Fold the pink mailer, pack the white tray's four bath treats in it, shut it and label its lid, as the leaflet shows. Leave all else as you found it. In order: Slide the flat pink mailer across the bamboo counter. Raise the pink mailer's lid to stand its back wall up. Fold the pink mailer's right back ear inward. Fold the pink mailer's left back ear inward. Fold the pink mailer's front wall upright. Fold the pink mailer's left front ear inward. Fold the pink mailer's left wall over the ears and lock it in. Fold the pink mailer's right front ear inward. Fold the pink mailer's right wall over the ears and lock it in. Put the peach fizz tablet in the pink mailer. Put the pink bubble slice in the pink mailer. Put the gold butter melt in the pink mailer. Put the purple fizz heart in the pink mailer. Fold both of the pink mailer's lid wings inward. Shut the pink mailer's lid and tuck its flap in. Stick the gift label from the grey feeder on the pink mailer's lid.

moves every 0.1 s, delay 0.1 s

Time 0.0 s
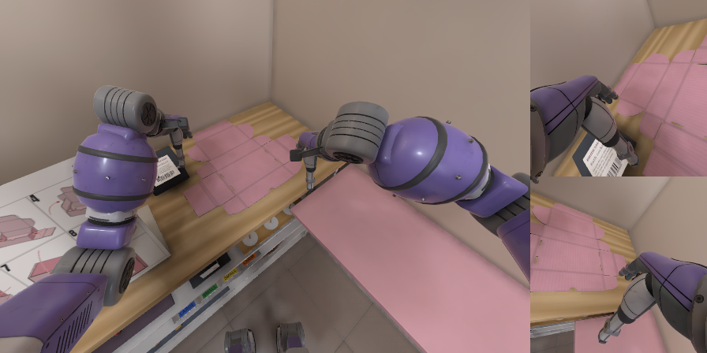C553 R532593326500600500491500600096t515488623i521606624m504606625r487607622e604565279 L449597348500600500509500400096t515512623i521394624m504394625r487393622e433590265

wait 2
R499502498499500501500
R497504495497500503500
R495506492494500505500
R493508489492501507500e503500497
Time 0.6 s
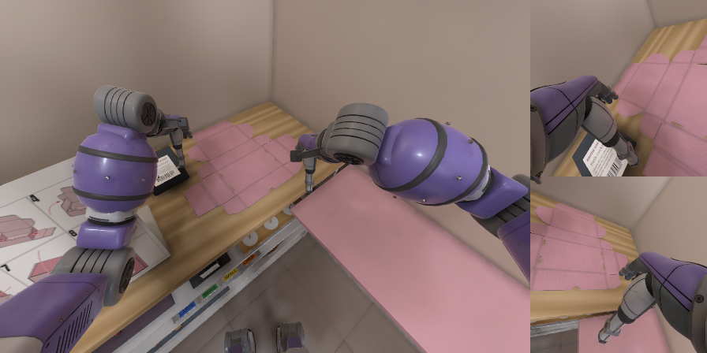C553 R531594324497600497491503600096t515488623i521606624m504606625r487607622e604565278 L449597348500600500509500400096t515512623i521394624m504394625r487393622e433590265

R491511485490501509500e504500496
R489512482488502510500e504501494
R488512478485503512500e504502493
R486510474482504515500e506502491
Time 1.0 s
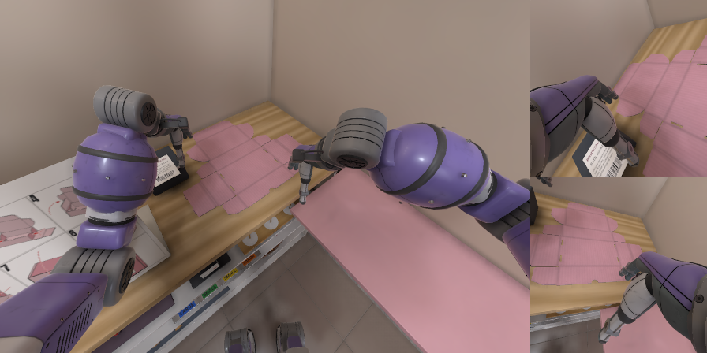C553 R527598318486598485492514599096t515488623i521606624m504606625r487607622e606565277 L449597348500600500509500400096t515512623i521394624m504394625r487393622e433590265

R484510471479505517500e507503491
R483506469477507518500e507502490
R482502467474509518500e507501489
R481497466471511520500e507501488
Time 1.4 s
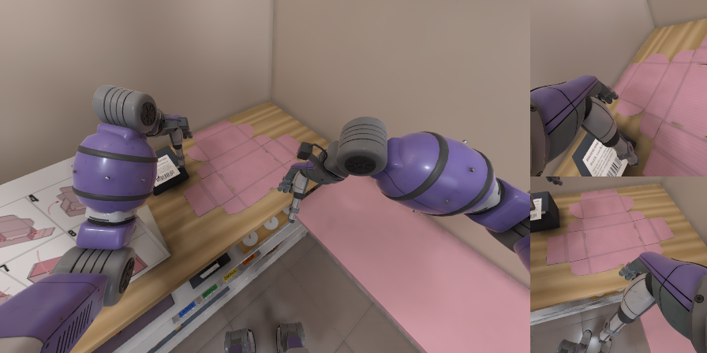C553 R520601306463584461492540592096t515488623i521606624m504606625r487607622e608566273 L449596348500600500509500400096t515512623i521394624m504394625r487393622e433590265

R481492468469513520500e508501487
R482487470466516520500e509501486
R482480474462519521500e509500486
R485477481460521520500e509500485
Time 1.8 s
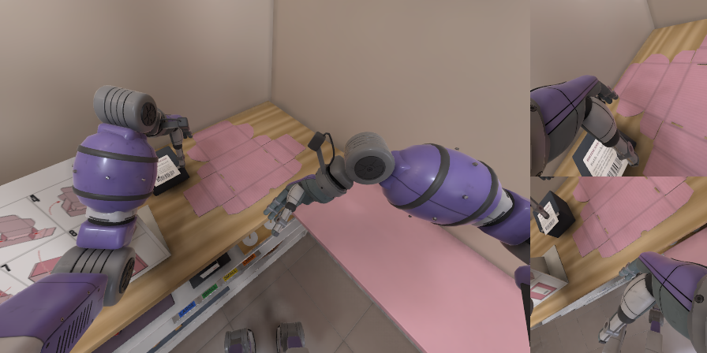C553 R510597291433546441491573568096t515488623i521606624m504606625r487607622e611567268 L449597348500600500509500400096t515512623i521394624m504394625r487393622e433590265

R487473490458523519500e509499485
R491470499454525519500e510497485
R495471509451526518500e509497485
R500473520450528517500e509497485
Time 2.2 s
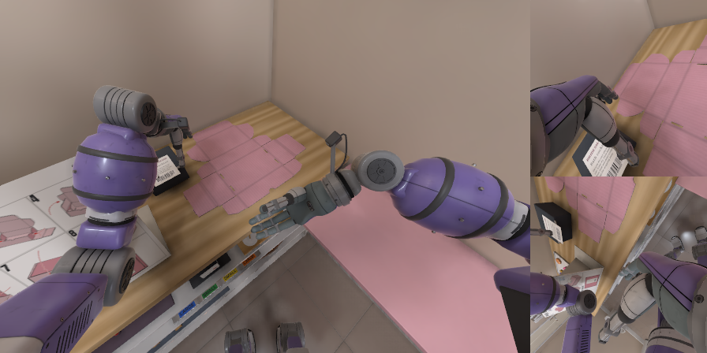C553 R503582288409484463478597512096t515488623i521606624m504606625r487607622e615566261 L449597348500600500509500400096t515512623i521394624m504394625r487393622e433590265

R504473532448530517500e508497485
R508473544447531519500e505500487
R513467557445533523500
R520464567444534528500
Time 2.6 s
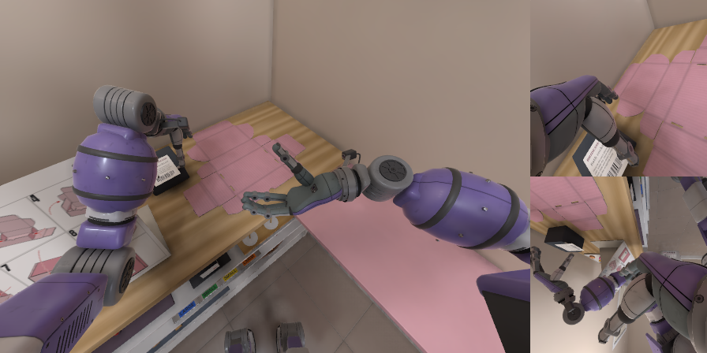C553 R505571302413456520451580465096t515488623i521606624m504606625r487607622e618565256 L449596348500600500509500400096t515512623i521394624m504394625r487393622e433590265

R529462571443533533500
R538466570442532538500
R545477562441529542500
R548490550441525544500
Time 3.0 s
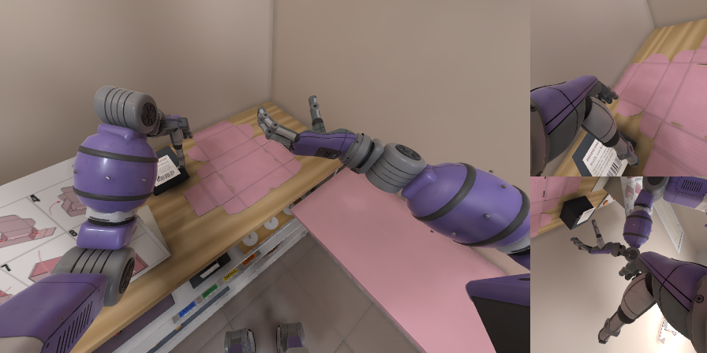C553 R519557333458471586409510459096t515488623i521606624m504606625r487607622e617569253 L449597348500600500509500400096t515512623i521394624m504394625r487393622e433590265

R547502536443521545500
R544511523445519546500
R538518511447517546500
R530522500449515544500e490517489
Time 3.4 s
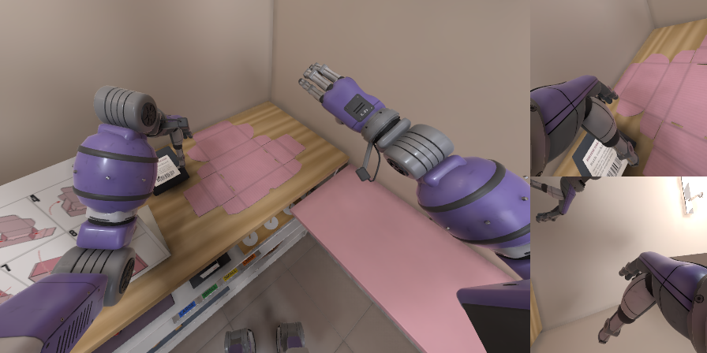C553 R541560350487542590429433521096t515488623i521606624m504606625r487607622e614575250 L449597348500600500509500400096t515512623i521394624m504394625r487393622e433590265

R525525492451514541500e489517490
R519527486457512531500e490515492
R516529484463510519500e491511495
R516532484469508506500e491509498
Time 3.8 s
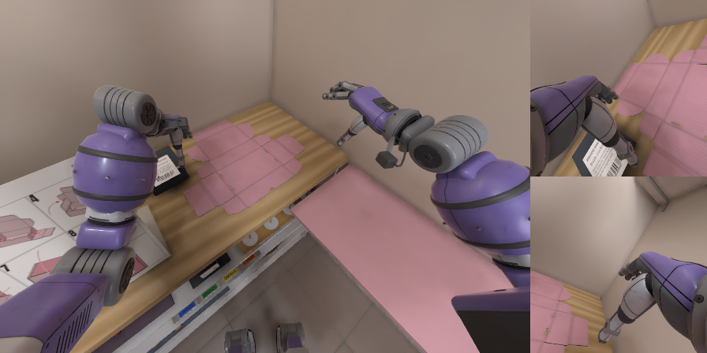C553 R550573345467579552475440576096t515488623i521606624m504606625r487607622e610581245 L449596348500600500509500400096t515512623i521394624m504394625r487393622e433590265

R515533485476505495500e492507502
R516534485479503489500e493506504
R516531486482501486500e494505506
R516527486484500486500e494503506
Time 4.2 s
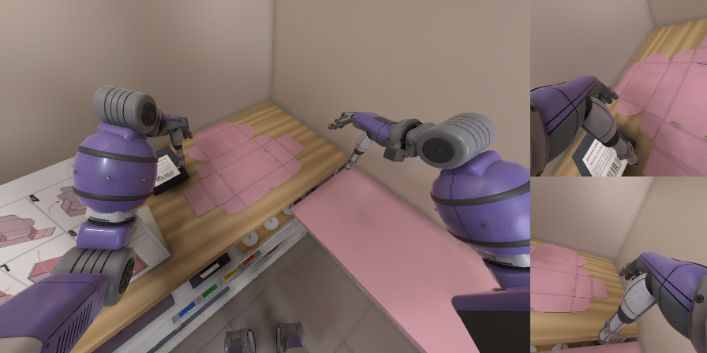C553 R557587337475594524479471593096t515488623i521606624m504606625r487607622e607585245 L449597348500600500509500400096t515512623i521394624m504394625r487393622e433590265

R515524485485499487500e495503506
R514520485487499488500e495503505
R512516486488498489500e496502505
R510512488490498491500e496501505
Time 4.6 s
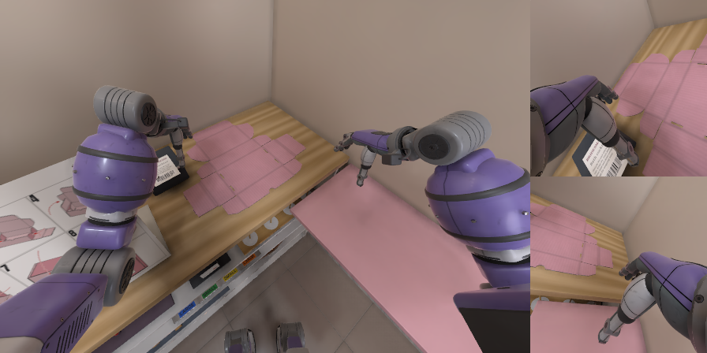C553 R564597330492600504475494597096t515488623i521606624m504606625r487607622e605586247 L449597348500600500509500400096t515512623i521394624m504394625r487393622e433590265

R508510489491499493500e497501504
R507508490492499495500e497502503
R505505493494499496500e498501503
R504504495496499497500e499501502
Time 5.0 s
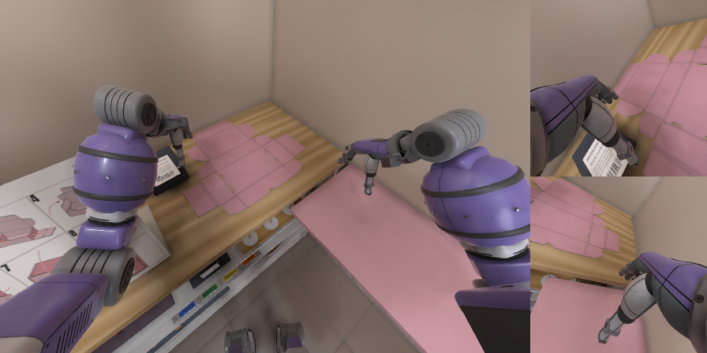C553 R567601325501600491473509596096t515488623i521606624m504606625r487607622e603587249 L449597348500600500509500400096t515512623i521394624m504394625r487393622e433590265

hold
hold
R500499500
hold
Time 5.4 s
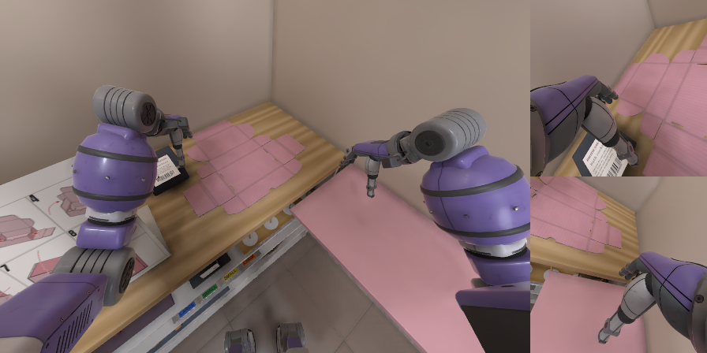C553 R568601324503599488473512595096t515488623i521606624m504606625r487607622e603587249 L449596348500600500509500400096t515512623i521394624m504394625r487393622e433590265

hold
L524506499499501503500
L548512497498502507500
L561514496498502509500e519499510
L561514497498502508500e509491515
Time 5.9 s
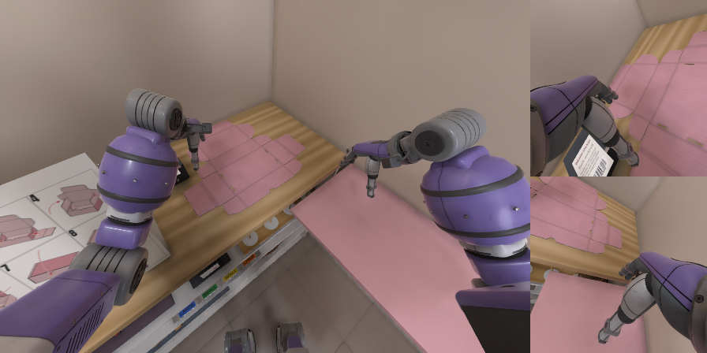C553 R568601324503599488473512595096t515488623i521606624m504606625r487607622e603587249 L461600347494600498507499400096t515512623i521394624m504394625r487393622e438591266

L558514497498502508500e507486520
L559516496498502508500e515484523
L559515496498502509500e528488521
L560515497498502508500e541492517
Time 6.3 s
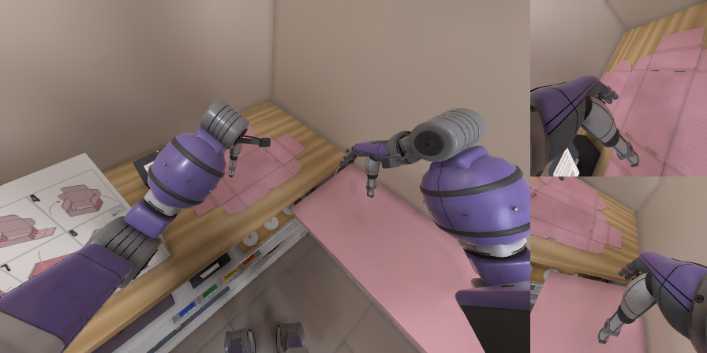C553 R568601324503599488473512595096t515488623i521606624m504606625r487607622e603587249 L485606345481598496505497400096t515512623i521394624m504394625r487393622e443587274

L559515497498502508500e547494512
L555513497498502507500e543489512
L549512496498502506500e535483514
L542510497499502505500e529480514
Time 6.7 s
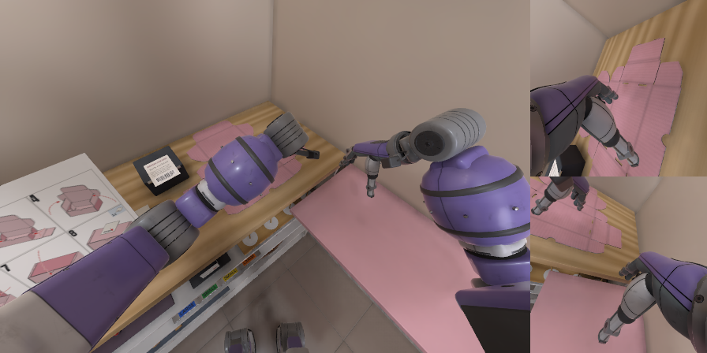C553 R568601324503599488473512595096t515488623i521606624m504606625r487607622e603587249 L508612344470595494503495400096t515512623i521394624m504394625r487393622e461583280

L525506499500501503500e518487509
L509502499
hold
hold
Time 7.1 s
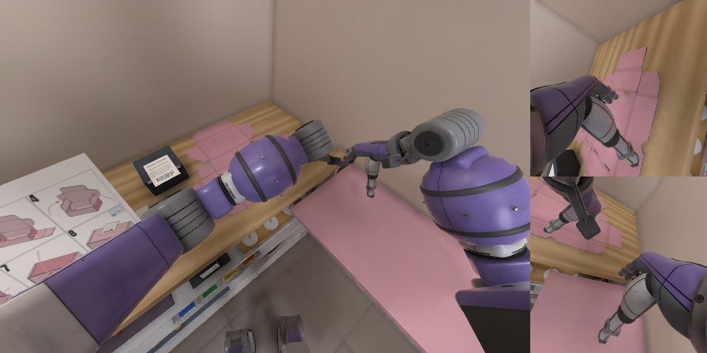C553 R568602324503599488473512595096t515488623i521606624m504606625r487607622e603587249 L516614343466594494502494400096t515512623i521394624m504394625r487393622e469577283

B500500501
B499498507
B496495518
B493492532
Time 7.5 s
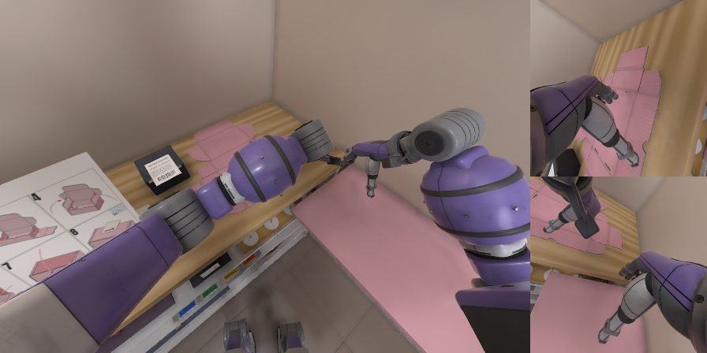C553 R568601324503599488473512595096t515488623i521606624m504606625r487607622e603587249 L516614343466594494502494400096t515512623i521394624m504394625r487393622e469577283

B491488546
B490485557
B488483566
B487481573
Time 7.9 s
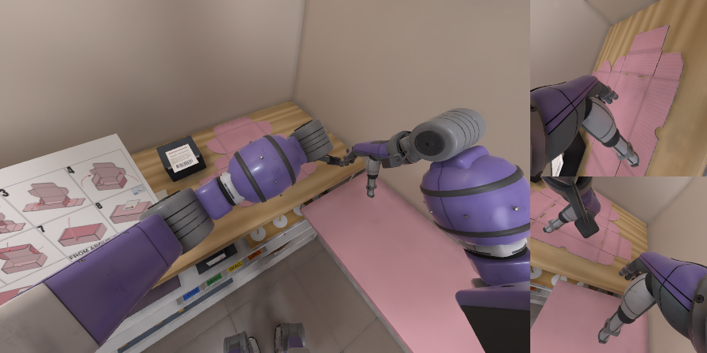C553 R568601324503599488473512595096t515488623i521606624m504606625r487607622e603587249 L516613343466594494502494400096t515512623i521394624m504394625r487393622e469577283

B486480576
B486479577
B486480577
B486480575
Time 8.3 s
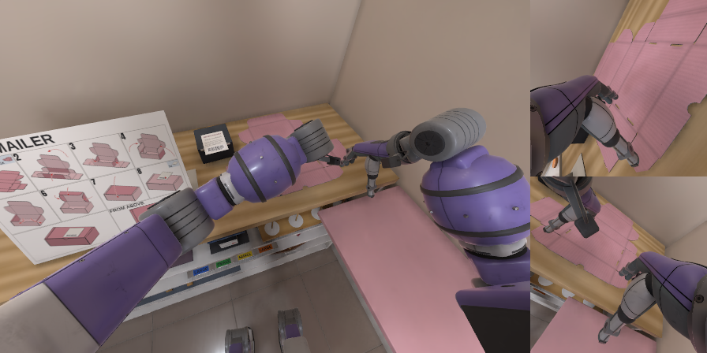C553 R568601324503599488473512595096t515488623i521606624m504606625r487607622e603587249 L516613343466594494502494400096t515512623i521394624m504394625r487393622e469577283

B488482568
B489485559
B491488549
B493491537
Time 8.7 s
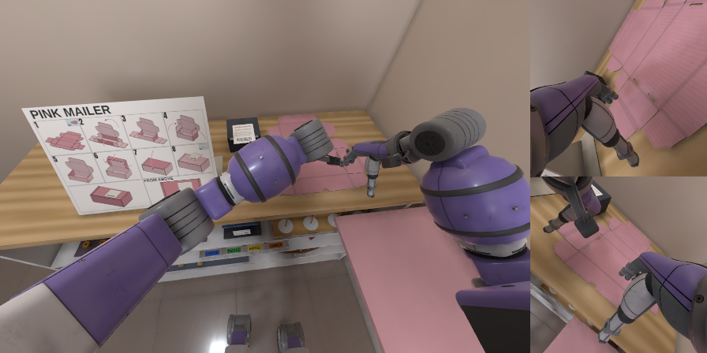C553 R568601324503599488473512595096t515488623i521606624m504606625r487607622e603587248 L516614343466594494502494400096t515512623i521394624m504394625r487393622e469577284

B496494524
B498497511
hold
hold
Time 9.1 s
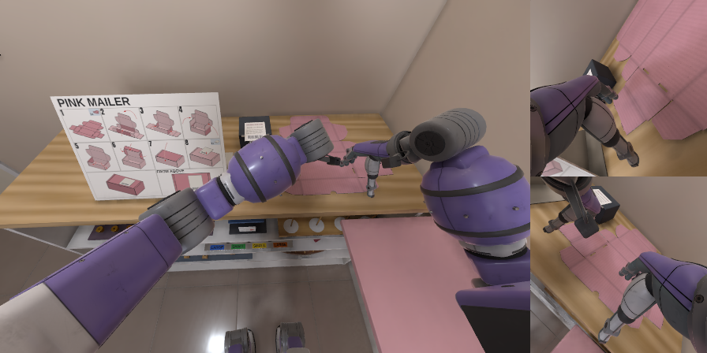C553 R568601324503599488473512595096t515488623i521606624m504606625r487607622e603587249 L516614343466594494502494400096t515512623i521394624m504394625r487393622e468577283

hold
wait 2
Lt500503499i500496498m500498499
Lt500511495i500488494m500491495r500495498
Lt500518489i500482489m500488492r500489494
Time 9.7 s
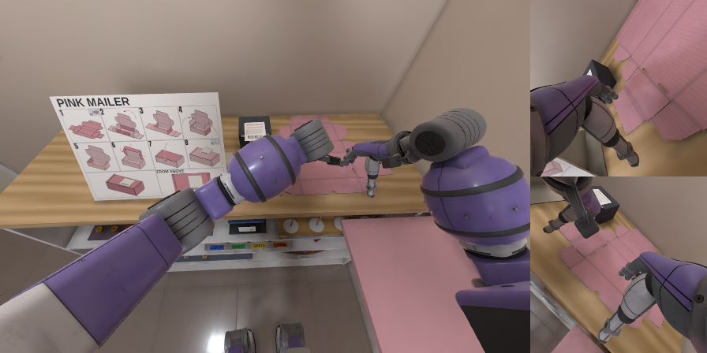C553 R568601324503599488473512595096t515488623i521606624m504606625r487607622e603587249 L516614343466594494502494400096t515512623i521394624m504393625r487393622e469577283

Lt504521485i500478484m500481486r500480487
Lt500514488m500487490r500484488
Lt500508492m500490492r500491492
Lt497503497i500496495m500494495r500494494
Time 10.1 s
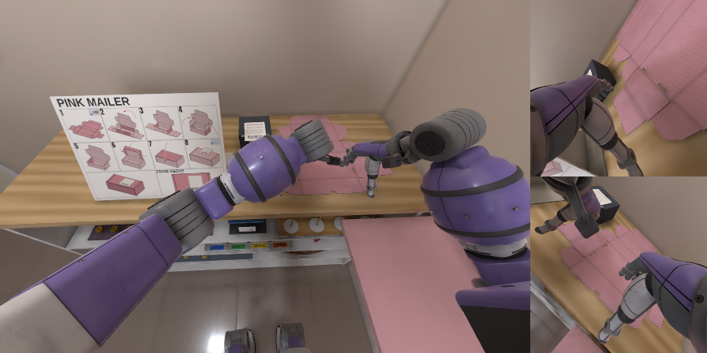C553 R568601324503599488473512595096t515488623i521606624m504606625r487607622e603587249 L516614343466594494502494400096t517532611i521376614m504378615r487378613e469577283

Lt499501499m500496497
R502500502 L500501500
R510503511 L499504503
R519506522 L499509506e499496503
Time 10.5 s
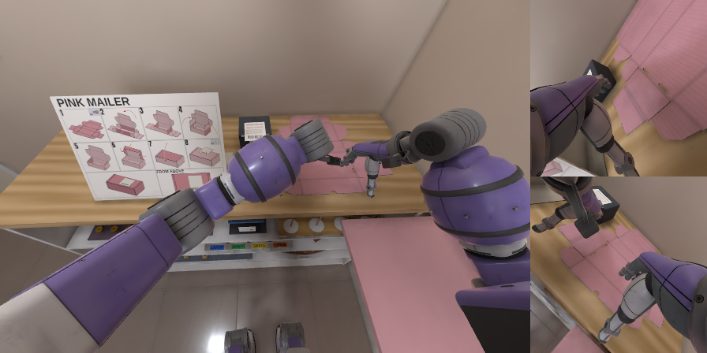C553 R568601324503599488473512595096t515488623i521606624m504606625r487607622e603587249 L516614343466594494502494400096t515536606i521370607m504370608r487370605e469577283

R525508529 L499511508e499494505
R526508530 L499511509e499495504
R527508531 L499512509e500496504
R527508531 L499512508e501495504
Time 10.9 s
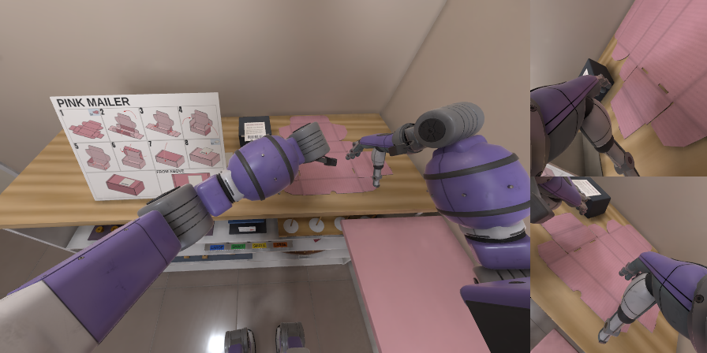C553 R578604335503599488472512595096t515488623i521606624m504606625r487607622e604585254 L516618346466594494502494400096t515536606i521370607m504370608r487370605e468576284

R527509530 L498511508500500500500e501495503
R528509531 L498510508e502495503
R528510531 L499510507e502495503
R527510531 L499509507e502495503
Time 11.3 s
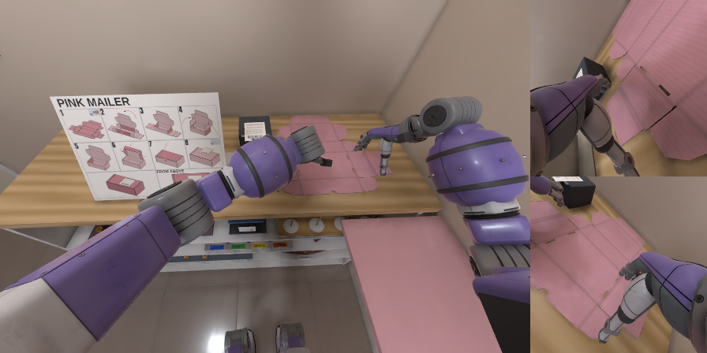C553 R589608347503599488472512595096t515488623i521606624m504606625r487607622e604581261 L515623349466594494502494400096t515536606i521370607m504370608r487370605e469574286

R525511529 L499508506e502495503
R523513527 L499507505e502495503
R520515523 L500505507e504494504
R517518520 L499505509e505493504
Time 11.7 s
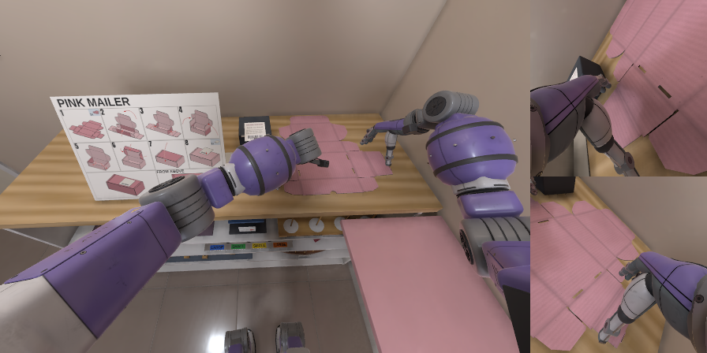C553 R599612358503599488472512595096t515488623i521606624m504606625r487607622e601576271 L515626351466594494502494400096t515536606i521370607m504370608r487370605e470572287

R512522514 L500506509e505494504
R507523509 L500507505e504496503
R502523503 L500507502e503497502
R501518501 L500504501500500500500e501497501
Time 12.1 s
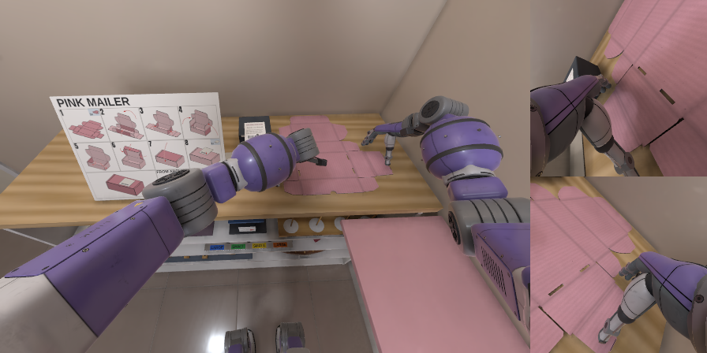C553 R606621365503599488472512595096t515488623i521606624m504606625r487607622e598574277 L515629354466594493502494400096t515536606i521370607m504370608r487370605e472569288

R500512500 L500503500
hold
hold
Li500501501
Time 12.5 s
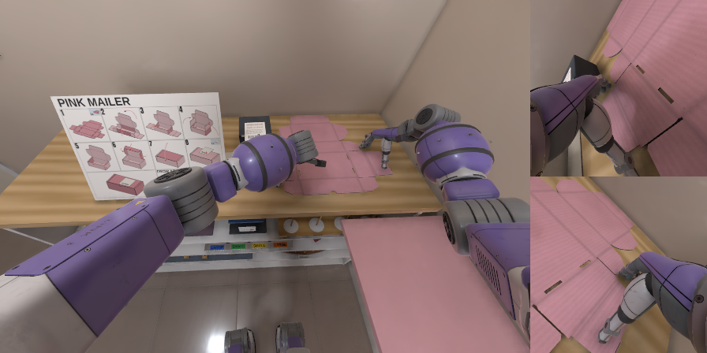C553 R606625366503599490473511596096t515488623i521606624m504605625r487607622e597575278 L515630355466594494502494400096t515536606i521369606m504370608r487370605e473568289

Rm499502501
hold
R501504497 L500501499
R501503494m499503500 L501502497i501502501
R501502494 L501502496e497498502
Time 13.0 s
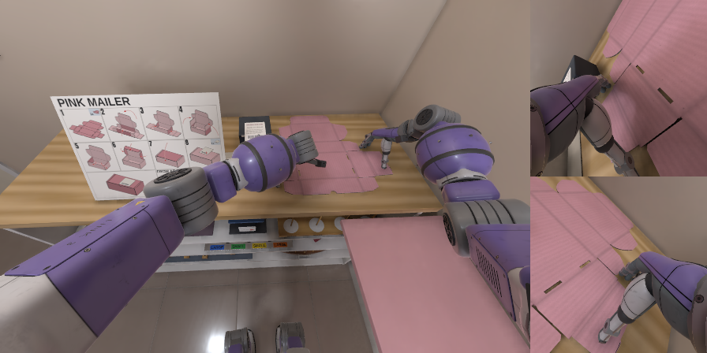C553 R606625366503600491472510596096t515488623i521606624m504606625r487607622e597575277 L515630355466594494502494400096t515536606i521369606m504370608r487370605e472569289

L501502498
Rm500498501 Li502503503
Rm500497501 L500501500i502503503
Rm500496501 Li502504503
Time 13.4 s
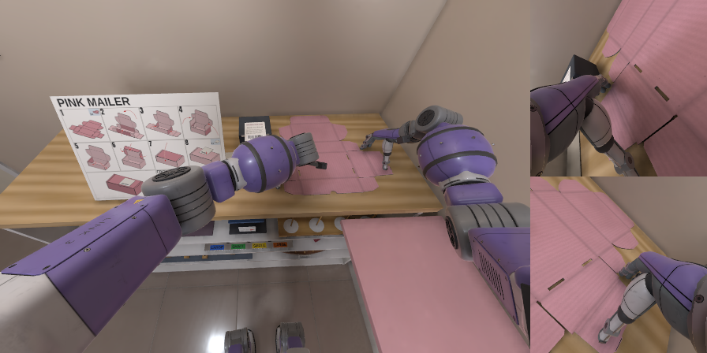C553 R606625365503599490472511596096t515488623i521606624m504610625r487607622e598576276 L515630354466594494502495400096t515536606i520369606m504370608r487370605e471568289

R500502498 L500501499i502504503
R501502496m500495501 L500501498
R501502492m500494501 L500500494i502504503e495497503
R500502487 L499500488e490497503
R498501482m500494502 L499501483i502505504e487501501
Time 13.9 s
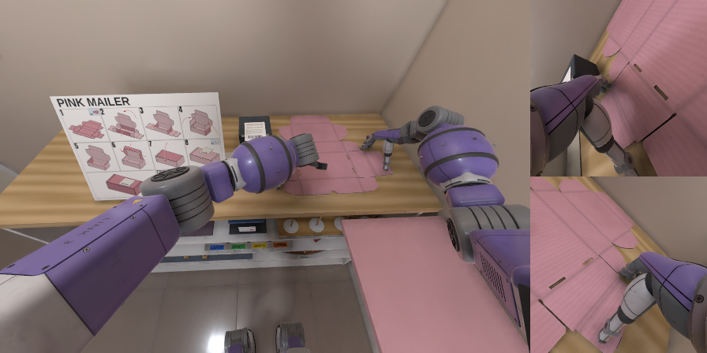C553 R607625363503599490473511596096t515488623i521606624m504609625r487607622e599576274 L515630353466594494502495400096t515536606i521369606m504370608r487370605e470568289

R498501478 L498501479
R497502474m501496501 L497501476
R497502471 L496501473i501505503
R494502469 L495502471
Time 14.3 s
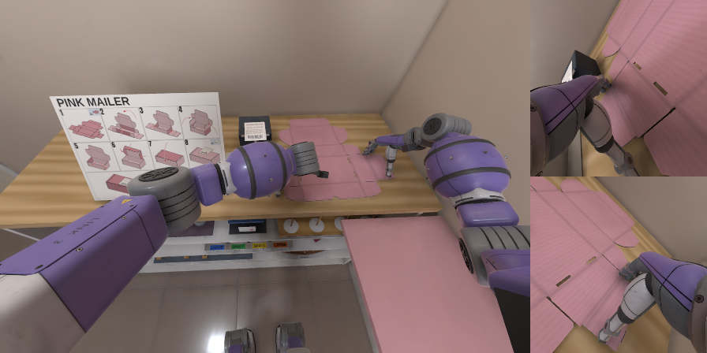C553 R606625355503599490473511596096t515488623i521606624m503606626r487607622e602580265 L515630345466594495502495400096t515536606i522370607m504370608r487370605e464569289

R493502468 L493502470
R491502467m501498500 L491502469
R489502467 L489502468
R487502468 L486502469e479505494
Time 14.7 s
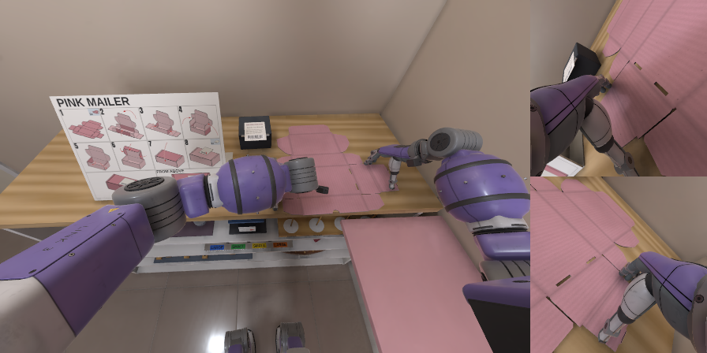C553 R603625345503599490473510596096t515488623i521606624m504605626r487607622e606583253 L512630334466594495502495400096t515536606i522370607m504370608r487370605e457573287

R484502469498500500500 L484501471
R482502472m500499501 L482501474498501501500
R480502475 L481502477i500503502
R479502478 L479502480
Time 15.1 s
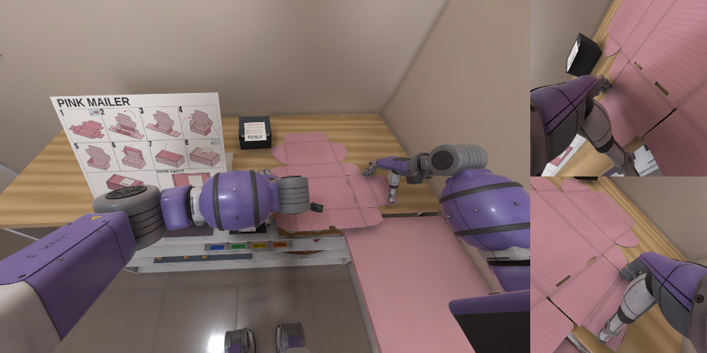C553 R597625331503599490473511596096t515488623i521606624m504605625r487607622e607585241 L506630321466594495502495400096t515536606i522371607m504370608r487370605e448576285

R479502482m501499500 L480502484
R481502486 L481502488
R482502489 L483502491i499504502
R487495496498501502500 L489494495499500499500t500495505i499507505m500506505r500506505
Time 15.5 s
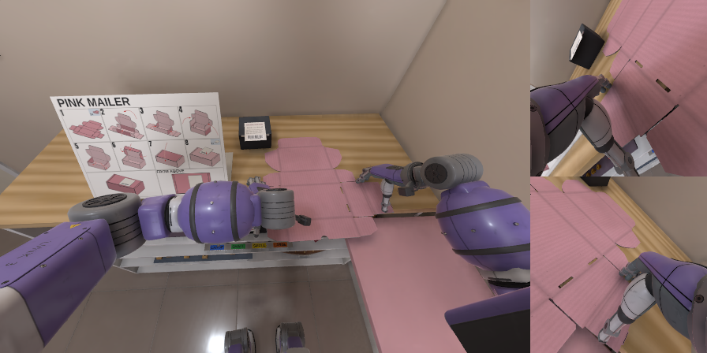C553 R589625325503599490473511596096t515488623i521606624m504606625r487607622e606587235 L498630314466594495501495400096t515536606i522370607m504370608r487370605e439577282

R493482505497502504500 L496481501499502496500t500489509i499511509m500511509r500511509e488490503
R498473516497505509500 L509475504499504494500t500488509i500510509m500512510r500512510e495489507
R500474524495509517500m500501500 L522479502500505493500t500490507i500510508m500512509r500512509e506493507
R500481528494512522500 L531489498500505493500t500494504i500512508m500512508r500512508e515501505
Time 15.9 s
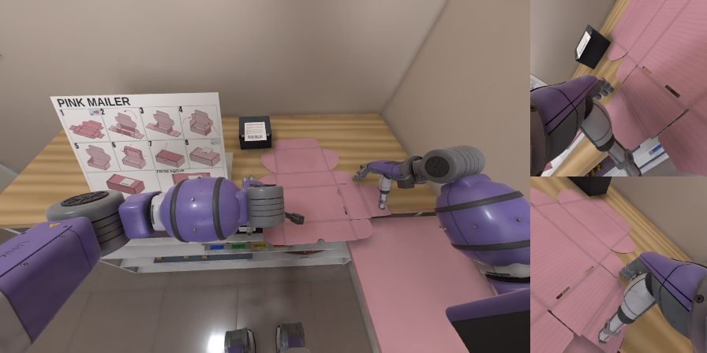C553 R586620325499599488475512596096t515488623i521606624m505605625r487607622e606587239 L495625314469595496499495400096t515530613i521378613m504377614r487377611e435575282

R499486532494513524500 L534494497500504493500t500496502i500512507m500512506r500511506e518503504
R498492534494514523500 L535498496500504493500t500496502i500506504m500506503r500506503e519505503
R497495535494514523500 L534499496501505493500t500495502i500505502m500504502r500504502e519505502
R497497536495514523500 L535500495501505492500t500493504i500502501e519505501
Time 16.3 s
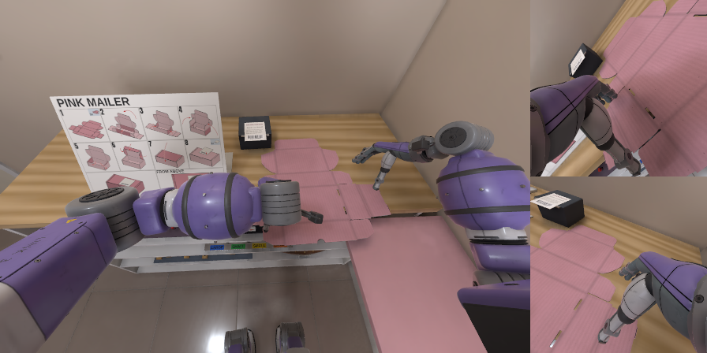C553 R584613337467593483487513598096t515488623i521606624m505606626r487607622e602586252 L508621313478598497492495400096t515521618i521391623m504391624r487391621e442575284

R497498534495513522500 L534500495500504493500t500498500i500504501m500501500e518504500
R497499534495513522500 L534500495500505493500t500485503i500511503m500507501e519504499
R497500534495513522500 L534500495501505493500t500497501i501500500m500500501e518504499
R497500535494514523500 L534501495501505492500t500491503i500503501m500503501e518505499
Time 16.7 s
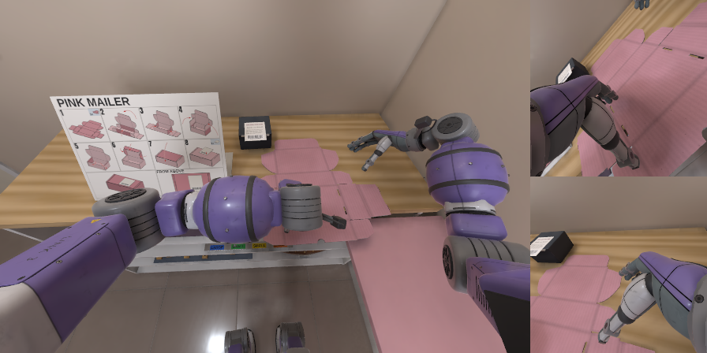C553 R582610353432572486502520598096t515488623i521606624m505606626r487607622e596585266 L525621310489599499484497401096t515513621i521398625m504395625r487393622e450577284

R497500535494514523500 L534501495501504492500t500505500i500494498m500497499e518504499
R497500527496511518500 L527501496500503494500t500503500m500498499
R498501513498506509500 L514500498500502497500i500496499
R499501503
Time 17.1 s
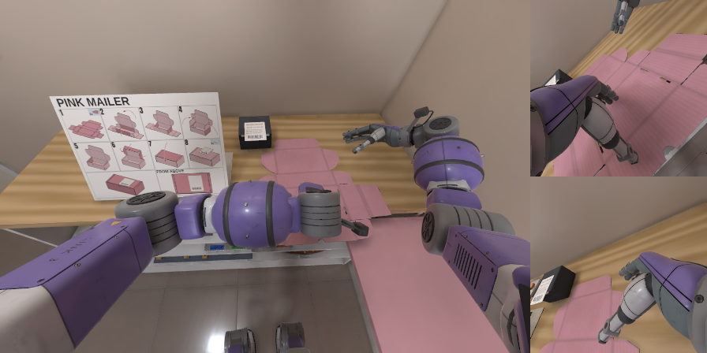C553 R580609367412547496511530595096t515488623i521606624m505606626r487607622e590580277 L538621308499600500478500403096t515511623i521396624m504395625r487394622e457578283

hold
L500500500
hold
hold
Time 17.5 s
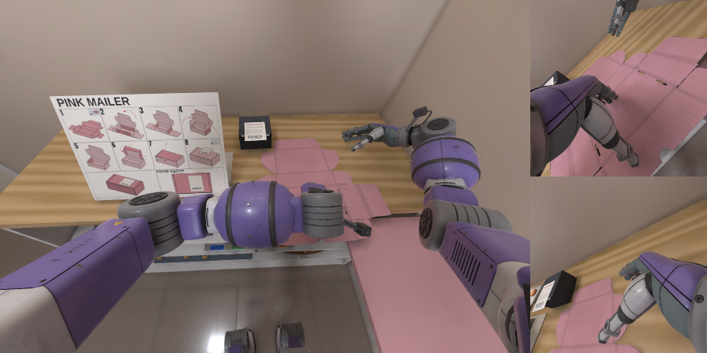C553 R579609368411545497513530594096t515488623i521606624m505606626r487607622e590580278 L539621308500600500477500403096t515512623i521394624m504394625r487394622e457579283

hold
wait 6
L501504500t500493501i500505501m500506500r500505500
R501501500 L502507500500499500500
L502506500t500495501i500505501m500506500
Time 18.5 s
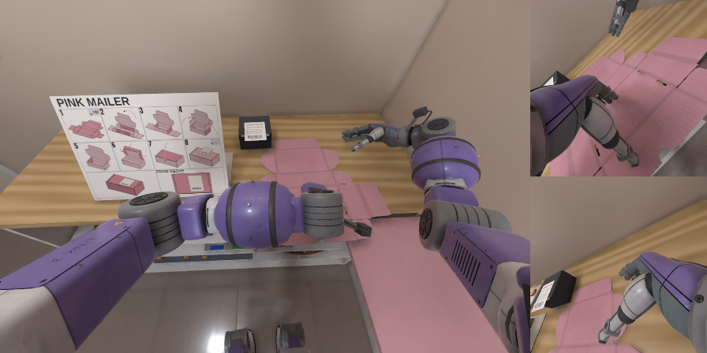C553 R579609368411545497513530594096t515488623i521606624m505606626r487607622e590580278 L539621308500600500477500403096t515511623i521396625m504395625r487395622e458579283

Lr500503500
hold
hold
R500500501 L501504500
R500501501500499500500 L503507500
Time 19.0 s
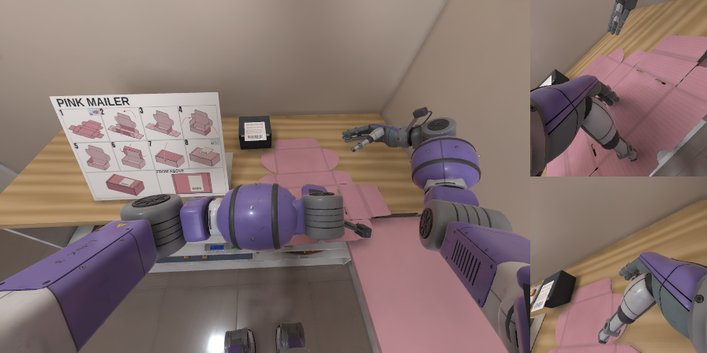C553 R580609368411545497513530594096t515488623i521606624m505606626r487607622e590580278 L540623308500600500478500402091t515506624i521400626m504400625r488400622e458579283

R501501501 L504509500500499500500
R501501501 L504509500501499500500
R501502501 L502506498505499500500
R500502501500499500500 L501505497509500500500
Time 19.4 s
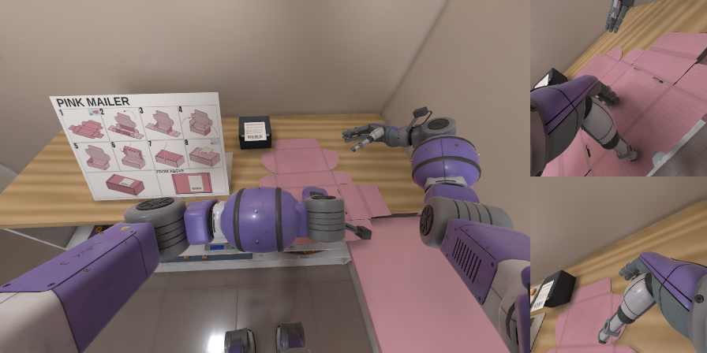C553 R580610368411545497512530595096t515488623i521606624m505606626r487607622e590579279 L541626308500600500479500402091t515506624i521400626m504401625r488400622e460581281

L500505496512500501500
R501501501 L500505496514500501500m501500501
R500503500 L500505496515500501500
R498505500 L500505497514500500500t500499500e503503497
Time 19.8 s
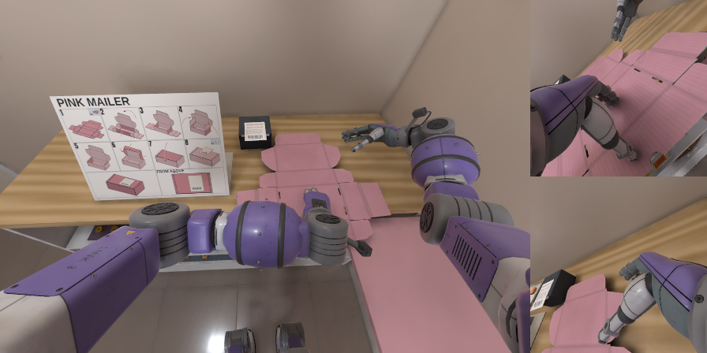C553 R580610369411545496511530595096t515488623i521606624m505606626r487607622e590578280 L541627308499599517479516404091t515506624i521400626m504400625r488400622e460583280

R496507500 L500505498511500500500
R495506500 L500505499508500501500
R484504499 L500504500504500501500t501499501
R471501499
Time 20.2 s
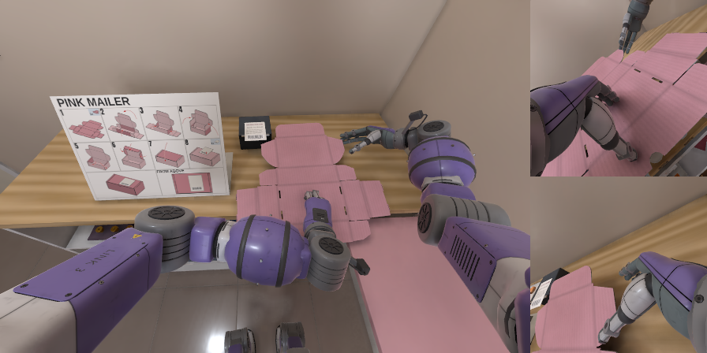C553 R579613369411545496511530595096t515488623i521606624m505606626r487607622e589579280 L541628307499594533479532408091t514506624i521400626m504401625r488400622e462584279

R463501498
R462500498
R462500498 Lt501497500i500501500m500501500
R465499498 L500503501499500500500t501492501i500504501m500503500
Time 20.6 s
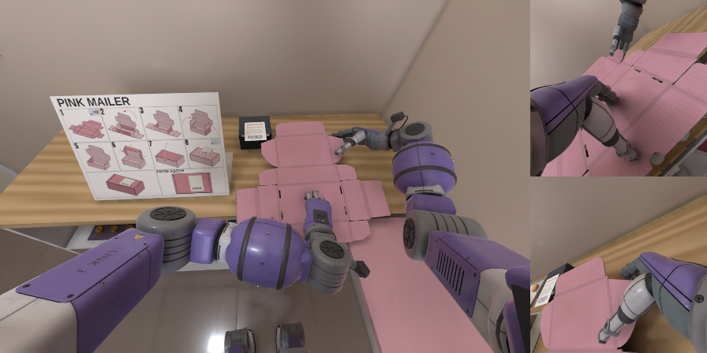C553 R565613368411545496511530595096t515488623i521606624m505606626r487607622e584586276 L541628307499594534479533408090t515506625i521400626m504401625r488400622e462584279

R477494498 L499502502493500500500t501486502i500507501m500504500
R491487498 L499501504487500499500t501487502
R498481493 L499501505483500499500t500493501i500503500m501503501
R500477487t500502501i500497501m499498500 L499502504482500499500t500500499i501500500m501501501
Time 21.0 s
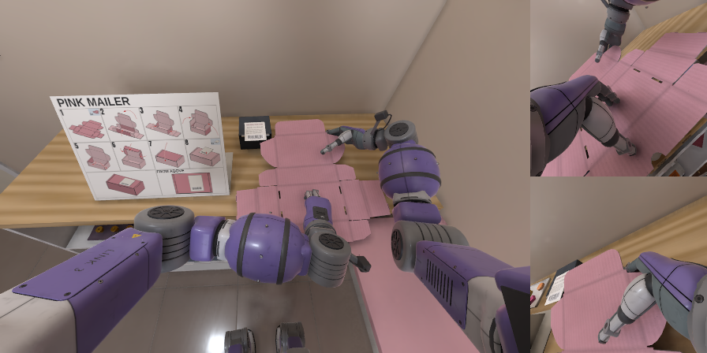C553 R555610367411545496511530595096t515488623i521606624m505606626r487607622e580590273 L541627308499596527479526406079t515498626i521405626m503402625r488400622e461583279

R502472478502498500500t500507502i500496501r500499500 L499503503482501500500t500503500i500499500e497494506
R504468473505497500500t500518504i500491503m500495501r500498501 L499504503483501500500t500505500i500498500m501500501
R505470471507496500500t501529504i500486503m500492501r500496501e506508480 Lt500505500
R505474471509495501500t500518503i500491503m500495501 L499505500494500500500t500504499i500498500
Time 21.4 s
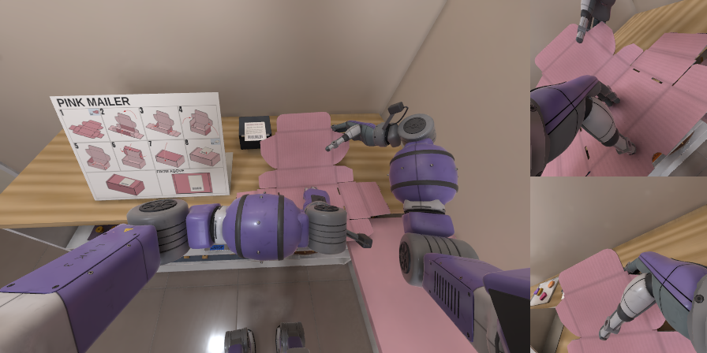C553 R556599359411546496510527596093t515495625i521602625m504604626r487606622e583592267 L541626308500600505479505402081t515499626i521404626m503402625r488400622e460581281

R506477469510494501500t500514501i500490502m500493500r500498500
R507480467511494501500t500508500i500492501m500495500r500499500 Lt500501500
R508483464511494501500t500508499m500495499r500499500 Lt500501500
R508489463511493501500t501506499i500494500r500498500
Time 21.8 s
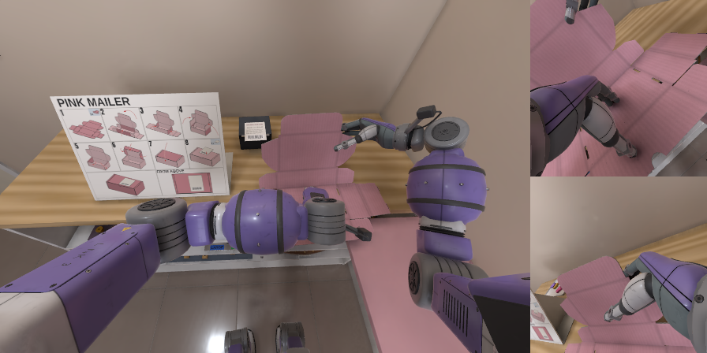C553 R558589346411546496503514599061t515517628i520590628m504595626r488603622e585596258 L541626309500600502479502402085t515502625i521403626m503402625r488400622e460581281

R508503464511493501500t501507498i500494499m500496499 Lt500499500i500501500
R508516465511494501500t500503498 Lt500496500i500502500m501502501
R507524469511494502500t499485498i501495497m500489500r500480499
R507526473510494501500t499489498i501494497m500489500 Lt500497500m501501501
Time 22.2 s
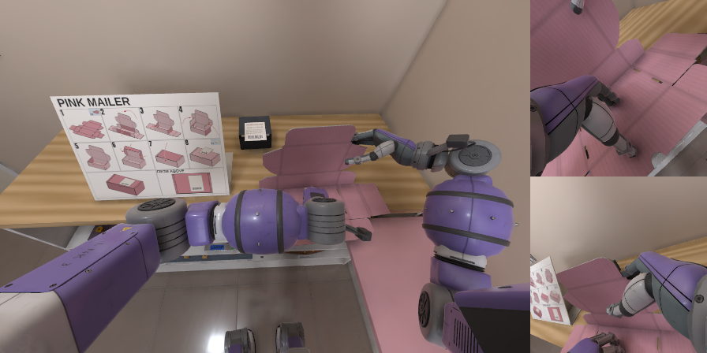C553 R561589331411546496494498600047t516525626i521584627m504591625r488601622e585600244 L541626309500600502479502402084t515501626i521403626m503401625r488400622e460581281

R505526479509495501500i500494497r500483499 Lt500499500i500499500
R503524483508495501500e489506486 Lt500501500
R502521488507496501500m500497500r500497500 Lt500502500m501501501
R501518492505497500500r500497500 Li500499500m501500501
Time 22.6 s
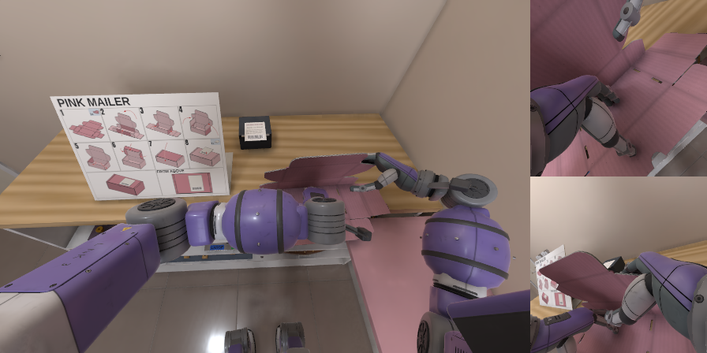C553 R563600321411545496487483598050t515514624i521578624m504581625r488582622e581602235 L541626308500600502479502402084t515501625i521403626m503401625r488400622e460581281

R501513495503498500500i500501501 Lt500502500
R500509499i500502501 Li500499499
R497505510497501498500 Lt500502499
R494503522492504496500r499497500 Lt500499500i500501500m501501501
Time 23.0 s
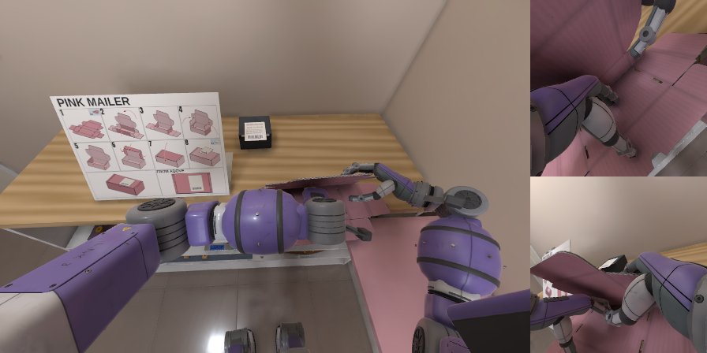C553 R563605319411545496484478596049t515514624i521578625m504579625r488581622e579603233 L541626308500600502479502402085t515502625i521403626m503401625r488400622e460581281

R497509531487507495500
R504518535484509494500m500501500 Lt500501500i500500501
R513523532483510493500r500501500 Li500499500m501500501
R521523527484511493500
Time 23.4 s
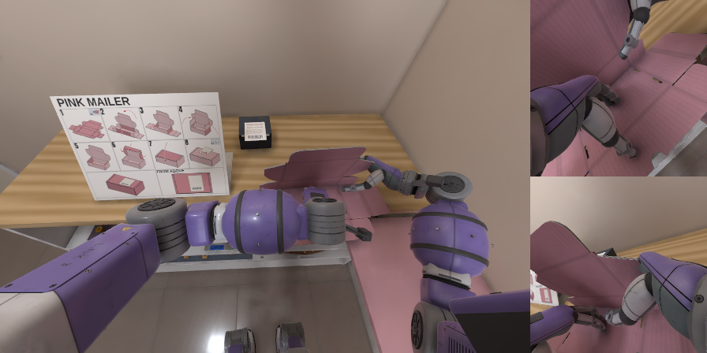C553 R563609330413550495491495599050t515514624i521579625m504579625r487578622e581602241 L541626308500600502479502402085t515502625i521403626m503401625r488400622e460581281

R525520521485511494500
R524515516487510494500 Lt500501500
R516509509492506496500
hold
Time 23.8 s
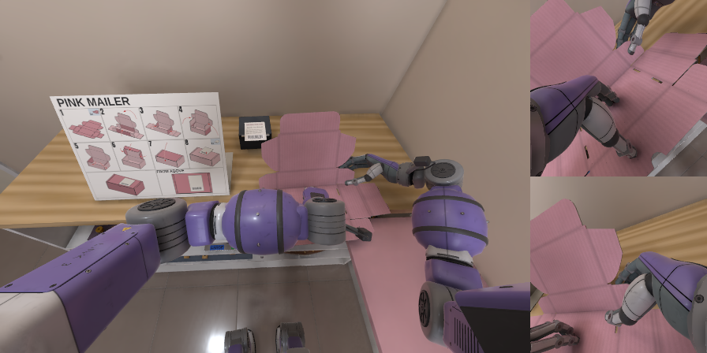C553 R572618339417556496506516598050t515514624i521580625m504580625r487579622e586598248 L541626308500600502479502402086t515503625i521402626m503401625r488400622e460581281

hold
Lt500499500
Li500501500m501501501
R501501501501499496500t500504501i500497501m500496500r500496500 Lt500498500
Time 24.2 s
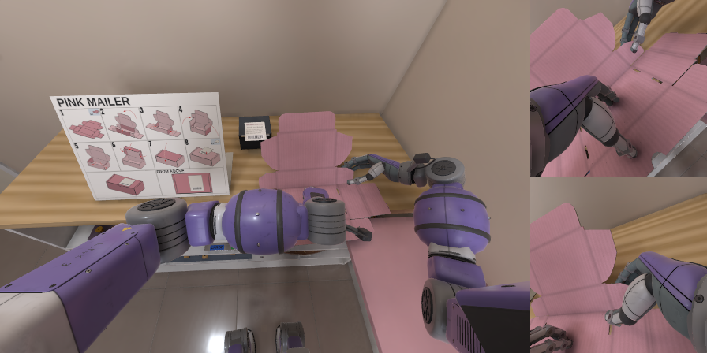C553 R573619339418557496508519598050t515514624i521580625m504580625r487579622e587598248 L541626308500600502479502402086t515503625i521402626m503401625r488400622e460581281

R504502502504496487500t500509501i500491501m500495500r500495500 Lt500499500
R506503503507492477500t500505500i500490500m500495500r500495500 Lt500501500m501500501
R507504503509491473500t500505500i500494500m500495500r500495500e508496499 Li500499500
R507504502509491473500t500504500i500502500m500495500r500495500e507497497
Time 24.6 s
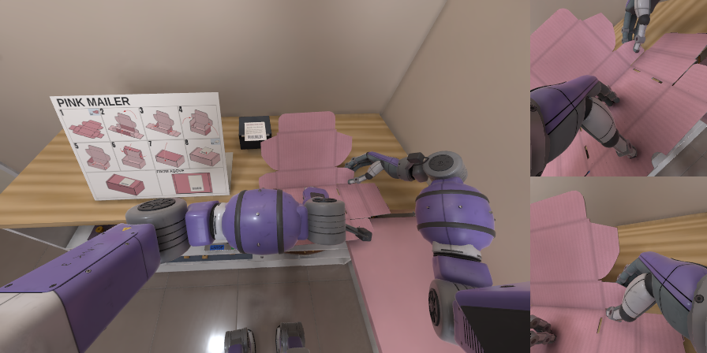C553 R576620340433574494504511599037t515521625i521572626m504575625r487574622e589597248 L541626308500600502479502402086t515503625i521403626m503401625r488400622e460581281

R506505502508491473500t500505499i500496499m500499499e507497495
R505504499507492476500t501517495i500488497m500496498
R501502490505495486500t500502500i500498500m500499500 Lt500499500i500501500
R497501481502498495500t500508499i500497500m500497500r500496500
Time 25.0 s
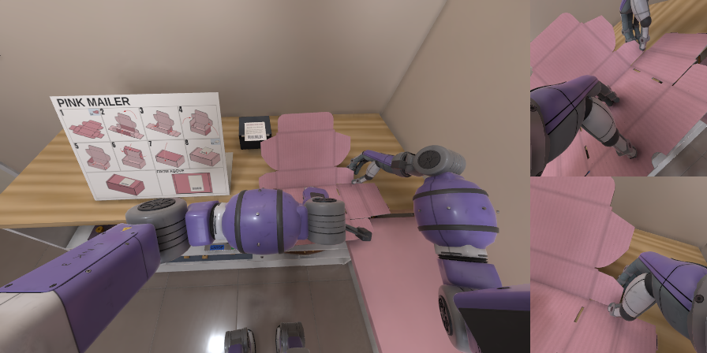C553 R579622340464593497494500600021t516531622i521565624m504570624r487570622e592595246 L541626308500600502479502402086t515503625i521402626m504401625r488400622e460581281

R496500474t499492502i500505501m500500501r501500500
R496498472499501501500
R493497473499504503500r500502500 Lt500501500i500499500
R488497478498508504500
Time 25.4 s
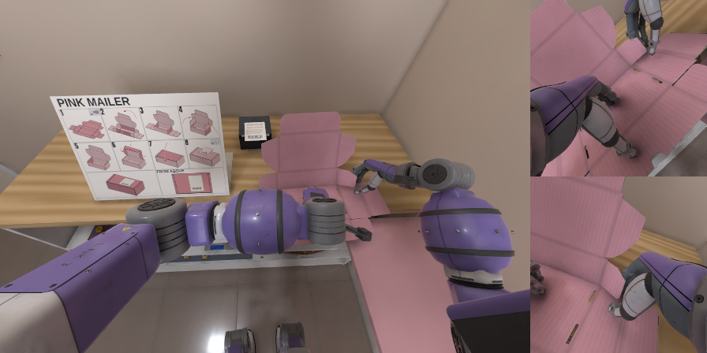C553 R577622329465594498494500600029t515526624i521571626m504569625r488570622e593597236 L541626308500600502479502402086t515503625i521403626m503401625r488400622e460581281

R481498485497511504500
R475499491497513503500i500498500
R472501497497514502500i500497500 Lt500499500i500501500
R471501502497514502500 Lt500498500m501501501
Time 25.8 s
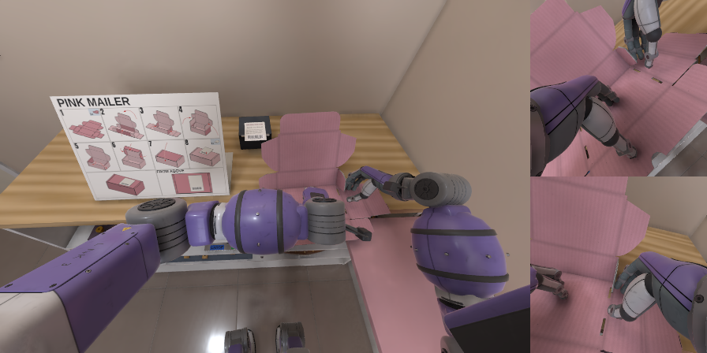C553 R569621324461592501511503599030t515525624i521571626m504569625r487570622e587600229 L541626309500600502479502402086t515503625i521402626m503401625r488400622e460581281

R475501506497513502500
R480502509497512501500 Lt500499500
R485503511498509500500i501499500 Lt500501500m500500501
R489503512499506500500i501500500 Li500499500
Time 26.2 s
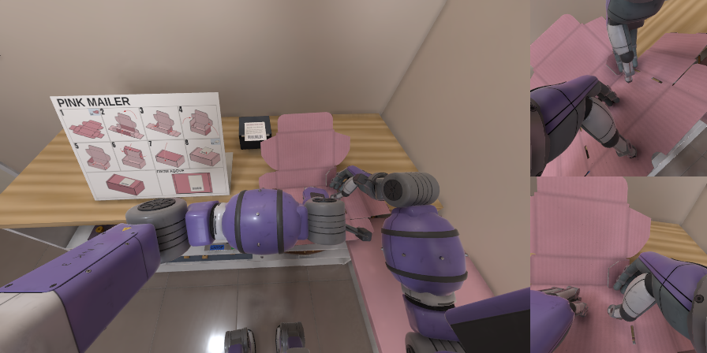C553 R559621327460591505529507595029t515525624i521568625m504569625r487570622e576604231 L541626308500600502479502402085t515502625i521403626m504401625r488400622e460581281

R494503511
R499501506i500501500 Lt500501500
R504494496i500502500
R508484488
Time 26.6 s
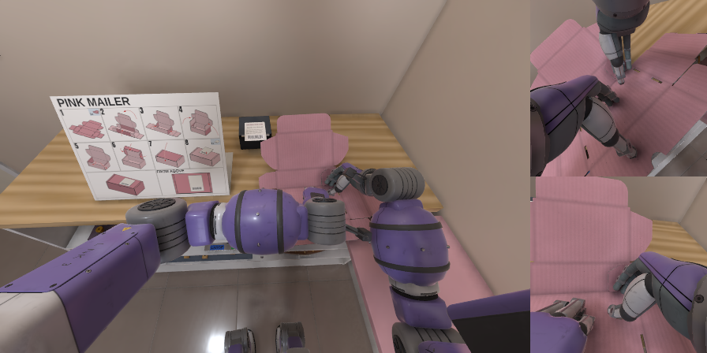C553 R557622330460591506533508594029t515525624i521567625m504570625r487570622e573605234 L541626308500600502479502402087t515503625i521402626m503401625r488400622e460581281

R511475485i500502500e507498497 Lt500499500i500501500
R512470487500496500500 Lt500497500i500502500m501501500
R511472490502483498500
R509479494504471496500 Lt500499500m501501501
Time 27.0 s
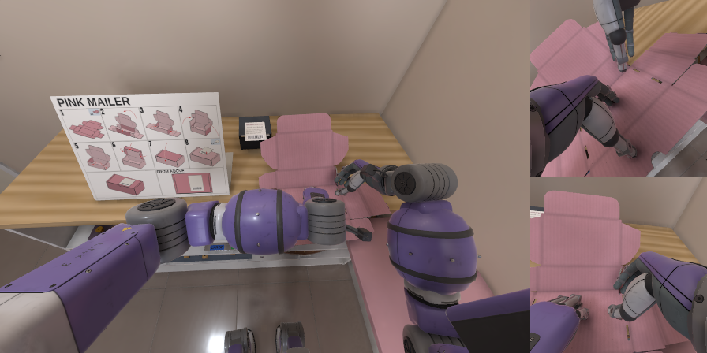C553 R561611324460591505529507595030t515525624i521570625m504570625r487570622e576604233 L542626308500600502479502402085t515502625i521403626m503401624r488400622e460581281

R508485497505466496500 Li500499500
R507488500505465496500 Lt500501500
R506492502505466497500e527483517
R505495504504465497500e522484522 Lm501500501
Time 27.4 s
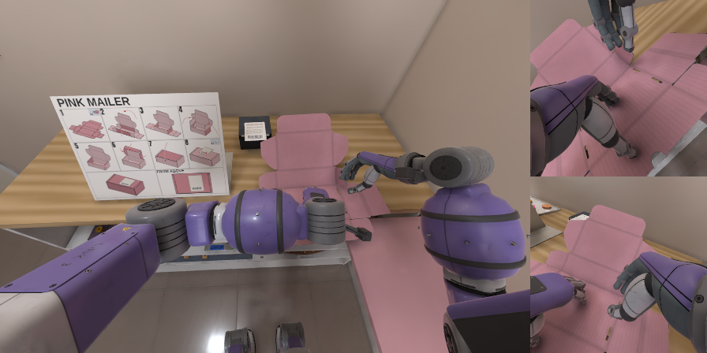C553 R564605322467594494481500598030t515525624i521570625m504570625r487570622e591598237 L541626308500600502479502402086t515503625i521402626m503401625r488400622e460581282

R504498506503465498500e517484526 Lt500501500
R504500508503465498500e515483529 Li500499500
R503502509504466498500e510484531
R501504509504465498500
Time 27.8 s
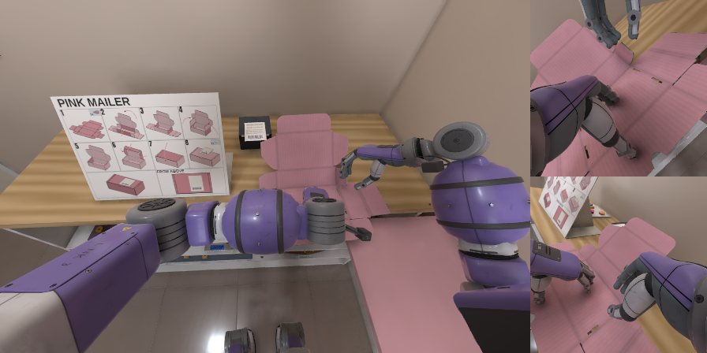C553 R566605324476596484436497577030t515525624i521570625m504570625r487570622e599591247 L541626309500600502479502402087t515503625i521402626m504401625r488400622e460581281

R500505510504466498500
R500505511504465498500 Lt500499500i500501500m500501501
R500505511504466498500e502478535
R499505510504465498500e504473535 Li500501500
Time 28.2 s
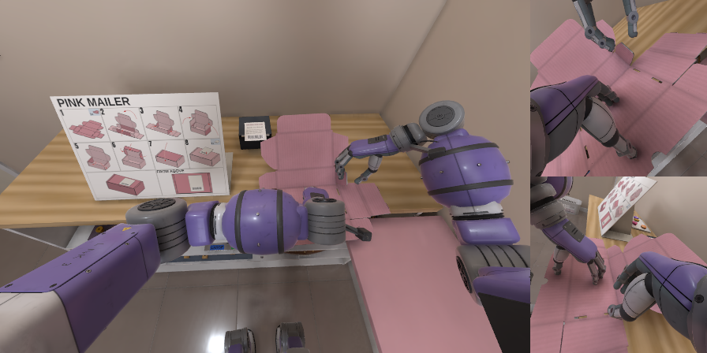C553 R567607328488597480407496537030t515525624i521570625m504570625r487570622e601584261 L541626308500600502479502402087t515503625i521402626m503401625r488400622e460581281

R499505510504465498500e503471534
R498504509503469499500e500474529 Lt500501500
R499502505502482499500e500484517
Li500499500m501500501
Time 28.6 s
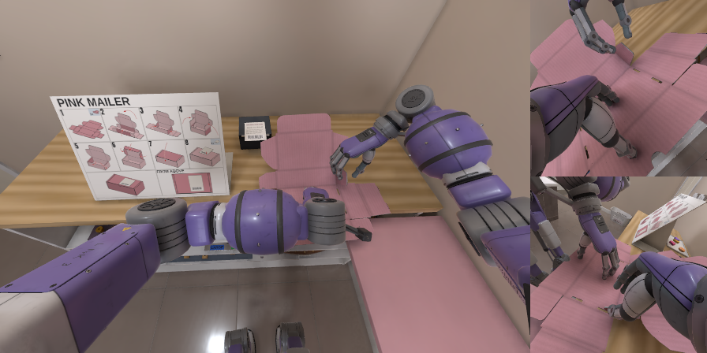C553 R567608332499598481400497492030t515525624i521570625m504570625r487570622e602573275 L542626308500600502479502402087t515503625i521402626m503401625r488400622e460581281

hold
hold
R501507501499499501500t500503500i500497500m500497500r500496500 Li500501500
R501513501497498502500t500504500i500496500m500495500r500495500e497499504 Lt500498500m501501501
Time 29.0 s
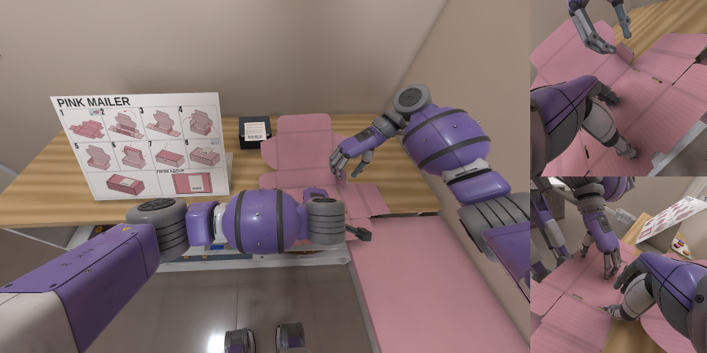C553 R567608332500598482401498490030t515525624i521570625m504569625r487570622e602572276 L541626309500600502479502402087t515503625i521401626m503401625r488400622e460581281

R501515501496498502500t500504500i500496500r500495500e496497506 Li500502500
R501514502496498502500t500504500i500496500m500495500r500496500e496497507 Li500501500
R501515502496497502500t500501500i500499500m499500500 Lt500499500
R501515501496497502500t501506498i499496499m500498499 Lt500501500i500499500
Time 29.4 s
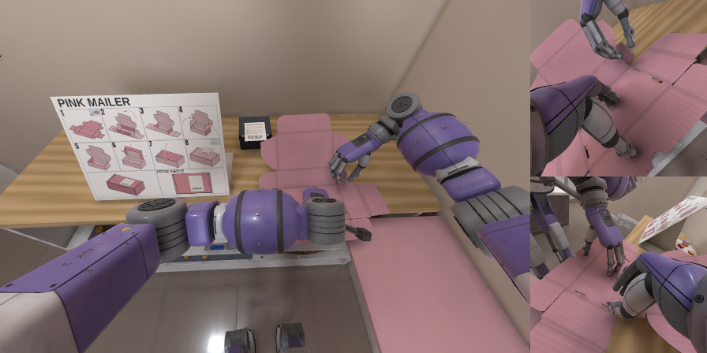C553 R567614332497597476401494487020t515530624i521565625m504564625r487564622e600571278 L541626309500600502479502402086t515502625i521403626m504401625r488400622e460581281

R501509501t500499500i499500500m500500501
Rt500505499i500497500m500498500 Li500499500m500501501
Rt501509498i500495499m500497499 Lt500501500
Rt500499501i500499501m500497500r500497500
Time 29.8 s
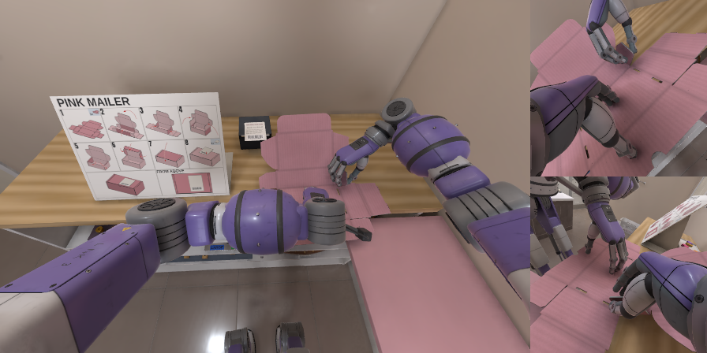C553 R567617332496596473401492485015t515533623i521563625m504563625r487563622e598571280 L541626308500600502479502402087t515503625i521402626m504401625r488400622e460581281

Rt500500501i500497500m500496500r500495500
Rt499499502i500497501m500496501r500494500
Ri500495500m500495500r500494500
Rt500504500i500495500m500495500r500494500
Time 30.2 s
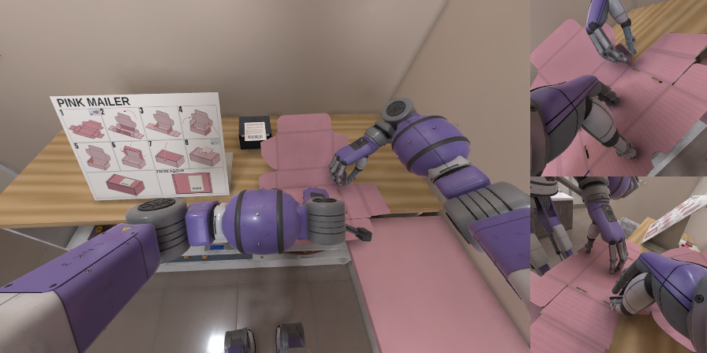C553 R567617332496596473401492485009t515534624i521558626m504558625r487558622e598571280 L542626308500600502479502402087t515503625i521402626m503401625r488400622e460581281

Rt500505500i500494500m500495500r500494500
Rt500505500i500494500m500495500
Rt500505500m500496500
Rt500505498i500497498m500499499
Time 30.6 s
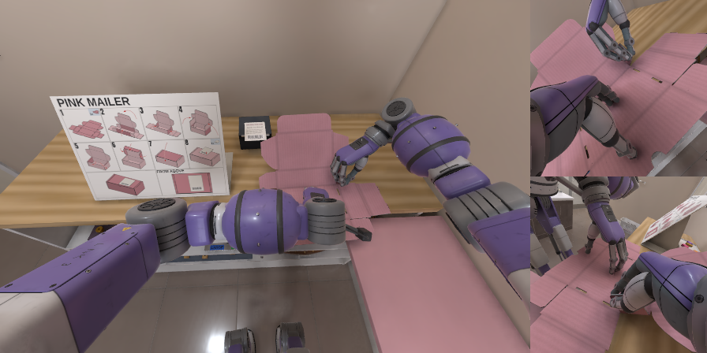C553 R567617332496596473401492485000t515537625i521553626m504553626r487552622e598571280 L542626308500600502479502402087t515503625i521402626m503401625r488400622e460581281

Rt501512495i500495497m500498498r501497499
Rt502518493i499492496m501496497r501496498
Rt502517493i499491496
R500501499501501499500i499490496
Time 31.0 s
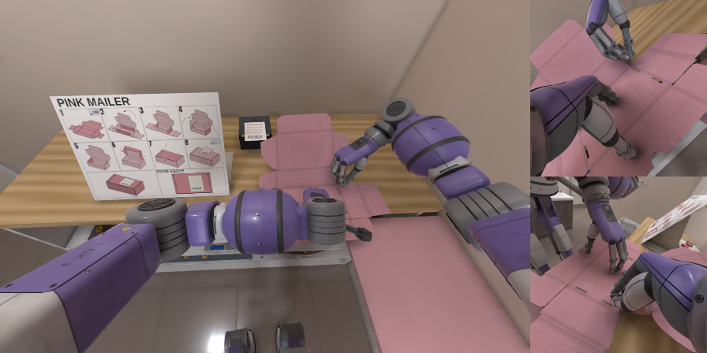C553 R567617332496596473401492485000t515539624i521553625m504553625r488552622e598571280 L542626308500600502479502402087t515503625i521402626m504401625r488400622e460581281

R498502496505505496500m500495498
R496504492509509493500
R495505489511512492500
R494507489512513493500
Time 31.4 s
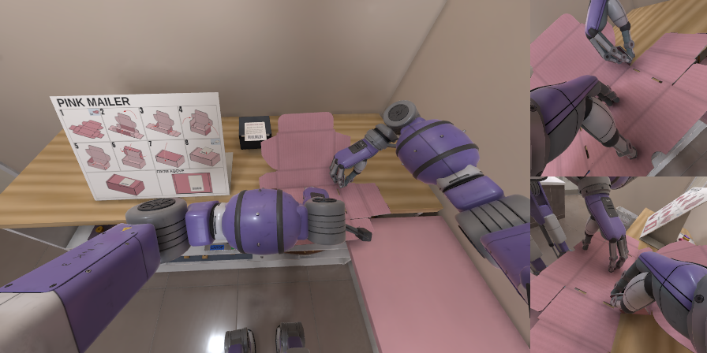C553 R566618330501598482400500493000t515539624i521552625m504552625r488551622e602573275 L542626308501600502479502402087t515504625i521402626m504401625r488400622e460581281

R495508491511514495500
R495509492511515497500
R495509492511515499500
R496510493511514501500
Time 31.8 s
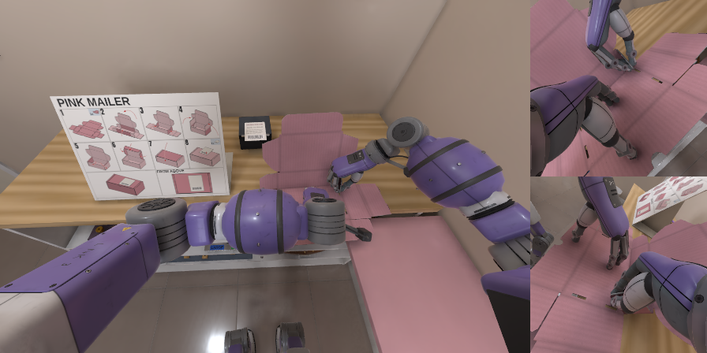C553 R564621328506600496401507510000t515539624i521552625m504552625r488551621e609575262 L542626308501600502479502402087t515504625i521402626m504401625r488400622e460581281

R499510493511509503500
R501510494511504504500
R502509496
R501509498
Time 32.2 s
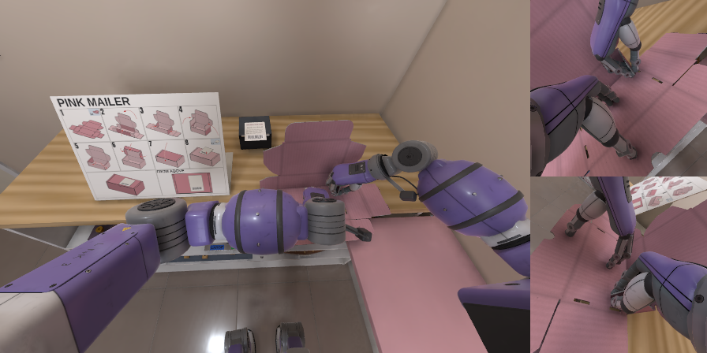C553 R563624326503599514403500524000t515539624i521552625m504552625r488551622e614575250 L542626308501600502479502402087t515504625i521402626m504401625r488400622e460581282

R501508499
R502509498498500500500 L499504500
R502509498497500499500 L499497500
R502510498 L497490500498499500500t500496500i500503500m500504501r500508500
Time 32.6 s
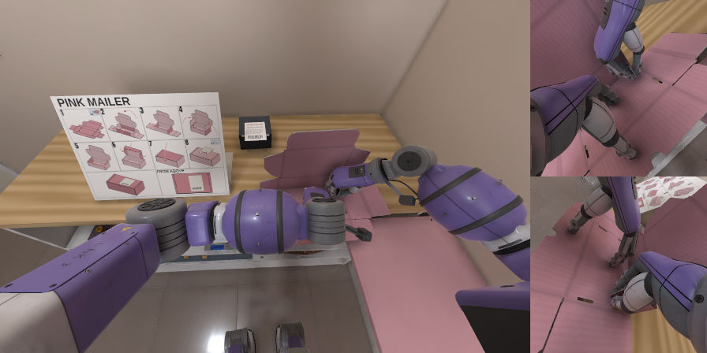C553 R563625325503599514403500524000t515539624i521553625m504552625r488551621e614576249 L542626308500600501479501402088t515504625i521402626m504401625r488400622e460581282

R502511497 L488487503500495494500t500491500i500506500m500505500
L478489504502492488500t501485501i500509501m500506500
L469491505503489485500t500503499i500499500m500501500r500500499e458506490
L466490504503488485500t500502499i500503499m500505500r500504500
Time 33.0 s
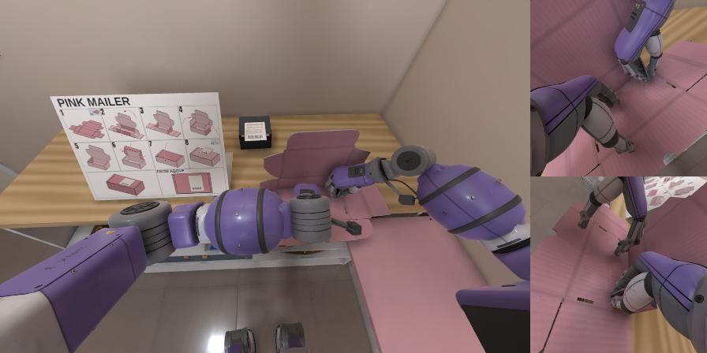C553 R563626325503599513403500524000t515539624i521552625m504552625r488551621e614576249 L537622309509600502485503401074t515495625i521408626m504406625r488408622e453582281

L463489504503488485500t500498499i500507499m500510500r500510500
R503511497498500499500 L463490504503488485500t500491499m500512499r500512500
L464491505503488485500t500490500i500511500m500512500r500512500e457502477
L465492507503488485500t500490500i500512500m500512500r500512500e460499477
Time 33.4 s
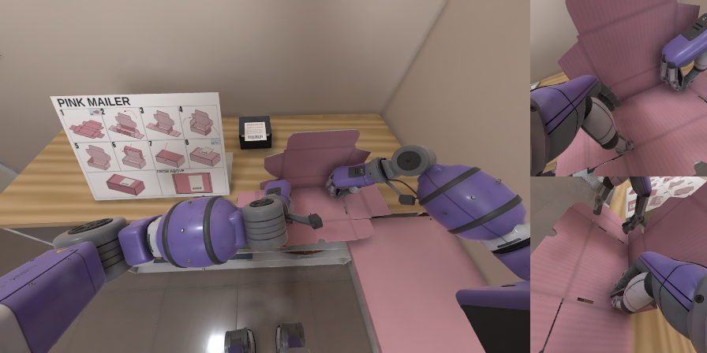C553 R563626325503599513403500524000t515539624i521552625m504552625r488551621e614576249 L521617311532594511506509401060t515491624i521415625m504417625r488418622e435584274

L477495506502492490500t500489500i500512500m500512500r500512500
L490498503t500490500i500512500m500512500r500512500
L500500501t500490500i500511500m500507500r500505500
Lt500490500i500505500m500505500r500504500
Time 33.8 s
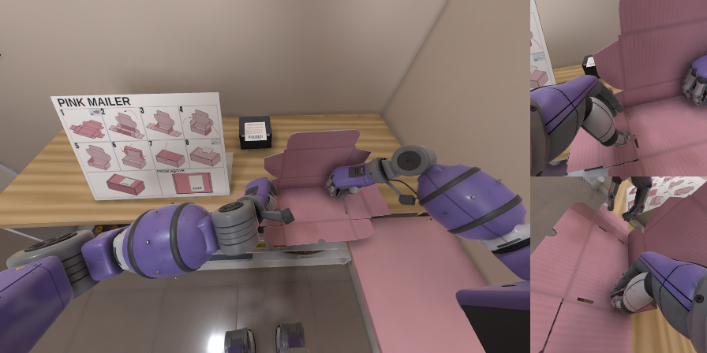C553 R563626325503599513403500524000t515539624i521552625m504552625r488551621e614576249 L513615313542589516517510402034t515479625i521430626m504431625r488432622e423584267

R501501501500500500500 L501500500500500500500t500499500m500501500
Lt500492498i500506499m500505499
Lt501487496i500510497m500506498
Lt501484495i500511497m500507498
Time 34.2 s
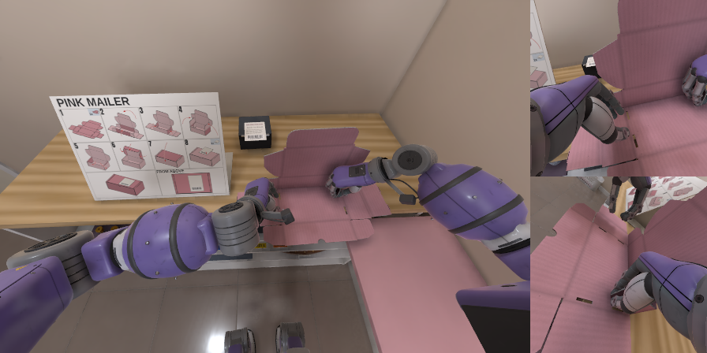C553 R563625325503599513403499524000t515539624i521553625m504552625r488551621e614576249 L513614313542589516517510402021t515472624i521437625m504436625r488435622e423584267

R500502500 Lm500504499
R501503500 L497501503500499498500t499508503i500493502m500497502
R502508498498500499500 L480500514501492487500m500495502
R502512497 L463499526502486477500
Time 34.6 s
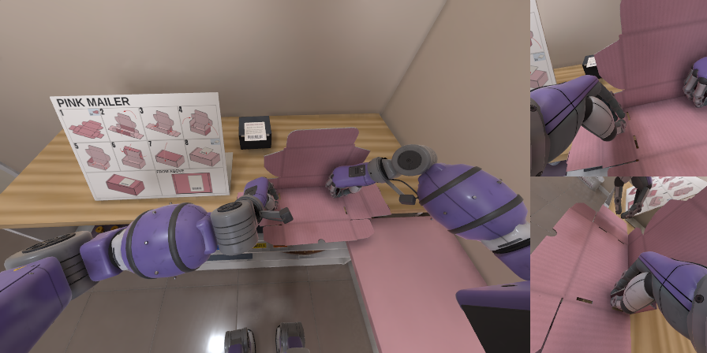C553 R563625325503599513403500524000t515539624i521553625m504552625r488551621e614576249 L513614313543589517517510402004t516460621i521444623m504440624r488435622e423584266

R502512497498500498500 L465501529502487477500e470495473
L479504527501491482500e485498485
R503512498497500499500 L493505524500494487500e497502494
L498506520500495490500e502504498
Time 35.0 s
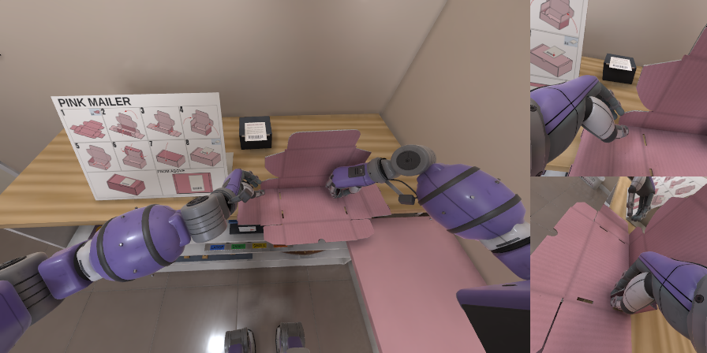C553 R563626325504599512403501524000t515539624i521552625m504551625r488550621e614576249 L501614326564572527536503407020t515471624i521436625m504436625r488435622e412582257

L499503514e503502500
L500501505500499498500
hold
hold
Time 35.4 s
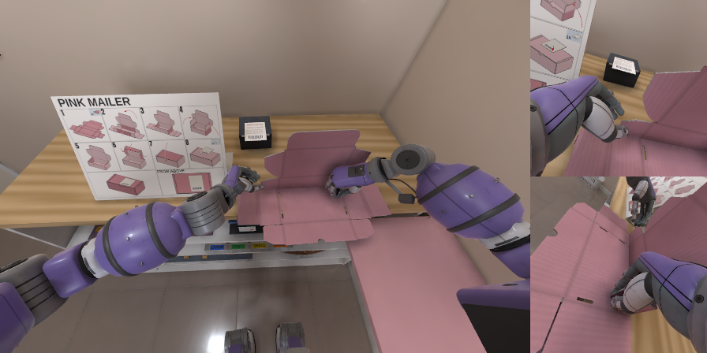C553 R563626325503599512403501524000t515539624i521552625m504551625r488550621e614576250 L501615331568567529539500408020t515471624i521436625m504436625r488435622e413583257

hold
hold
L501501501
L502501502
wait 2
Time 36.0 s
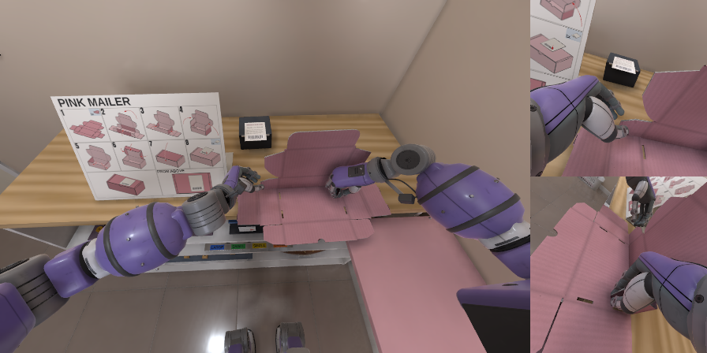C553 R563626325503599512403500524000t515539624i521552625m504551625r488550621e614576250 L501615331569567529539500408020t515471624i521436625m504436625r488435622e413584257

hold
Rt503525489i499486494m500494497 L505505503t500498500m500501500r500502500
Rt504532484i499481491m501492495r500496498 L511509506500501500500t501491498i500504499m500503499
Rt504533483 L514511507t500497500i501500500m500501500
L513510506500501500500t501491498i500504499m500503499
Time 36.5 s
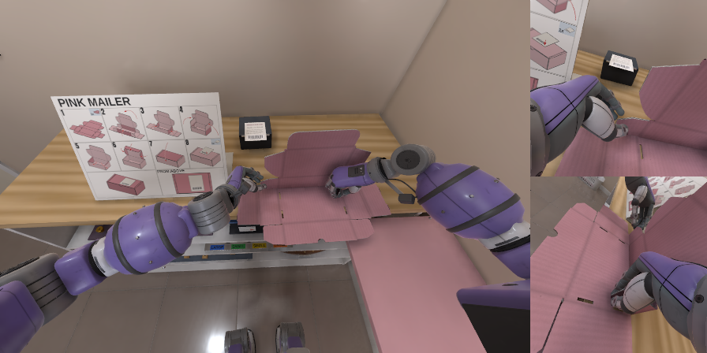C553 R563626325503599512403500524000t515539624i520552625m504551624r487550621e614576250 L504618332569567529539500408014t515466624i521438625m504437625r488436622e415585257

R503512498m500492496 L508507500t500504501i500500501m500500501
L503503493
R503512498499501499500 L502501486500500499500m500499500
L504500482501500498500e496504489
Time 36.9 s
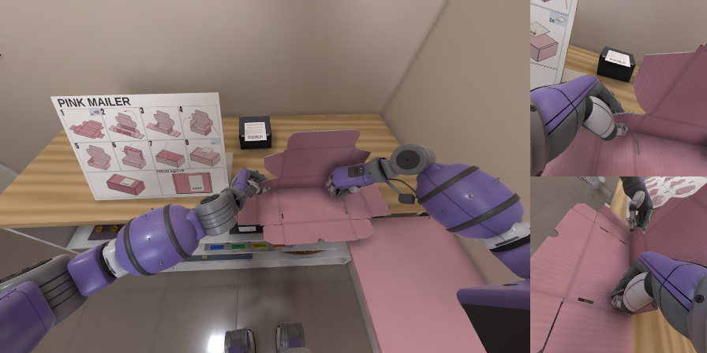C553 R563626325503599512403500524000t514540624i519552625m504551624r487550621e614576250 L507620331569566528538500408015t515468624i521438625m504437626r488437622e418587257

L507501481501500498500
L511501482501500498500m500501500
L516501485501500497500
L520501489501499497500i500503499
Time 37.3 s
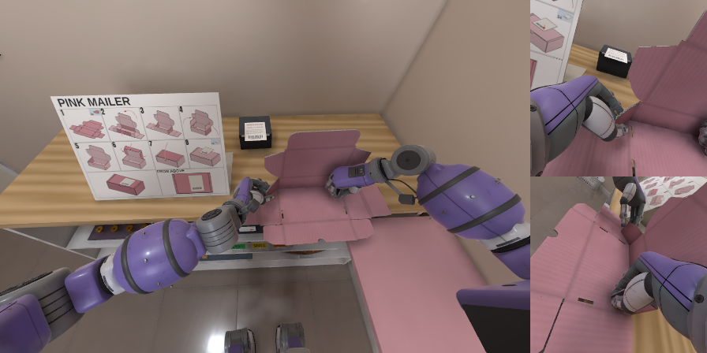C553 R563626325503599512403500524000t514540624i519552625m504551624r487550621e614576249 L509620324571564529538500408018t515469624i521436626m504437625r488437622e418589253

L524501494501493498500
L525501498501485498500e540522494
L525501503501481498500i500503499e547522495
L524501507502481498500e549518496
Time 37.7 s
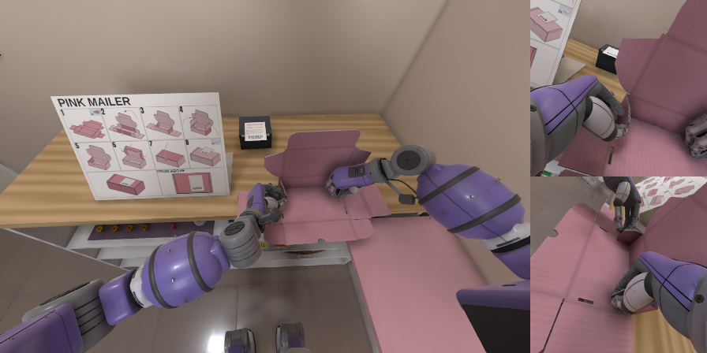C553 R563626325503599512403500524000t514540624i519552625m504551624r487550621e614576249 L518620321570561537547500412017t515469624i521437625m504437625r488437622e428596250

L520501511502483498500
L516501512501485498500
L511501512501488499500
L508501509501491500500i500499500
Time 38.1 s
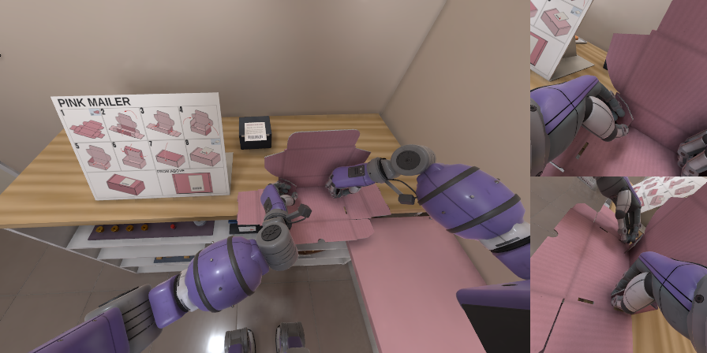C553 R563626325503599512403500524000t514540624i519552625m504551624r487550621e614576250 L526620325559558556569499427016t515469624i521440625m504437625r488437622e446602248

L504500507500495500500
L501500503500498500500i500498501
L498497495
L496492486i501497501
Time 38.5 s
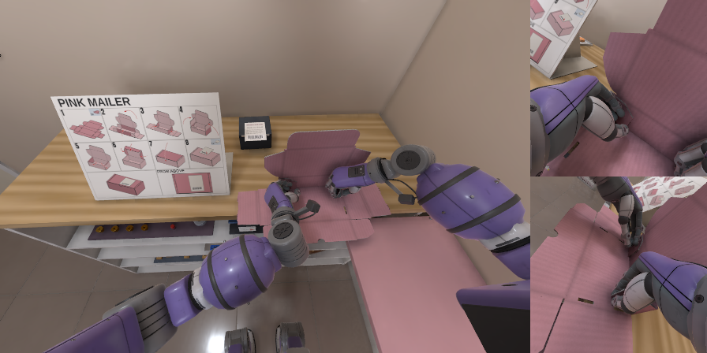C553 R563626325503599512403500524000t514540624i519552625m504551624r487550621e614576250 L527620327556557560573500432016t515469624i521439625m504437625r488437622e453603248

L492482482e489502493
L491477480500501501500t500502500i500495501m500497500r500498500e488501495
L502486481504507508500t500508500i500490500m500492500r500492500e490499499
L516498480508514515500t500509500m500491500r500491500e493498503
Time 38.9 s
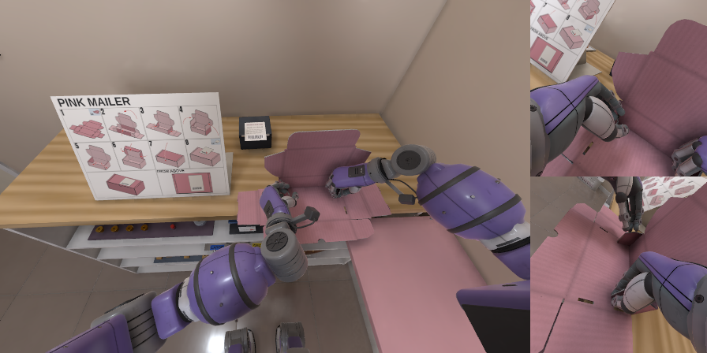C553 R563626325503599512403500524000t514540624i519552625m504551624r487550621e614576249 L524612319556558560572502431019t515470624i521435626m504436625r488436622e449604246

L525504478510519521500m500493500e495497507
L529505474511522524500e496497508
L530503472512523525500r500499500e498496510
L530503472512523524500e500496512
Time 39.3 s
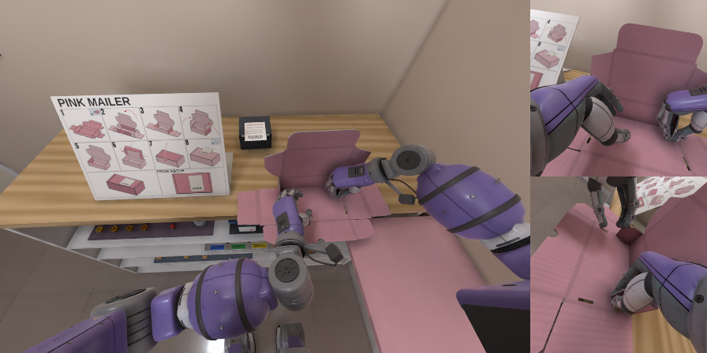C553 R563626325503599512403500524000t514540624i519552625m504551624r487550621e614576249 L534614309553565554546532417035t515478624i521428625m504428625r488428622e447603248

L530503473512523524500e502495514
L530504474512523524500e505495515
L530506476513523524500e507494517
L530510478513523524500e509493519
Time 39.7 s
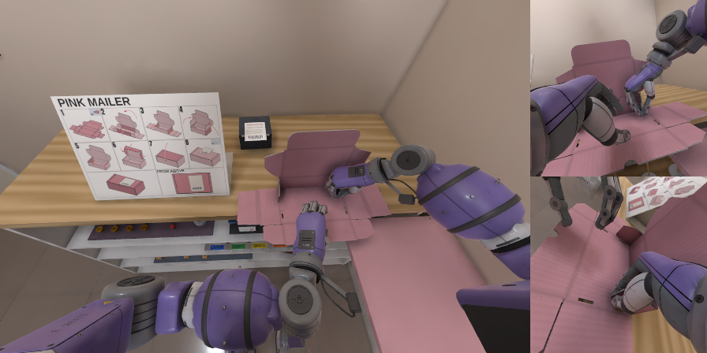C553 R563626325503599512403500524000t514540624i519552625m504551624r487550621e614576250 L546615296546573551502557418036t515478624i521428625m504428625r488427622e448601253

L529515482513523524500e511491520
L527517485512522523500e512491519
L517513492508514515500e508494513
L506505498
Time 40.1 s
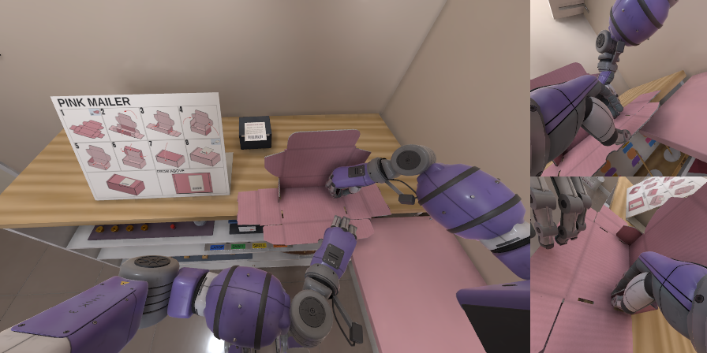C553 R563626325503599512403500524000t514540624i519552625m504551624r487550621e614576249 L556621289537576553459564436036t515478624i521428625m504428625r488427622e453597261

hold
hold
L501509502
L502517502
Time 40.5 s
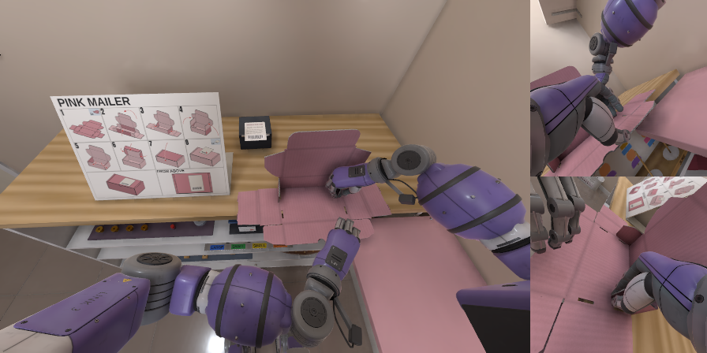C553 R563626325503599512403500524000t514540624i519552625m504551624r487550621e614576249 L557622289537577553457564437036t515478624i521428625m504428625r488427622e454597262

L502522501
L501520503
L499513518e500496507
L499502531e498490517
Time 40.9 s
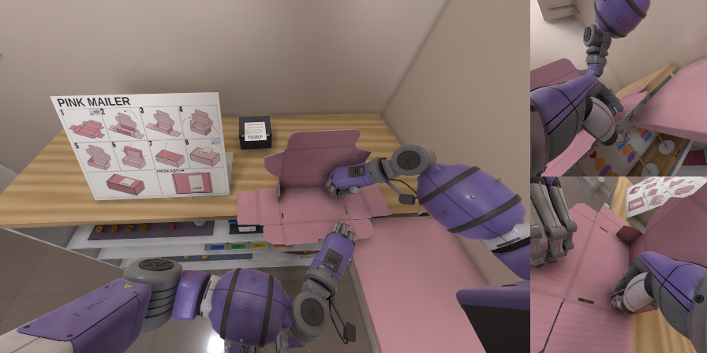C553 R563626325503599512403500524000t514540624i519552625m504551624r487550621e614576249 L557630290537577553457564437036t515478624i521428625m504428625r488427622e454598260

L499491526
L500484509
L500480502499500501500t499499500
L501481502
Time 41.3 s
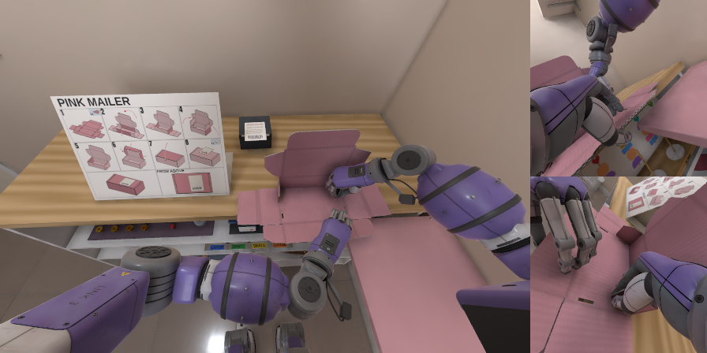C553 R563626325503599512403500524000t514540624i519552625m504551624r487550621e614576249 L557626297537577553457564437038t516481625i521428625m504428625r488427622e454595265

L501480505498500501500t498497500
L500480507t498497499i500503500m500503500r500503500e499492511
L499481510501501500500t499493499m500502500r500506500
L497485512504501498500t500483497i499507499m500504499
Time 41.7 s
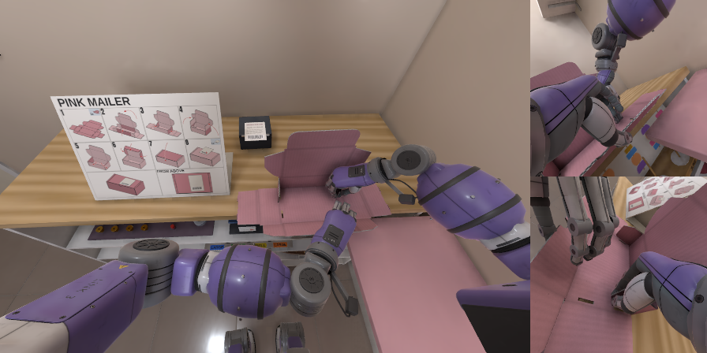C553 R563626325503599512403500524000t514540624i519552625m504551624r487550621e614576250 L557619299536578551456562435040t516483625i521428625m504428625r488428622e453593267

L496489514506500496500t501472493i499511497m500505498
L496493516506500496500t501469492i499512497m500506498
L496498517507500496500t501470490i500511496m500505498
L495502518507500495500t500482493i500505498
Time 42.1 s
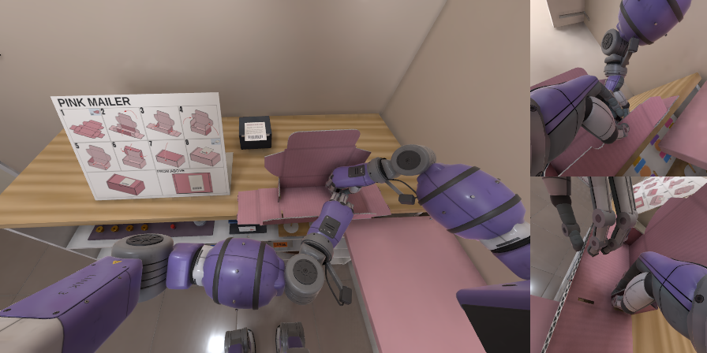C553 R563626325503599512403500524000t514540624i519552625m504551624r487550621e614576250 L556614304540572557459570441012t519465621i520441623m504435624r488433622e451592269

L496507517507500495500t498496498i500498500m500499500e496500500
L496510517507500495500t498495499i500503500m500505500r500505500e498500500
L497512515507499496500t498495500i500505500r500506500e500501498
L497512513506499496500t498493499i500507499m500506500r500506500
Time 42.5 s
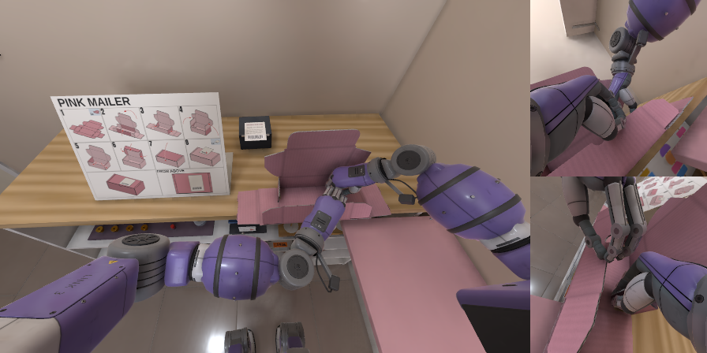C553 R563626325503599512403500524000t514540624i519552625m504551624r487550621e614576250 L554615310545563563464577448001t520455618i521442622m504436623r488434622e449592269

L498510509504500497500t498491497i500509497m500506499r500505500
L499507506502500499500t499490496i499511497m500505499
Lt498496499i499508498m500503500
Lt496514506i500495502m500496503
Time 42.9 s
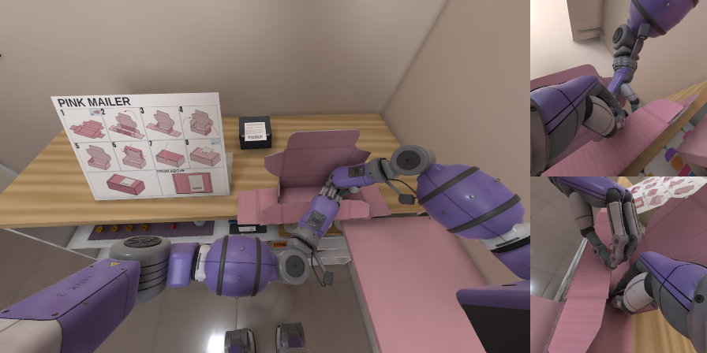C553 R563626325503599512403500524000t514540624i519552625m504551624r487550621e614576250 L554618314547557567467582453000t519452618i521443623m504444622r488441622e450592268

Lt496515505
Lt497510504i501498501m500497502
Lt498497499i500507498m500503499
Lt500485493i499515495m500507497
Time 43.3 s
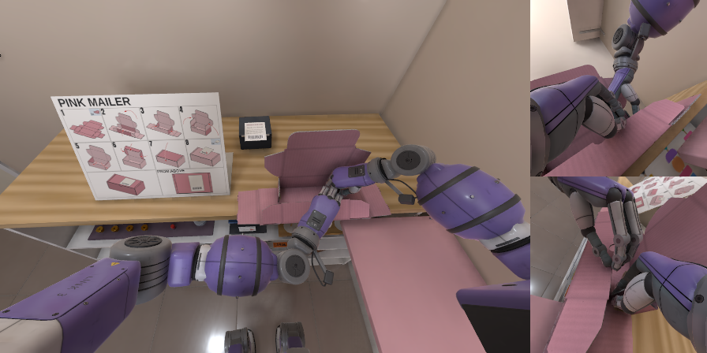C553 R563626325503599512403500524000t514540624i519552625m504551624r487550621e614576250 L554617314547557567468582453001t518456621i521439625m504441625r488442622e450592269

Lt501479489i499517493m501508496
Lt501483491i499513494
Lt500493497i500509497m500501500
Lt498515506i500498501m499495503
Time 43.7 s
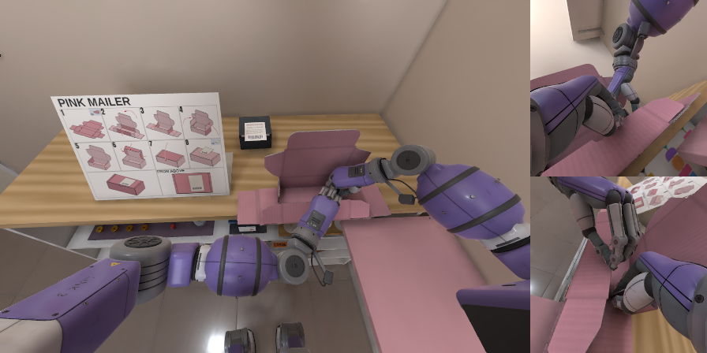C553 R563626325503599512403500524000t514540624i519552625m504551624r487550621e614576250 L554618314547557567467582453000t517449618i521443624m505448622r488442622e450592268

Lt498510504i500500501m499496502r500502500
L500503501t498515506m500496503r500500499
Lt498515506m500498501r500500499
Lt498517506r500499500
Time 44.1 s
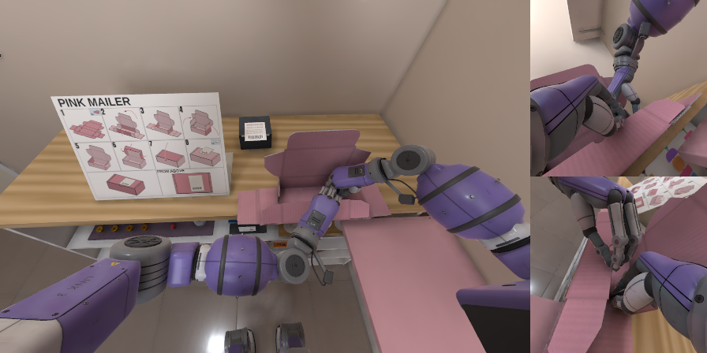C553 R563626325503599512403500524000t514540624i519552625m504551624r487550621e614576250 L554618314547557567468582453000t516453620i521441626m504443625r488443621e450592269

Lt498519506
Lt498521506
Lt498522505
Lt498524505
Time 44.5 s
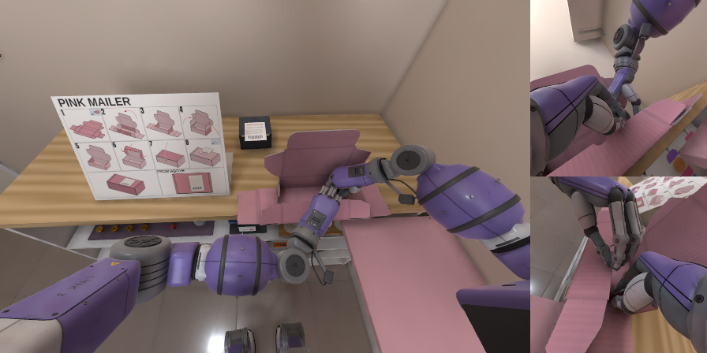C553 R563626325503599512403500524000t514540624i519552625m504551624r487550621e614576250 L554617314547557568468582453000t516455622i521442626m504442625r488442622e450592269

Lt498525504
Lt498526504
Lt498526504
Lt497524504
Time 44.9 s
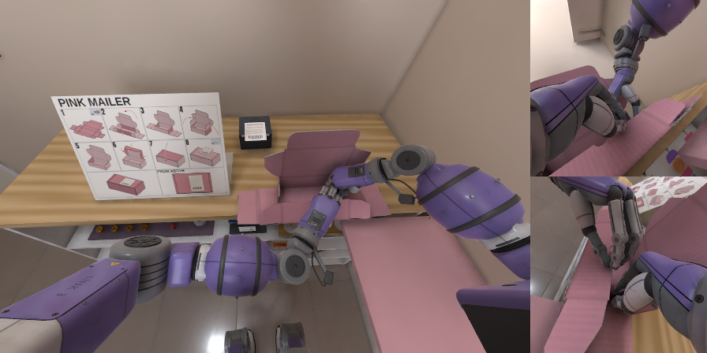C553 R563626325503599512403500524000t514540624i519552625m504551624r487550621e614576250 L554617314547557568468582454003t516461623i521443625m504442625r488442622e450592269

hold
Lt497524503
Lt497524503
Lt496525503
hold
Lt496525503
Lt496526503
hold
Lt495526503
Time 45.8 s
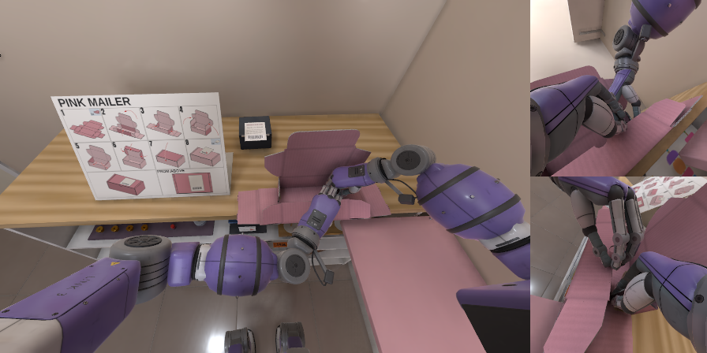C553 R563626325503599512403500524000t514540624i519552625m504551624r487550621e614576250 L554617314547556568468583454005t516462624i521443625m504442625r488442622e450592269

hold
Lt495527503
hold
hold
hold
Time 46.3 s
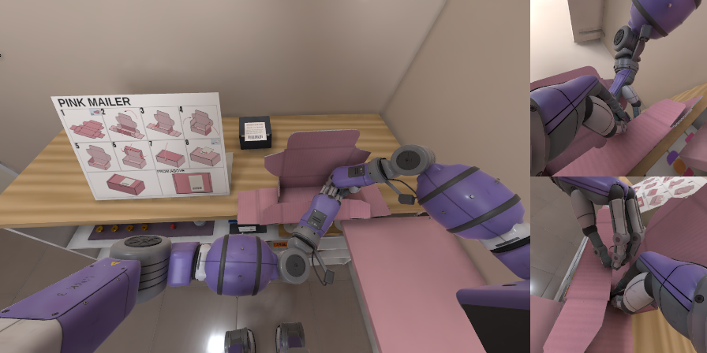C553 R563626325503599512403500524000t514540624i519552625m504551624r487550621e614576250 L554616314547556568468583454006t515463624i521443625m504442625r488442622e450592269

hold
Lt495526502
hold
hold
hold
hold
Lt495525503
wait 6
L498508500t495528502i500496500m500496500r500496500
L499503495496500503500t495529502
L500498490493499505500t495529501
L503495487491499506500
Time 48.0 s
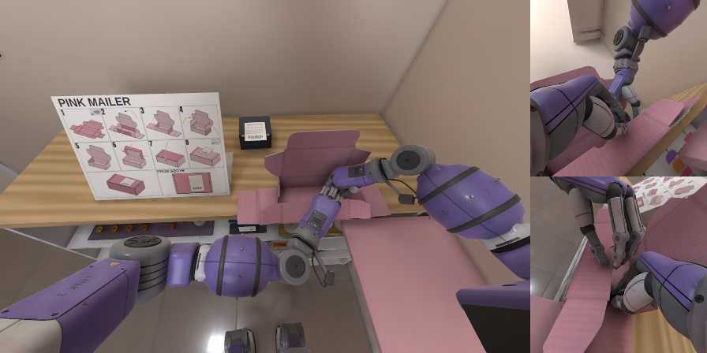C553 R563626325503599512403500524000t514540624i519552625m504551624r487550621e614576250 L554616313547558567467581452016t515470625i521440625m504440625r488439622e449592269

L505494485490500507500t497512499
L506495484491501506500t499501500e504498504
L505496483492501505500t502487500
L498494484495500503500t504480500
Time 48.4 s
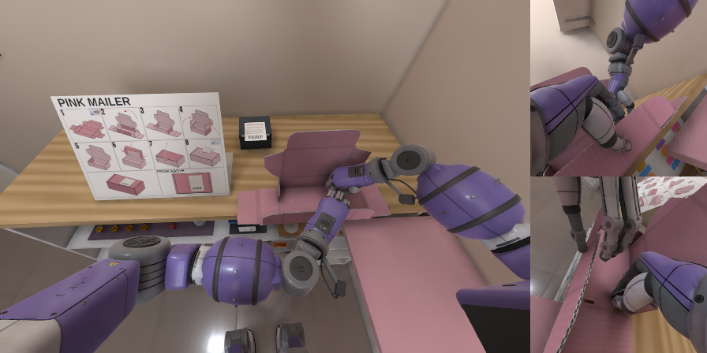C553 R563626325503599512403500524000t514540624i519552625m504551624r487550621e614576249 L555614306541570559460572443038t511491625i521439625m504438625r488438622e450592269

L490488484497499501500t504488499i500493500m500493500r500493500
L479489485492496496500t502500499i500488500m500488500r500489500
L470494485486493490500t501507499i500486500m500486500r500486500e474505485
L464498483482491487500m500491500e468505480
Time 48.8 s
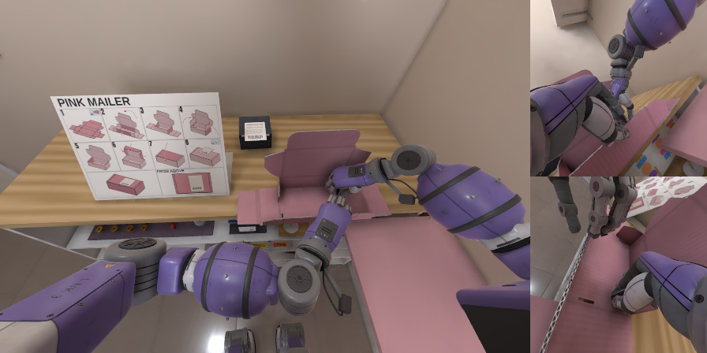C553 R563626325503599512403500524000t514540624i519552625m504551624r487550621e614576249 L552611300539574555459567438025t514475625i521435625m504435625r488435622e447593267

L461500482480490486500e466504476
L460502482479490485500e463502472
L460505483479490485500t500501500e461499472
L459509485479491485500e459494471
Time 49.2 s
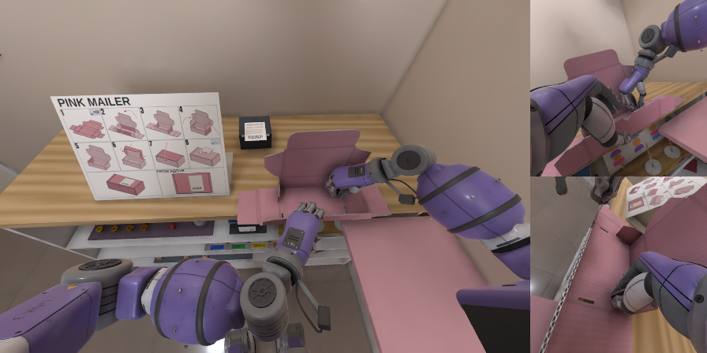C553 R563626325503599512403500524000t514540624i519552625m504551624r487550621e614576249 L535610291549579537483551416044t515482624i521424625m504424625r488423622e432594258

L459514488478491485500e456488472
L460518493478491485500e457482474
L463520498479492485500e461478478
L469521503481493487500
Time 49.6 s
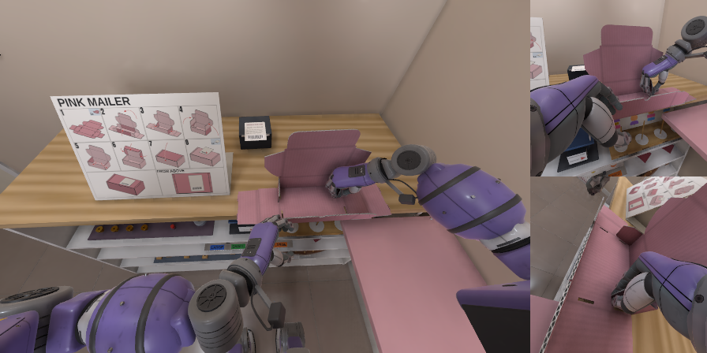C553 R563626325503599512403500524000t514540624i519552625m504551624r487550621e614576249 L520614285560577522501527404044t515483624i521424625m504424625r488423622e414590246

L476518506485495490500
L487511505491497494500
L495504502
hold
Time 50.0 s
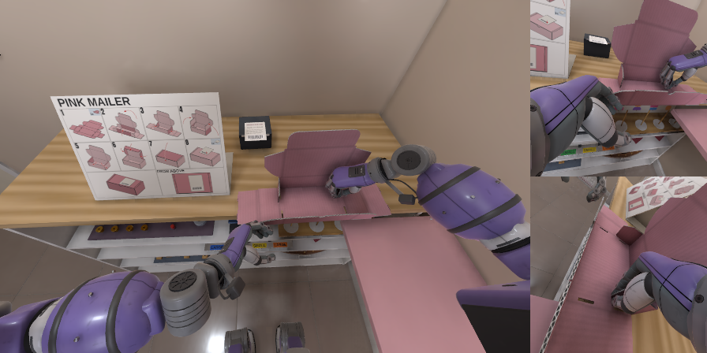C553 R563626325503599512403500524000t514540624i519552625m504551624r487550621e614576249 L508621286571570510512501401044t515483624i521424625m504424625r488423622e404583241

hold
hold
Le503506489
Le506512477
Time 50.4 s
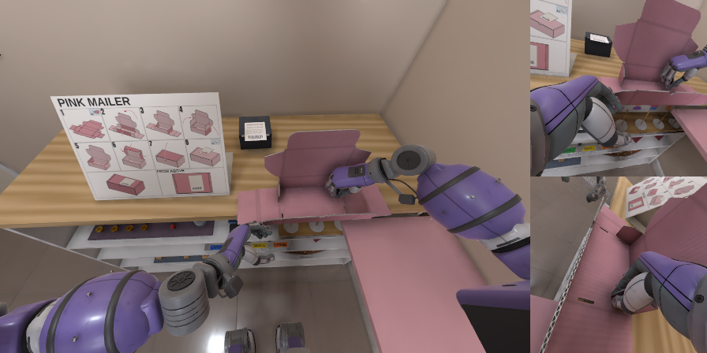C553 R563626325503599512403500524000t514540624i519552625m504551624r487550621e614576249 L508621286572569509513500401044t515483624i521424625m504424625r488423622e403582241

Le509515470
Le511515469
Le513514469
L501501501e515513468
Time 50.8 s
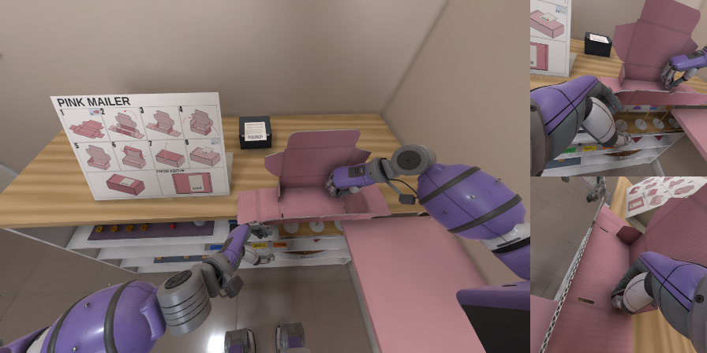C553 R563625325503599512403500524000t514540624i519552625m504551624r487550621e614576249 L508621286572569509512500401044t515483624i521424625m504424625r488423622e406588230

Le517512469
Le519512469
Le522512468
Le517508476
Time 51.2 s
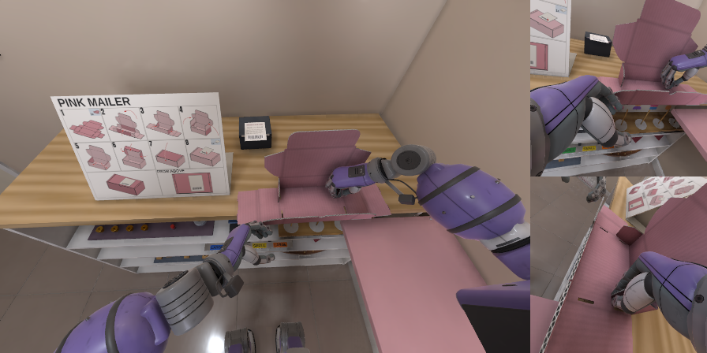C553 R563626325503599512403500524000t514540624i519552625m504551624r487550621e614576249 L508621286572569509512500401044t515483624i521424625m504424625r488423622e413593218

hold
hold
hold
L499498513
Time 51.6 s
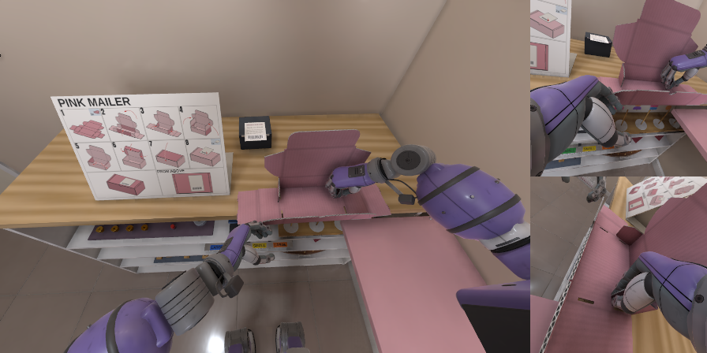C553 R563626325503599512403500524000t514540624i519552625m504551624r487550621e614576250 L508621286572569509512500401044t515483624i521424625m504424625r488423622e417595212

L498496524500499500500
L499495529500496500500
L502496526500493500500
L507497524500491501500
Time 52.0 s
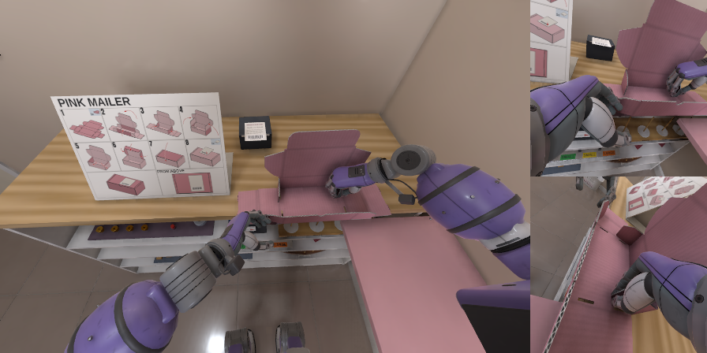C553 R563626325503599512403500524000t514540624i519552625m504551624r487550621e614576249 L508620295571569512516500401044t515483624i521424625m504424625r488423622e418596217

L513498523500491501500
L517499520500492500500
L520499516500494500500t500498500i500501500m500502500r500503500
L522500511t500494499i500502500e525509510
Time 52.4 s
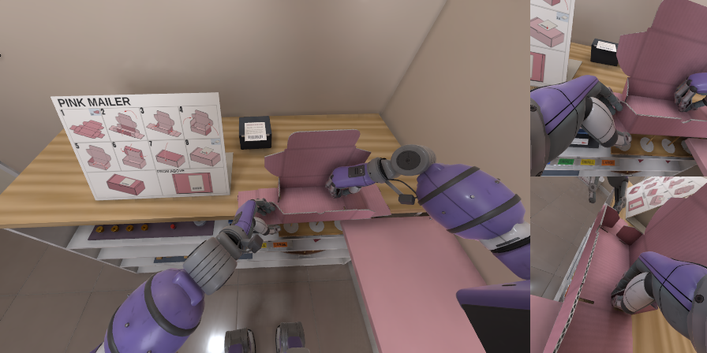C553 R563626325503599512403500524000t514540624i519552625m504551624r487550621e614576250 L513619304569569520528500404043t515483624i521425625m504424625r488423622e430602220

L522500507500500500500t501487498i500506499m500503499r500505500
L519501504500503500500t502477495i500512498m500506499
L518501501500505500500t502477494i500514497m500508498r500506500
L515501499500505500500t502484495i500511498
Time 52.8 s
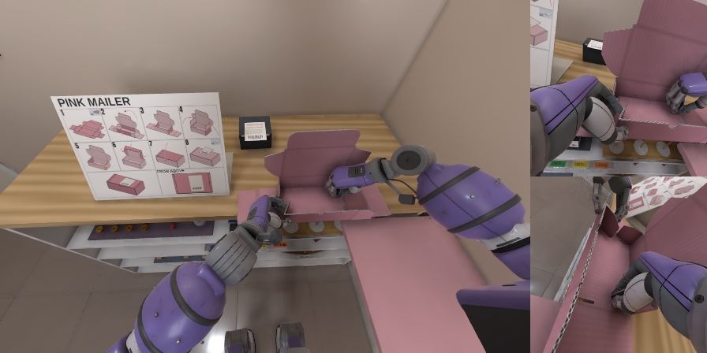C553 R563626325503599512403500524000t514540624i519552625m504551624r487550621e614576249 L521619306569569519527500404023t515468622i521433624m504429624r488428622e439605224

L513501498500505500500t503487496i500511497m500507499r500505500
L510501497500505500500t503489497i500510498m500506500r500506500
L508501497500504500500t502491498i500509498m500505500
L506501497500503500500t502490497i499510497m500505499r500505500
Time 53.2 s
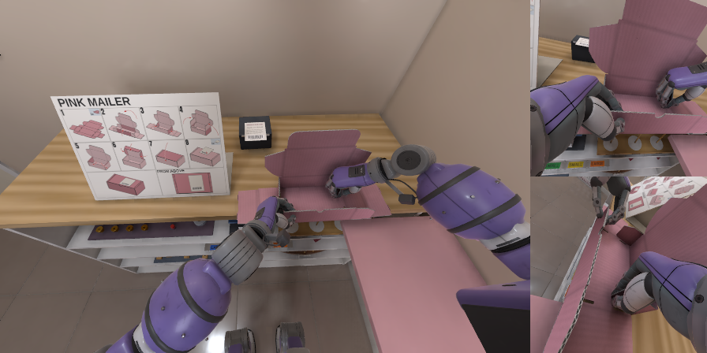C553 R563626325503599512403500524000t514540624i519552625m504551624r487550621e614576249 L525619304570570515520500402004t515457619i521440623m504437623r488435622e440605226

L506502498500503500500t503489496i499513496m500505499r500505500
L505502499t503487495i499515495m501505499
Lt503489496i500512496m500504499r500502500
L503502501499500500500t501496499i500504499m500500499r500499500
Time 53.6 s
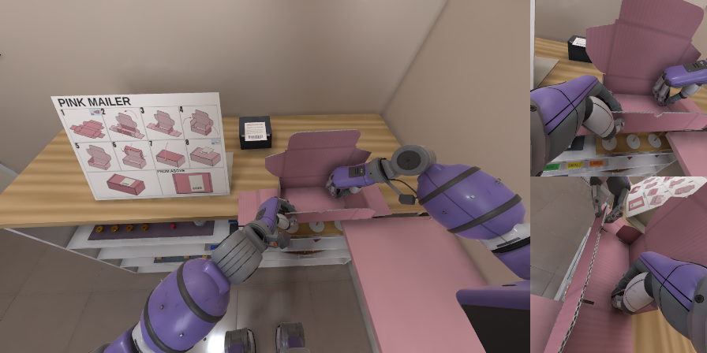C553 R563626325503599512403500524000t514539624i519551625m504551624r487550621e614576250 L526619304571570513518501402002t515457620i520441624m504441623r488440622e439605227

L500502503499498500500t500499500i501500500m500499500r500498500
L496501506500495500500t500500499i500499500m500499500r500497500
L491501507500494500500t500498499i500501499m500501500r500499500
L484501506500493500500t500498499i500501499m500499500r500499500
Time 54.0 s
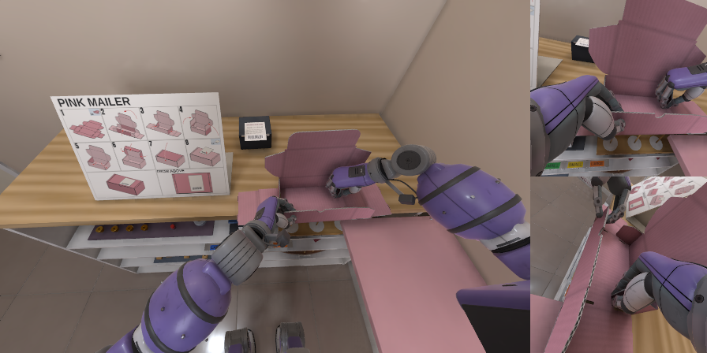C553 R563626325503599512403500524000t514539624i519551625m504551624r487550621e614576250 L525619305570569516522500402005t515460621i520439624m504440623r488438622e440605226

L480500503500493500500t500498499i500499500m500498500r500498500e491498492
L480500500t500508501i500491501m500491501r500490500e486496493
L480499498t500519502i500485502m500486502r500486500
L481495497t500524502
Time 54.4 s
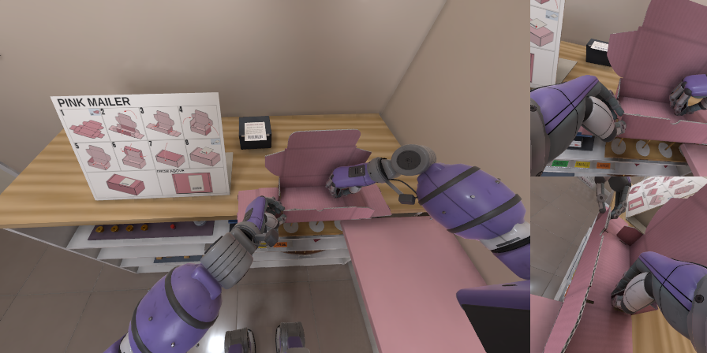C553 R563626325503599512403500524000t514539624i519551625m504551624r487550621e614576250 L517619305569569521529500404014t515464622i520435624m504435624r488432622e437605223

L482488497498501501500t500510502i500499501m500499501r500501500
L485480503489509508500t500505501i500498500m500498500r500499500
L488474508480518515500t500506501i501493500m500493500r500494500
L484471510476526515500t500508501i501490500m500490500r500490500
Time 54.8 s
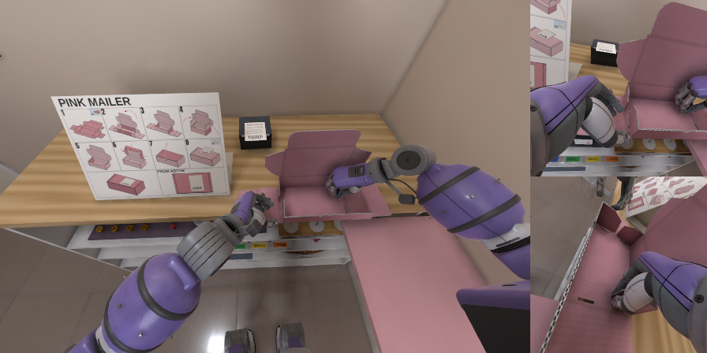C553 R563626325503599512403500524000t514539624i519551625m504551624r487550621e614576250 L509613305565576509522493403038t515480624i520428625m504427625r488427622e429602227

L477472509478531509500
L466478508485534498500t500503500i500497500
L458487508495532487500
L456498506508527479500e465488472
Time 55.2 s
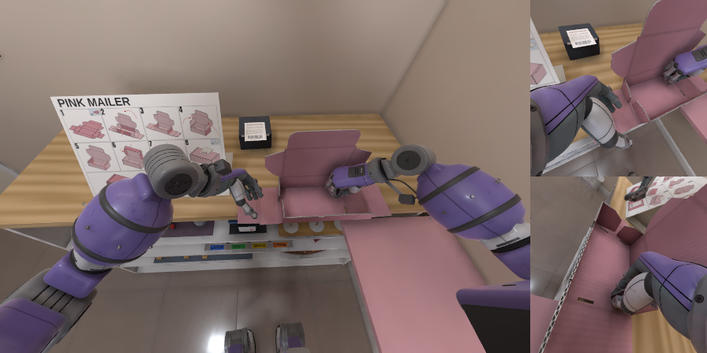C553 R563626325503599512403500524000t514539624i519551625m504551624r487550621e614576249 L498603306553577464480469407054t515488625i521419626m504419625r488418622e420591253

L459508504520520475500e475499455
L467517501528513478500e488507447
L475521499534507483500
L487524496537505490500
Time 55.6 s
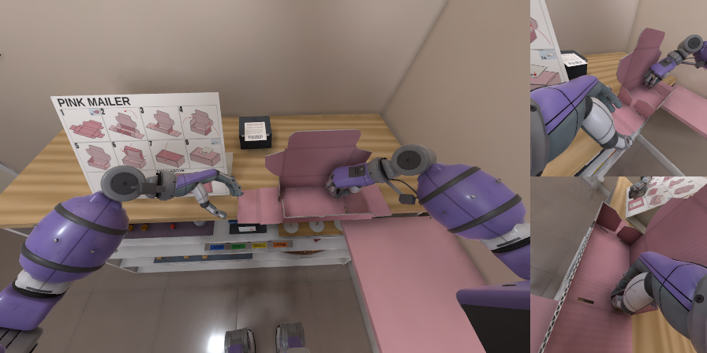C553 R563626325503599512403500524000t514539624i519551625m504551624r487550621e614576249 L483606308566569470452508413055t515488624i521419625m504418625r488418622e409588238

L495526494538503497500
L505526493539503506500
L512525492538502513500
L520522491534502520500
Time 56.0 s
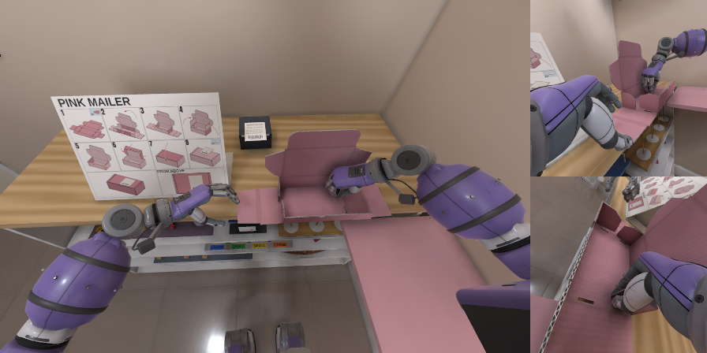C553 R563626325503599512403500524000t514539624i519551625m504551624r487550621e614576250 L482617306566575506447552433055t515488624i521419625m504418625r488418622e415594221

L523518491529501523500
L517510495518501516500
hold
L501500501501500501500
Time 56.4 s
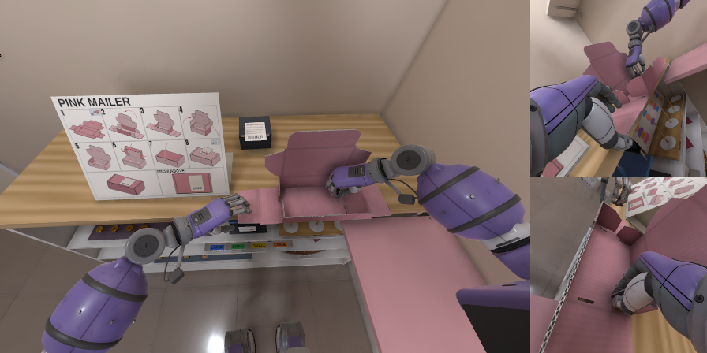C553 R563626325503599512403500524000t514539624i519551625m504551624r487550621e614576250 L488623304547582533433558453055t515488624i521419625m504418625r488418622e420597212

hold
hold
L501507501
L501513502
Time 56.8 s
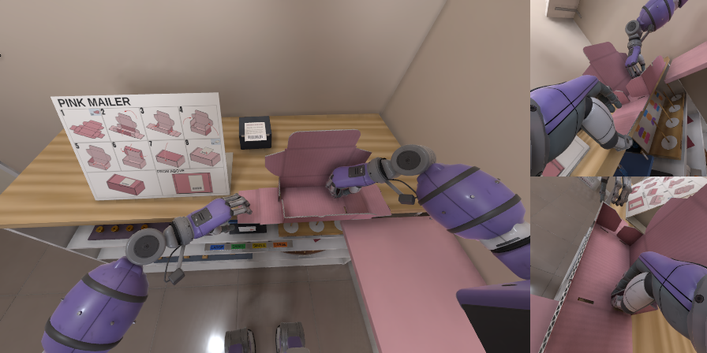C553 R563626325503599512403500524000t514539624i519551625m504551624r487550621e614576250 L488623304547582533433558453055t515488624i521419625m504418625r488418622e420597212

L501515502
L502514503
L508509507
L513504512
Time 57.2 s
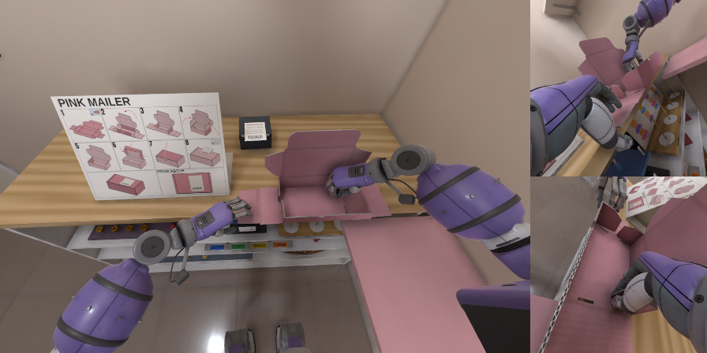C553 R563626325503599512403500524000t514539624i519551625m504551624r487550621e614576250 L489629305547582533433558453055t515488624i521419625m504418625r488418622e422598212

L516500515
L515499514
L511492510499501501500
L507483504498502502500t500499500i500503500m500503500r500503500
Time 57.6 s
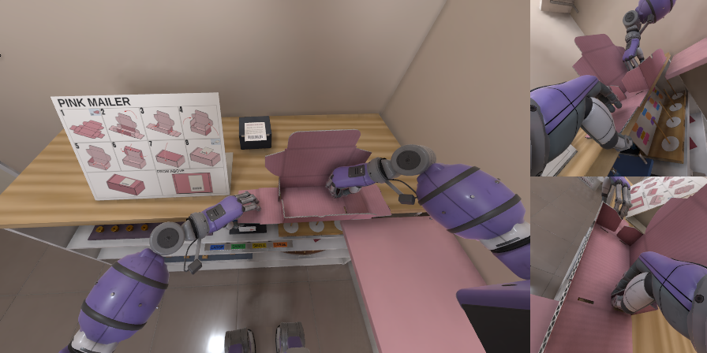C553 R563626325503599512403500524000t514539624i519551625m504551624r487550621e614576250 L495629310547582533433557453055t515489624i521419625m504418625r488418622e426601217

L506475501496504505500t501494500m500501500r500506500
L508472502494506509500t501485498i500507499m500503499
L513469503493507512500t502475496i499512498m500505499e502501534
L519468504492507513500t502475495i499512498m500506499
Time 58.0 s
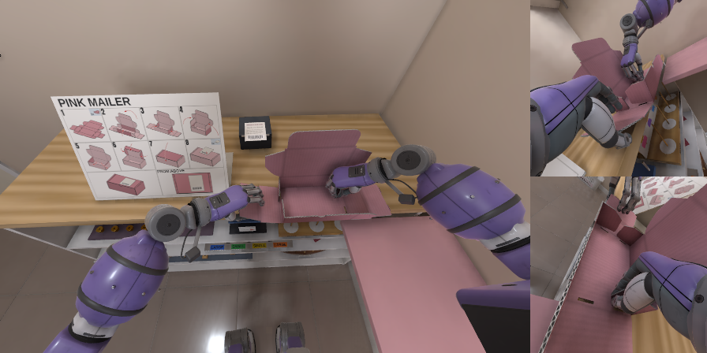C553 R563626325503599512403500524000t514539624i519551625m504551624r487550621e614576250 L497619311541588525425548455044t515481624i521424625m504421625r488423622e425600224

L525469503492508514500t502478494i500511498m500506499
L529473503492508514500t501488496i500505499
L532479503493508514500t500493497i500503499
L535484503494508514500t500498500
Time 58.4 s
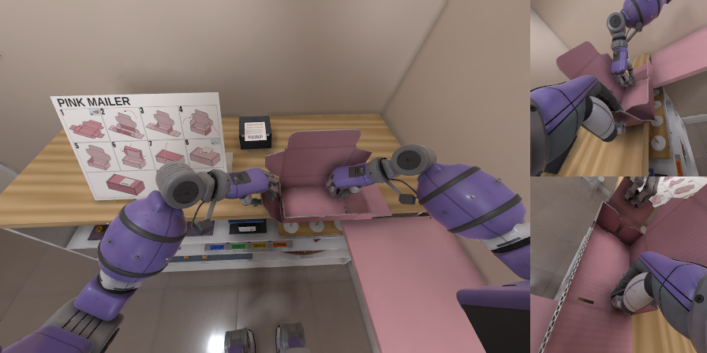C553 R563626325503599512403500524000t514539624i519551625m504551624r487550621e614576249 L507607311525596511413527460012t517459619i521436623m504427624r488424622e430599244

L535490502494508513500t500492498i500508498m500509499r500504500
L532494502495506511500t500495499i500507499r500509500
L523498502497504507500t498519506i501493503m500501502r500506500e515487527
L510499501t498526507i501488504e499491514
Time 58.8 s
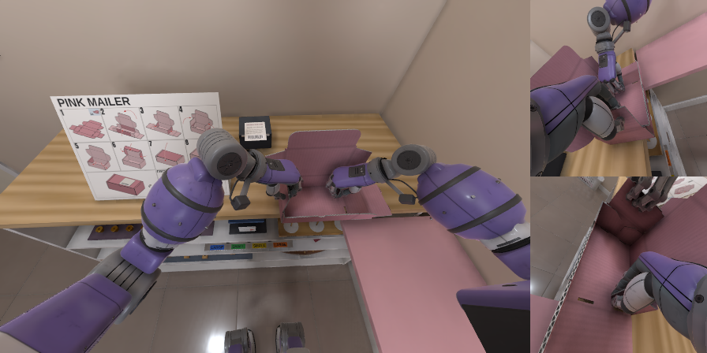C553 R563626325503599512403500524000t514539624i519551625m504551624r487550621e614576249 L520603311508600503406508467003t516456619i520441622m504435623r488429622e443595262

L483501500502497494500t499527505
L460503499505493486500t500517502i500496501r500499500
L451508499507491483500t501513500i500497500m500496500r500496500
L455512499507491485500t500494500i500504500m500503500r500504500
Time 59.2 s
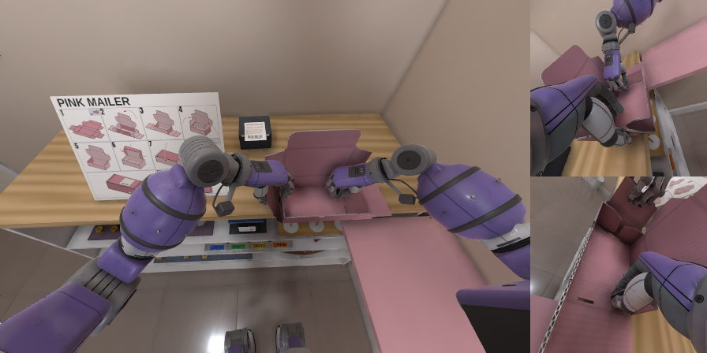C553 R563626325503599512403500524000t514539624i519551625m504551624r487550621e614576249 L511603311518598507409520463041t514486625i521429626m504430625r488430622e435595259

L459510501506494487500t500483499i500506500m500505500r500506500
L462505502506497488500t500482499m500511500r500506500
L464503502509499484500t500490499i500506500m500505500r500506500
L465505501511499479500t500494500i500506500m500505500r500505500e484497454
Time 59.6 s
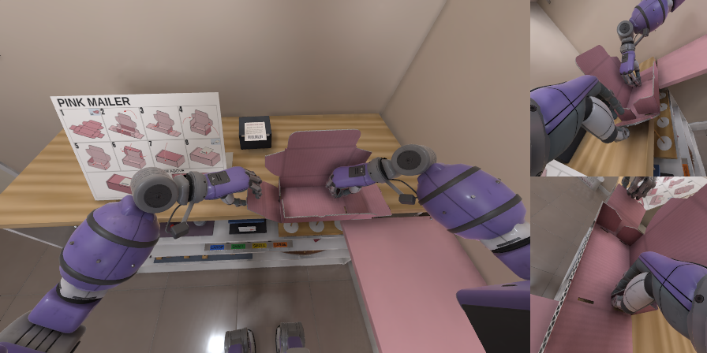C553 R563626325503599512403500524000t514539624i519551625m504551624r487550621e614576249 L495606311536591518418541459022t515473625i521435626m504437625r488435622e419595239

L465510502513497476500t500496500e498503454
L469516504513497475500t500498500i500502500m500501500e517512461
L485526503513497477500t501494498i500504498m500502499e536520474
L501530502511497480500t500498500i500500499m500501500
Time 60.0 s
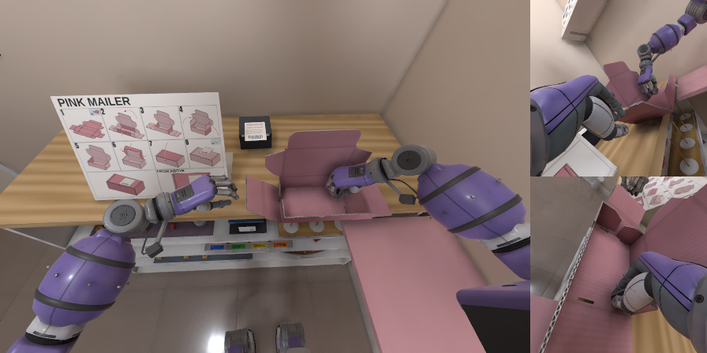C553 R563626325503599512403500524000t514539624i519551625m504551624r487550621e614576249 L483609313561573532436569466014t515469625i521440626m504439625r488439622e417596222

L507522500507498487500t500499500i500499500m500501500
L504508501m500499501
L501502501m500499500
hold
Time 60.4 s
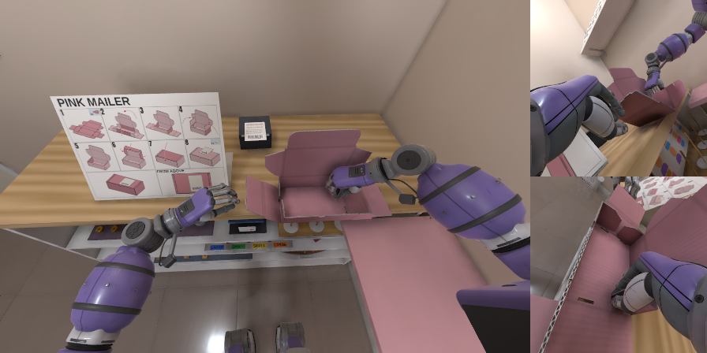C553 R563626325503599512403500524000t514539624i519551625m504551624r487550621e614576249 L484616313572555541452583473012t515466624i521439625m504440626r488439622e430602218

L504500501
L514499502500501500500
L525498502500502501500t500503500i500498500m500497500r500497500
L529500502499503502500t500509500i500492500m500492500r500492500
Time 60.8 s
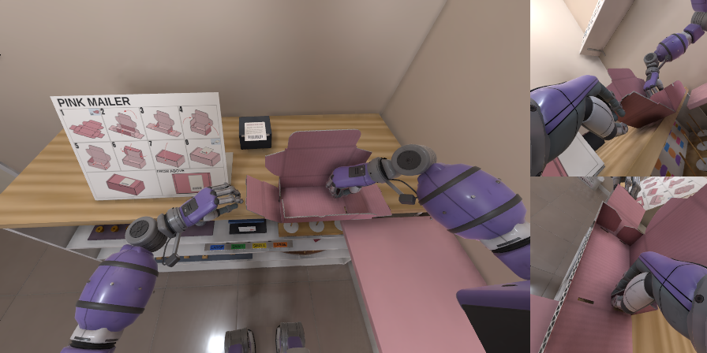C553 R563626325503599512403500524000t514539624i519551625m504551624r487550621e614576249 L486616313573556541452583473012t515467624i521439625m504440625r488439622e431602218

L526502501498503503500i500492500m500492500r500491500
L528496502498503503500m500494500
L532489503498504503500
L534488504498506503500
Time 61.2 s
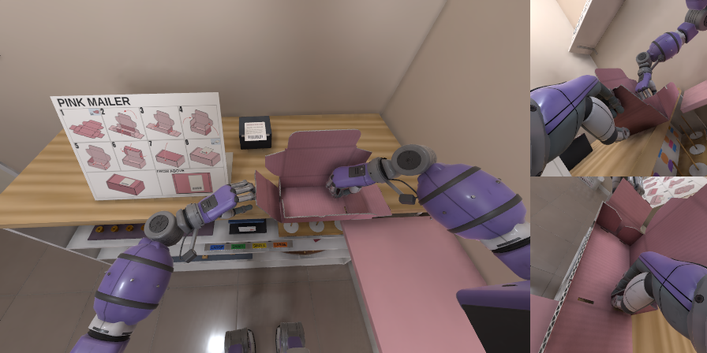C553 R563626325503599512403500524000t514539624i519551625m504551624r487550621e614576249 L499615313572559536447581474029t515475624i521432625m504431625r487430622e433603221

L533490504498507504500i500499500
L527494504497508506500
L523495504497509508500
L519498504497510510500i500498500
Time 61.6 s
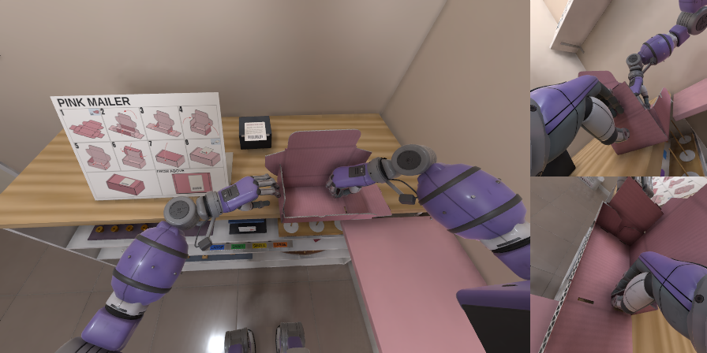C553 R563626325503599512403500524000t514539624i519551625m504551624r487550621e614576249 L510611314571564528440577476029t515475624i521432625m504431625r487430622e434603230

L518499504496510511500i500496501
L517502503496509513500i500493502
L516503503496508514500i500491502
L513505503496506515500i500492502
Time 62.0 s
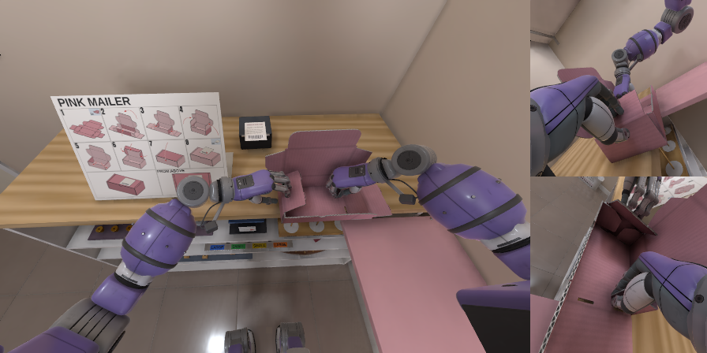C553 R563626325503599512403500524000t514539624i519551625m504551624r487550621e614576249 L517611315562578514424563483029t515476624i521433625m504431625r487430622e433600243

L509505503497505514500
L500502502498504511500i500499500
L492498501499503507500i500503499
L488497500m500499501
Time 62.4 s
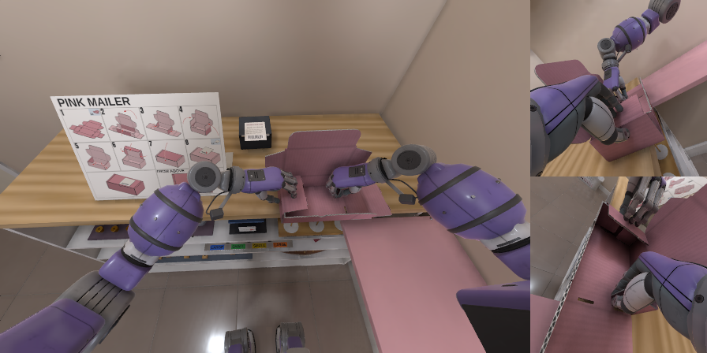C553 R563626325503599512403500524000t514539624i519551625m504551624r487550621e614576249 L519612315548587508414548486032t515476624i521427626m504430625r487430622e433597253

L488497500i500503500
L492498501
L497500501m500501500
hold
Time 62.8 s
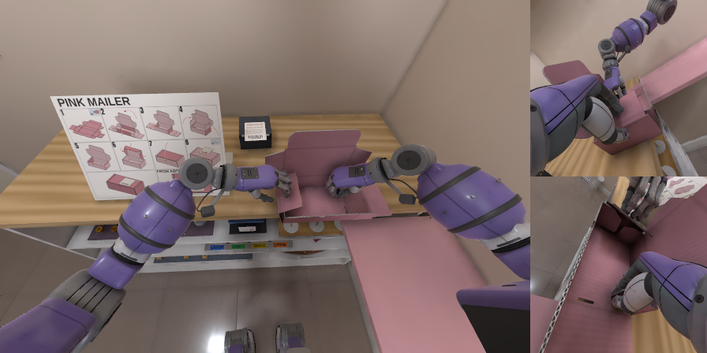C553 R563626325503599512403500524000t514539624i519551625m504551624r487550621e614576249 L515610315547588507413547487031t515476624i521429626m504430626r487430622e430596253

Li500503499
L501502501499501501500
L504504501499502506500
L508506502498504512500
L510506502498505517500i501502500
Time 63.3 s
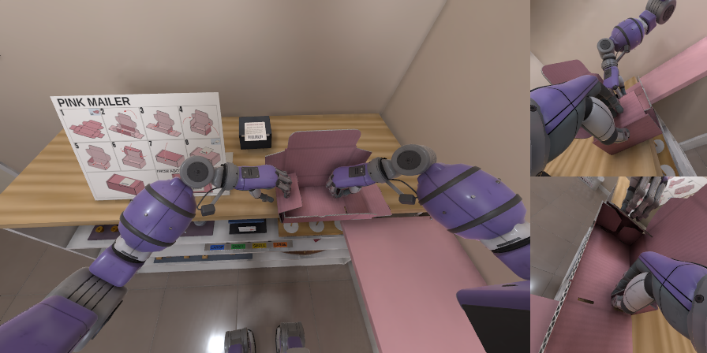C553 R563626325503599512403500524000t514539624i519551625m504551624r487550621e614576249 L515611315544590506411545488030t515476624i521431625m504430625r487430622e430595255

L509505502497504520500i501500500
L506506502498504521500
L505509502498504520500m500502500
L507515502498503518500
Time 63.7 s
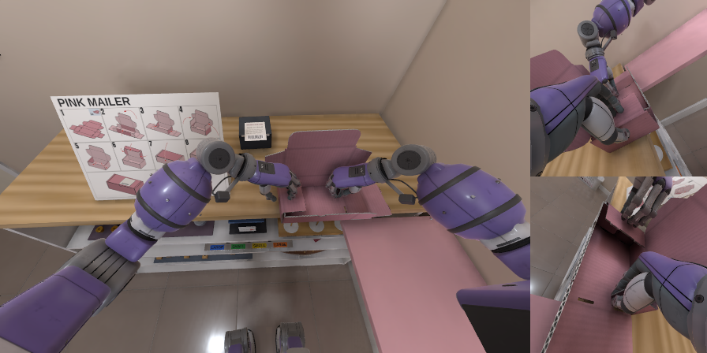C553 R563626325503599512403500524000t514539624i519551625m504551624r487550621e614576250 L518612316521598502402521493031t515476624i521431625m504429625r487430622e434590267

L508521502499501515500t500498500i500502500m500503500r500502500
L506525507506500510500t500496499i499500500m500498501r500505500
L504519512513500504500t501493498i499502499m500499500
L500511509511500502500t501493499i499503500m500501500
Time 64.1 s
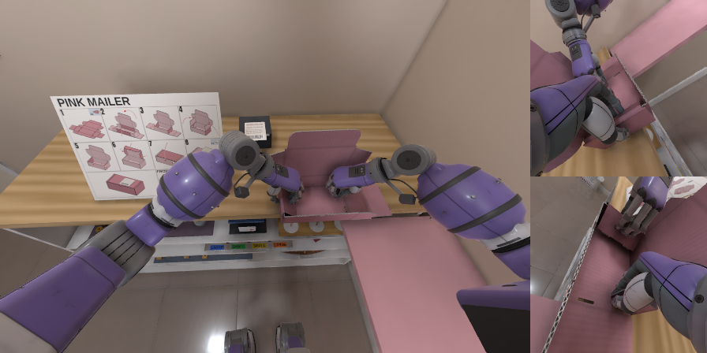C553 R563626325503599512403500524000t514539624i519551625m504551624r487550621e614576249 L520618317501600504400501495028t515474624i521431625m504431625r488432622e440587272

L500505504i500505499
Lt500494499r500501500
Lt499493499i500506499m500502500r500501500
Lt499491498r500501500
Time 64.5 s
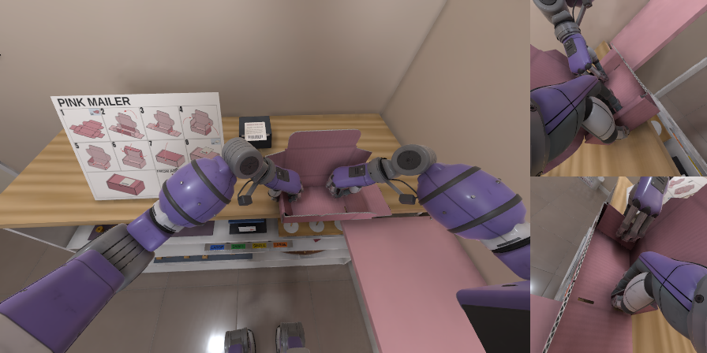C553 R563626325503599512403500524000t514539624i519551625m504551624r487550621e614576250 L520621319499599514400499495025t516472624i521433625m504432625r488435622e440588271

Lt499490497i500506499m500502499r500501500
L501502502502500499500t499488497i500507499m500502500r500502500
L501507505508500500500t500487496m500503499
L501510508515500501500t500487497i499507498
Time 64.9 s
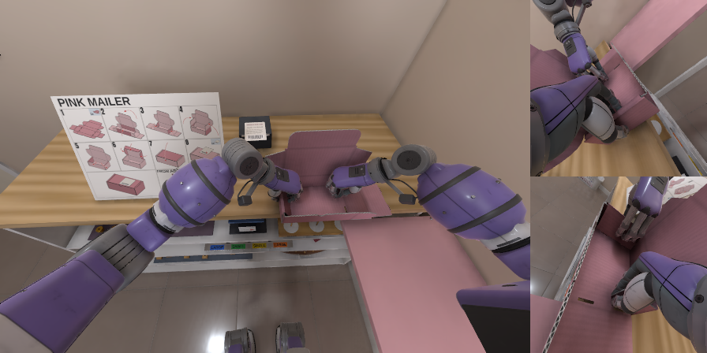C553 R563626325503599512403500524000t514539624i519551625m504551624r487550621e614576249 L520621320499599515400500495021t516470623i521435625m504434624r488436622e440588271

L501510508517500501500t500486496i499507498m500503499r500501500
L501507506515501500500t500485496
L500505505510501500500t499484495i500506498m500502500r500501500
L498503504505500500500t499484495i500507498m500502500
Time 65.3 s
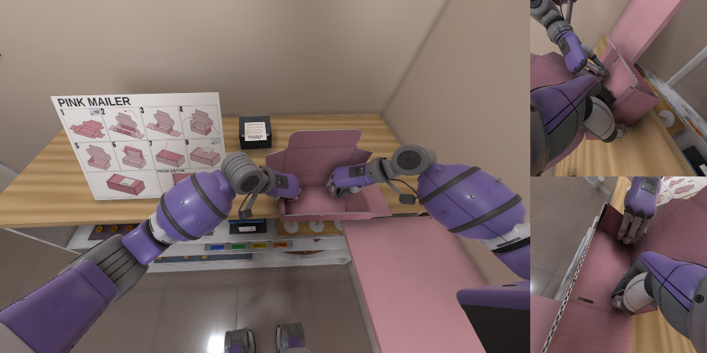C553 R563626325503599512403500524000t514539624i519551625m504551624r487550621e614576250 L519624323498594535400500495015t516467623i521439624m504437623r488438622e437591266

L498503503503500500500t500483495i500508498r500501500
L498502502t500484494i499509497m500503499r500501500
L498502502501500500500t500483494i499511497m500504499r500502499
Lt500483493i499513496m500505498r500505498
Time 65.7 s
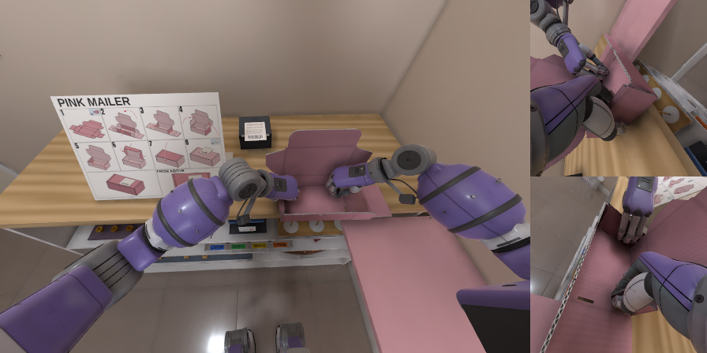C553 R563626325503599512403500525000t514539624i519551625m504551624r487549621e614576250 L518624323498591540400500496011t516464623i521438624m504437624r487438622e435591265

Lt500482493m500506498
Lt500481493i500514496
Lt500480492i500515495m501507498
Lt501478491
L499503503t501477490i499516494m501508497
hold
Lt501475489i498517493r501505498
hold
Lt501473488i498518493m500509496
hold
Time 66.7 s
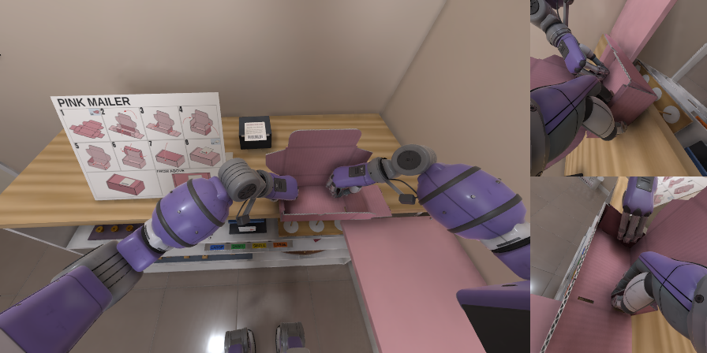C553 R563626325503599512403500525000t514539624i519551625m504551624r487549621e614576250 L518624323498591541400500496010t516463623i521439624m504439624r487439621e435592265

Lt501471487i500519493
Lt502471486m500509496
Lt502470485i499520492m500510495
hold
Lt502468484i498521491
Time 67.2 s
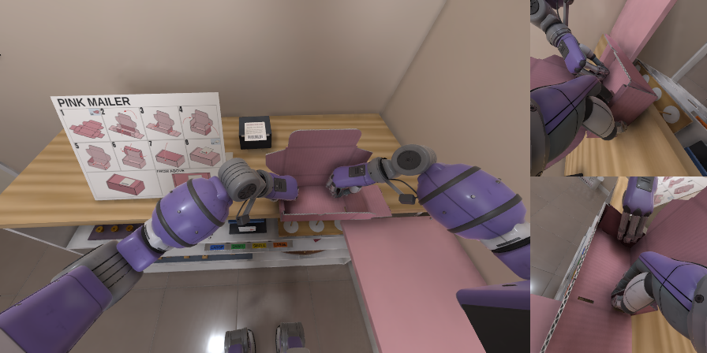C553 R563626325503599512403500525000t514539624i519551625m504551624r487549621e614576250 L518624323498591541400500496009t516463623i522439625m504439624r488439621e435592265

hold
Lt503467482i501523490m501511495
L499502503502499500500t503468484i500520492
L499501503509499501500t502473488i501517494m501509496
L499500504516500501500t501477490i502515494m501508496r500504499
L499497504522500501500t501480491i501513495m501507496r500503499
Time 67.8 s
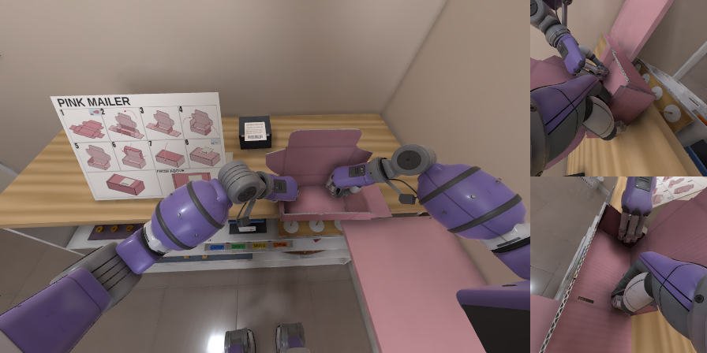C553 R563626325503599512403500525000t514539624i519551625m504551624r487549621e614576250 L518624323498589545400500495009t514463623i520439624m503439624r488439621e435592263

L499496504526500501500t500482493i499511496m501507497
L500494503528499501500t499484494m501506497
L500495503527499502500
L499499502522500502500
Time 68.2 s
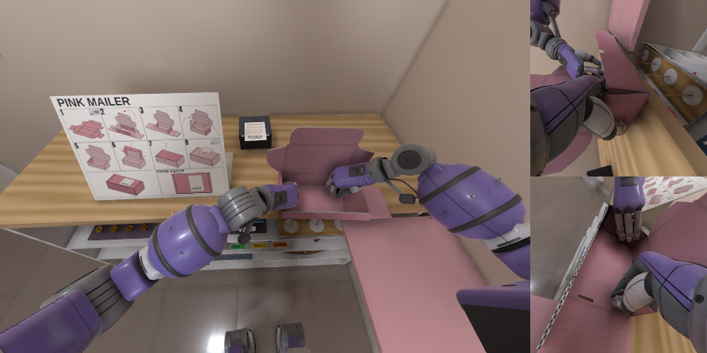C553 R563625325503599512403500525000t514539624i519552625m504550624r487549620e614576249 L518623324497573568400500496010t515463623i521439624m504439624r487439621e433597254

L499504501517500501500t500482493i500513496m500507497
L500506501511500500500t499480492m500507497
L501508500507500501500t499480492i499515495m500507497
L500513500505500502500i498513496
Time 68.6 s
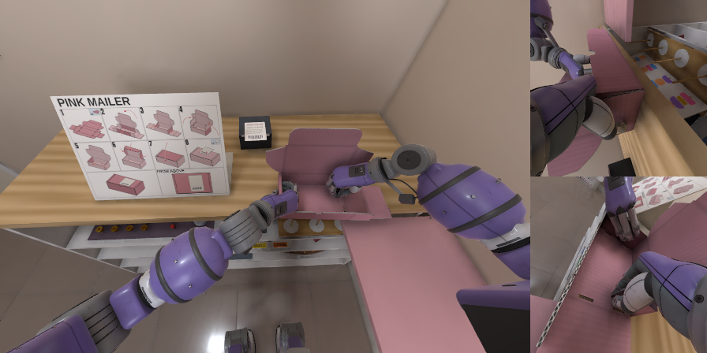C553 R563625325503599512403500525000t514539624i519552625m504550624r487548620e614576249 L518622326497552585400501496009t516463623i522440625m504440623r487441621e434600245

L500516501505500502500t498480492m500506498
L500517501t502479491i499511496m500503500
Lt502480492
Lt502481493i500509497m500502500
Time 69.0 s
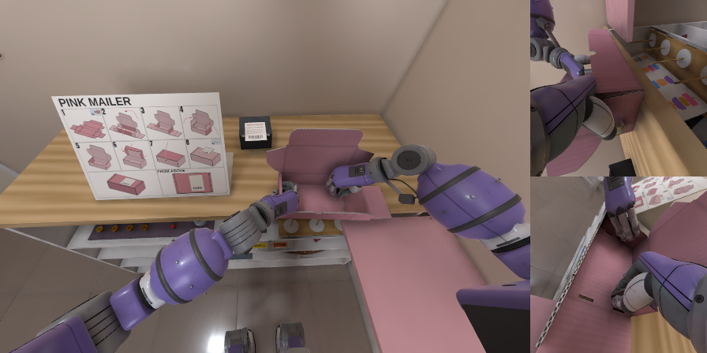C553 R563626326503599512403500525000t514539624i519552625m504550624r487548620e614576250 L519622326498552586400503496009t515464623i520441625m504441623r487441621e434600246

L499514500t502482493
L499510500506499504500t502483494
L499505501t501484494i499508497m500502499
L500501501504500503500t501485495m500501500
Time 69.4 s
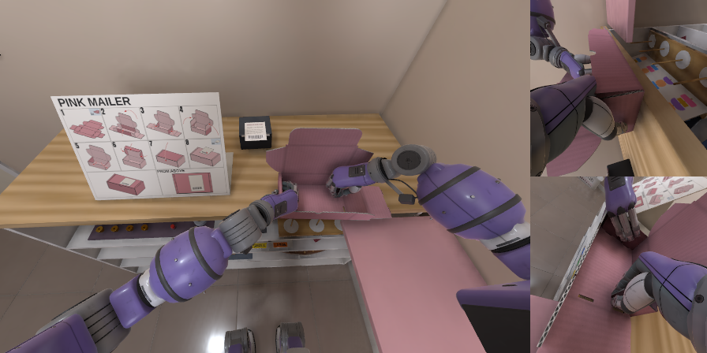C553 R563626325503599512403500525000t514539624i519552625m504550624r487548620e614576250 L518622326498554584400502496009t516464623i521440625m504440624r487441621e433600246

L500498500503500502500i500508498
L500497500i500508497r500501500
L500499500
L501504501505500501500
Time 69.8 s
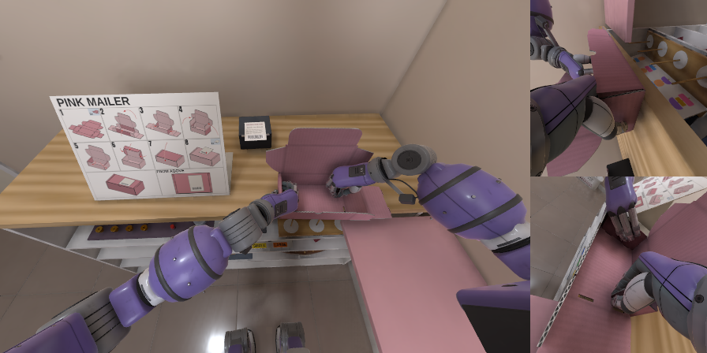C553 R563625325503599512403500525000t514539624i519552625m504550624r487548620e614576249 L518622325496554584400500495009t516464623i521439625m504440624r487441621e433600246

L501509501506500501500t499488496m500503499
L500513500506500501500i499508498
L500516500t498486495
L500517500t499485495
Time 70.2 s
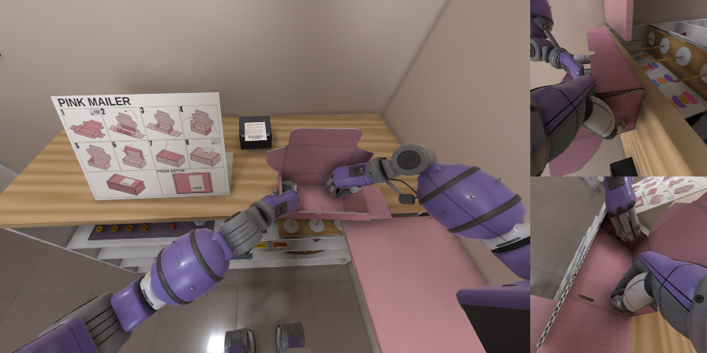C553 R563626326503599512403500525000t514539624i519552625m504550624r487548620e614576250 L518622326497550586400502495009t518464624i521440624m504440624r487441621e434601245

hold
hold
Lt500487495i500506498m501501499
hold
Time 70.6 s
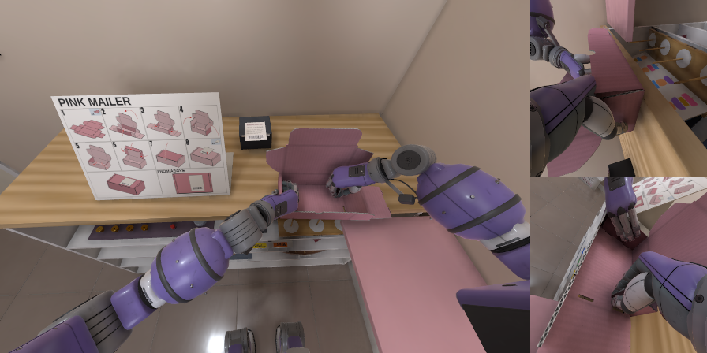C553 R563626326503599512403500525000t514539624i519552625m504550624r487548620e614576250 L519622326498552585400503495009t516465624i521441625m504440624r487441621e434600246

Lt500488496m500501500
L499516502507501504500t501485495i500507498
L498520509508505504500t501481493i500509497m500503499r500502500
L496524515510507503500
L496522512509505503500
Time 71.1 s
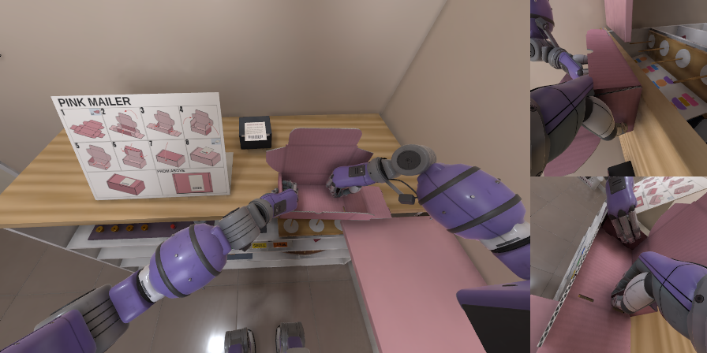C553 R563626326503599512403500525000t514539624i519552625m504550624r487548620e614576250 L519623328501551586400503500010t516466624i521442624m504441624r487442621e432599248

R501501503500500500500 L501501502500500500500m500501500r500501500
Lr500501500
Li499508497
L500502500t502482493m500502499r501503499
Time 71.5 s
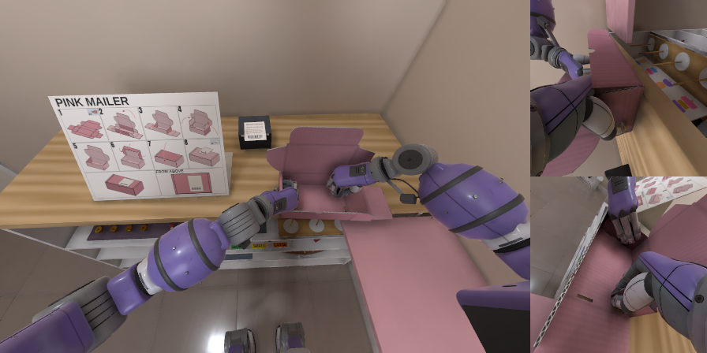C553 R563625325503599512403500525000t515540624i519552625m504550624r487548620e614575248 L519623327502554584400503500009t515465624i521441624m504441624r487442621e431597250

R499502499
Rt505536480i500477488m501491495r501498499 L500502500501501500500t501486495i500506498r500502499
Rt506539477i500475486m501490494 L499499501498503502500t500495499i500502500m500501500r500501500
R499504499t505539476 L499497501495505503500t500501500i500499500m500499500r499499500
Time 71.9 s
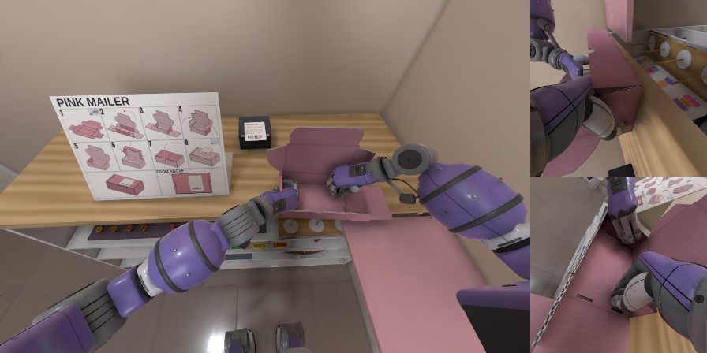C553 R563625326503599512403500525000t516540624i520553625m505550624r488547620e614575249 L519623328502553585400502501009t515465624i521441624m504441624r488443621e431598249

R500506498499500500500t505539476 L499496501489505502500t500501500i500499500m500498500r500498500
R501508498498500499500 L500499499482503501500t500501500i500499500m500498500
R502510497497500499500i499474486 L500502498477501501500r500498500
R502512497 L500505498476500501500i500501499
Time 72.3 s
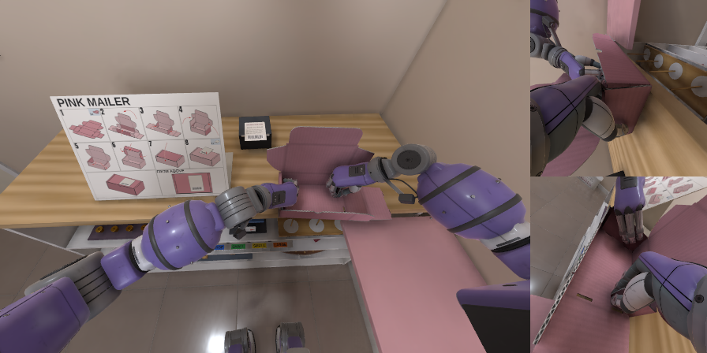C553 R563625326503599512403500525000t516541623i520553625m505550624r488548620e614576249 L519622328504565576400500506015t515468624i521438625m504439624r487441621e428592260

R502513496 L500505498475500501500t500499499
R502513496498499498500 L500505499476500501500t500497500i499500500m500500501r500503500
L500503499482500500500t500496500i500498500m500498501r500505500
L500502500489500500500t501486496i500507498m500502499r500501500
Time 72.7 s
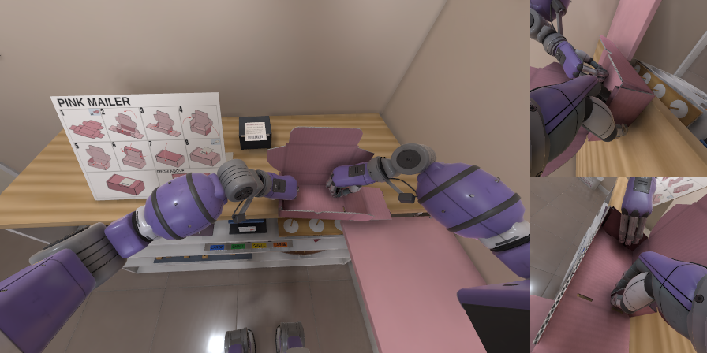C553 R563626326503599511403501525000t516540623i520553625m505550624r488548620e614576250 L519624326503588547400500506015t515468624i521437625m504438625r487441622e429585270

R503513496498500499500 L499501500494500500500t504471487i500516494m500507497r501503499
L499501501496500500500t506460477i499522491m500511495r501501499
L500500500t506463479r501506498
R502513497 Lt506466481i499519492m501509497r501508497
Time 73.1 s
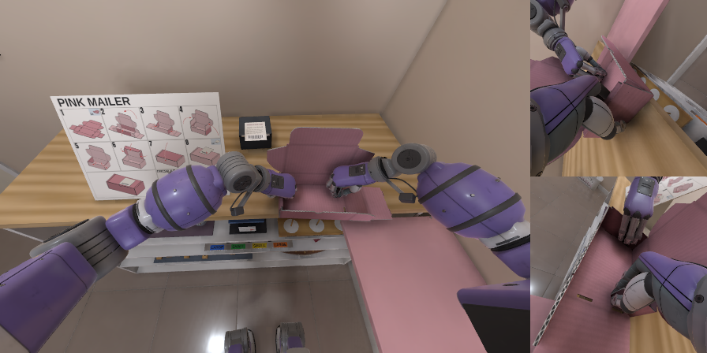C553 R564625326503599511403500525000t516540623i520553625m505550624r488548620e614576250 L518625326503592539400500506004t515460622i521442623m504441623r488441622e430583273

hold
hold
Lt504465480
L501500500
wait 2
L501499503510500500500t502481492i495510496m500504498r500503499
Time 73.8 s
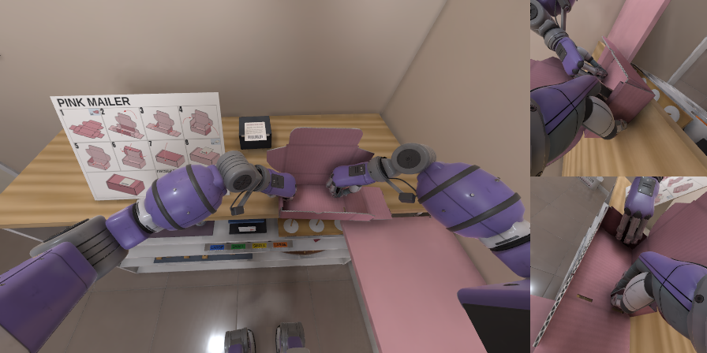C553 R563626326503599511403500525000t516540623i520552625m505550624r488548620e614576250 L518625326503592539400501506003t516461623i527444624m505443624r488443621e430583273

L501498505520499500500t500499500i500501500m500501500r500501500
L501496505525499499500t500501500i501499500m500499500r500499500
L501494505527500499500i501500500
L500495504527500499500t499498499
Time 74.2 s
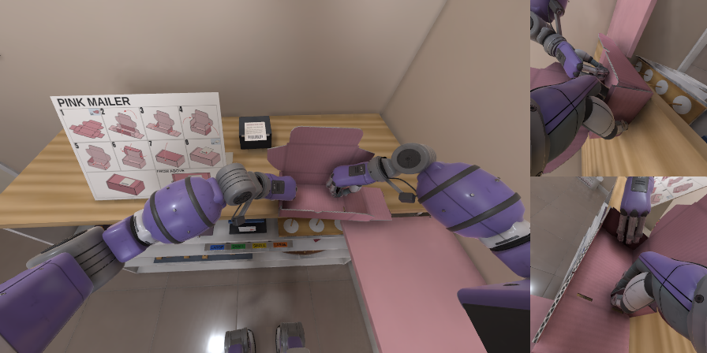C553 R563625326503599511403500525000t516540623i520553625m505550624r488547620e614576250 L518624327503581558400500505007t517464624i527443624m505442624r488442622e428586268

L500498502527500499500t499499500
L500502501522500499500t498501501i496500500m499498501
L500506500517500500500t499496499i493501500m499500500r500503500
L500508500510500500500t500490497i494504499m499501500
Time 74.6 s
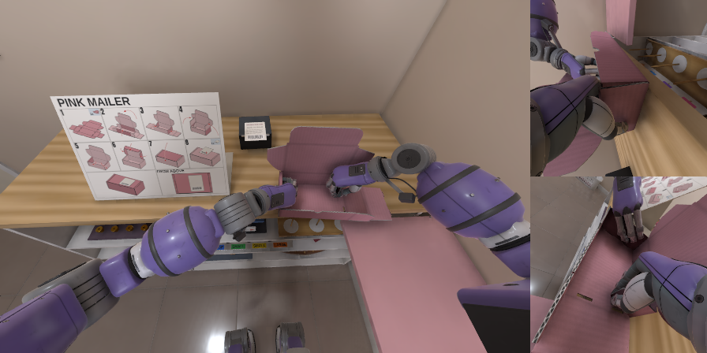C553 R563626326503599511403500525000t516540623i520553625m505550624r488547620e614576250 L518621329505555583400501505009t517465624i527441624m505441624r488441622e428594256

L500511500505500501500t500488496m500502499
L499515501503500501500t500490497i499504499r500502499
L499518501503500501500t500491497i499502499m500501500r500502499
L499518501t501492498
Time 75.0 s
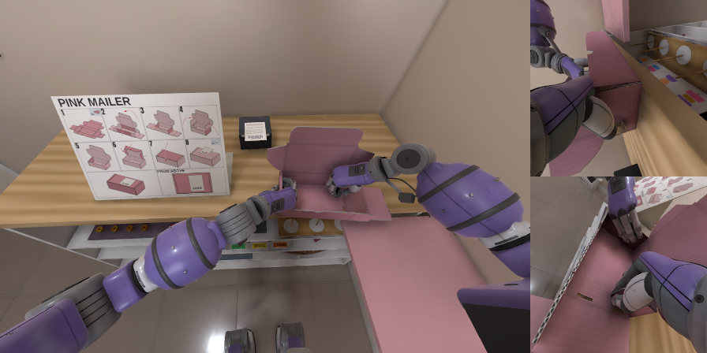C553 R563626326503599511403500525000t516540623i520553625m505550624r488547620e614576250 L519622329505548588400501505007t515464624i521443624m504442624r488443622e429596252

Lt501494498i500501500m500500501
Li500500501m500499500
Lt502495499i500499501r500501500
L498511502t502496499m500499500
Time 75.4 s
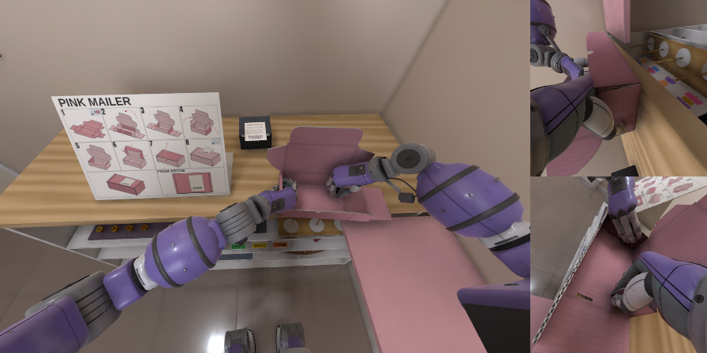C553 R564626326503599511403500525000t516540623i520553625m505550624r488547620e614576250 L519622329505550586400502505008t513465624i521443624m504442624r488443622e429596253

L498506502505500502500t502497500i500499500m500499501
L498502502503500501500t502498500i500498500m500499501
L499498502502500501500
L499498502502500500500t501499500
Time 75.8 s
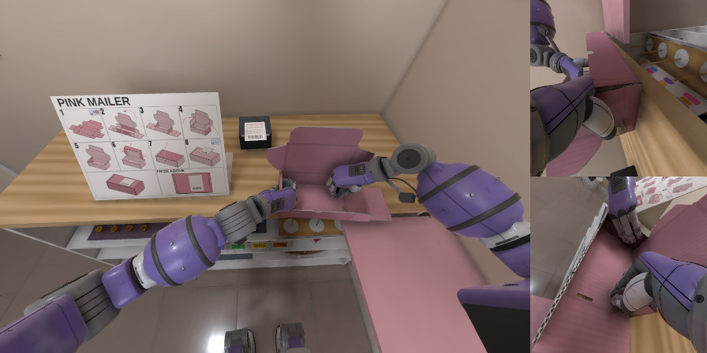C553 R563625326503599511403500525000t516540623i520553625m505550624r488547620e614576250 L519622329505551586400500505009t514465624i521442625m504440625r487443622e428595253

L500500502m500499500
L500506501504500500500
L500510501505500500500m500501500
L499514501504500500500m500501500
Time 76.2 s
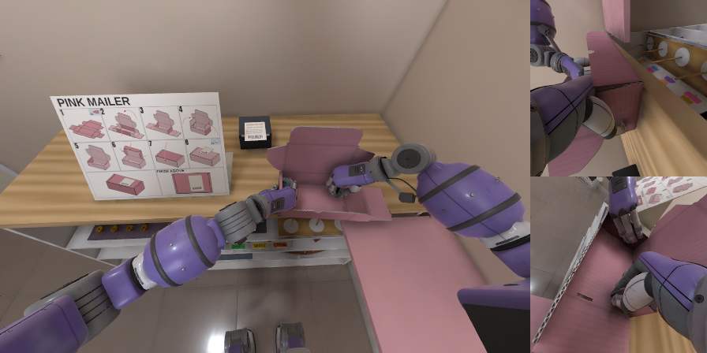C553 R563625326503599511403500525000t516540623i520553625m505550624r488547620e614576250 L519622329505549587400500505010t515465624i521441625m504440625r487443622e429596252

L499518501
L498518501
L498517501504500502500
hold
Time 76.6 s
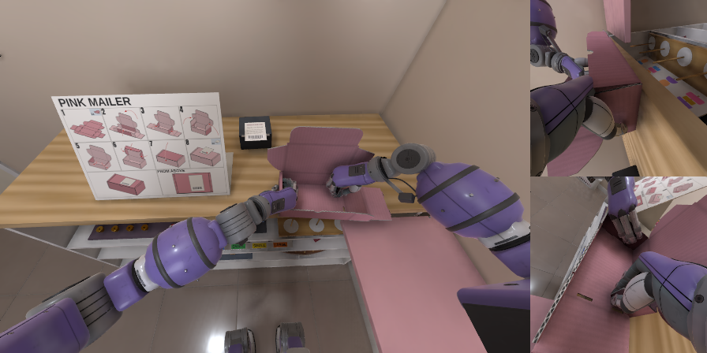C553 R564626326503599511403500525000t516540623i520553625m505550624r488547620e614576251 L519622329506549587400502505011t514467625i521441625m504441625r488444622e429596253

hold
L497511505505501502500
L497505507505502502500
L497501509504502502500
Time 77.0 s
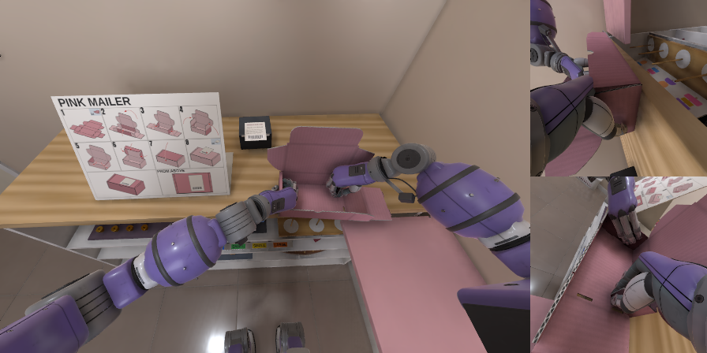C553 R563626326503599511403500525000t516540623i520553625m505550624r488547620e614576250 L519623329506551586400502506011t514467625i521441625m504441625r488444622e429595254

L497498510503501501500
L498498509502501500500
L499500507
L499506504503501500500
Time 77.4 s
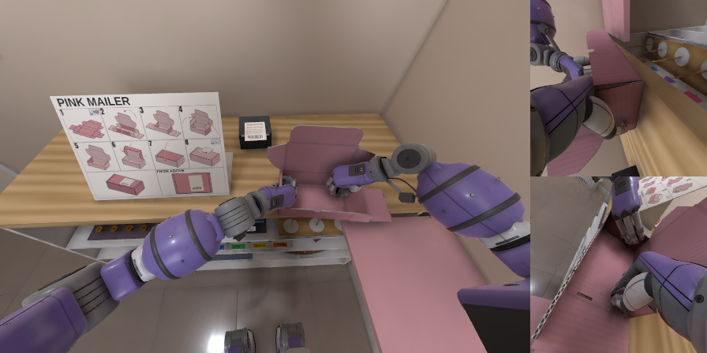C553 R563625326503599511403500525000t516540623i520553625m505550624r488547620e614576250 L519621331506551586400500507010t515466625i521441625m504441625r487443622e428593256

L500512503505500500500
L499517503505500500500
L498521503504500500500
L497524503505500501500
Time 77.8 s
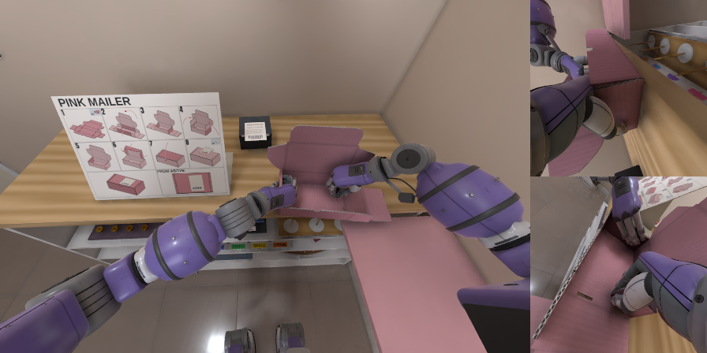C553 R563626326503599511403500525000t516541623i520553625m505550624r488547620e614576251 L519621332507547588400501508011t515467625i521441625m504441625r488444622e429594255

L497525503
L495524504507500502500t502497499r500496500
R500502503500500500500 L500501503500500500500t503496499
L500501503t504495498r500496500
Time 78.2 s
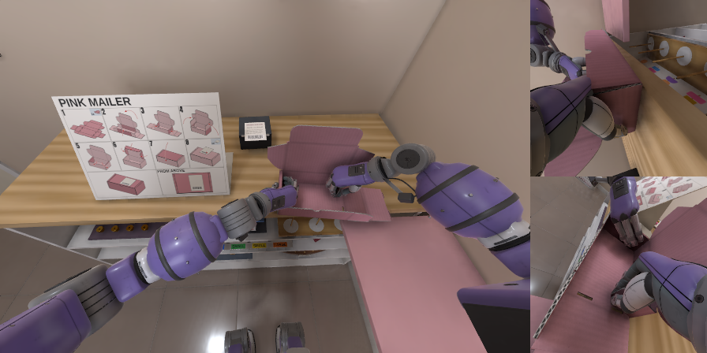C553 R563626326503599511403500525000t516541623i520553625m505550624r488547620e614576251 L520623332507549587400501508014t513470625i521441625m504441625r488444622e429595256

Lt503495499
hold
R500502500 Lt500494499
L501503500502501500500t499493498
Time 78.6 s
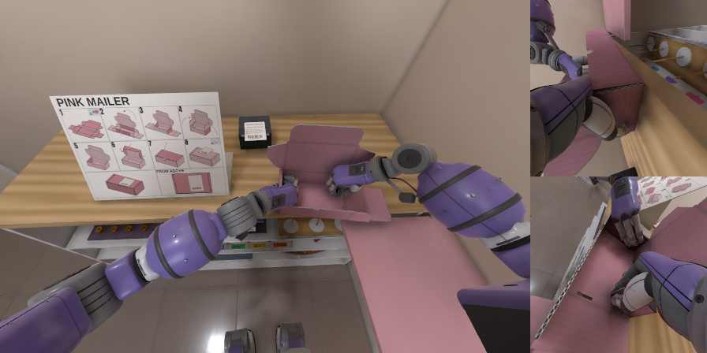C553 R563625326503599511403500526000t517541623i520553625m505550624r488547620e614576250 L520622331506551586400501507013t517469625i521441625m504441625r488440622e429594256

L498500501501503500500
L496498502499505501500t498495498i500497500m500497500r500497500
L496498502t497501498i500492500m500492500r500492500
L498499501t498504499r500493500
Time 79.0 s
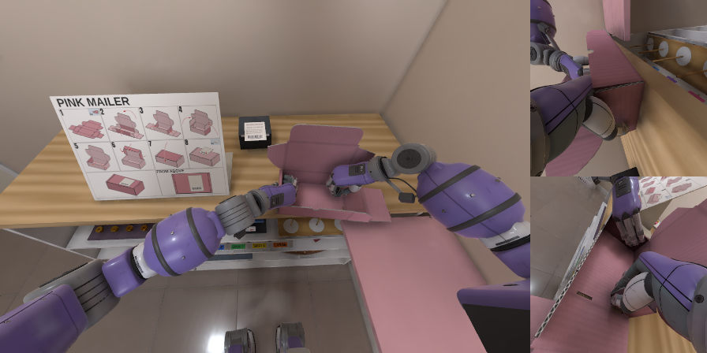C553 R563625326503599511403500526000t517541623i520553626m505550624r488547620e613576250 L519622332508551586400500509012t517467624i521440625m504440625r488439622e427592258

Lt498506500
Lt500505501
hold
L500501500499500500500t501504501i500498500m500498500r500498500
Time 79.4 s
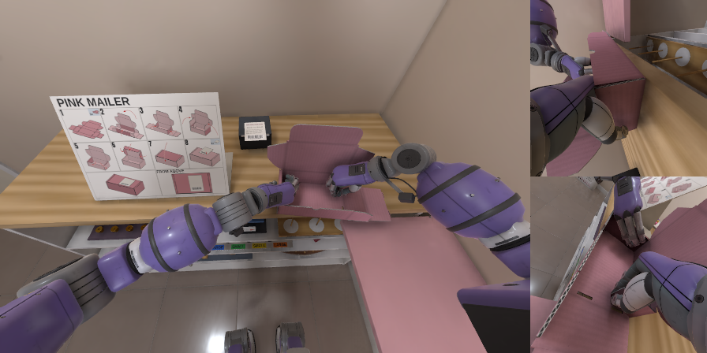C553 R563625326503599511403500526000t517541623i520553626m505550624r488547620e613576250 L519621332509551585401500511024t514471623i521433625m504433625r488432622e426591259

L500495497493500501500
L499487494486500501500
L499478493480500501500
L499474491477500502500
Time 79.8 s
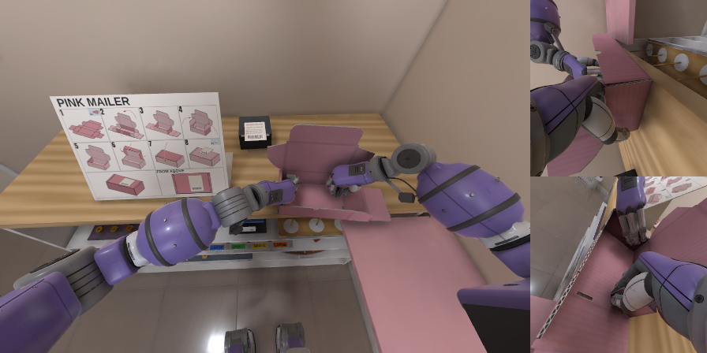C553 R563625326503599511403500525000t516541623i520553626m505550624r488547620e613576250 L518619331509559580401500511029t515475624i521431625m504431625r488430622e425588263

L500471491475501502500
L501472491475500502500t500503500i500498500m500498500r500498500
L512481494475496502500
L524493497475492501500
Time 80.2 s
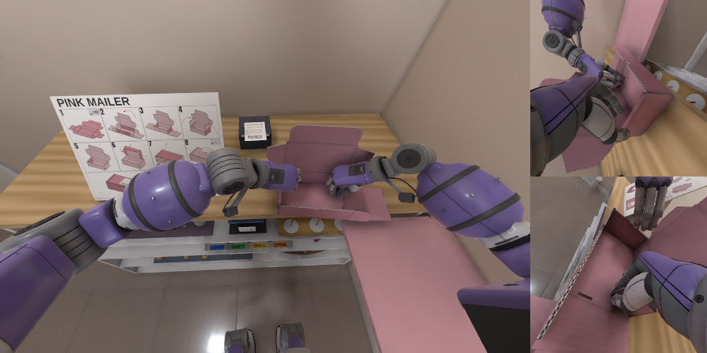C553 R563625326503599511403500525000t516541623i520553626m505550624r488547620e614576250 L518608326507582557401501511030t515476624i521430625m504431625r488430622e424576275

L530502499475489501500
L528508500476488501500
L525513501476488501500
L521519501477489500500
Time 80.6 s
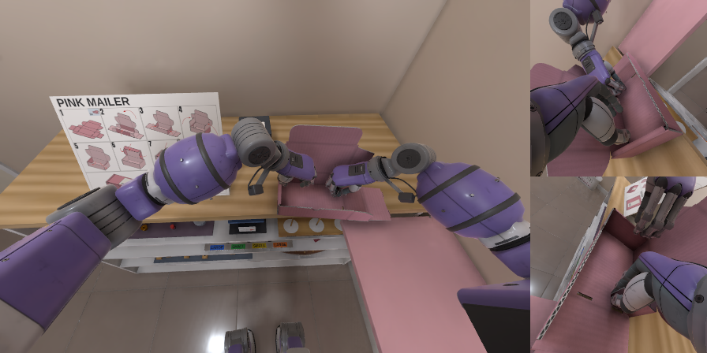C553 R563625326503599511403500525000t516541623i520553626m505550624r488547620e613576250 L527608324500596529400500499034t515478624i521429625m504429625r487428622e439574284

L513522501485493499500
L505524500
L500523500
L500522500500500500500
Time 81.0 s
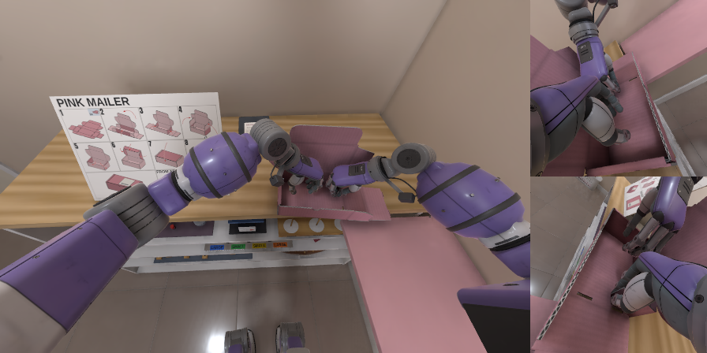C553 R563625326503599511403500525000t516541623i520553626m505550624r488547620e613576250 L534616323497600502401497486034t515478624i521429625m504429625r487428622e448576284

L500520500
L500518500
L499513500501500501500
L498508500500500502500
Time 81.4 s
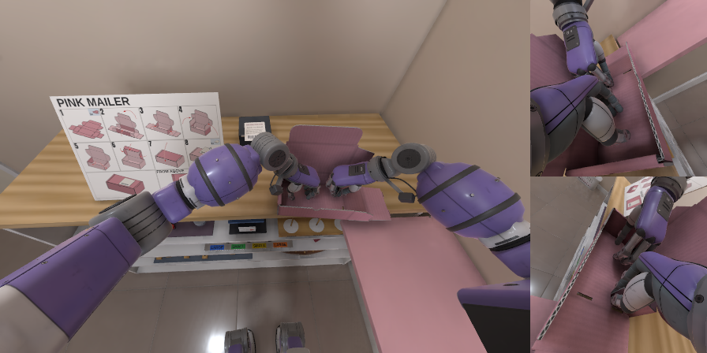C553 R563625326503599511403500525000t516541623i520553626m505550624r488547620e613576250 L534625323497600501401497486034t515478624i521429625m504429625r487428622e449579282

L497508500
L496511500499500503500
Li501499501
Lm500499501
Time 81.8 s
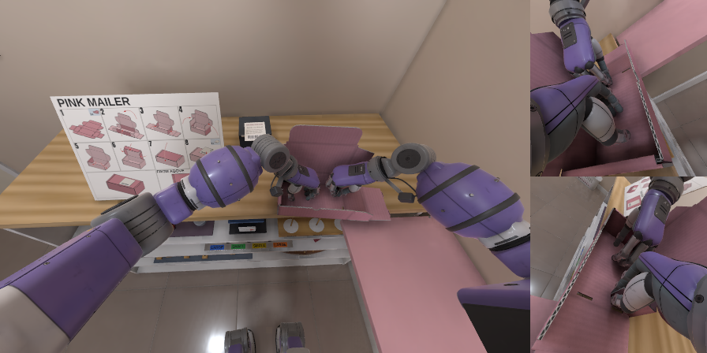C553 R563625326503599511403500525000t516541623i520553626m505550624r488547620e613576250 L534626323497600502401497486034t515478624i521429624m504429625r487428622e449579282

Li501499502
hold
Li500498502
R501500499 Lm500499500
R502499499500499499500t503532483i499479489m500492495r500498499 Lm500499500
Rt501513495i500492497m500497498r500499500 Li500497501
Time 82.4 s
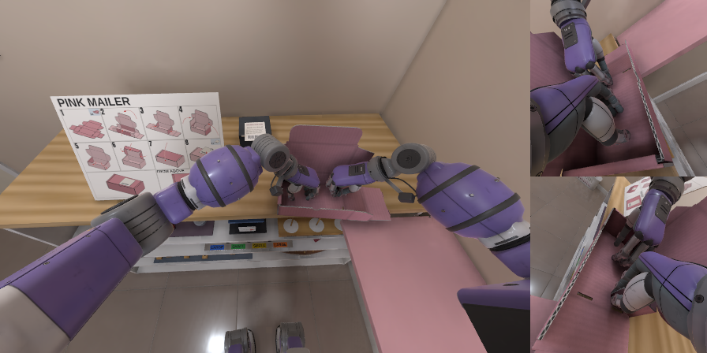C553 R563625326503599511403500525000t516541623i520553626m505551624r488548620e614576250 L534625323497600501401497486034t515478624i521430625m504429626r487428622e449579282

R500499500t500499500i500501500m500500499r500500499
Rt500499500m500501500r500501500 Li500496501
Rt500499500i499502500m500501500r500502500 Lm500501500
Rt501499499i500502500m500502500r500502500
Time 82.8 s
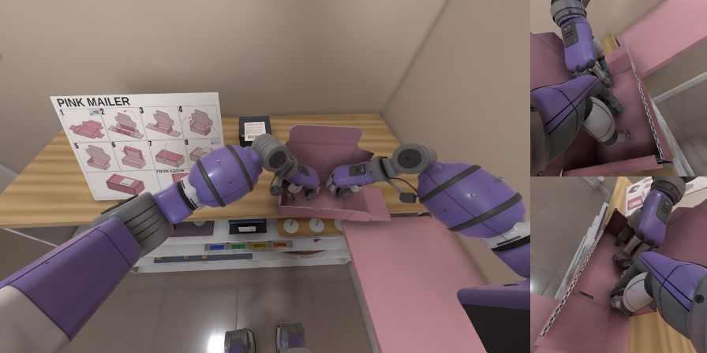C553 R564625326504599512403501524000t516538624i520555626m505552624r488549620e614575250 L534625323497600501401497486034t515478624i521430625m504428625r487428622e449579282

Rt500496499i500506499m500506500r500506500
Rt500491500i500509500m500510501r500509500 Li501496501
Rt499492501i500508500m499509501r500510501 L496512499
Rm499506501r500510501
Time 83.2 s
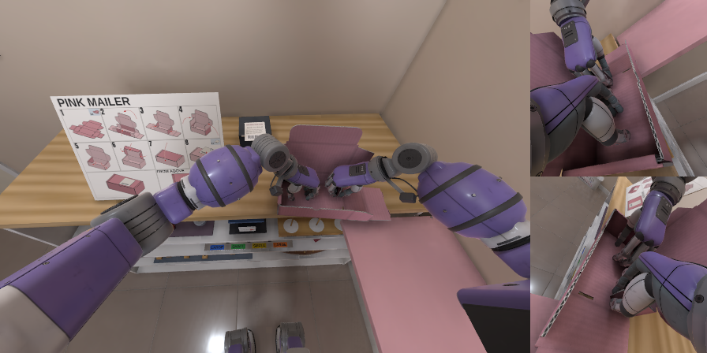C553 R564625326503599512403501525010t516534623i520560625m505558624r488555620e614575250 L534625323497600501401497486034t515478624i521430625m504429625r487428622e449579282

R500499501i501501500 Li500495501
R501490499r500504501
R503480497m500501500
R505469494
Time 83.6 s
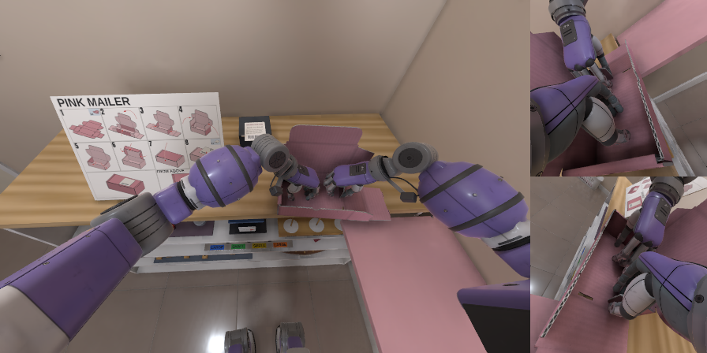C553 R564623325503599512403500525021t515528624i521564625m504564625r488564621e614575250 L534626323497600501401497486034t515478624i521429625m504429625r487428622e449579282

R506464492499501501500t500498500i500502500m500503500r500502500 Lm500499500
R512472486496510506500t500493500i500508500m500508500r500507500
R518488479492520513500t500489500i500512500m500512500r500512500
R522496473489527517500e513489452
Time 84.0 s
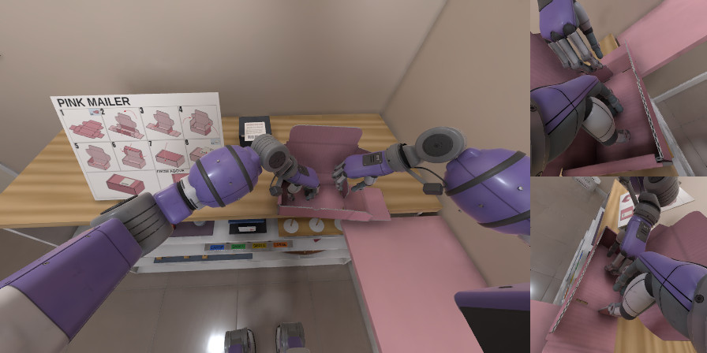C553 R565611323503599511404500526023t515528624i521565625m504566625r488566622e620567246 L534626323497600501401497486034t515478624i521429625m504429625r487428622e449579282

R522497471489528517500e504499446
R520497471489528517500
R519497470489528517500
R518500469488528517500
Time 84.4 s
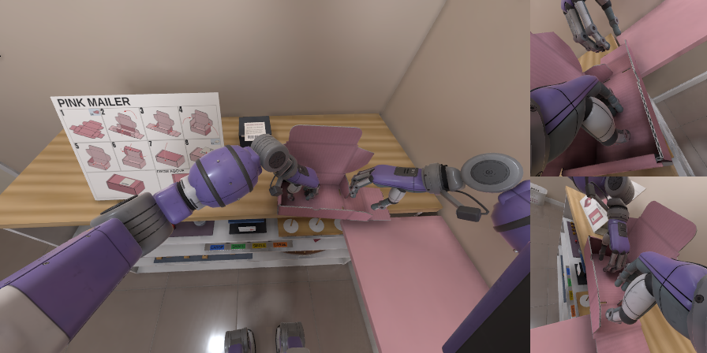C553 R574609309478598500425483565044t515518624i521576626m504577625r488577622e622566225 L534626324497600501401497486034t515478624i521429625m504428625r487428622e449579282

R516502471488527517500
R512505473488528517500
R508509476488528517500 Li500495502
R503515480488527517500
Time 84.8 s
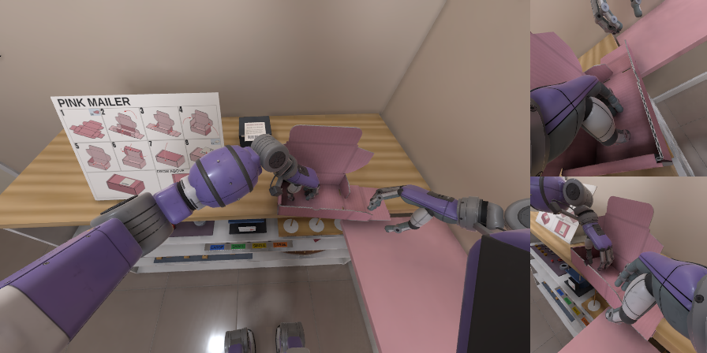C553 R579608298456590498457481588044t515517624i521576626m504577625r488577622e613571203 L534626324497600501401497486035t515478624i521429625m504428625r487428622e449579282

R500521485488527518500
R496525491489525517500 Li501494501
R493526496490521515500
R495519499493513509500
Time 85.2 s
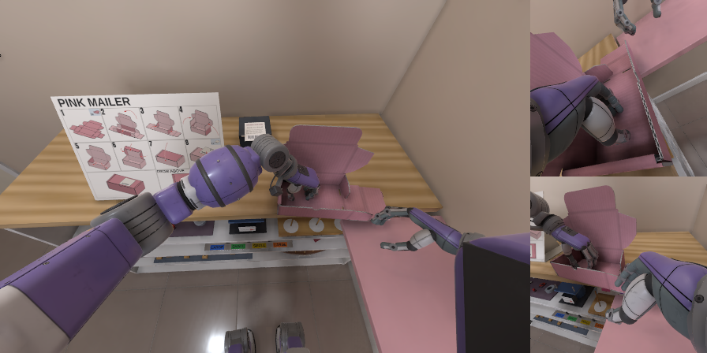C553 R578616290433574507503493600044t515517624i521576626m504577625r488577622e602575190 L534626324497600501401498486034t515478624i521429626m504428625r487428622e449579283

hold
R500501501499501500500
R500500501
hold
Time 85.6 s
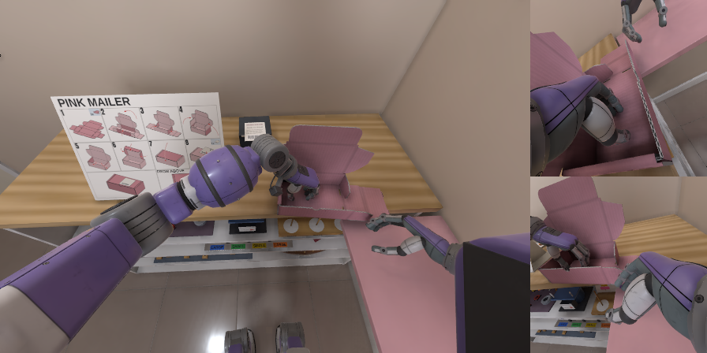C553 R577620290429569511515500599044t515517624i521576626m504577625r488577622e598576188 L534626324497600501401497486035t515478624i521429625m504428625r487428622e449579282

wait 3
R501501502
hold
hold
Li500494501
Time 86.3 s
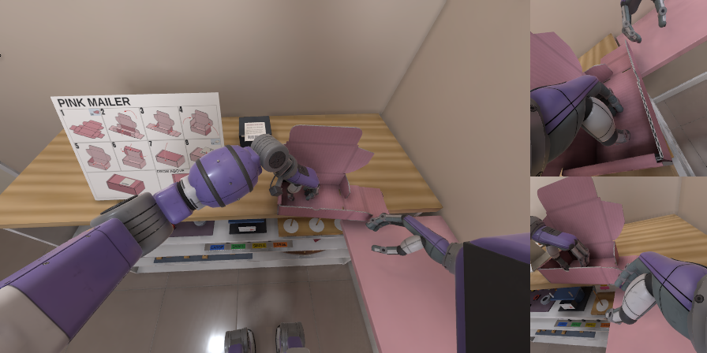C553 R577620290429569511515500599044t515517624i521576626m504577625r488577622e599576188 L534626324497600501401497486035t515478624i521429625m504428625r487428622e449579282

hold
R500500506
R501500516500501500500
R501499523500503500500 Lm500501500
R500500524500506500500
R496500523500508500500
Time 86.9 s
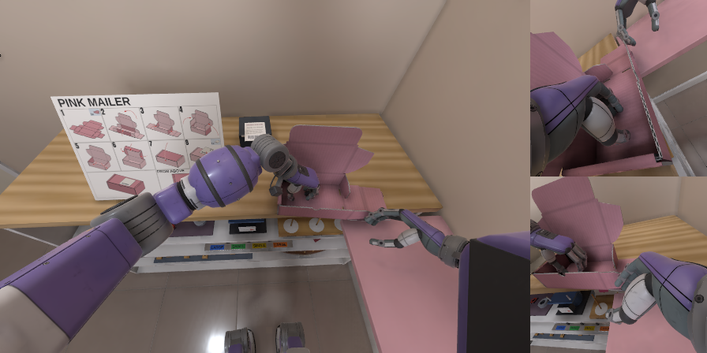C553 R577620295429569512517500599044t515517624i521576626m504576625r488577622e601578192 L534626323497600501401497486035t515478624i521429625m504428625r487428622e449579282

R491500522500509500500
R487499520500509500500
R483499517500507500500 Li501494502
R480499514500504500500t500502500i500499500r500497500
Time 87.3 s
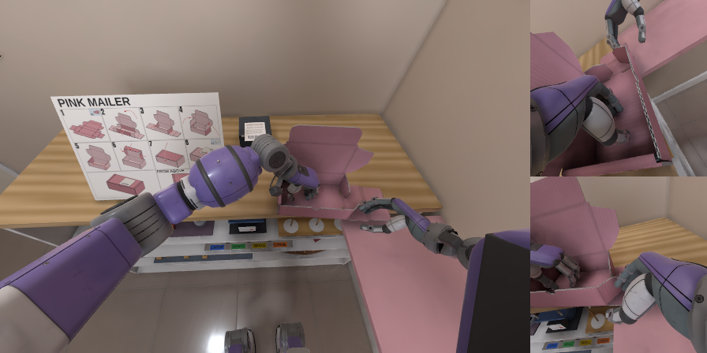C553 R574620304431569520529500596043t515517624i521574625m504576625r488577622e600582197 L534626324497600501401497486034t515478624i521429625m504429625r487428622e449579282

R479500510500502500500t500508499i500496500m500498500
R480501506500500500500t501518497i500490499m500495499r500495500
R482501502500497500500t502531491i500483496m500490498
R484501500500495500500t502524493r500494500
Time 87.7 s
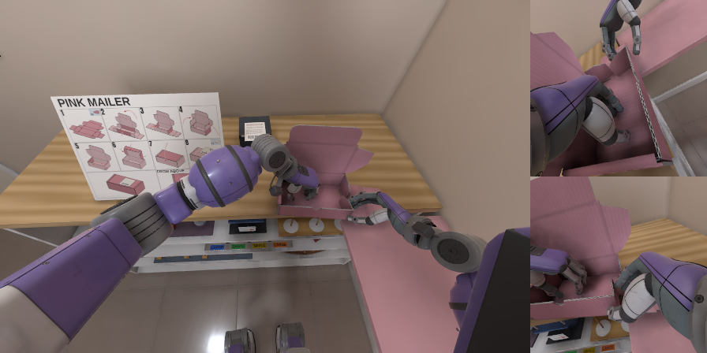C553 R567619308432569523532500595037t515522624i521572625m504576625r488575622e595587200 L534626324497600501401497486034t515478624i521429626m504429625r487428622e449579282

R487501499500494500500t503520493i500487496m500492498r500494500
R488501499500494500500t505515495i499491498m500494499r500493500
R491500499500495500500t506515495i499493498m500494499r500494500
R492500499500496501500t506515495i500493498m500495499r500495500
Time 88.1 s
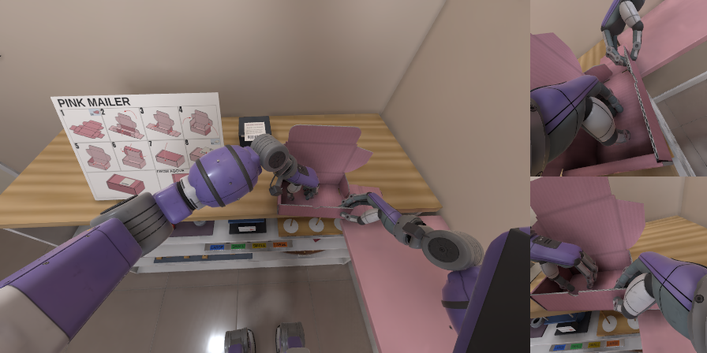C553 R560620307430569518525500597005t513540619i521557622m504564623r488567622e596587201 L534626324497600502401497486034t515478624i521429626m504429625r487428622e449579283

R493501498500497501500t506516494i500489496m500495499r500495500 Li501493501
Rt506516494i500487496m500496500
R495501499500498500500t506518492i499484494m500495499r500497500 Li501490501
R497501501500499500500t503510496i500491497m500497499r500499500 Lm500499500
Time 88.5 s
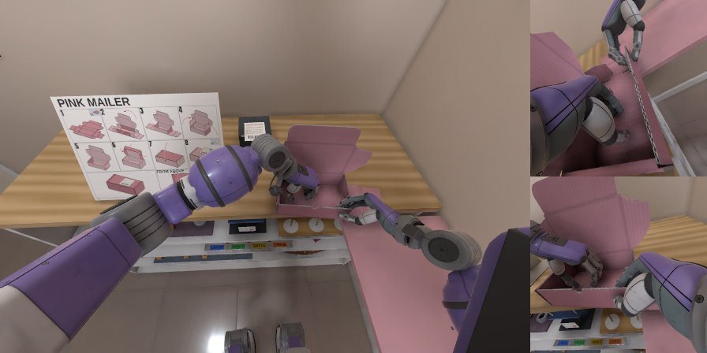C553 R559620306429569516522500598001t514543620i521559623m504560623r488561622e597587201 L533626324497600502401497486033t515478624i521431625m504429625r487428622e449579282

R499501503500501500500t500501499i500499499m500500499r500501500 Li501489502
R502501505500503500500t500501499 Li501488502
R507500506500505500500t500501500i500501500m500501500r500502500
R513500506500506500500t501503499 Li501488502
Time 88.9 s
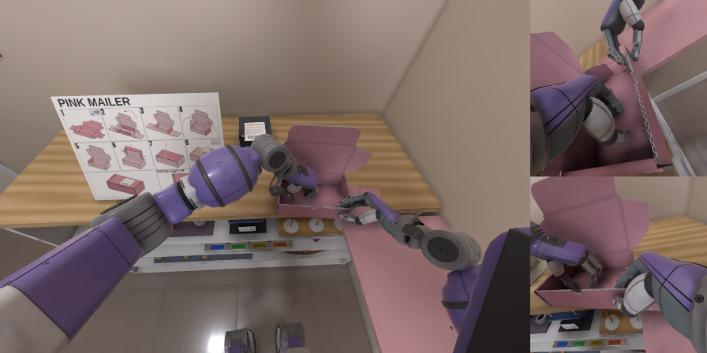C553 R559619307430569517523500597004t513540621i520558623m504559622r488561622e596587201 L533626324497600502401497486034t515478624i521431625m504429625r487428622e449579283

R519501505500507500500t500504498m500502500r500502500
R523501503500506500500t500503497i500504500m500505500r500505500
R523501500t500491500i501514501m500513502r500511500 Li501489502
R522498498t501485501i501518502m500513503r500511500
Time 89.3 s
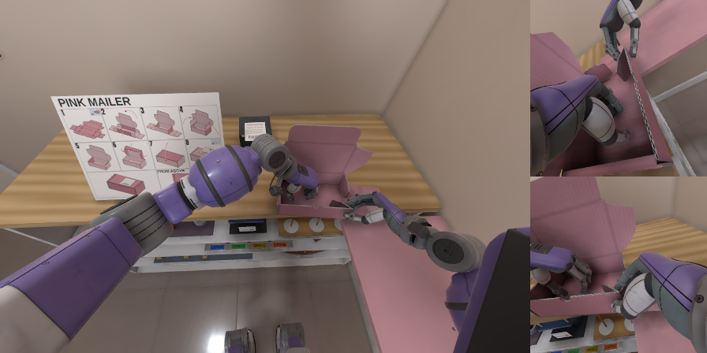C553 R565619308431569523531500595012t514534622i520561623m504562622r488563622e595587200 L534626324497600502401497486035t515478624i521429625m504428625r487428622e449579283

R521493496t501482502i500512502m500510502r500510500 Lm500501501
R520488495502497502500t501492502i500502501m500503501r500503500e510489495 Li502488503
R520485493508490506500t501493501i500503500m500506500r500506500e502496496
R521483492514484509500t500494501i500505500m500507500r500507500e493507501 Li502487502
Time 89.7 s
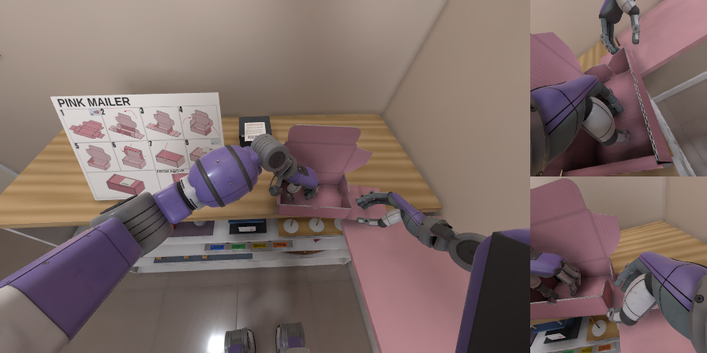C553 R574616306431568523531499595043t514518624i521576625m504575625r488575622e600583198 L534626324497600502401497486034t515478624i521430625m504429626r487428622e449579282

R522484490521484503500i500506500e485513501
R525487487528487493500t500496500e478516498 Lm500500499
R525495487530490483500 Li501486501
R523503490528494476500
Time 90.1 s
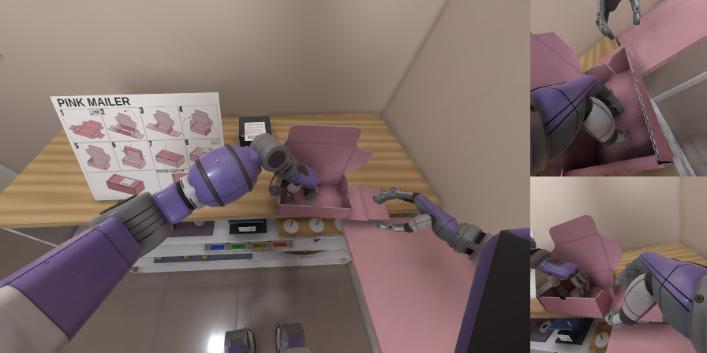C553 R582610302425560526511473596054t515512624i521581625m504581625r488582622e594586197 L533625324497600502401497486034t515478624i521430626m504429626r487428622e449579282

R521511497524495472500
R519517503520495469500
R519524513516491467500
R518530522513487467500
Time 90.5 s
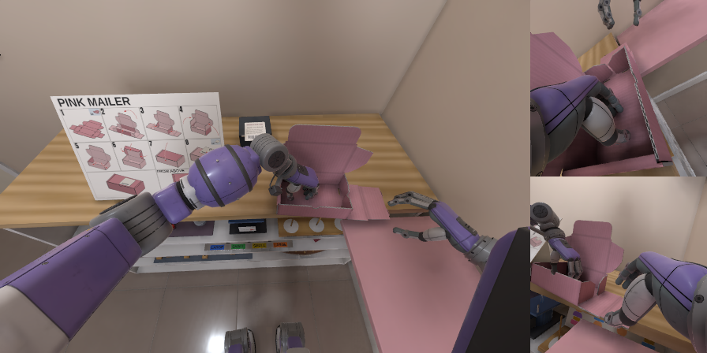C553 R591612300444571542490444582055t515512624i521581625m504581625r488582622e587592198 L533625324497600502401497486034t515478624i521429625m504429625r487428622e449579283

R514525521508489475500 Li501486501
R507513511503495487500
hold
hold
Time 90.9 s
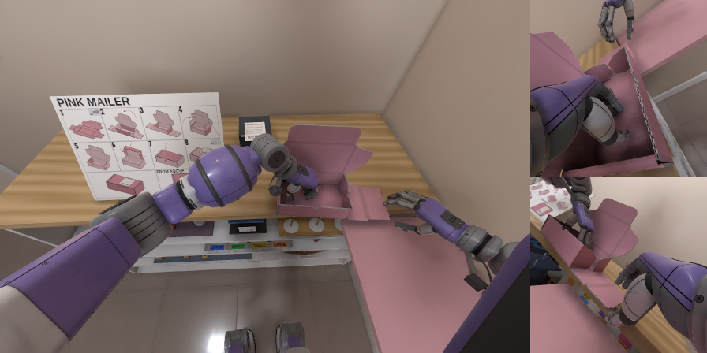C553 R598623306468582548456442569055t515512624i521581625m504581625r488582622e590593206 L533626324497600501401497486034t515478624i521430625m504429625r487428622e449579282

R501502501 Li502486502
R501507502
R499512502500499500500
R498515502
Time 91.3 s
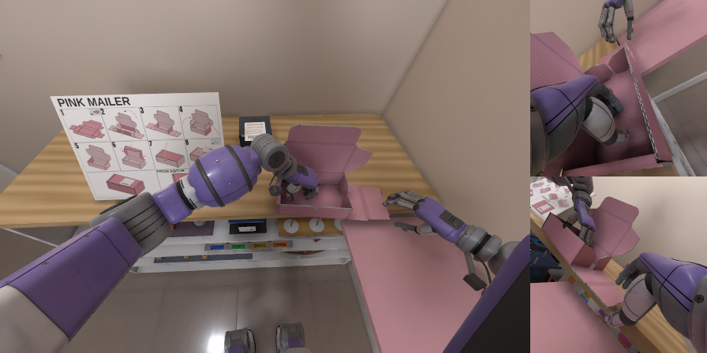C553 R599624307469582548455443569055t515512624i521581625m504581625r488582622e590594207 L533626324497600502401497486034t515478624i521429625m504429625r487428622e449579282

R498514503
R494509507
R488504512 Li501486502
R485501515
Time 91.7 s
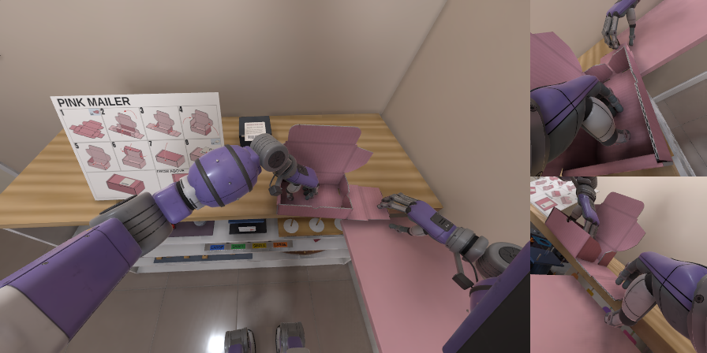C553 R597629308469582547455443569055t515512624i521581625m504581625r488582622e589595209 L533626324497600502401497486034t515478624i521429625m504429625r487428622e449579282

R485499514t500501500
R490492509499500500500
R495484504498499499500t500503500i500497500m500498500r500497500
R496476502495497497500t500506500m500499500r500494500
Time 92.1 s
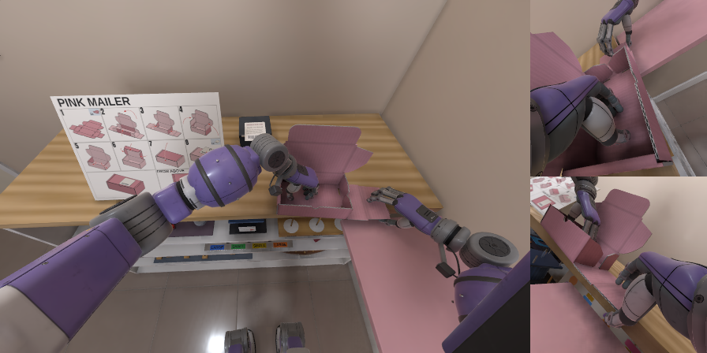C553 R591628313469583547454444569055t515512624i521581625m504581625r488582622e588596211 L533626324497600502401497486034t515478624i521429625m504429625r487428622e449579282

R494472503491494494500t501516499i500492500m500497500
R488469504489493492500t502528495i500486498m500493499
R483468504488492491500t502531492i500485497m500492498
R476469504488487490500t502530489i499485496m500491498
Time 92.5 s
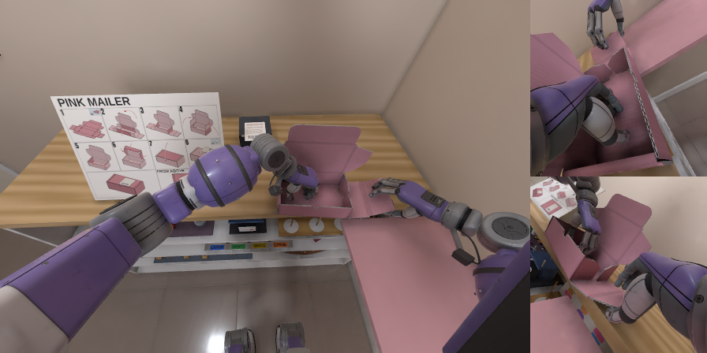C553 R589618313472588538447453571044t516519624i521576625m504579625r488577622e598591211 L533625324497600502401497486035t515478624i521429625m504429625r487428622e449579283

R471473504488483489500t502523490i499489496m500494498r500494499 Li502486502
R467479503489481488500t502516494i500495499m500497500r500493499
R465485502490481489500t503516494i500492498m500491499r500494499
R465490502491482489500t502508498i500496501m500492500r500496499
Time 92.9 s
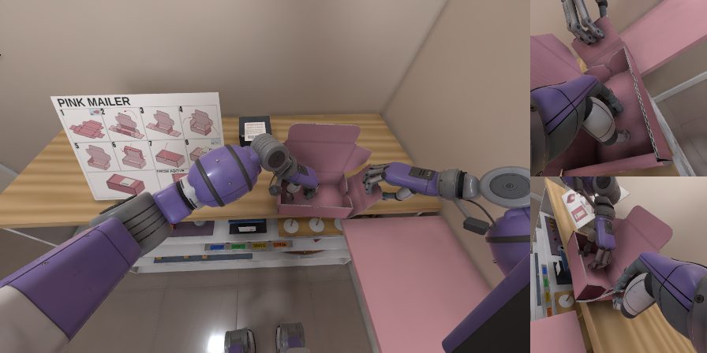C553 R577606314482597516426476563006t515543618i520558621m504570623r488579622e612581223 L533625324497600502401497486034t515478624i521429626m504429625r487428622e449579283

R469495501493485491500t501500501i500499501m500494500
R478497500496490493500t501497502i500500501m500497501
R491499500
R516500500503507506500t501501499m500501500
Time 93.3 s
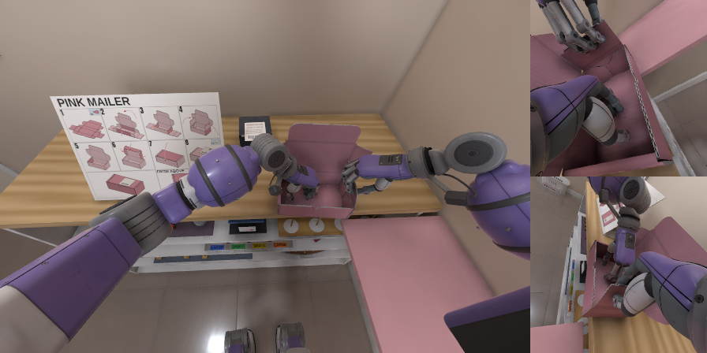C553 R565603314495600503412494547003t514542620i520558623m504564624r488575621e618573238 L533625324497600502401497486034t515478624i521429626m504429625r487428622e449579282

R540502500507518514500t500504498
R551508499510523516500t500502498i500501499m500502499r500501500 Li501486501
R550513500512523514500t500488504i501504502m500502501r500501501
R540510500516519515500t501496503i500503502m500500501
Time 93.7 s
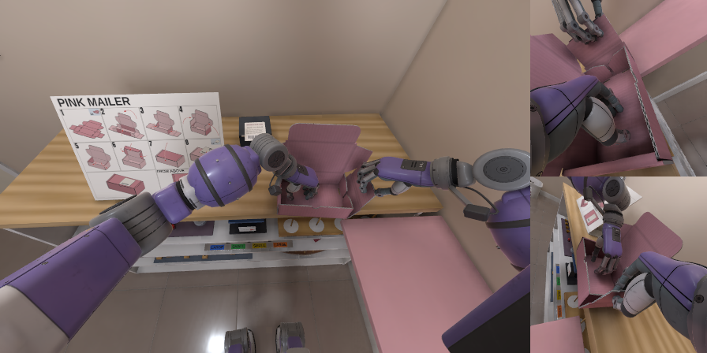C553 R576604314482597513424477561006t514541620i520558623m504566624r488576621e614578224 L533625324497600502401497486034t515478624i521429626m504429625r487428622e449579283

R533506498521517517500t503514496i500493499m500494499r500497500
R529505496524515517500t505534483i499482492m500489496r500494499
R528506496525515517500t505535481i499480491m500487495r500494499
R528505497525515517500t505529485i500487495m500484494r500495499
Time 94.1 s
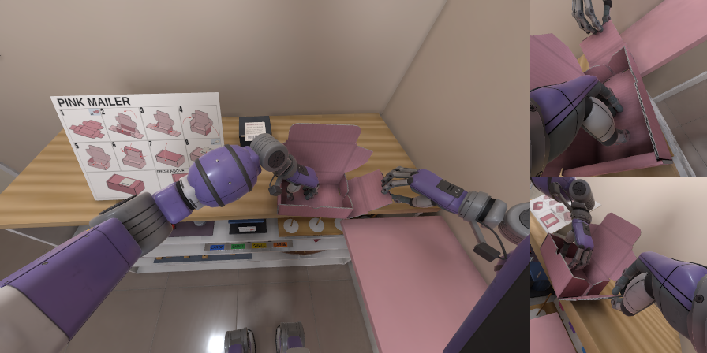C553 R590606313467583545449445566005t515541622i520554622m504567625r488574621e597590209 L534625324497600501401497486036t515478624i521426626m504429625r487428622e449579282

R527506498523514516500t506525487i500489495m500485494r500496500 Li500497500
R522510499515509510500t507520490i500489495m501493498 Lt500495499i500493499m500501500r500497500
R514516500t504511495i499493497 Lt501478494i499507499m500506498
R504522501t502481507i501509504m500503503r500493501 Lt504464486i499518498m500511497
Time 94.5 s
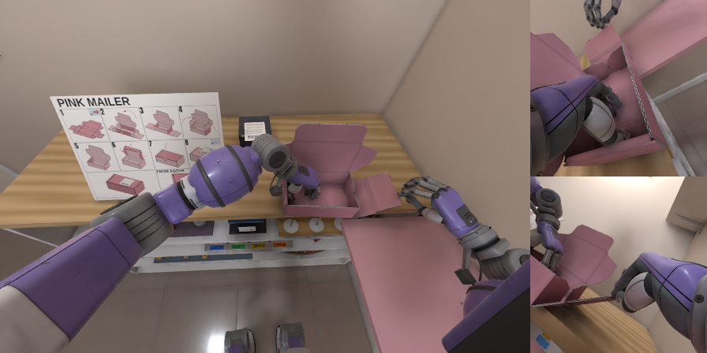C553 R600608313463557574474418551000t513552617i520551621m504557622r488568621e580600211 L534625323497600501401498486040t515476624i522415626m504429625r487428622e449579282

R498522502i501509504 Lt504465484i499524497m500511496r500501500
R497515502 Lt499520505i500503500m500494502r500502500
Rt503489503m500501501 Lt497532511i500509500
Rt503494501 Li500506501
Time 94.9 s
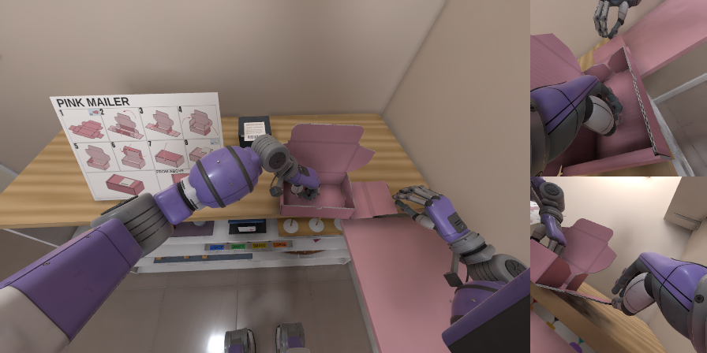C553 R601616313464556574475417550008t513536624i521559625m504560625r488561622e579601214 L534626323498600501401498486000t518445613i521426624m504438622r487427622e449579282

Li500508501r500501500
R500500501500500500500t505497501 L500501501500500500500
Li500508500
hold
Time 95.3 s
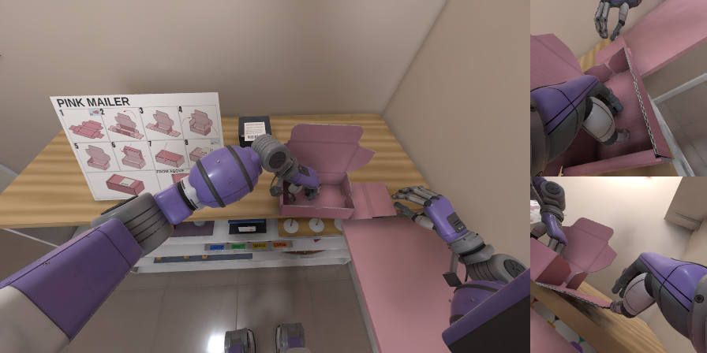C553 R601616313464556574475417550013t513532624i521560626m504560625r488561622e579601214 L534626323498600501401498486034t515477624i521427625m504429625r488428622e449580282

R500500500t501500500
Rt499502500 Li500501500
hold
Rt498502500 L498503499499500502500i500499500
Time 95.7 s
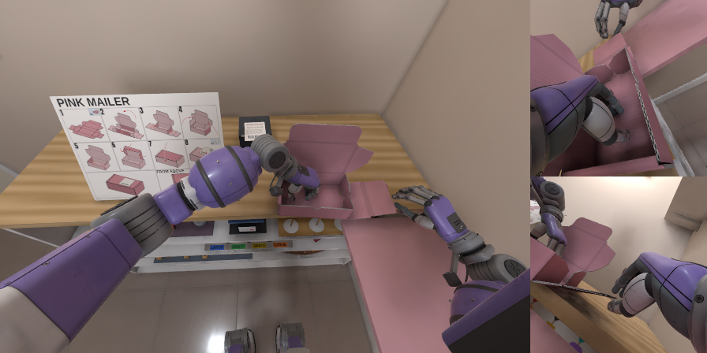C553 R601616313464556574475417550014t517531625i521560626m504560625r488561622e579601214 L534625323498600501401498486032t515477624i521433625m504429625r488428622e449579282

R499501499500500501500 L495507499498500504500i500498500
R499501498 L493510499498500505500i500497500
L494510499498500505500
Li500498501m500501500
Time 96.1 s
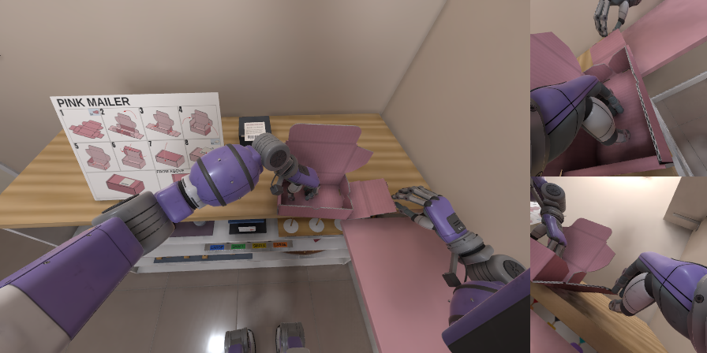C553 R600616313463556574475417550013t515533625i521560626m504560625r488561622e578601213 L534626323496600500401496486033t515478624i521431625m504428625r488428622e450579283

Li500498501m500502500
hold
R502504500502500501500 Lm500502500
R507512500507499504500 Li500498501
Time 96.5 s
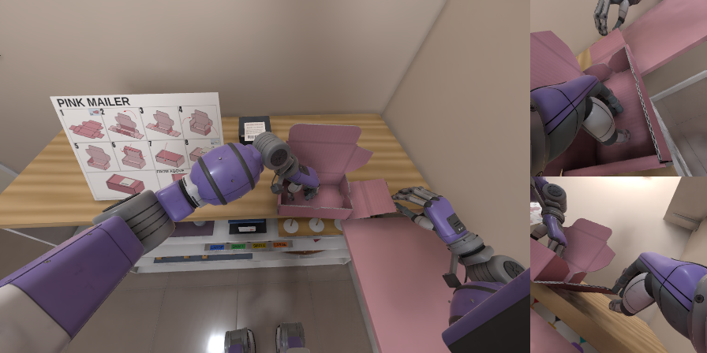C553 R600616313463556574475417550013t515533625i521560626m504560625r488561622e578601213 L534625323495600499401495486034t515478624i521430625m504428625r488428622e450579283

R503514500508499505500 Li500498501
R489508501504499502500 Lm500499500
R477499502498500499500 Li501497501
R475492502494500497500e491499482
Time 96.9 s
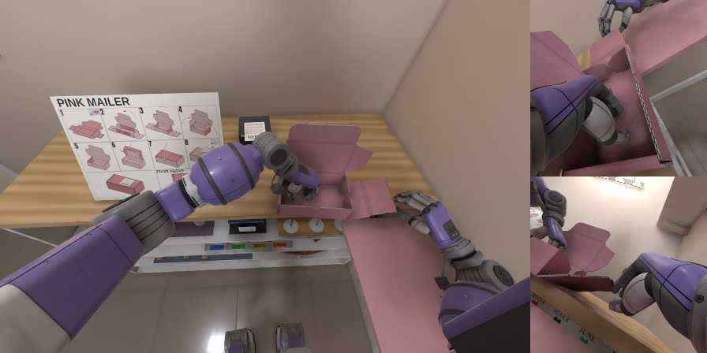C553 R601620313460548578479412543013t515533625i521560626m504560625r488561622e577603217 L533625323495600499401495486033t515478624i521430625m504430625r488428622e450579283

R477490501493496496500t500496500i500504500m500504500r500504500e505494481
R481492500493488496500t500491500i500509500m500509500r500509500 Li501497501
R480493502495480496500i500510500
R476489505497474497500i500506500
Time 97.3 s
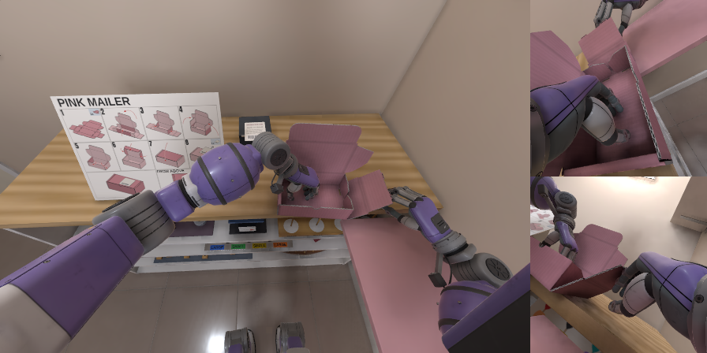C553 R591617313459555573473417548016t515531625i521562626m504562625r488563622e578601211 L533625323495600499401495486034t515477624i521429625m504428625r488428622e450579283

R473487507497473498500 Li500497501
R472488507497473497500
R475492508497473496500
R478494508496473494500
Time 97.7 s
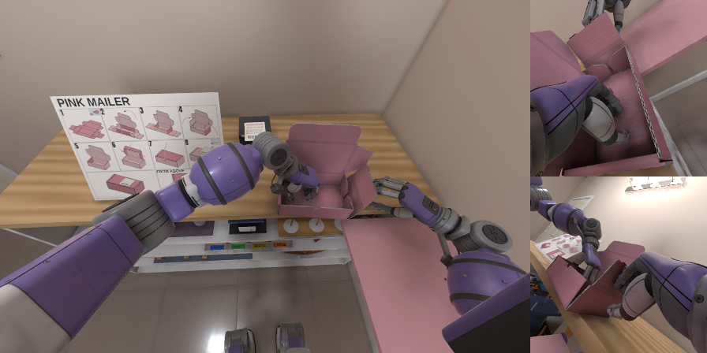C553 R579612314438562548451421538030t515524625i521569625m504569625r488570622e590598221 L533625323495600499401495486034t515477624i521429625m504428625r488428622e450579283

R482496507495477491500
R484498505496484489500 Li500496501
R484501504496489488500i500504501
R483502503496491487500i501506501
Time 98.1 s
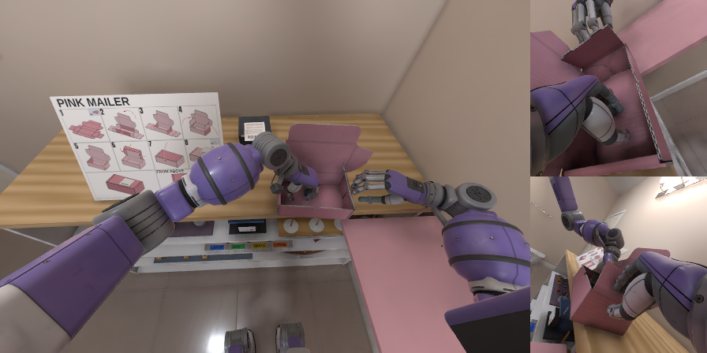C553 R571611316434571524433430524028t515524625i521565624m504569625r488570622e598593234 L533626323495600499401495486033t515477624i521430625m504429625r488428622e450579283

R485503503496493487500i501507501
R488505503497495486500i501507501
R495504503498496488500 Li501496502
R504499502498497491500i500500501 Lm500500501
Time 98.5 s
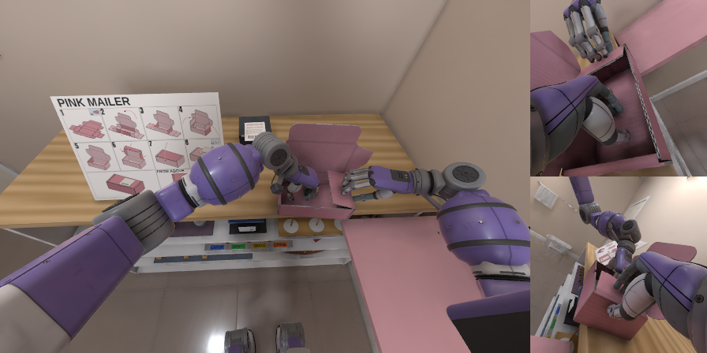C553 R567612317444582513420443520031t515524625i521570625m504569625r488570622e602590238 L533625323495600499401495486034t515477624i521429625m504428625r488428622e450579283

R510496501498498495500i500497500
R512496501500499498500 L496511499i501495501
R511497501
R506499500500500500500i499497499 Lm500500499
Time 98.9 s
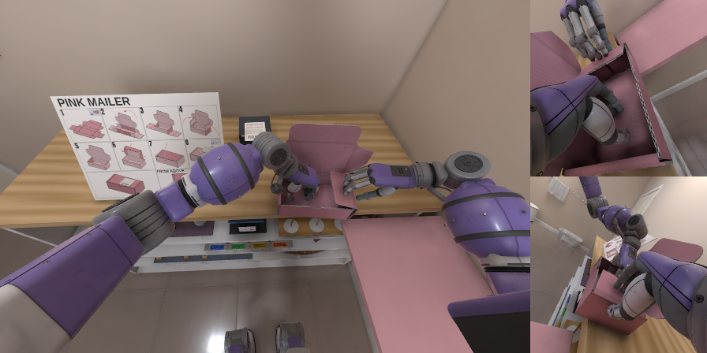C553 R569611317454588509414453517032t515524625i522571626m504570625r488570622e605587240 L533625323495600499401495486034t515478624i521429626m504428626r488428622e450578283

hold
R500501501 Li500495501
Ri500498500
R498502502500499497500i500498500
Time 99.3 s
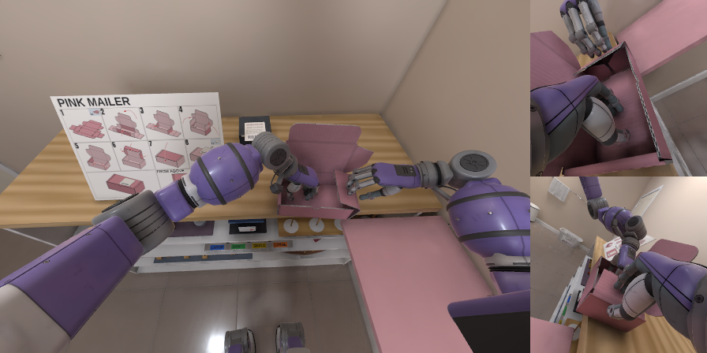C553 R571611316454588509413453517031t515524625i521570625m504570625r488570622e606586240 L533625323495600499401495486034t515478624i521429626m504428625r488428622e450579283

R493504503499497492500
R490506503498496486500i500498500
R490506503497496481500i500498500
R492506503497496480500
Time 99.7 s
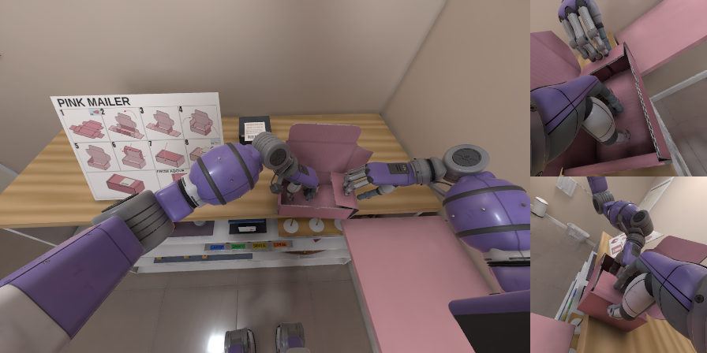C553 R569611317460591507410460515031t515524625i521569625m504569625r488570622e607585243 L533625323495600499401495486034t515477624i521429626m504428625r488428622e450579283

R494506502498495480500i500501500
R495508502498496482500
R494513502499498484500 L497511499
R494517504502500489500t500503499i500499500m500502501r500498500
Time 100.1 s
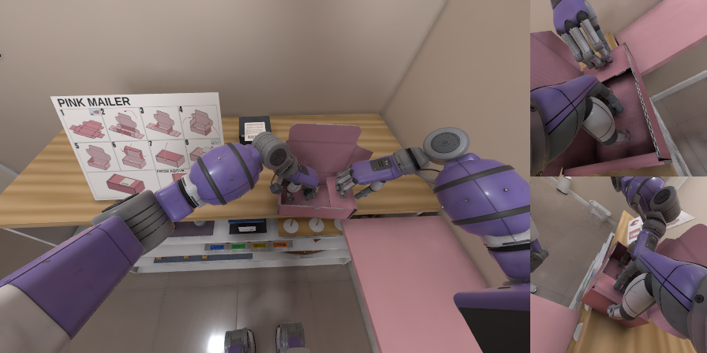C553 R567614318490599501401490509029t515524625i521568625m504568624r488570622e610581249 L533625324495600499401495486034t515477624i521428626m504428625r488428622e450579283

R496520508510500494500t500509498i500496499m500500501r500494500
R499516510513500498500t501509498 Li501496500
R501508506508500499500i500496499
Rt500506499i500496500
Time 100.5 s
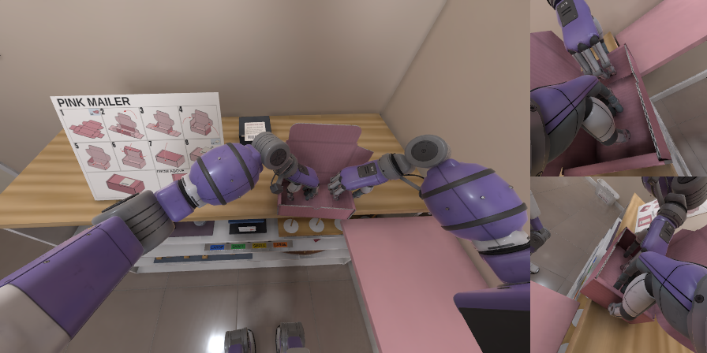C553 R565620320501599512400500509025t515528624i521568625m504569625r488565622e609582247 L533625323495600499401495486034t515477624i521429625m504428625r488428622e450579283

Rt499507498i500495499m500499499
Rt499508498m500498499 Li500496502m500500501
Rt499509498i499494499r500499500
hold
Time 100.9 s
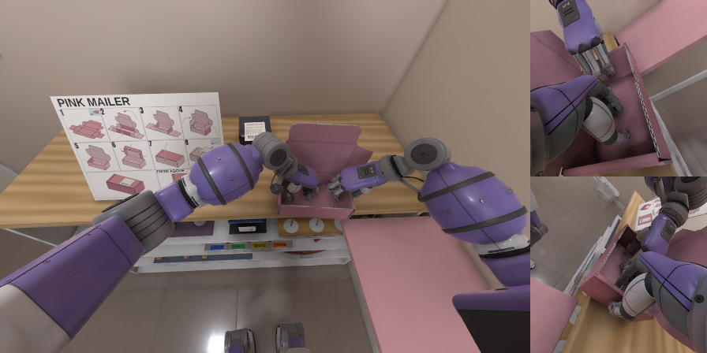C553 R566621321502599514400500509022t516530623i521566625m504568624r488564622e609582246 L533626323495600499401495486034t515477624i521428624m504429625r488428622e450579283

R499504502504500500500t500511497i499493498m500498500
R499509504512500500500t500512497i500492498m500498500r500499500
R500511505516500499500t500513496m500497500
R501510504516500499500t500515496
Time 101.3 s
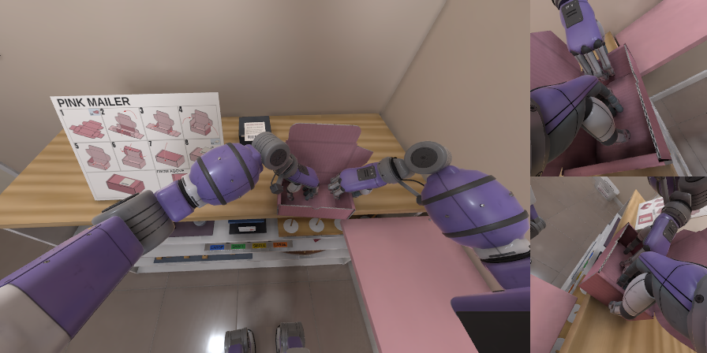C553 R566621321502598518400500509019t516531623i521564624m504566624r488563622e609583244 L533625323495600499401495486034t515477624i521429625m504429625r488428622e450579283

R502508504513500499500t500516495i500493498
R503507504508500500500t499517495i499491498
R504506505504500500500i499489497m500498499
R505506505502500499500t499517495i499488497m500497499 Li501497501
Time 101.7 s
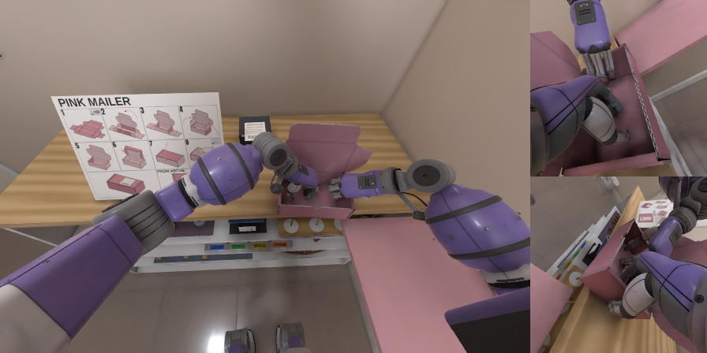C553 R566623323503593537400500509018t516532623i521565625m504565624r488563622e608585236 L533625324495600499401495486034t515477624i521428625m504429625r488428622e450579284

R505506505502500499500t499517494i500486496m500496498
Rt499518494r500499499
Rt499518493i499484495m500495498r500495498 Li502498501
hold
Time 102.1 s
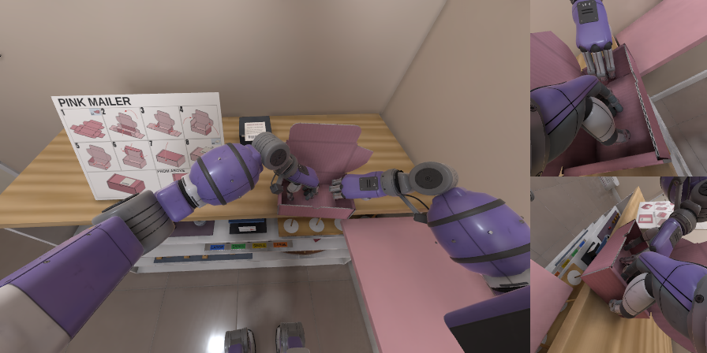C553 R567623323503591541400499508018t517533623i521567625m504565624r488563622e609585235 L533625324495600499401495486035t515477624i521428625m504428625r488428622e450579283

Rt499520492i499483495m500494498r500496499
hold
Rt499522492i500482495m500493498
Rt499523491i499481494r500496499
hold
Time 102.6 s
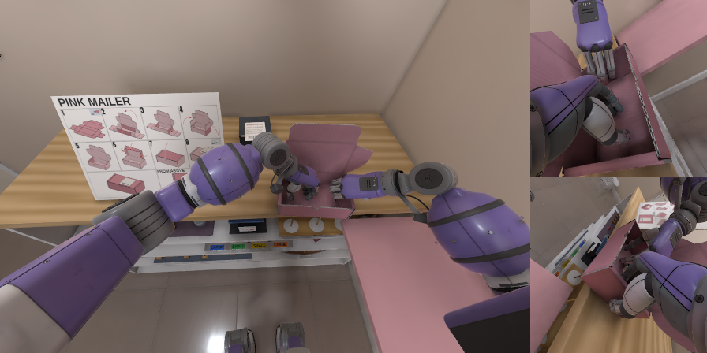C553 R567623323502591541400499508017t517534623i521567625m504565624r488562621e609585235 L533625324495600499401495486034t515477624i521428625m504429625r488428622e450579283

Rt499525489i499480493m501492497 Li501499501
hold
Rt500527489i499479493
hold
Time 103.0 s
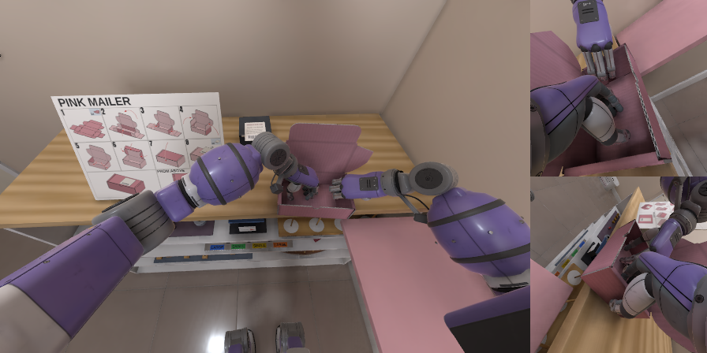C553 R567623323502591541400499508017t516534623i521566625m504565624r487562622e609585235 L533625324495600499401495486034t515477624i521428625m504429625r488428622e450579283

Rt499528487i499478492m500491496
hold
Rt500529486i499479492r501496499
R502505504t500530486i499480493m500492497r501495498 Li501499501
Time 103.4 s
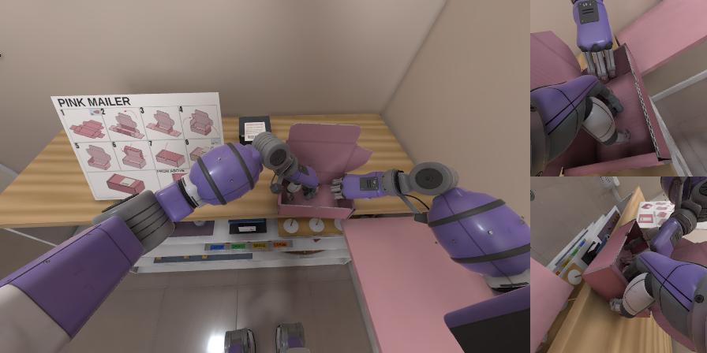C553 R567623323503591541400499508013t516536623i521564624m505563623r487561621e609585235 L533625324495600499401495486034t515477624i521428625m504429625r488428622e450579283

Rm500494498r501494498
Rt501527487i499483494m500493498
Rt501528486i498482493
Rt501529485r500494498 Li501498501
Li501497501
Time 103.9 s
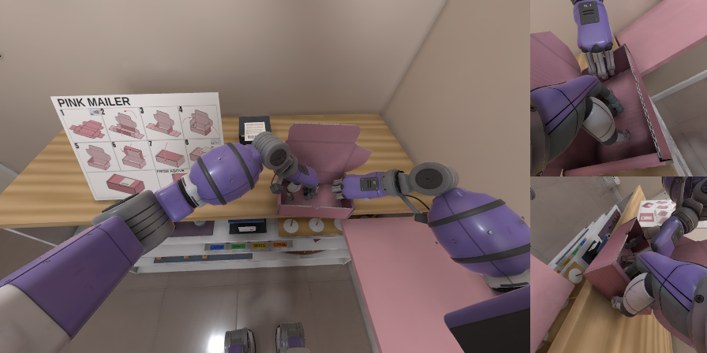C553 R568624323503591541400500508004t515540622i520558623m504559622r488559621e609585235 L533625324495600499401495486034t515477624i521429626m504429625r488428622e450579283

hold
hold
Ri500482492r501493497
hold
hold
R500503504 Li500497501
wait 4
Li501496501
hold
hold
Li502496501
hold
hold
R500502506508500500500t500524489i502485494m500495498
R499501509516500500500t499520491i502487495m500496499r501494498
R499499510522500499500t498518493i501489496m500497499 Li501496500m500500499
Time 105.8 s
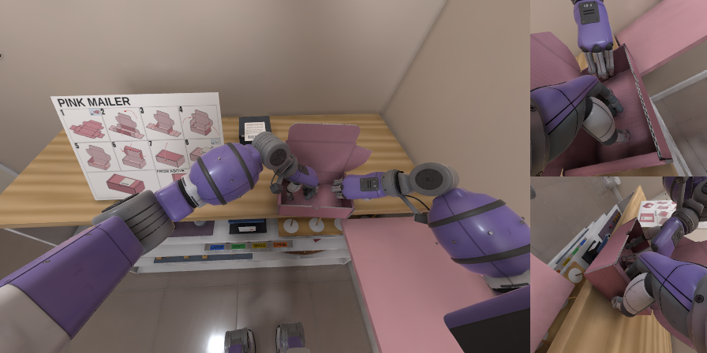C553 R568624323504590544400500508004t515540622i519558623m504559622r488559621e608585233 L533625324495600500401495486034t515477624i521429625m504429625r488428622e450579283

R500496509526500499500t497515494i499492497r501495498
R501495508527500499500t497514495i499494498m500498499
R502494507528501499500t497511495i499496498m500499499
R502497507524501499500t498512496i499494499m500496499r500495498 Li502497502m500500501
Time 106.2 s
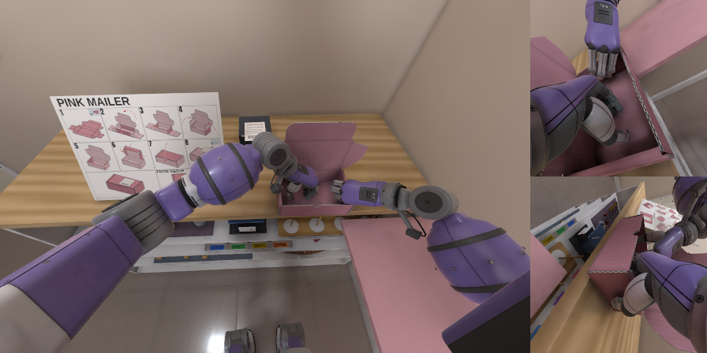C553 R567623326504571570400500507005t514538623i522557624m504559623r488559621e604588222 L533625324495600499401495486034t515477624i521428624m504429625r488428622e450578283

R502501505519501499500t498511497 Li502498502
R502506504512501499500t498513496i499491498
R502511503507501499500i499492497
R503516504505500498500t503513496i499493498m500497500r500498499 Li502499501
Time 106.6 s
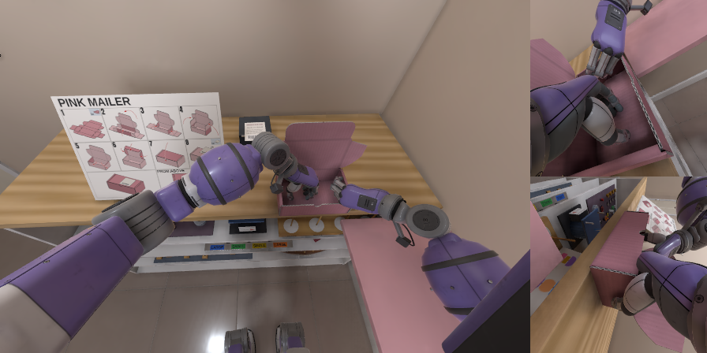C553 R567621329505552585400498507005t514538623i521558625m504559624r488560621e599591216 L533625324495600500401495486034t515477624i521428625m504429625r488428622e450579283

R503519504506500497500t502509497i500495498m500499500r500499500
R503520504508500496500t502506498i500497499 Li501499501
R502522504t502503499i500498499m501500500r500499500
R502524503t500501500i500498500
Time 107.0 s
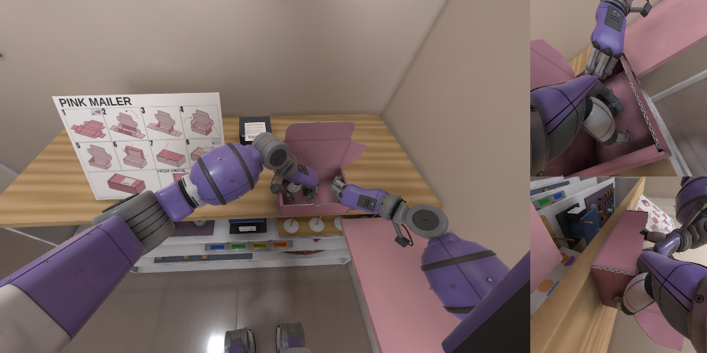C553 R568621330505551586400498507006t515539623i521559625m504560624r488561622e600591217 L533626324495600500401495486034t515477624i522428626m504429625r488428622e451579284

R502502503500500500500i500498500 L502502503500500500500
hold
Rm499499500
L499502501500500502500i499499500
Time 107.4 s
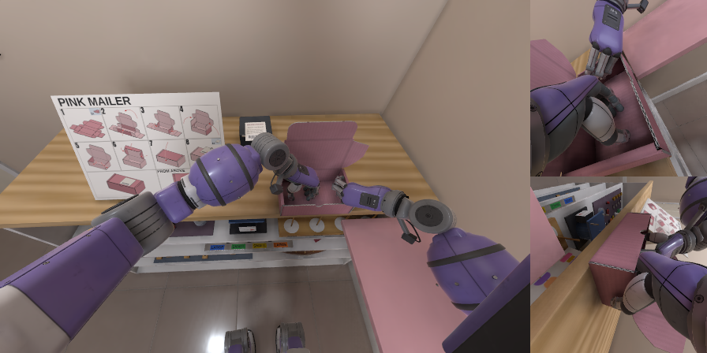C553 R569620329506554584400504505007t515538624i521560626m505561625r488561622e603589218 L534625323497600499401497485034t515477624i522428626m504429625r488428622e450579283

R499500501506499498500 L498502500
Rt500504499m500499500 Li499499500
R499504505504496499500t501512496i499493498m501497499r500498499 L499501500i499500500
R499506509504492499500t502521492i499488496m501494498r500497499 L498497499
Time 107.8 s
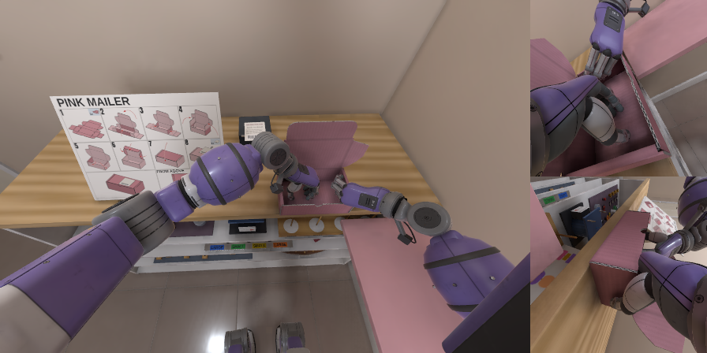C553 R568620330505551586400501506008t516537624i521559625m504561625r488561622e601590217 L534625324496600499401496486034t515477624i522428626m504429625r488428622e450579283

R500504509500492499500t502526488i499486494m500493497r500496499 L499486498
R500501506495496499500i499486494 L500473498
R501500503495499499500i499485494m500493497 L501461497500501500500
R500500501498500500500 L500455496500500500500t500501500m500499500r500499500
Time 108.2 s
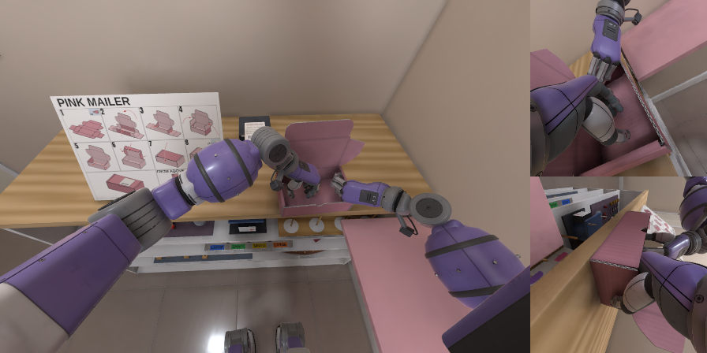C553 R568620332498553585400501497004t516540623i521558625m504559624r488559621e604588222 L533619323495600499401495485034t515477624i521428626m504429625r488428622e449577284

R500500502r500497499 L494456494501497499500t500507500i500494500m500493500r500493500
R501500506 L487464493503493497500t500512500i500489500m500488500r500488500
R503501511500499500500 L481467493504490496500t500512500i500489499m500489500r500489500
R503501513 L480467494504490496500r500493500
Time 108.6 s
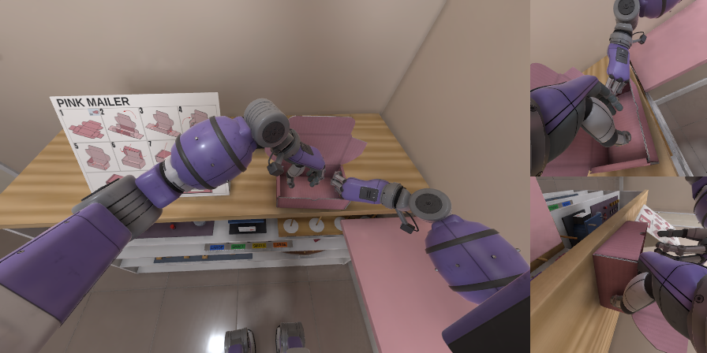C553 R568620334498554584400501497004t517541623i521559625m504559624r487559621e605588224 L531602321497600502402498481045t515483624i521423626m504423626r487422622e444572286

R504500512t500523489i499483493 L480466496505489496500
R503501510t500519492i499485495 L480465499505489495500i500499500m500499500
R502501506t500508497i499494498m500497499r500499500 L479465503505489495500
Rt501500500i499500500m500501500r500501500 L479466508505489496500
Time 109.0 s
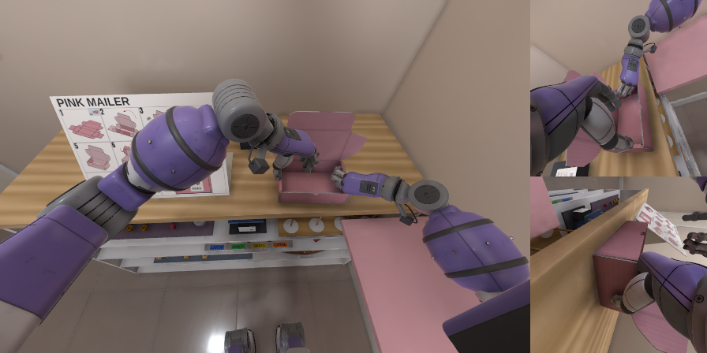C553 R569620339498554584400501496004t517540623i522559626m504559624r487559621e605588229 L522587319503600509406506466060t515491624i521416625m504416626r487415622e434571285

R500496498496500500500t500499500i500501500 L480466511505489496500e485486501
R500490494491500500500t500499500i500502500m500502500r500502500 L482468513504489496500
R500480492485500500500t500499500i500502500m500502500r500503500 L483468515504489496500
R500474491479500499500t500496500i500504500m500505500r500505500 L485470516505490496500
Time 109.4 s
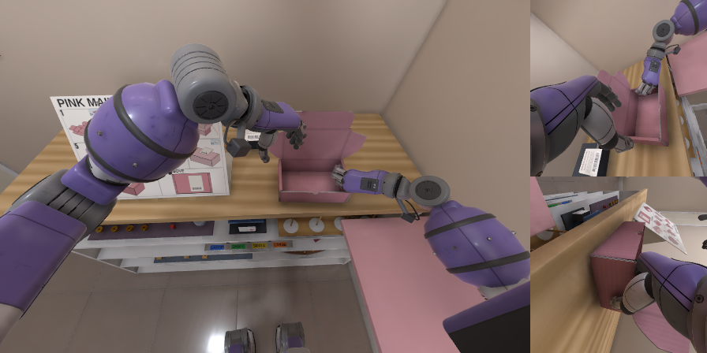C553 R569619338498559581400501496008t517538624i521561626m504561625r487560621e607586231 L514573324507598517413515452060t515491624i521416625m504416626r487415622e428566285

R501471491476500499500t499487500i500508499m500509500r500509500 L489473517505491496500
R502471490476500499500r500507500 L492474518504491496500
R508470484483500499500t499491501i500504500m500504501 L497477519504492497500
R516469476 L501480518504493497500
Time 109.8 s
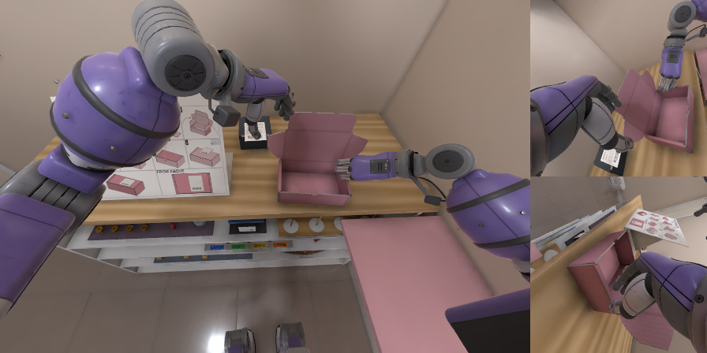C553 R570610334498578562400501496021t516531624i521567625m504568625r487567622e616575240 L510562330510597524421522443060t515491624i521416625m504416626r487415622e426562287

R525476468m500499500e512486470 L503483515503493498500
R531486464t499499500e504497460 L503485512502494498500
R533495464e496505459 L501492509
R533499466 L500497504501499499500
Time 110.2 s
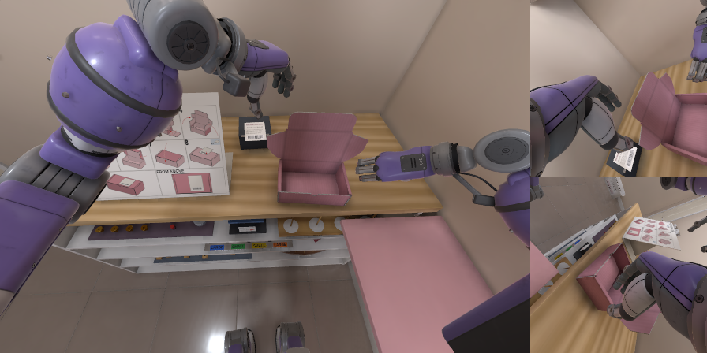C553 R579598321499584554400501496030t516525625i521569626m504569625r487569622e621569230 L510553338511595529429528436060t515491624i521416625m504416626r487415622e430558290

R529502470 L500500501
R524503475499500500500
R515502485
hold
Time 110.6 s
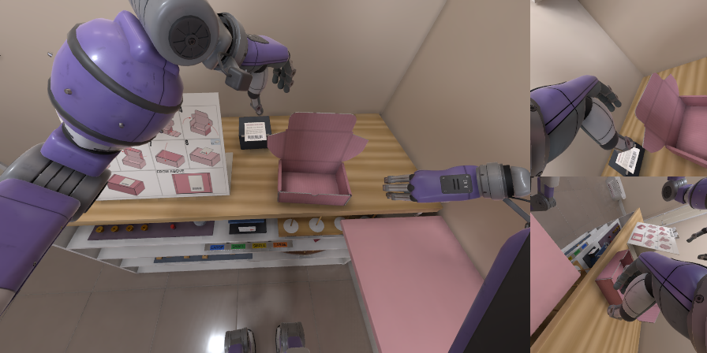C553 R590598308498584553400501496030t515524624i521569626m504569625r487569622e618571216 L510552339512595530430530435060t515491624i521416625m504416626r487415622e430558290

R502501499
hold
hold
hold
hold
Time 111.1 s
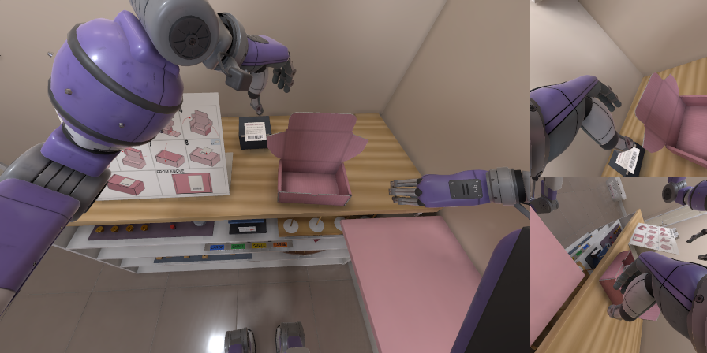C553 R592598307498585553400501496030t515524624i521569626m504569625r487569622e617572215 L510552339512595530430529435060t515491624i521416625m504416626r487415622e430558290

R499500500 L499500499
hold
hold
R500501500
hold
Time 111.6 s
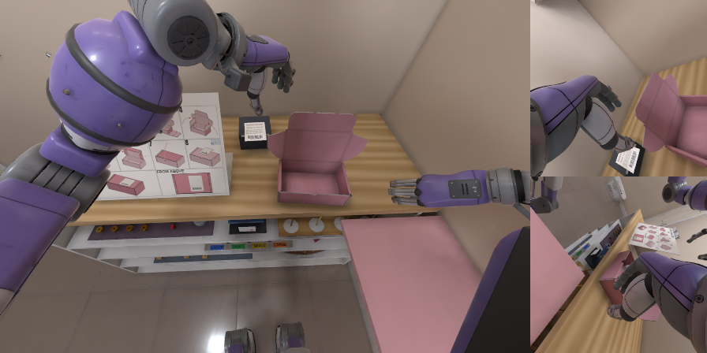C553 R592598307498585553400501496030t515524624i521569626m504569625r487569622e617572215 L510552339512595530430529435060t515491624i521416625m504416626r487415622e430558290

Le495494500
Le485479501
L500500500e477466501
Le476460500
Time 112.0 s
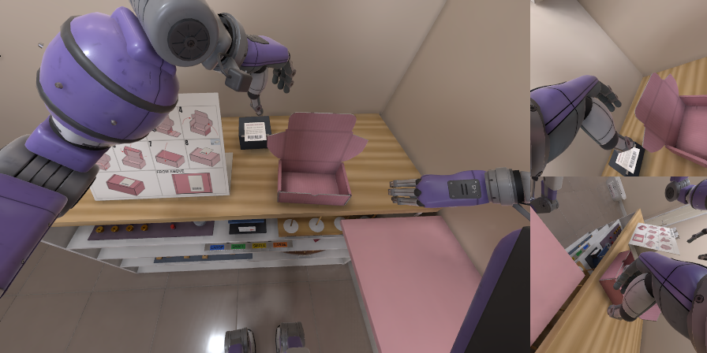C553 R592598307498585553400501496030t515524624i521569626m504569625r487569622e617572215 L510552339511595530430529435060t515491624i521416625m504416626r487415622e427554290

Le480460498
Le483459497
R500500500 Le486459496
Le490460496
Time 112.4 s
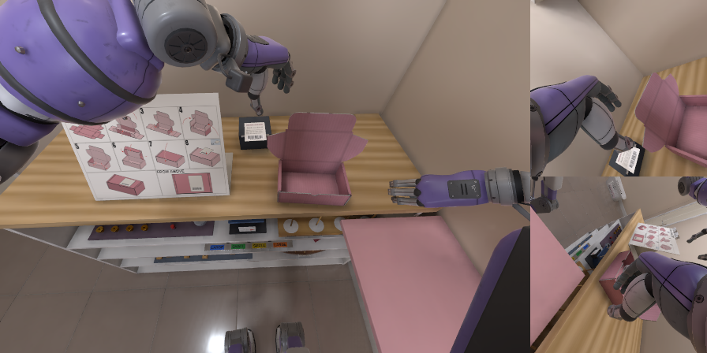C553 R592598307498585553400501496030t515524624i521569626m504569625r487569622e617572215 L510553339511595531430529435060t515491624i521416625m504416626r487415622e418538290

Le493459495
Le496458494
Le499458493
Le501463493
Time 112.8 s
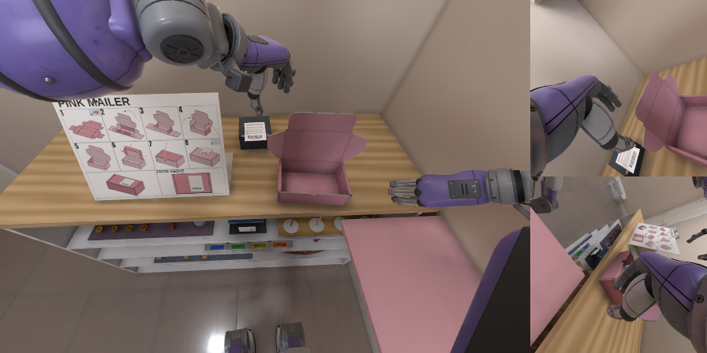C553 R592598307498585553400501496030t515524624i521569626m504569625r487569622e617572215 L510552339512595530430530435060t515491624i521416625m504416626r487415622e415520288

hold
Le501491498
hold
hold
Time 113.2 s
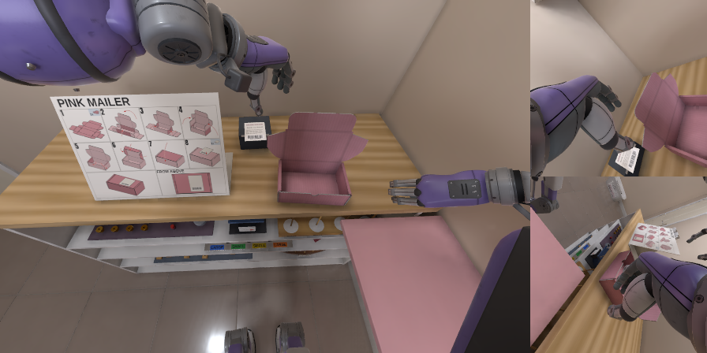C553 R592598307498585553400501496030t515524624i521569626m504569625r487569622e617572215 L510553339512595530430529435060t515491624i521416625m504416626r487415622e415510286

hold
hold
B500503498
B501506494
B502510490
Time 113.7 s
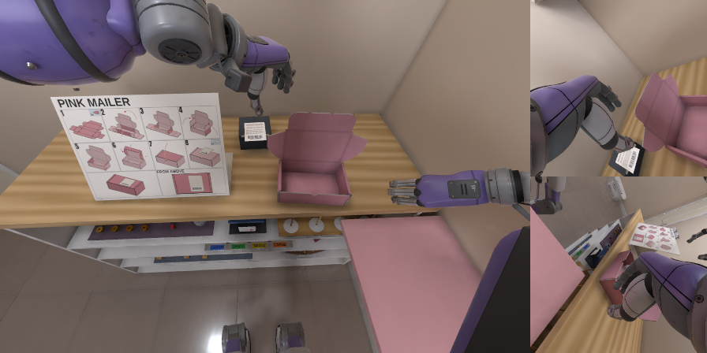C553 R592599307498585553400501496030t515524624i521569626m504569625r487569622e617572215 L510553339512595530430530435060t515491624i521416625m504416626r487415622e415510286

B503513487
B503517484
B504520481
B504523478
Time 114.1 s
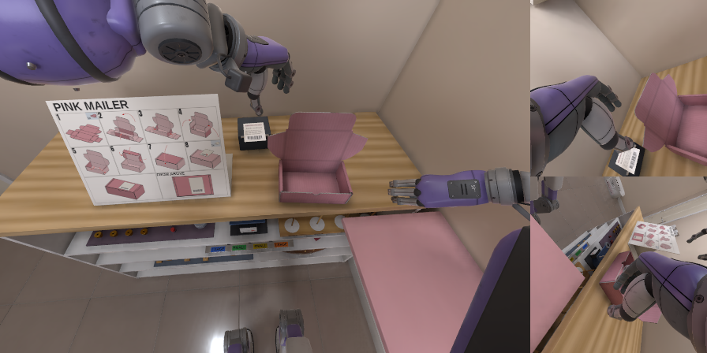C553 R592599307498585553400501496030t515524624i521569626m504569625r487569622e617572215 L510553339512595530430529435060t515491624i521416625m504416626r487415622e415510286

B505525475
B505528472
B506531470
B507533468
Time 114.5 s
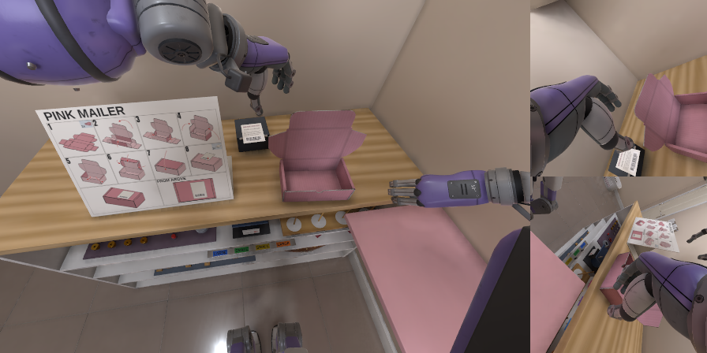C553 R592599307498585553400501496030t515524624i521569626m504569625r487569622e617572215 L510553339512595530430529435060t515491624i521416625m504416626r487415622e415510286

B508536466
B507537464
B507538463
B508539461
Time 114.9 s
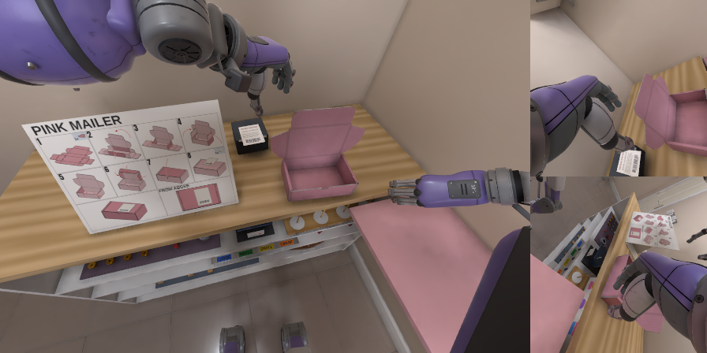C553 R592598307498585553400501496030t515524624i521569626m504569625r487569622e617572215 L510553339512595530430529435060t515491624i521416625m504416626r487415622e416510286

B509540461
B509540461
B508541461
B508540461
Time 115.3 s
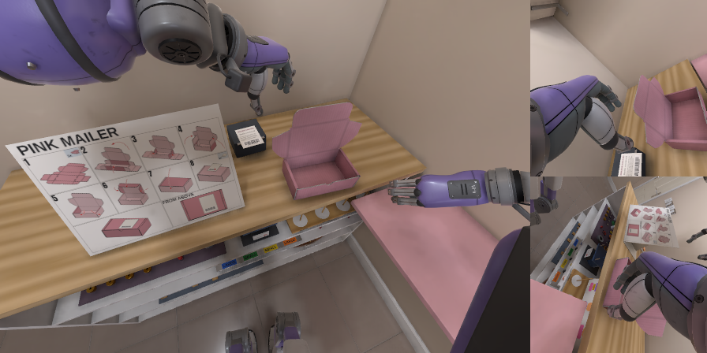C553 R592599307498585553400501496030t515524624i521569626m504569625r487569622e617572215 L510553339512595530430529435060t515491624i521416625m504416626r487415622e415510286

B508539462
B508538462
B508538463
B508537464
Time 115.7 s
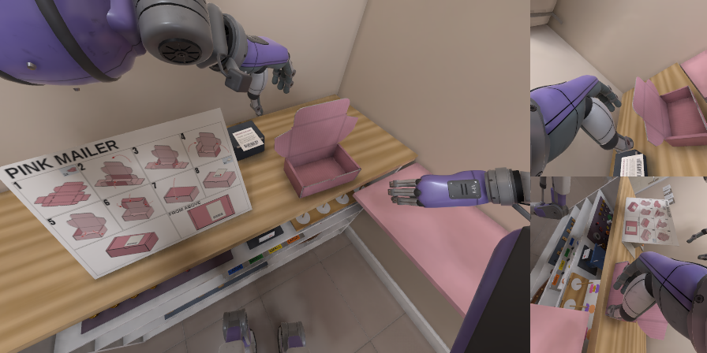C553 R592598307498585553400501496030t515524624i521569626m504569625r487569622e615572214 L510553339512595530430529435060t515491624i521416625m504416626r487415622e414510288

B507535466
B506532468
B506530470
B505528473
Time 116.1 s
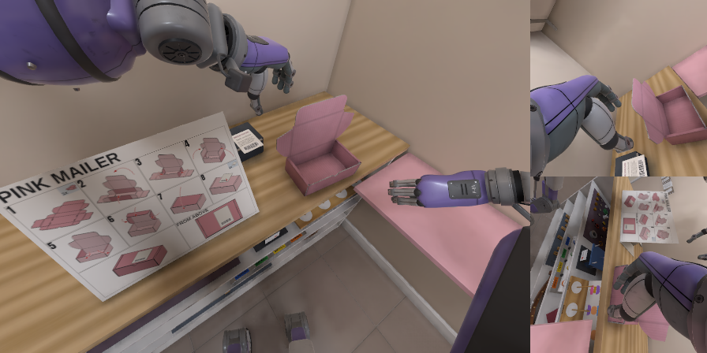C553 R592598307498585553400501496030t515524624i521569626m504569625r487569622e617572215 L510553339512595530430529435060t515491624i521416625m504416626r487415622e416510286

B505525476
B504522479
B504518482
B503516485
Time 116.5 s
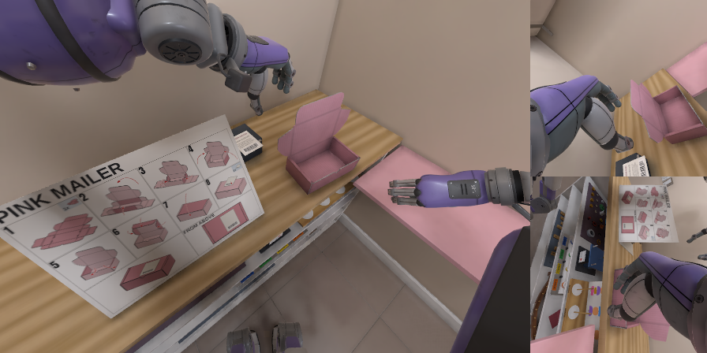C553 R592598307498585553400501496030t515524624i521569626m504569625r487569622e617572215 L510553339512595530430530435060t515491624i521416625m504416626r487415622e416510286

B502512488
B501509492
B501505495
hold
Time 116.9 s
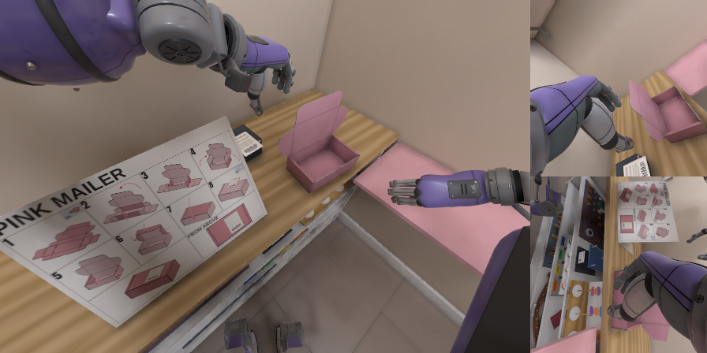C553 R592598307498585553400501496030t515524624i521569626m504569625r487569622e617572214 L510553339512595530430530435060t515491624i521416625m504416626r487415622e416510286

hold
hold
hold
hold
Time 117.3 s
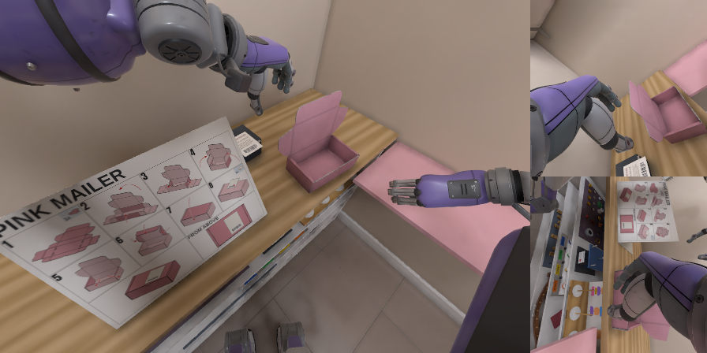C553 R592599307498585553400501496030t515524624i521569626m504569625r487569622e617572215 L510553339512595530430529435060t515491624i521416625m504416626r487415622e415510286

hold
hold
L478495496500500501500t500503500i500497500m500497500r500497500
L456490493500500502500
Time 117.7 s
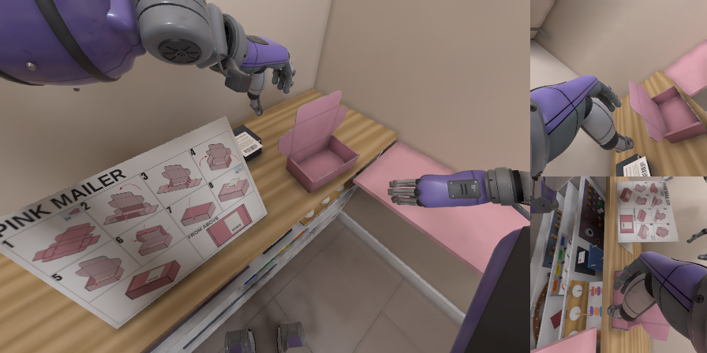C553 R592599307498585553400501496030t515524624i521569626m504569625r487569622e617572215 L510553339512595530430529435060t515491624i521416625m504416626r487415622e415510286

L443488491500500502500m500497500
L444491492499501502500e462499461
L443493492499501502500e464502458
L444495492500501502500e468506458
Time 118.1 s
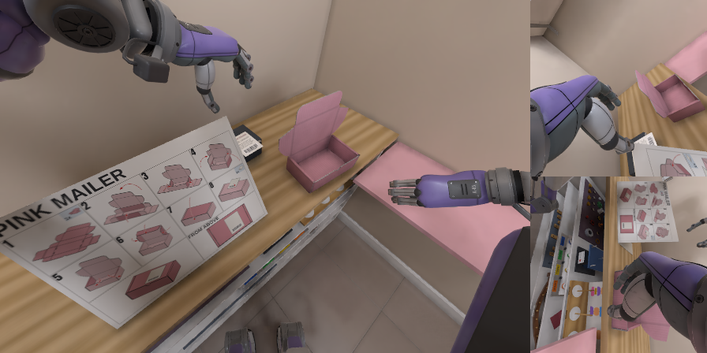C553 R592598307498585553400501496030t515524624i521569626m504569625r487569622e617572215 L490549336509595530429528436066t515494624i521413625m504413625r487413622e401510273

L443499491500502502500
L443504492499502502500
L445509492499502502500
L446514491500502502500
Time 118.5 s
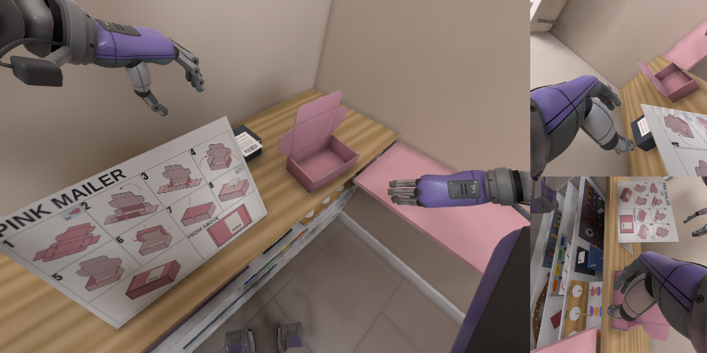C553 R592599307498585553400501496030t515524624i521569626m504569625r487569622e617572215 L463549333508595530426526437066t515494624i521413625m504413625r487413622e388515256

L448519491500503502500
L450524492500503502500
L452530494499502503500
L455534496499502503500
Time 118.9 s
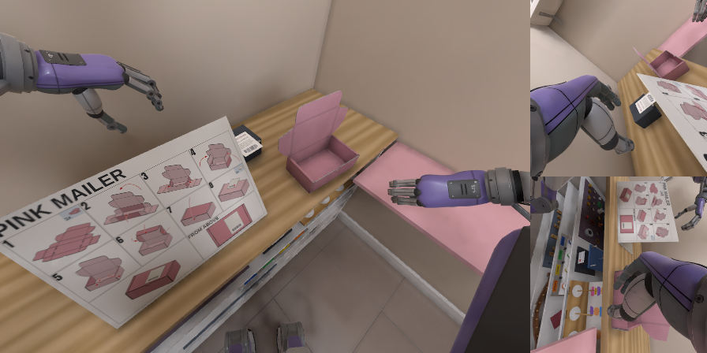C553 R592599307498585553400501496030t515524624i521569626m504569625r487569622e617572215 L444556330507595530424524440066t515494624i521413625m504413625r487413622e381523241

L456537497498502503500
L458538499498502503500
L459539501498501504500
L460539503497501505500
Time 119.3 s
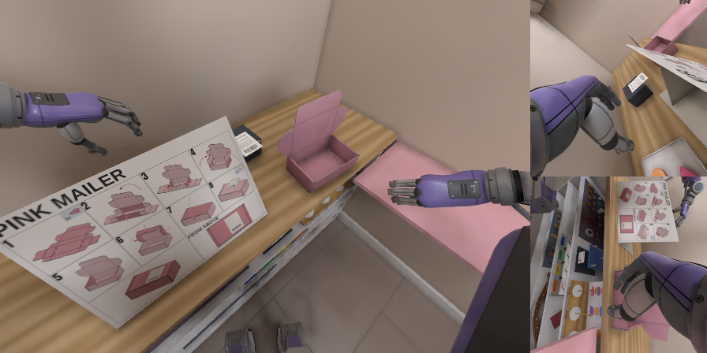C553 R592599307498585553400501496030t515524624i521569626m504569625r487569622e617572215 L426571328504596527421520442066t515494624i521413625m504413625r487413622e380528233

L461539506495500505500e501501510
L463539510494499506500
L469536514493497508500
L477533514491496509500
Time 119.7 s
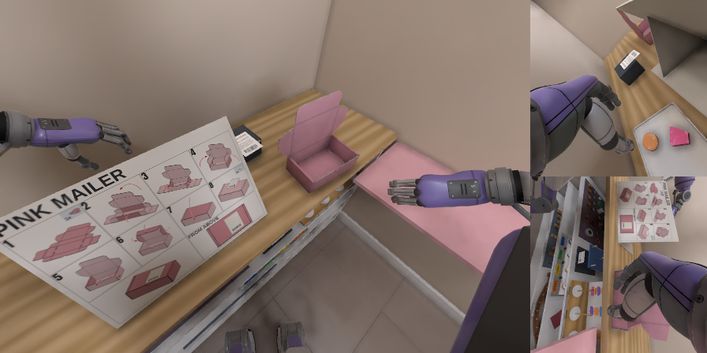C553 R592599307498585553400501496030t515524624i521569626m504569625r487569622e617572215 L409587331498598522420512441066t515494624i521413625m504413625r487413622e380529237

L487519510
L496507504498499503500
hold
L501499500
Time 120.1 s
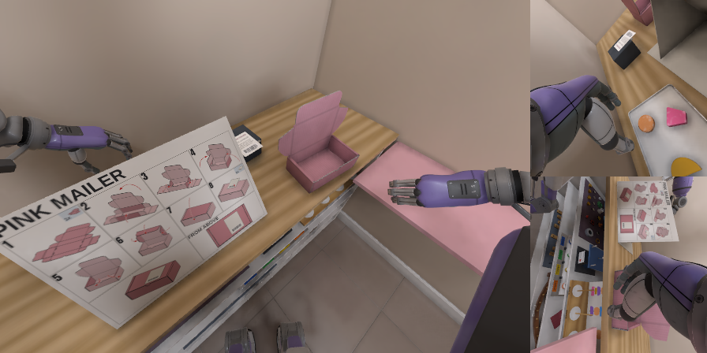C553 R592599307498585553400501496030t515524624i521569626m504569625r487569622e617572215 L402596334489598513422500437066t515494624i521413625m504413625r487413622e382530244

hold
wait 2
L500500501
hold
hold
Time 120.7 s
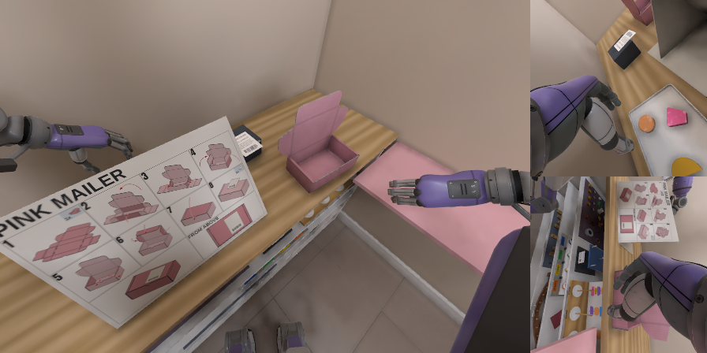C553 R592599307498585553400501496030t515524624i521569626m504569625r487569622e617572215 L403596335489598514422500437066t515494624i521413625m504413625r487413622e382530245

hold
L503515502500503500500
L507531504500507500500
L508541506500508500500
L508539507500508500500e508514521
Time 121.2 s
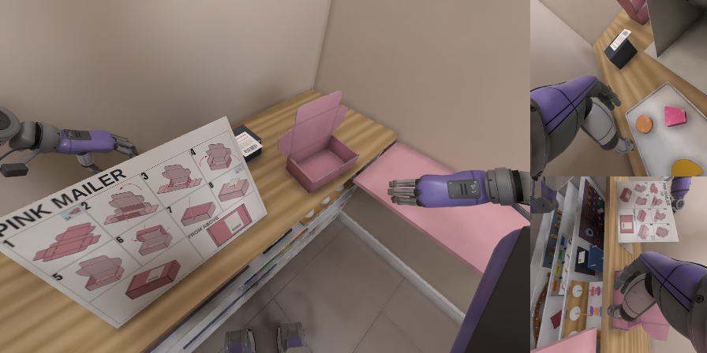C553 R592599307498585553400501496030t515524624i521569626m504569625r487569622e617572215 L404602336489598514419500441066t515494624i521413625m504413625r487413622e383532248

L508539506500508500500e510515522
L508537506500508500500
L505528503
L502518501
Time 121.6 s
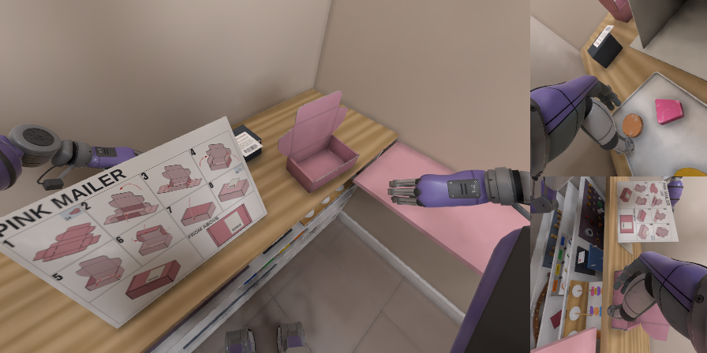C553 R592599307498585553400501496030t515524624i521569626m504569625r487569622e617572215 L407618339491599515413500451066t515494624i521413625m504413625r487413622e387539256

L500512500
L500511500t500497500i500503500m500503500r500503500
L500507500t500495500i500506500m500505500r500505500
L500503500t500495500m500505500
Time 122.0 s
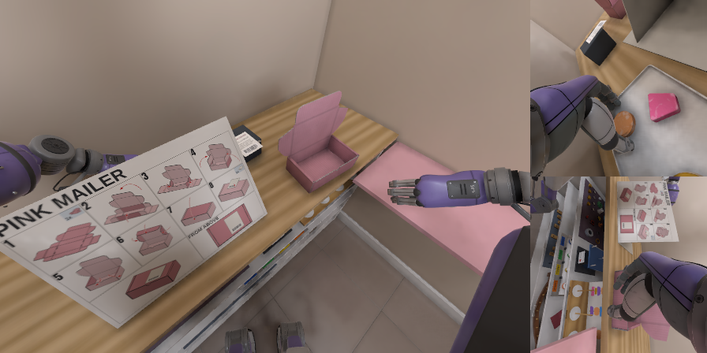C553 R592599307498585553400501496030t515524624i521569626m504569625r487569622e617572215 L408624339492599515412500452066t515494624i521413625m504413625r487413622e389543258

Lt500495500i500505500m500505500r500505500
Lt500496500i500505500m500505500r500505500
Lt500496500i500505500m500505500r500505500
Lt500496500i500505500m500505500r500505500
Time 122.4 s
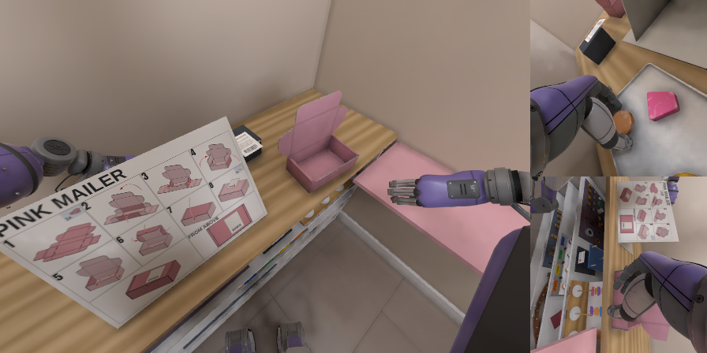C553 R592599307498585553400501496030t515524624i521569626m504569625r487569622e617572215 L408626339491599515412500452053t515487624i521420625m504420626r487419622e389543258

Lt500496500i500505500m500506500r500505500
Lt500496500i500505500m500505500r500505500
Lt500496500i500505500m500506500r500505500
Lt500501500i500499500m500506500r500505500
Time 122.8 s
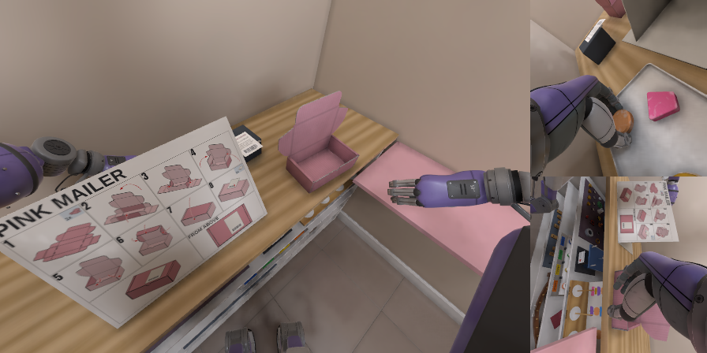C553 R592599307498585553400501496030t515524624i521569626m504569625r487569622e617572215 L408626339491599515412500452043t515484624i521426625m504426626r487426622e389543258

Lt500498500i500501500m500501500r500505500
Lt500493499i500503499m500500499
Lt501487498i500506499m500501499
L500499500t501487498i500506499m500503499
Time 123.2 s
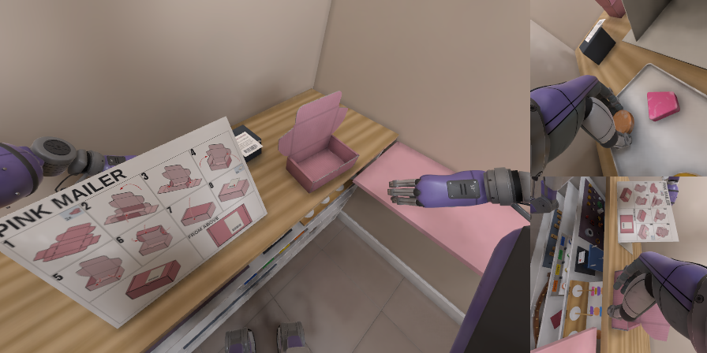C553 R592599307498585553400501496030t515524624i521569626m504569625r487569622e617572215 L408626339491599515412500452042t515484625i521427625m504428626r488431622e389543258

L500494500t501488498i500507499m500505499r500501500
L500488500i499508499r500502500
L500479500
L502472501
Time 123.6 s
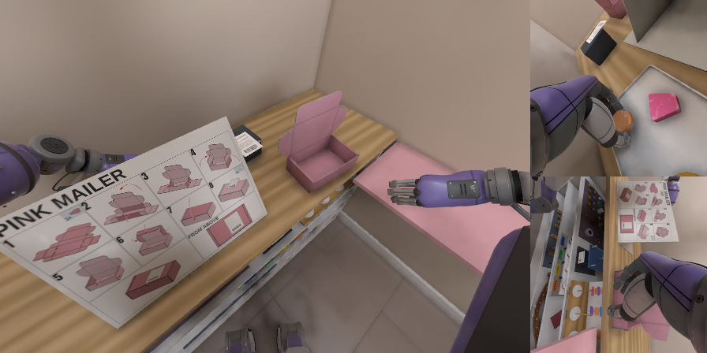C553 R592599307498585553400501496030t515524624i521569626m504569625r487569622e617572215 L408623339491598515412500452040t515482624i521427625m504428626r488433622e388542257

L514462506499500500500e497479500
L528454512498499500500
L536450517498499501500
L538449519498499501500
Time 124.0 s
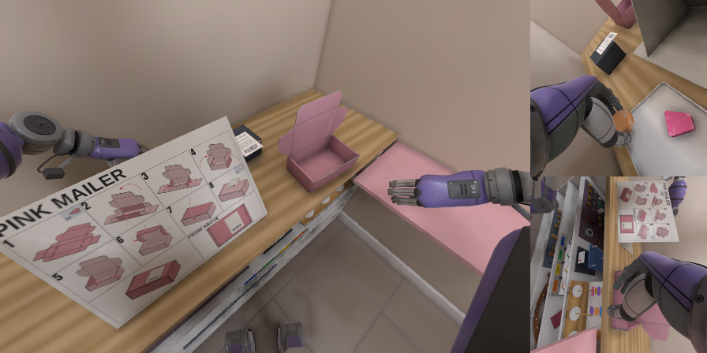C553 R592599307498585553400501496030t515524624i521569626m504569625r487569622e617572215 L413608341491599514413499451040t515482624i521427626m504428626r488434622e387534257

L537451518e510476519
L537452518499499500500
L539452517
L542453517500499500500
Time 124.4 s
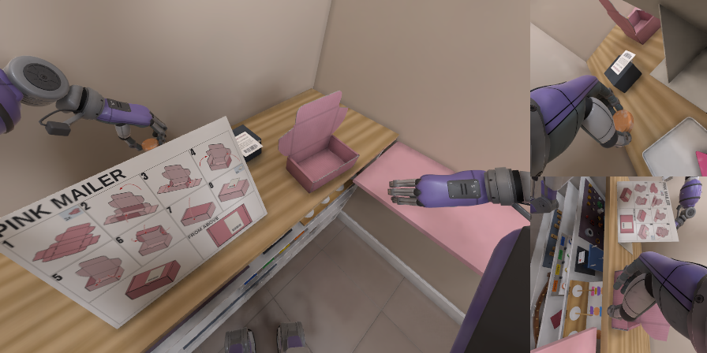C553 R592599307498585553400501496030t515524624i521569626m504569625r487569622e617572215 L429588348490599512413497450040t515482624i521427626m504428626r488434622e391524264

L542456515501499500500e517476519
L545457513e519475518
L548459510502499500500e521475518
L550461507502499501500e523475517
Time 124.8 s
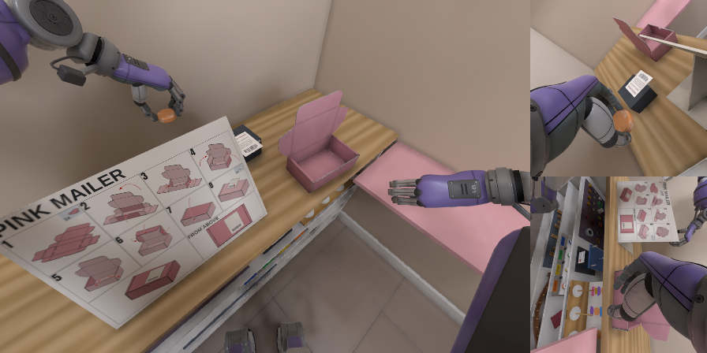C553 R592598307498585553400501496030t515524624i521569626m504569625r487569622e617572215 L447569354490599512414497449040t515482624i521427626m504428626r488434622e398514272

L553467503502500501500e524476516
L556471500503500500500e525478515
L558479496503499500500t500488499e527478514
L561482492503499500500e529478513
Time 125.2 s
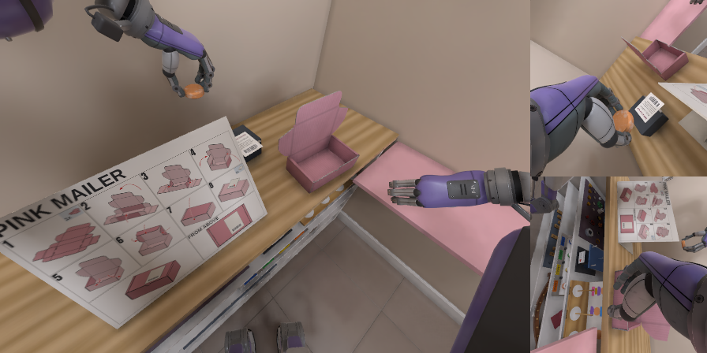C553 R592599307498585553400501496030t515524624i521569626m504569625r487569622e617572215 L466556356488598514414497448040t515482624i521427626m504428626r488434622e408505279

L561494487502500500500e530480512
L562501485503500500500e533481512
L559509484503499500500e534483511
L558519482502499499500e538488513
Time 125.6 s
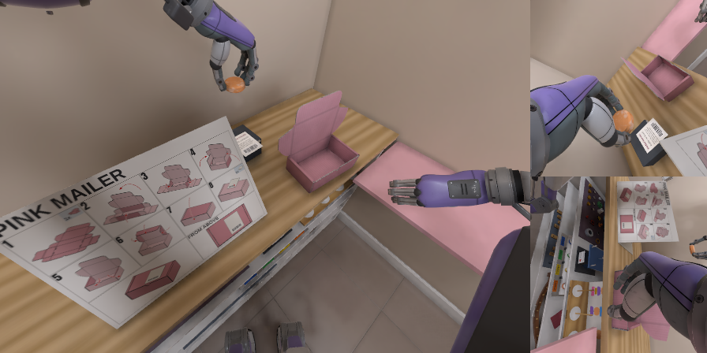C553 R592598307498585553400501496030t515524624i521569626m504569625r487569622e617572215 L494550351488597519415499447040t515482625i521427626m504428626r488434622e421496284

L554526483502499499500
L553532484502499500500
L550538488e541513519
L546543492501499500500e538525521
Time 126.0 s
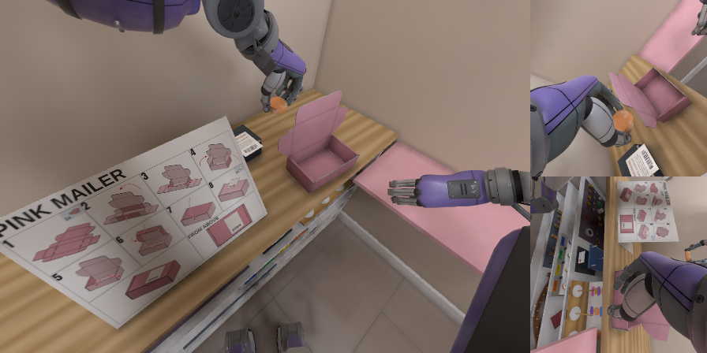C553 R592599307498585553400501496030t515524624i521569626m504569625r487569622e617572215 L514559345488597521416501446040t515482625i521427626m504428626r488434622e438492289

Re500500501 L541547497e538531519
L538550502501499500500e540534517
L533550508e535542515
L528549513501499500500e526553513
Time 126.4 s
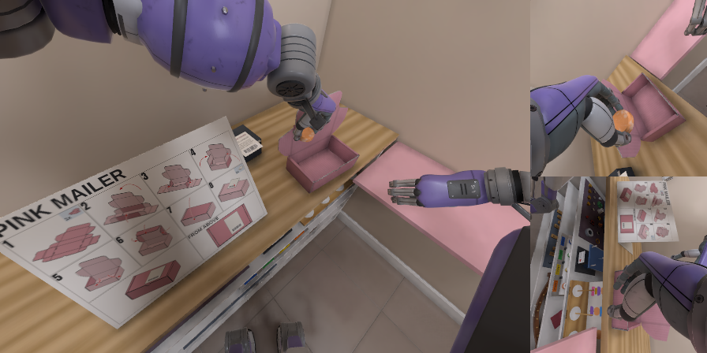C553 R592599307498585553400501496030t515524624i521569626m504569625r487569622e617572215 L535580342486597522416501445040t515482625i521427626m504428626r488434622e455504297

L521545518e521558510
L516539520501499501500e516555504
L511531519e515546501
L507522516501499501500e512533498
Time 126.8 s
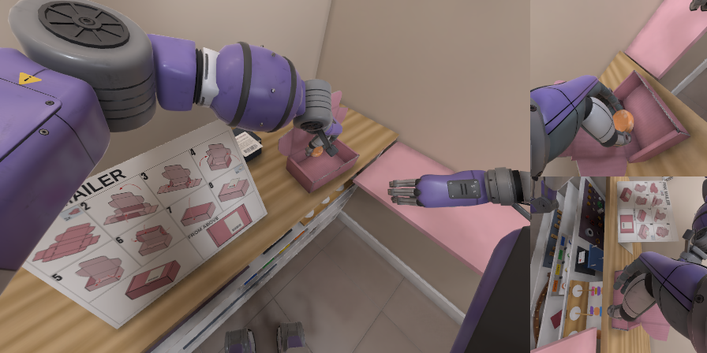C553 R592599307498585553400501496030t515524624i521569626m504569625r487569622e617572215 L545598348485596523417500444040t515482625i521427626m504428626r488434622e465526300

L502513511e507519498
hold
hold
L499500500
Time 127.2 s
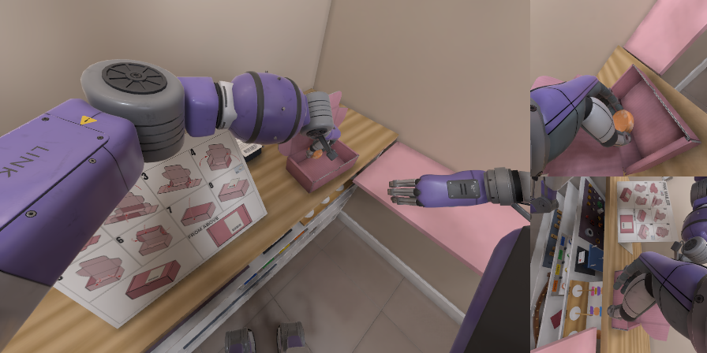C553 R592599307498585553400501496030t515524624i521569626m504569625r487569622e617572215 L547605352484596523417500444040t515482625i521427626m504428626r488434622e469535300

hold
hold
L496514506e499517499
L494529510501501501500e500533496
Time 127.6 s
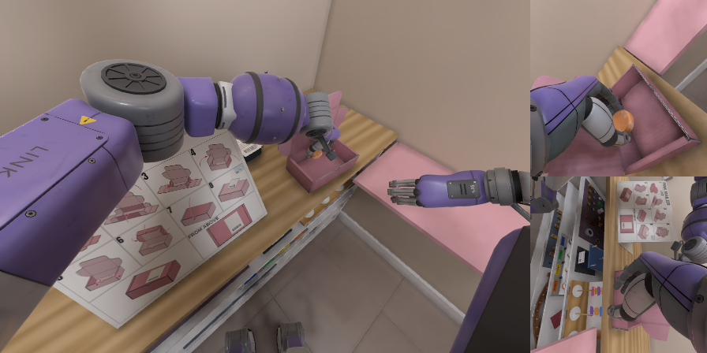C553 R592599307498585553400501496030t515524624i521569626m504569625r487569622e617572215 L547605352484596523417500444040t515482625i521427626m504428626r488434622e468535300

L494540507e502542493
L498538503e505539490
L500531500e505531491
L500518500e504519494
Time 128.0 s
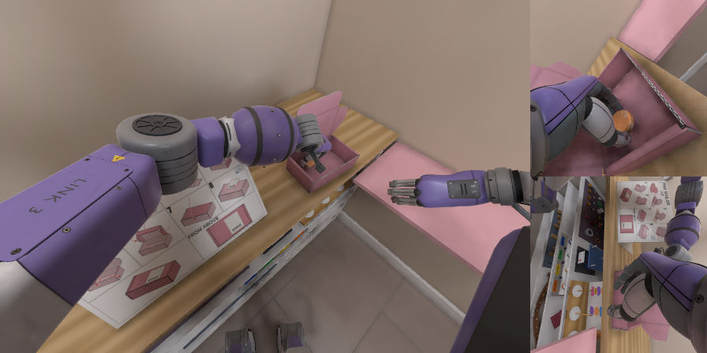C553 R592599307498585553400501496030t515524624i521569626m504569625r487569622e617572215 L545620355484596524417500444040t515482625i521427626m504428626r488434622e469550297

L500511500e502512496
L500509500t500491499i500506499m500503499e502510496
L500507499t500497500i500502500m500501500
Lt500501500i500499500m500499500r500499500
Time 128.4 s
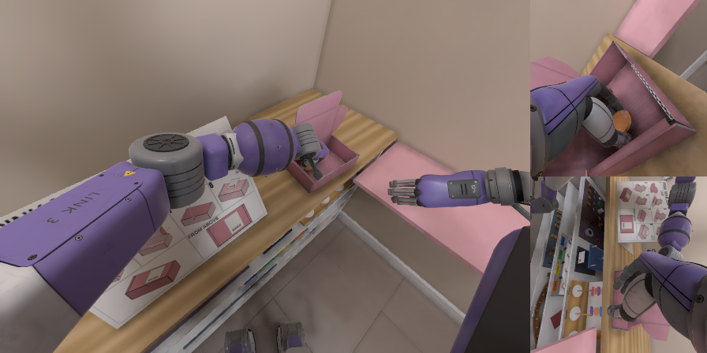C553 R592599307498585553400501496030t515524624i521569626m504569625r487569622e617572215 L545625355484596524417500444040t514483625i521427626m504428626r488434622e470556295

Lt500501500i500498500m500499500r500498500
Lt500502500i500498500m500498500r500497500
Lt500502500i500498500m500497500r500497500
Lt500504500i500496500m500496500r500496500
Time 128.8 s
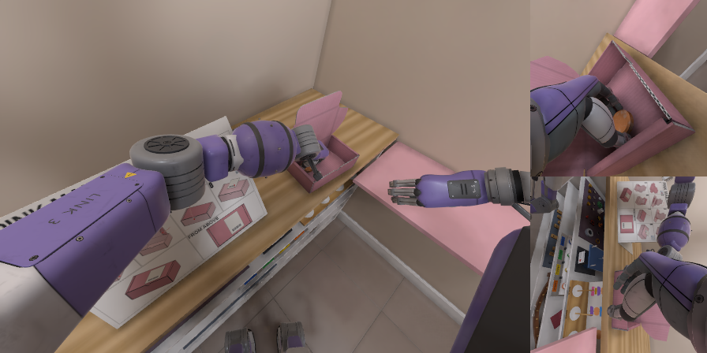C553 R592599307498585553400501496030t515524624i521569626m504569625r487569622e617572215 L545625355484596524417500444044t514485625i521425626m503426626r488432622e470557295

Lt501501500m500496500r500493500
Li500498500r500491500
Lt501498500
L500499501
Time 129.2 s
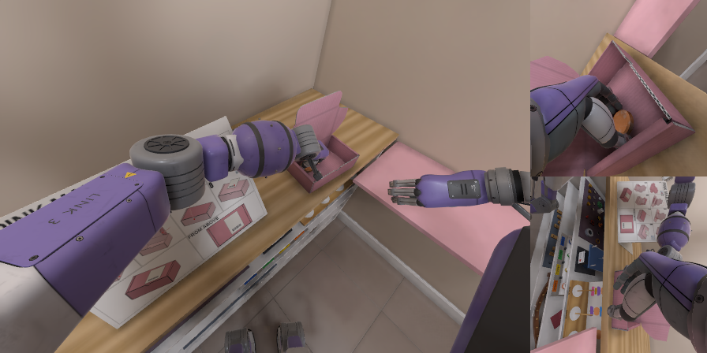C553 R592599307498585553400501496030t515524624i521569626m504569625r487569622e617572215 L545625355484596524417500444050t515486625i521422626m503421626r487423622e470557295

L500491500e498500500
L501482500e495499501
L501471499m501501500
L501464498
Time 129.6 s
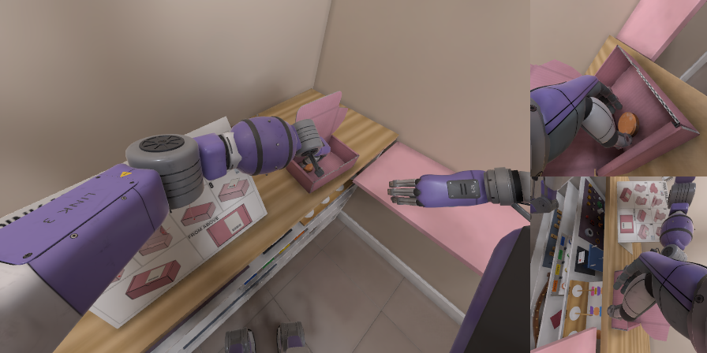C553 R592599307498585553400501496030t515524624i521569626m504569625r487569622e617572215 L545622355484596524417500444049t515485625i521422626m503421626r487421622e469557295

L502457497
L501457493500500501500t500502500i500498500m500498500r500498500
L492454485503504503500t500507500i500492500m500492500r500492500
L482450476505507504500i500493500e466472508
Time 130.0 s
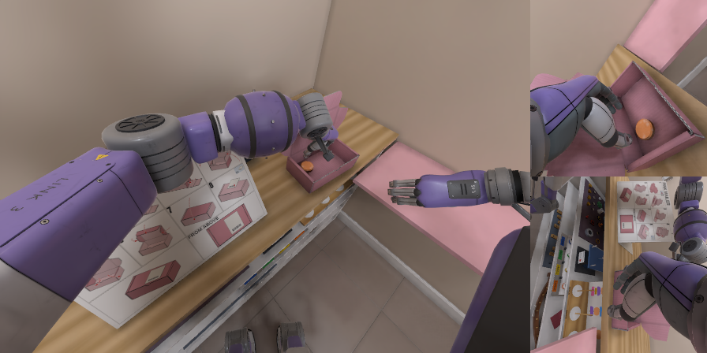C553 R592599307498585553400501496030t515524624i521569626m504569625r487569622e617572215 L545603353483595525417500445050t515486625i521421626m504421626r487420622e466550298

L473449473506508505500m500495499e459469506
L468450474505507505500e459469502
L464452476504506504500e459471498
L461453478504506504500e457471494
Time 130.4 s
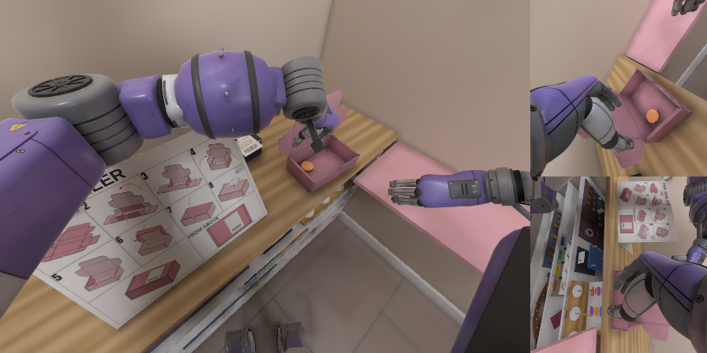C553 R592598307498585553400501496030t515524624i521569626m504569625r487569622e617572215 L534582342481592535411499454062t515492625i521415626m504415625r487414622e450538300

L457458480503505503500e457474490
L454458481503504503500
L450463483502504502500
L447466484502504501500
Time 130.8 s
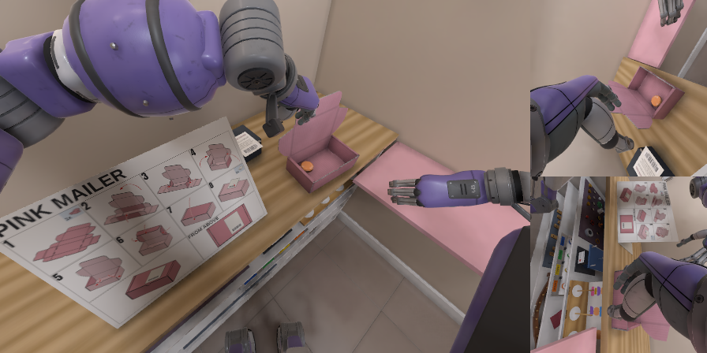C553 R592599307498585553400501496030t515524624i521569626m504569625r487569622e617572215 L516564335480588542408498460062t515492625i521415626m504415625r487413622e432527297

L444470486501503501500
L442473487501502500500
L439478488501503500500e448494457
L438484489501503499500e452498452
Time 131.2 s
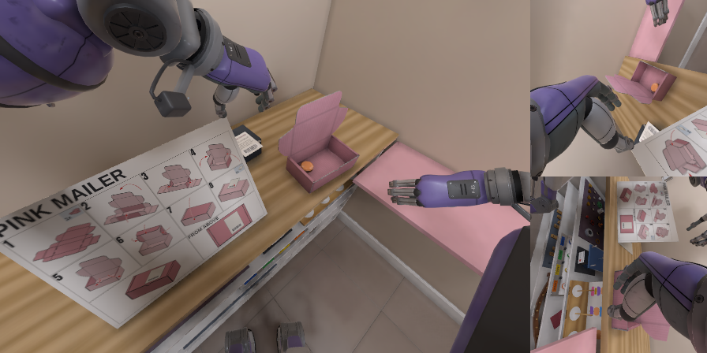C553 R592599307498585553400501496030t515524624i521569626m504569625r487569622e617572215 L493552329482587546407499464062t515492625i521415626m504415625r487413622e410523285

L435488490501503499500e454503446
L435493491500502498500e460506443
L435499493499502498500
L436504494499503498500
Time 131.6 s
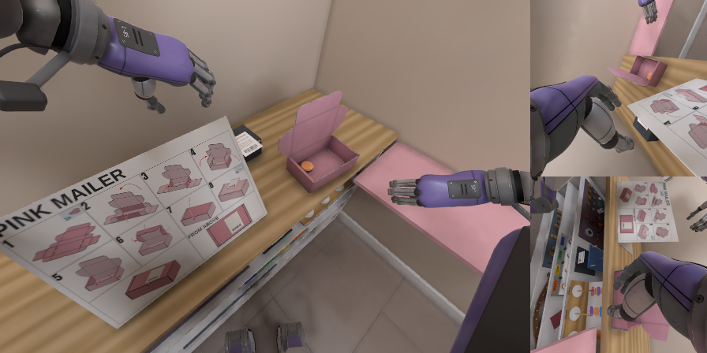C553 R592599307498585553400501496030t515524624i521569626m504569625r487569622e617572215 L466547326486587547405502468062t515492625i521415626m504415625r487413622e391524263

L436512494499503497500
L437517494498504497500
L439524495497504498500
L442529496496504498500
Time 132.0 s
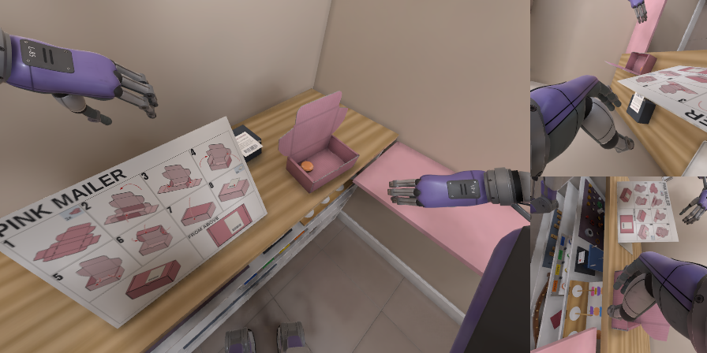C553 R592599307498585553400501496030t515524624i521569626m504569625r487569622e617572215 L440553323492588546404505473062t515492625i521415626m504415625r487413622e381528241

L448536497495505498500
L453542498494506498500
L459550498492506499500
L468552499490506500500
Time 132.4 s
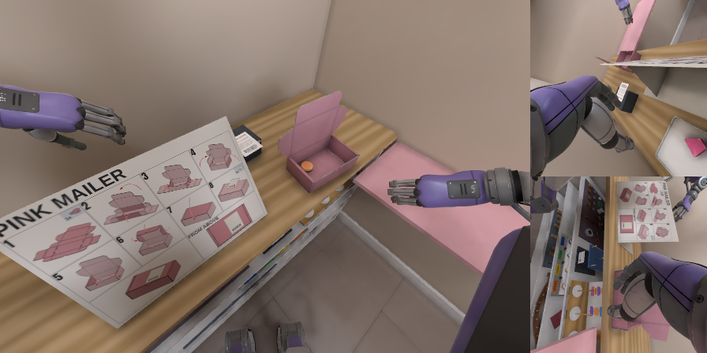C553 R592599307498585553400501496030t515524624i521569626m504569625r487569622e617572215 L419569322499592539402507480062t515492625i521415626m504415625r487413622e379530230

L478552499489506501500
L485552500489506502500e504511523
L492548501489506503500e505510525
L497542502490505504500
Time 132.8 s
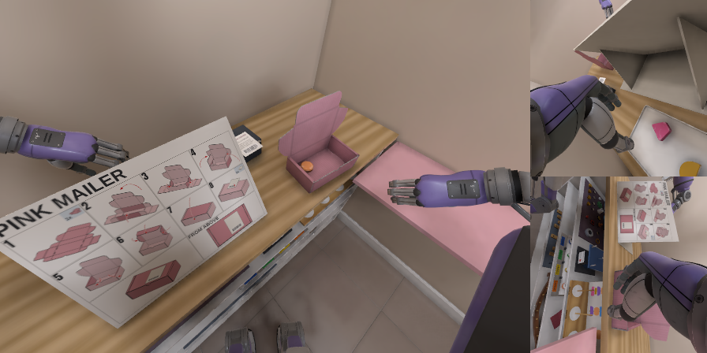C553 R592599307498585553400501496030t515524624i521569626m504569625r487569622e617572215 L410591321500597525401504488062t515492625i521415626m504415625r487413622e381535237

L500526501494503503500
L501509500
hold
L501499500500500500500
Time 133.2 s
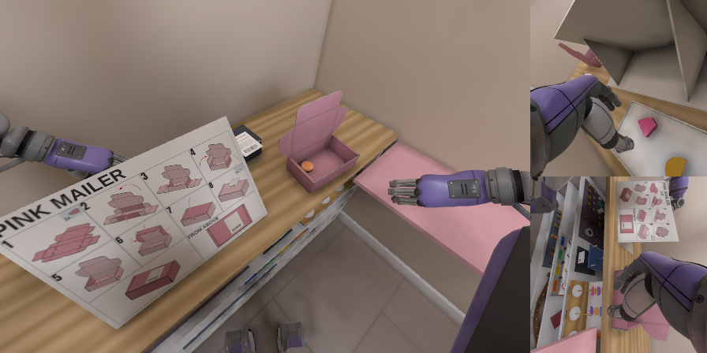C553 R592598307498585553400501496030t515524624i521569626m504569625r487569622e617572215 L410600321498598518400500492062t515492625i521415626m504415625r487413622e382537243

hold
L500502500
L502513500
L505526499
L506533498
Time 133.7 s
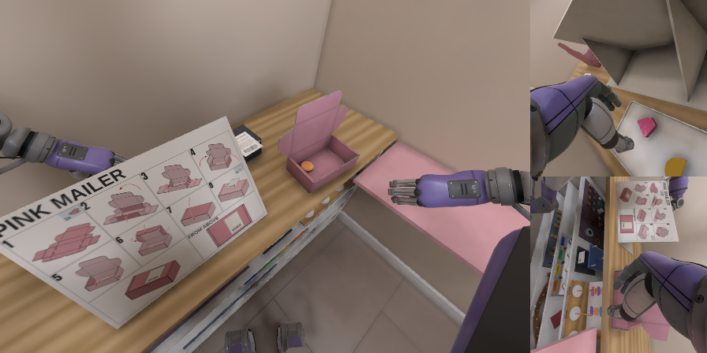C553 R592598307498585553400501496030t515524624i521569626m504569625r487569622e617572215 L410601321498598518400500492062t515492625i521415626m504415625r487413622e382538243

L506534498
L506533498
L506532498
L503524499
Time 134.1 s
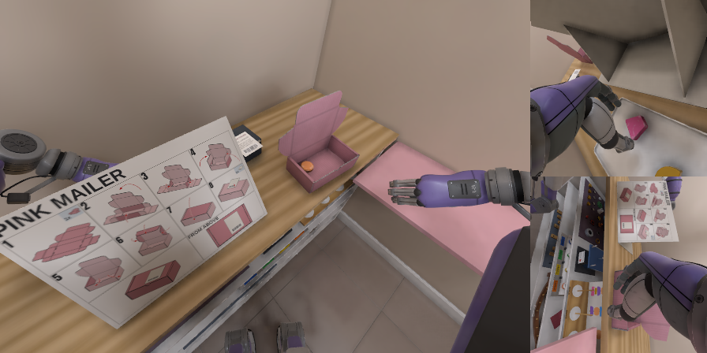C553 R592598307498585553400501496030t515524624i521569626m504569625r487569622e617572215 L413615320498598517400500492062t515492625i521415626m504415625r487413622e384543245

L501518500
L500512500
L500511500t500499500i500502500m500503501r500503500e502501504
L500507500t500497500i500504500m500505501r500505500
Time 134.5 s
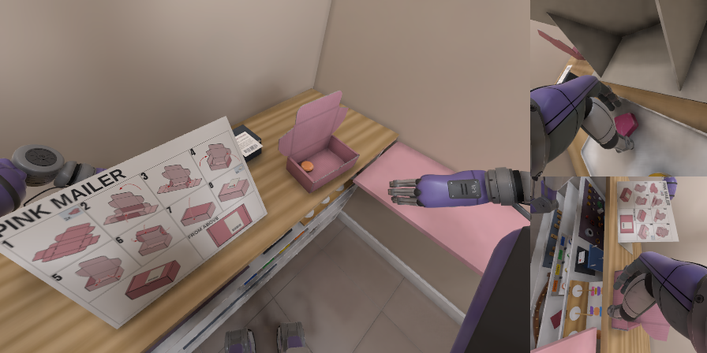C553 R592598307498585553400501496030t515524624i521569626m504569625r487569622e617572215 L414623320498598517400500492062t515492625i521415626m504415625r487413622e385546247

Li500504500m500505500
Lt500497500i500505500m500505500r500505500
Lt500497500i500505500m500506500r500505500
Li500505500m500505500r500505500
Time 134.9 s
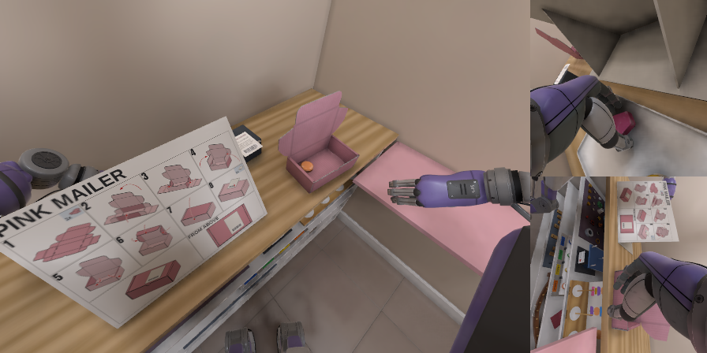C553 R592599307498585553400501496030t515524624i521569626m504569625r487569622e617572215 L414626320498598517400500492055t515489625i521419626m504420626r487419622e385546248

L500500500t500496500i500505500m500506500r500505500
Li500506500m500506500r500505500
Lt500496500i500506500m500506500r500505500
Lt500495500i500506500m500506500r500506500
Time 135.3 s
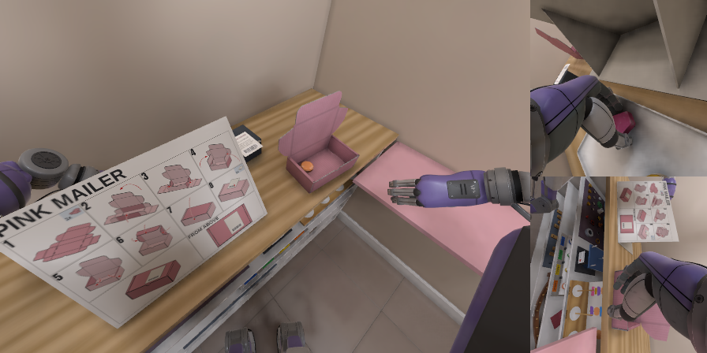C553 R592599307498585553400501496030t515524624i521569626m504569625r487569622e617572215 L414626320498598518400500492045t515486625i521425626m504427626r488425622e385546248

Lt500495500i500506500m500506500r500505500
Lt500499500i500506500m500501500r500506500
Li500506499m500500499r500506500
Li500506500r500506500
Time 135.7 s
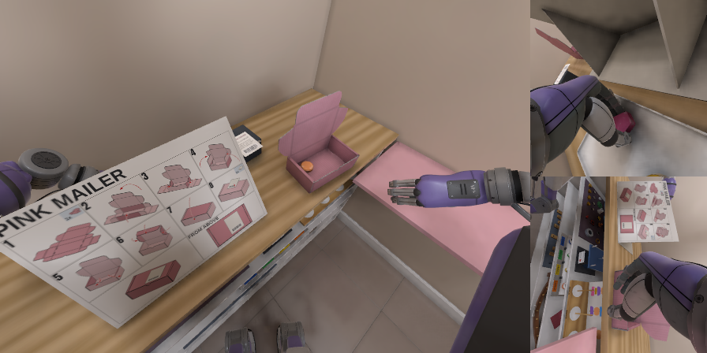C553 R592599307498585553400501496030t515524624i521569626m504569625r487569622e617572215 L414625320498598518400500492036t516483625i521432626m504431626r488432622e385546248

Li500506500r500506500
Lt500495499i501500500m500501500r500503500
Lt500489499i500501499m500502500
Lt501485497i500503498m500503499
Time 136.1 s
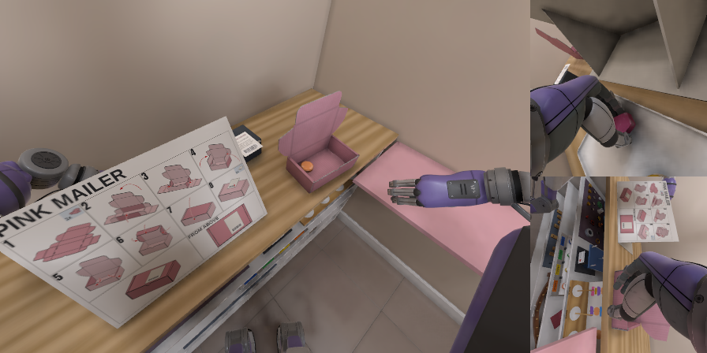C553 R592599307498585553400501496030t515524624i521569626m504569625r487569622e617572215 L414625320498598518400500492035t515484625i521437626m504431625r488439622e385546248

L500499500t500487498i499505498m500504499
L500494500i499508498m500506498r500501500
L500488500r500502500
L500479500i500508498
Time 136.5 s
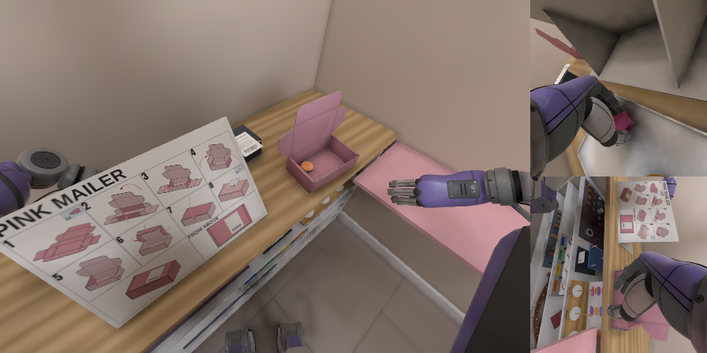C553 R592599307498585553400501496030t515524624i521569626m504569625r487569622e617572215 L414625320498598518400500492033t516480624i521435625m504430626r487438622e385546248

L502473502
L513464514498499498500
L525460526497499496500
L533457534497499495500
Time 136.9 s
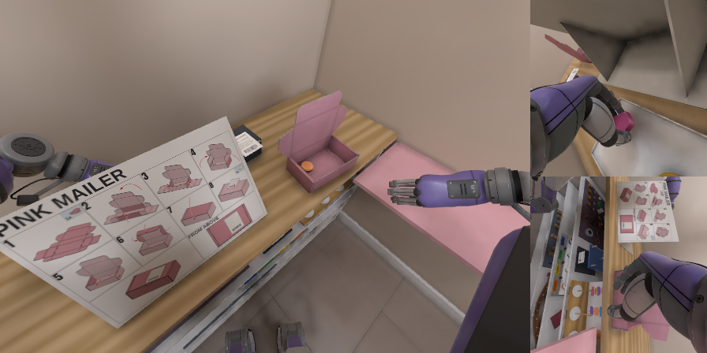C553 R592599307498585553400501496030t515524624i521569626m504569625r487569622e617572215 L416614322499599517400500491032t516481625i521436625m504431625r487440622e384543247

L534458534497498496500e511492531
L535459533498497497500e513489531
L537459532498497497500e515489532
L538460530498497498500e517489531
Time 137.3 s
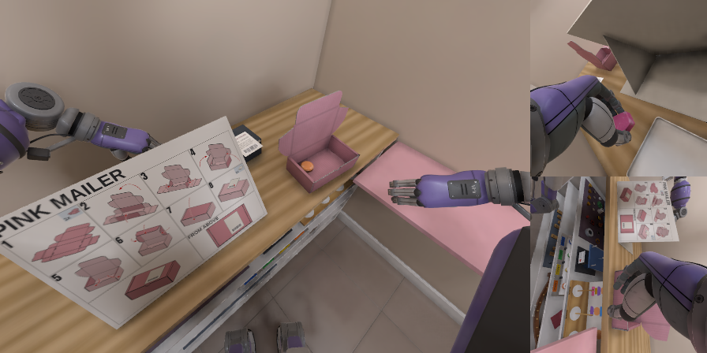C553 R592598307498585553400501496030t515524624i521569626m504569625r487569622e617572215 L430596336504599513401506488032t515481625i521436625m504431625r487440622e389539259

L541461528498497498500e519488532
L542460527499497499500e521485530
L543462524498497499500e523484529
L547462522498496499500t501487498m500506498r500499500e525483529
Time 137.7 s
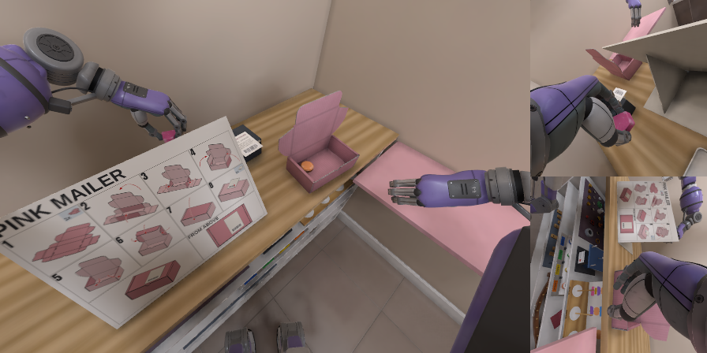C553 R592598307498585553400501496030t515524624i521569626m504569625r487569622e617572215 L447580347506599510402508484032t515481625i521436625m504431625r487440622e397534272

L549463519498495499500e526482527
L551465515498495500500e527480524
L552467511498494501500
L556470506498494501500
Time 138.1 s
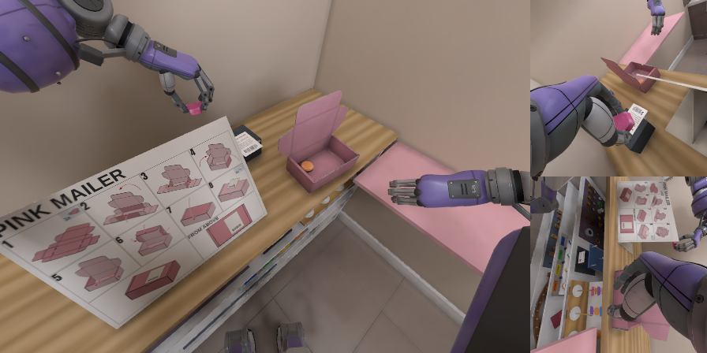C553 R592598307498585553400501496030t515524624i521569626m504569625r487569622e617572215 L467564355506600507403508477032t516481625i521436625m504431625r487440622e408527283

L558475501498493501500
L560483496498493501500e529480515
L560491491498492502500
L561500486498492503500
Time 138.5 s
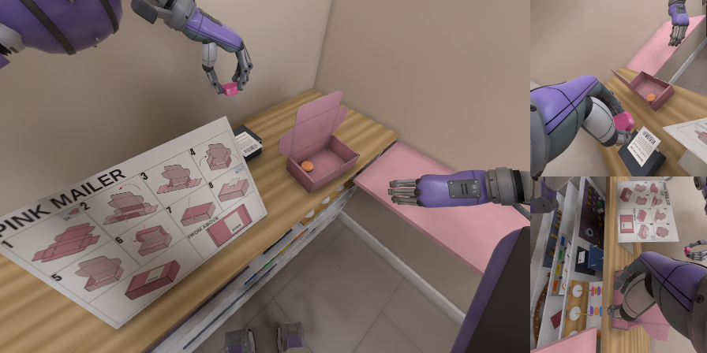C553 R592598307498585553400501496030t515524624i521569626m504569625r487569622e617572215 L491554355504600504405505468032t516481625i521436625m504431625r487439622e421518291

L559510484498492503500
L557519483499492503500e531492510
L554527483500492503500e532494509
L550535484501493503500e534498509
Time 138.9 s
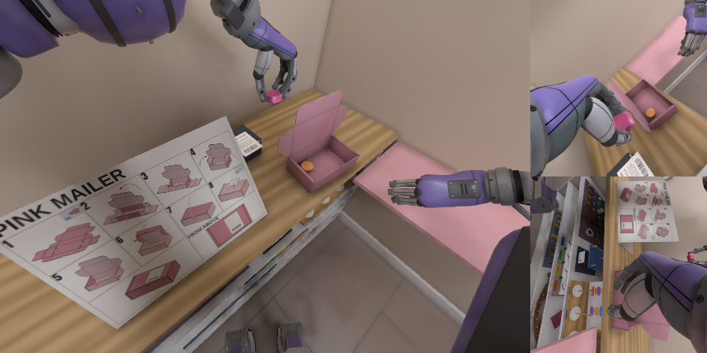C553 R592598307498585553400501496030t515524624i521569626m504569625r487569622e617572215 L515557349498600501410499457032t516481625i521436625m504431625r487439622e434514296

L545541487502494503500e536504509
L542546490502495503500e538509508
L539548493503495502500e539514507
L535549497504496501500
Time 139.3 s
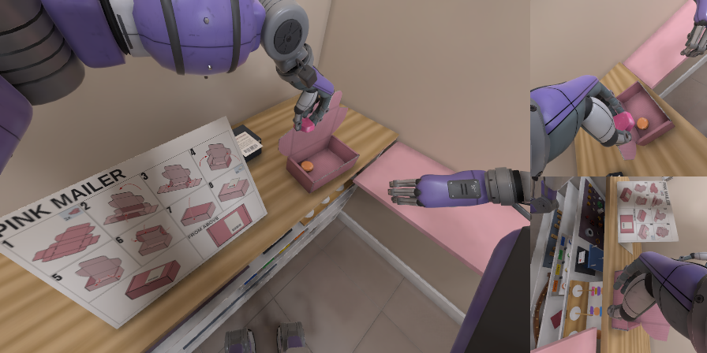C553 R592598307498585553400501496030t515524624i521569626m504569625r487569622e617572215 L535574343493600503414496449032t516481625i521436625m504431625r487439622e449515299

L531548499505497501500e531533504
L526545502506498501500e525545502
L522541503506498501500e521549499
L517535503505498500500e517544497
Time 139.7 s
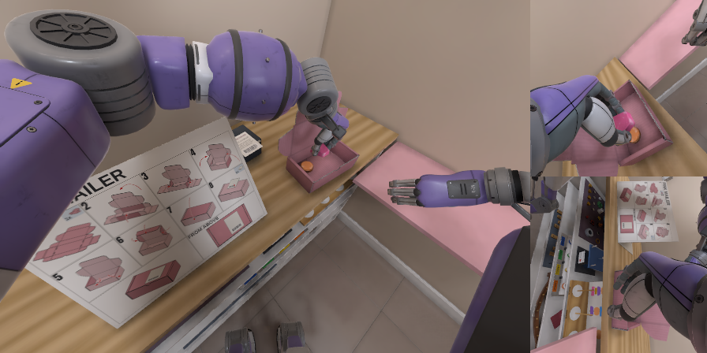C553 R592599307498585553400501496030t515524624i521569626m504569625r487569622e617572215 L548593342491599509416497445032t516481625i521436625m504431625r487439622e463527301

L512525503504499500500e512532496
L505514503e506518497
L502506501
L499500501501500500500
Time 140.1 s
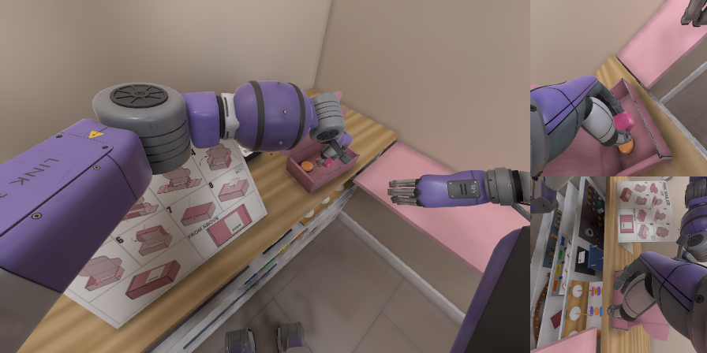C553 R592599307498585553400501496030t515524624i521569626m504569625r487569622e617572215 L553605343490599514417500444032t516481625i521436625m504431625r487439622e468541299

hold
hold
L498515505500502500500e501517497
L497530508500503500500e502533493
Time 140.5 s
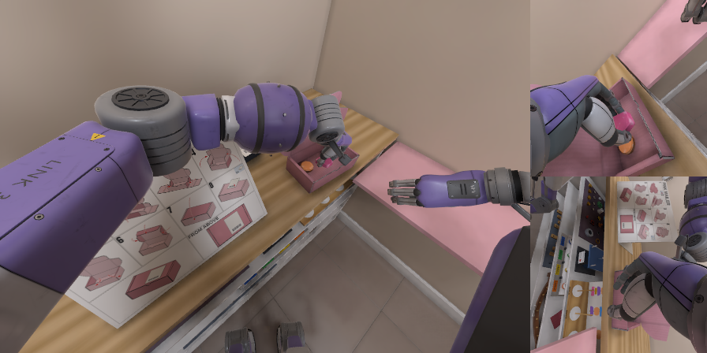C553 R592599307498585553400501496030t515524624i521569626m504569625r487569622e617572215 L553605343490598515417500444032t516481625i521436625m504431625r487439622e468541299

L497542506e505542489
L499539503e507538487
L500530500t499487498i499508498r500501500e506527490
L500518500
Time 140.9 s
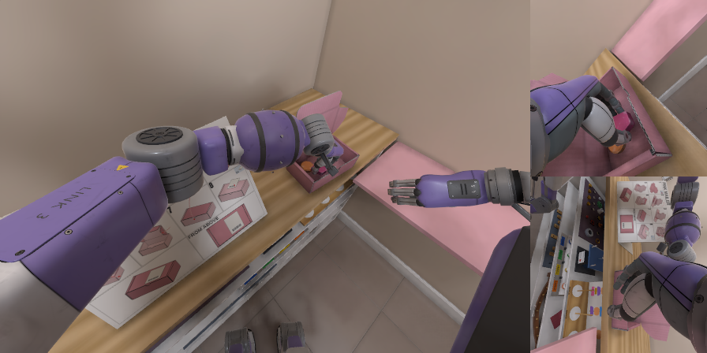C553 R592599307498585553400501496030t515524624i521569626m504569625r487569622e617572215 L552619346490599514416500446032t516481625i521436625m504431625r487439622e470556295

L500511500
L500510500t500490499i500506499m500505499
Lt500496500i500502500m500502500
L500503500t501500500i500499500m500499500r500499500
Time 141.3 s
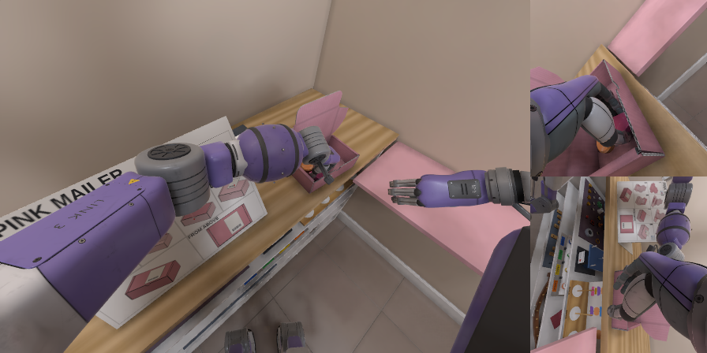C553 R592598307498585553400501496030t515524624i521569626m504569625r487569622e617572215 L553625345491598515416500446032t515481625i520436625m504432625r487440622e471560293

Lt501501500i500498500m500498500r500498500
Lt500501500i500498500m500498500r500497500
Lt500502500i500497500m500497500r500496500
Lt500504500i500496500m500496500r500495500
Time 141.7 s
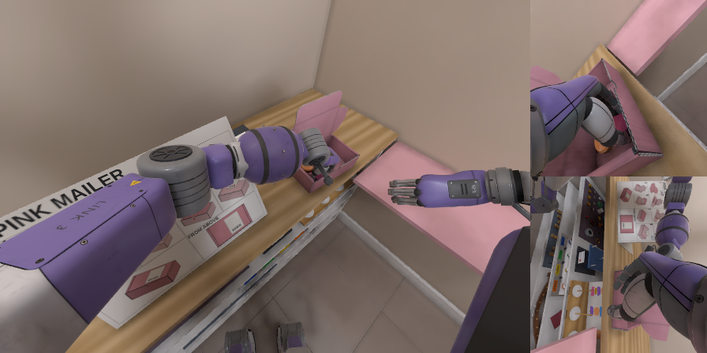C553 R592598307498585553400501496030t515524624i521569626m504569625r487569622e617572215 L553626345491598515416500446036t515483625i521434626m504430626r487439622e472560293

Lt500503500i500495500
Lt500500499r500498500
hold
L500498500t500498500i500498500
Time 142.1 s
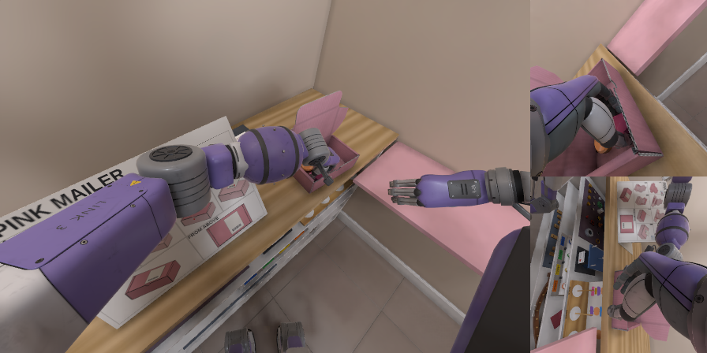C553 R592598307498585553400501496030t515524624i521569626m504569625r487569622e617572215 L553626345491598515416500446043t515485625i521430626m504426626r487434622e472560293

L500491500i500499499
L500482500t500499500i500498499r500498500
L501471499t500498500i500497500r500492500
L501463498t500497500r500491500
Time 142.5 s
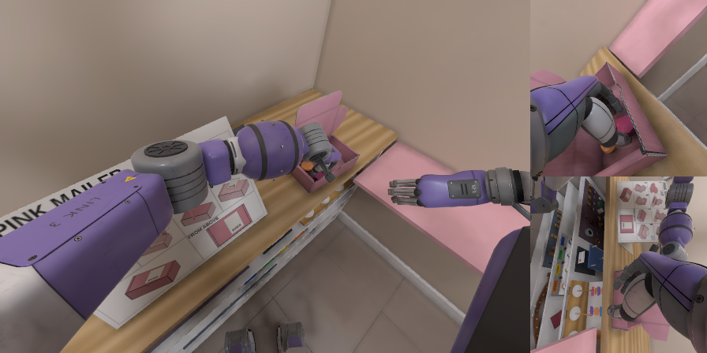C553 R592598307498585553400501496030t515524624i521569626m504569625r487569622e617572215 L552621345491598515416500446042t515484625i521428625m504426626r487433622e471559294

L503458496r500494500e494477508
L502457495499500501500t500498500i501500500m500501500e495475508
L493450494498499505500i500501500e495469509
L481445494496498509500e492464509
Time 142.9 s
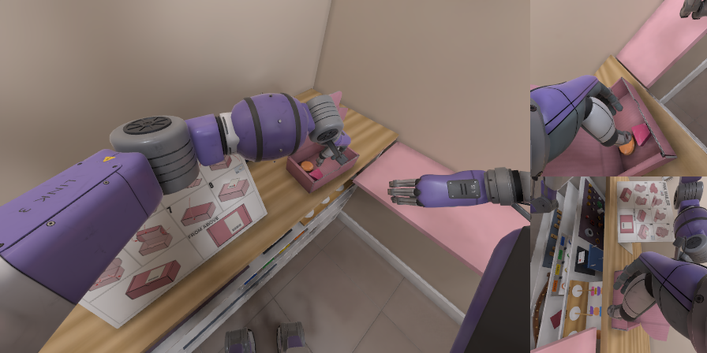C553 R592599307498585553400501496030t515524624i521569626m504569625r487569622e617572215 L553603344490598514416499446040t516481625i521426625m504426626r487425622e468550297

L470444493496498509500e482463508
L462447493497499507500e471462506
L455449492497500504500e461466503
L452451493498500502500e457471499
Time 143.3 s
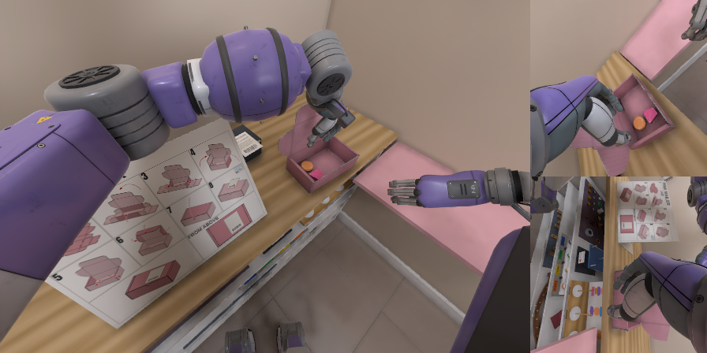C553 R592599307498585553400501496030t515524624i521569626m504569625r487569622e617572215 L539580341479597510418488444039t516481625i521427625m504427626r487425622e460536301

L450457493498500501500e456478496
L447458494e454481492
L445463495498500500500e453485488
L442466496498500499500e451488484
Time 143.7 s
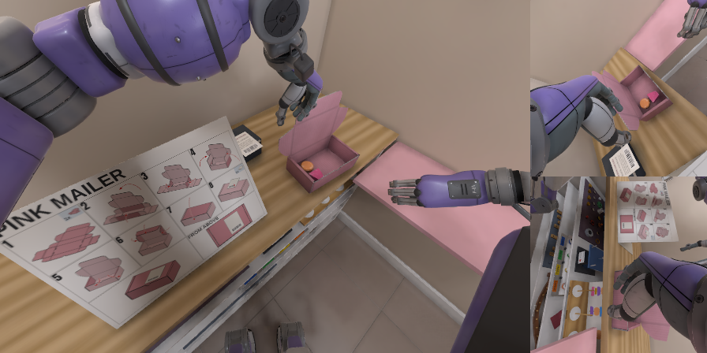C553 R592599307498585553400501496030t515524624i521569626m504569625r487569622e617572215 L521564338478597509418486445039t516481625i521427625m504427626r487425622e441525299

L438472496498501498500e450493480
L436476496498501498500e449497475
L434484497498501498500e452502472
L432491498498501497500e452506468
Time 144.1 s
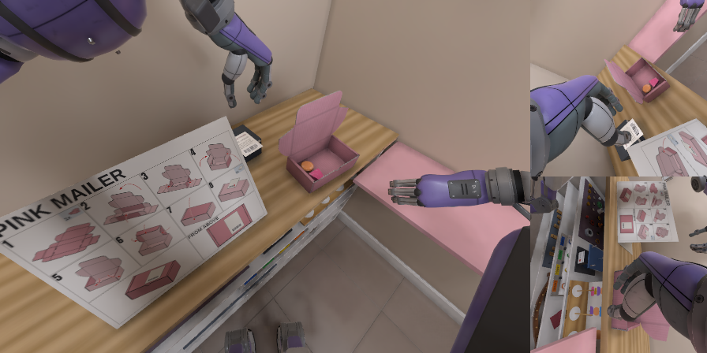C553 R592598307498585553400501496030t515524624i521569626m504569625r487569622e617572215 L493551337481598507417488446039t516481625i521427625m504427626r487425622e421522292

L432499498499501497500
L433505497499501497500
L435513496499502497500
L435520495499502497500
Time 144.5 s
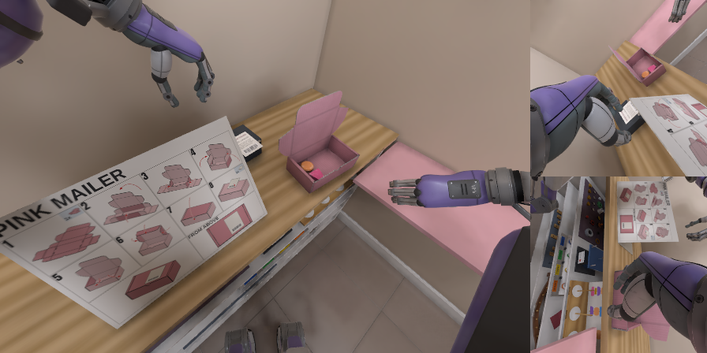C553 R592598307498585553400501496030t515524624i521569626m504569625r487569622e617572215 L466551336486599506415491448039t516481625i521427625m504427626r487425622e402526278

L437526494499501498500
L440529493499501498500e476511461
L442534492e479509461
L444536490500501498500e483508463
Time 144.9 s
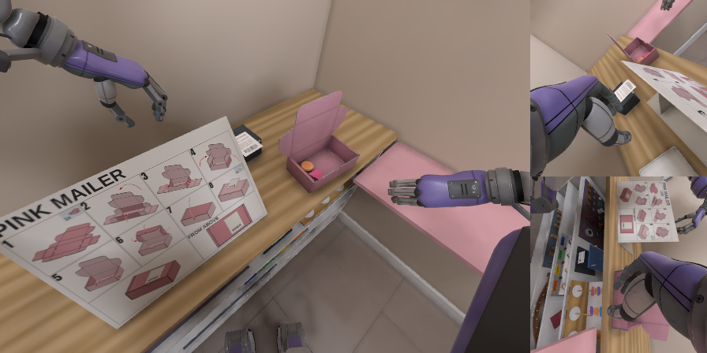C553 R592598307498585553400501496030t515524624i521569626m504569625r487569622e617572215 L440562333490599505414494450039t516481625i521427625m504427626r487425622e390532261

L445539488
L448540487501500499500
L450542486501500500500
L450543483502500500500
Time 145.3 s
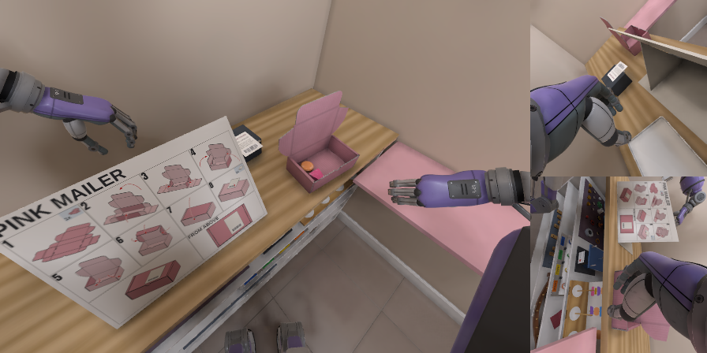C553 R592598307498585553400501496030t515524624i521569626m504569625r487569622e617572215 L418578329492599506413496450039t516481625i521427625m504427626r487425622e383536247

L454542481503500500500
L458540480504500501500
L465536480505499501500
L470532480505499501500
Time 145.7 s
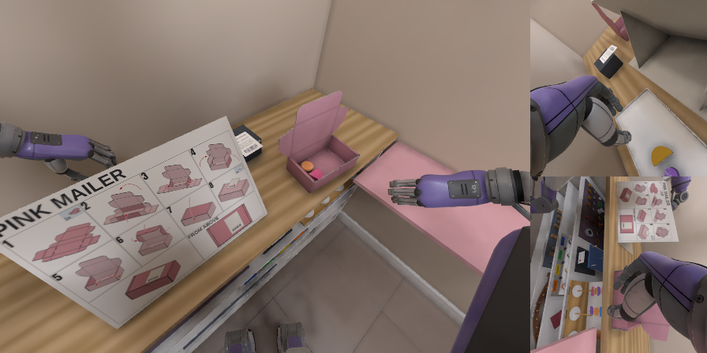C553 R592598307498585553400501496030t515524624i521569626m504569625r487569622e617572215 L399595322492599511413498450039t516481625i521427625m504427626r487425622e381537236

L482520486503499501500
hold
hold
hold
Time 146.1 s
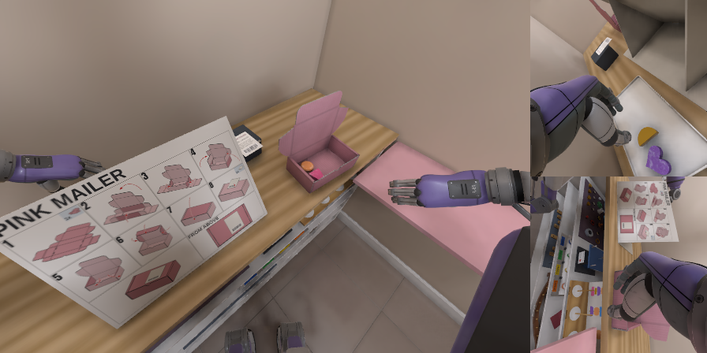C553 R592598307498585553400501496030t515524624i521569626m504569625r487569622e617572215 L393602317491599515414500449039t516481625i521427625m504427626r487425622e380536230

hold
hold
L500513499500494500500t500497500i500501500m500502500r500502500
L500526499500489500500t500492499i500504499m500503499
L500533498500486500500t499498500i500501500m500501500
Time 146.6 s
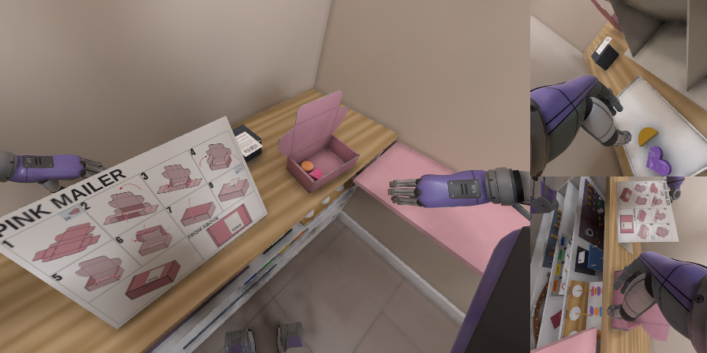C553 R592598307498585553400501496030t515524624i521569626m504569625r487569622e617572215 L393604317490599514416499446039t516480625i521427625m504427626r487426622e380536230

L500531499501486500500
L500528499501487500500m500499500
L500523499500490500500t500502500
L501518499500494500500
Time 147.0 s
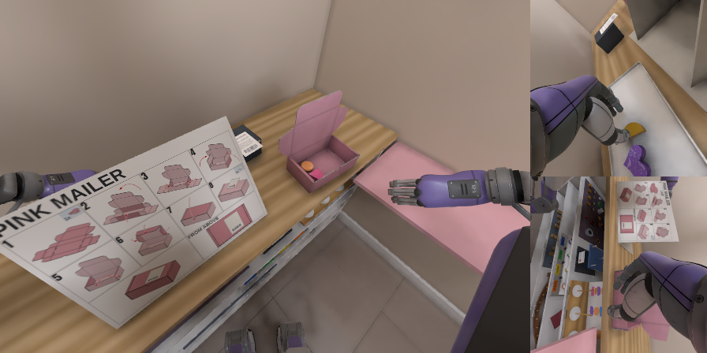C553 R592598307498585553400501496030t515524624i521569626m504569625r487569622e617572215 L392617316488598512428500431035t515478625i521428625m504428626r487427622e380538229

L500515499
L500513500
L500512500
L500508500
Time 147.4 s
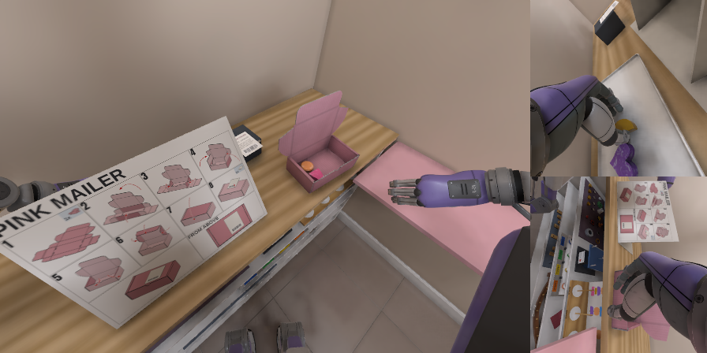C553 R592598307498585553400501496030t515524624i521569626m504569625r487569622e617572215 L392623316487598512432500427036t515479624i521428625m504428625r487427622e380541230

hold
hold
L500500500t500497500i500503500m500503500r500503500
Lt500495500i500505500m500505500r500506500
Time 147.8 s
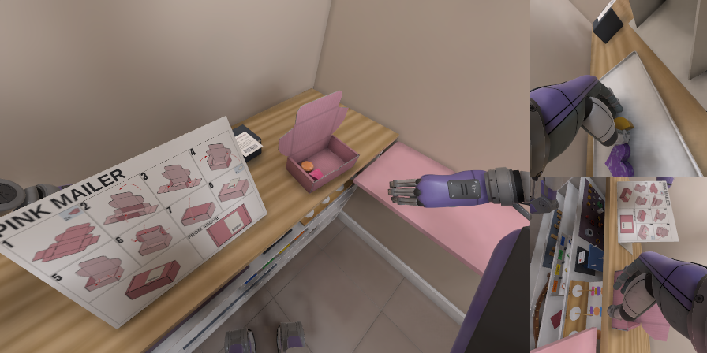C553 R592598307498585553400501496030t515524624i521569626m504569625r487569622e617572215 L392625316487598512431500427036t515479624i521428625m504428625r487427622e381542231

Lt500495500
Lt500495500i500505500m500505500r500506500
Lt500496500i500505500m500505500r500506500
Lt500498500i500505500m500501500r500506500
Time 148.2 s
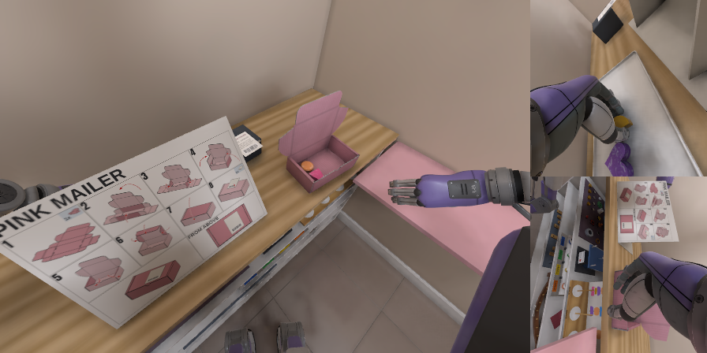C553 R592598307498585553400501496030t515524624i521569626m504569625r487569622e617572215 L392625316487598512431500427025t515474625i521434625m504433625r487434622e381542231

Lt500501500i500505500m500499500r500506500
Li500505500r500506500
Lt500498500i500501500m500501500r500503500
Lt500492498i500501499m500503499r500501499
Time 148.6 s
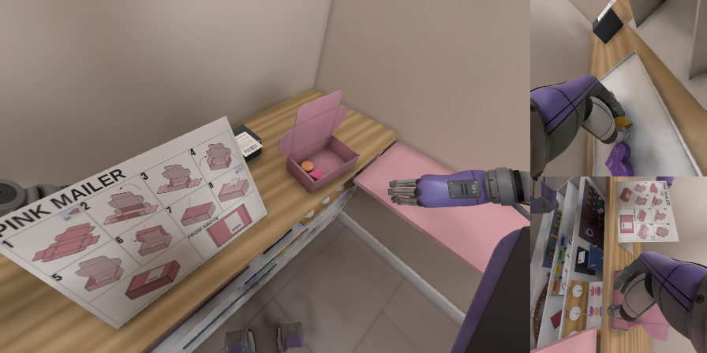C553 R592598307498585553400501496030t515524624i521569626m504569625r487569622e617572215 L393625316487598512431500427024t515475625i521439626m504433626r487441622e381542231

Lt501487497i500503499m500504499r500499500
Lt501486496i500506498m500504499
Lt500488497r501502499
Lt499493499i500506499
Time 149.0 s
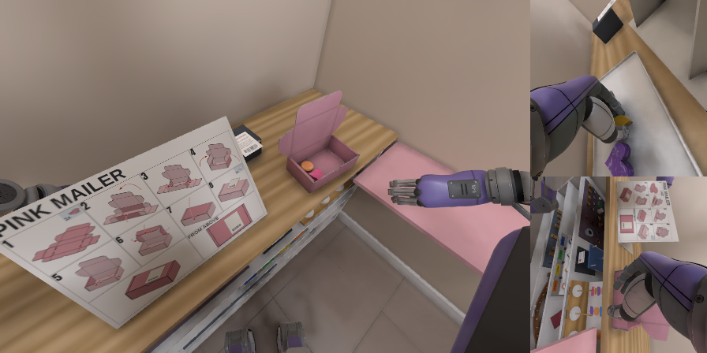C553 R592598307498585553400501496030t515524624i521569626m504569625r487569622e617572215 L392625316487598512431500427020t516471624i521438626m504434626r487440622e381542231

hold
Li500505498r500501500
Lt499491498r500499500
hold
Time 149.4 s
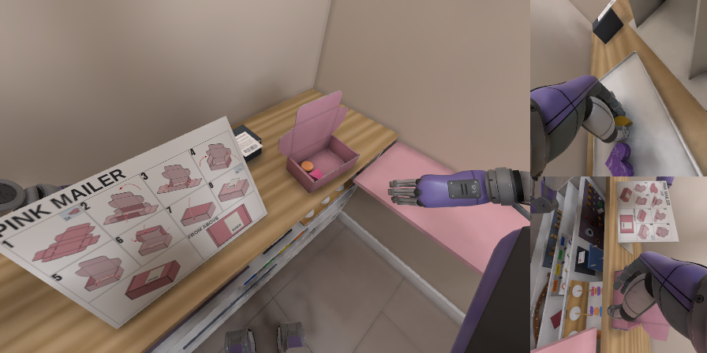C553 R592598307498585553400501496030t515524624i521569626m504569625r487569622e617572215 L392625316487598512431500427020t516472625i521439625m504435626r488442621e381542231

hold
L500494500
L500487500
L500478501
L503472502498501500500
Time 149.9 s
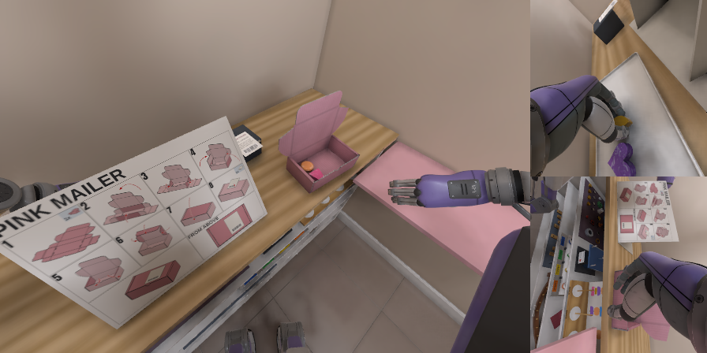C553 R592598307498585553400501496030t515524624i521569626m504569625r487569622e617572215 L392623316487598512432500427020t515472625i521439625m504434626r488441621e380540230

L512462511492506500500
L524453521485510501500e504501531
L531448526483511502500e507502544
L532446526484510503500t500490497e510498548
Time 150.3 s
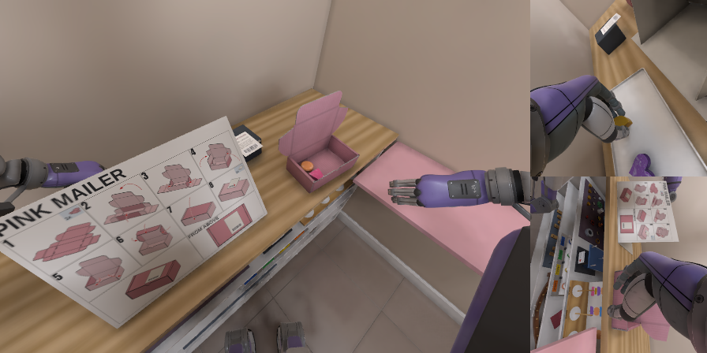C553 R592598307498585553400501496030t515524624i521569626m504569625r487569622e617572215 L396611319487599506428495431020t515472625i521439625m504434626r488441621e381539234

L533450522485509502500t501489497i499505499m501504498
L535447521487508501500t500490497
L537449519488506501500t500490497r500501500
L538451519489505501500t500491498
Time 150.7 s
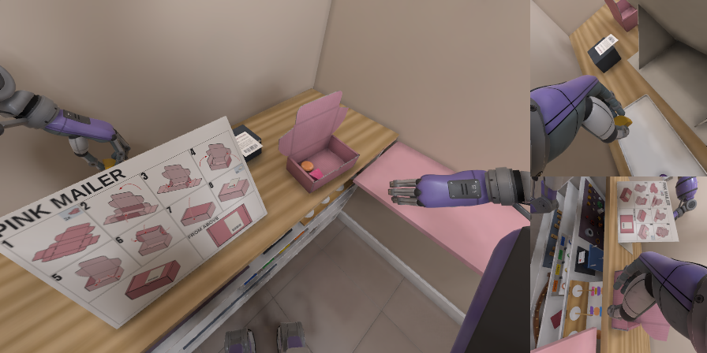C553 R592598307498585553400501496030t515524624i521569626m504569625r487569622e617572215 L411586328483597484419477446020t515471624i521439625m504434625r488441621e386537254

L540452518491505501500t500493499i500504499
L541454516492504501500
L543454514493503501500t500492498m500503499e530476538
L545457513493502501500e533475535
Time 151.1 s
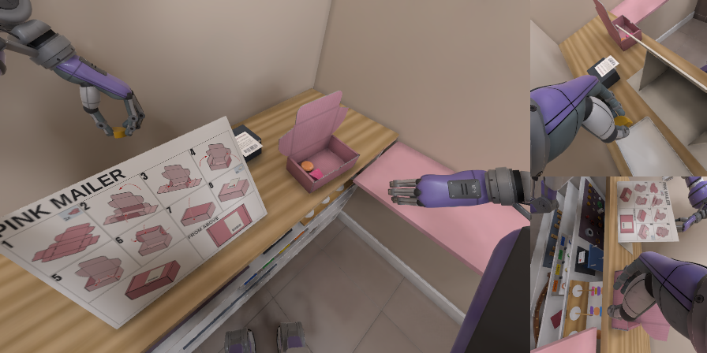C553 R592598307498585553400501496030t515524624i521569626m504569625r487569622e617572215 L427566335480594472416469456020t515472625i521439625m504434625r488441621e397531272

L548459513494501501500e536476532
L551462512495501500500e538477528
L553465511497500500500
L556468509498500500500
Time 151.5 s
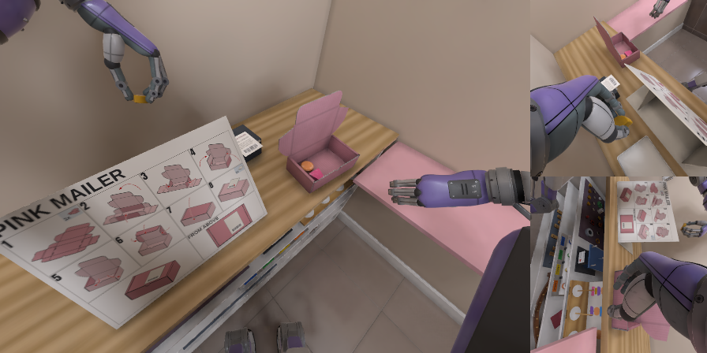C553 R592598307498585553400501496030t515524624i521569626m504569625r487569622e617572215 L444550339478591465415465460020t515471624i521439625m504434625r488441621e412521286

L557476507498499500500
L560480506499498499500
L563487505501497499500
L563495503503497499500e533492510
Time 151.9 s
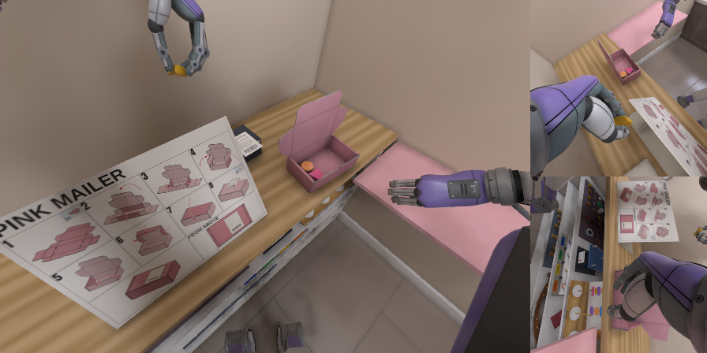C553 R592599307498585553400501496030t515524624i521569626m504569625r487569622e617572215 L468538342479590461416463461020t515471624i521439625m504434625r488441621e429514294

L564503502504497499500e530496507
L563511501505497499500
L560520500506496498500t500491498i499506498m500504499
L557527499507496498500t500490498r500501500
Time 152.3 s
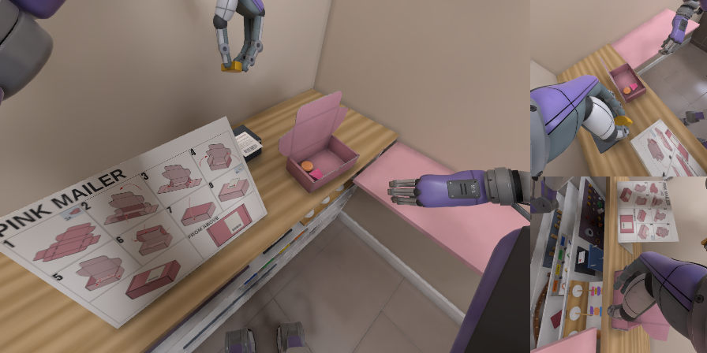C553 R592599307498585553400501496030t515524624i521569626m504569625r487569622e617572215 L497538344482592465417466455020t515471624i521439625m504434625r488441621e443513298

L553533499508496498500t500489497
L550538499509497499500i500506498m500504498e516516504
L546543500510497499500r500501499e514517503
L542547500511497498500
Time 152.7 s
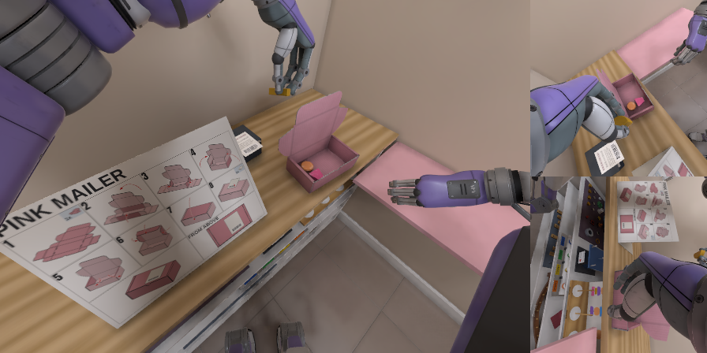C553 R592599307498585553400501496030t515524624i521569626m504569625r487569622e617572215 L520551343485595474419473447019t515471624i520439625m504434625r488442621e452519300

L539551501512498498500
L535553503512498498500
L532554504512499499500
L528553505512500499500e515524499
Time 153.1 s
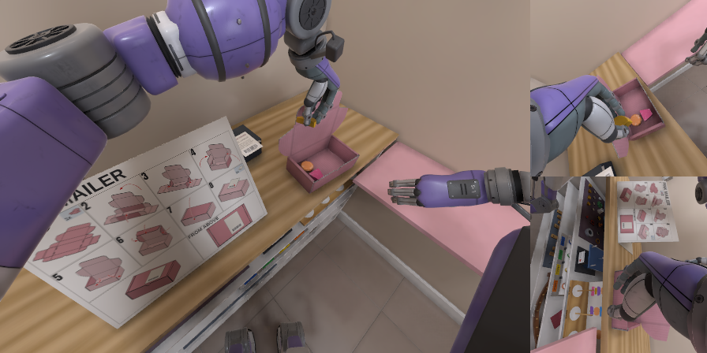C553 R592599307498585553400501496030t515524624i521569626m504569625r487569622e617572215 L535569344487598487420482442019t515471624i521439625m504435625r488442621e458528301

L522550507512500499500e514522498
L518547508512500499500e513523497
L514540509511501500500e513522497
L511535508509501500500e511523496
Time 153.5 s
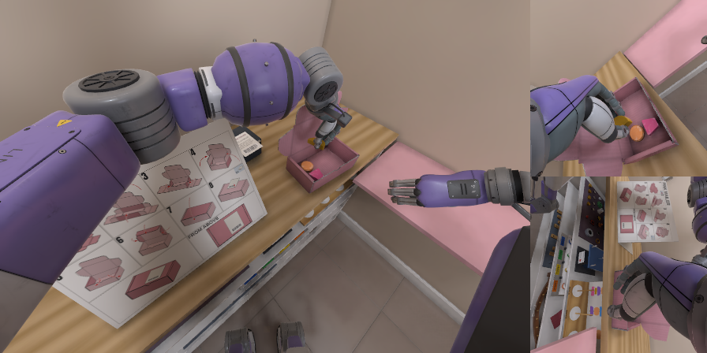C553 R592599307498585553400501496030t515524624i521569626m504569625r487569622e617572215 L548592347489599505421494439019t515471624i521439625m504435625r488442621e465538300

L506521506506500500500e506517496
L501507503t499491498r500499500e501507498
L499501501t499493498i500504498m500503499
hold
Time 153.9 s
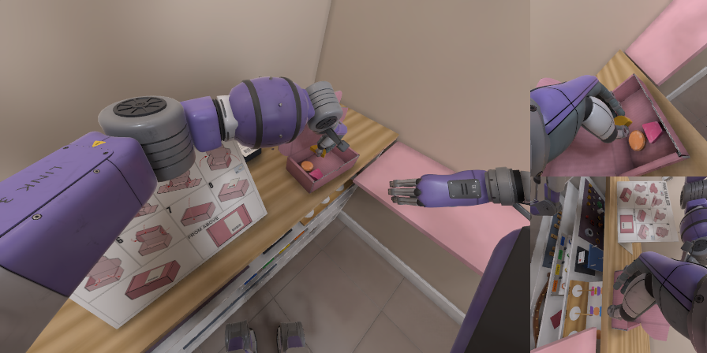C553 R592598307498585553400501496030t515524624i521569626m504569625r487569622e617572215 L551601349489598514420500440019t515471624i521439625m504435625r488442621e468544299

Li500504499r500499501 B500499500
B503495500
B508487500
B513478500
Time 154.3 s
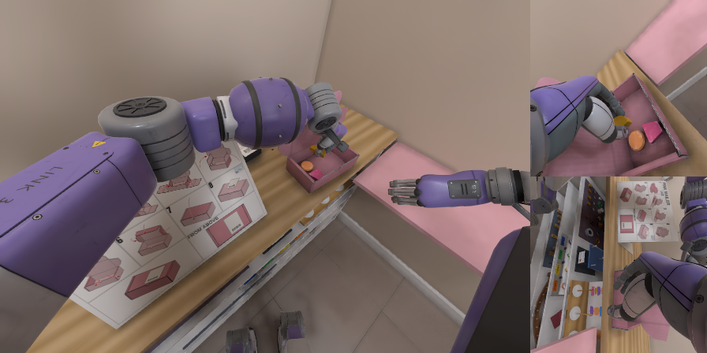C553 R592598307498585553400501496030t515524624i521569626m504569625r487569622e617572215 L551601349489598514420500440020t515471624i521439625m504434625r488441621e468544299

B516474500
L502501501 B515475500
B511482500
B505491500
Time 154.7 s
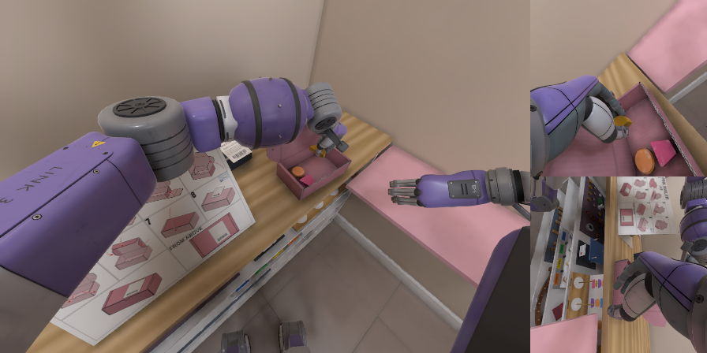C553 R591599307498585553400501496030t515524624i521569626m504569625r487569622e616572214 L550602349489598514420499440020t515471624i521439625m504434625r488441621e467544298

Lr500501500
hold
hold
hold
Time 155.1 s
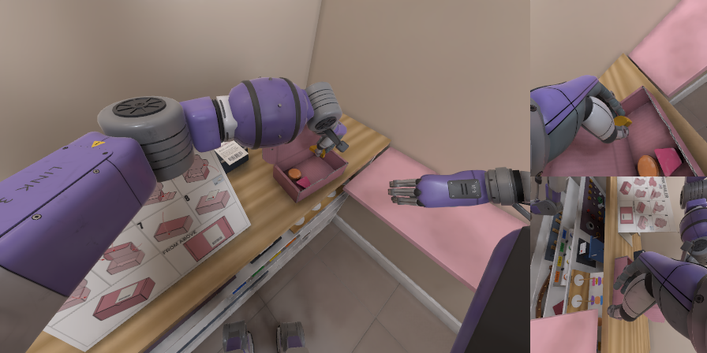C553 R592598307498585553400501496030t515524624i521569626m504569625r487569622e617572215 L551601349489598514420500440020t515471624i521439625m504434625r488441622e468544299

hold
hold
hold
L494510507
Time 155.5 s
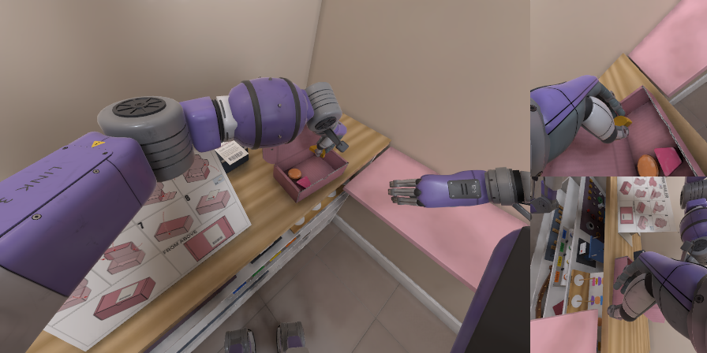C553 R592598307498585553400501496030t515524624i521569626m504569625r487569622e617572215 L550601349489598514420500440020t515471624i521439625m504434625r488441622e468544299

L490522513
L491530511
L496532505e504524493
L498534501
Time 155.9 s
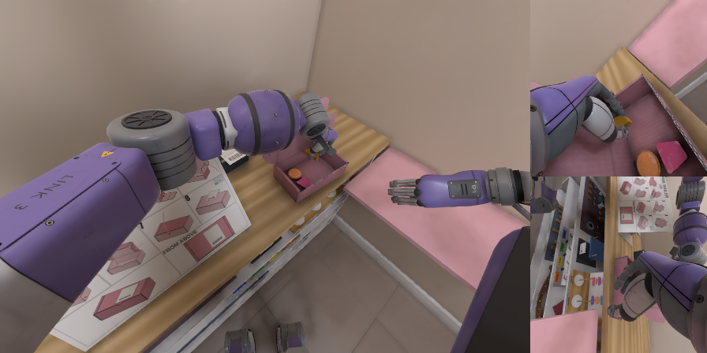C553 R592598307498585553400501496030t515524624i521569626m504569625r487569622e617572215 L548610353489599513420499440020t515471624i521439625m504434625r488441622e468548298

L499534500t501493499i499504499r500502499
L500524501
L500515500
L500509500
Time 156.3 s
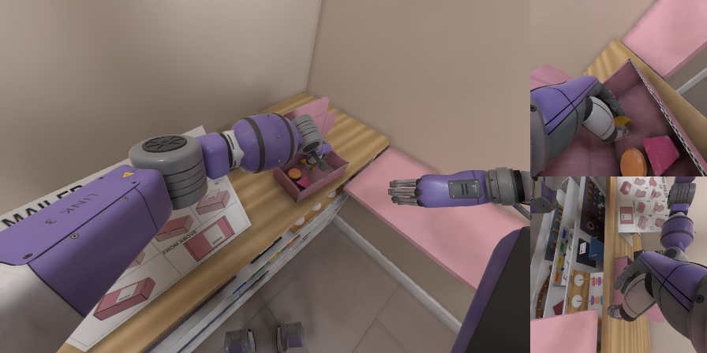C553 R592598307498585553400501496030t515524624i521569626m504569625r487569622e617572215 L547622353489598513420500440020t515472625i520439625m504435625r487442621e471557295

L500509500t500494499i500503499r500499500
L500506500t500498500i500501500m500501500r500499500
Lt500501500i500499500m500499500
Lt500501500m500498500r500499500
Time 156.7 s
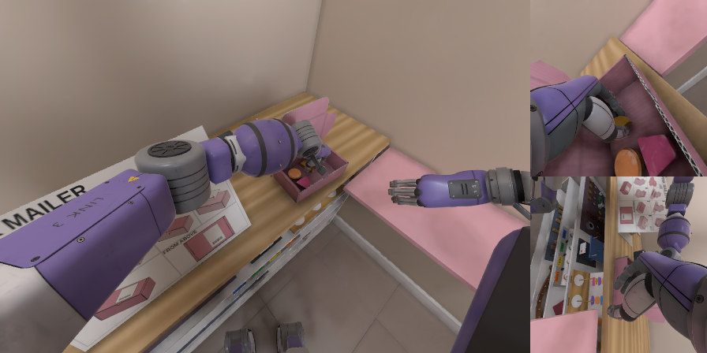C553 R592598307498585553400501496030t515524624i521569626m504569625r487569622e617572215 L547625353489598514420500440021t515472625i521439625m504434625r487442621e472559294

Lt500502500i500498500m500498500r500498500
Lt500502500i500497500m500497500r500497500
Lt500504500i500494500m500496500r500493500
Lt500503500i500494500m500498500r500491501
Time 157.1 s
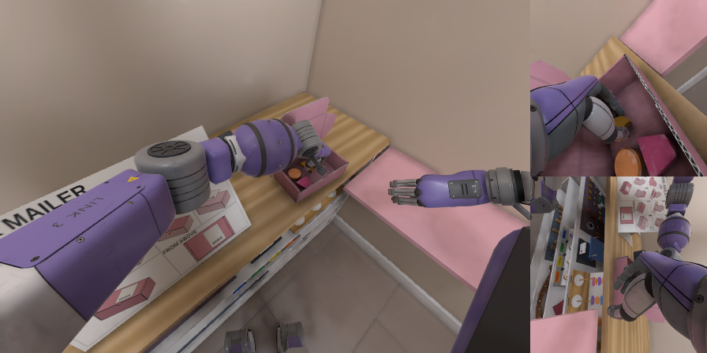C553 R592598307498585553400501496030t515524624i521569626m504569625r487569622e617572215 L547625353489598514420500440026t515474625i521436625m503432625r487439621e472559294

Lr500492501
hold
Lr500498500
Lt500500499
hold
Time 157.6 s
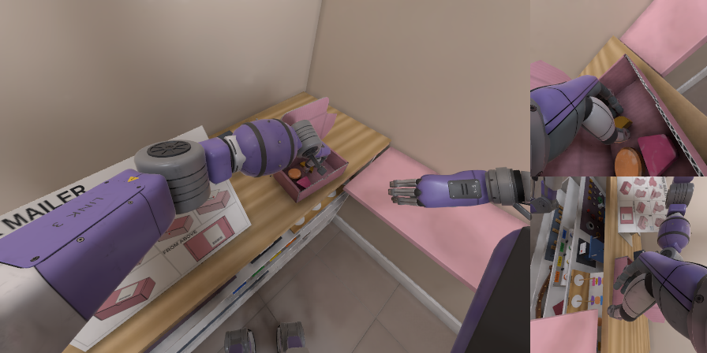C553 R592598307498585553400501496030t515524624i521569626m504569625r487569622e617572215 L547625353489598514420500440031t515477624i521431625m503430625r487430622e472559294

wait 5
L500500499
hold
hold
hold
L500493500
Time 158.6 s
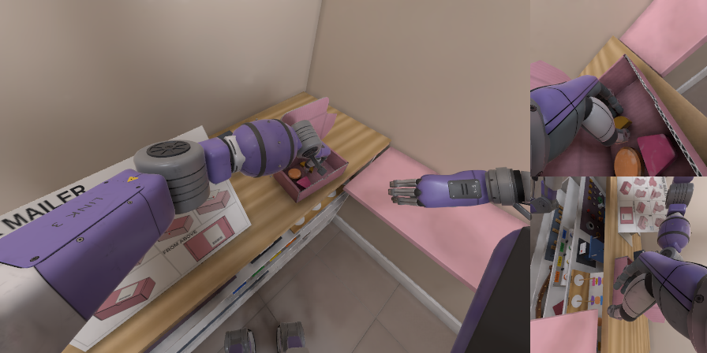C553 R592598307498585553400501496030t515524624i521569626m504569625r487569622e617572215 L547625353489598514420500440031t515477624i521431625m503430625r487430622e471559294

L500483500
L501471500
L502463498
L503458496
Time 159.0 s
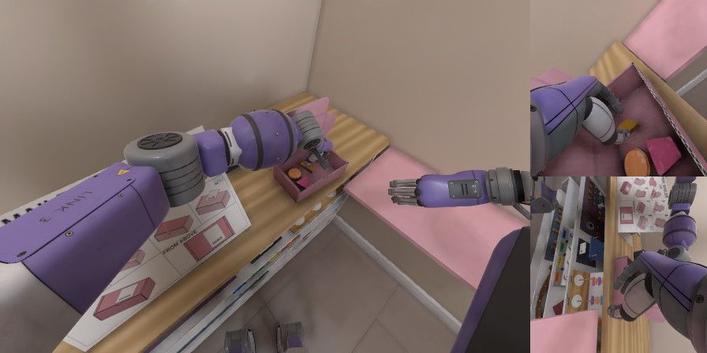C553 R592598307498585553400501496030t515524624i521569626m504569625r487569622e617572215 L547616353489598514420500440031t515477624i521431625m503430625r487430622e470556295

L503457494t500503500i500496500m501497500r500496500e493476508
L503449490499500503500t500509500i500491500m501491500r500490500e496469508
L501441486499500506500t500513500i500486500m500486500r500486500e498463508
L492438484499501507500m500489500e492463507
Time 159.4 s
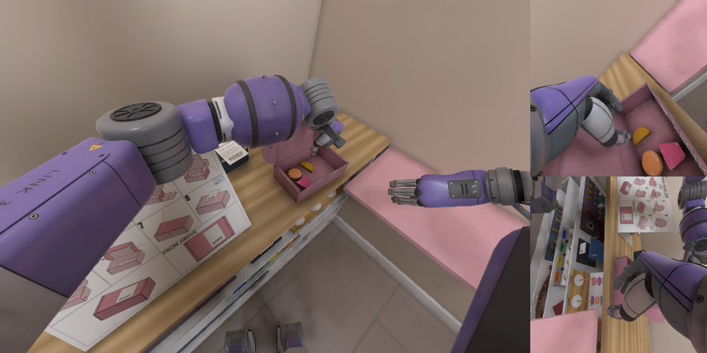C553 R592598307498585553400501496030t515524624i521569626m504569625r487569622e617572215 L548597349487598513420498440042t515482624i521425626m504425625r487424622e467546298

L481439485499502506500e482460505
L469442488500502505500e472460503
L462447489500502504500e466465500
L455453490499503504500e460473497
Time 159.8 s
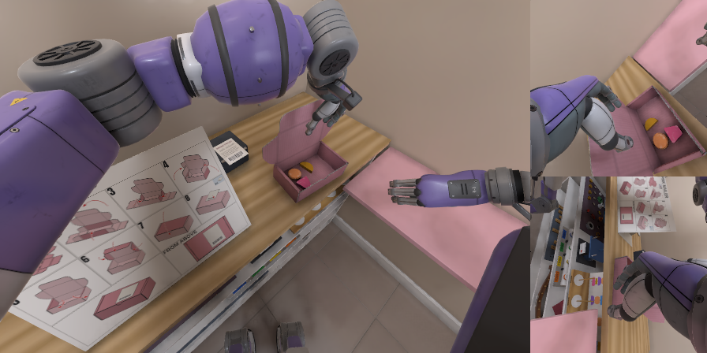C553 R592598307498585553400501496030t515524624i521569626m504569625r487569622e617572215 L541575344480597514420492441059t515490624i521416626m504416625r487416622e460530301

L450458492499504503500e457478494
L445465494500503503500
L440469496500503503500
L438476496500504502500
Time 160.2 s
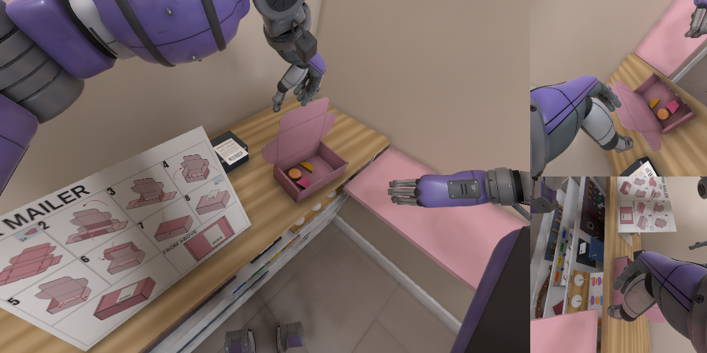C553 R592599307498585553400501496030t515524624i521569626m504569625r487569622e617572215 L518555341476596516417488445059t515490624i521416626m504416625r487416622e442520299

L436483497499505502500
L433490497499505502500e448500475
L431496497499504502500
L432502496499504502500
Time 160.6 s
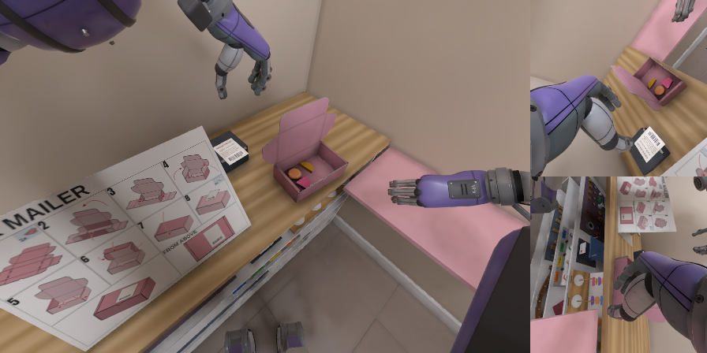C553 R592598307498585553400501496030t515524624i521569626m504569625r487569622e617572215 L491549340475595518414486451059t515490624i521416626m504416625r487416622e421519291

L433507494499505502500
L435513493499505502500
L436516492498505502500e464511463
L437521490498504502500
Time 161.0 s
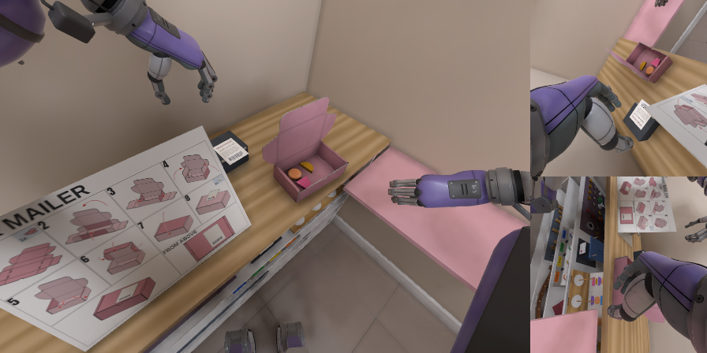C553 R592598307498585553400501496030t515524624i521569626m504569625r487569622e617572215 L463552337474595519411484457059t515490624i521416626m504416625r487416622e402524278

L439523488498504501500
L441525487498505501500
L440527485498505501500
L441529483498504501500
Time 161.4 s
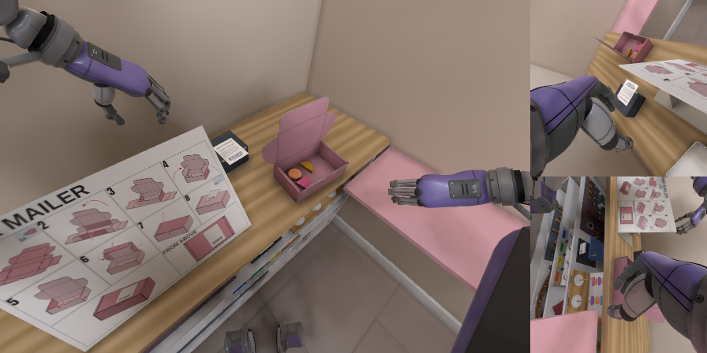C553 R592598307498585553400501496030t515524624i521569626m504569625r487569622e617572215 L441560333474595518409482463059t515490624i521416626m504416625r487416622e389529261

L443530482498504500500
L444531480498504499500e488502463
L445531479498504499500
L445532477498504499500
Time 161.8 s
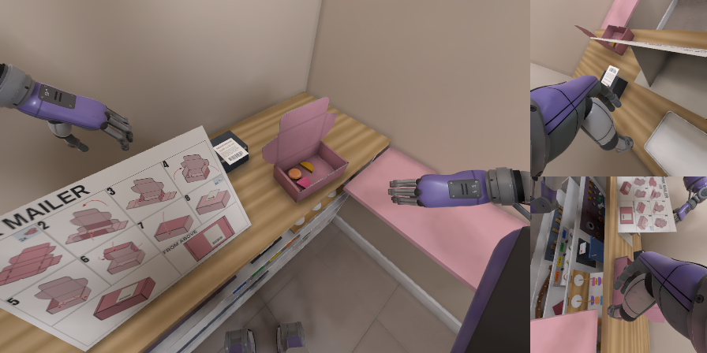C553 R592598307498585553400501496030t515524624i521569626m504569625r487569622e617572215 L414574325476596517406482470059t515490624i521416626m504416625r487416622e383532245

L446533476498504498500
L446532474499504497500
L446532473499505497500
L449531473499505496500
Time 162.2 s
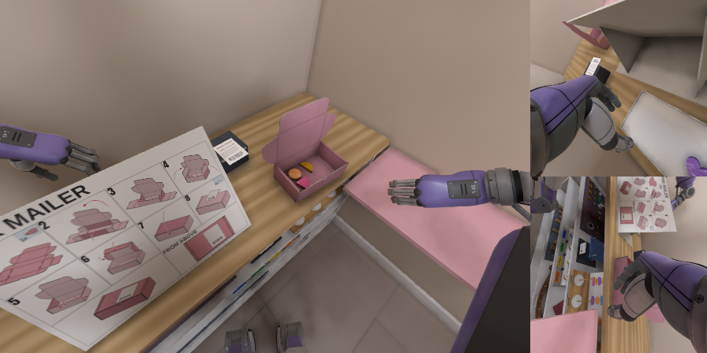C553 R592599307498585553400501496030t515524624i521569626m504569625r487569622e617572215 L392588315480597516404485476059t515490624i521416626m504416625r487416622e380533233

L454529474499504494500
L456527475500504491500
L463523478501504489500
L477515486501503492500
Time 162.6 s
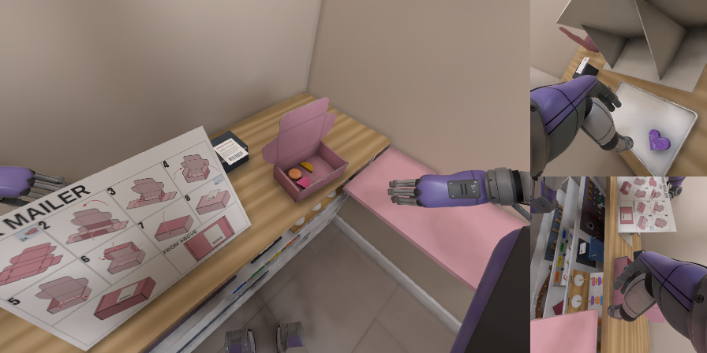C553 R592599307498585553400501496030t515524624i521569626m504569625r487569622e617572215 L373600305492598517402495482059t515490624i521416626m504416625r487416622e380534231

hold
hold
hold
L499518500499499501500i500501500m500501500r500501500
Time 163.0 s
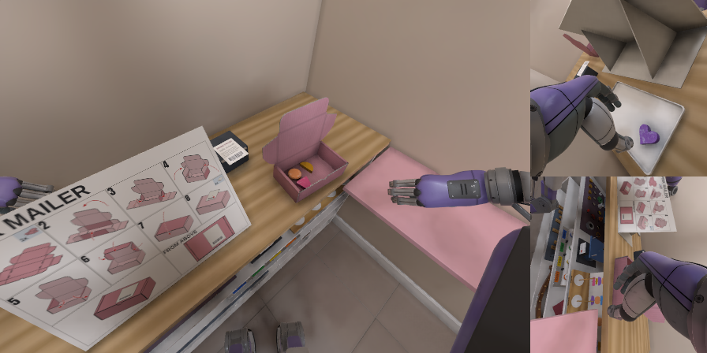C553 R592599307498585553400501496030t515524624i521569626m504569625r487569622e617572215 L369602302498598517401501484059t515490624i521416626m504416625r487416622e380537233

L498536500
L498545500500499500500e504514514
L498541499
L498529500
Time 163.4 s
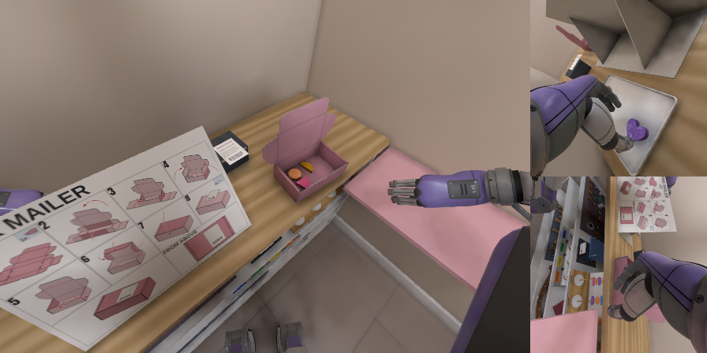C553 R592599307498585553400501496030t515524624i521569626m504569625r487569622e617572215 L369616302497599517402500482058t515490624i521417626m504417625r487416622e381541236

L499520499500499500500
L500513500
L500511500t500496501i500503500m500503500r500503500
Lt500494501i500505500m500505500r500505500
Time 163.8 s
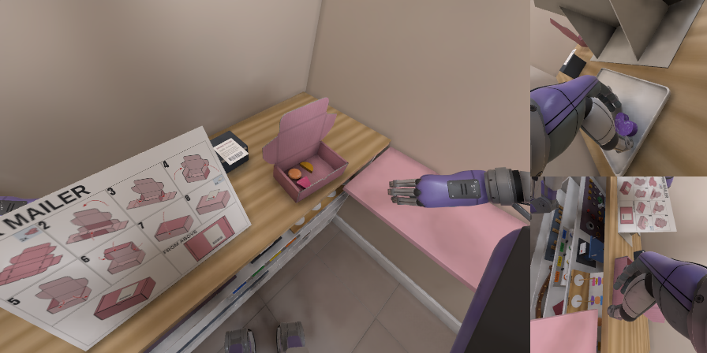C553 R592599307498585553400501496030t515524624i521569626m504569625r487569622e617572215 L368624302497598517402500481058t515490624i521417626m504417625r487416622e383545240

L500502500t500494500m500505500r500505500
Lt500496500i500505500m500505500r500505500
Lt500496500i500505500m500505500r500505500
Lt500496500i501505500m500505500r500505500
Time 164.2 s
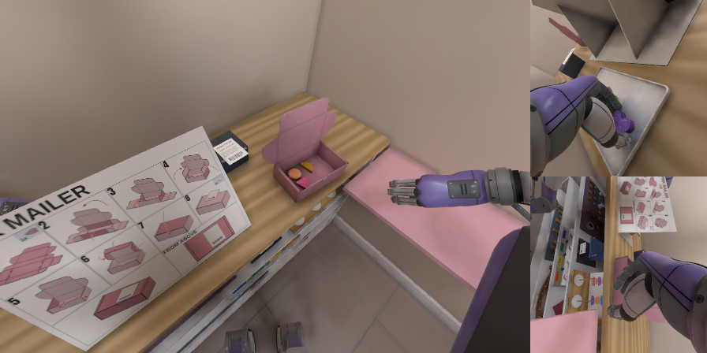C553 R592599307498585553400501496030t515524624i521569626m504569625r487569622e617572215 L368626302497598517402501481046t515484624i520422626m504423625r487423622e383546241

Lt500496500i501505500m500505500r500505500
Lt500501500i500506500m500501500r500505500
Li500506500r500505500
Li500506500m500499500r500505500
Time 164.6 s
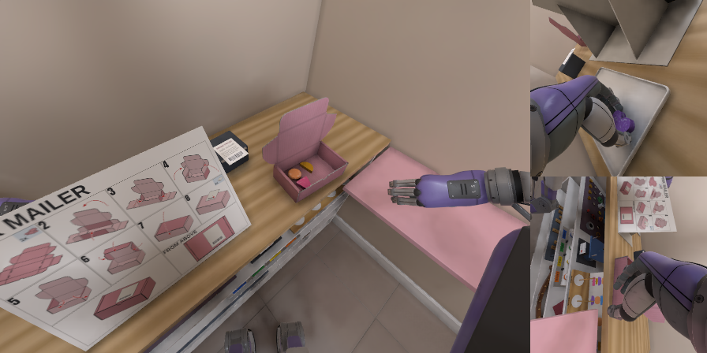C553 R592599307498585553400501496030t515524624i521569626m504569625r487569622e617572215 L368625302497598517402501481042t515483625i521427626m504426626r487429622e383546241

Lt500493499i500501499m500502499r500503500
Lt500488498i500502499m500503499
L499500500t501485498i500504499m500505499
L500494500t500490498m500504499
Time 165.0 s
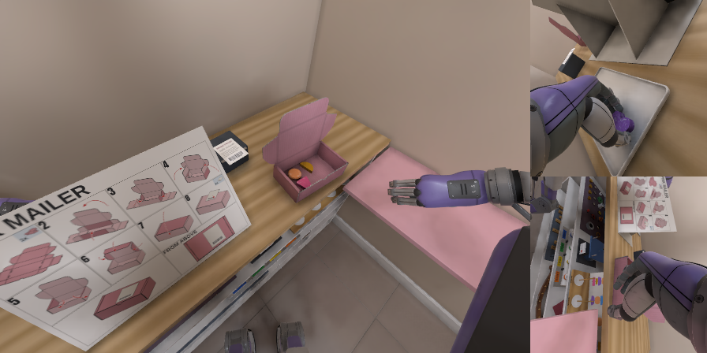C553 R592599307498585553400501496030t515524624i521569626m504569625r487569622e617572215 L368625302497598517402500481039t515481624i521428625m504426625r487433622e383546241

L500488501t500491499i500506499m500505499
L500479501m500506499
L504473502500500501500t500493499i499504499
L521470508499500503500m501505499
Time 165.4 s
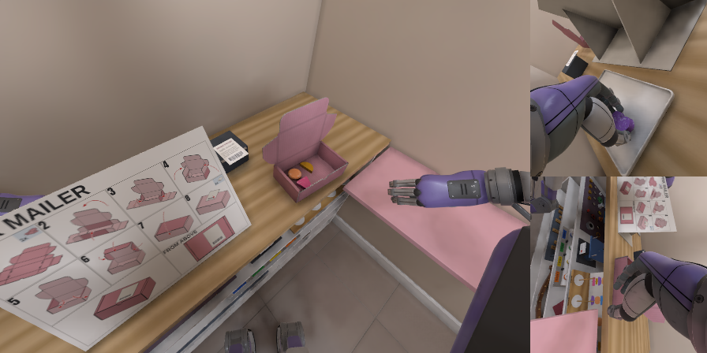C553 R592599307498585553400501496030t515524624i521569626m504569625r487569622e617572215 L368619302497598517402500481038t516480624i521430625m503426626r487433622e382544239

L540468516499500506500i499502500
L549466520499499506500
L549463522499499505500
L546461521500499504500
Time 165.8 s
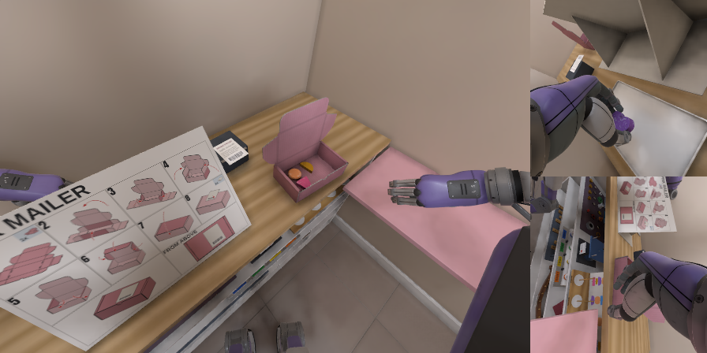C553 R592599307498585553400501496030t515524624i521569626m504569625r487569622e617572215 L384606309489598516402492480038t516480624i521429626m504426626r487433622e380537232

L545459521501498504500
L543459520501497503500
L543459519501497502500e502495516
L544457519501497502500e503494520
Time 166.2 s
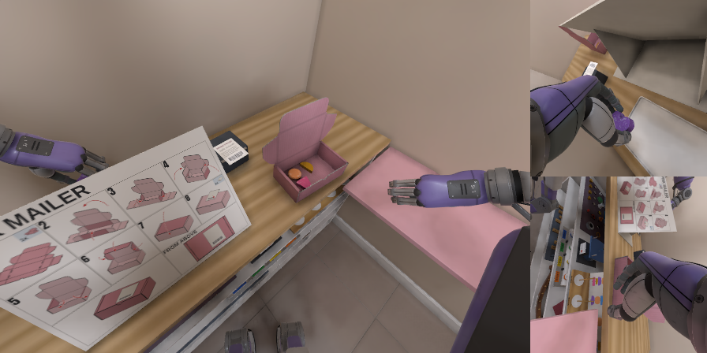C553 R592599307498585553400501496030t515524624i521569626m504569625r487569622e617572215 L402589317482597516404486477038t516480624i521429626m504426626r487433622e380534234

L543457518502497502500e504494523
L544459516502497502500e505494525
L546458515503496501500
L546460514503496500500
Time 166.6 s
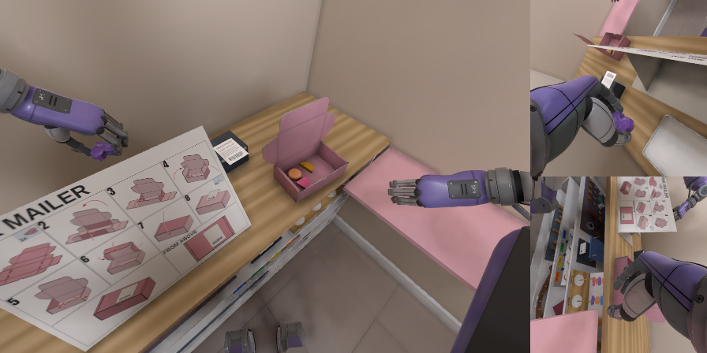C553 R592599307498585553400501496030t515524624i521569626m504569625r487569622e617572215 L418573323479596518405484474038t516480624i521429626m504426626r487433622e382531243

L547462512503496500500
L550465510503495500500
L554466509504495499500t499493499i500503499
L555471507504495498500e517485532
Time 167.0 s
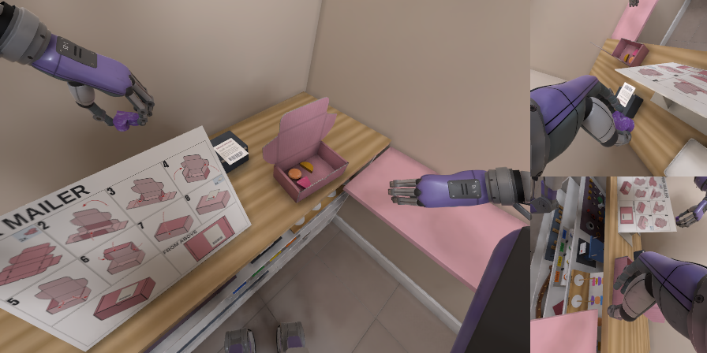C553 R592598307498585553400501496030t515524624i521569626m504569625r487569622e617572215 L441555328477595521407485466038t516480624i521429626m504426626r487433622e386528255

L557475505504495498500
L559482502503494498500
L562488500503494497500
L561496499503495496500
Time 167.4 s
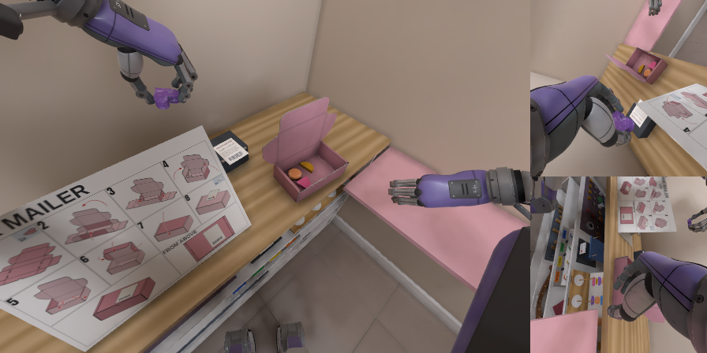C553 R592598307498585553400501496030t515524624i521569626m504569625r487569622e617571215 L465545330477594524410489458038t515481624i521429625m504426626r487433622e395522269

L561501498503496495500e532492531
L563507498501496495500e535492531
L562511497500496495500e537497530
L559516497499497495500t499491498i499503499m500506498e538504528
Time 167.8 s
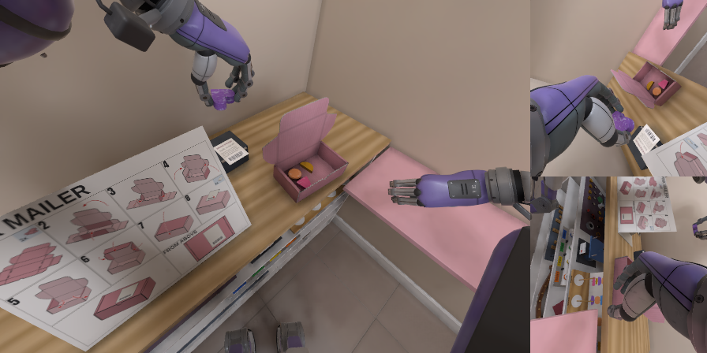C553 R592598307499585553400501496030t515524624i521569626m504569625r487569622e617572215 L488546329481595525412495452038t515481624i521429625m504426626r487433622e408519283

L558517497497498494500t499489498i499504499e540507526
L552516497494500493500e537508521
L545512496492501493500
L528506497495501495500
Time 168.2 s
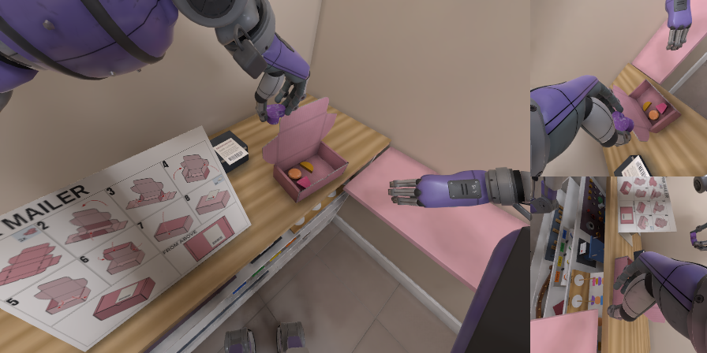C553 R592598307498585553400501496030t515524624i521569626m504569625r487569622e617572215 L515553327489598518413499450037t515480624i521430625m503426625r487433622e425521293

Lt500491499i500503500
L500500500500500499500t500493499i500502500m501505499
hold
hold
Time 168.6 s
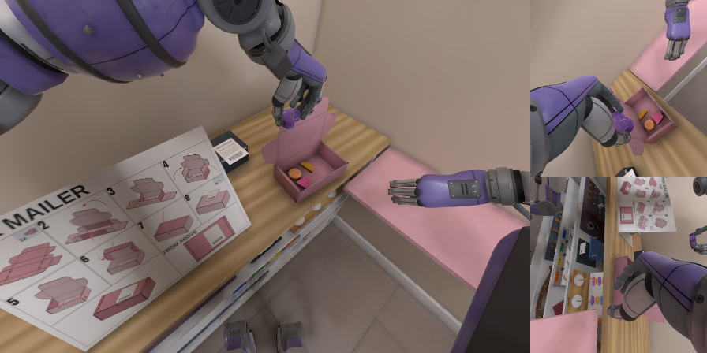C553 R592598307498585553400501496030t515524624i521569626m504569625r487569622e617572215 L520554326492599515413500451038t515480624i521429625m504426625r487433622e430522296

hold
hold
B499496503
B499492506
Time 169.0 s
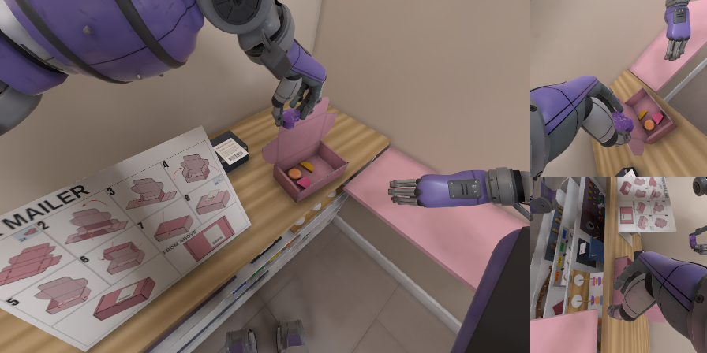C553 R592598307498585553400501496030t515524624i521569626m504569625r487569622e617572215 L519554326492599515413500451038t515480624i521429625m504426626r487433622e430522296

B499487509
B498483511
B498479514
B497475517
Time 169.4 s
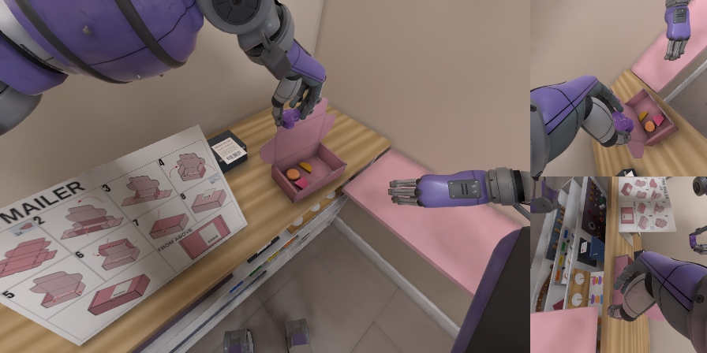C553 R592598307498585553400501496030t515524624i521569626m504569625r487569622e616572214 L519554326492599515413500451038t515480624i521429625m504426626r487433622e429522296

B497471519
B497468521
B497466522
B497464524
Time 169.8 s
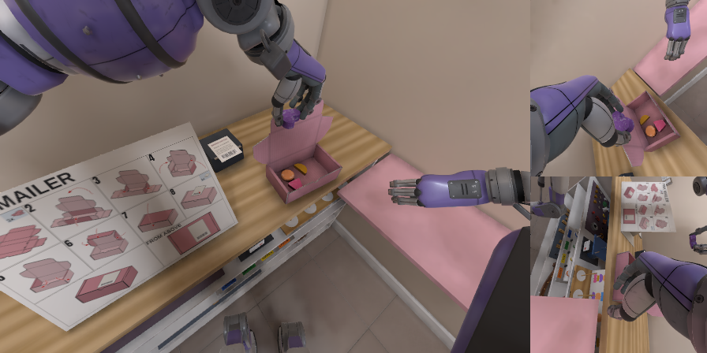C553 R592598307498585553400501496030t515524624i521569626m504569625r487569622e615572214 L519554326492599515413500451038t515480624i521429625m504426626r487433622e429522296

B496463525
B496461526
B496460526
B497459527
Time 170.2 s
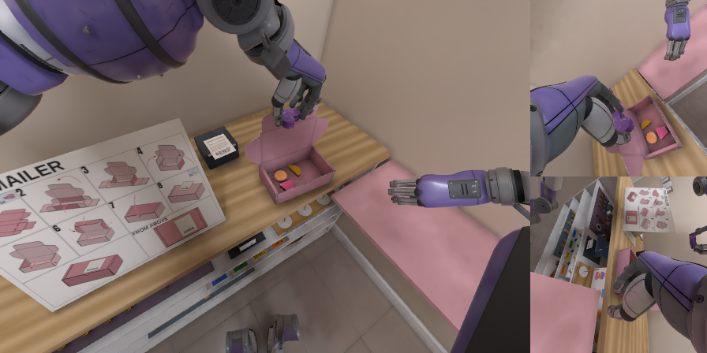C553 R592598307498585553400501496030t515524624i521569626m504569625r487569622e615572214 L519554326492599515413500451038t515480624i521429625m504426626r487433622e429522296

B497460527
B496462526
B496463525
B496465523
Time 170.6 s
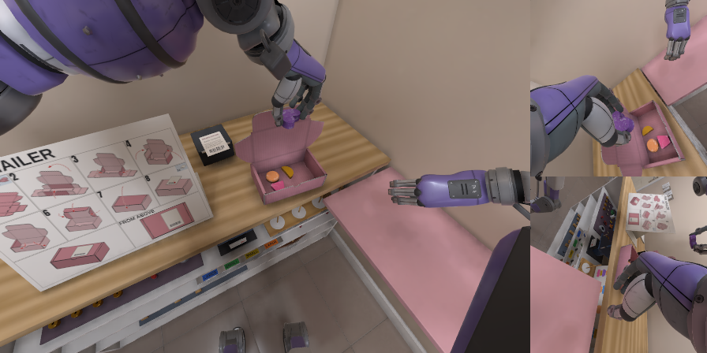C553 R592598307498585553400501496030t515524624i521569626m504569625r487569622e615572214 L519554326492599515413500451038t515480624i521429625m504426626r487433622e429522296

B497467522
B497470520
B498473518
B498477515
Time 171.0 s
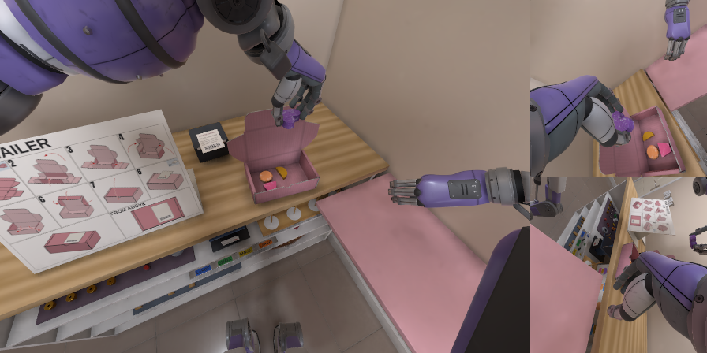C553 R592598307498585553400501496030t515524624i521569626m504569625r487569622e615572214 L519554326492599515413500451038t515480624i521429625m504426626r487433622e429522296

B498481513
B498485510
B499489507
B499493504
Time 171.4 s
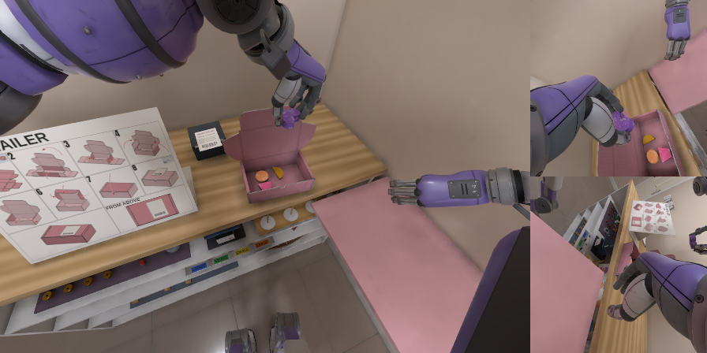C553 R592598307498585553400501496030t515524624i521569626m504569625r487569622e617572215 L519554326492599515413500451038t515480624i521429625m504426626r487433622e429522295

hold
hold
hold
hold
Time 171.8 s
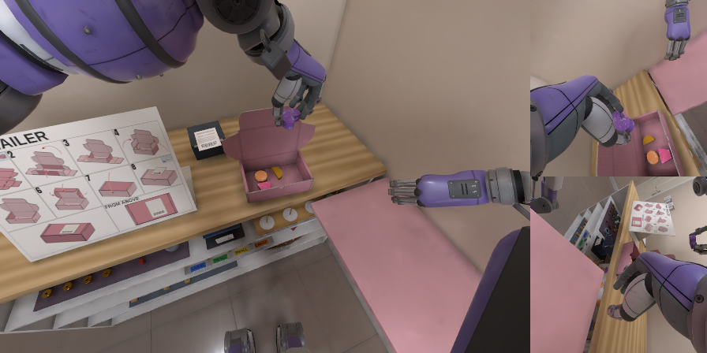C553 R592598307498585553400501496030t515524624i521569626m504569625r487569622e617572215 L519554326492599515413500451038t515480624i521429625m504426626r487433622e430522296

hold
hold
hold
hold
Lt501493499e503513502
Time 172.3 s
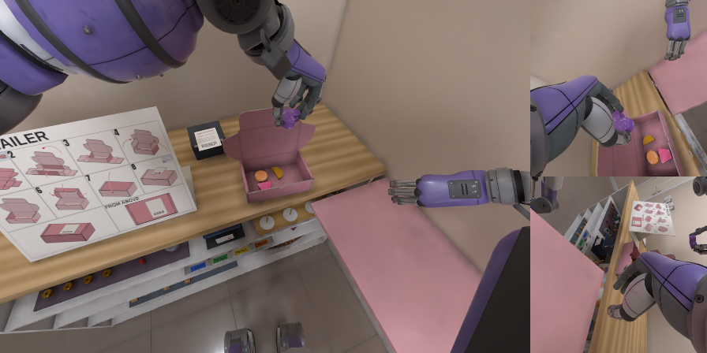C553 R592598307498585553400501496030t515524624i521569626m504569625r487569622e617572215 L519554326492599515413500451038t515480624i521429625m504426626r487433622e430522296

Le508530504
Le513539505
Le517541504
Le519539502
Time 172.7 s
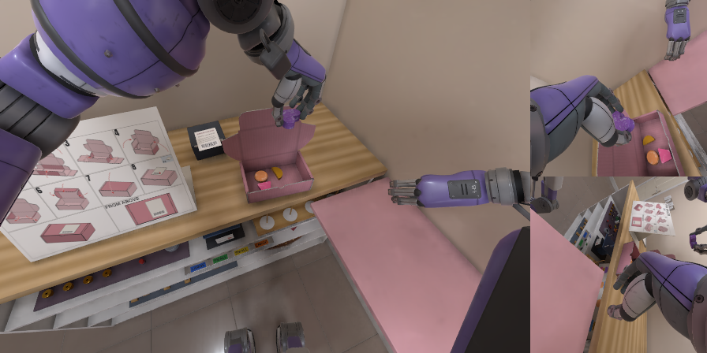C553 R592598307498585553400501496030t515524624i521569626m504569625r487569622e617571215 L519554326492599515413500451038t516481624i521429625m504426626r487433622e433532297

Lt500491499i499503499m501506498e523538500
Lt500490498i499504499e525536498
Lt500489498e522529498
hold
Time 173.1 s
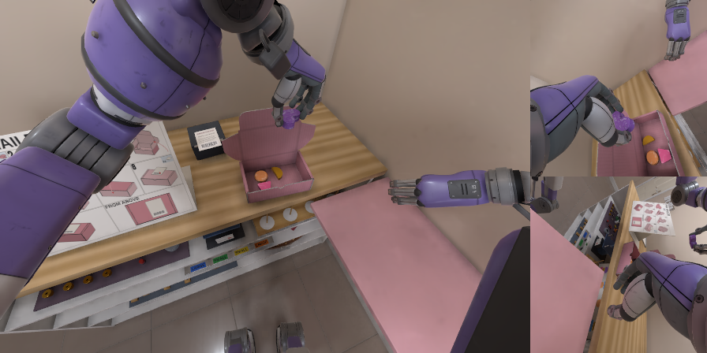C553 R592598307498585553400501496030t515524624i521569626m504569625r487569622e617572215 L519555326492599515413500451038t516480624i521430625m504427625r487433622e442549297

Lt499492499i500503500
Lt499493499i500502500
Lm500505499
Ri500501500m500501500r500501500
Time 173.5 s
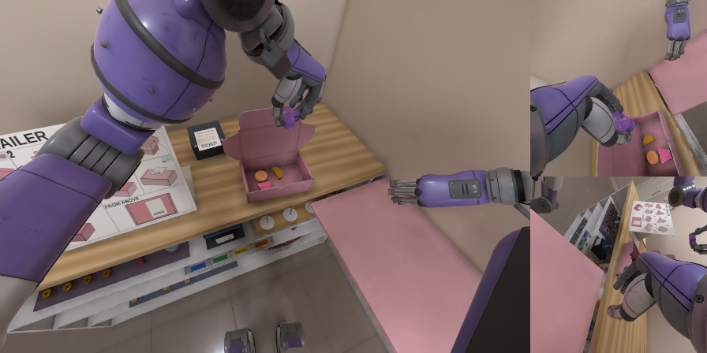C553 R592598307498585553400501496030t515524624i521569626m504569625r487569622e617572215 L519554326492599515413500451038t516481624i521429625m504426625r487433622e444552296

R488495510497501504500t500494500i500507500m500507500r500507500 L503517503500501500500e493503497
R471487524494502509500t500488500i500512500m500512500r500512500 L507541507500502500500e490514493
R460480534492503512500t500484500i500516500m500516500r500515500 L509558510500503500500e492525489
R457479535492504514500t500487500m500512500r500512500 L509561511500504500500t499491499i499503499m501506498
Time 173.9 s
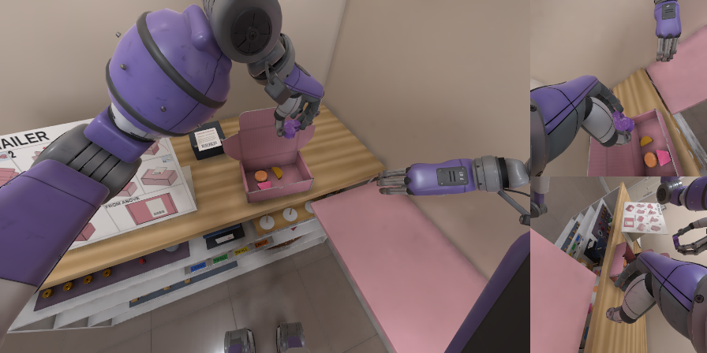C553 R584595313492587548400493498046t515516625i521578626m504578625r487578622e619570221 L521565328492598515412500452038t516481624i521429625m504426625r487433622e442554295

R458477534492504514500 L507559510500504500500t500490498i499504499
R458476533492504514500 L504560510500503500500t500489498
R459476533492503514500 L500559512
R459476533492503515500 L497560513
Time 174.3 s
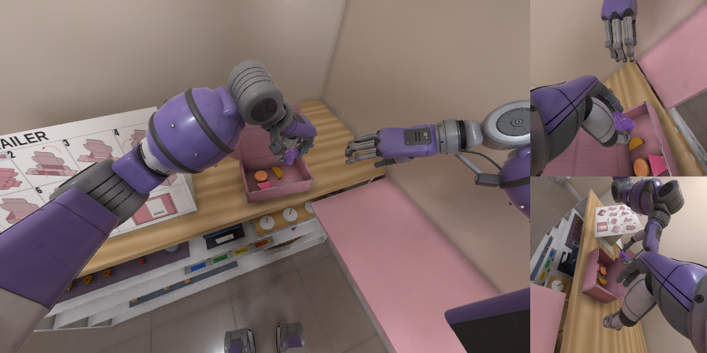C553 R566586327478590538404474505066t515506624i521587626m504587625r487587622e623564240 L524590332492599515410500456037t516480624i521430625m504426625r487433622e441566290

R459477534492504515500 L497554510
R457478535492504514500 L499548506
R456480536492503514500 L500540503501501500500
R457483535492503513500 L500533500
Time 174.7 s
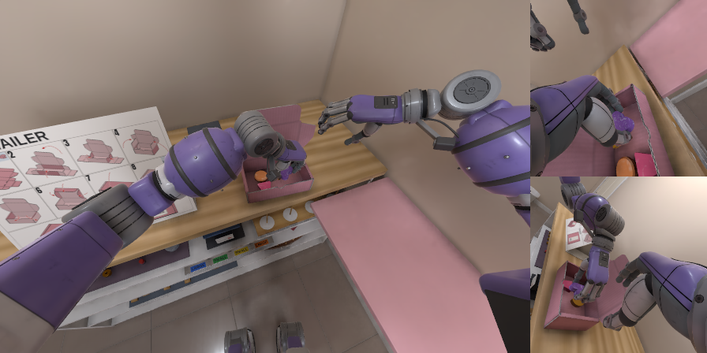C553 R549577341462588529411457514066t515506624i521587626m504587625r487587622e616567259 L523612336492599515410499457037t516480624i521430625m504426625r487433622e441575284

R458486535491503512500 L500528499t499492499i500503500
R461489533492503510500 L500522500t499493499i500502500m501505499
R464493531492503509500 L500517500
R467497529493504508500 L500512500t499493499
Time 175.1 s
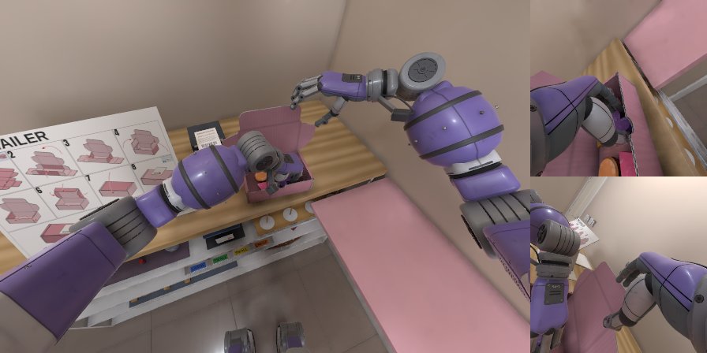C553 R532571354449584520419445523066t515506624i521587626m504587625r487587622e602571276 L523623336492598516410500457038t515481624i521429625m504426625r487433622e442579280

R475504521494503506500 L500508500t500497500i500501500m500502500
R486511508496501502500 L500503500t501500500i500499500m499500500
R493516501497501500500 L500503500t500501500m500499500r500499500
R495518499 L500506500t500501500i500498500m500498500r500498500
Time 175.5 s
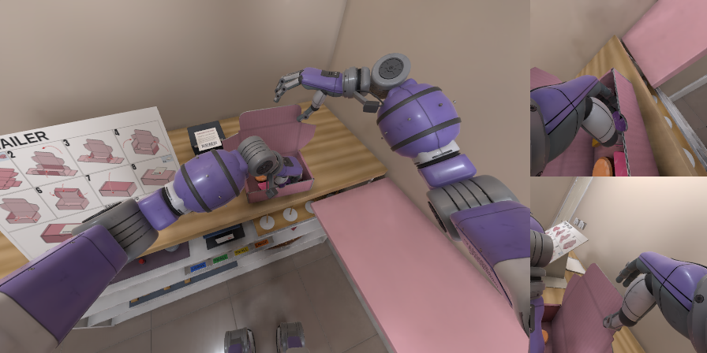C553 R523573361444582515424443530066t515506624i521587626m504587625r487587622e592572284 L523626336492598516410500457039t516482625i521429625m503425626r487433622e442581279

R496516497509500502500 L500507500t500502500i500496500m500497500r500497500
R499513496525500506500 Lt500504500i500493501m500496500r500495500
R501510493534500509500 Lt500505500i500488501r500489500
R503507490535500509500 Lt500506500i500486501
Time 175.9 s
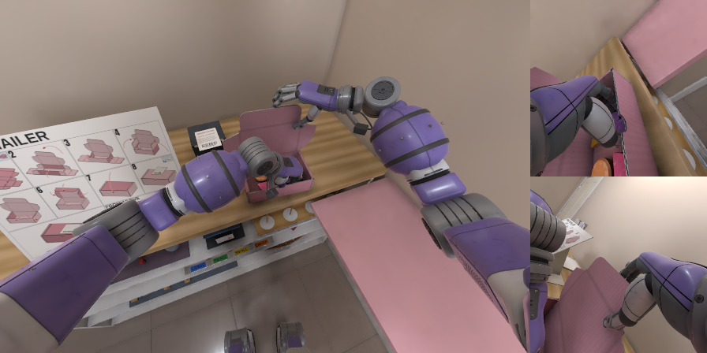C553 R522579361442577526426437522066t515506624i521587626m504587625r487587622e591578279 L524626336493598516409501457042t515483624i521430625m504423626r487429622e443581279

R503507489534500508500 Li501484501m500499500
R503510489535500509500i500499500 Lt500504500i501484501
R502513491535500509500t495502500 Li501485501
R502516492533499508500t494501500 Li501486500
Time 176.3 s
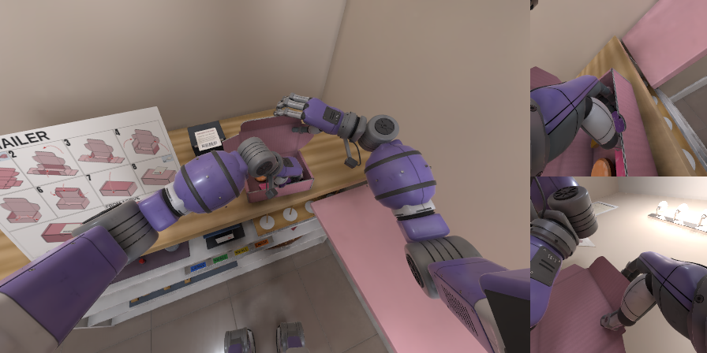C553 R523581357434544561435426483067t519506625i520589625m504587625r487587622e585592266 L523626337493598517410501457052t515488624i520423625m504421626r487420622e442581280

R501517494527499507500t494500500i502497500 Lt501501500
R501518495522499505500t495499500i502496500 Lt501500500i502489500
R500518497513499503500t497496499i503496500 Li502492500
R500518498506499501500 L499506500t501498500i501499500
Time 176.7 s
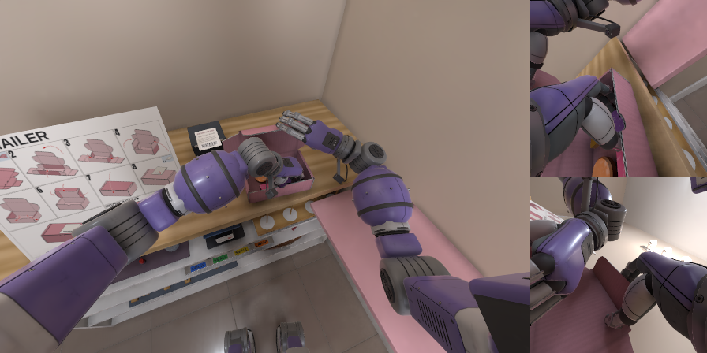C553 R524586354432514572441431458063t513510625i520588625m504587625r487587622e574599260 L523626337493598517410501457056t515489624i521415625m504421626r487420622e442581280

R499517500t500495499 Lt501493500i500503501m500501500
R499517501t500496500i502496500 Lt501489499i500507500m500503499
R499513503t501497500 Lt501487499i500508500
R498509503i502495500 Lt501490499i500508500
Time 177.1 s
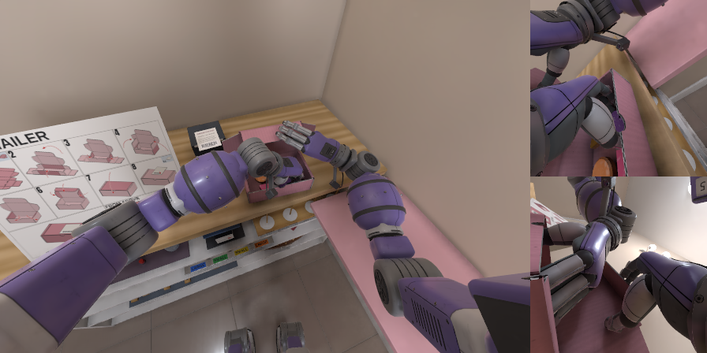C553 R524592353431511572442432456067t512506624i521589625m504587625r487587622e571600260 L523626336493598517410501457049t515483624i520416625m504422625r487420622e442581279

R498506503t502497500i502494500 Lt501496500
Lt500504501i501503501m500502501r500507500
Rt502497501i501494501 Li501502500m500502500
Rt502497501i501494501
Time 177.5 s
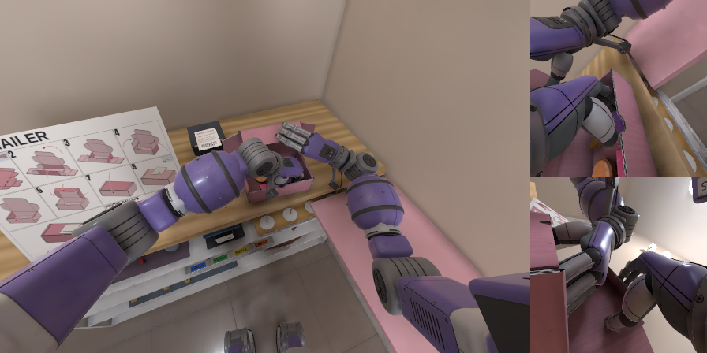C553 R524593354432512572442432456066t514507624i522589625m504587625r487587622e571600260 L524626337494598517410502457045t515480624i520417625m504423625r487423622e442581279

Rt502497501
Rt502497500i501494500
R499501501t501498500i500496500r500499500
R499494500t500506500i500495500m500498500r500495500
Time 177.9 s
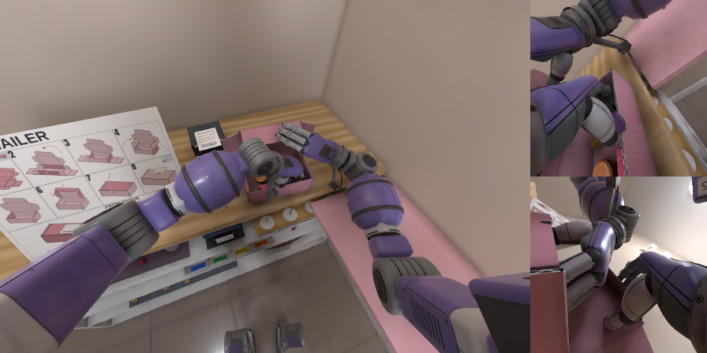C553 R524593354432512572442432456066t515506625i521588626m504587625r487587622e571600260 L524626336493598517410501457045t515480624i520417625m504423625r487427622e442581280

R500485499499499499500i500496500e508498499 L497506500
R499478501495499498500e513496500 L497502500
R499476504489500497500t500497499i500501500m500502500r500504500 L497496500
R498478508480500495500 L498481499t500504500i500503500m500497500r500494500
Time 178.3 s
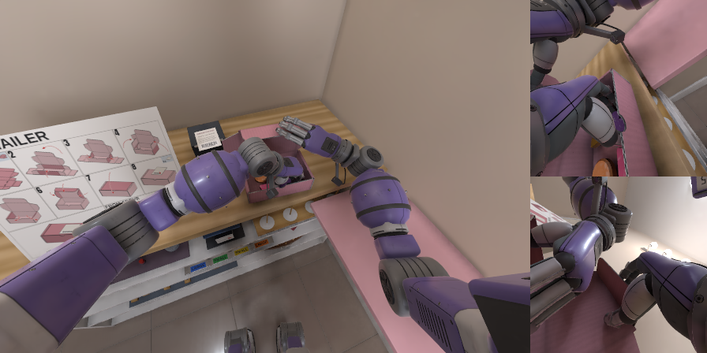C553 R523587354432517571441431459059t515511625i521586625m504585625r487583622e574599260 L523626336493598516410500457047t515482624i521417625m504424625r487427622e442581279

R499481509475499494500t500500499i499500500m500498500r500497500 L499464497t500499500i500503500m500501500r500498500
R507486508481499495500t500508500i499500500m500491500r500490500 L496458493t501494499i500504500m500503500e490485509
R516492506490501498500t500511500i500499500m500488500r500489500 L491460489t500497500i500504500m500503500e485486507
R521494506484505502500t500505500i501500500m500495500r500495500 L481467484i500505500
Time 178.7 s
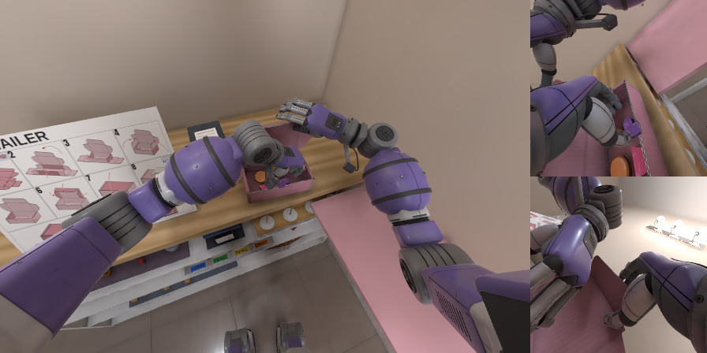C553 R524581356433539563436426478060t515510624i520587625m504584625r487582622e583594264 L523614335492598516410500457045t515482624i521421625m504424625r487424622e440577282

R521493507471510504500t500504500m500495500r500497500 L472475480499499499500t500499500i500501500
R521492507461514506500t500499500m501500500r501500500e538478498 L464483482497489494500t500493499i500503500m500502500
R521493508456516507500t500505500i500496500m500498500r501500500e543468501 L460487486494478488500t500501500i500500501m501500500
R522496509452517507500t499500500i500498500m500499500r500499500e542461507 L457490490493472485500t500502500i500502500
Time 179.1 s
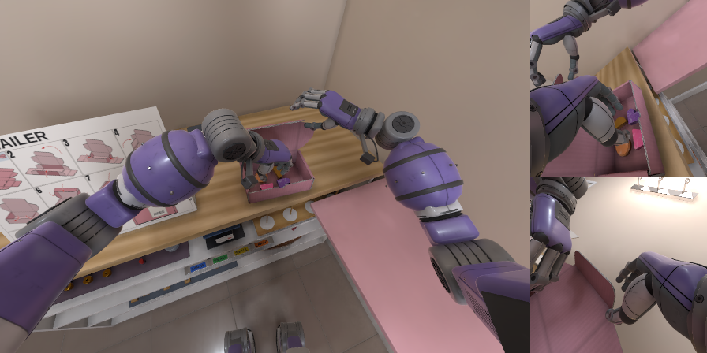C553 R534578359439561550441422523050t515517624i521586625m504576625r488576622e594588263 L510602327497599513415504448037t515477624i521425625m504427625r487425622e428575279

R522499510452517507500t500502500i500493500 L456491492493472484500i500501500m500499500
R522504512451518507500m500499500 L454492494492471484500
R521507512452518507500i500495500 L455490497493471484500
R520510512452518507500i500495500 L458488503493471485500
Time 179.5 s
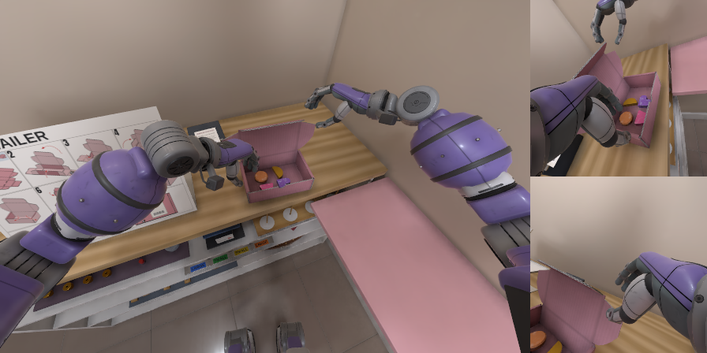C553 R543579362440578516461453579044t515519624i521580625m504575625r487575622e608572268 L492597324516599505445513418040t515480624i521426625m504426625r487425622e413578264

R520512511453517507500t500501500i500499500 L459484509493471484500
R512508507469511505500t501512498i499494499m500496499 L466479516493472484500
R504503503t500501500i500498500m500499500 L473477522493472485500
R500501500498501500500t500498500i500498500m500501500 L479475528493471485500
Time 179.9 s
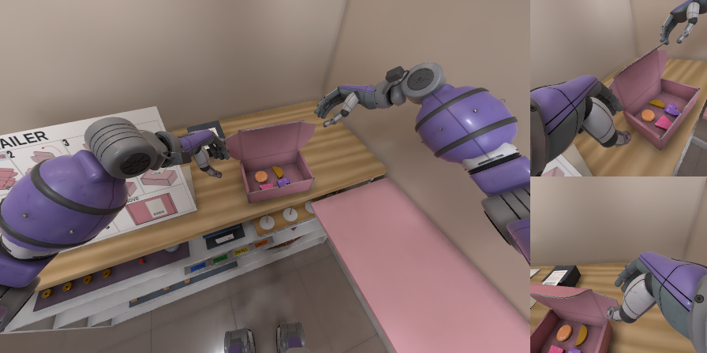C553 R550583364433573487481500598035t516524624i521575625m504573625r487575622e607564276 L477589329536593506486512402040t515481624i521426625m504426625r487425622e405578254

Rm500502501 L485477531494472485500
L495486534495477487500
L505496535496482491500
L508501524498490495500e517501518
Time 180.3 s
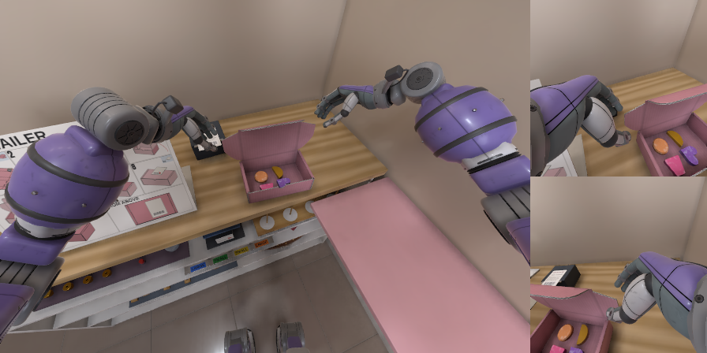C553 R550583364433573487481500598040t515520624i521575625m504574626r487575622e607564277 L473581342551585514524502403040t515481624i521426625m504426625r487425622e411580260

L505501510
L501500501500499500500
hold
L500500500
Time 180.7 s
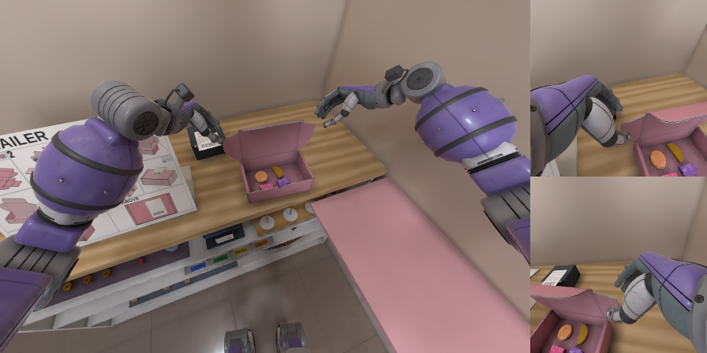C553 R550583364433573487481500598040t515519624i521575625m504574626r487575622e607564277 L475581347552584516530500405040t515481624i521426625m504426625r487425622e415580265

L500501500
hold
R498502500t500505500i500495500m500494499r500495500 L501503500501501499500t500496500i500505500m500505500r500505500
R493507500500499500500t500510500i500490500 L504509502502502496500t500490500m500510500r500510500
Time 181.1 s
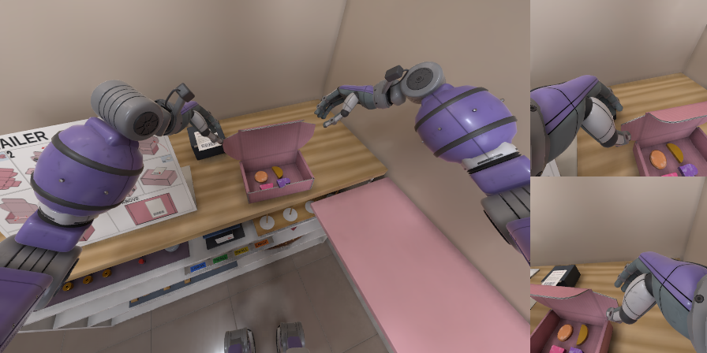C553 R550583364433573487481500598040t515519624i521575625m504574626r487575622e607564277 L475582347552584516530500405040t515481624i521426625m504426625r487425622e415580265

R489512499500498500500i500493500m500495500r500495500 L507515503502502493500i500505500m500504500r500505500
R487514499500497500500t500503500i500495500m500496500r500495500 L508517503502503492500t500497500i500505500m500505500r500505500
R487514499501497500500t500502500i500497500m500496500r500495500 L508516503503503492500t500498500i500505500m500503500r500503500
R488513499501498500500i500498500m500499500 L508516503503503492500t500498500i500502500m500502500
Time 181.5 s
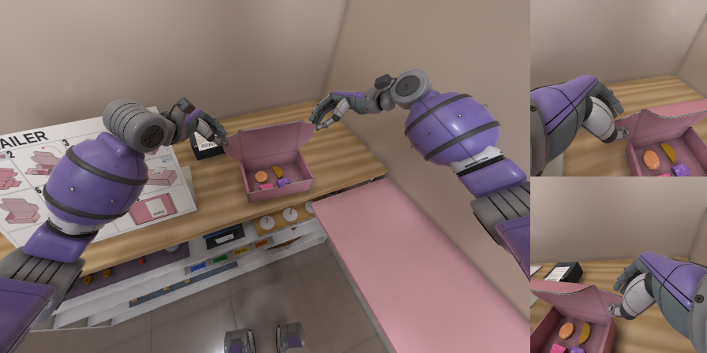C553 R545588364433573485478500597024t515528624i521566625m504567625r487568622e604566277 L478587348560578517526500404025t515472624i521433625m504433625r487433622e416583261

R490511499500498500500t500507499i500496499m500499500r500495500 L507513502502502494500t500501500i500502500m500501500
R495506500t500502500i500496500m500496500r500496500 L503507502t500497500i500505500m500505500r500505500
Rt500503500i500496500r500495500 Lt500497500m500505500r500505500
Rt500501500i500497500m500495500r500495500 L500500500i500505500m500505500r500505500
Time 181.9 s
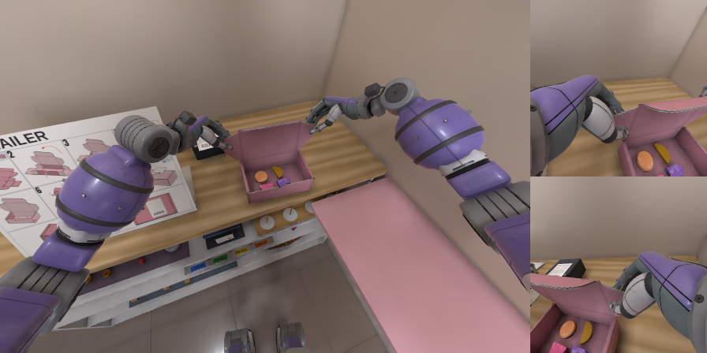C553 R542591364434573484476499597016t515532624i521562625m504564625r487562622e602569278 L480591349566573517524501403019t515471624i521437626m504437625r487437622e417586258

Rt500502500i500495500m500496500r500495500 Lt500496500i500505500m500505500r500505500
Rt500503500m500496500r500494500 Lt500496500i500505500m500505500r500505500
Ri500495500m500495500r500494500 Li500506500m500505500r500505500
Rt500503501i500495500m500495500r500494500 Lt500496500i500506500m500505500r500506500
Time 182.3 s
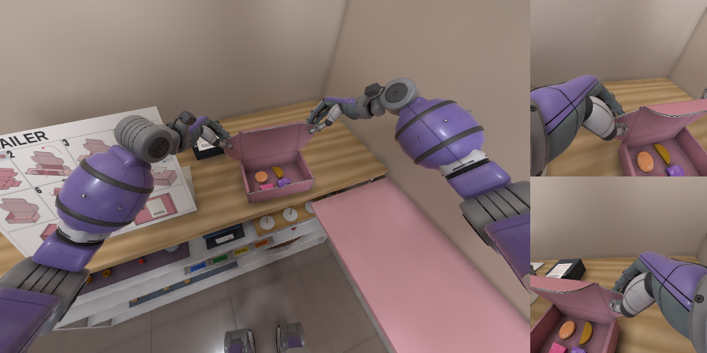C553 R542591364434573484476499597009t515534624i521557625m504559625r487556622e602569278 L480591349566573517524501403008t515466624i521443626m504443625r487443622e417586258

Rt500503500i500495500m500495500 Lt500496500i500506500m500505500r500505500
Rt500504500i500495500m500495500 Lt499496500m500504500
Rt500505500m500495500
Rt500504499i500497499m500500499r500498499 Lt500493498i500506498m500502499r500505500
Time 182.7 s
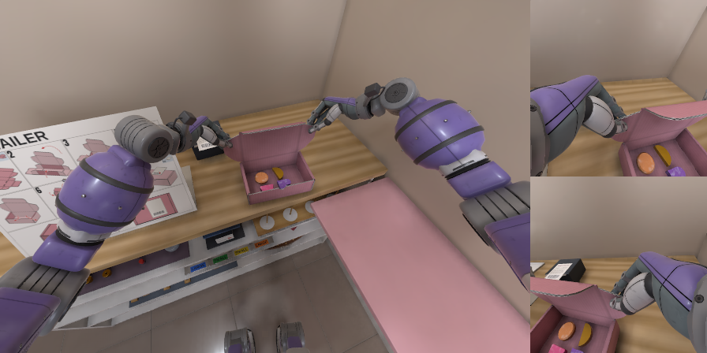C553 R542591364434573484476499597001t515536624i521552626m504553625r487552622e602569278 L480591349566573517524501403001t515463625i521448626m504448626r487448622e417586258

Rt501511496i499493497m500499498r500497499 Lt502485494i499510496m501504497
Rt502519492i499489495m500497497r501496498 Lt503479491i499513494m501506496r501504498
R500500499500504500500t502520492i499488495m500496498 L501501498500497500500t502479491r501505498
R501500496500511500500t502520492i499487495m501495499 L502500495500490499500t502478491i498513494m500505498
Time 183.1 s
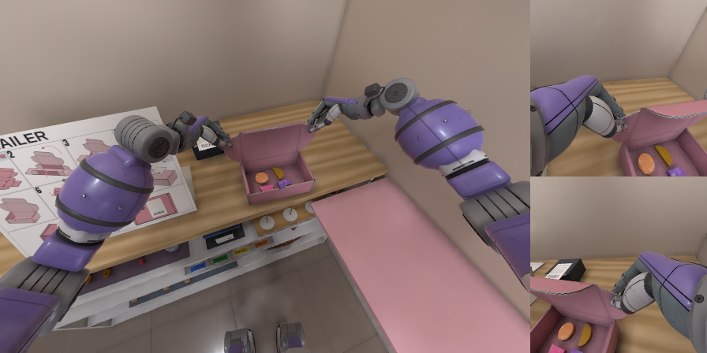C553 R542591364434573484476499597000t516539624i521552625m504552624r487551622e602569278 L480591349566574517524501403000t516462624i522449626m505449624r487451622e417586257

R502500491499520500500 L504500491500480499500r501503498
R500501486499529500500e515509472 L507501489499470499500r501504498
R498501484498535500500m500496498e506518473 L509501488498464499500
R495501483496539502500e494525479 L512501488497460497500
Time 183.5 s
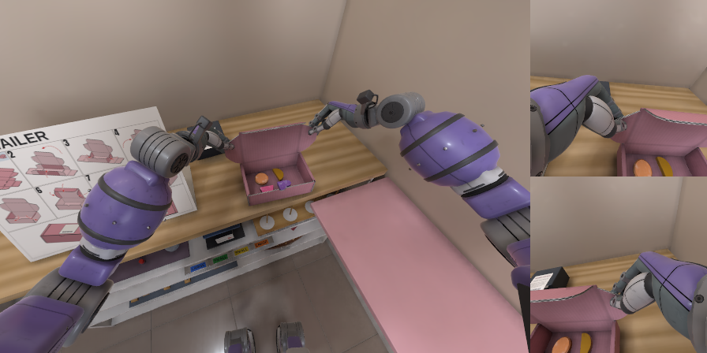C553 R542591362432574501502500600000t516538624i523551626m505551625r488551622e608570270 L481591346560573533548500412000t515462624i518449625m504449625r487451622e425593255

R492501485495538503500 L514501489496461495500e551511512
R490501487494533504500 L516501492496467494500e541502516
R488501489495526505500 L515502495498474494500e536500513
R487502488496522506500 L517502495500478494500
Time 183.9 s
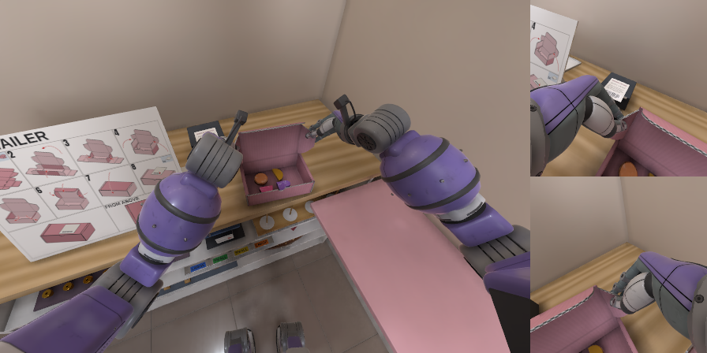C553 R540591356439572533555508583000t516538624i523551626m504551624r488550621e603580265 L486591342538572558587492452000t515462624i517449625m504450625r487453621e444598258

R487503488498519506500i497487494r500499500 L518503495502481494500i502515494r500501500
R486505488500517507500 L518504496504483495500
R487506489502513507500 L516505496505487496500t501479492m500504498r500501499
R489506491504507505500r500499499 L514506496505493497500
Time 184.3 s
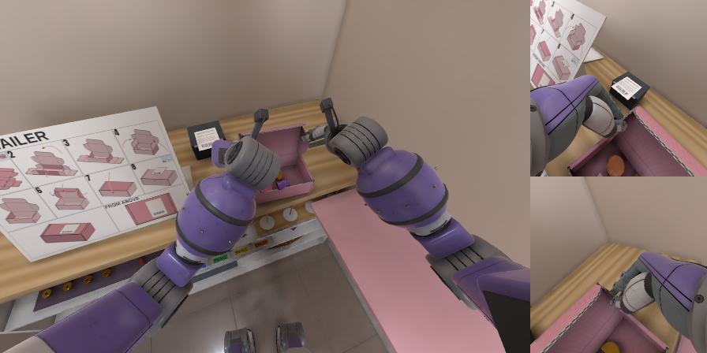C553 R537592352444567549574514565000t517538624i523553626m504551624r488549621e593588264 L490591341525567570597487477000t516462624i516447626m504448625r488454621e457599258

R490505493504502503500 L512506497505498498500
R492504495 Lt499479492i503518493m501506498
hold
R493503499
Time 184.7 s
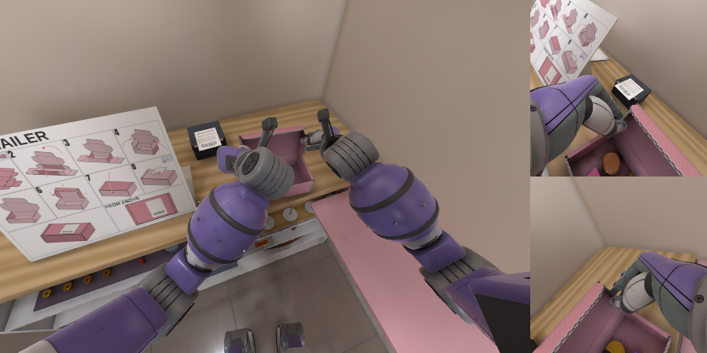C553 R536592351446563556578512562000t517539624i523555627m504552625r488548620e591592260 L492592339522562575598487483001t517462624i516446626m503447626r488455620e460600256

hold
R493505496501498502500t498515494i496485494m500496498r500501501 L507506499502503500500t496484493i502516494r500499501
R493510486506498503500t498512495i497486494 L508510490507503501500t495487495i502515495m500506498
R494515478512498504500t498510496i498488495m500497498e509508461 L509515483513504503500t494489496i502513496m500505498e482510476
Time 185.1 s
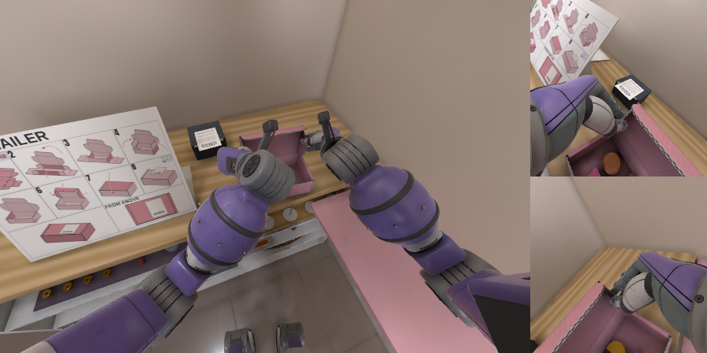C553 R536592350446562557578512561000t518539624i523555627m504552625r488548620e591592259 L492592339521562576598488483001t518462625i519445627m504447626r488455620e460600256

R497519477517498505500t498508497e510509450 L510518481518504504500t493490496i500512496m500504498e478510473
R498522480520498506500t498507498i498488496m501497499e504509446 L510520484521503505500t494491496i499511496m500502498e478508474
R498523484520498506500 L509521487521503505500m500502499e482505478
R499523487519498505500t498507498m500498499 L507521489519503505500t494490497i499510497m500501500e485503483
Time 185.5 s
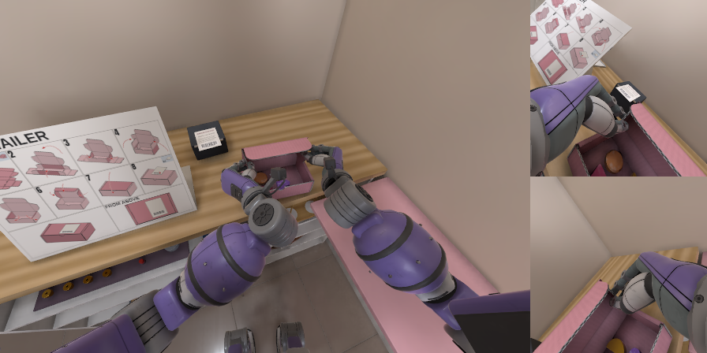C553 R537598342443540572578500563003t517537624i522557627m504553625r488549621e594596240 L494598331518540590598500480002t517464625i522445627m504449625r488454621e453604246

R500521490517498504500t498507498i499488496m500498499 L506520491517503505500t495491497m501502499e489502488
R502519493514497502500e467513461 L504518492515504506500e489500492
R504515497512494497500t498507498e466510468 L500513494510507509500
R505512499509493494500e473507478 L497509496505508510500t497495498i499506498m500502499
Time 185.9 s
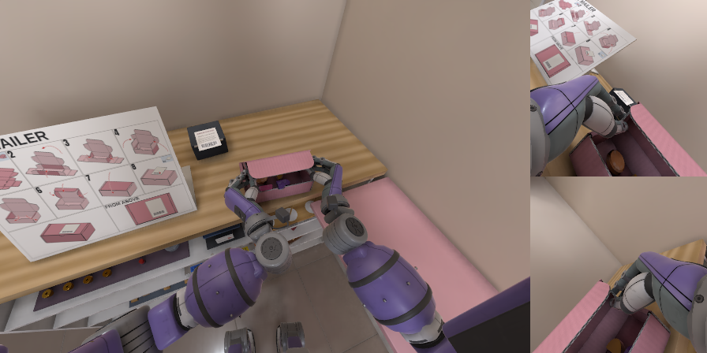C553 R538603338440521577577489563003t516537625i521557627m504553625r488549621e585600222 L494604327518521596597510480002t516464625i522445627m504449625r488454621e447605240

R502508500504495495500e487503491 L498505499502505507500t500499500i500501500m499500500
Rt499506498m500499500 Lt501501500i500498500m500499500r500499500
Lt501501500i500497501m500498501r500498500
Lt500502499i500497500m500497500r500497500
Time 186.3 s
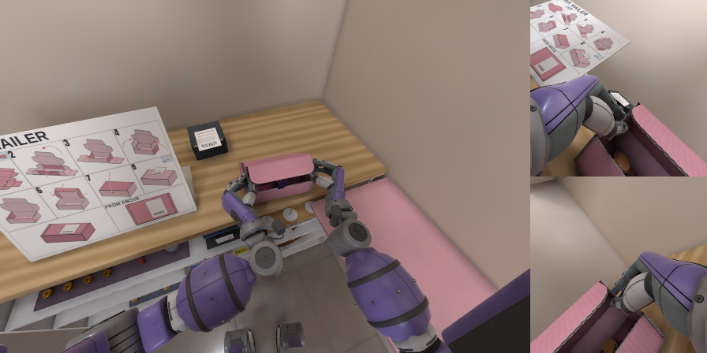C553 R540605338436518575572480566002t515537625i522556627m504553625r488549621e578602216 L493606326522518596595520475004t516465625i522445627m504449625r488454621e442604239

Lt500502500i500496500m500496500r500497500
L501500501t499506500i500493498m500491500r500489500
Lt499507500i500486498m500490500
Lt499504499i500488495r500491500
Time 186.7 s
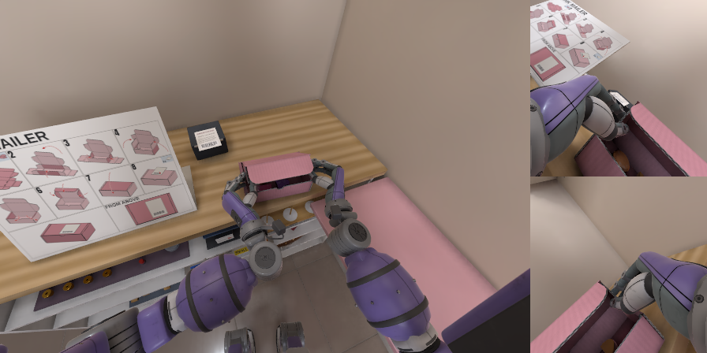C553 R540605338436518575572480566002t515537625i522556627m504552625r488549621e578602216 L493606326522518596594520474013t516469625i521440627m504442625r488447621e442604239

Lt499500499i500490496r500492501
L499500498t500498500i500501500
R500503500 L498499492i500505502
L495497484i500507502
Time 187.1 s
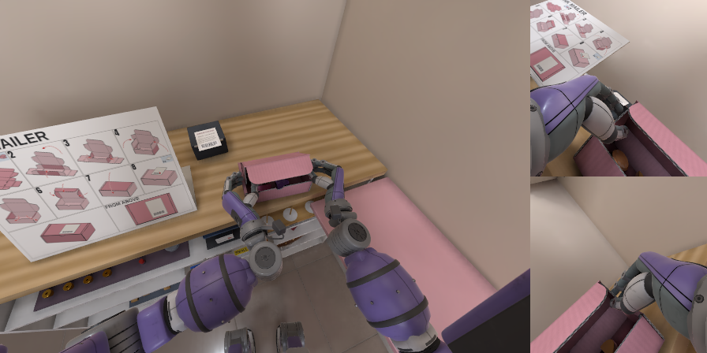C553 R539605338436518575572480566002t515537625i522555627m504552625r488549621e578602216 L493606326522519596594520474023t515471624i521429623m504436625r488438621e442604239

L490494475t500499500
L486490475t500506500i500496500m500494500r500493500
L484483486t500508500i500492500m500491500r500491500
L485476499499501501500e483495502
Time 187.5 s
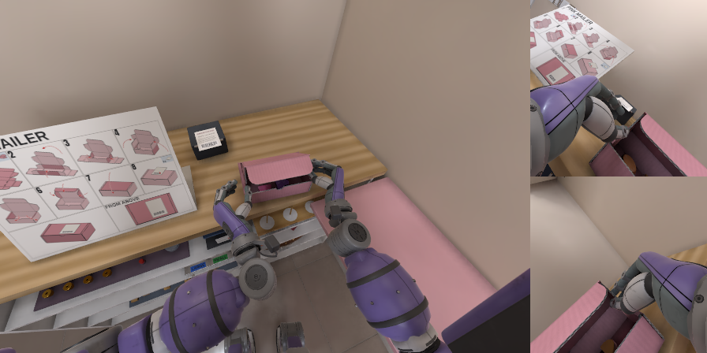C553 R539605338436518575572480566002t515536625i522555627m504552625r488549621e578602216 L489603317523519596594520474024t515473624i521434625m504434625r488433622e437604233

L491473509496504504500t500504500e484494511
L497473514492507509500e487493517
Rt501507498 L504472518487511514500e490492522
L511475518484513516500e495491527
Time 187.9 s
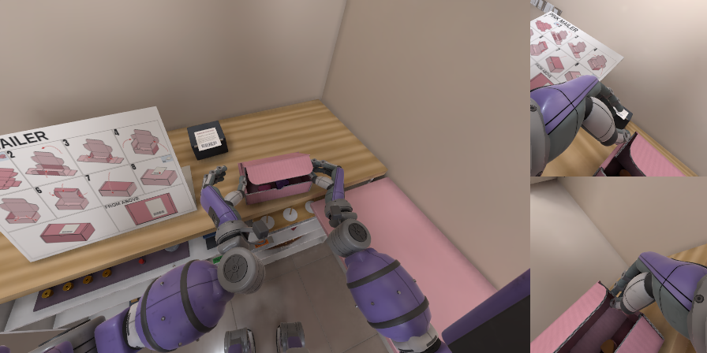C553 R539605337436518575572480566002t515536625i522555626m504552625r488549621e578602216 L486593320526526593591524468036t515478624i521428625m504428625r488428622e431601236

L519480516483515517500e502492532
L525485514483515518500e510492536
L529490512483515518500e516492537
L530492511483515518500e520489538
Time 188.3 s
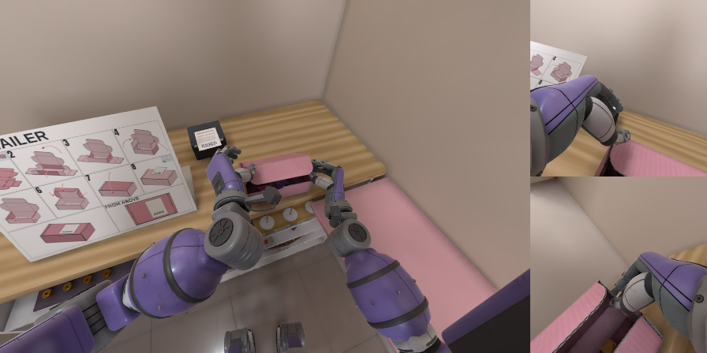C553 R539605337436518575572480566002t517536625i522555626m504552625r488549621e578602216 L493586326533554577575534444036t515478624i521428625m504427625r488427622e432598249

L530495510483515518500e523487538
L531497510483515518500e526485538
L532499509483515518500e528483537
L532500508482515517500e530481534
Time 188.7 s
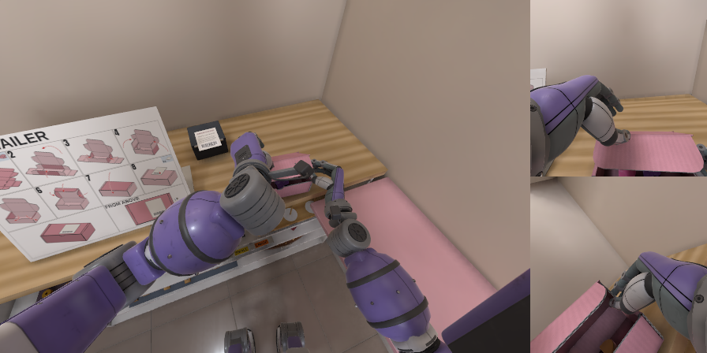C553 R539605337436518575572480566002t517536625i522555626m504552625r488549621e578602216 L508584329529581552548534419036t515478624i521428625m504427625r488427622e441593264

L531502508483514517500e531480531
L532504507483515518500e533478528
Rt498507498 L532506506483515518500e533476526
L532506505484514516500e528471526
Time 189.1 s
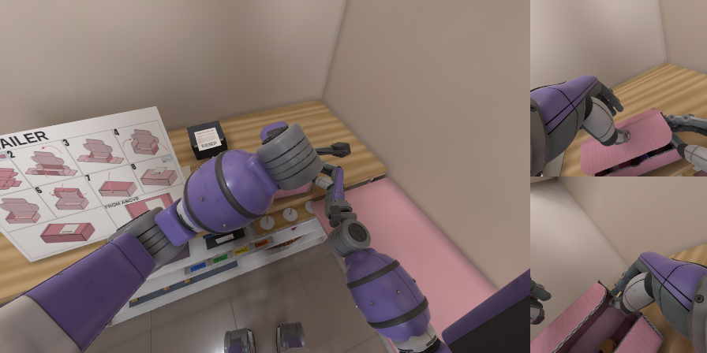C553 R539605337436518575572480566002t517536625i522555626m504552625r488549621e578602216 L519586331516595528526524406036t515478624i521428625m504427625r488427622e454585277

L531508504487511512500e522469524
L526508504492507508500e516472519
L514509503496503504500e506484511
L504509503e498494505
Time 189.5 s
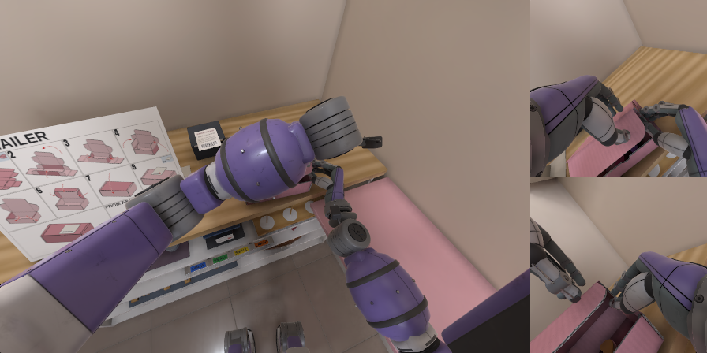C553 R539606338436518575572480566002t516536625i521554626m504552625r488549621e578602216 L531589332500600509507509401036t515478624i521428625m504427625r488427622e464573287

L499509503e494498502
L499507503e494498502
L499504501e496499501
hold
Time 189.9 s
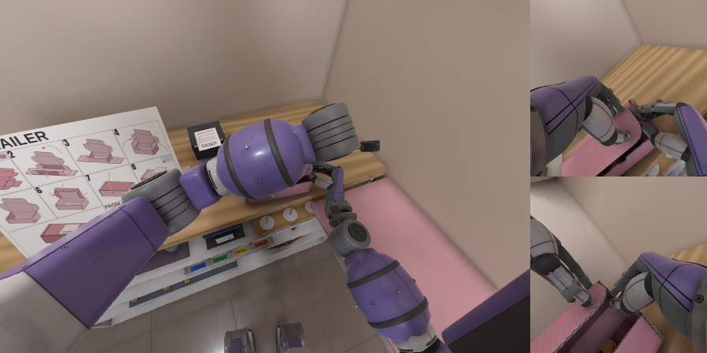C553 R539605337436518575572480566002t516536625i521554626m504552625r488549621e578602216 L532593333499600508506508400036t515478624i521428625m504427625r488427622e464571289

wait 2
Rt499504499i499495498
Rt500501500i500499500
Rt500499500i500501500m500501500r500501500
Rt500499500i500501500m500502500r500502500
Rt500498500i500502500m500503500r500503500
Rt500497500i500503500m500503500r500503500
Rt499493499i500509499m500509500r500509500
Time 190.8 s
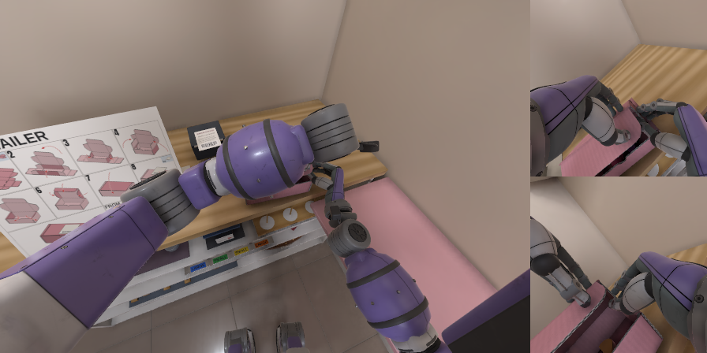C553 R539606337436519575572480566006t517534625i521556627m504553625r488551621e578602216 L532593333499600508506508401036t515478624i521427625m504427625r488427622e463571289

Rt499495499i500508499m500509500r500509500
Rt499498499i500505499r500510501
Rt499501500i500501500 Li499501500
R502500498
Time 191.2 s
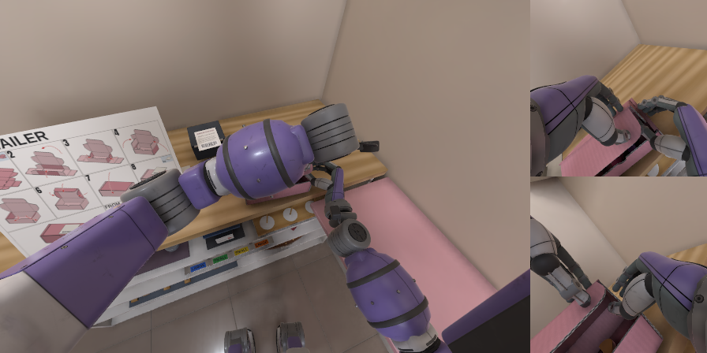C553 R539606337436519575572480566020t516529624i521564626m504562625r488560621e578602216 L532593333499600508506508401036t515478624i521427625m504427625r488427622e463571289

R506499494e496499490
R512497488e498497483
R520494483i500499500e505492479
R525493485498499498500t500496500i500504500m500505501r500505500e525486485
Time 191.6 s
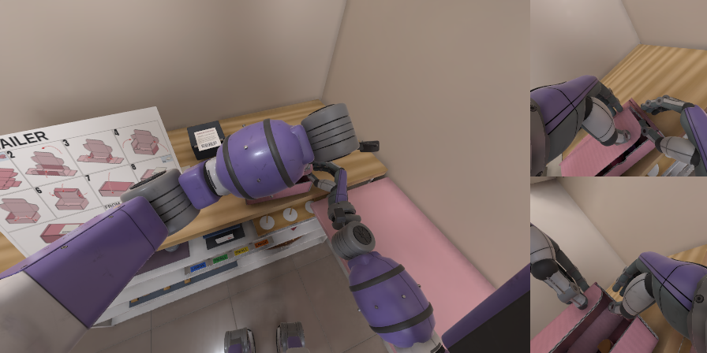C553 R542605335436519575572480567019t515530624i521564626m504563625r488563622e578601213 L532593333499600508506508400036t515479624i520428625m504427625r488427622e463571289

R523493495494495493500t500490500i500510500m500510501r500511500e557474508
R517497506489492488500t500485500i500515500m500515500r500514500e576464531 Li501501500
R513498515486489485500t500483500i500517500m500517500r500516500
R508501519484488483500r500512500
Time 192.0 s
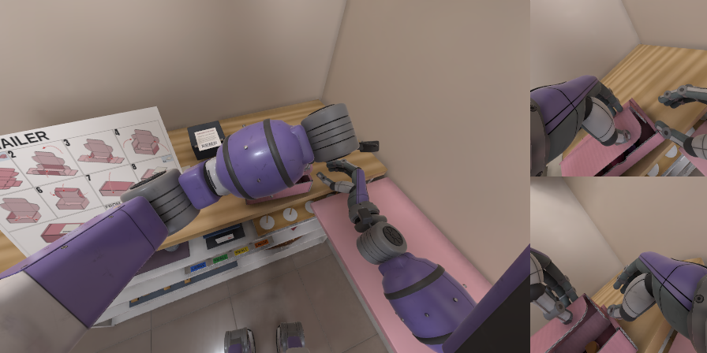C553 R551603332434530569566479572036t515522625i521573626m504572626r488573622e598591215 L532593333499600508506508401036t515479624i521428625m504427625r488427622e463571289

R505501523483487481500
R504503525483488480500
R505503526483488480500e517455556
R503503524482488481500e504471546
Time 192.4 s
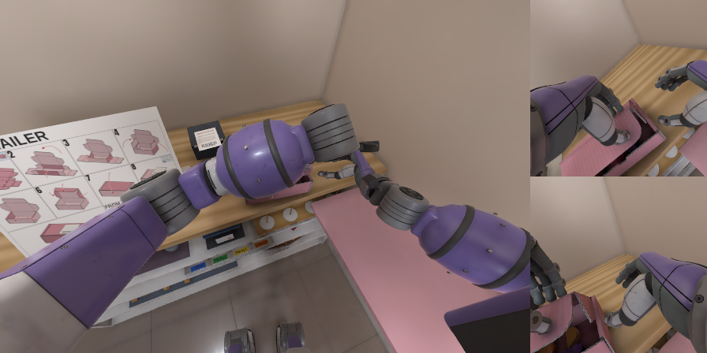C553 R553605340436561546547484587060t515510625i521584626m504584626r488585622e621568241 L532593333499600508506508401036t515479624i521428625m504427625r488427622e463571289

R499501524482487481500e495482544 L500501500
R497502525483486481500t500499500
R493500522488481486500t500494500i500506500m500506500r500506500 Li499500500
R490499517495475493500t500488500i500512500m500511500r500512500
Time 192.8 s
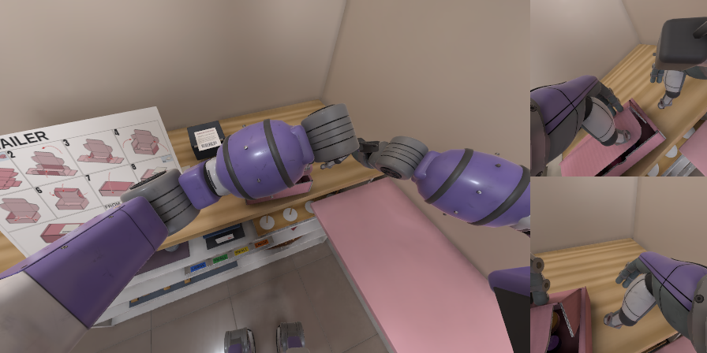C553 R554608350450585518528497596060t515509625i521584626m504585626r488585622e620560260 L531593333499600508506508401036t515479624i521428625m504427625r488427622e463571289

R488499515499471498500t500489500m500511500
R487502513500470500500
R485505511501470500500 Li501500500
R485509507501470500500t500499500r500501500
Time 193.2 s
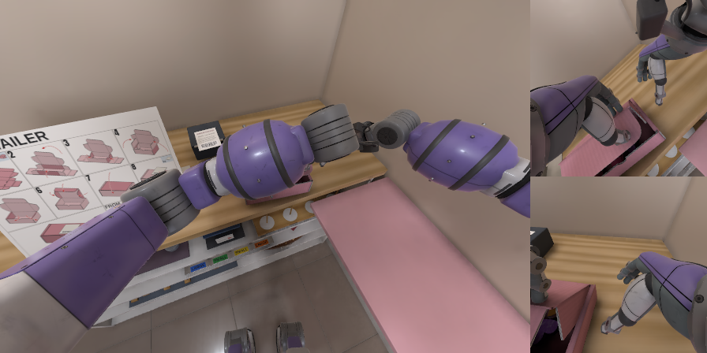C553 R550608355453588495490501600083t515498625i521596626m504596626r488596622e615558270 L532593333499600508506508401036t515479624i520428625m504427625r488427622e463571289

R485511504501470500500
R485511504500470500500
R485511503500474500500
R485512502501480500500
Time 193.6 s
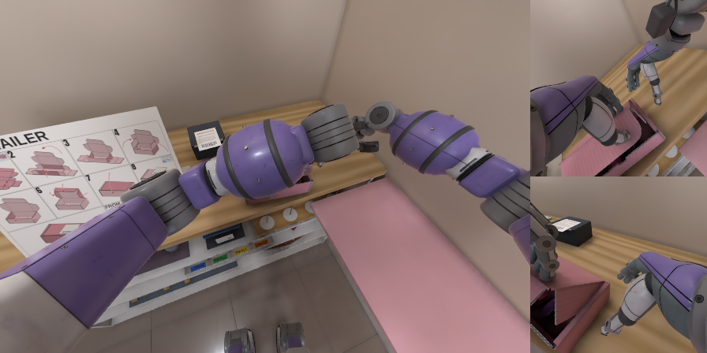C553 R544612357459588476450501587085t515497625i521596626m504596626r488597622e605562280 L531593333499600508506508401036t515479624i521428625m504427625r488427622e463571289

R486511499501488500500
R487509495
R488508492
R489508491
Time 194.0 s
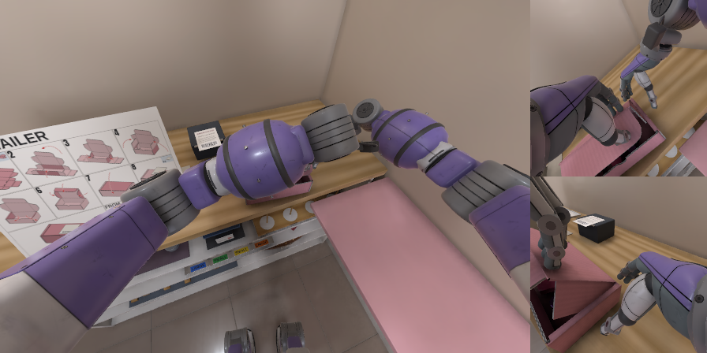C553 R538616356464588469434500575085t515497625i521596626m504596626r488597622e597565285 L532593333499600508506508400037t515479624i521428625m504427625r488427622e463571289

R491506492
R494503493 Li499500500
R498501495
hold
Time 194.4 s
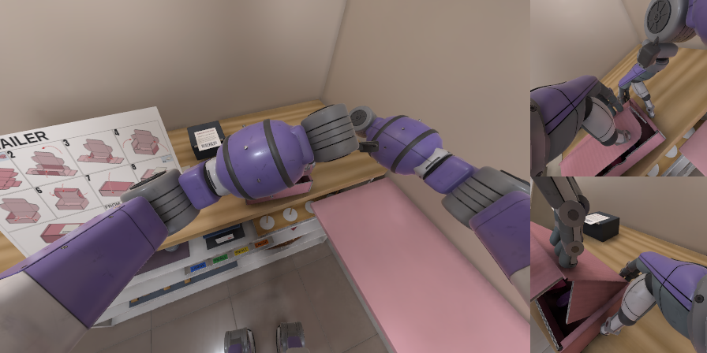C553 R535619353465588469434500575085t515497625i521596626m504596626r488597622e597567284 L532593333499600508506508400037t515479624i521428625m504427625r488427622e463571289

hold
hold
hold
L498503499508501500500i501501500e491500501
L496507499516501501500
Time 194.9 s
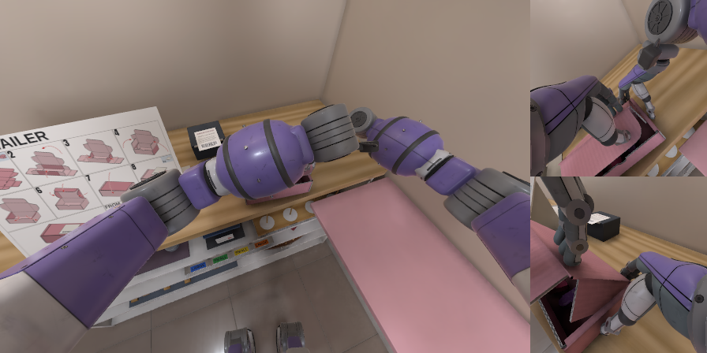C553 R535619353465588469434500575085t515497625i521596626m504596626r488597622e598567283 L532593333499600509506509401037t515479624i520427625m504427625r488427622e463571289

L496509498521501501500
L498510498521500501500
R500500500 L498512499519500501500e492506495
L498513501515500501500t499500500
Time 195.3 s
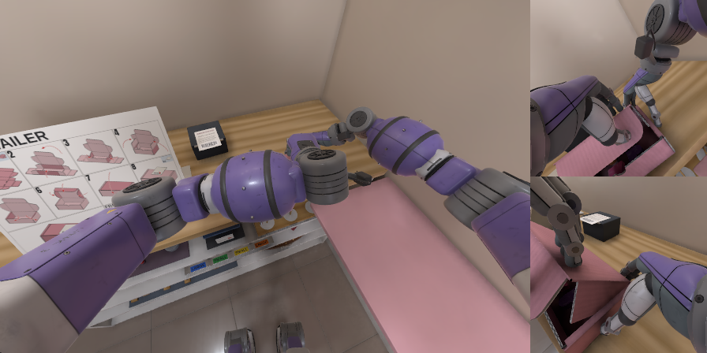C553 R535619353465588469434500575085t515497625i521596626m504596626r488597622e598567283 L531595333499594533505533406036t516479624i521428625m504427625r488427622e458573287

L498512504510500501500
L498512506t499500500i499500500
L498512508
Ri499500500 L498512507499500500500t499499500
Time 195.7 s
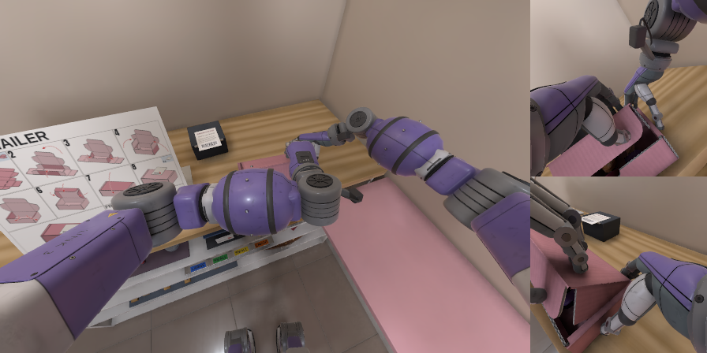C553 R534619353464588469434500576085t515497625i521597626m504596626r488597622e598567284 L530600335498588547505547412037t515479624i521428625m504427625r488427622e457575286

L498511504501500500500
L498510501504500501500
Ri500497500 L499510498508500501500
L500510496511500501500
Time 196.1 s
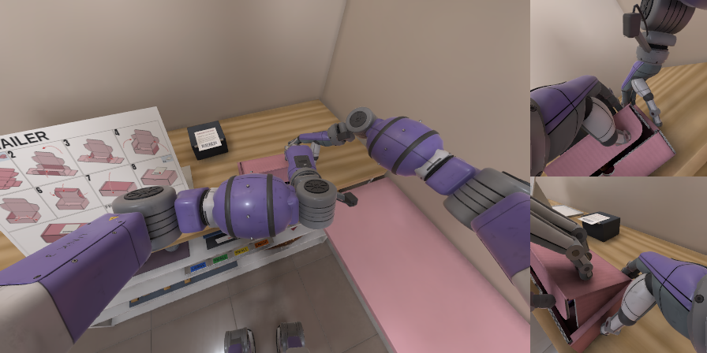C553 R534619353464588469434500576086t515497625i520599625m504596626r488597622e598567284 L530604336498588548504548412038t515480625i520428625m504427625r488427622e456576285

Ri501496500 L500510496511499501500t499498499
L500508496508499501500t499500499i501499499m500498500r500498500
Ri501496501 L501503495495500500500i501499499e500499501
Ri500495501 L501499494480500499500t499502500i501497499m500497500r500496500e500495505
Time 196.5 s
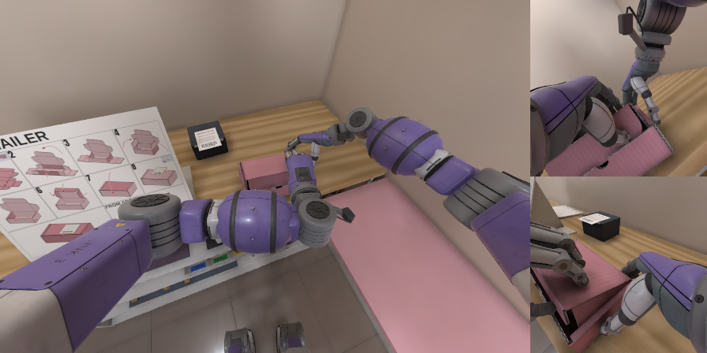C553 R534619353464588469434500576086t515497625i521598624m504596626r488597622e598567283 L530607334497581559504559419039t515480624i521426625m504426625r488427622e457579283

Ri500496501 L501498495474500498500t499503500i500498500m500498500e501494505
Ri500497501 L502500495475500498500t500504501i500498500m500498500r500497500
L502503496479500499500
Ri500501500 L501507497483500499500
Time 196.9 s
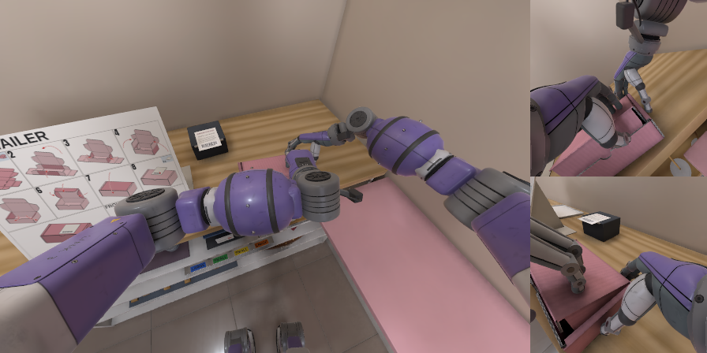C553 R535619353465588469434500575084t515497625i521594626m504596626r488597622e598567283 L531607330499596529505529404047t514483624i521422625m504421625r488423622e457577284

Ri500503500 L501510498489500499500
L500512498493500499500i500501501m501503500
L500511498m501504500
L500509499
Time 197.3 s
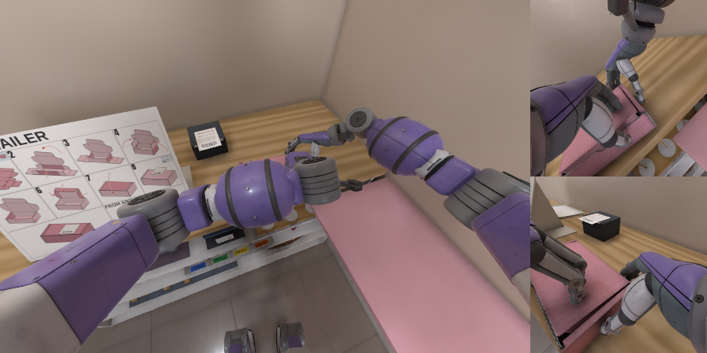C553 R534619352465588469434500575085t515497625i521597626m504596626r488597622e598567283 L531610329499599514505514401048t514484625i521422625m504420625r488422622e459578284

L501507500m500505500
L500505500
hold
hold
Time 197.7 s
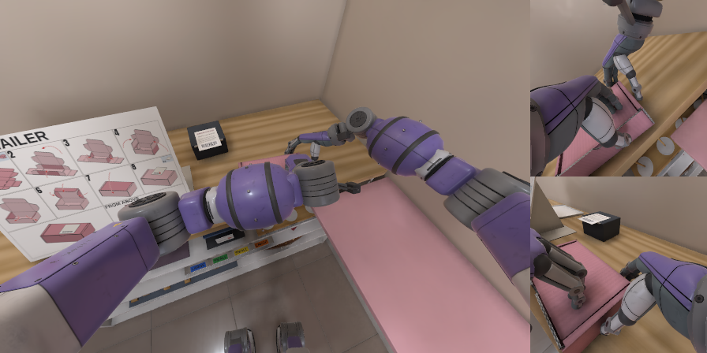C553 R534619353465588469434500575085t515497625i521597626m504596626r488597622e598567283 L531612329500599514505514401047t514484625i521423626m504422625r488422622e459579283

R504494506 L500498500
R507488511 L500493500
R507481509 L500486500500500500500e500493506
R505479504 L497483500501500500500t501497500i500504500m500504500r500503500
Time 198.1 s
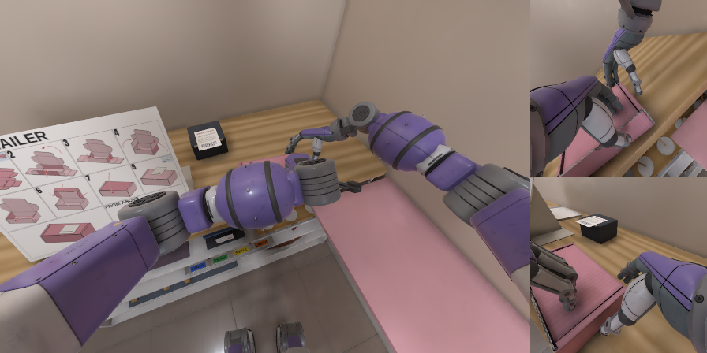C553 R536616355464588469434500576085t515497625i521597626m504596626r488597622e597566285 L531611329499599514505514401046t514484625i521423626m504425625r488422622e459579283

R504476501 L479485506507498501500t501491500i500506500m500506500r500509500
R503477500501499499500t500502500i500499500m500498500r500498500 L459489514513496503500t500489500i500506500r500510500
R500483498504497497500t500508500i500494500m500492500r500493500 L447492519516495503500t500495500i500506500m500505500r500505500e456496497
R497490496506494495500t500511500i500490500m500489500r500489500 L444494520518495503500t500495500i500506500m500504500r500503500e453494494
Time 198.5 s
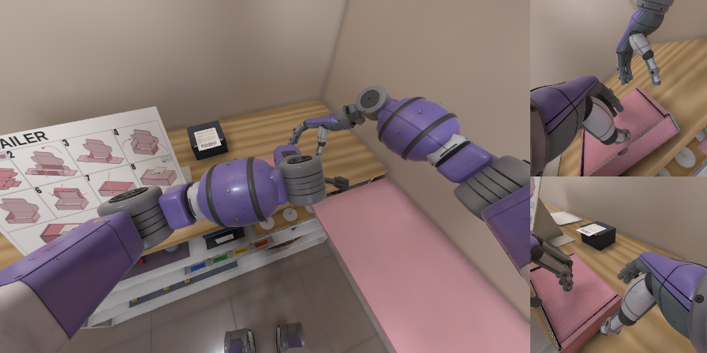C553 R538606356466589470434500575083t515498625i521596626m504595626r488596622e599562285 L520605333496597526508526404031t515476625i521429626m504430625r488431622e452577285

R496493495508492494500t500511500i500491500m500488500r500489500 L443497521519495503500t500495499i500505499m500503499e453495490
R496493495509491493500t500510500i500491500m500488500r500489500 L441500522519495504500t500498500i500502500m500501500e454496485
R496493495509492493500t500510500i500491500m500488500r500489500 L443503521518495504500r500501500e459497483
R496493495509492493500t500510500i500491500m500488500r500488500 L444506520518495504500t500501500e464498482
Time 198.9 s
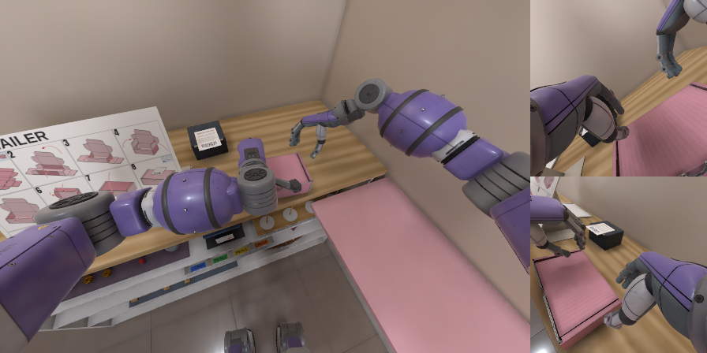C553 R537604354476594476427498568060t515509625i521586626m504582626r488584622e601560285 L499603342491588547513548413023t515472624i521434625m504434625r488433622e432575281

R496494494509492493500t500509500i500490500m500487500r500488500e505492501 L444510520519494503500e469499481
R496493494509491493500t500509500i500487500m500487500r500487500 L447511520518495503500e475500483
R496493495509491493500t500510500i500486500m500494500r500492500 L455510518515496503500e483500486
R496494494508492493500t500511499i500492499m500495499r500494499 L466509513511497502500e490501490
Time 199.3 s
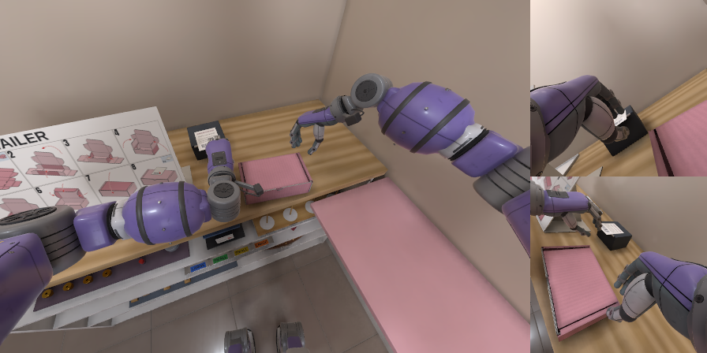C553 R535600352489599489418498557031t515522625i521571626m504565626r488567622e603557285 L473606352482570569516572432024t515473624i521433626m504433625r488433622e418574274

R496493495508492493500t500504499i500493499r500496499 L477507509508498501500e495501494
R497495495508492494500t500504500 L485507505505498501500
R498497497505495496500t500499500i500499500m499500500 L493504503
Rt500505499i500498499m500499500 L498501501
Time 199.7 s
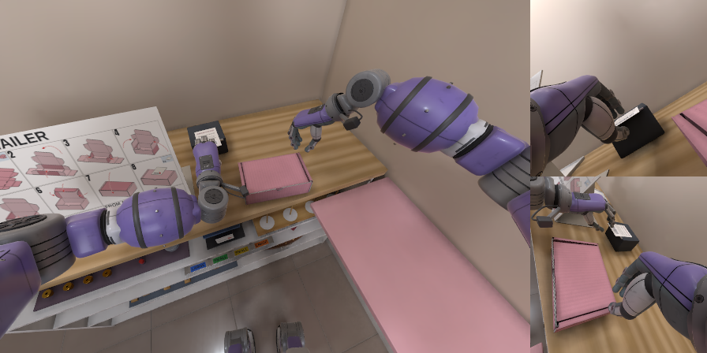C553 R534598350500600500412500547018t515529624i521562625m504562625r488562621e604555285 L464609356479562576517579440024t515473624i521433626m504433625r488433622e415574271

R500500500500500500500t500501500i500499500
Rt500505499i500498500
Rt501511497i500494499m500497499 L499500501t500498500i500502500m500502500r500502500
Rt500500501i500501500m500500501 L498501506t500495499i500505499m500502499
Rt500502500i500499500m500499500 L495502512t500498500i500502500m500502500
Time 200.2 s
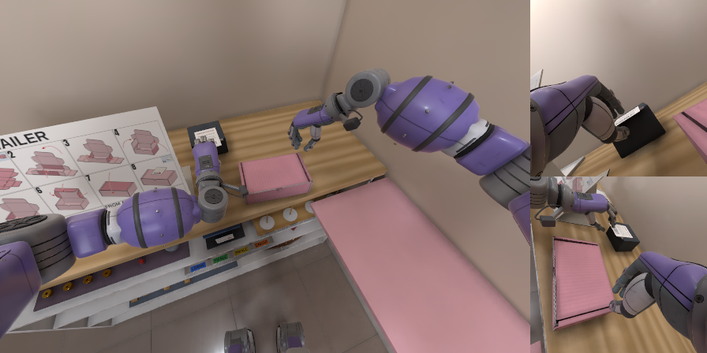C553 R534598350500600500412500547010t515535623i521559625m504561625r488562621e604555285 L464609356479562576517579440024t515472624i521434626m504434625r488433622e415574271

R500500500t499494502i500504501m500502501 L495502514
Rm500501500 L494502514
L494502514
L494502514t500498500i500504500m500503500r500503500
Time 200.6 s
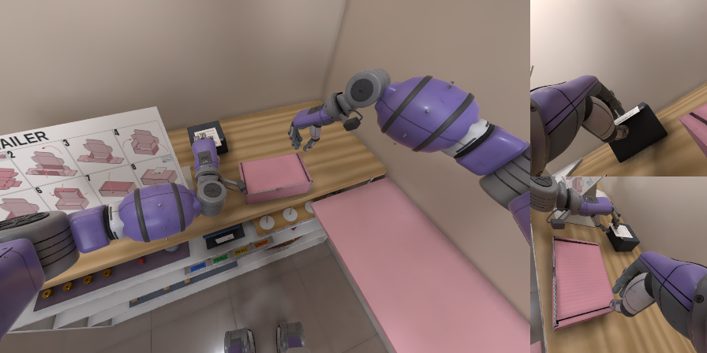C553 R534598350500600500412500547011t515534624i521560625m504561625r488562621e604555285 L462610361479562576517579440020t515470624i521436626m504436625r488435622e416574272

L497501509t500496500i500507500m500505500r500505500
L499500503t500496500m500505500r500505500
Lt500496500i500507499m500505499r500505500
Lt500496500i500507499m500505499r500505500
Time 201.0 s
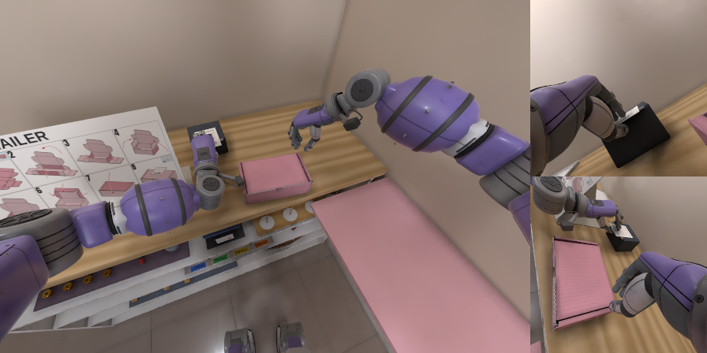C553 R534598350500600500412500547014t515532624i521562625m504561625r488562621e604555285 L460610366479562576517578440012t515467624i521441626m504440626r488439622e417574273

Lt500496500i500506500m500505500r500505500
Lt500496500i500501500m500504500r500506500
Lt500501500i499499500m500504501r500505500
Lt500496499i499505499m500501500r500506500
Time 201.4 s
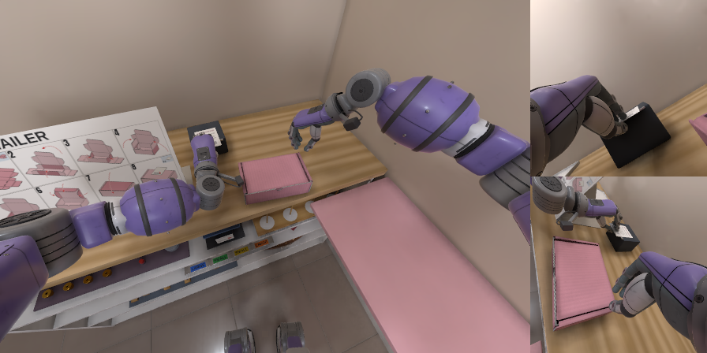C553 R534598350500600500412500547014t515532624i521562625m504561625r488562621e604555285 L460610365479562576517579440005t515465625i522446626m504445625r488445622e417574273

Lt501488496i499510497m500503498r500505500
L500501500t501489497i500508497m500502498
L500496499t501489497i500508497m500503498r500503499e498496502
L501491497r501505498e495494502
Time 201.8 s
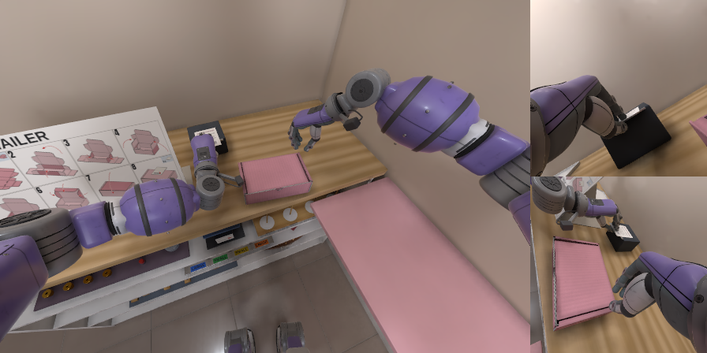C553 R534598350500600500412500547014t515532624i521562625m504561625r488562621e604555285 L460610365478561576517579441002t515463624i521447626m504446625r487449623e417574273

L504485492t501491497i499509497r501505497e493494500
L506481487t501491497i498510497r501505498e492495498
L506475484t501490497m500502500r500502499e491493497
L506472485t501489496i499509496m500503499e491492498
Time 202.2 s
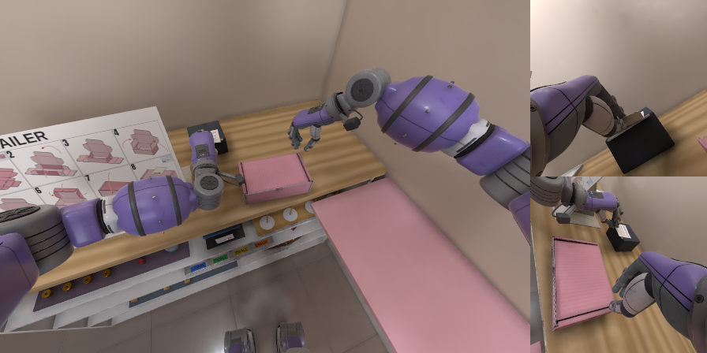C553 R534598350500600500412500547014t515532624i521562625m504561625r488562621e604555285 L462604362479562576517578440000t515460624i521450626m504447624r488454621e414571273

L506468486t502487495i499509496m500504498e491491499
L508468487501500500500t502486495i499510496m500505498e494491501
L514477488503501500500t502485495i499511496
L522490489504501501500t502484494i499512495r500501500
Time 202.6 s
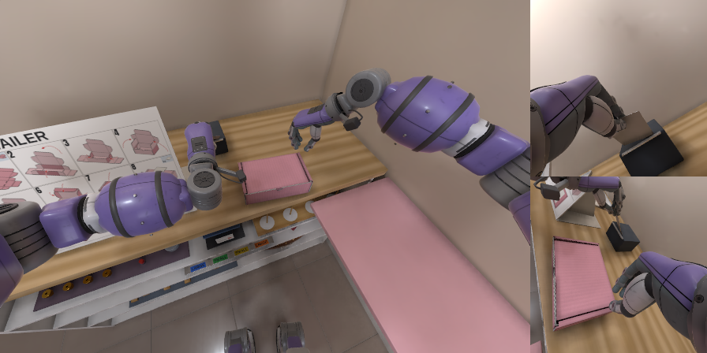C553 R534598350500600500412500547014t515532624i521562625m504561625r488562621e604555285 L464592356479562576517579441000t515460623i520450625m504447625r488454621e411568272

L529499488505502502500
L534499487506502502500t503481492i499513494m501506497
L542501484508503501500e528515510
L550503482509503502500e536516512
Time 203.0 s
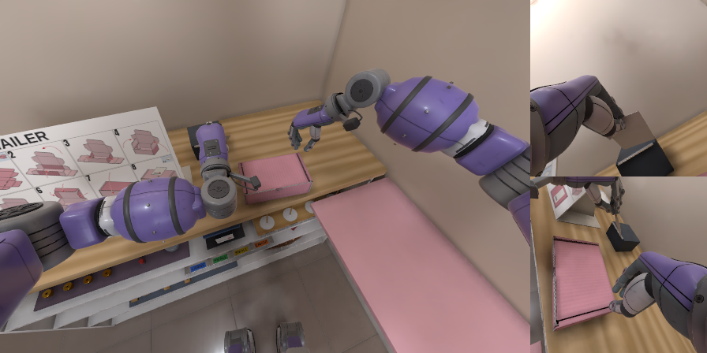C553 R534598350500600500412500547014t515532624i521562625m504561625r488562621e604555285 L475589351480556580514583446000t514460624i520450625m504448625r488455621e417572274

L556506479510503502500e543519510
L558508478510503502500e547522504
L558512478510504502500e548529493
L553513480509504502500e545532483
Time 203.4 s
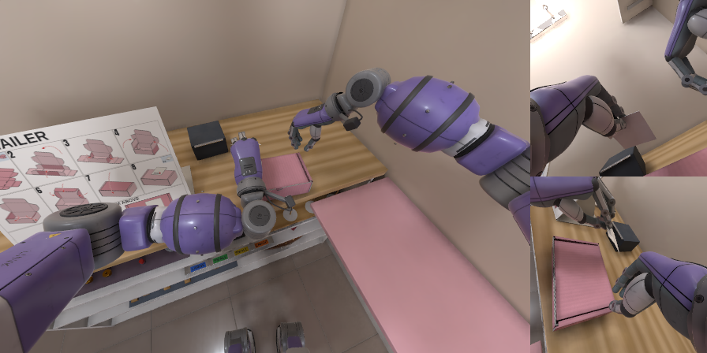C553 R534598350500600500412500547014t515532624i521562625m504561625r488562621e604555285 L497590343482544588510590457000t515459624i522450625m505448625r488455621e435580278

L549514482508503502500e543526483
L541514484507503502500e537515489
L525518489e524508493
L508521494
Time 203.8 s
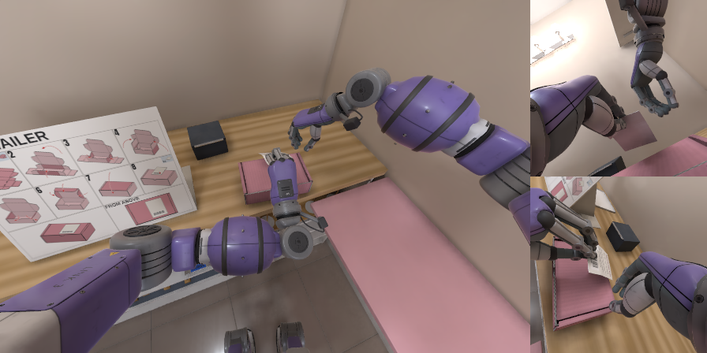C553 R534598350500600500412500547014t515532624i521562625m504561625r488562621e604555285 L518595335485532594505595468000t515459624i522450625m505448625r488455621e452590272

L500520497497500500500
L500516497495500499500
L501512498493500498500
L501509498493500499500
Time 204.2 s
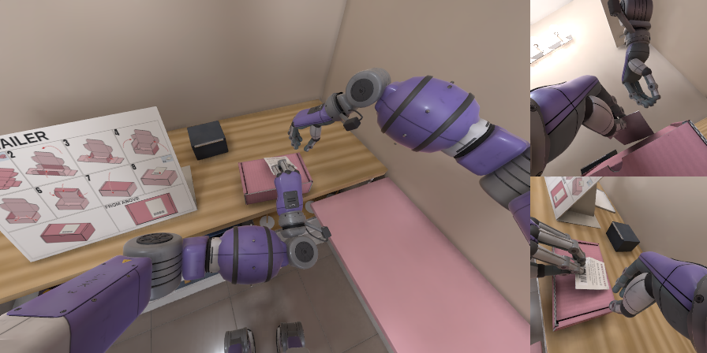C553 R534598350500600500412500547014t515532624i521562625m504561625r488562621e604555285 L520603333486534593505594466000t515459624i522450625m505448625r488455621e456592269

hold
L500502500498500500500
L500500500
hold
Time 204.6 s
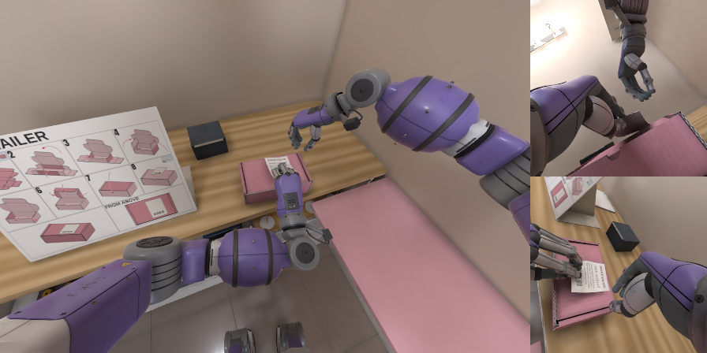C553 R534598350500600500412500547014t515532624i521562625m504561625r488562621e604555285 L520606332486540590506592460000t515459624i522450625m505448625r488455621e455593268

R499500500
R491501499
R482502498 Lt504481493i498514494
R477504497
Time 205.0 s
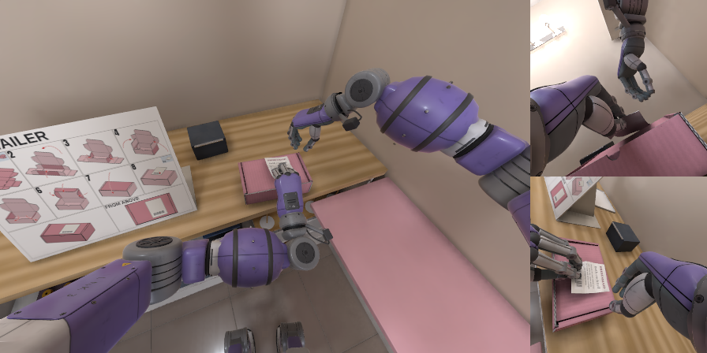C553 R533598350500600500412500547014t515532624i521562625m504561625r488562621e603555286 L520606332486541590506591460000t515459624i522450625m505448625r488455621e455593268

R477505496 L500500499500499500500
R479508496
R480511495 L501500499500499500500t503480492i493513494
R482514494
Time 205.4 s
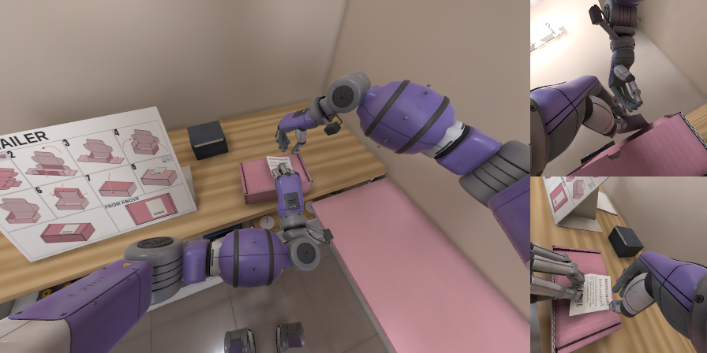C553 R524600349500600500412500547014t515532624i521562625m504561625r488562621e599557288 L520606332485541590506591460000t516460624i526453625m505447625r488455621e456593268

R485515494
R490516496 Lt506481492i498513494m500507497
R496516499
R500515500
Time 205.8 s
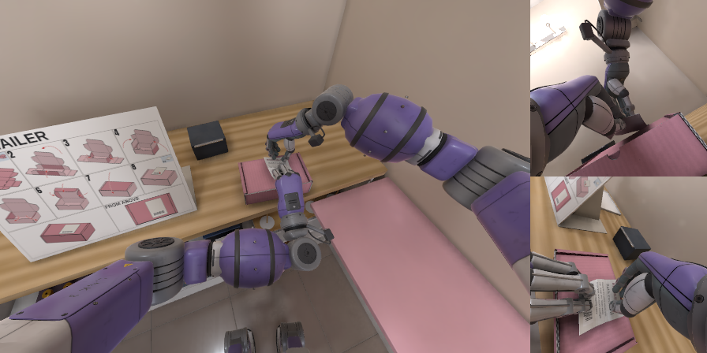C553 R517606347500600500412500547014t515532624i521562625m504561625r488562621e595561289 L520606332485541590507591460000t513460624i519451625m504447625r488455621e456593268

R500513500
R500511500
R501511500
Rt502498501
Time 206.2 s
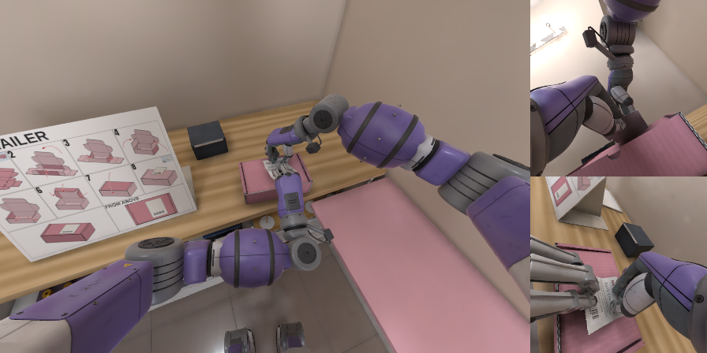C553 R517611347500600500412500547013t514533624i521561625m504561625r488562621e595563289 L520606332485541590507591460000t514460624i518450625m504449625r488455621e456593268

hold
Rt503497501 Lm500504498
Rt503496501i500503501 Lt505485494i502512495m500503498
Rt504496501m500502501 Lt502495499i501504499m500501500
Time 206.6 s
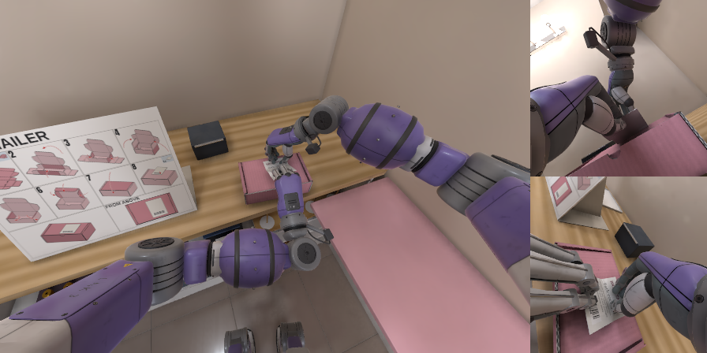C553 R517611348500600501412499547010t513535624i521559625m504560625r488562621e595563289 L520606332485541590507591460000t514459624i518449625m504449625r488455621e456593268

Rt504495501i500504501 Lt500501500i499500500m500499500r500499500
Ri500504502 Lt500502500i499499500m500499500r500498500
Rt505495502i500505502m499502502 Lt500502500i499498500m500498500r500497500
Rt505494502m499503502 Lt501502500i499495501m500497500r500497500
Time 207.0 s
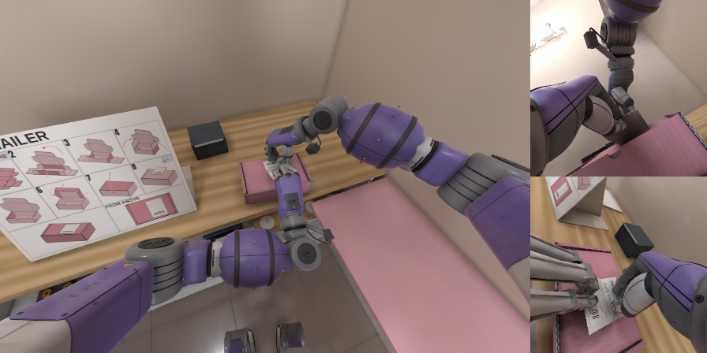C553 R517611348499600501412499547011t513534624i521559625m504560624r488562621e595563289 L520606332485541590507591460000t514461624i518448626m504448625r488455621e456593268

R502509499499500499500i500506502 Lt501505500i499491500m500493500r500492500
Rt506494502 Lt502508500i500490499m500492500r500486501
Rt506493502i500507502 Lt502509500i502487500
Lt502507500i503494500r500492501
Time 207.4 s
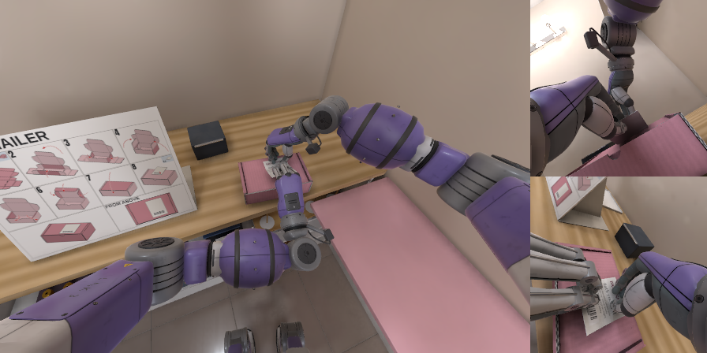C553 R517611348499600501411499546011t513534624i521559625m504560625r488562621e595563289 L520606332485541590507591460009t513466624i517444625m504442625r488446621e456593268

R502509498t506492502i500508502m500504502
Lt502502500i502502500m500499500
Rt506492502 Lt502500500r500499500
Ri500508501 L501500500
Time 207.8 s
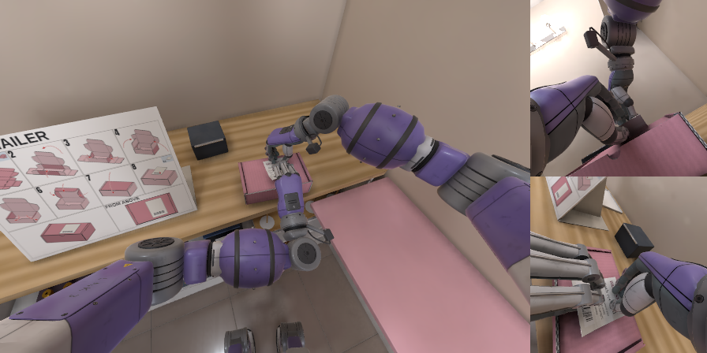C553 R517611348499600501411499547012t515534624i521560626m504561625r488562621e595563289 L520606332485541590507591460021t514474624i520438626m504439625r488438622e456593268

Rt505492501m500503501 L501500498t502497500
Rt503493501 L501500497
L501500497t502495499
Rt500496500i500502500 L501499497t501495499
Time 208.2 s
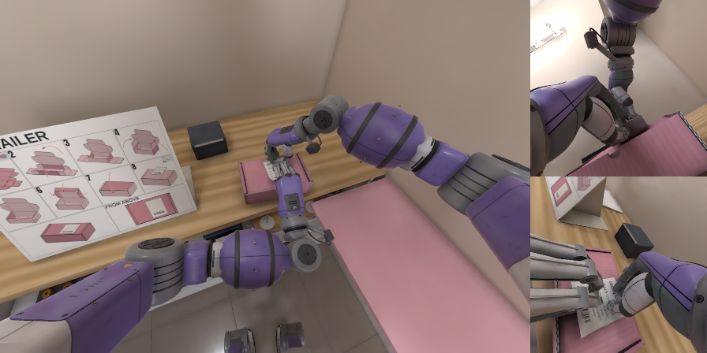C553 R517611348499600501412499547019t519530625i521565626m504562626r488562621e595563289 L521606331485541590507591460021t516474625i521438626m504438625r488438622e456593268

Rt499496500i500501500 L502499497t501493499
Rt498497500 L502498496t500492499e501505493
Rt497506499i500498500m500499500 L502498496t500491498e500506491
Rt497515496i500493498m500497499 L502498495t500492498
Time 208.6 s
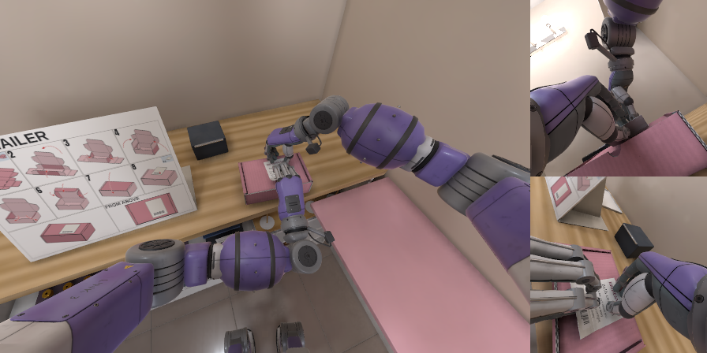C553 R517611347499600501412499547019t519529625i521564625m504562625r488562621e595563288 L521606331484541590506591460021t516474625i521438626m504438625r488438622e456594266

Rt499522493i500488497m500494498 L500500497t499499500
Rt500519493i500488496
Rt500509497i500492498
Rt498486505i500505502m500506502
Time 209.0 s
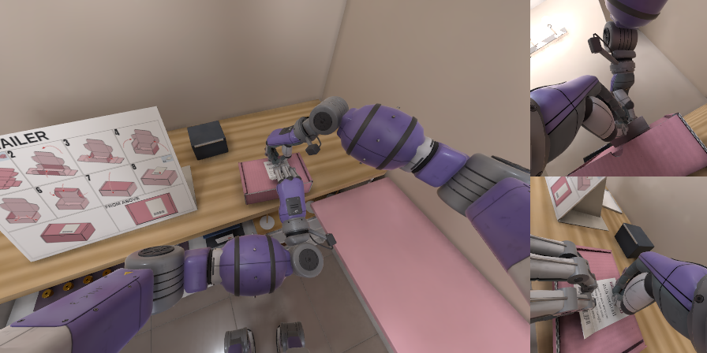C553 R517611347499600501412498547000t517545620i521558623m504557623r488562621e595563288 L521606329485541590507591460014t516467624i521438626m504438625r488438622e456595265

Rt499485505i500506503m500507503
Ri500507503
Rt500492502m500505503
Rt500493501i500507502m500505502
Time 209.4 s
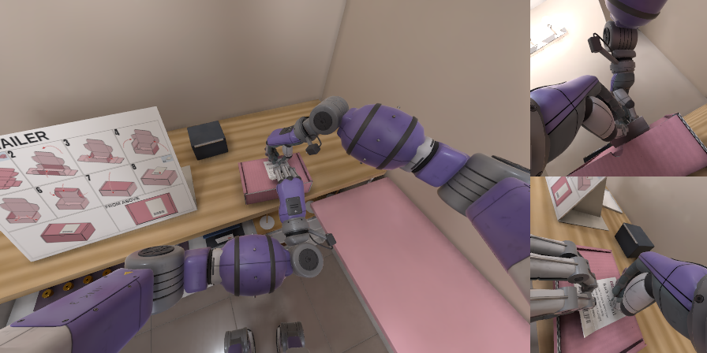C553 R517611347499600501412499547006t515538623i521558624m504559624r488562621e595563289 L521606329485541590507591460015t515468624i521438626m504438625r488438622e456595265

Rt499494501i500507502m500505502
Rt499494501i500508502m500506502 L500501502
Rt499495502i500508503
Rt499495502i501509503m500506503
hold
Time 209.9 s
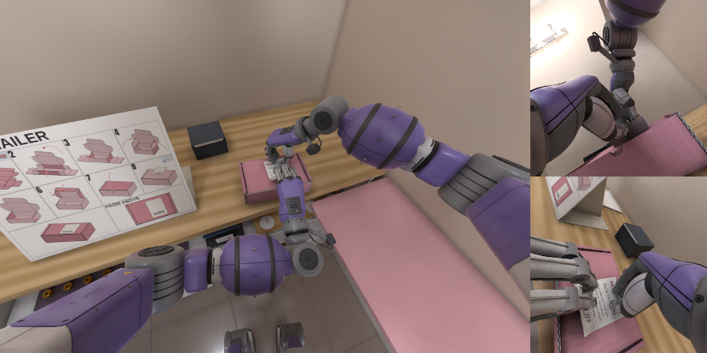C553 R517611347499600501412499547012t515533624i521559625m504561625r488562621e595563289 L521606329485541590507591460015t515468624i521438626m504438625r488438622e456595265

Rt499495501i501510502
hold
Ri500510502 L500501499
Ri500510502 L501501496
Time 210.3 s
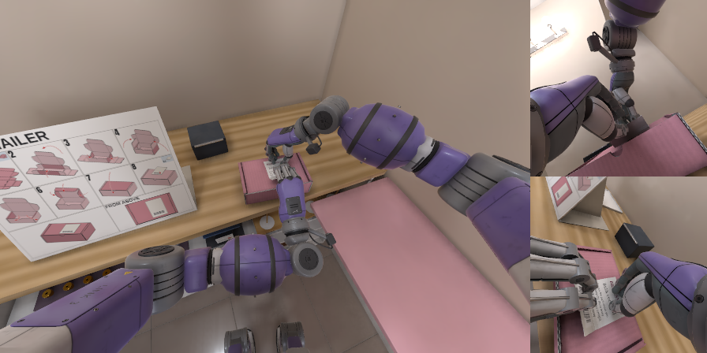C553 R517611347499600501412499547014t515532625i521560625m504562625r488562621e595563289 L521606329485541590507591460015t515468624i521438626m504438625r488438622e456595265

L502501490
L504500483
L498496476e495510481
L486490469e482514471
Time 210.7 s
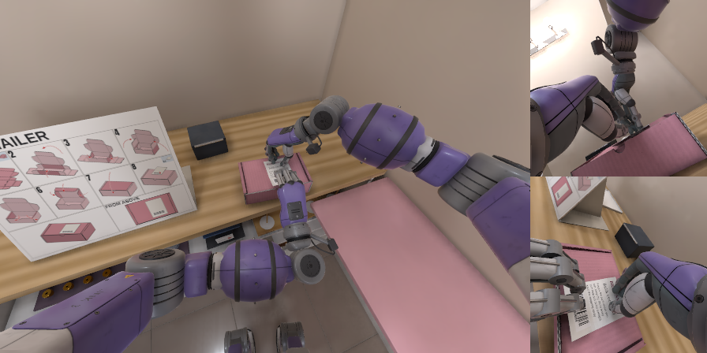C553 R517611347499600501412499547015t515531625i521561626m504562625r488562621e595563289 L522606325485541590507591460015t515468624i521438626m504438625r488438622e457596263

L471482469e468511471
L460475476e458503481
L465478487e465497492
Rt500498500i501510501 L481488495
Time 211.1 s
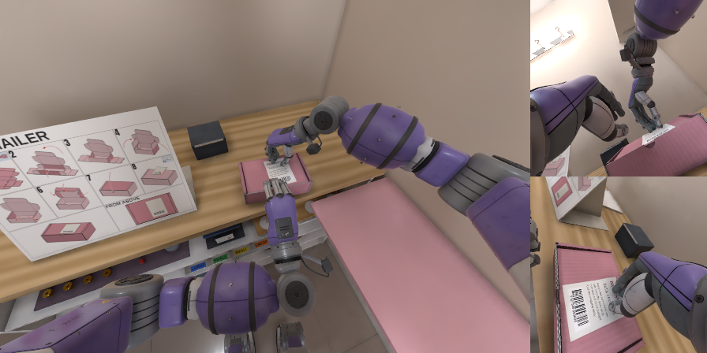C553 R517611348499600501412499547016t515531625i521561626m504562625r488562621e595563289 L512599313485541590507591459015t515468624i521438626m504438625r488438622e445600253

hold
Rm499504502
Rt500499500
Ri500506501
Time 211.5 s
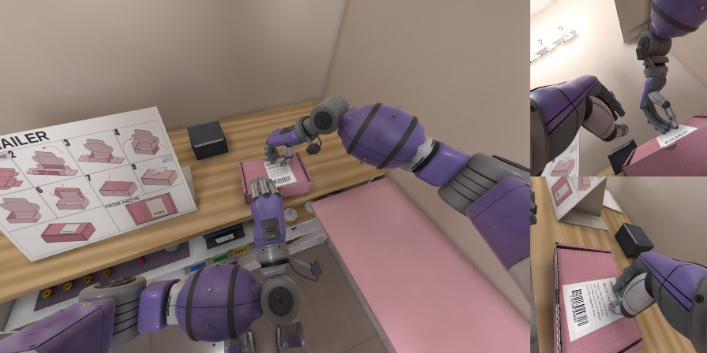C553 R517611347499600501412499547017t515531624i521564625m504562625r488562621e595563289 L507596311485541590507591460015t515468624i521438626m504438625r488438622e440600253

R501508500i500505501 L498501501t500503500i500497500m500497500r500497500
R501501500t500500501i500504502 L489499498t500509500i500491500m500491500r500491500
R501494499t501501501i500503502 L478496494t500514500i500486500m500486500r500486500
R501491493t501502500m500503502 L471495491t500515500i500485500m500486500r500486500
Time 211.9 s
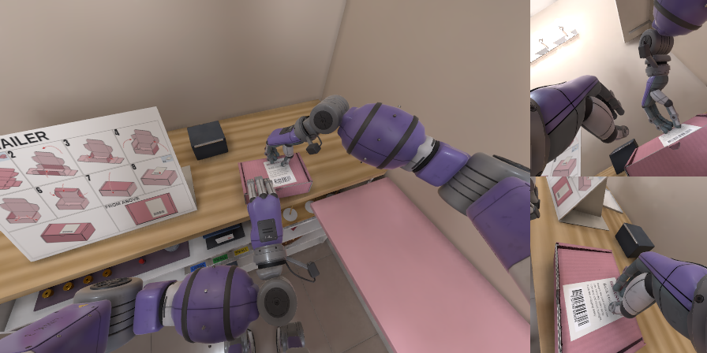C553 R517611347500600501412499547019t515530625i521566626m504562626r488562621e595563289 L505596311485541590507591460021t515471624i521435626m504435625r488434622e438599252

R502492486i500496499m500499499 L470495490t500510500e471492493
R504499478t500501499i500494498m501497498e514496491 L471495489e471490493
R506506476m501497498 L472495490e472489492
R504512484i500497499m500498499 L473495492e474489491
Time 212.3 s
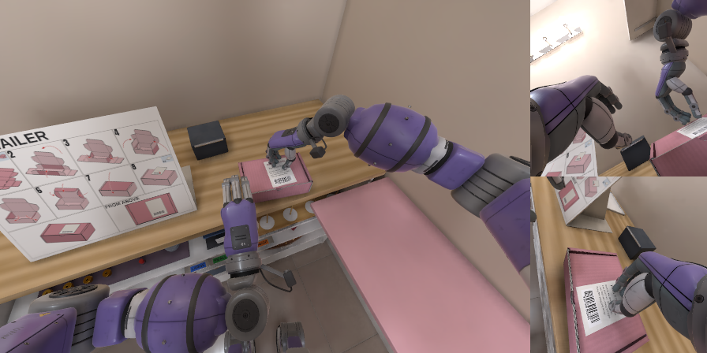C553 R518608340500600501412500547016t515532624i521564626m504563626r488562621e599562286 L492593306485541590506591460050t515485624i521421626m504421625r488421622e426596249

R502517493 L475496492e476490491
R500512499m500499500 L479497493
R501507499 L484498495
R501501499 L491499498
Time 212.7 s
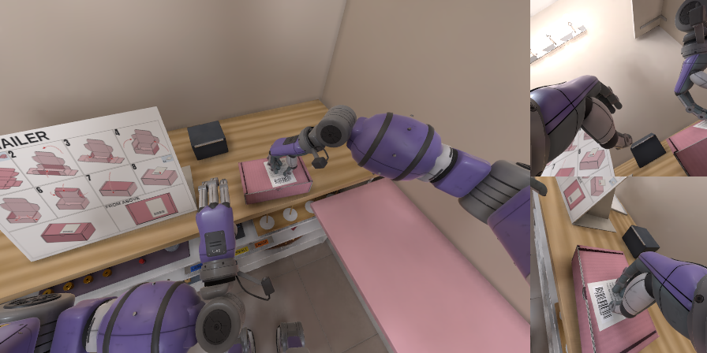C553 R519611338500600501412499547014t515532624i521561625m504561625r488562621e601562284 L482591303485541590507591460050t515486624i521420626m504421625r488421622e416592245

R501494499
R501490495i500500501m500501501
R502490491
R503498486
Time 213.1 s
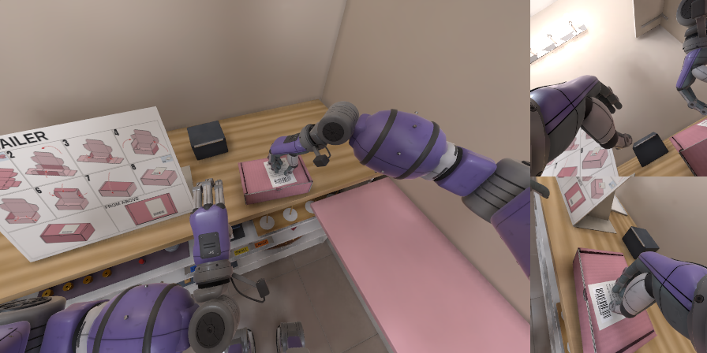C553 R519609337500600500412500547015t515532624i521562625m504561625r488562621e601561284 L481591303485541590507591460050t515486624i521420626m504421625r488421622e414591244

R504506484
R503513489
R501516496
R500512500
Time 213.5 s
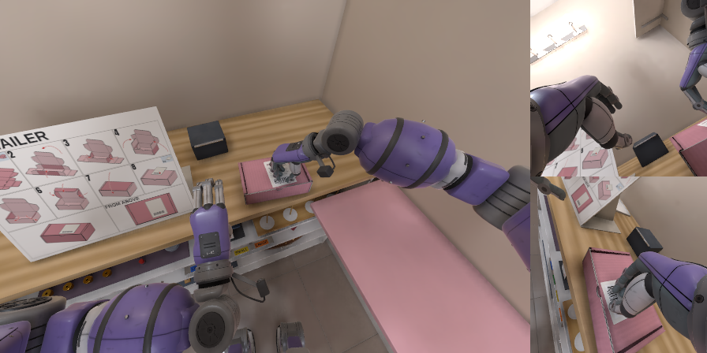C553 R520611331500600500412500547014t515532624i521561626m504561625r488562621e604562281 L481591303485541590507591460050t515486624i521420626m504421625r488421622e414591244

R501508499i500501500m500501500
R502502499i500503500 L500501501
R502493499t500498500i500506500m500505500r500503500
R502478499t500491500i500512500m500511500r500509500
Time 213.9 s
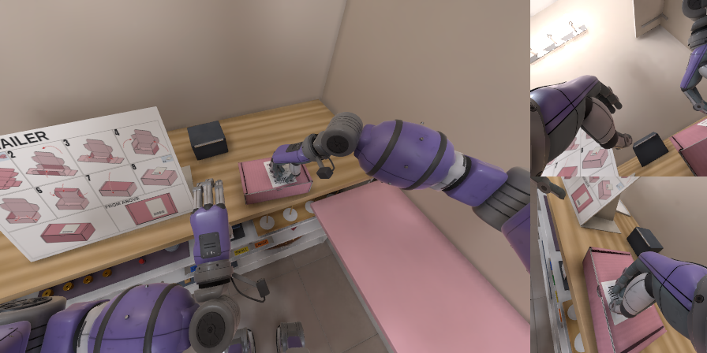C553 R520611331500600500412500547014t515532624i521561625m504561625r488562621e604562280 L481591303485541590507591460050t515486624i521420626m504421625r488421622e414591244

R504464499t500486500i500515500m500515500r500512500
R512461497t500485500i500514500m500515500r500513501
R521465495m500509500r500511500
R529469493
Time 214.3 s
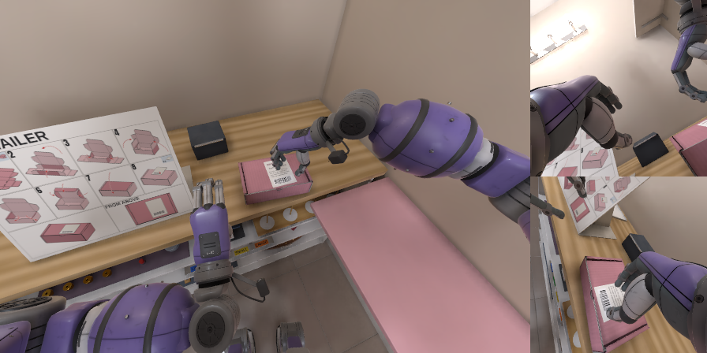C553 R523600330500600500412500547041t515520624i521576625m504576625r488573621e607557281 L481591303485541590507591460050t515486624i521420626m504421625r488421622e414591244

R533472492
R532478491
R530481492
R525484494
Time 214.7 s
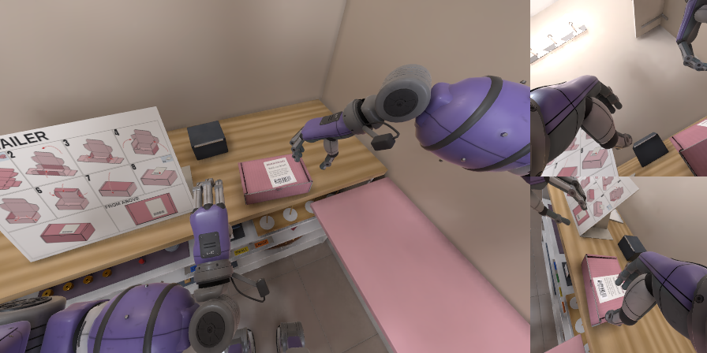C553 R537587326500600501412500547050t515515624i521579625m504579625r488580621e616549273 L481591303485541590507591460050t515486624i521420626m504421625r488421622e414591244

R520487495
R511493497
hold
hold
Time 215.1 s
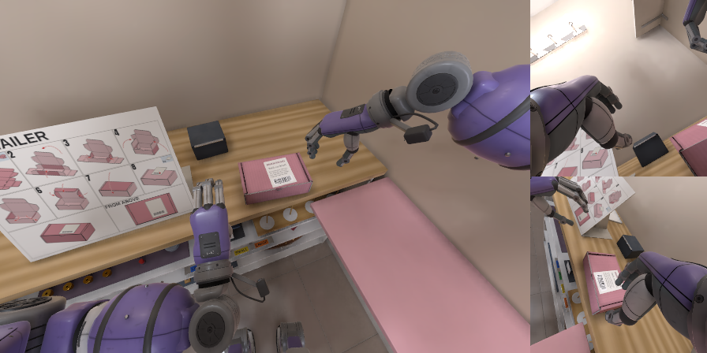C553 R543583325500600500412500547050t515515624i521579625m504579625r488580621e621544267 L481591303485541590507591460050t515486624i521420626m504421625r488421622e414591244

hold
hold
R501500500
L500500499
R500500500
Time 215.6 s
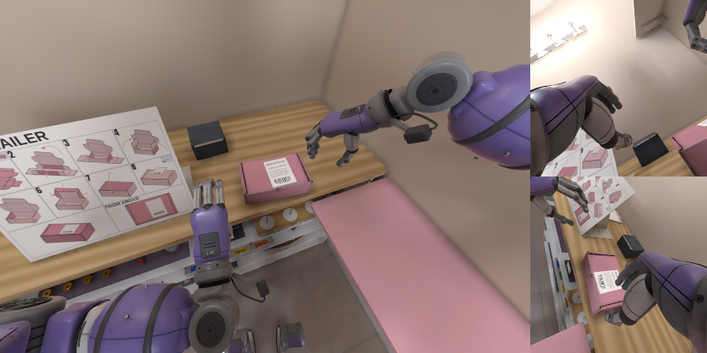C553 R543583325500600500412500547050t515515624i521579625m504579625r488580621e621544267 L481591303485541590507591460050t515486624i521420626m504421625r488421622e414591244

hold
L500500500
hold
hold
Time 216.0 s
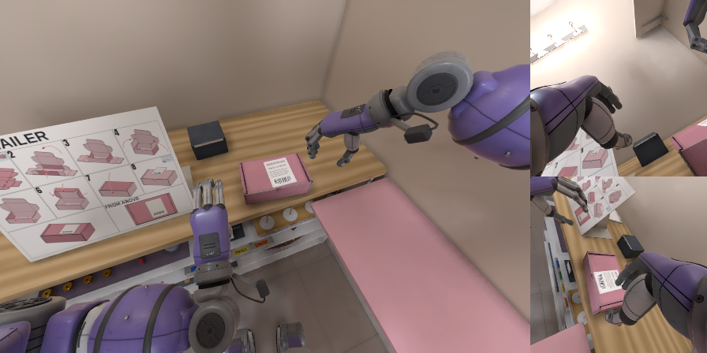C553 R544583325500600500412500547050t515515624i521579625m504579625r488580621e621544267 L481591303485541590507591460050t515486624i521420626m504421625r488421622e414591244

hold
hold
hold
hold
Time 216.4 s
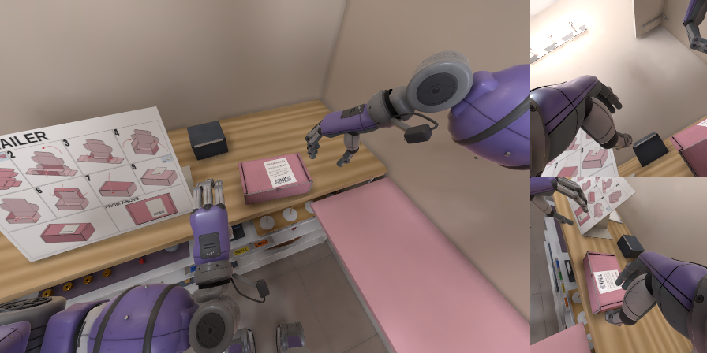C553 R543583325500600500412500547050t515515624i521579625m504579625r488580621e621544267 L481591303485541590507591460050t515486624i521420626m504421625r488421622e414591244

done
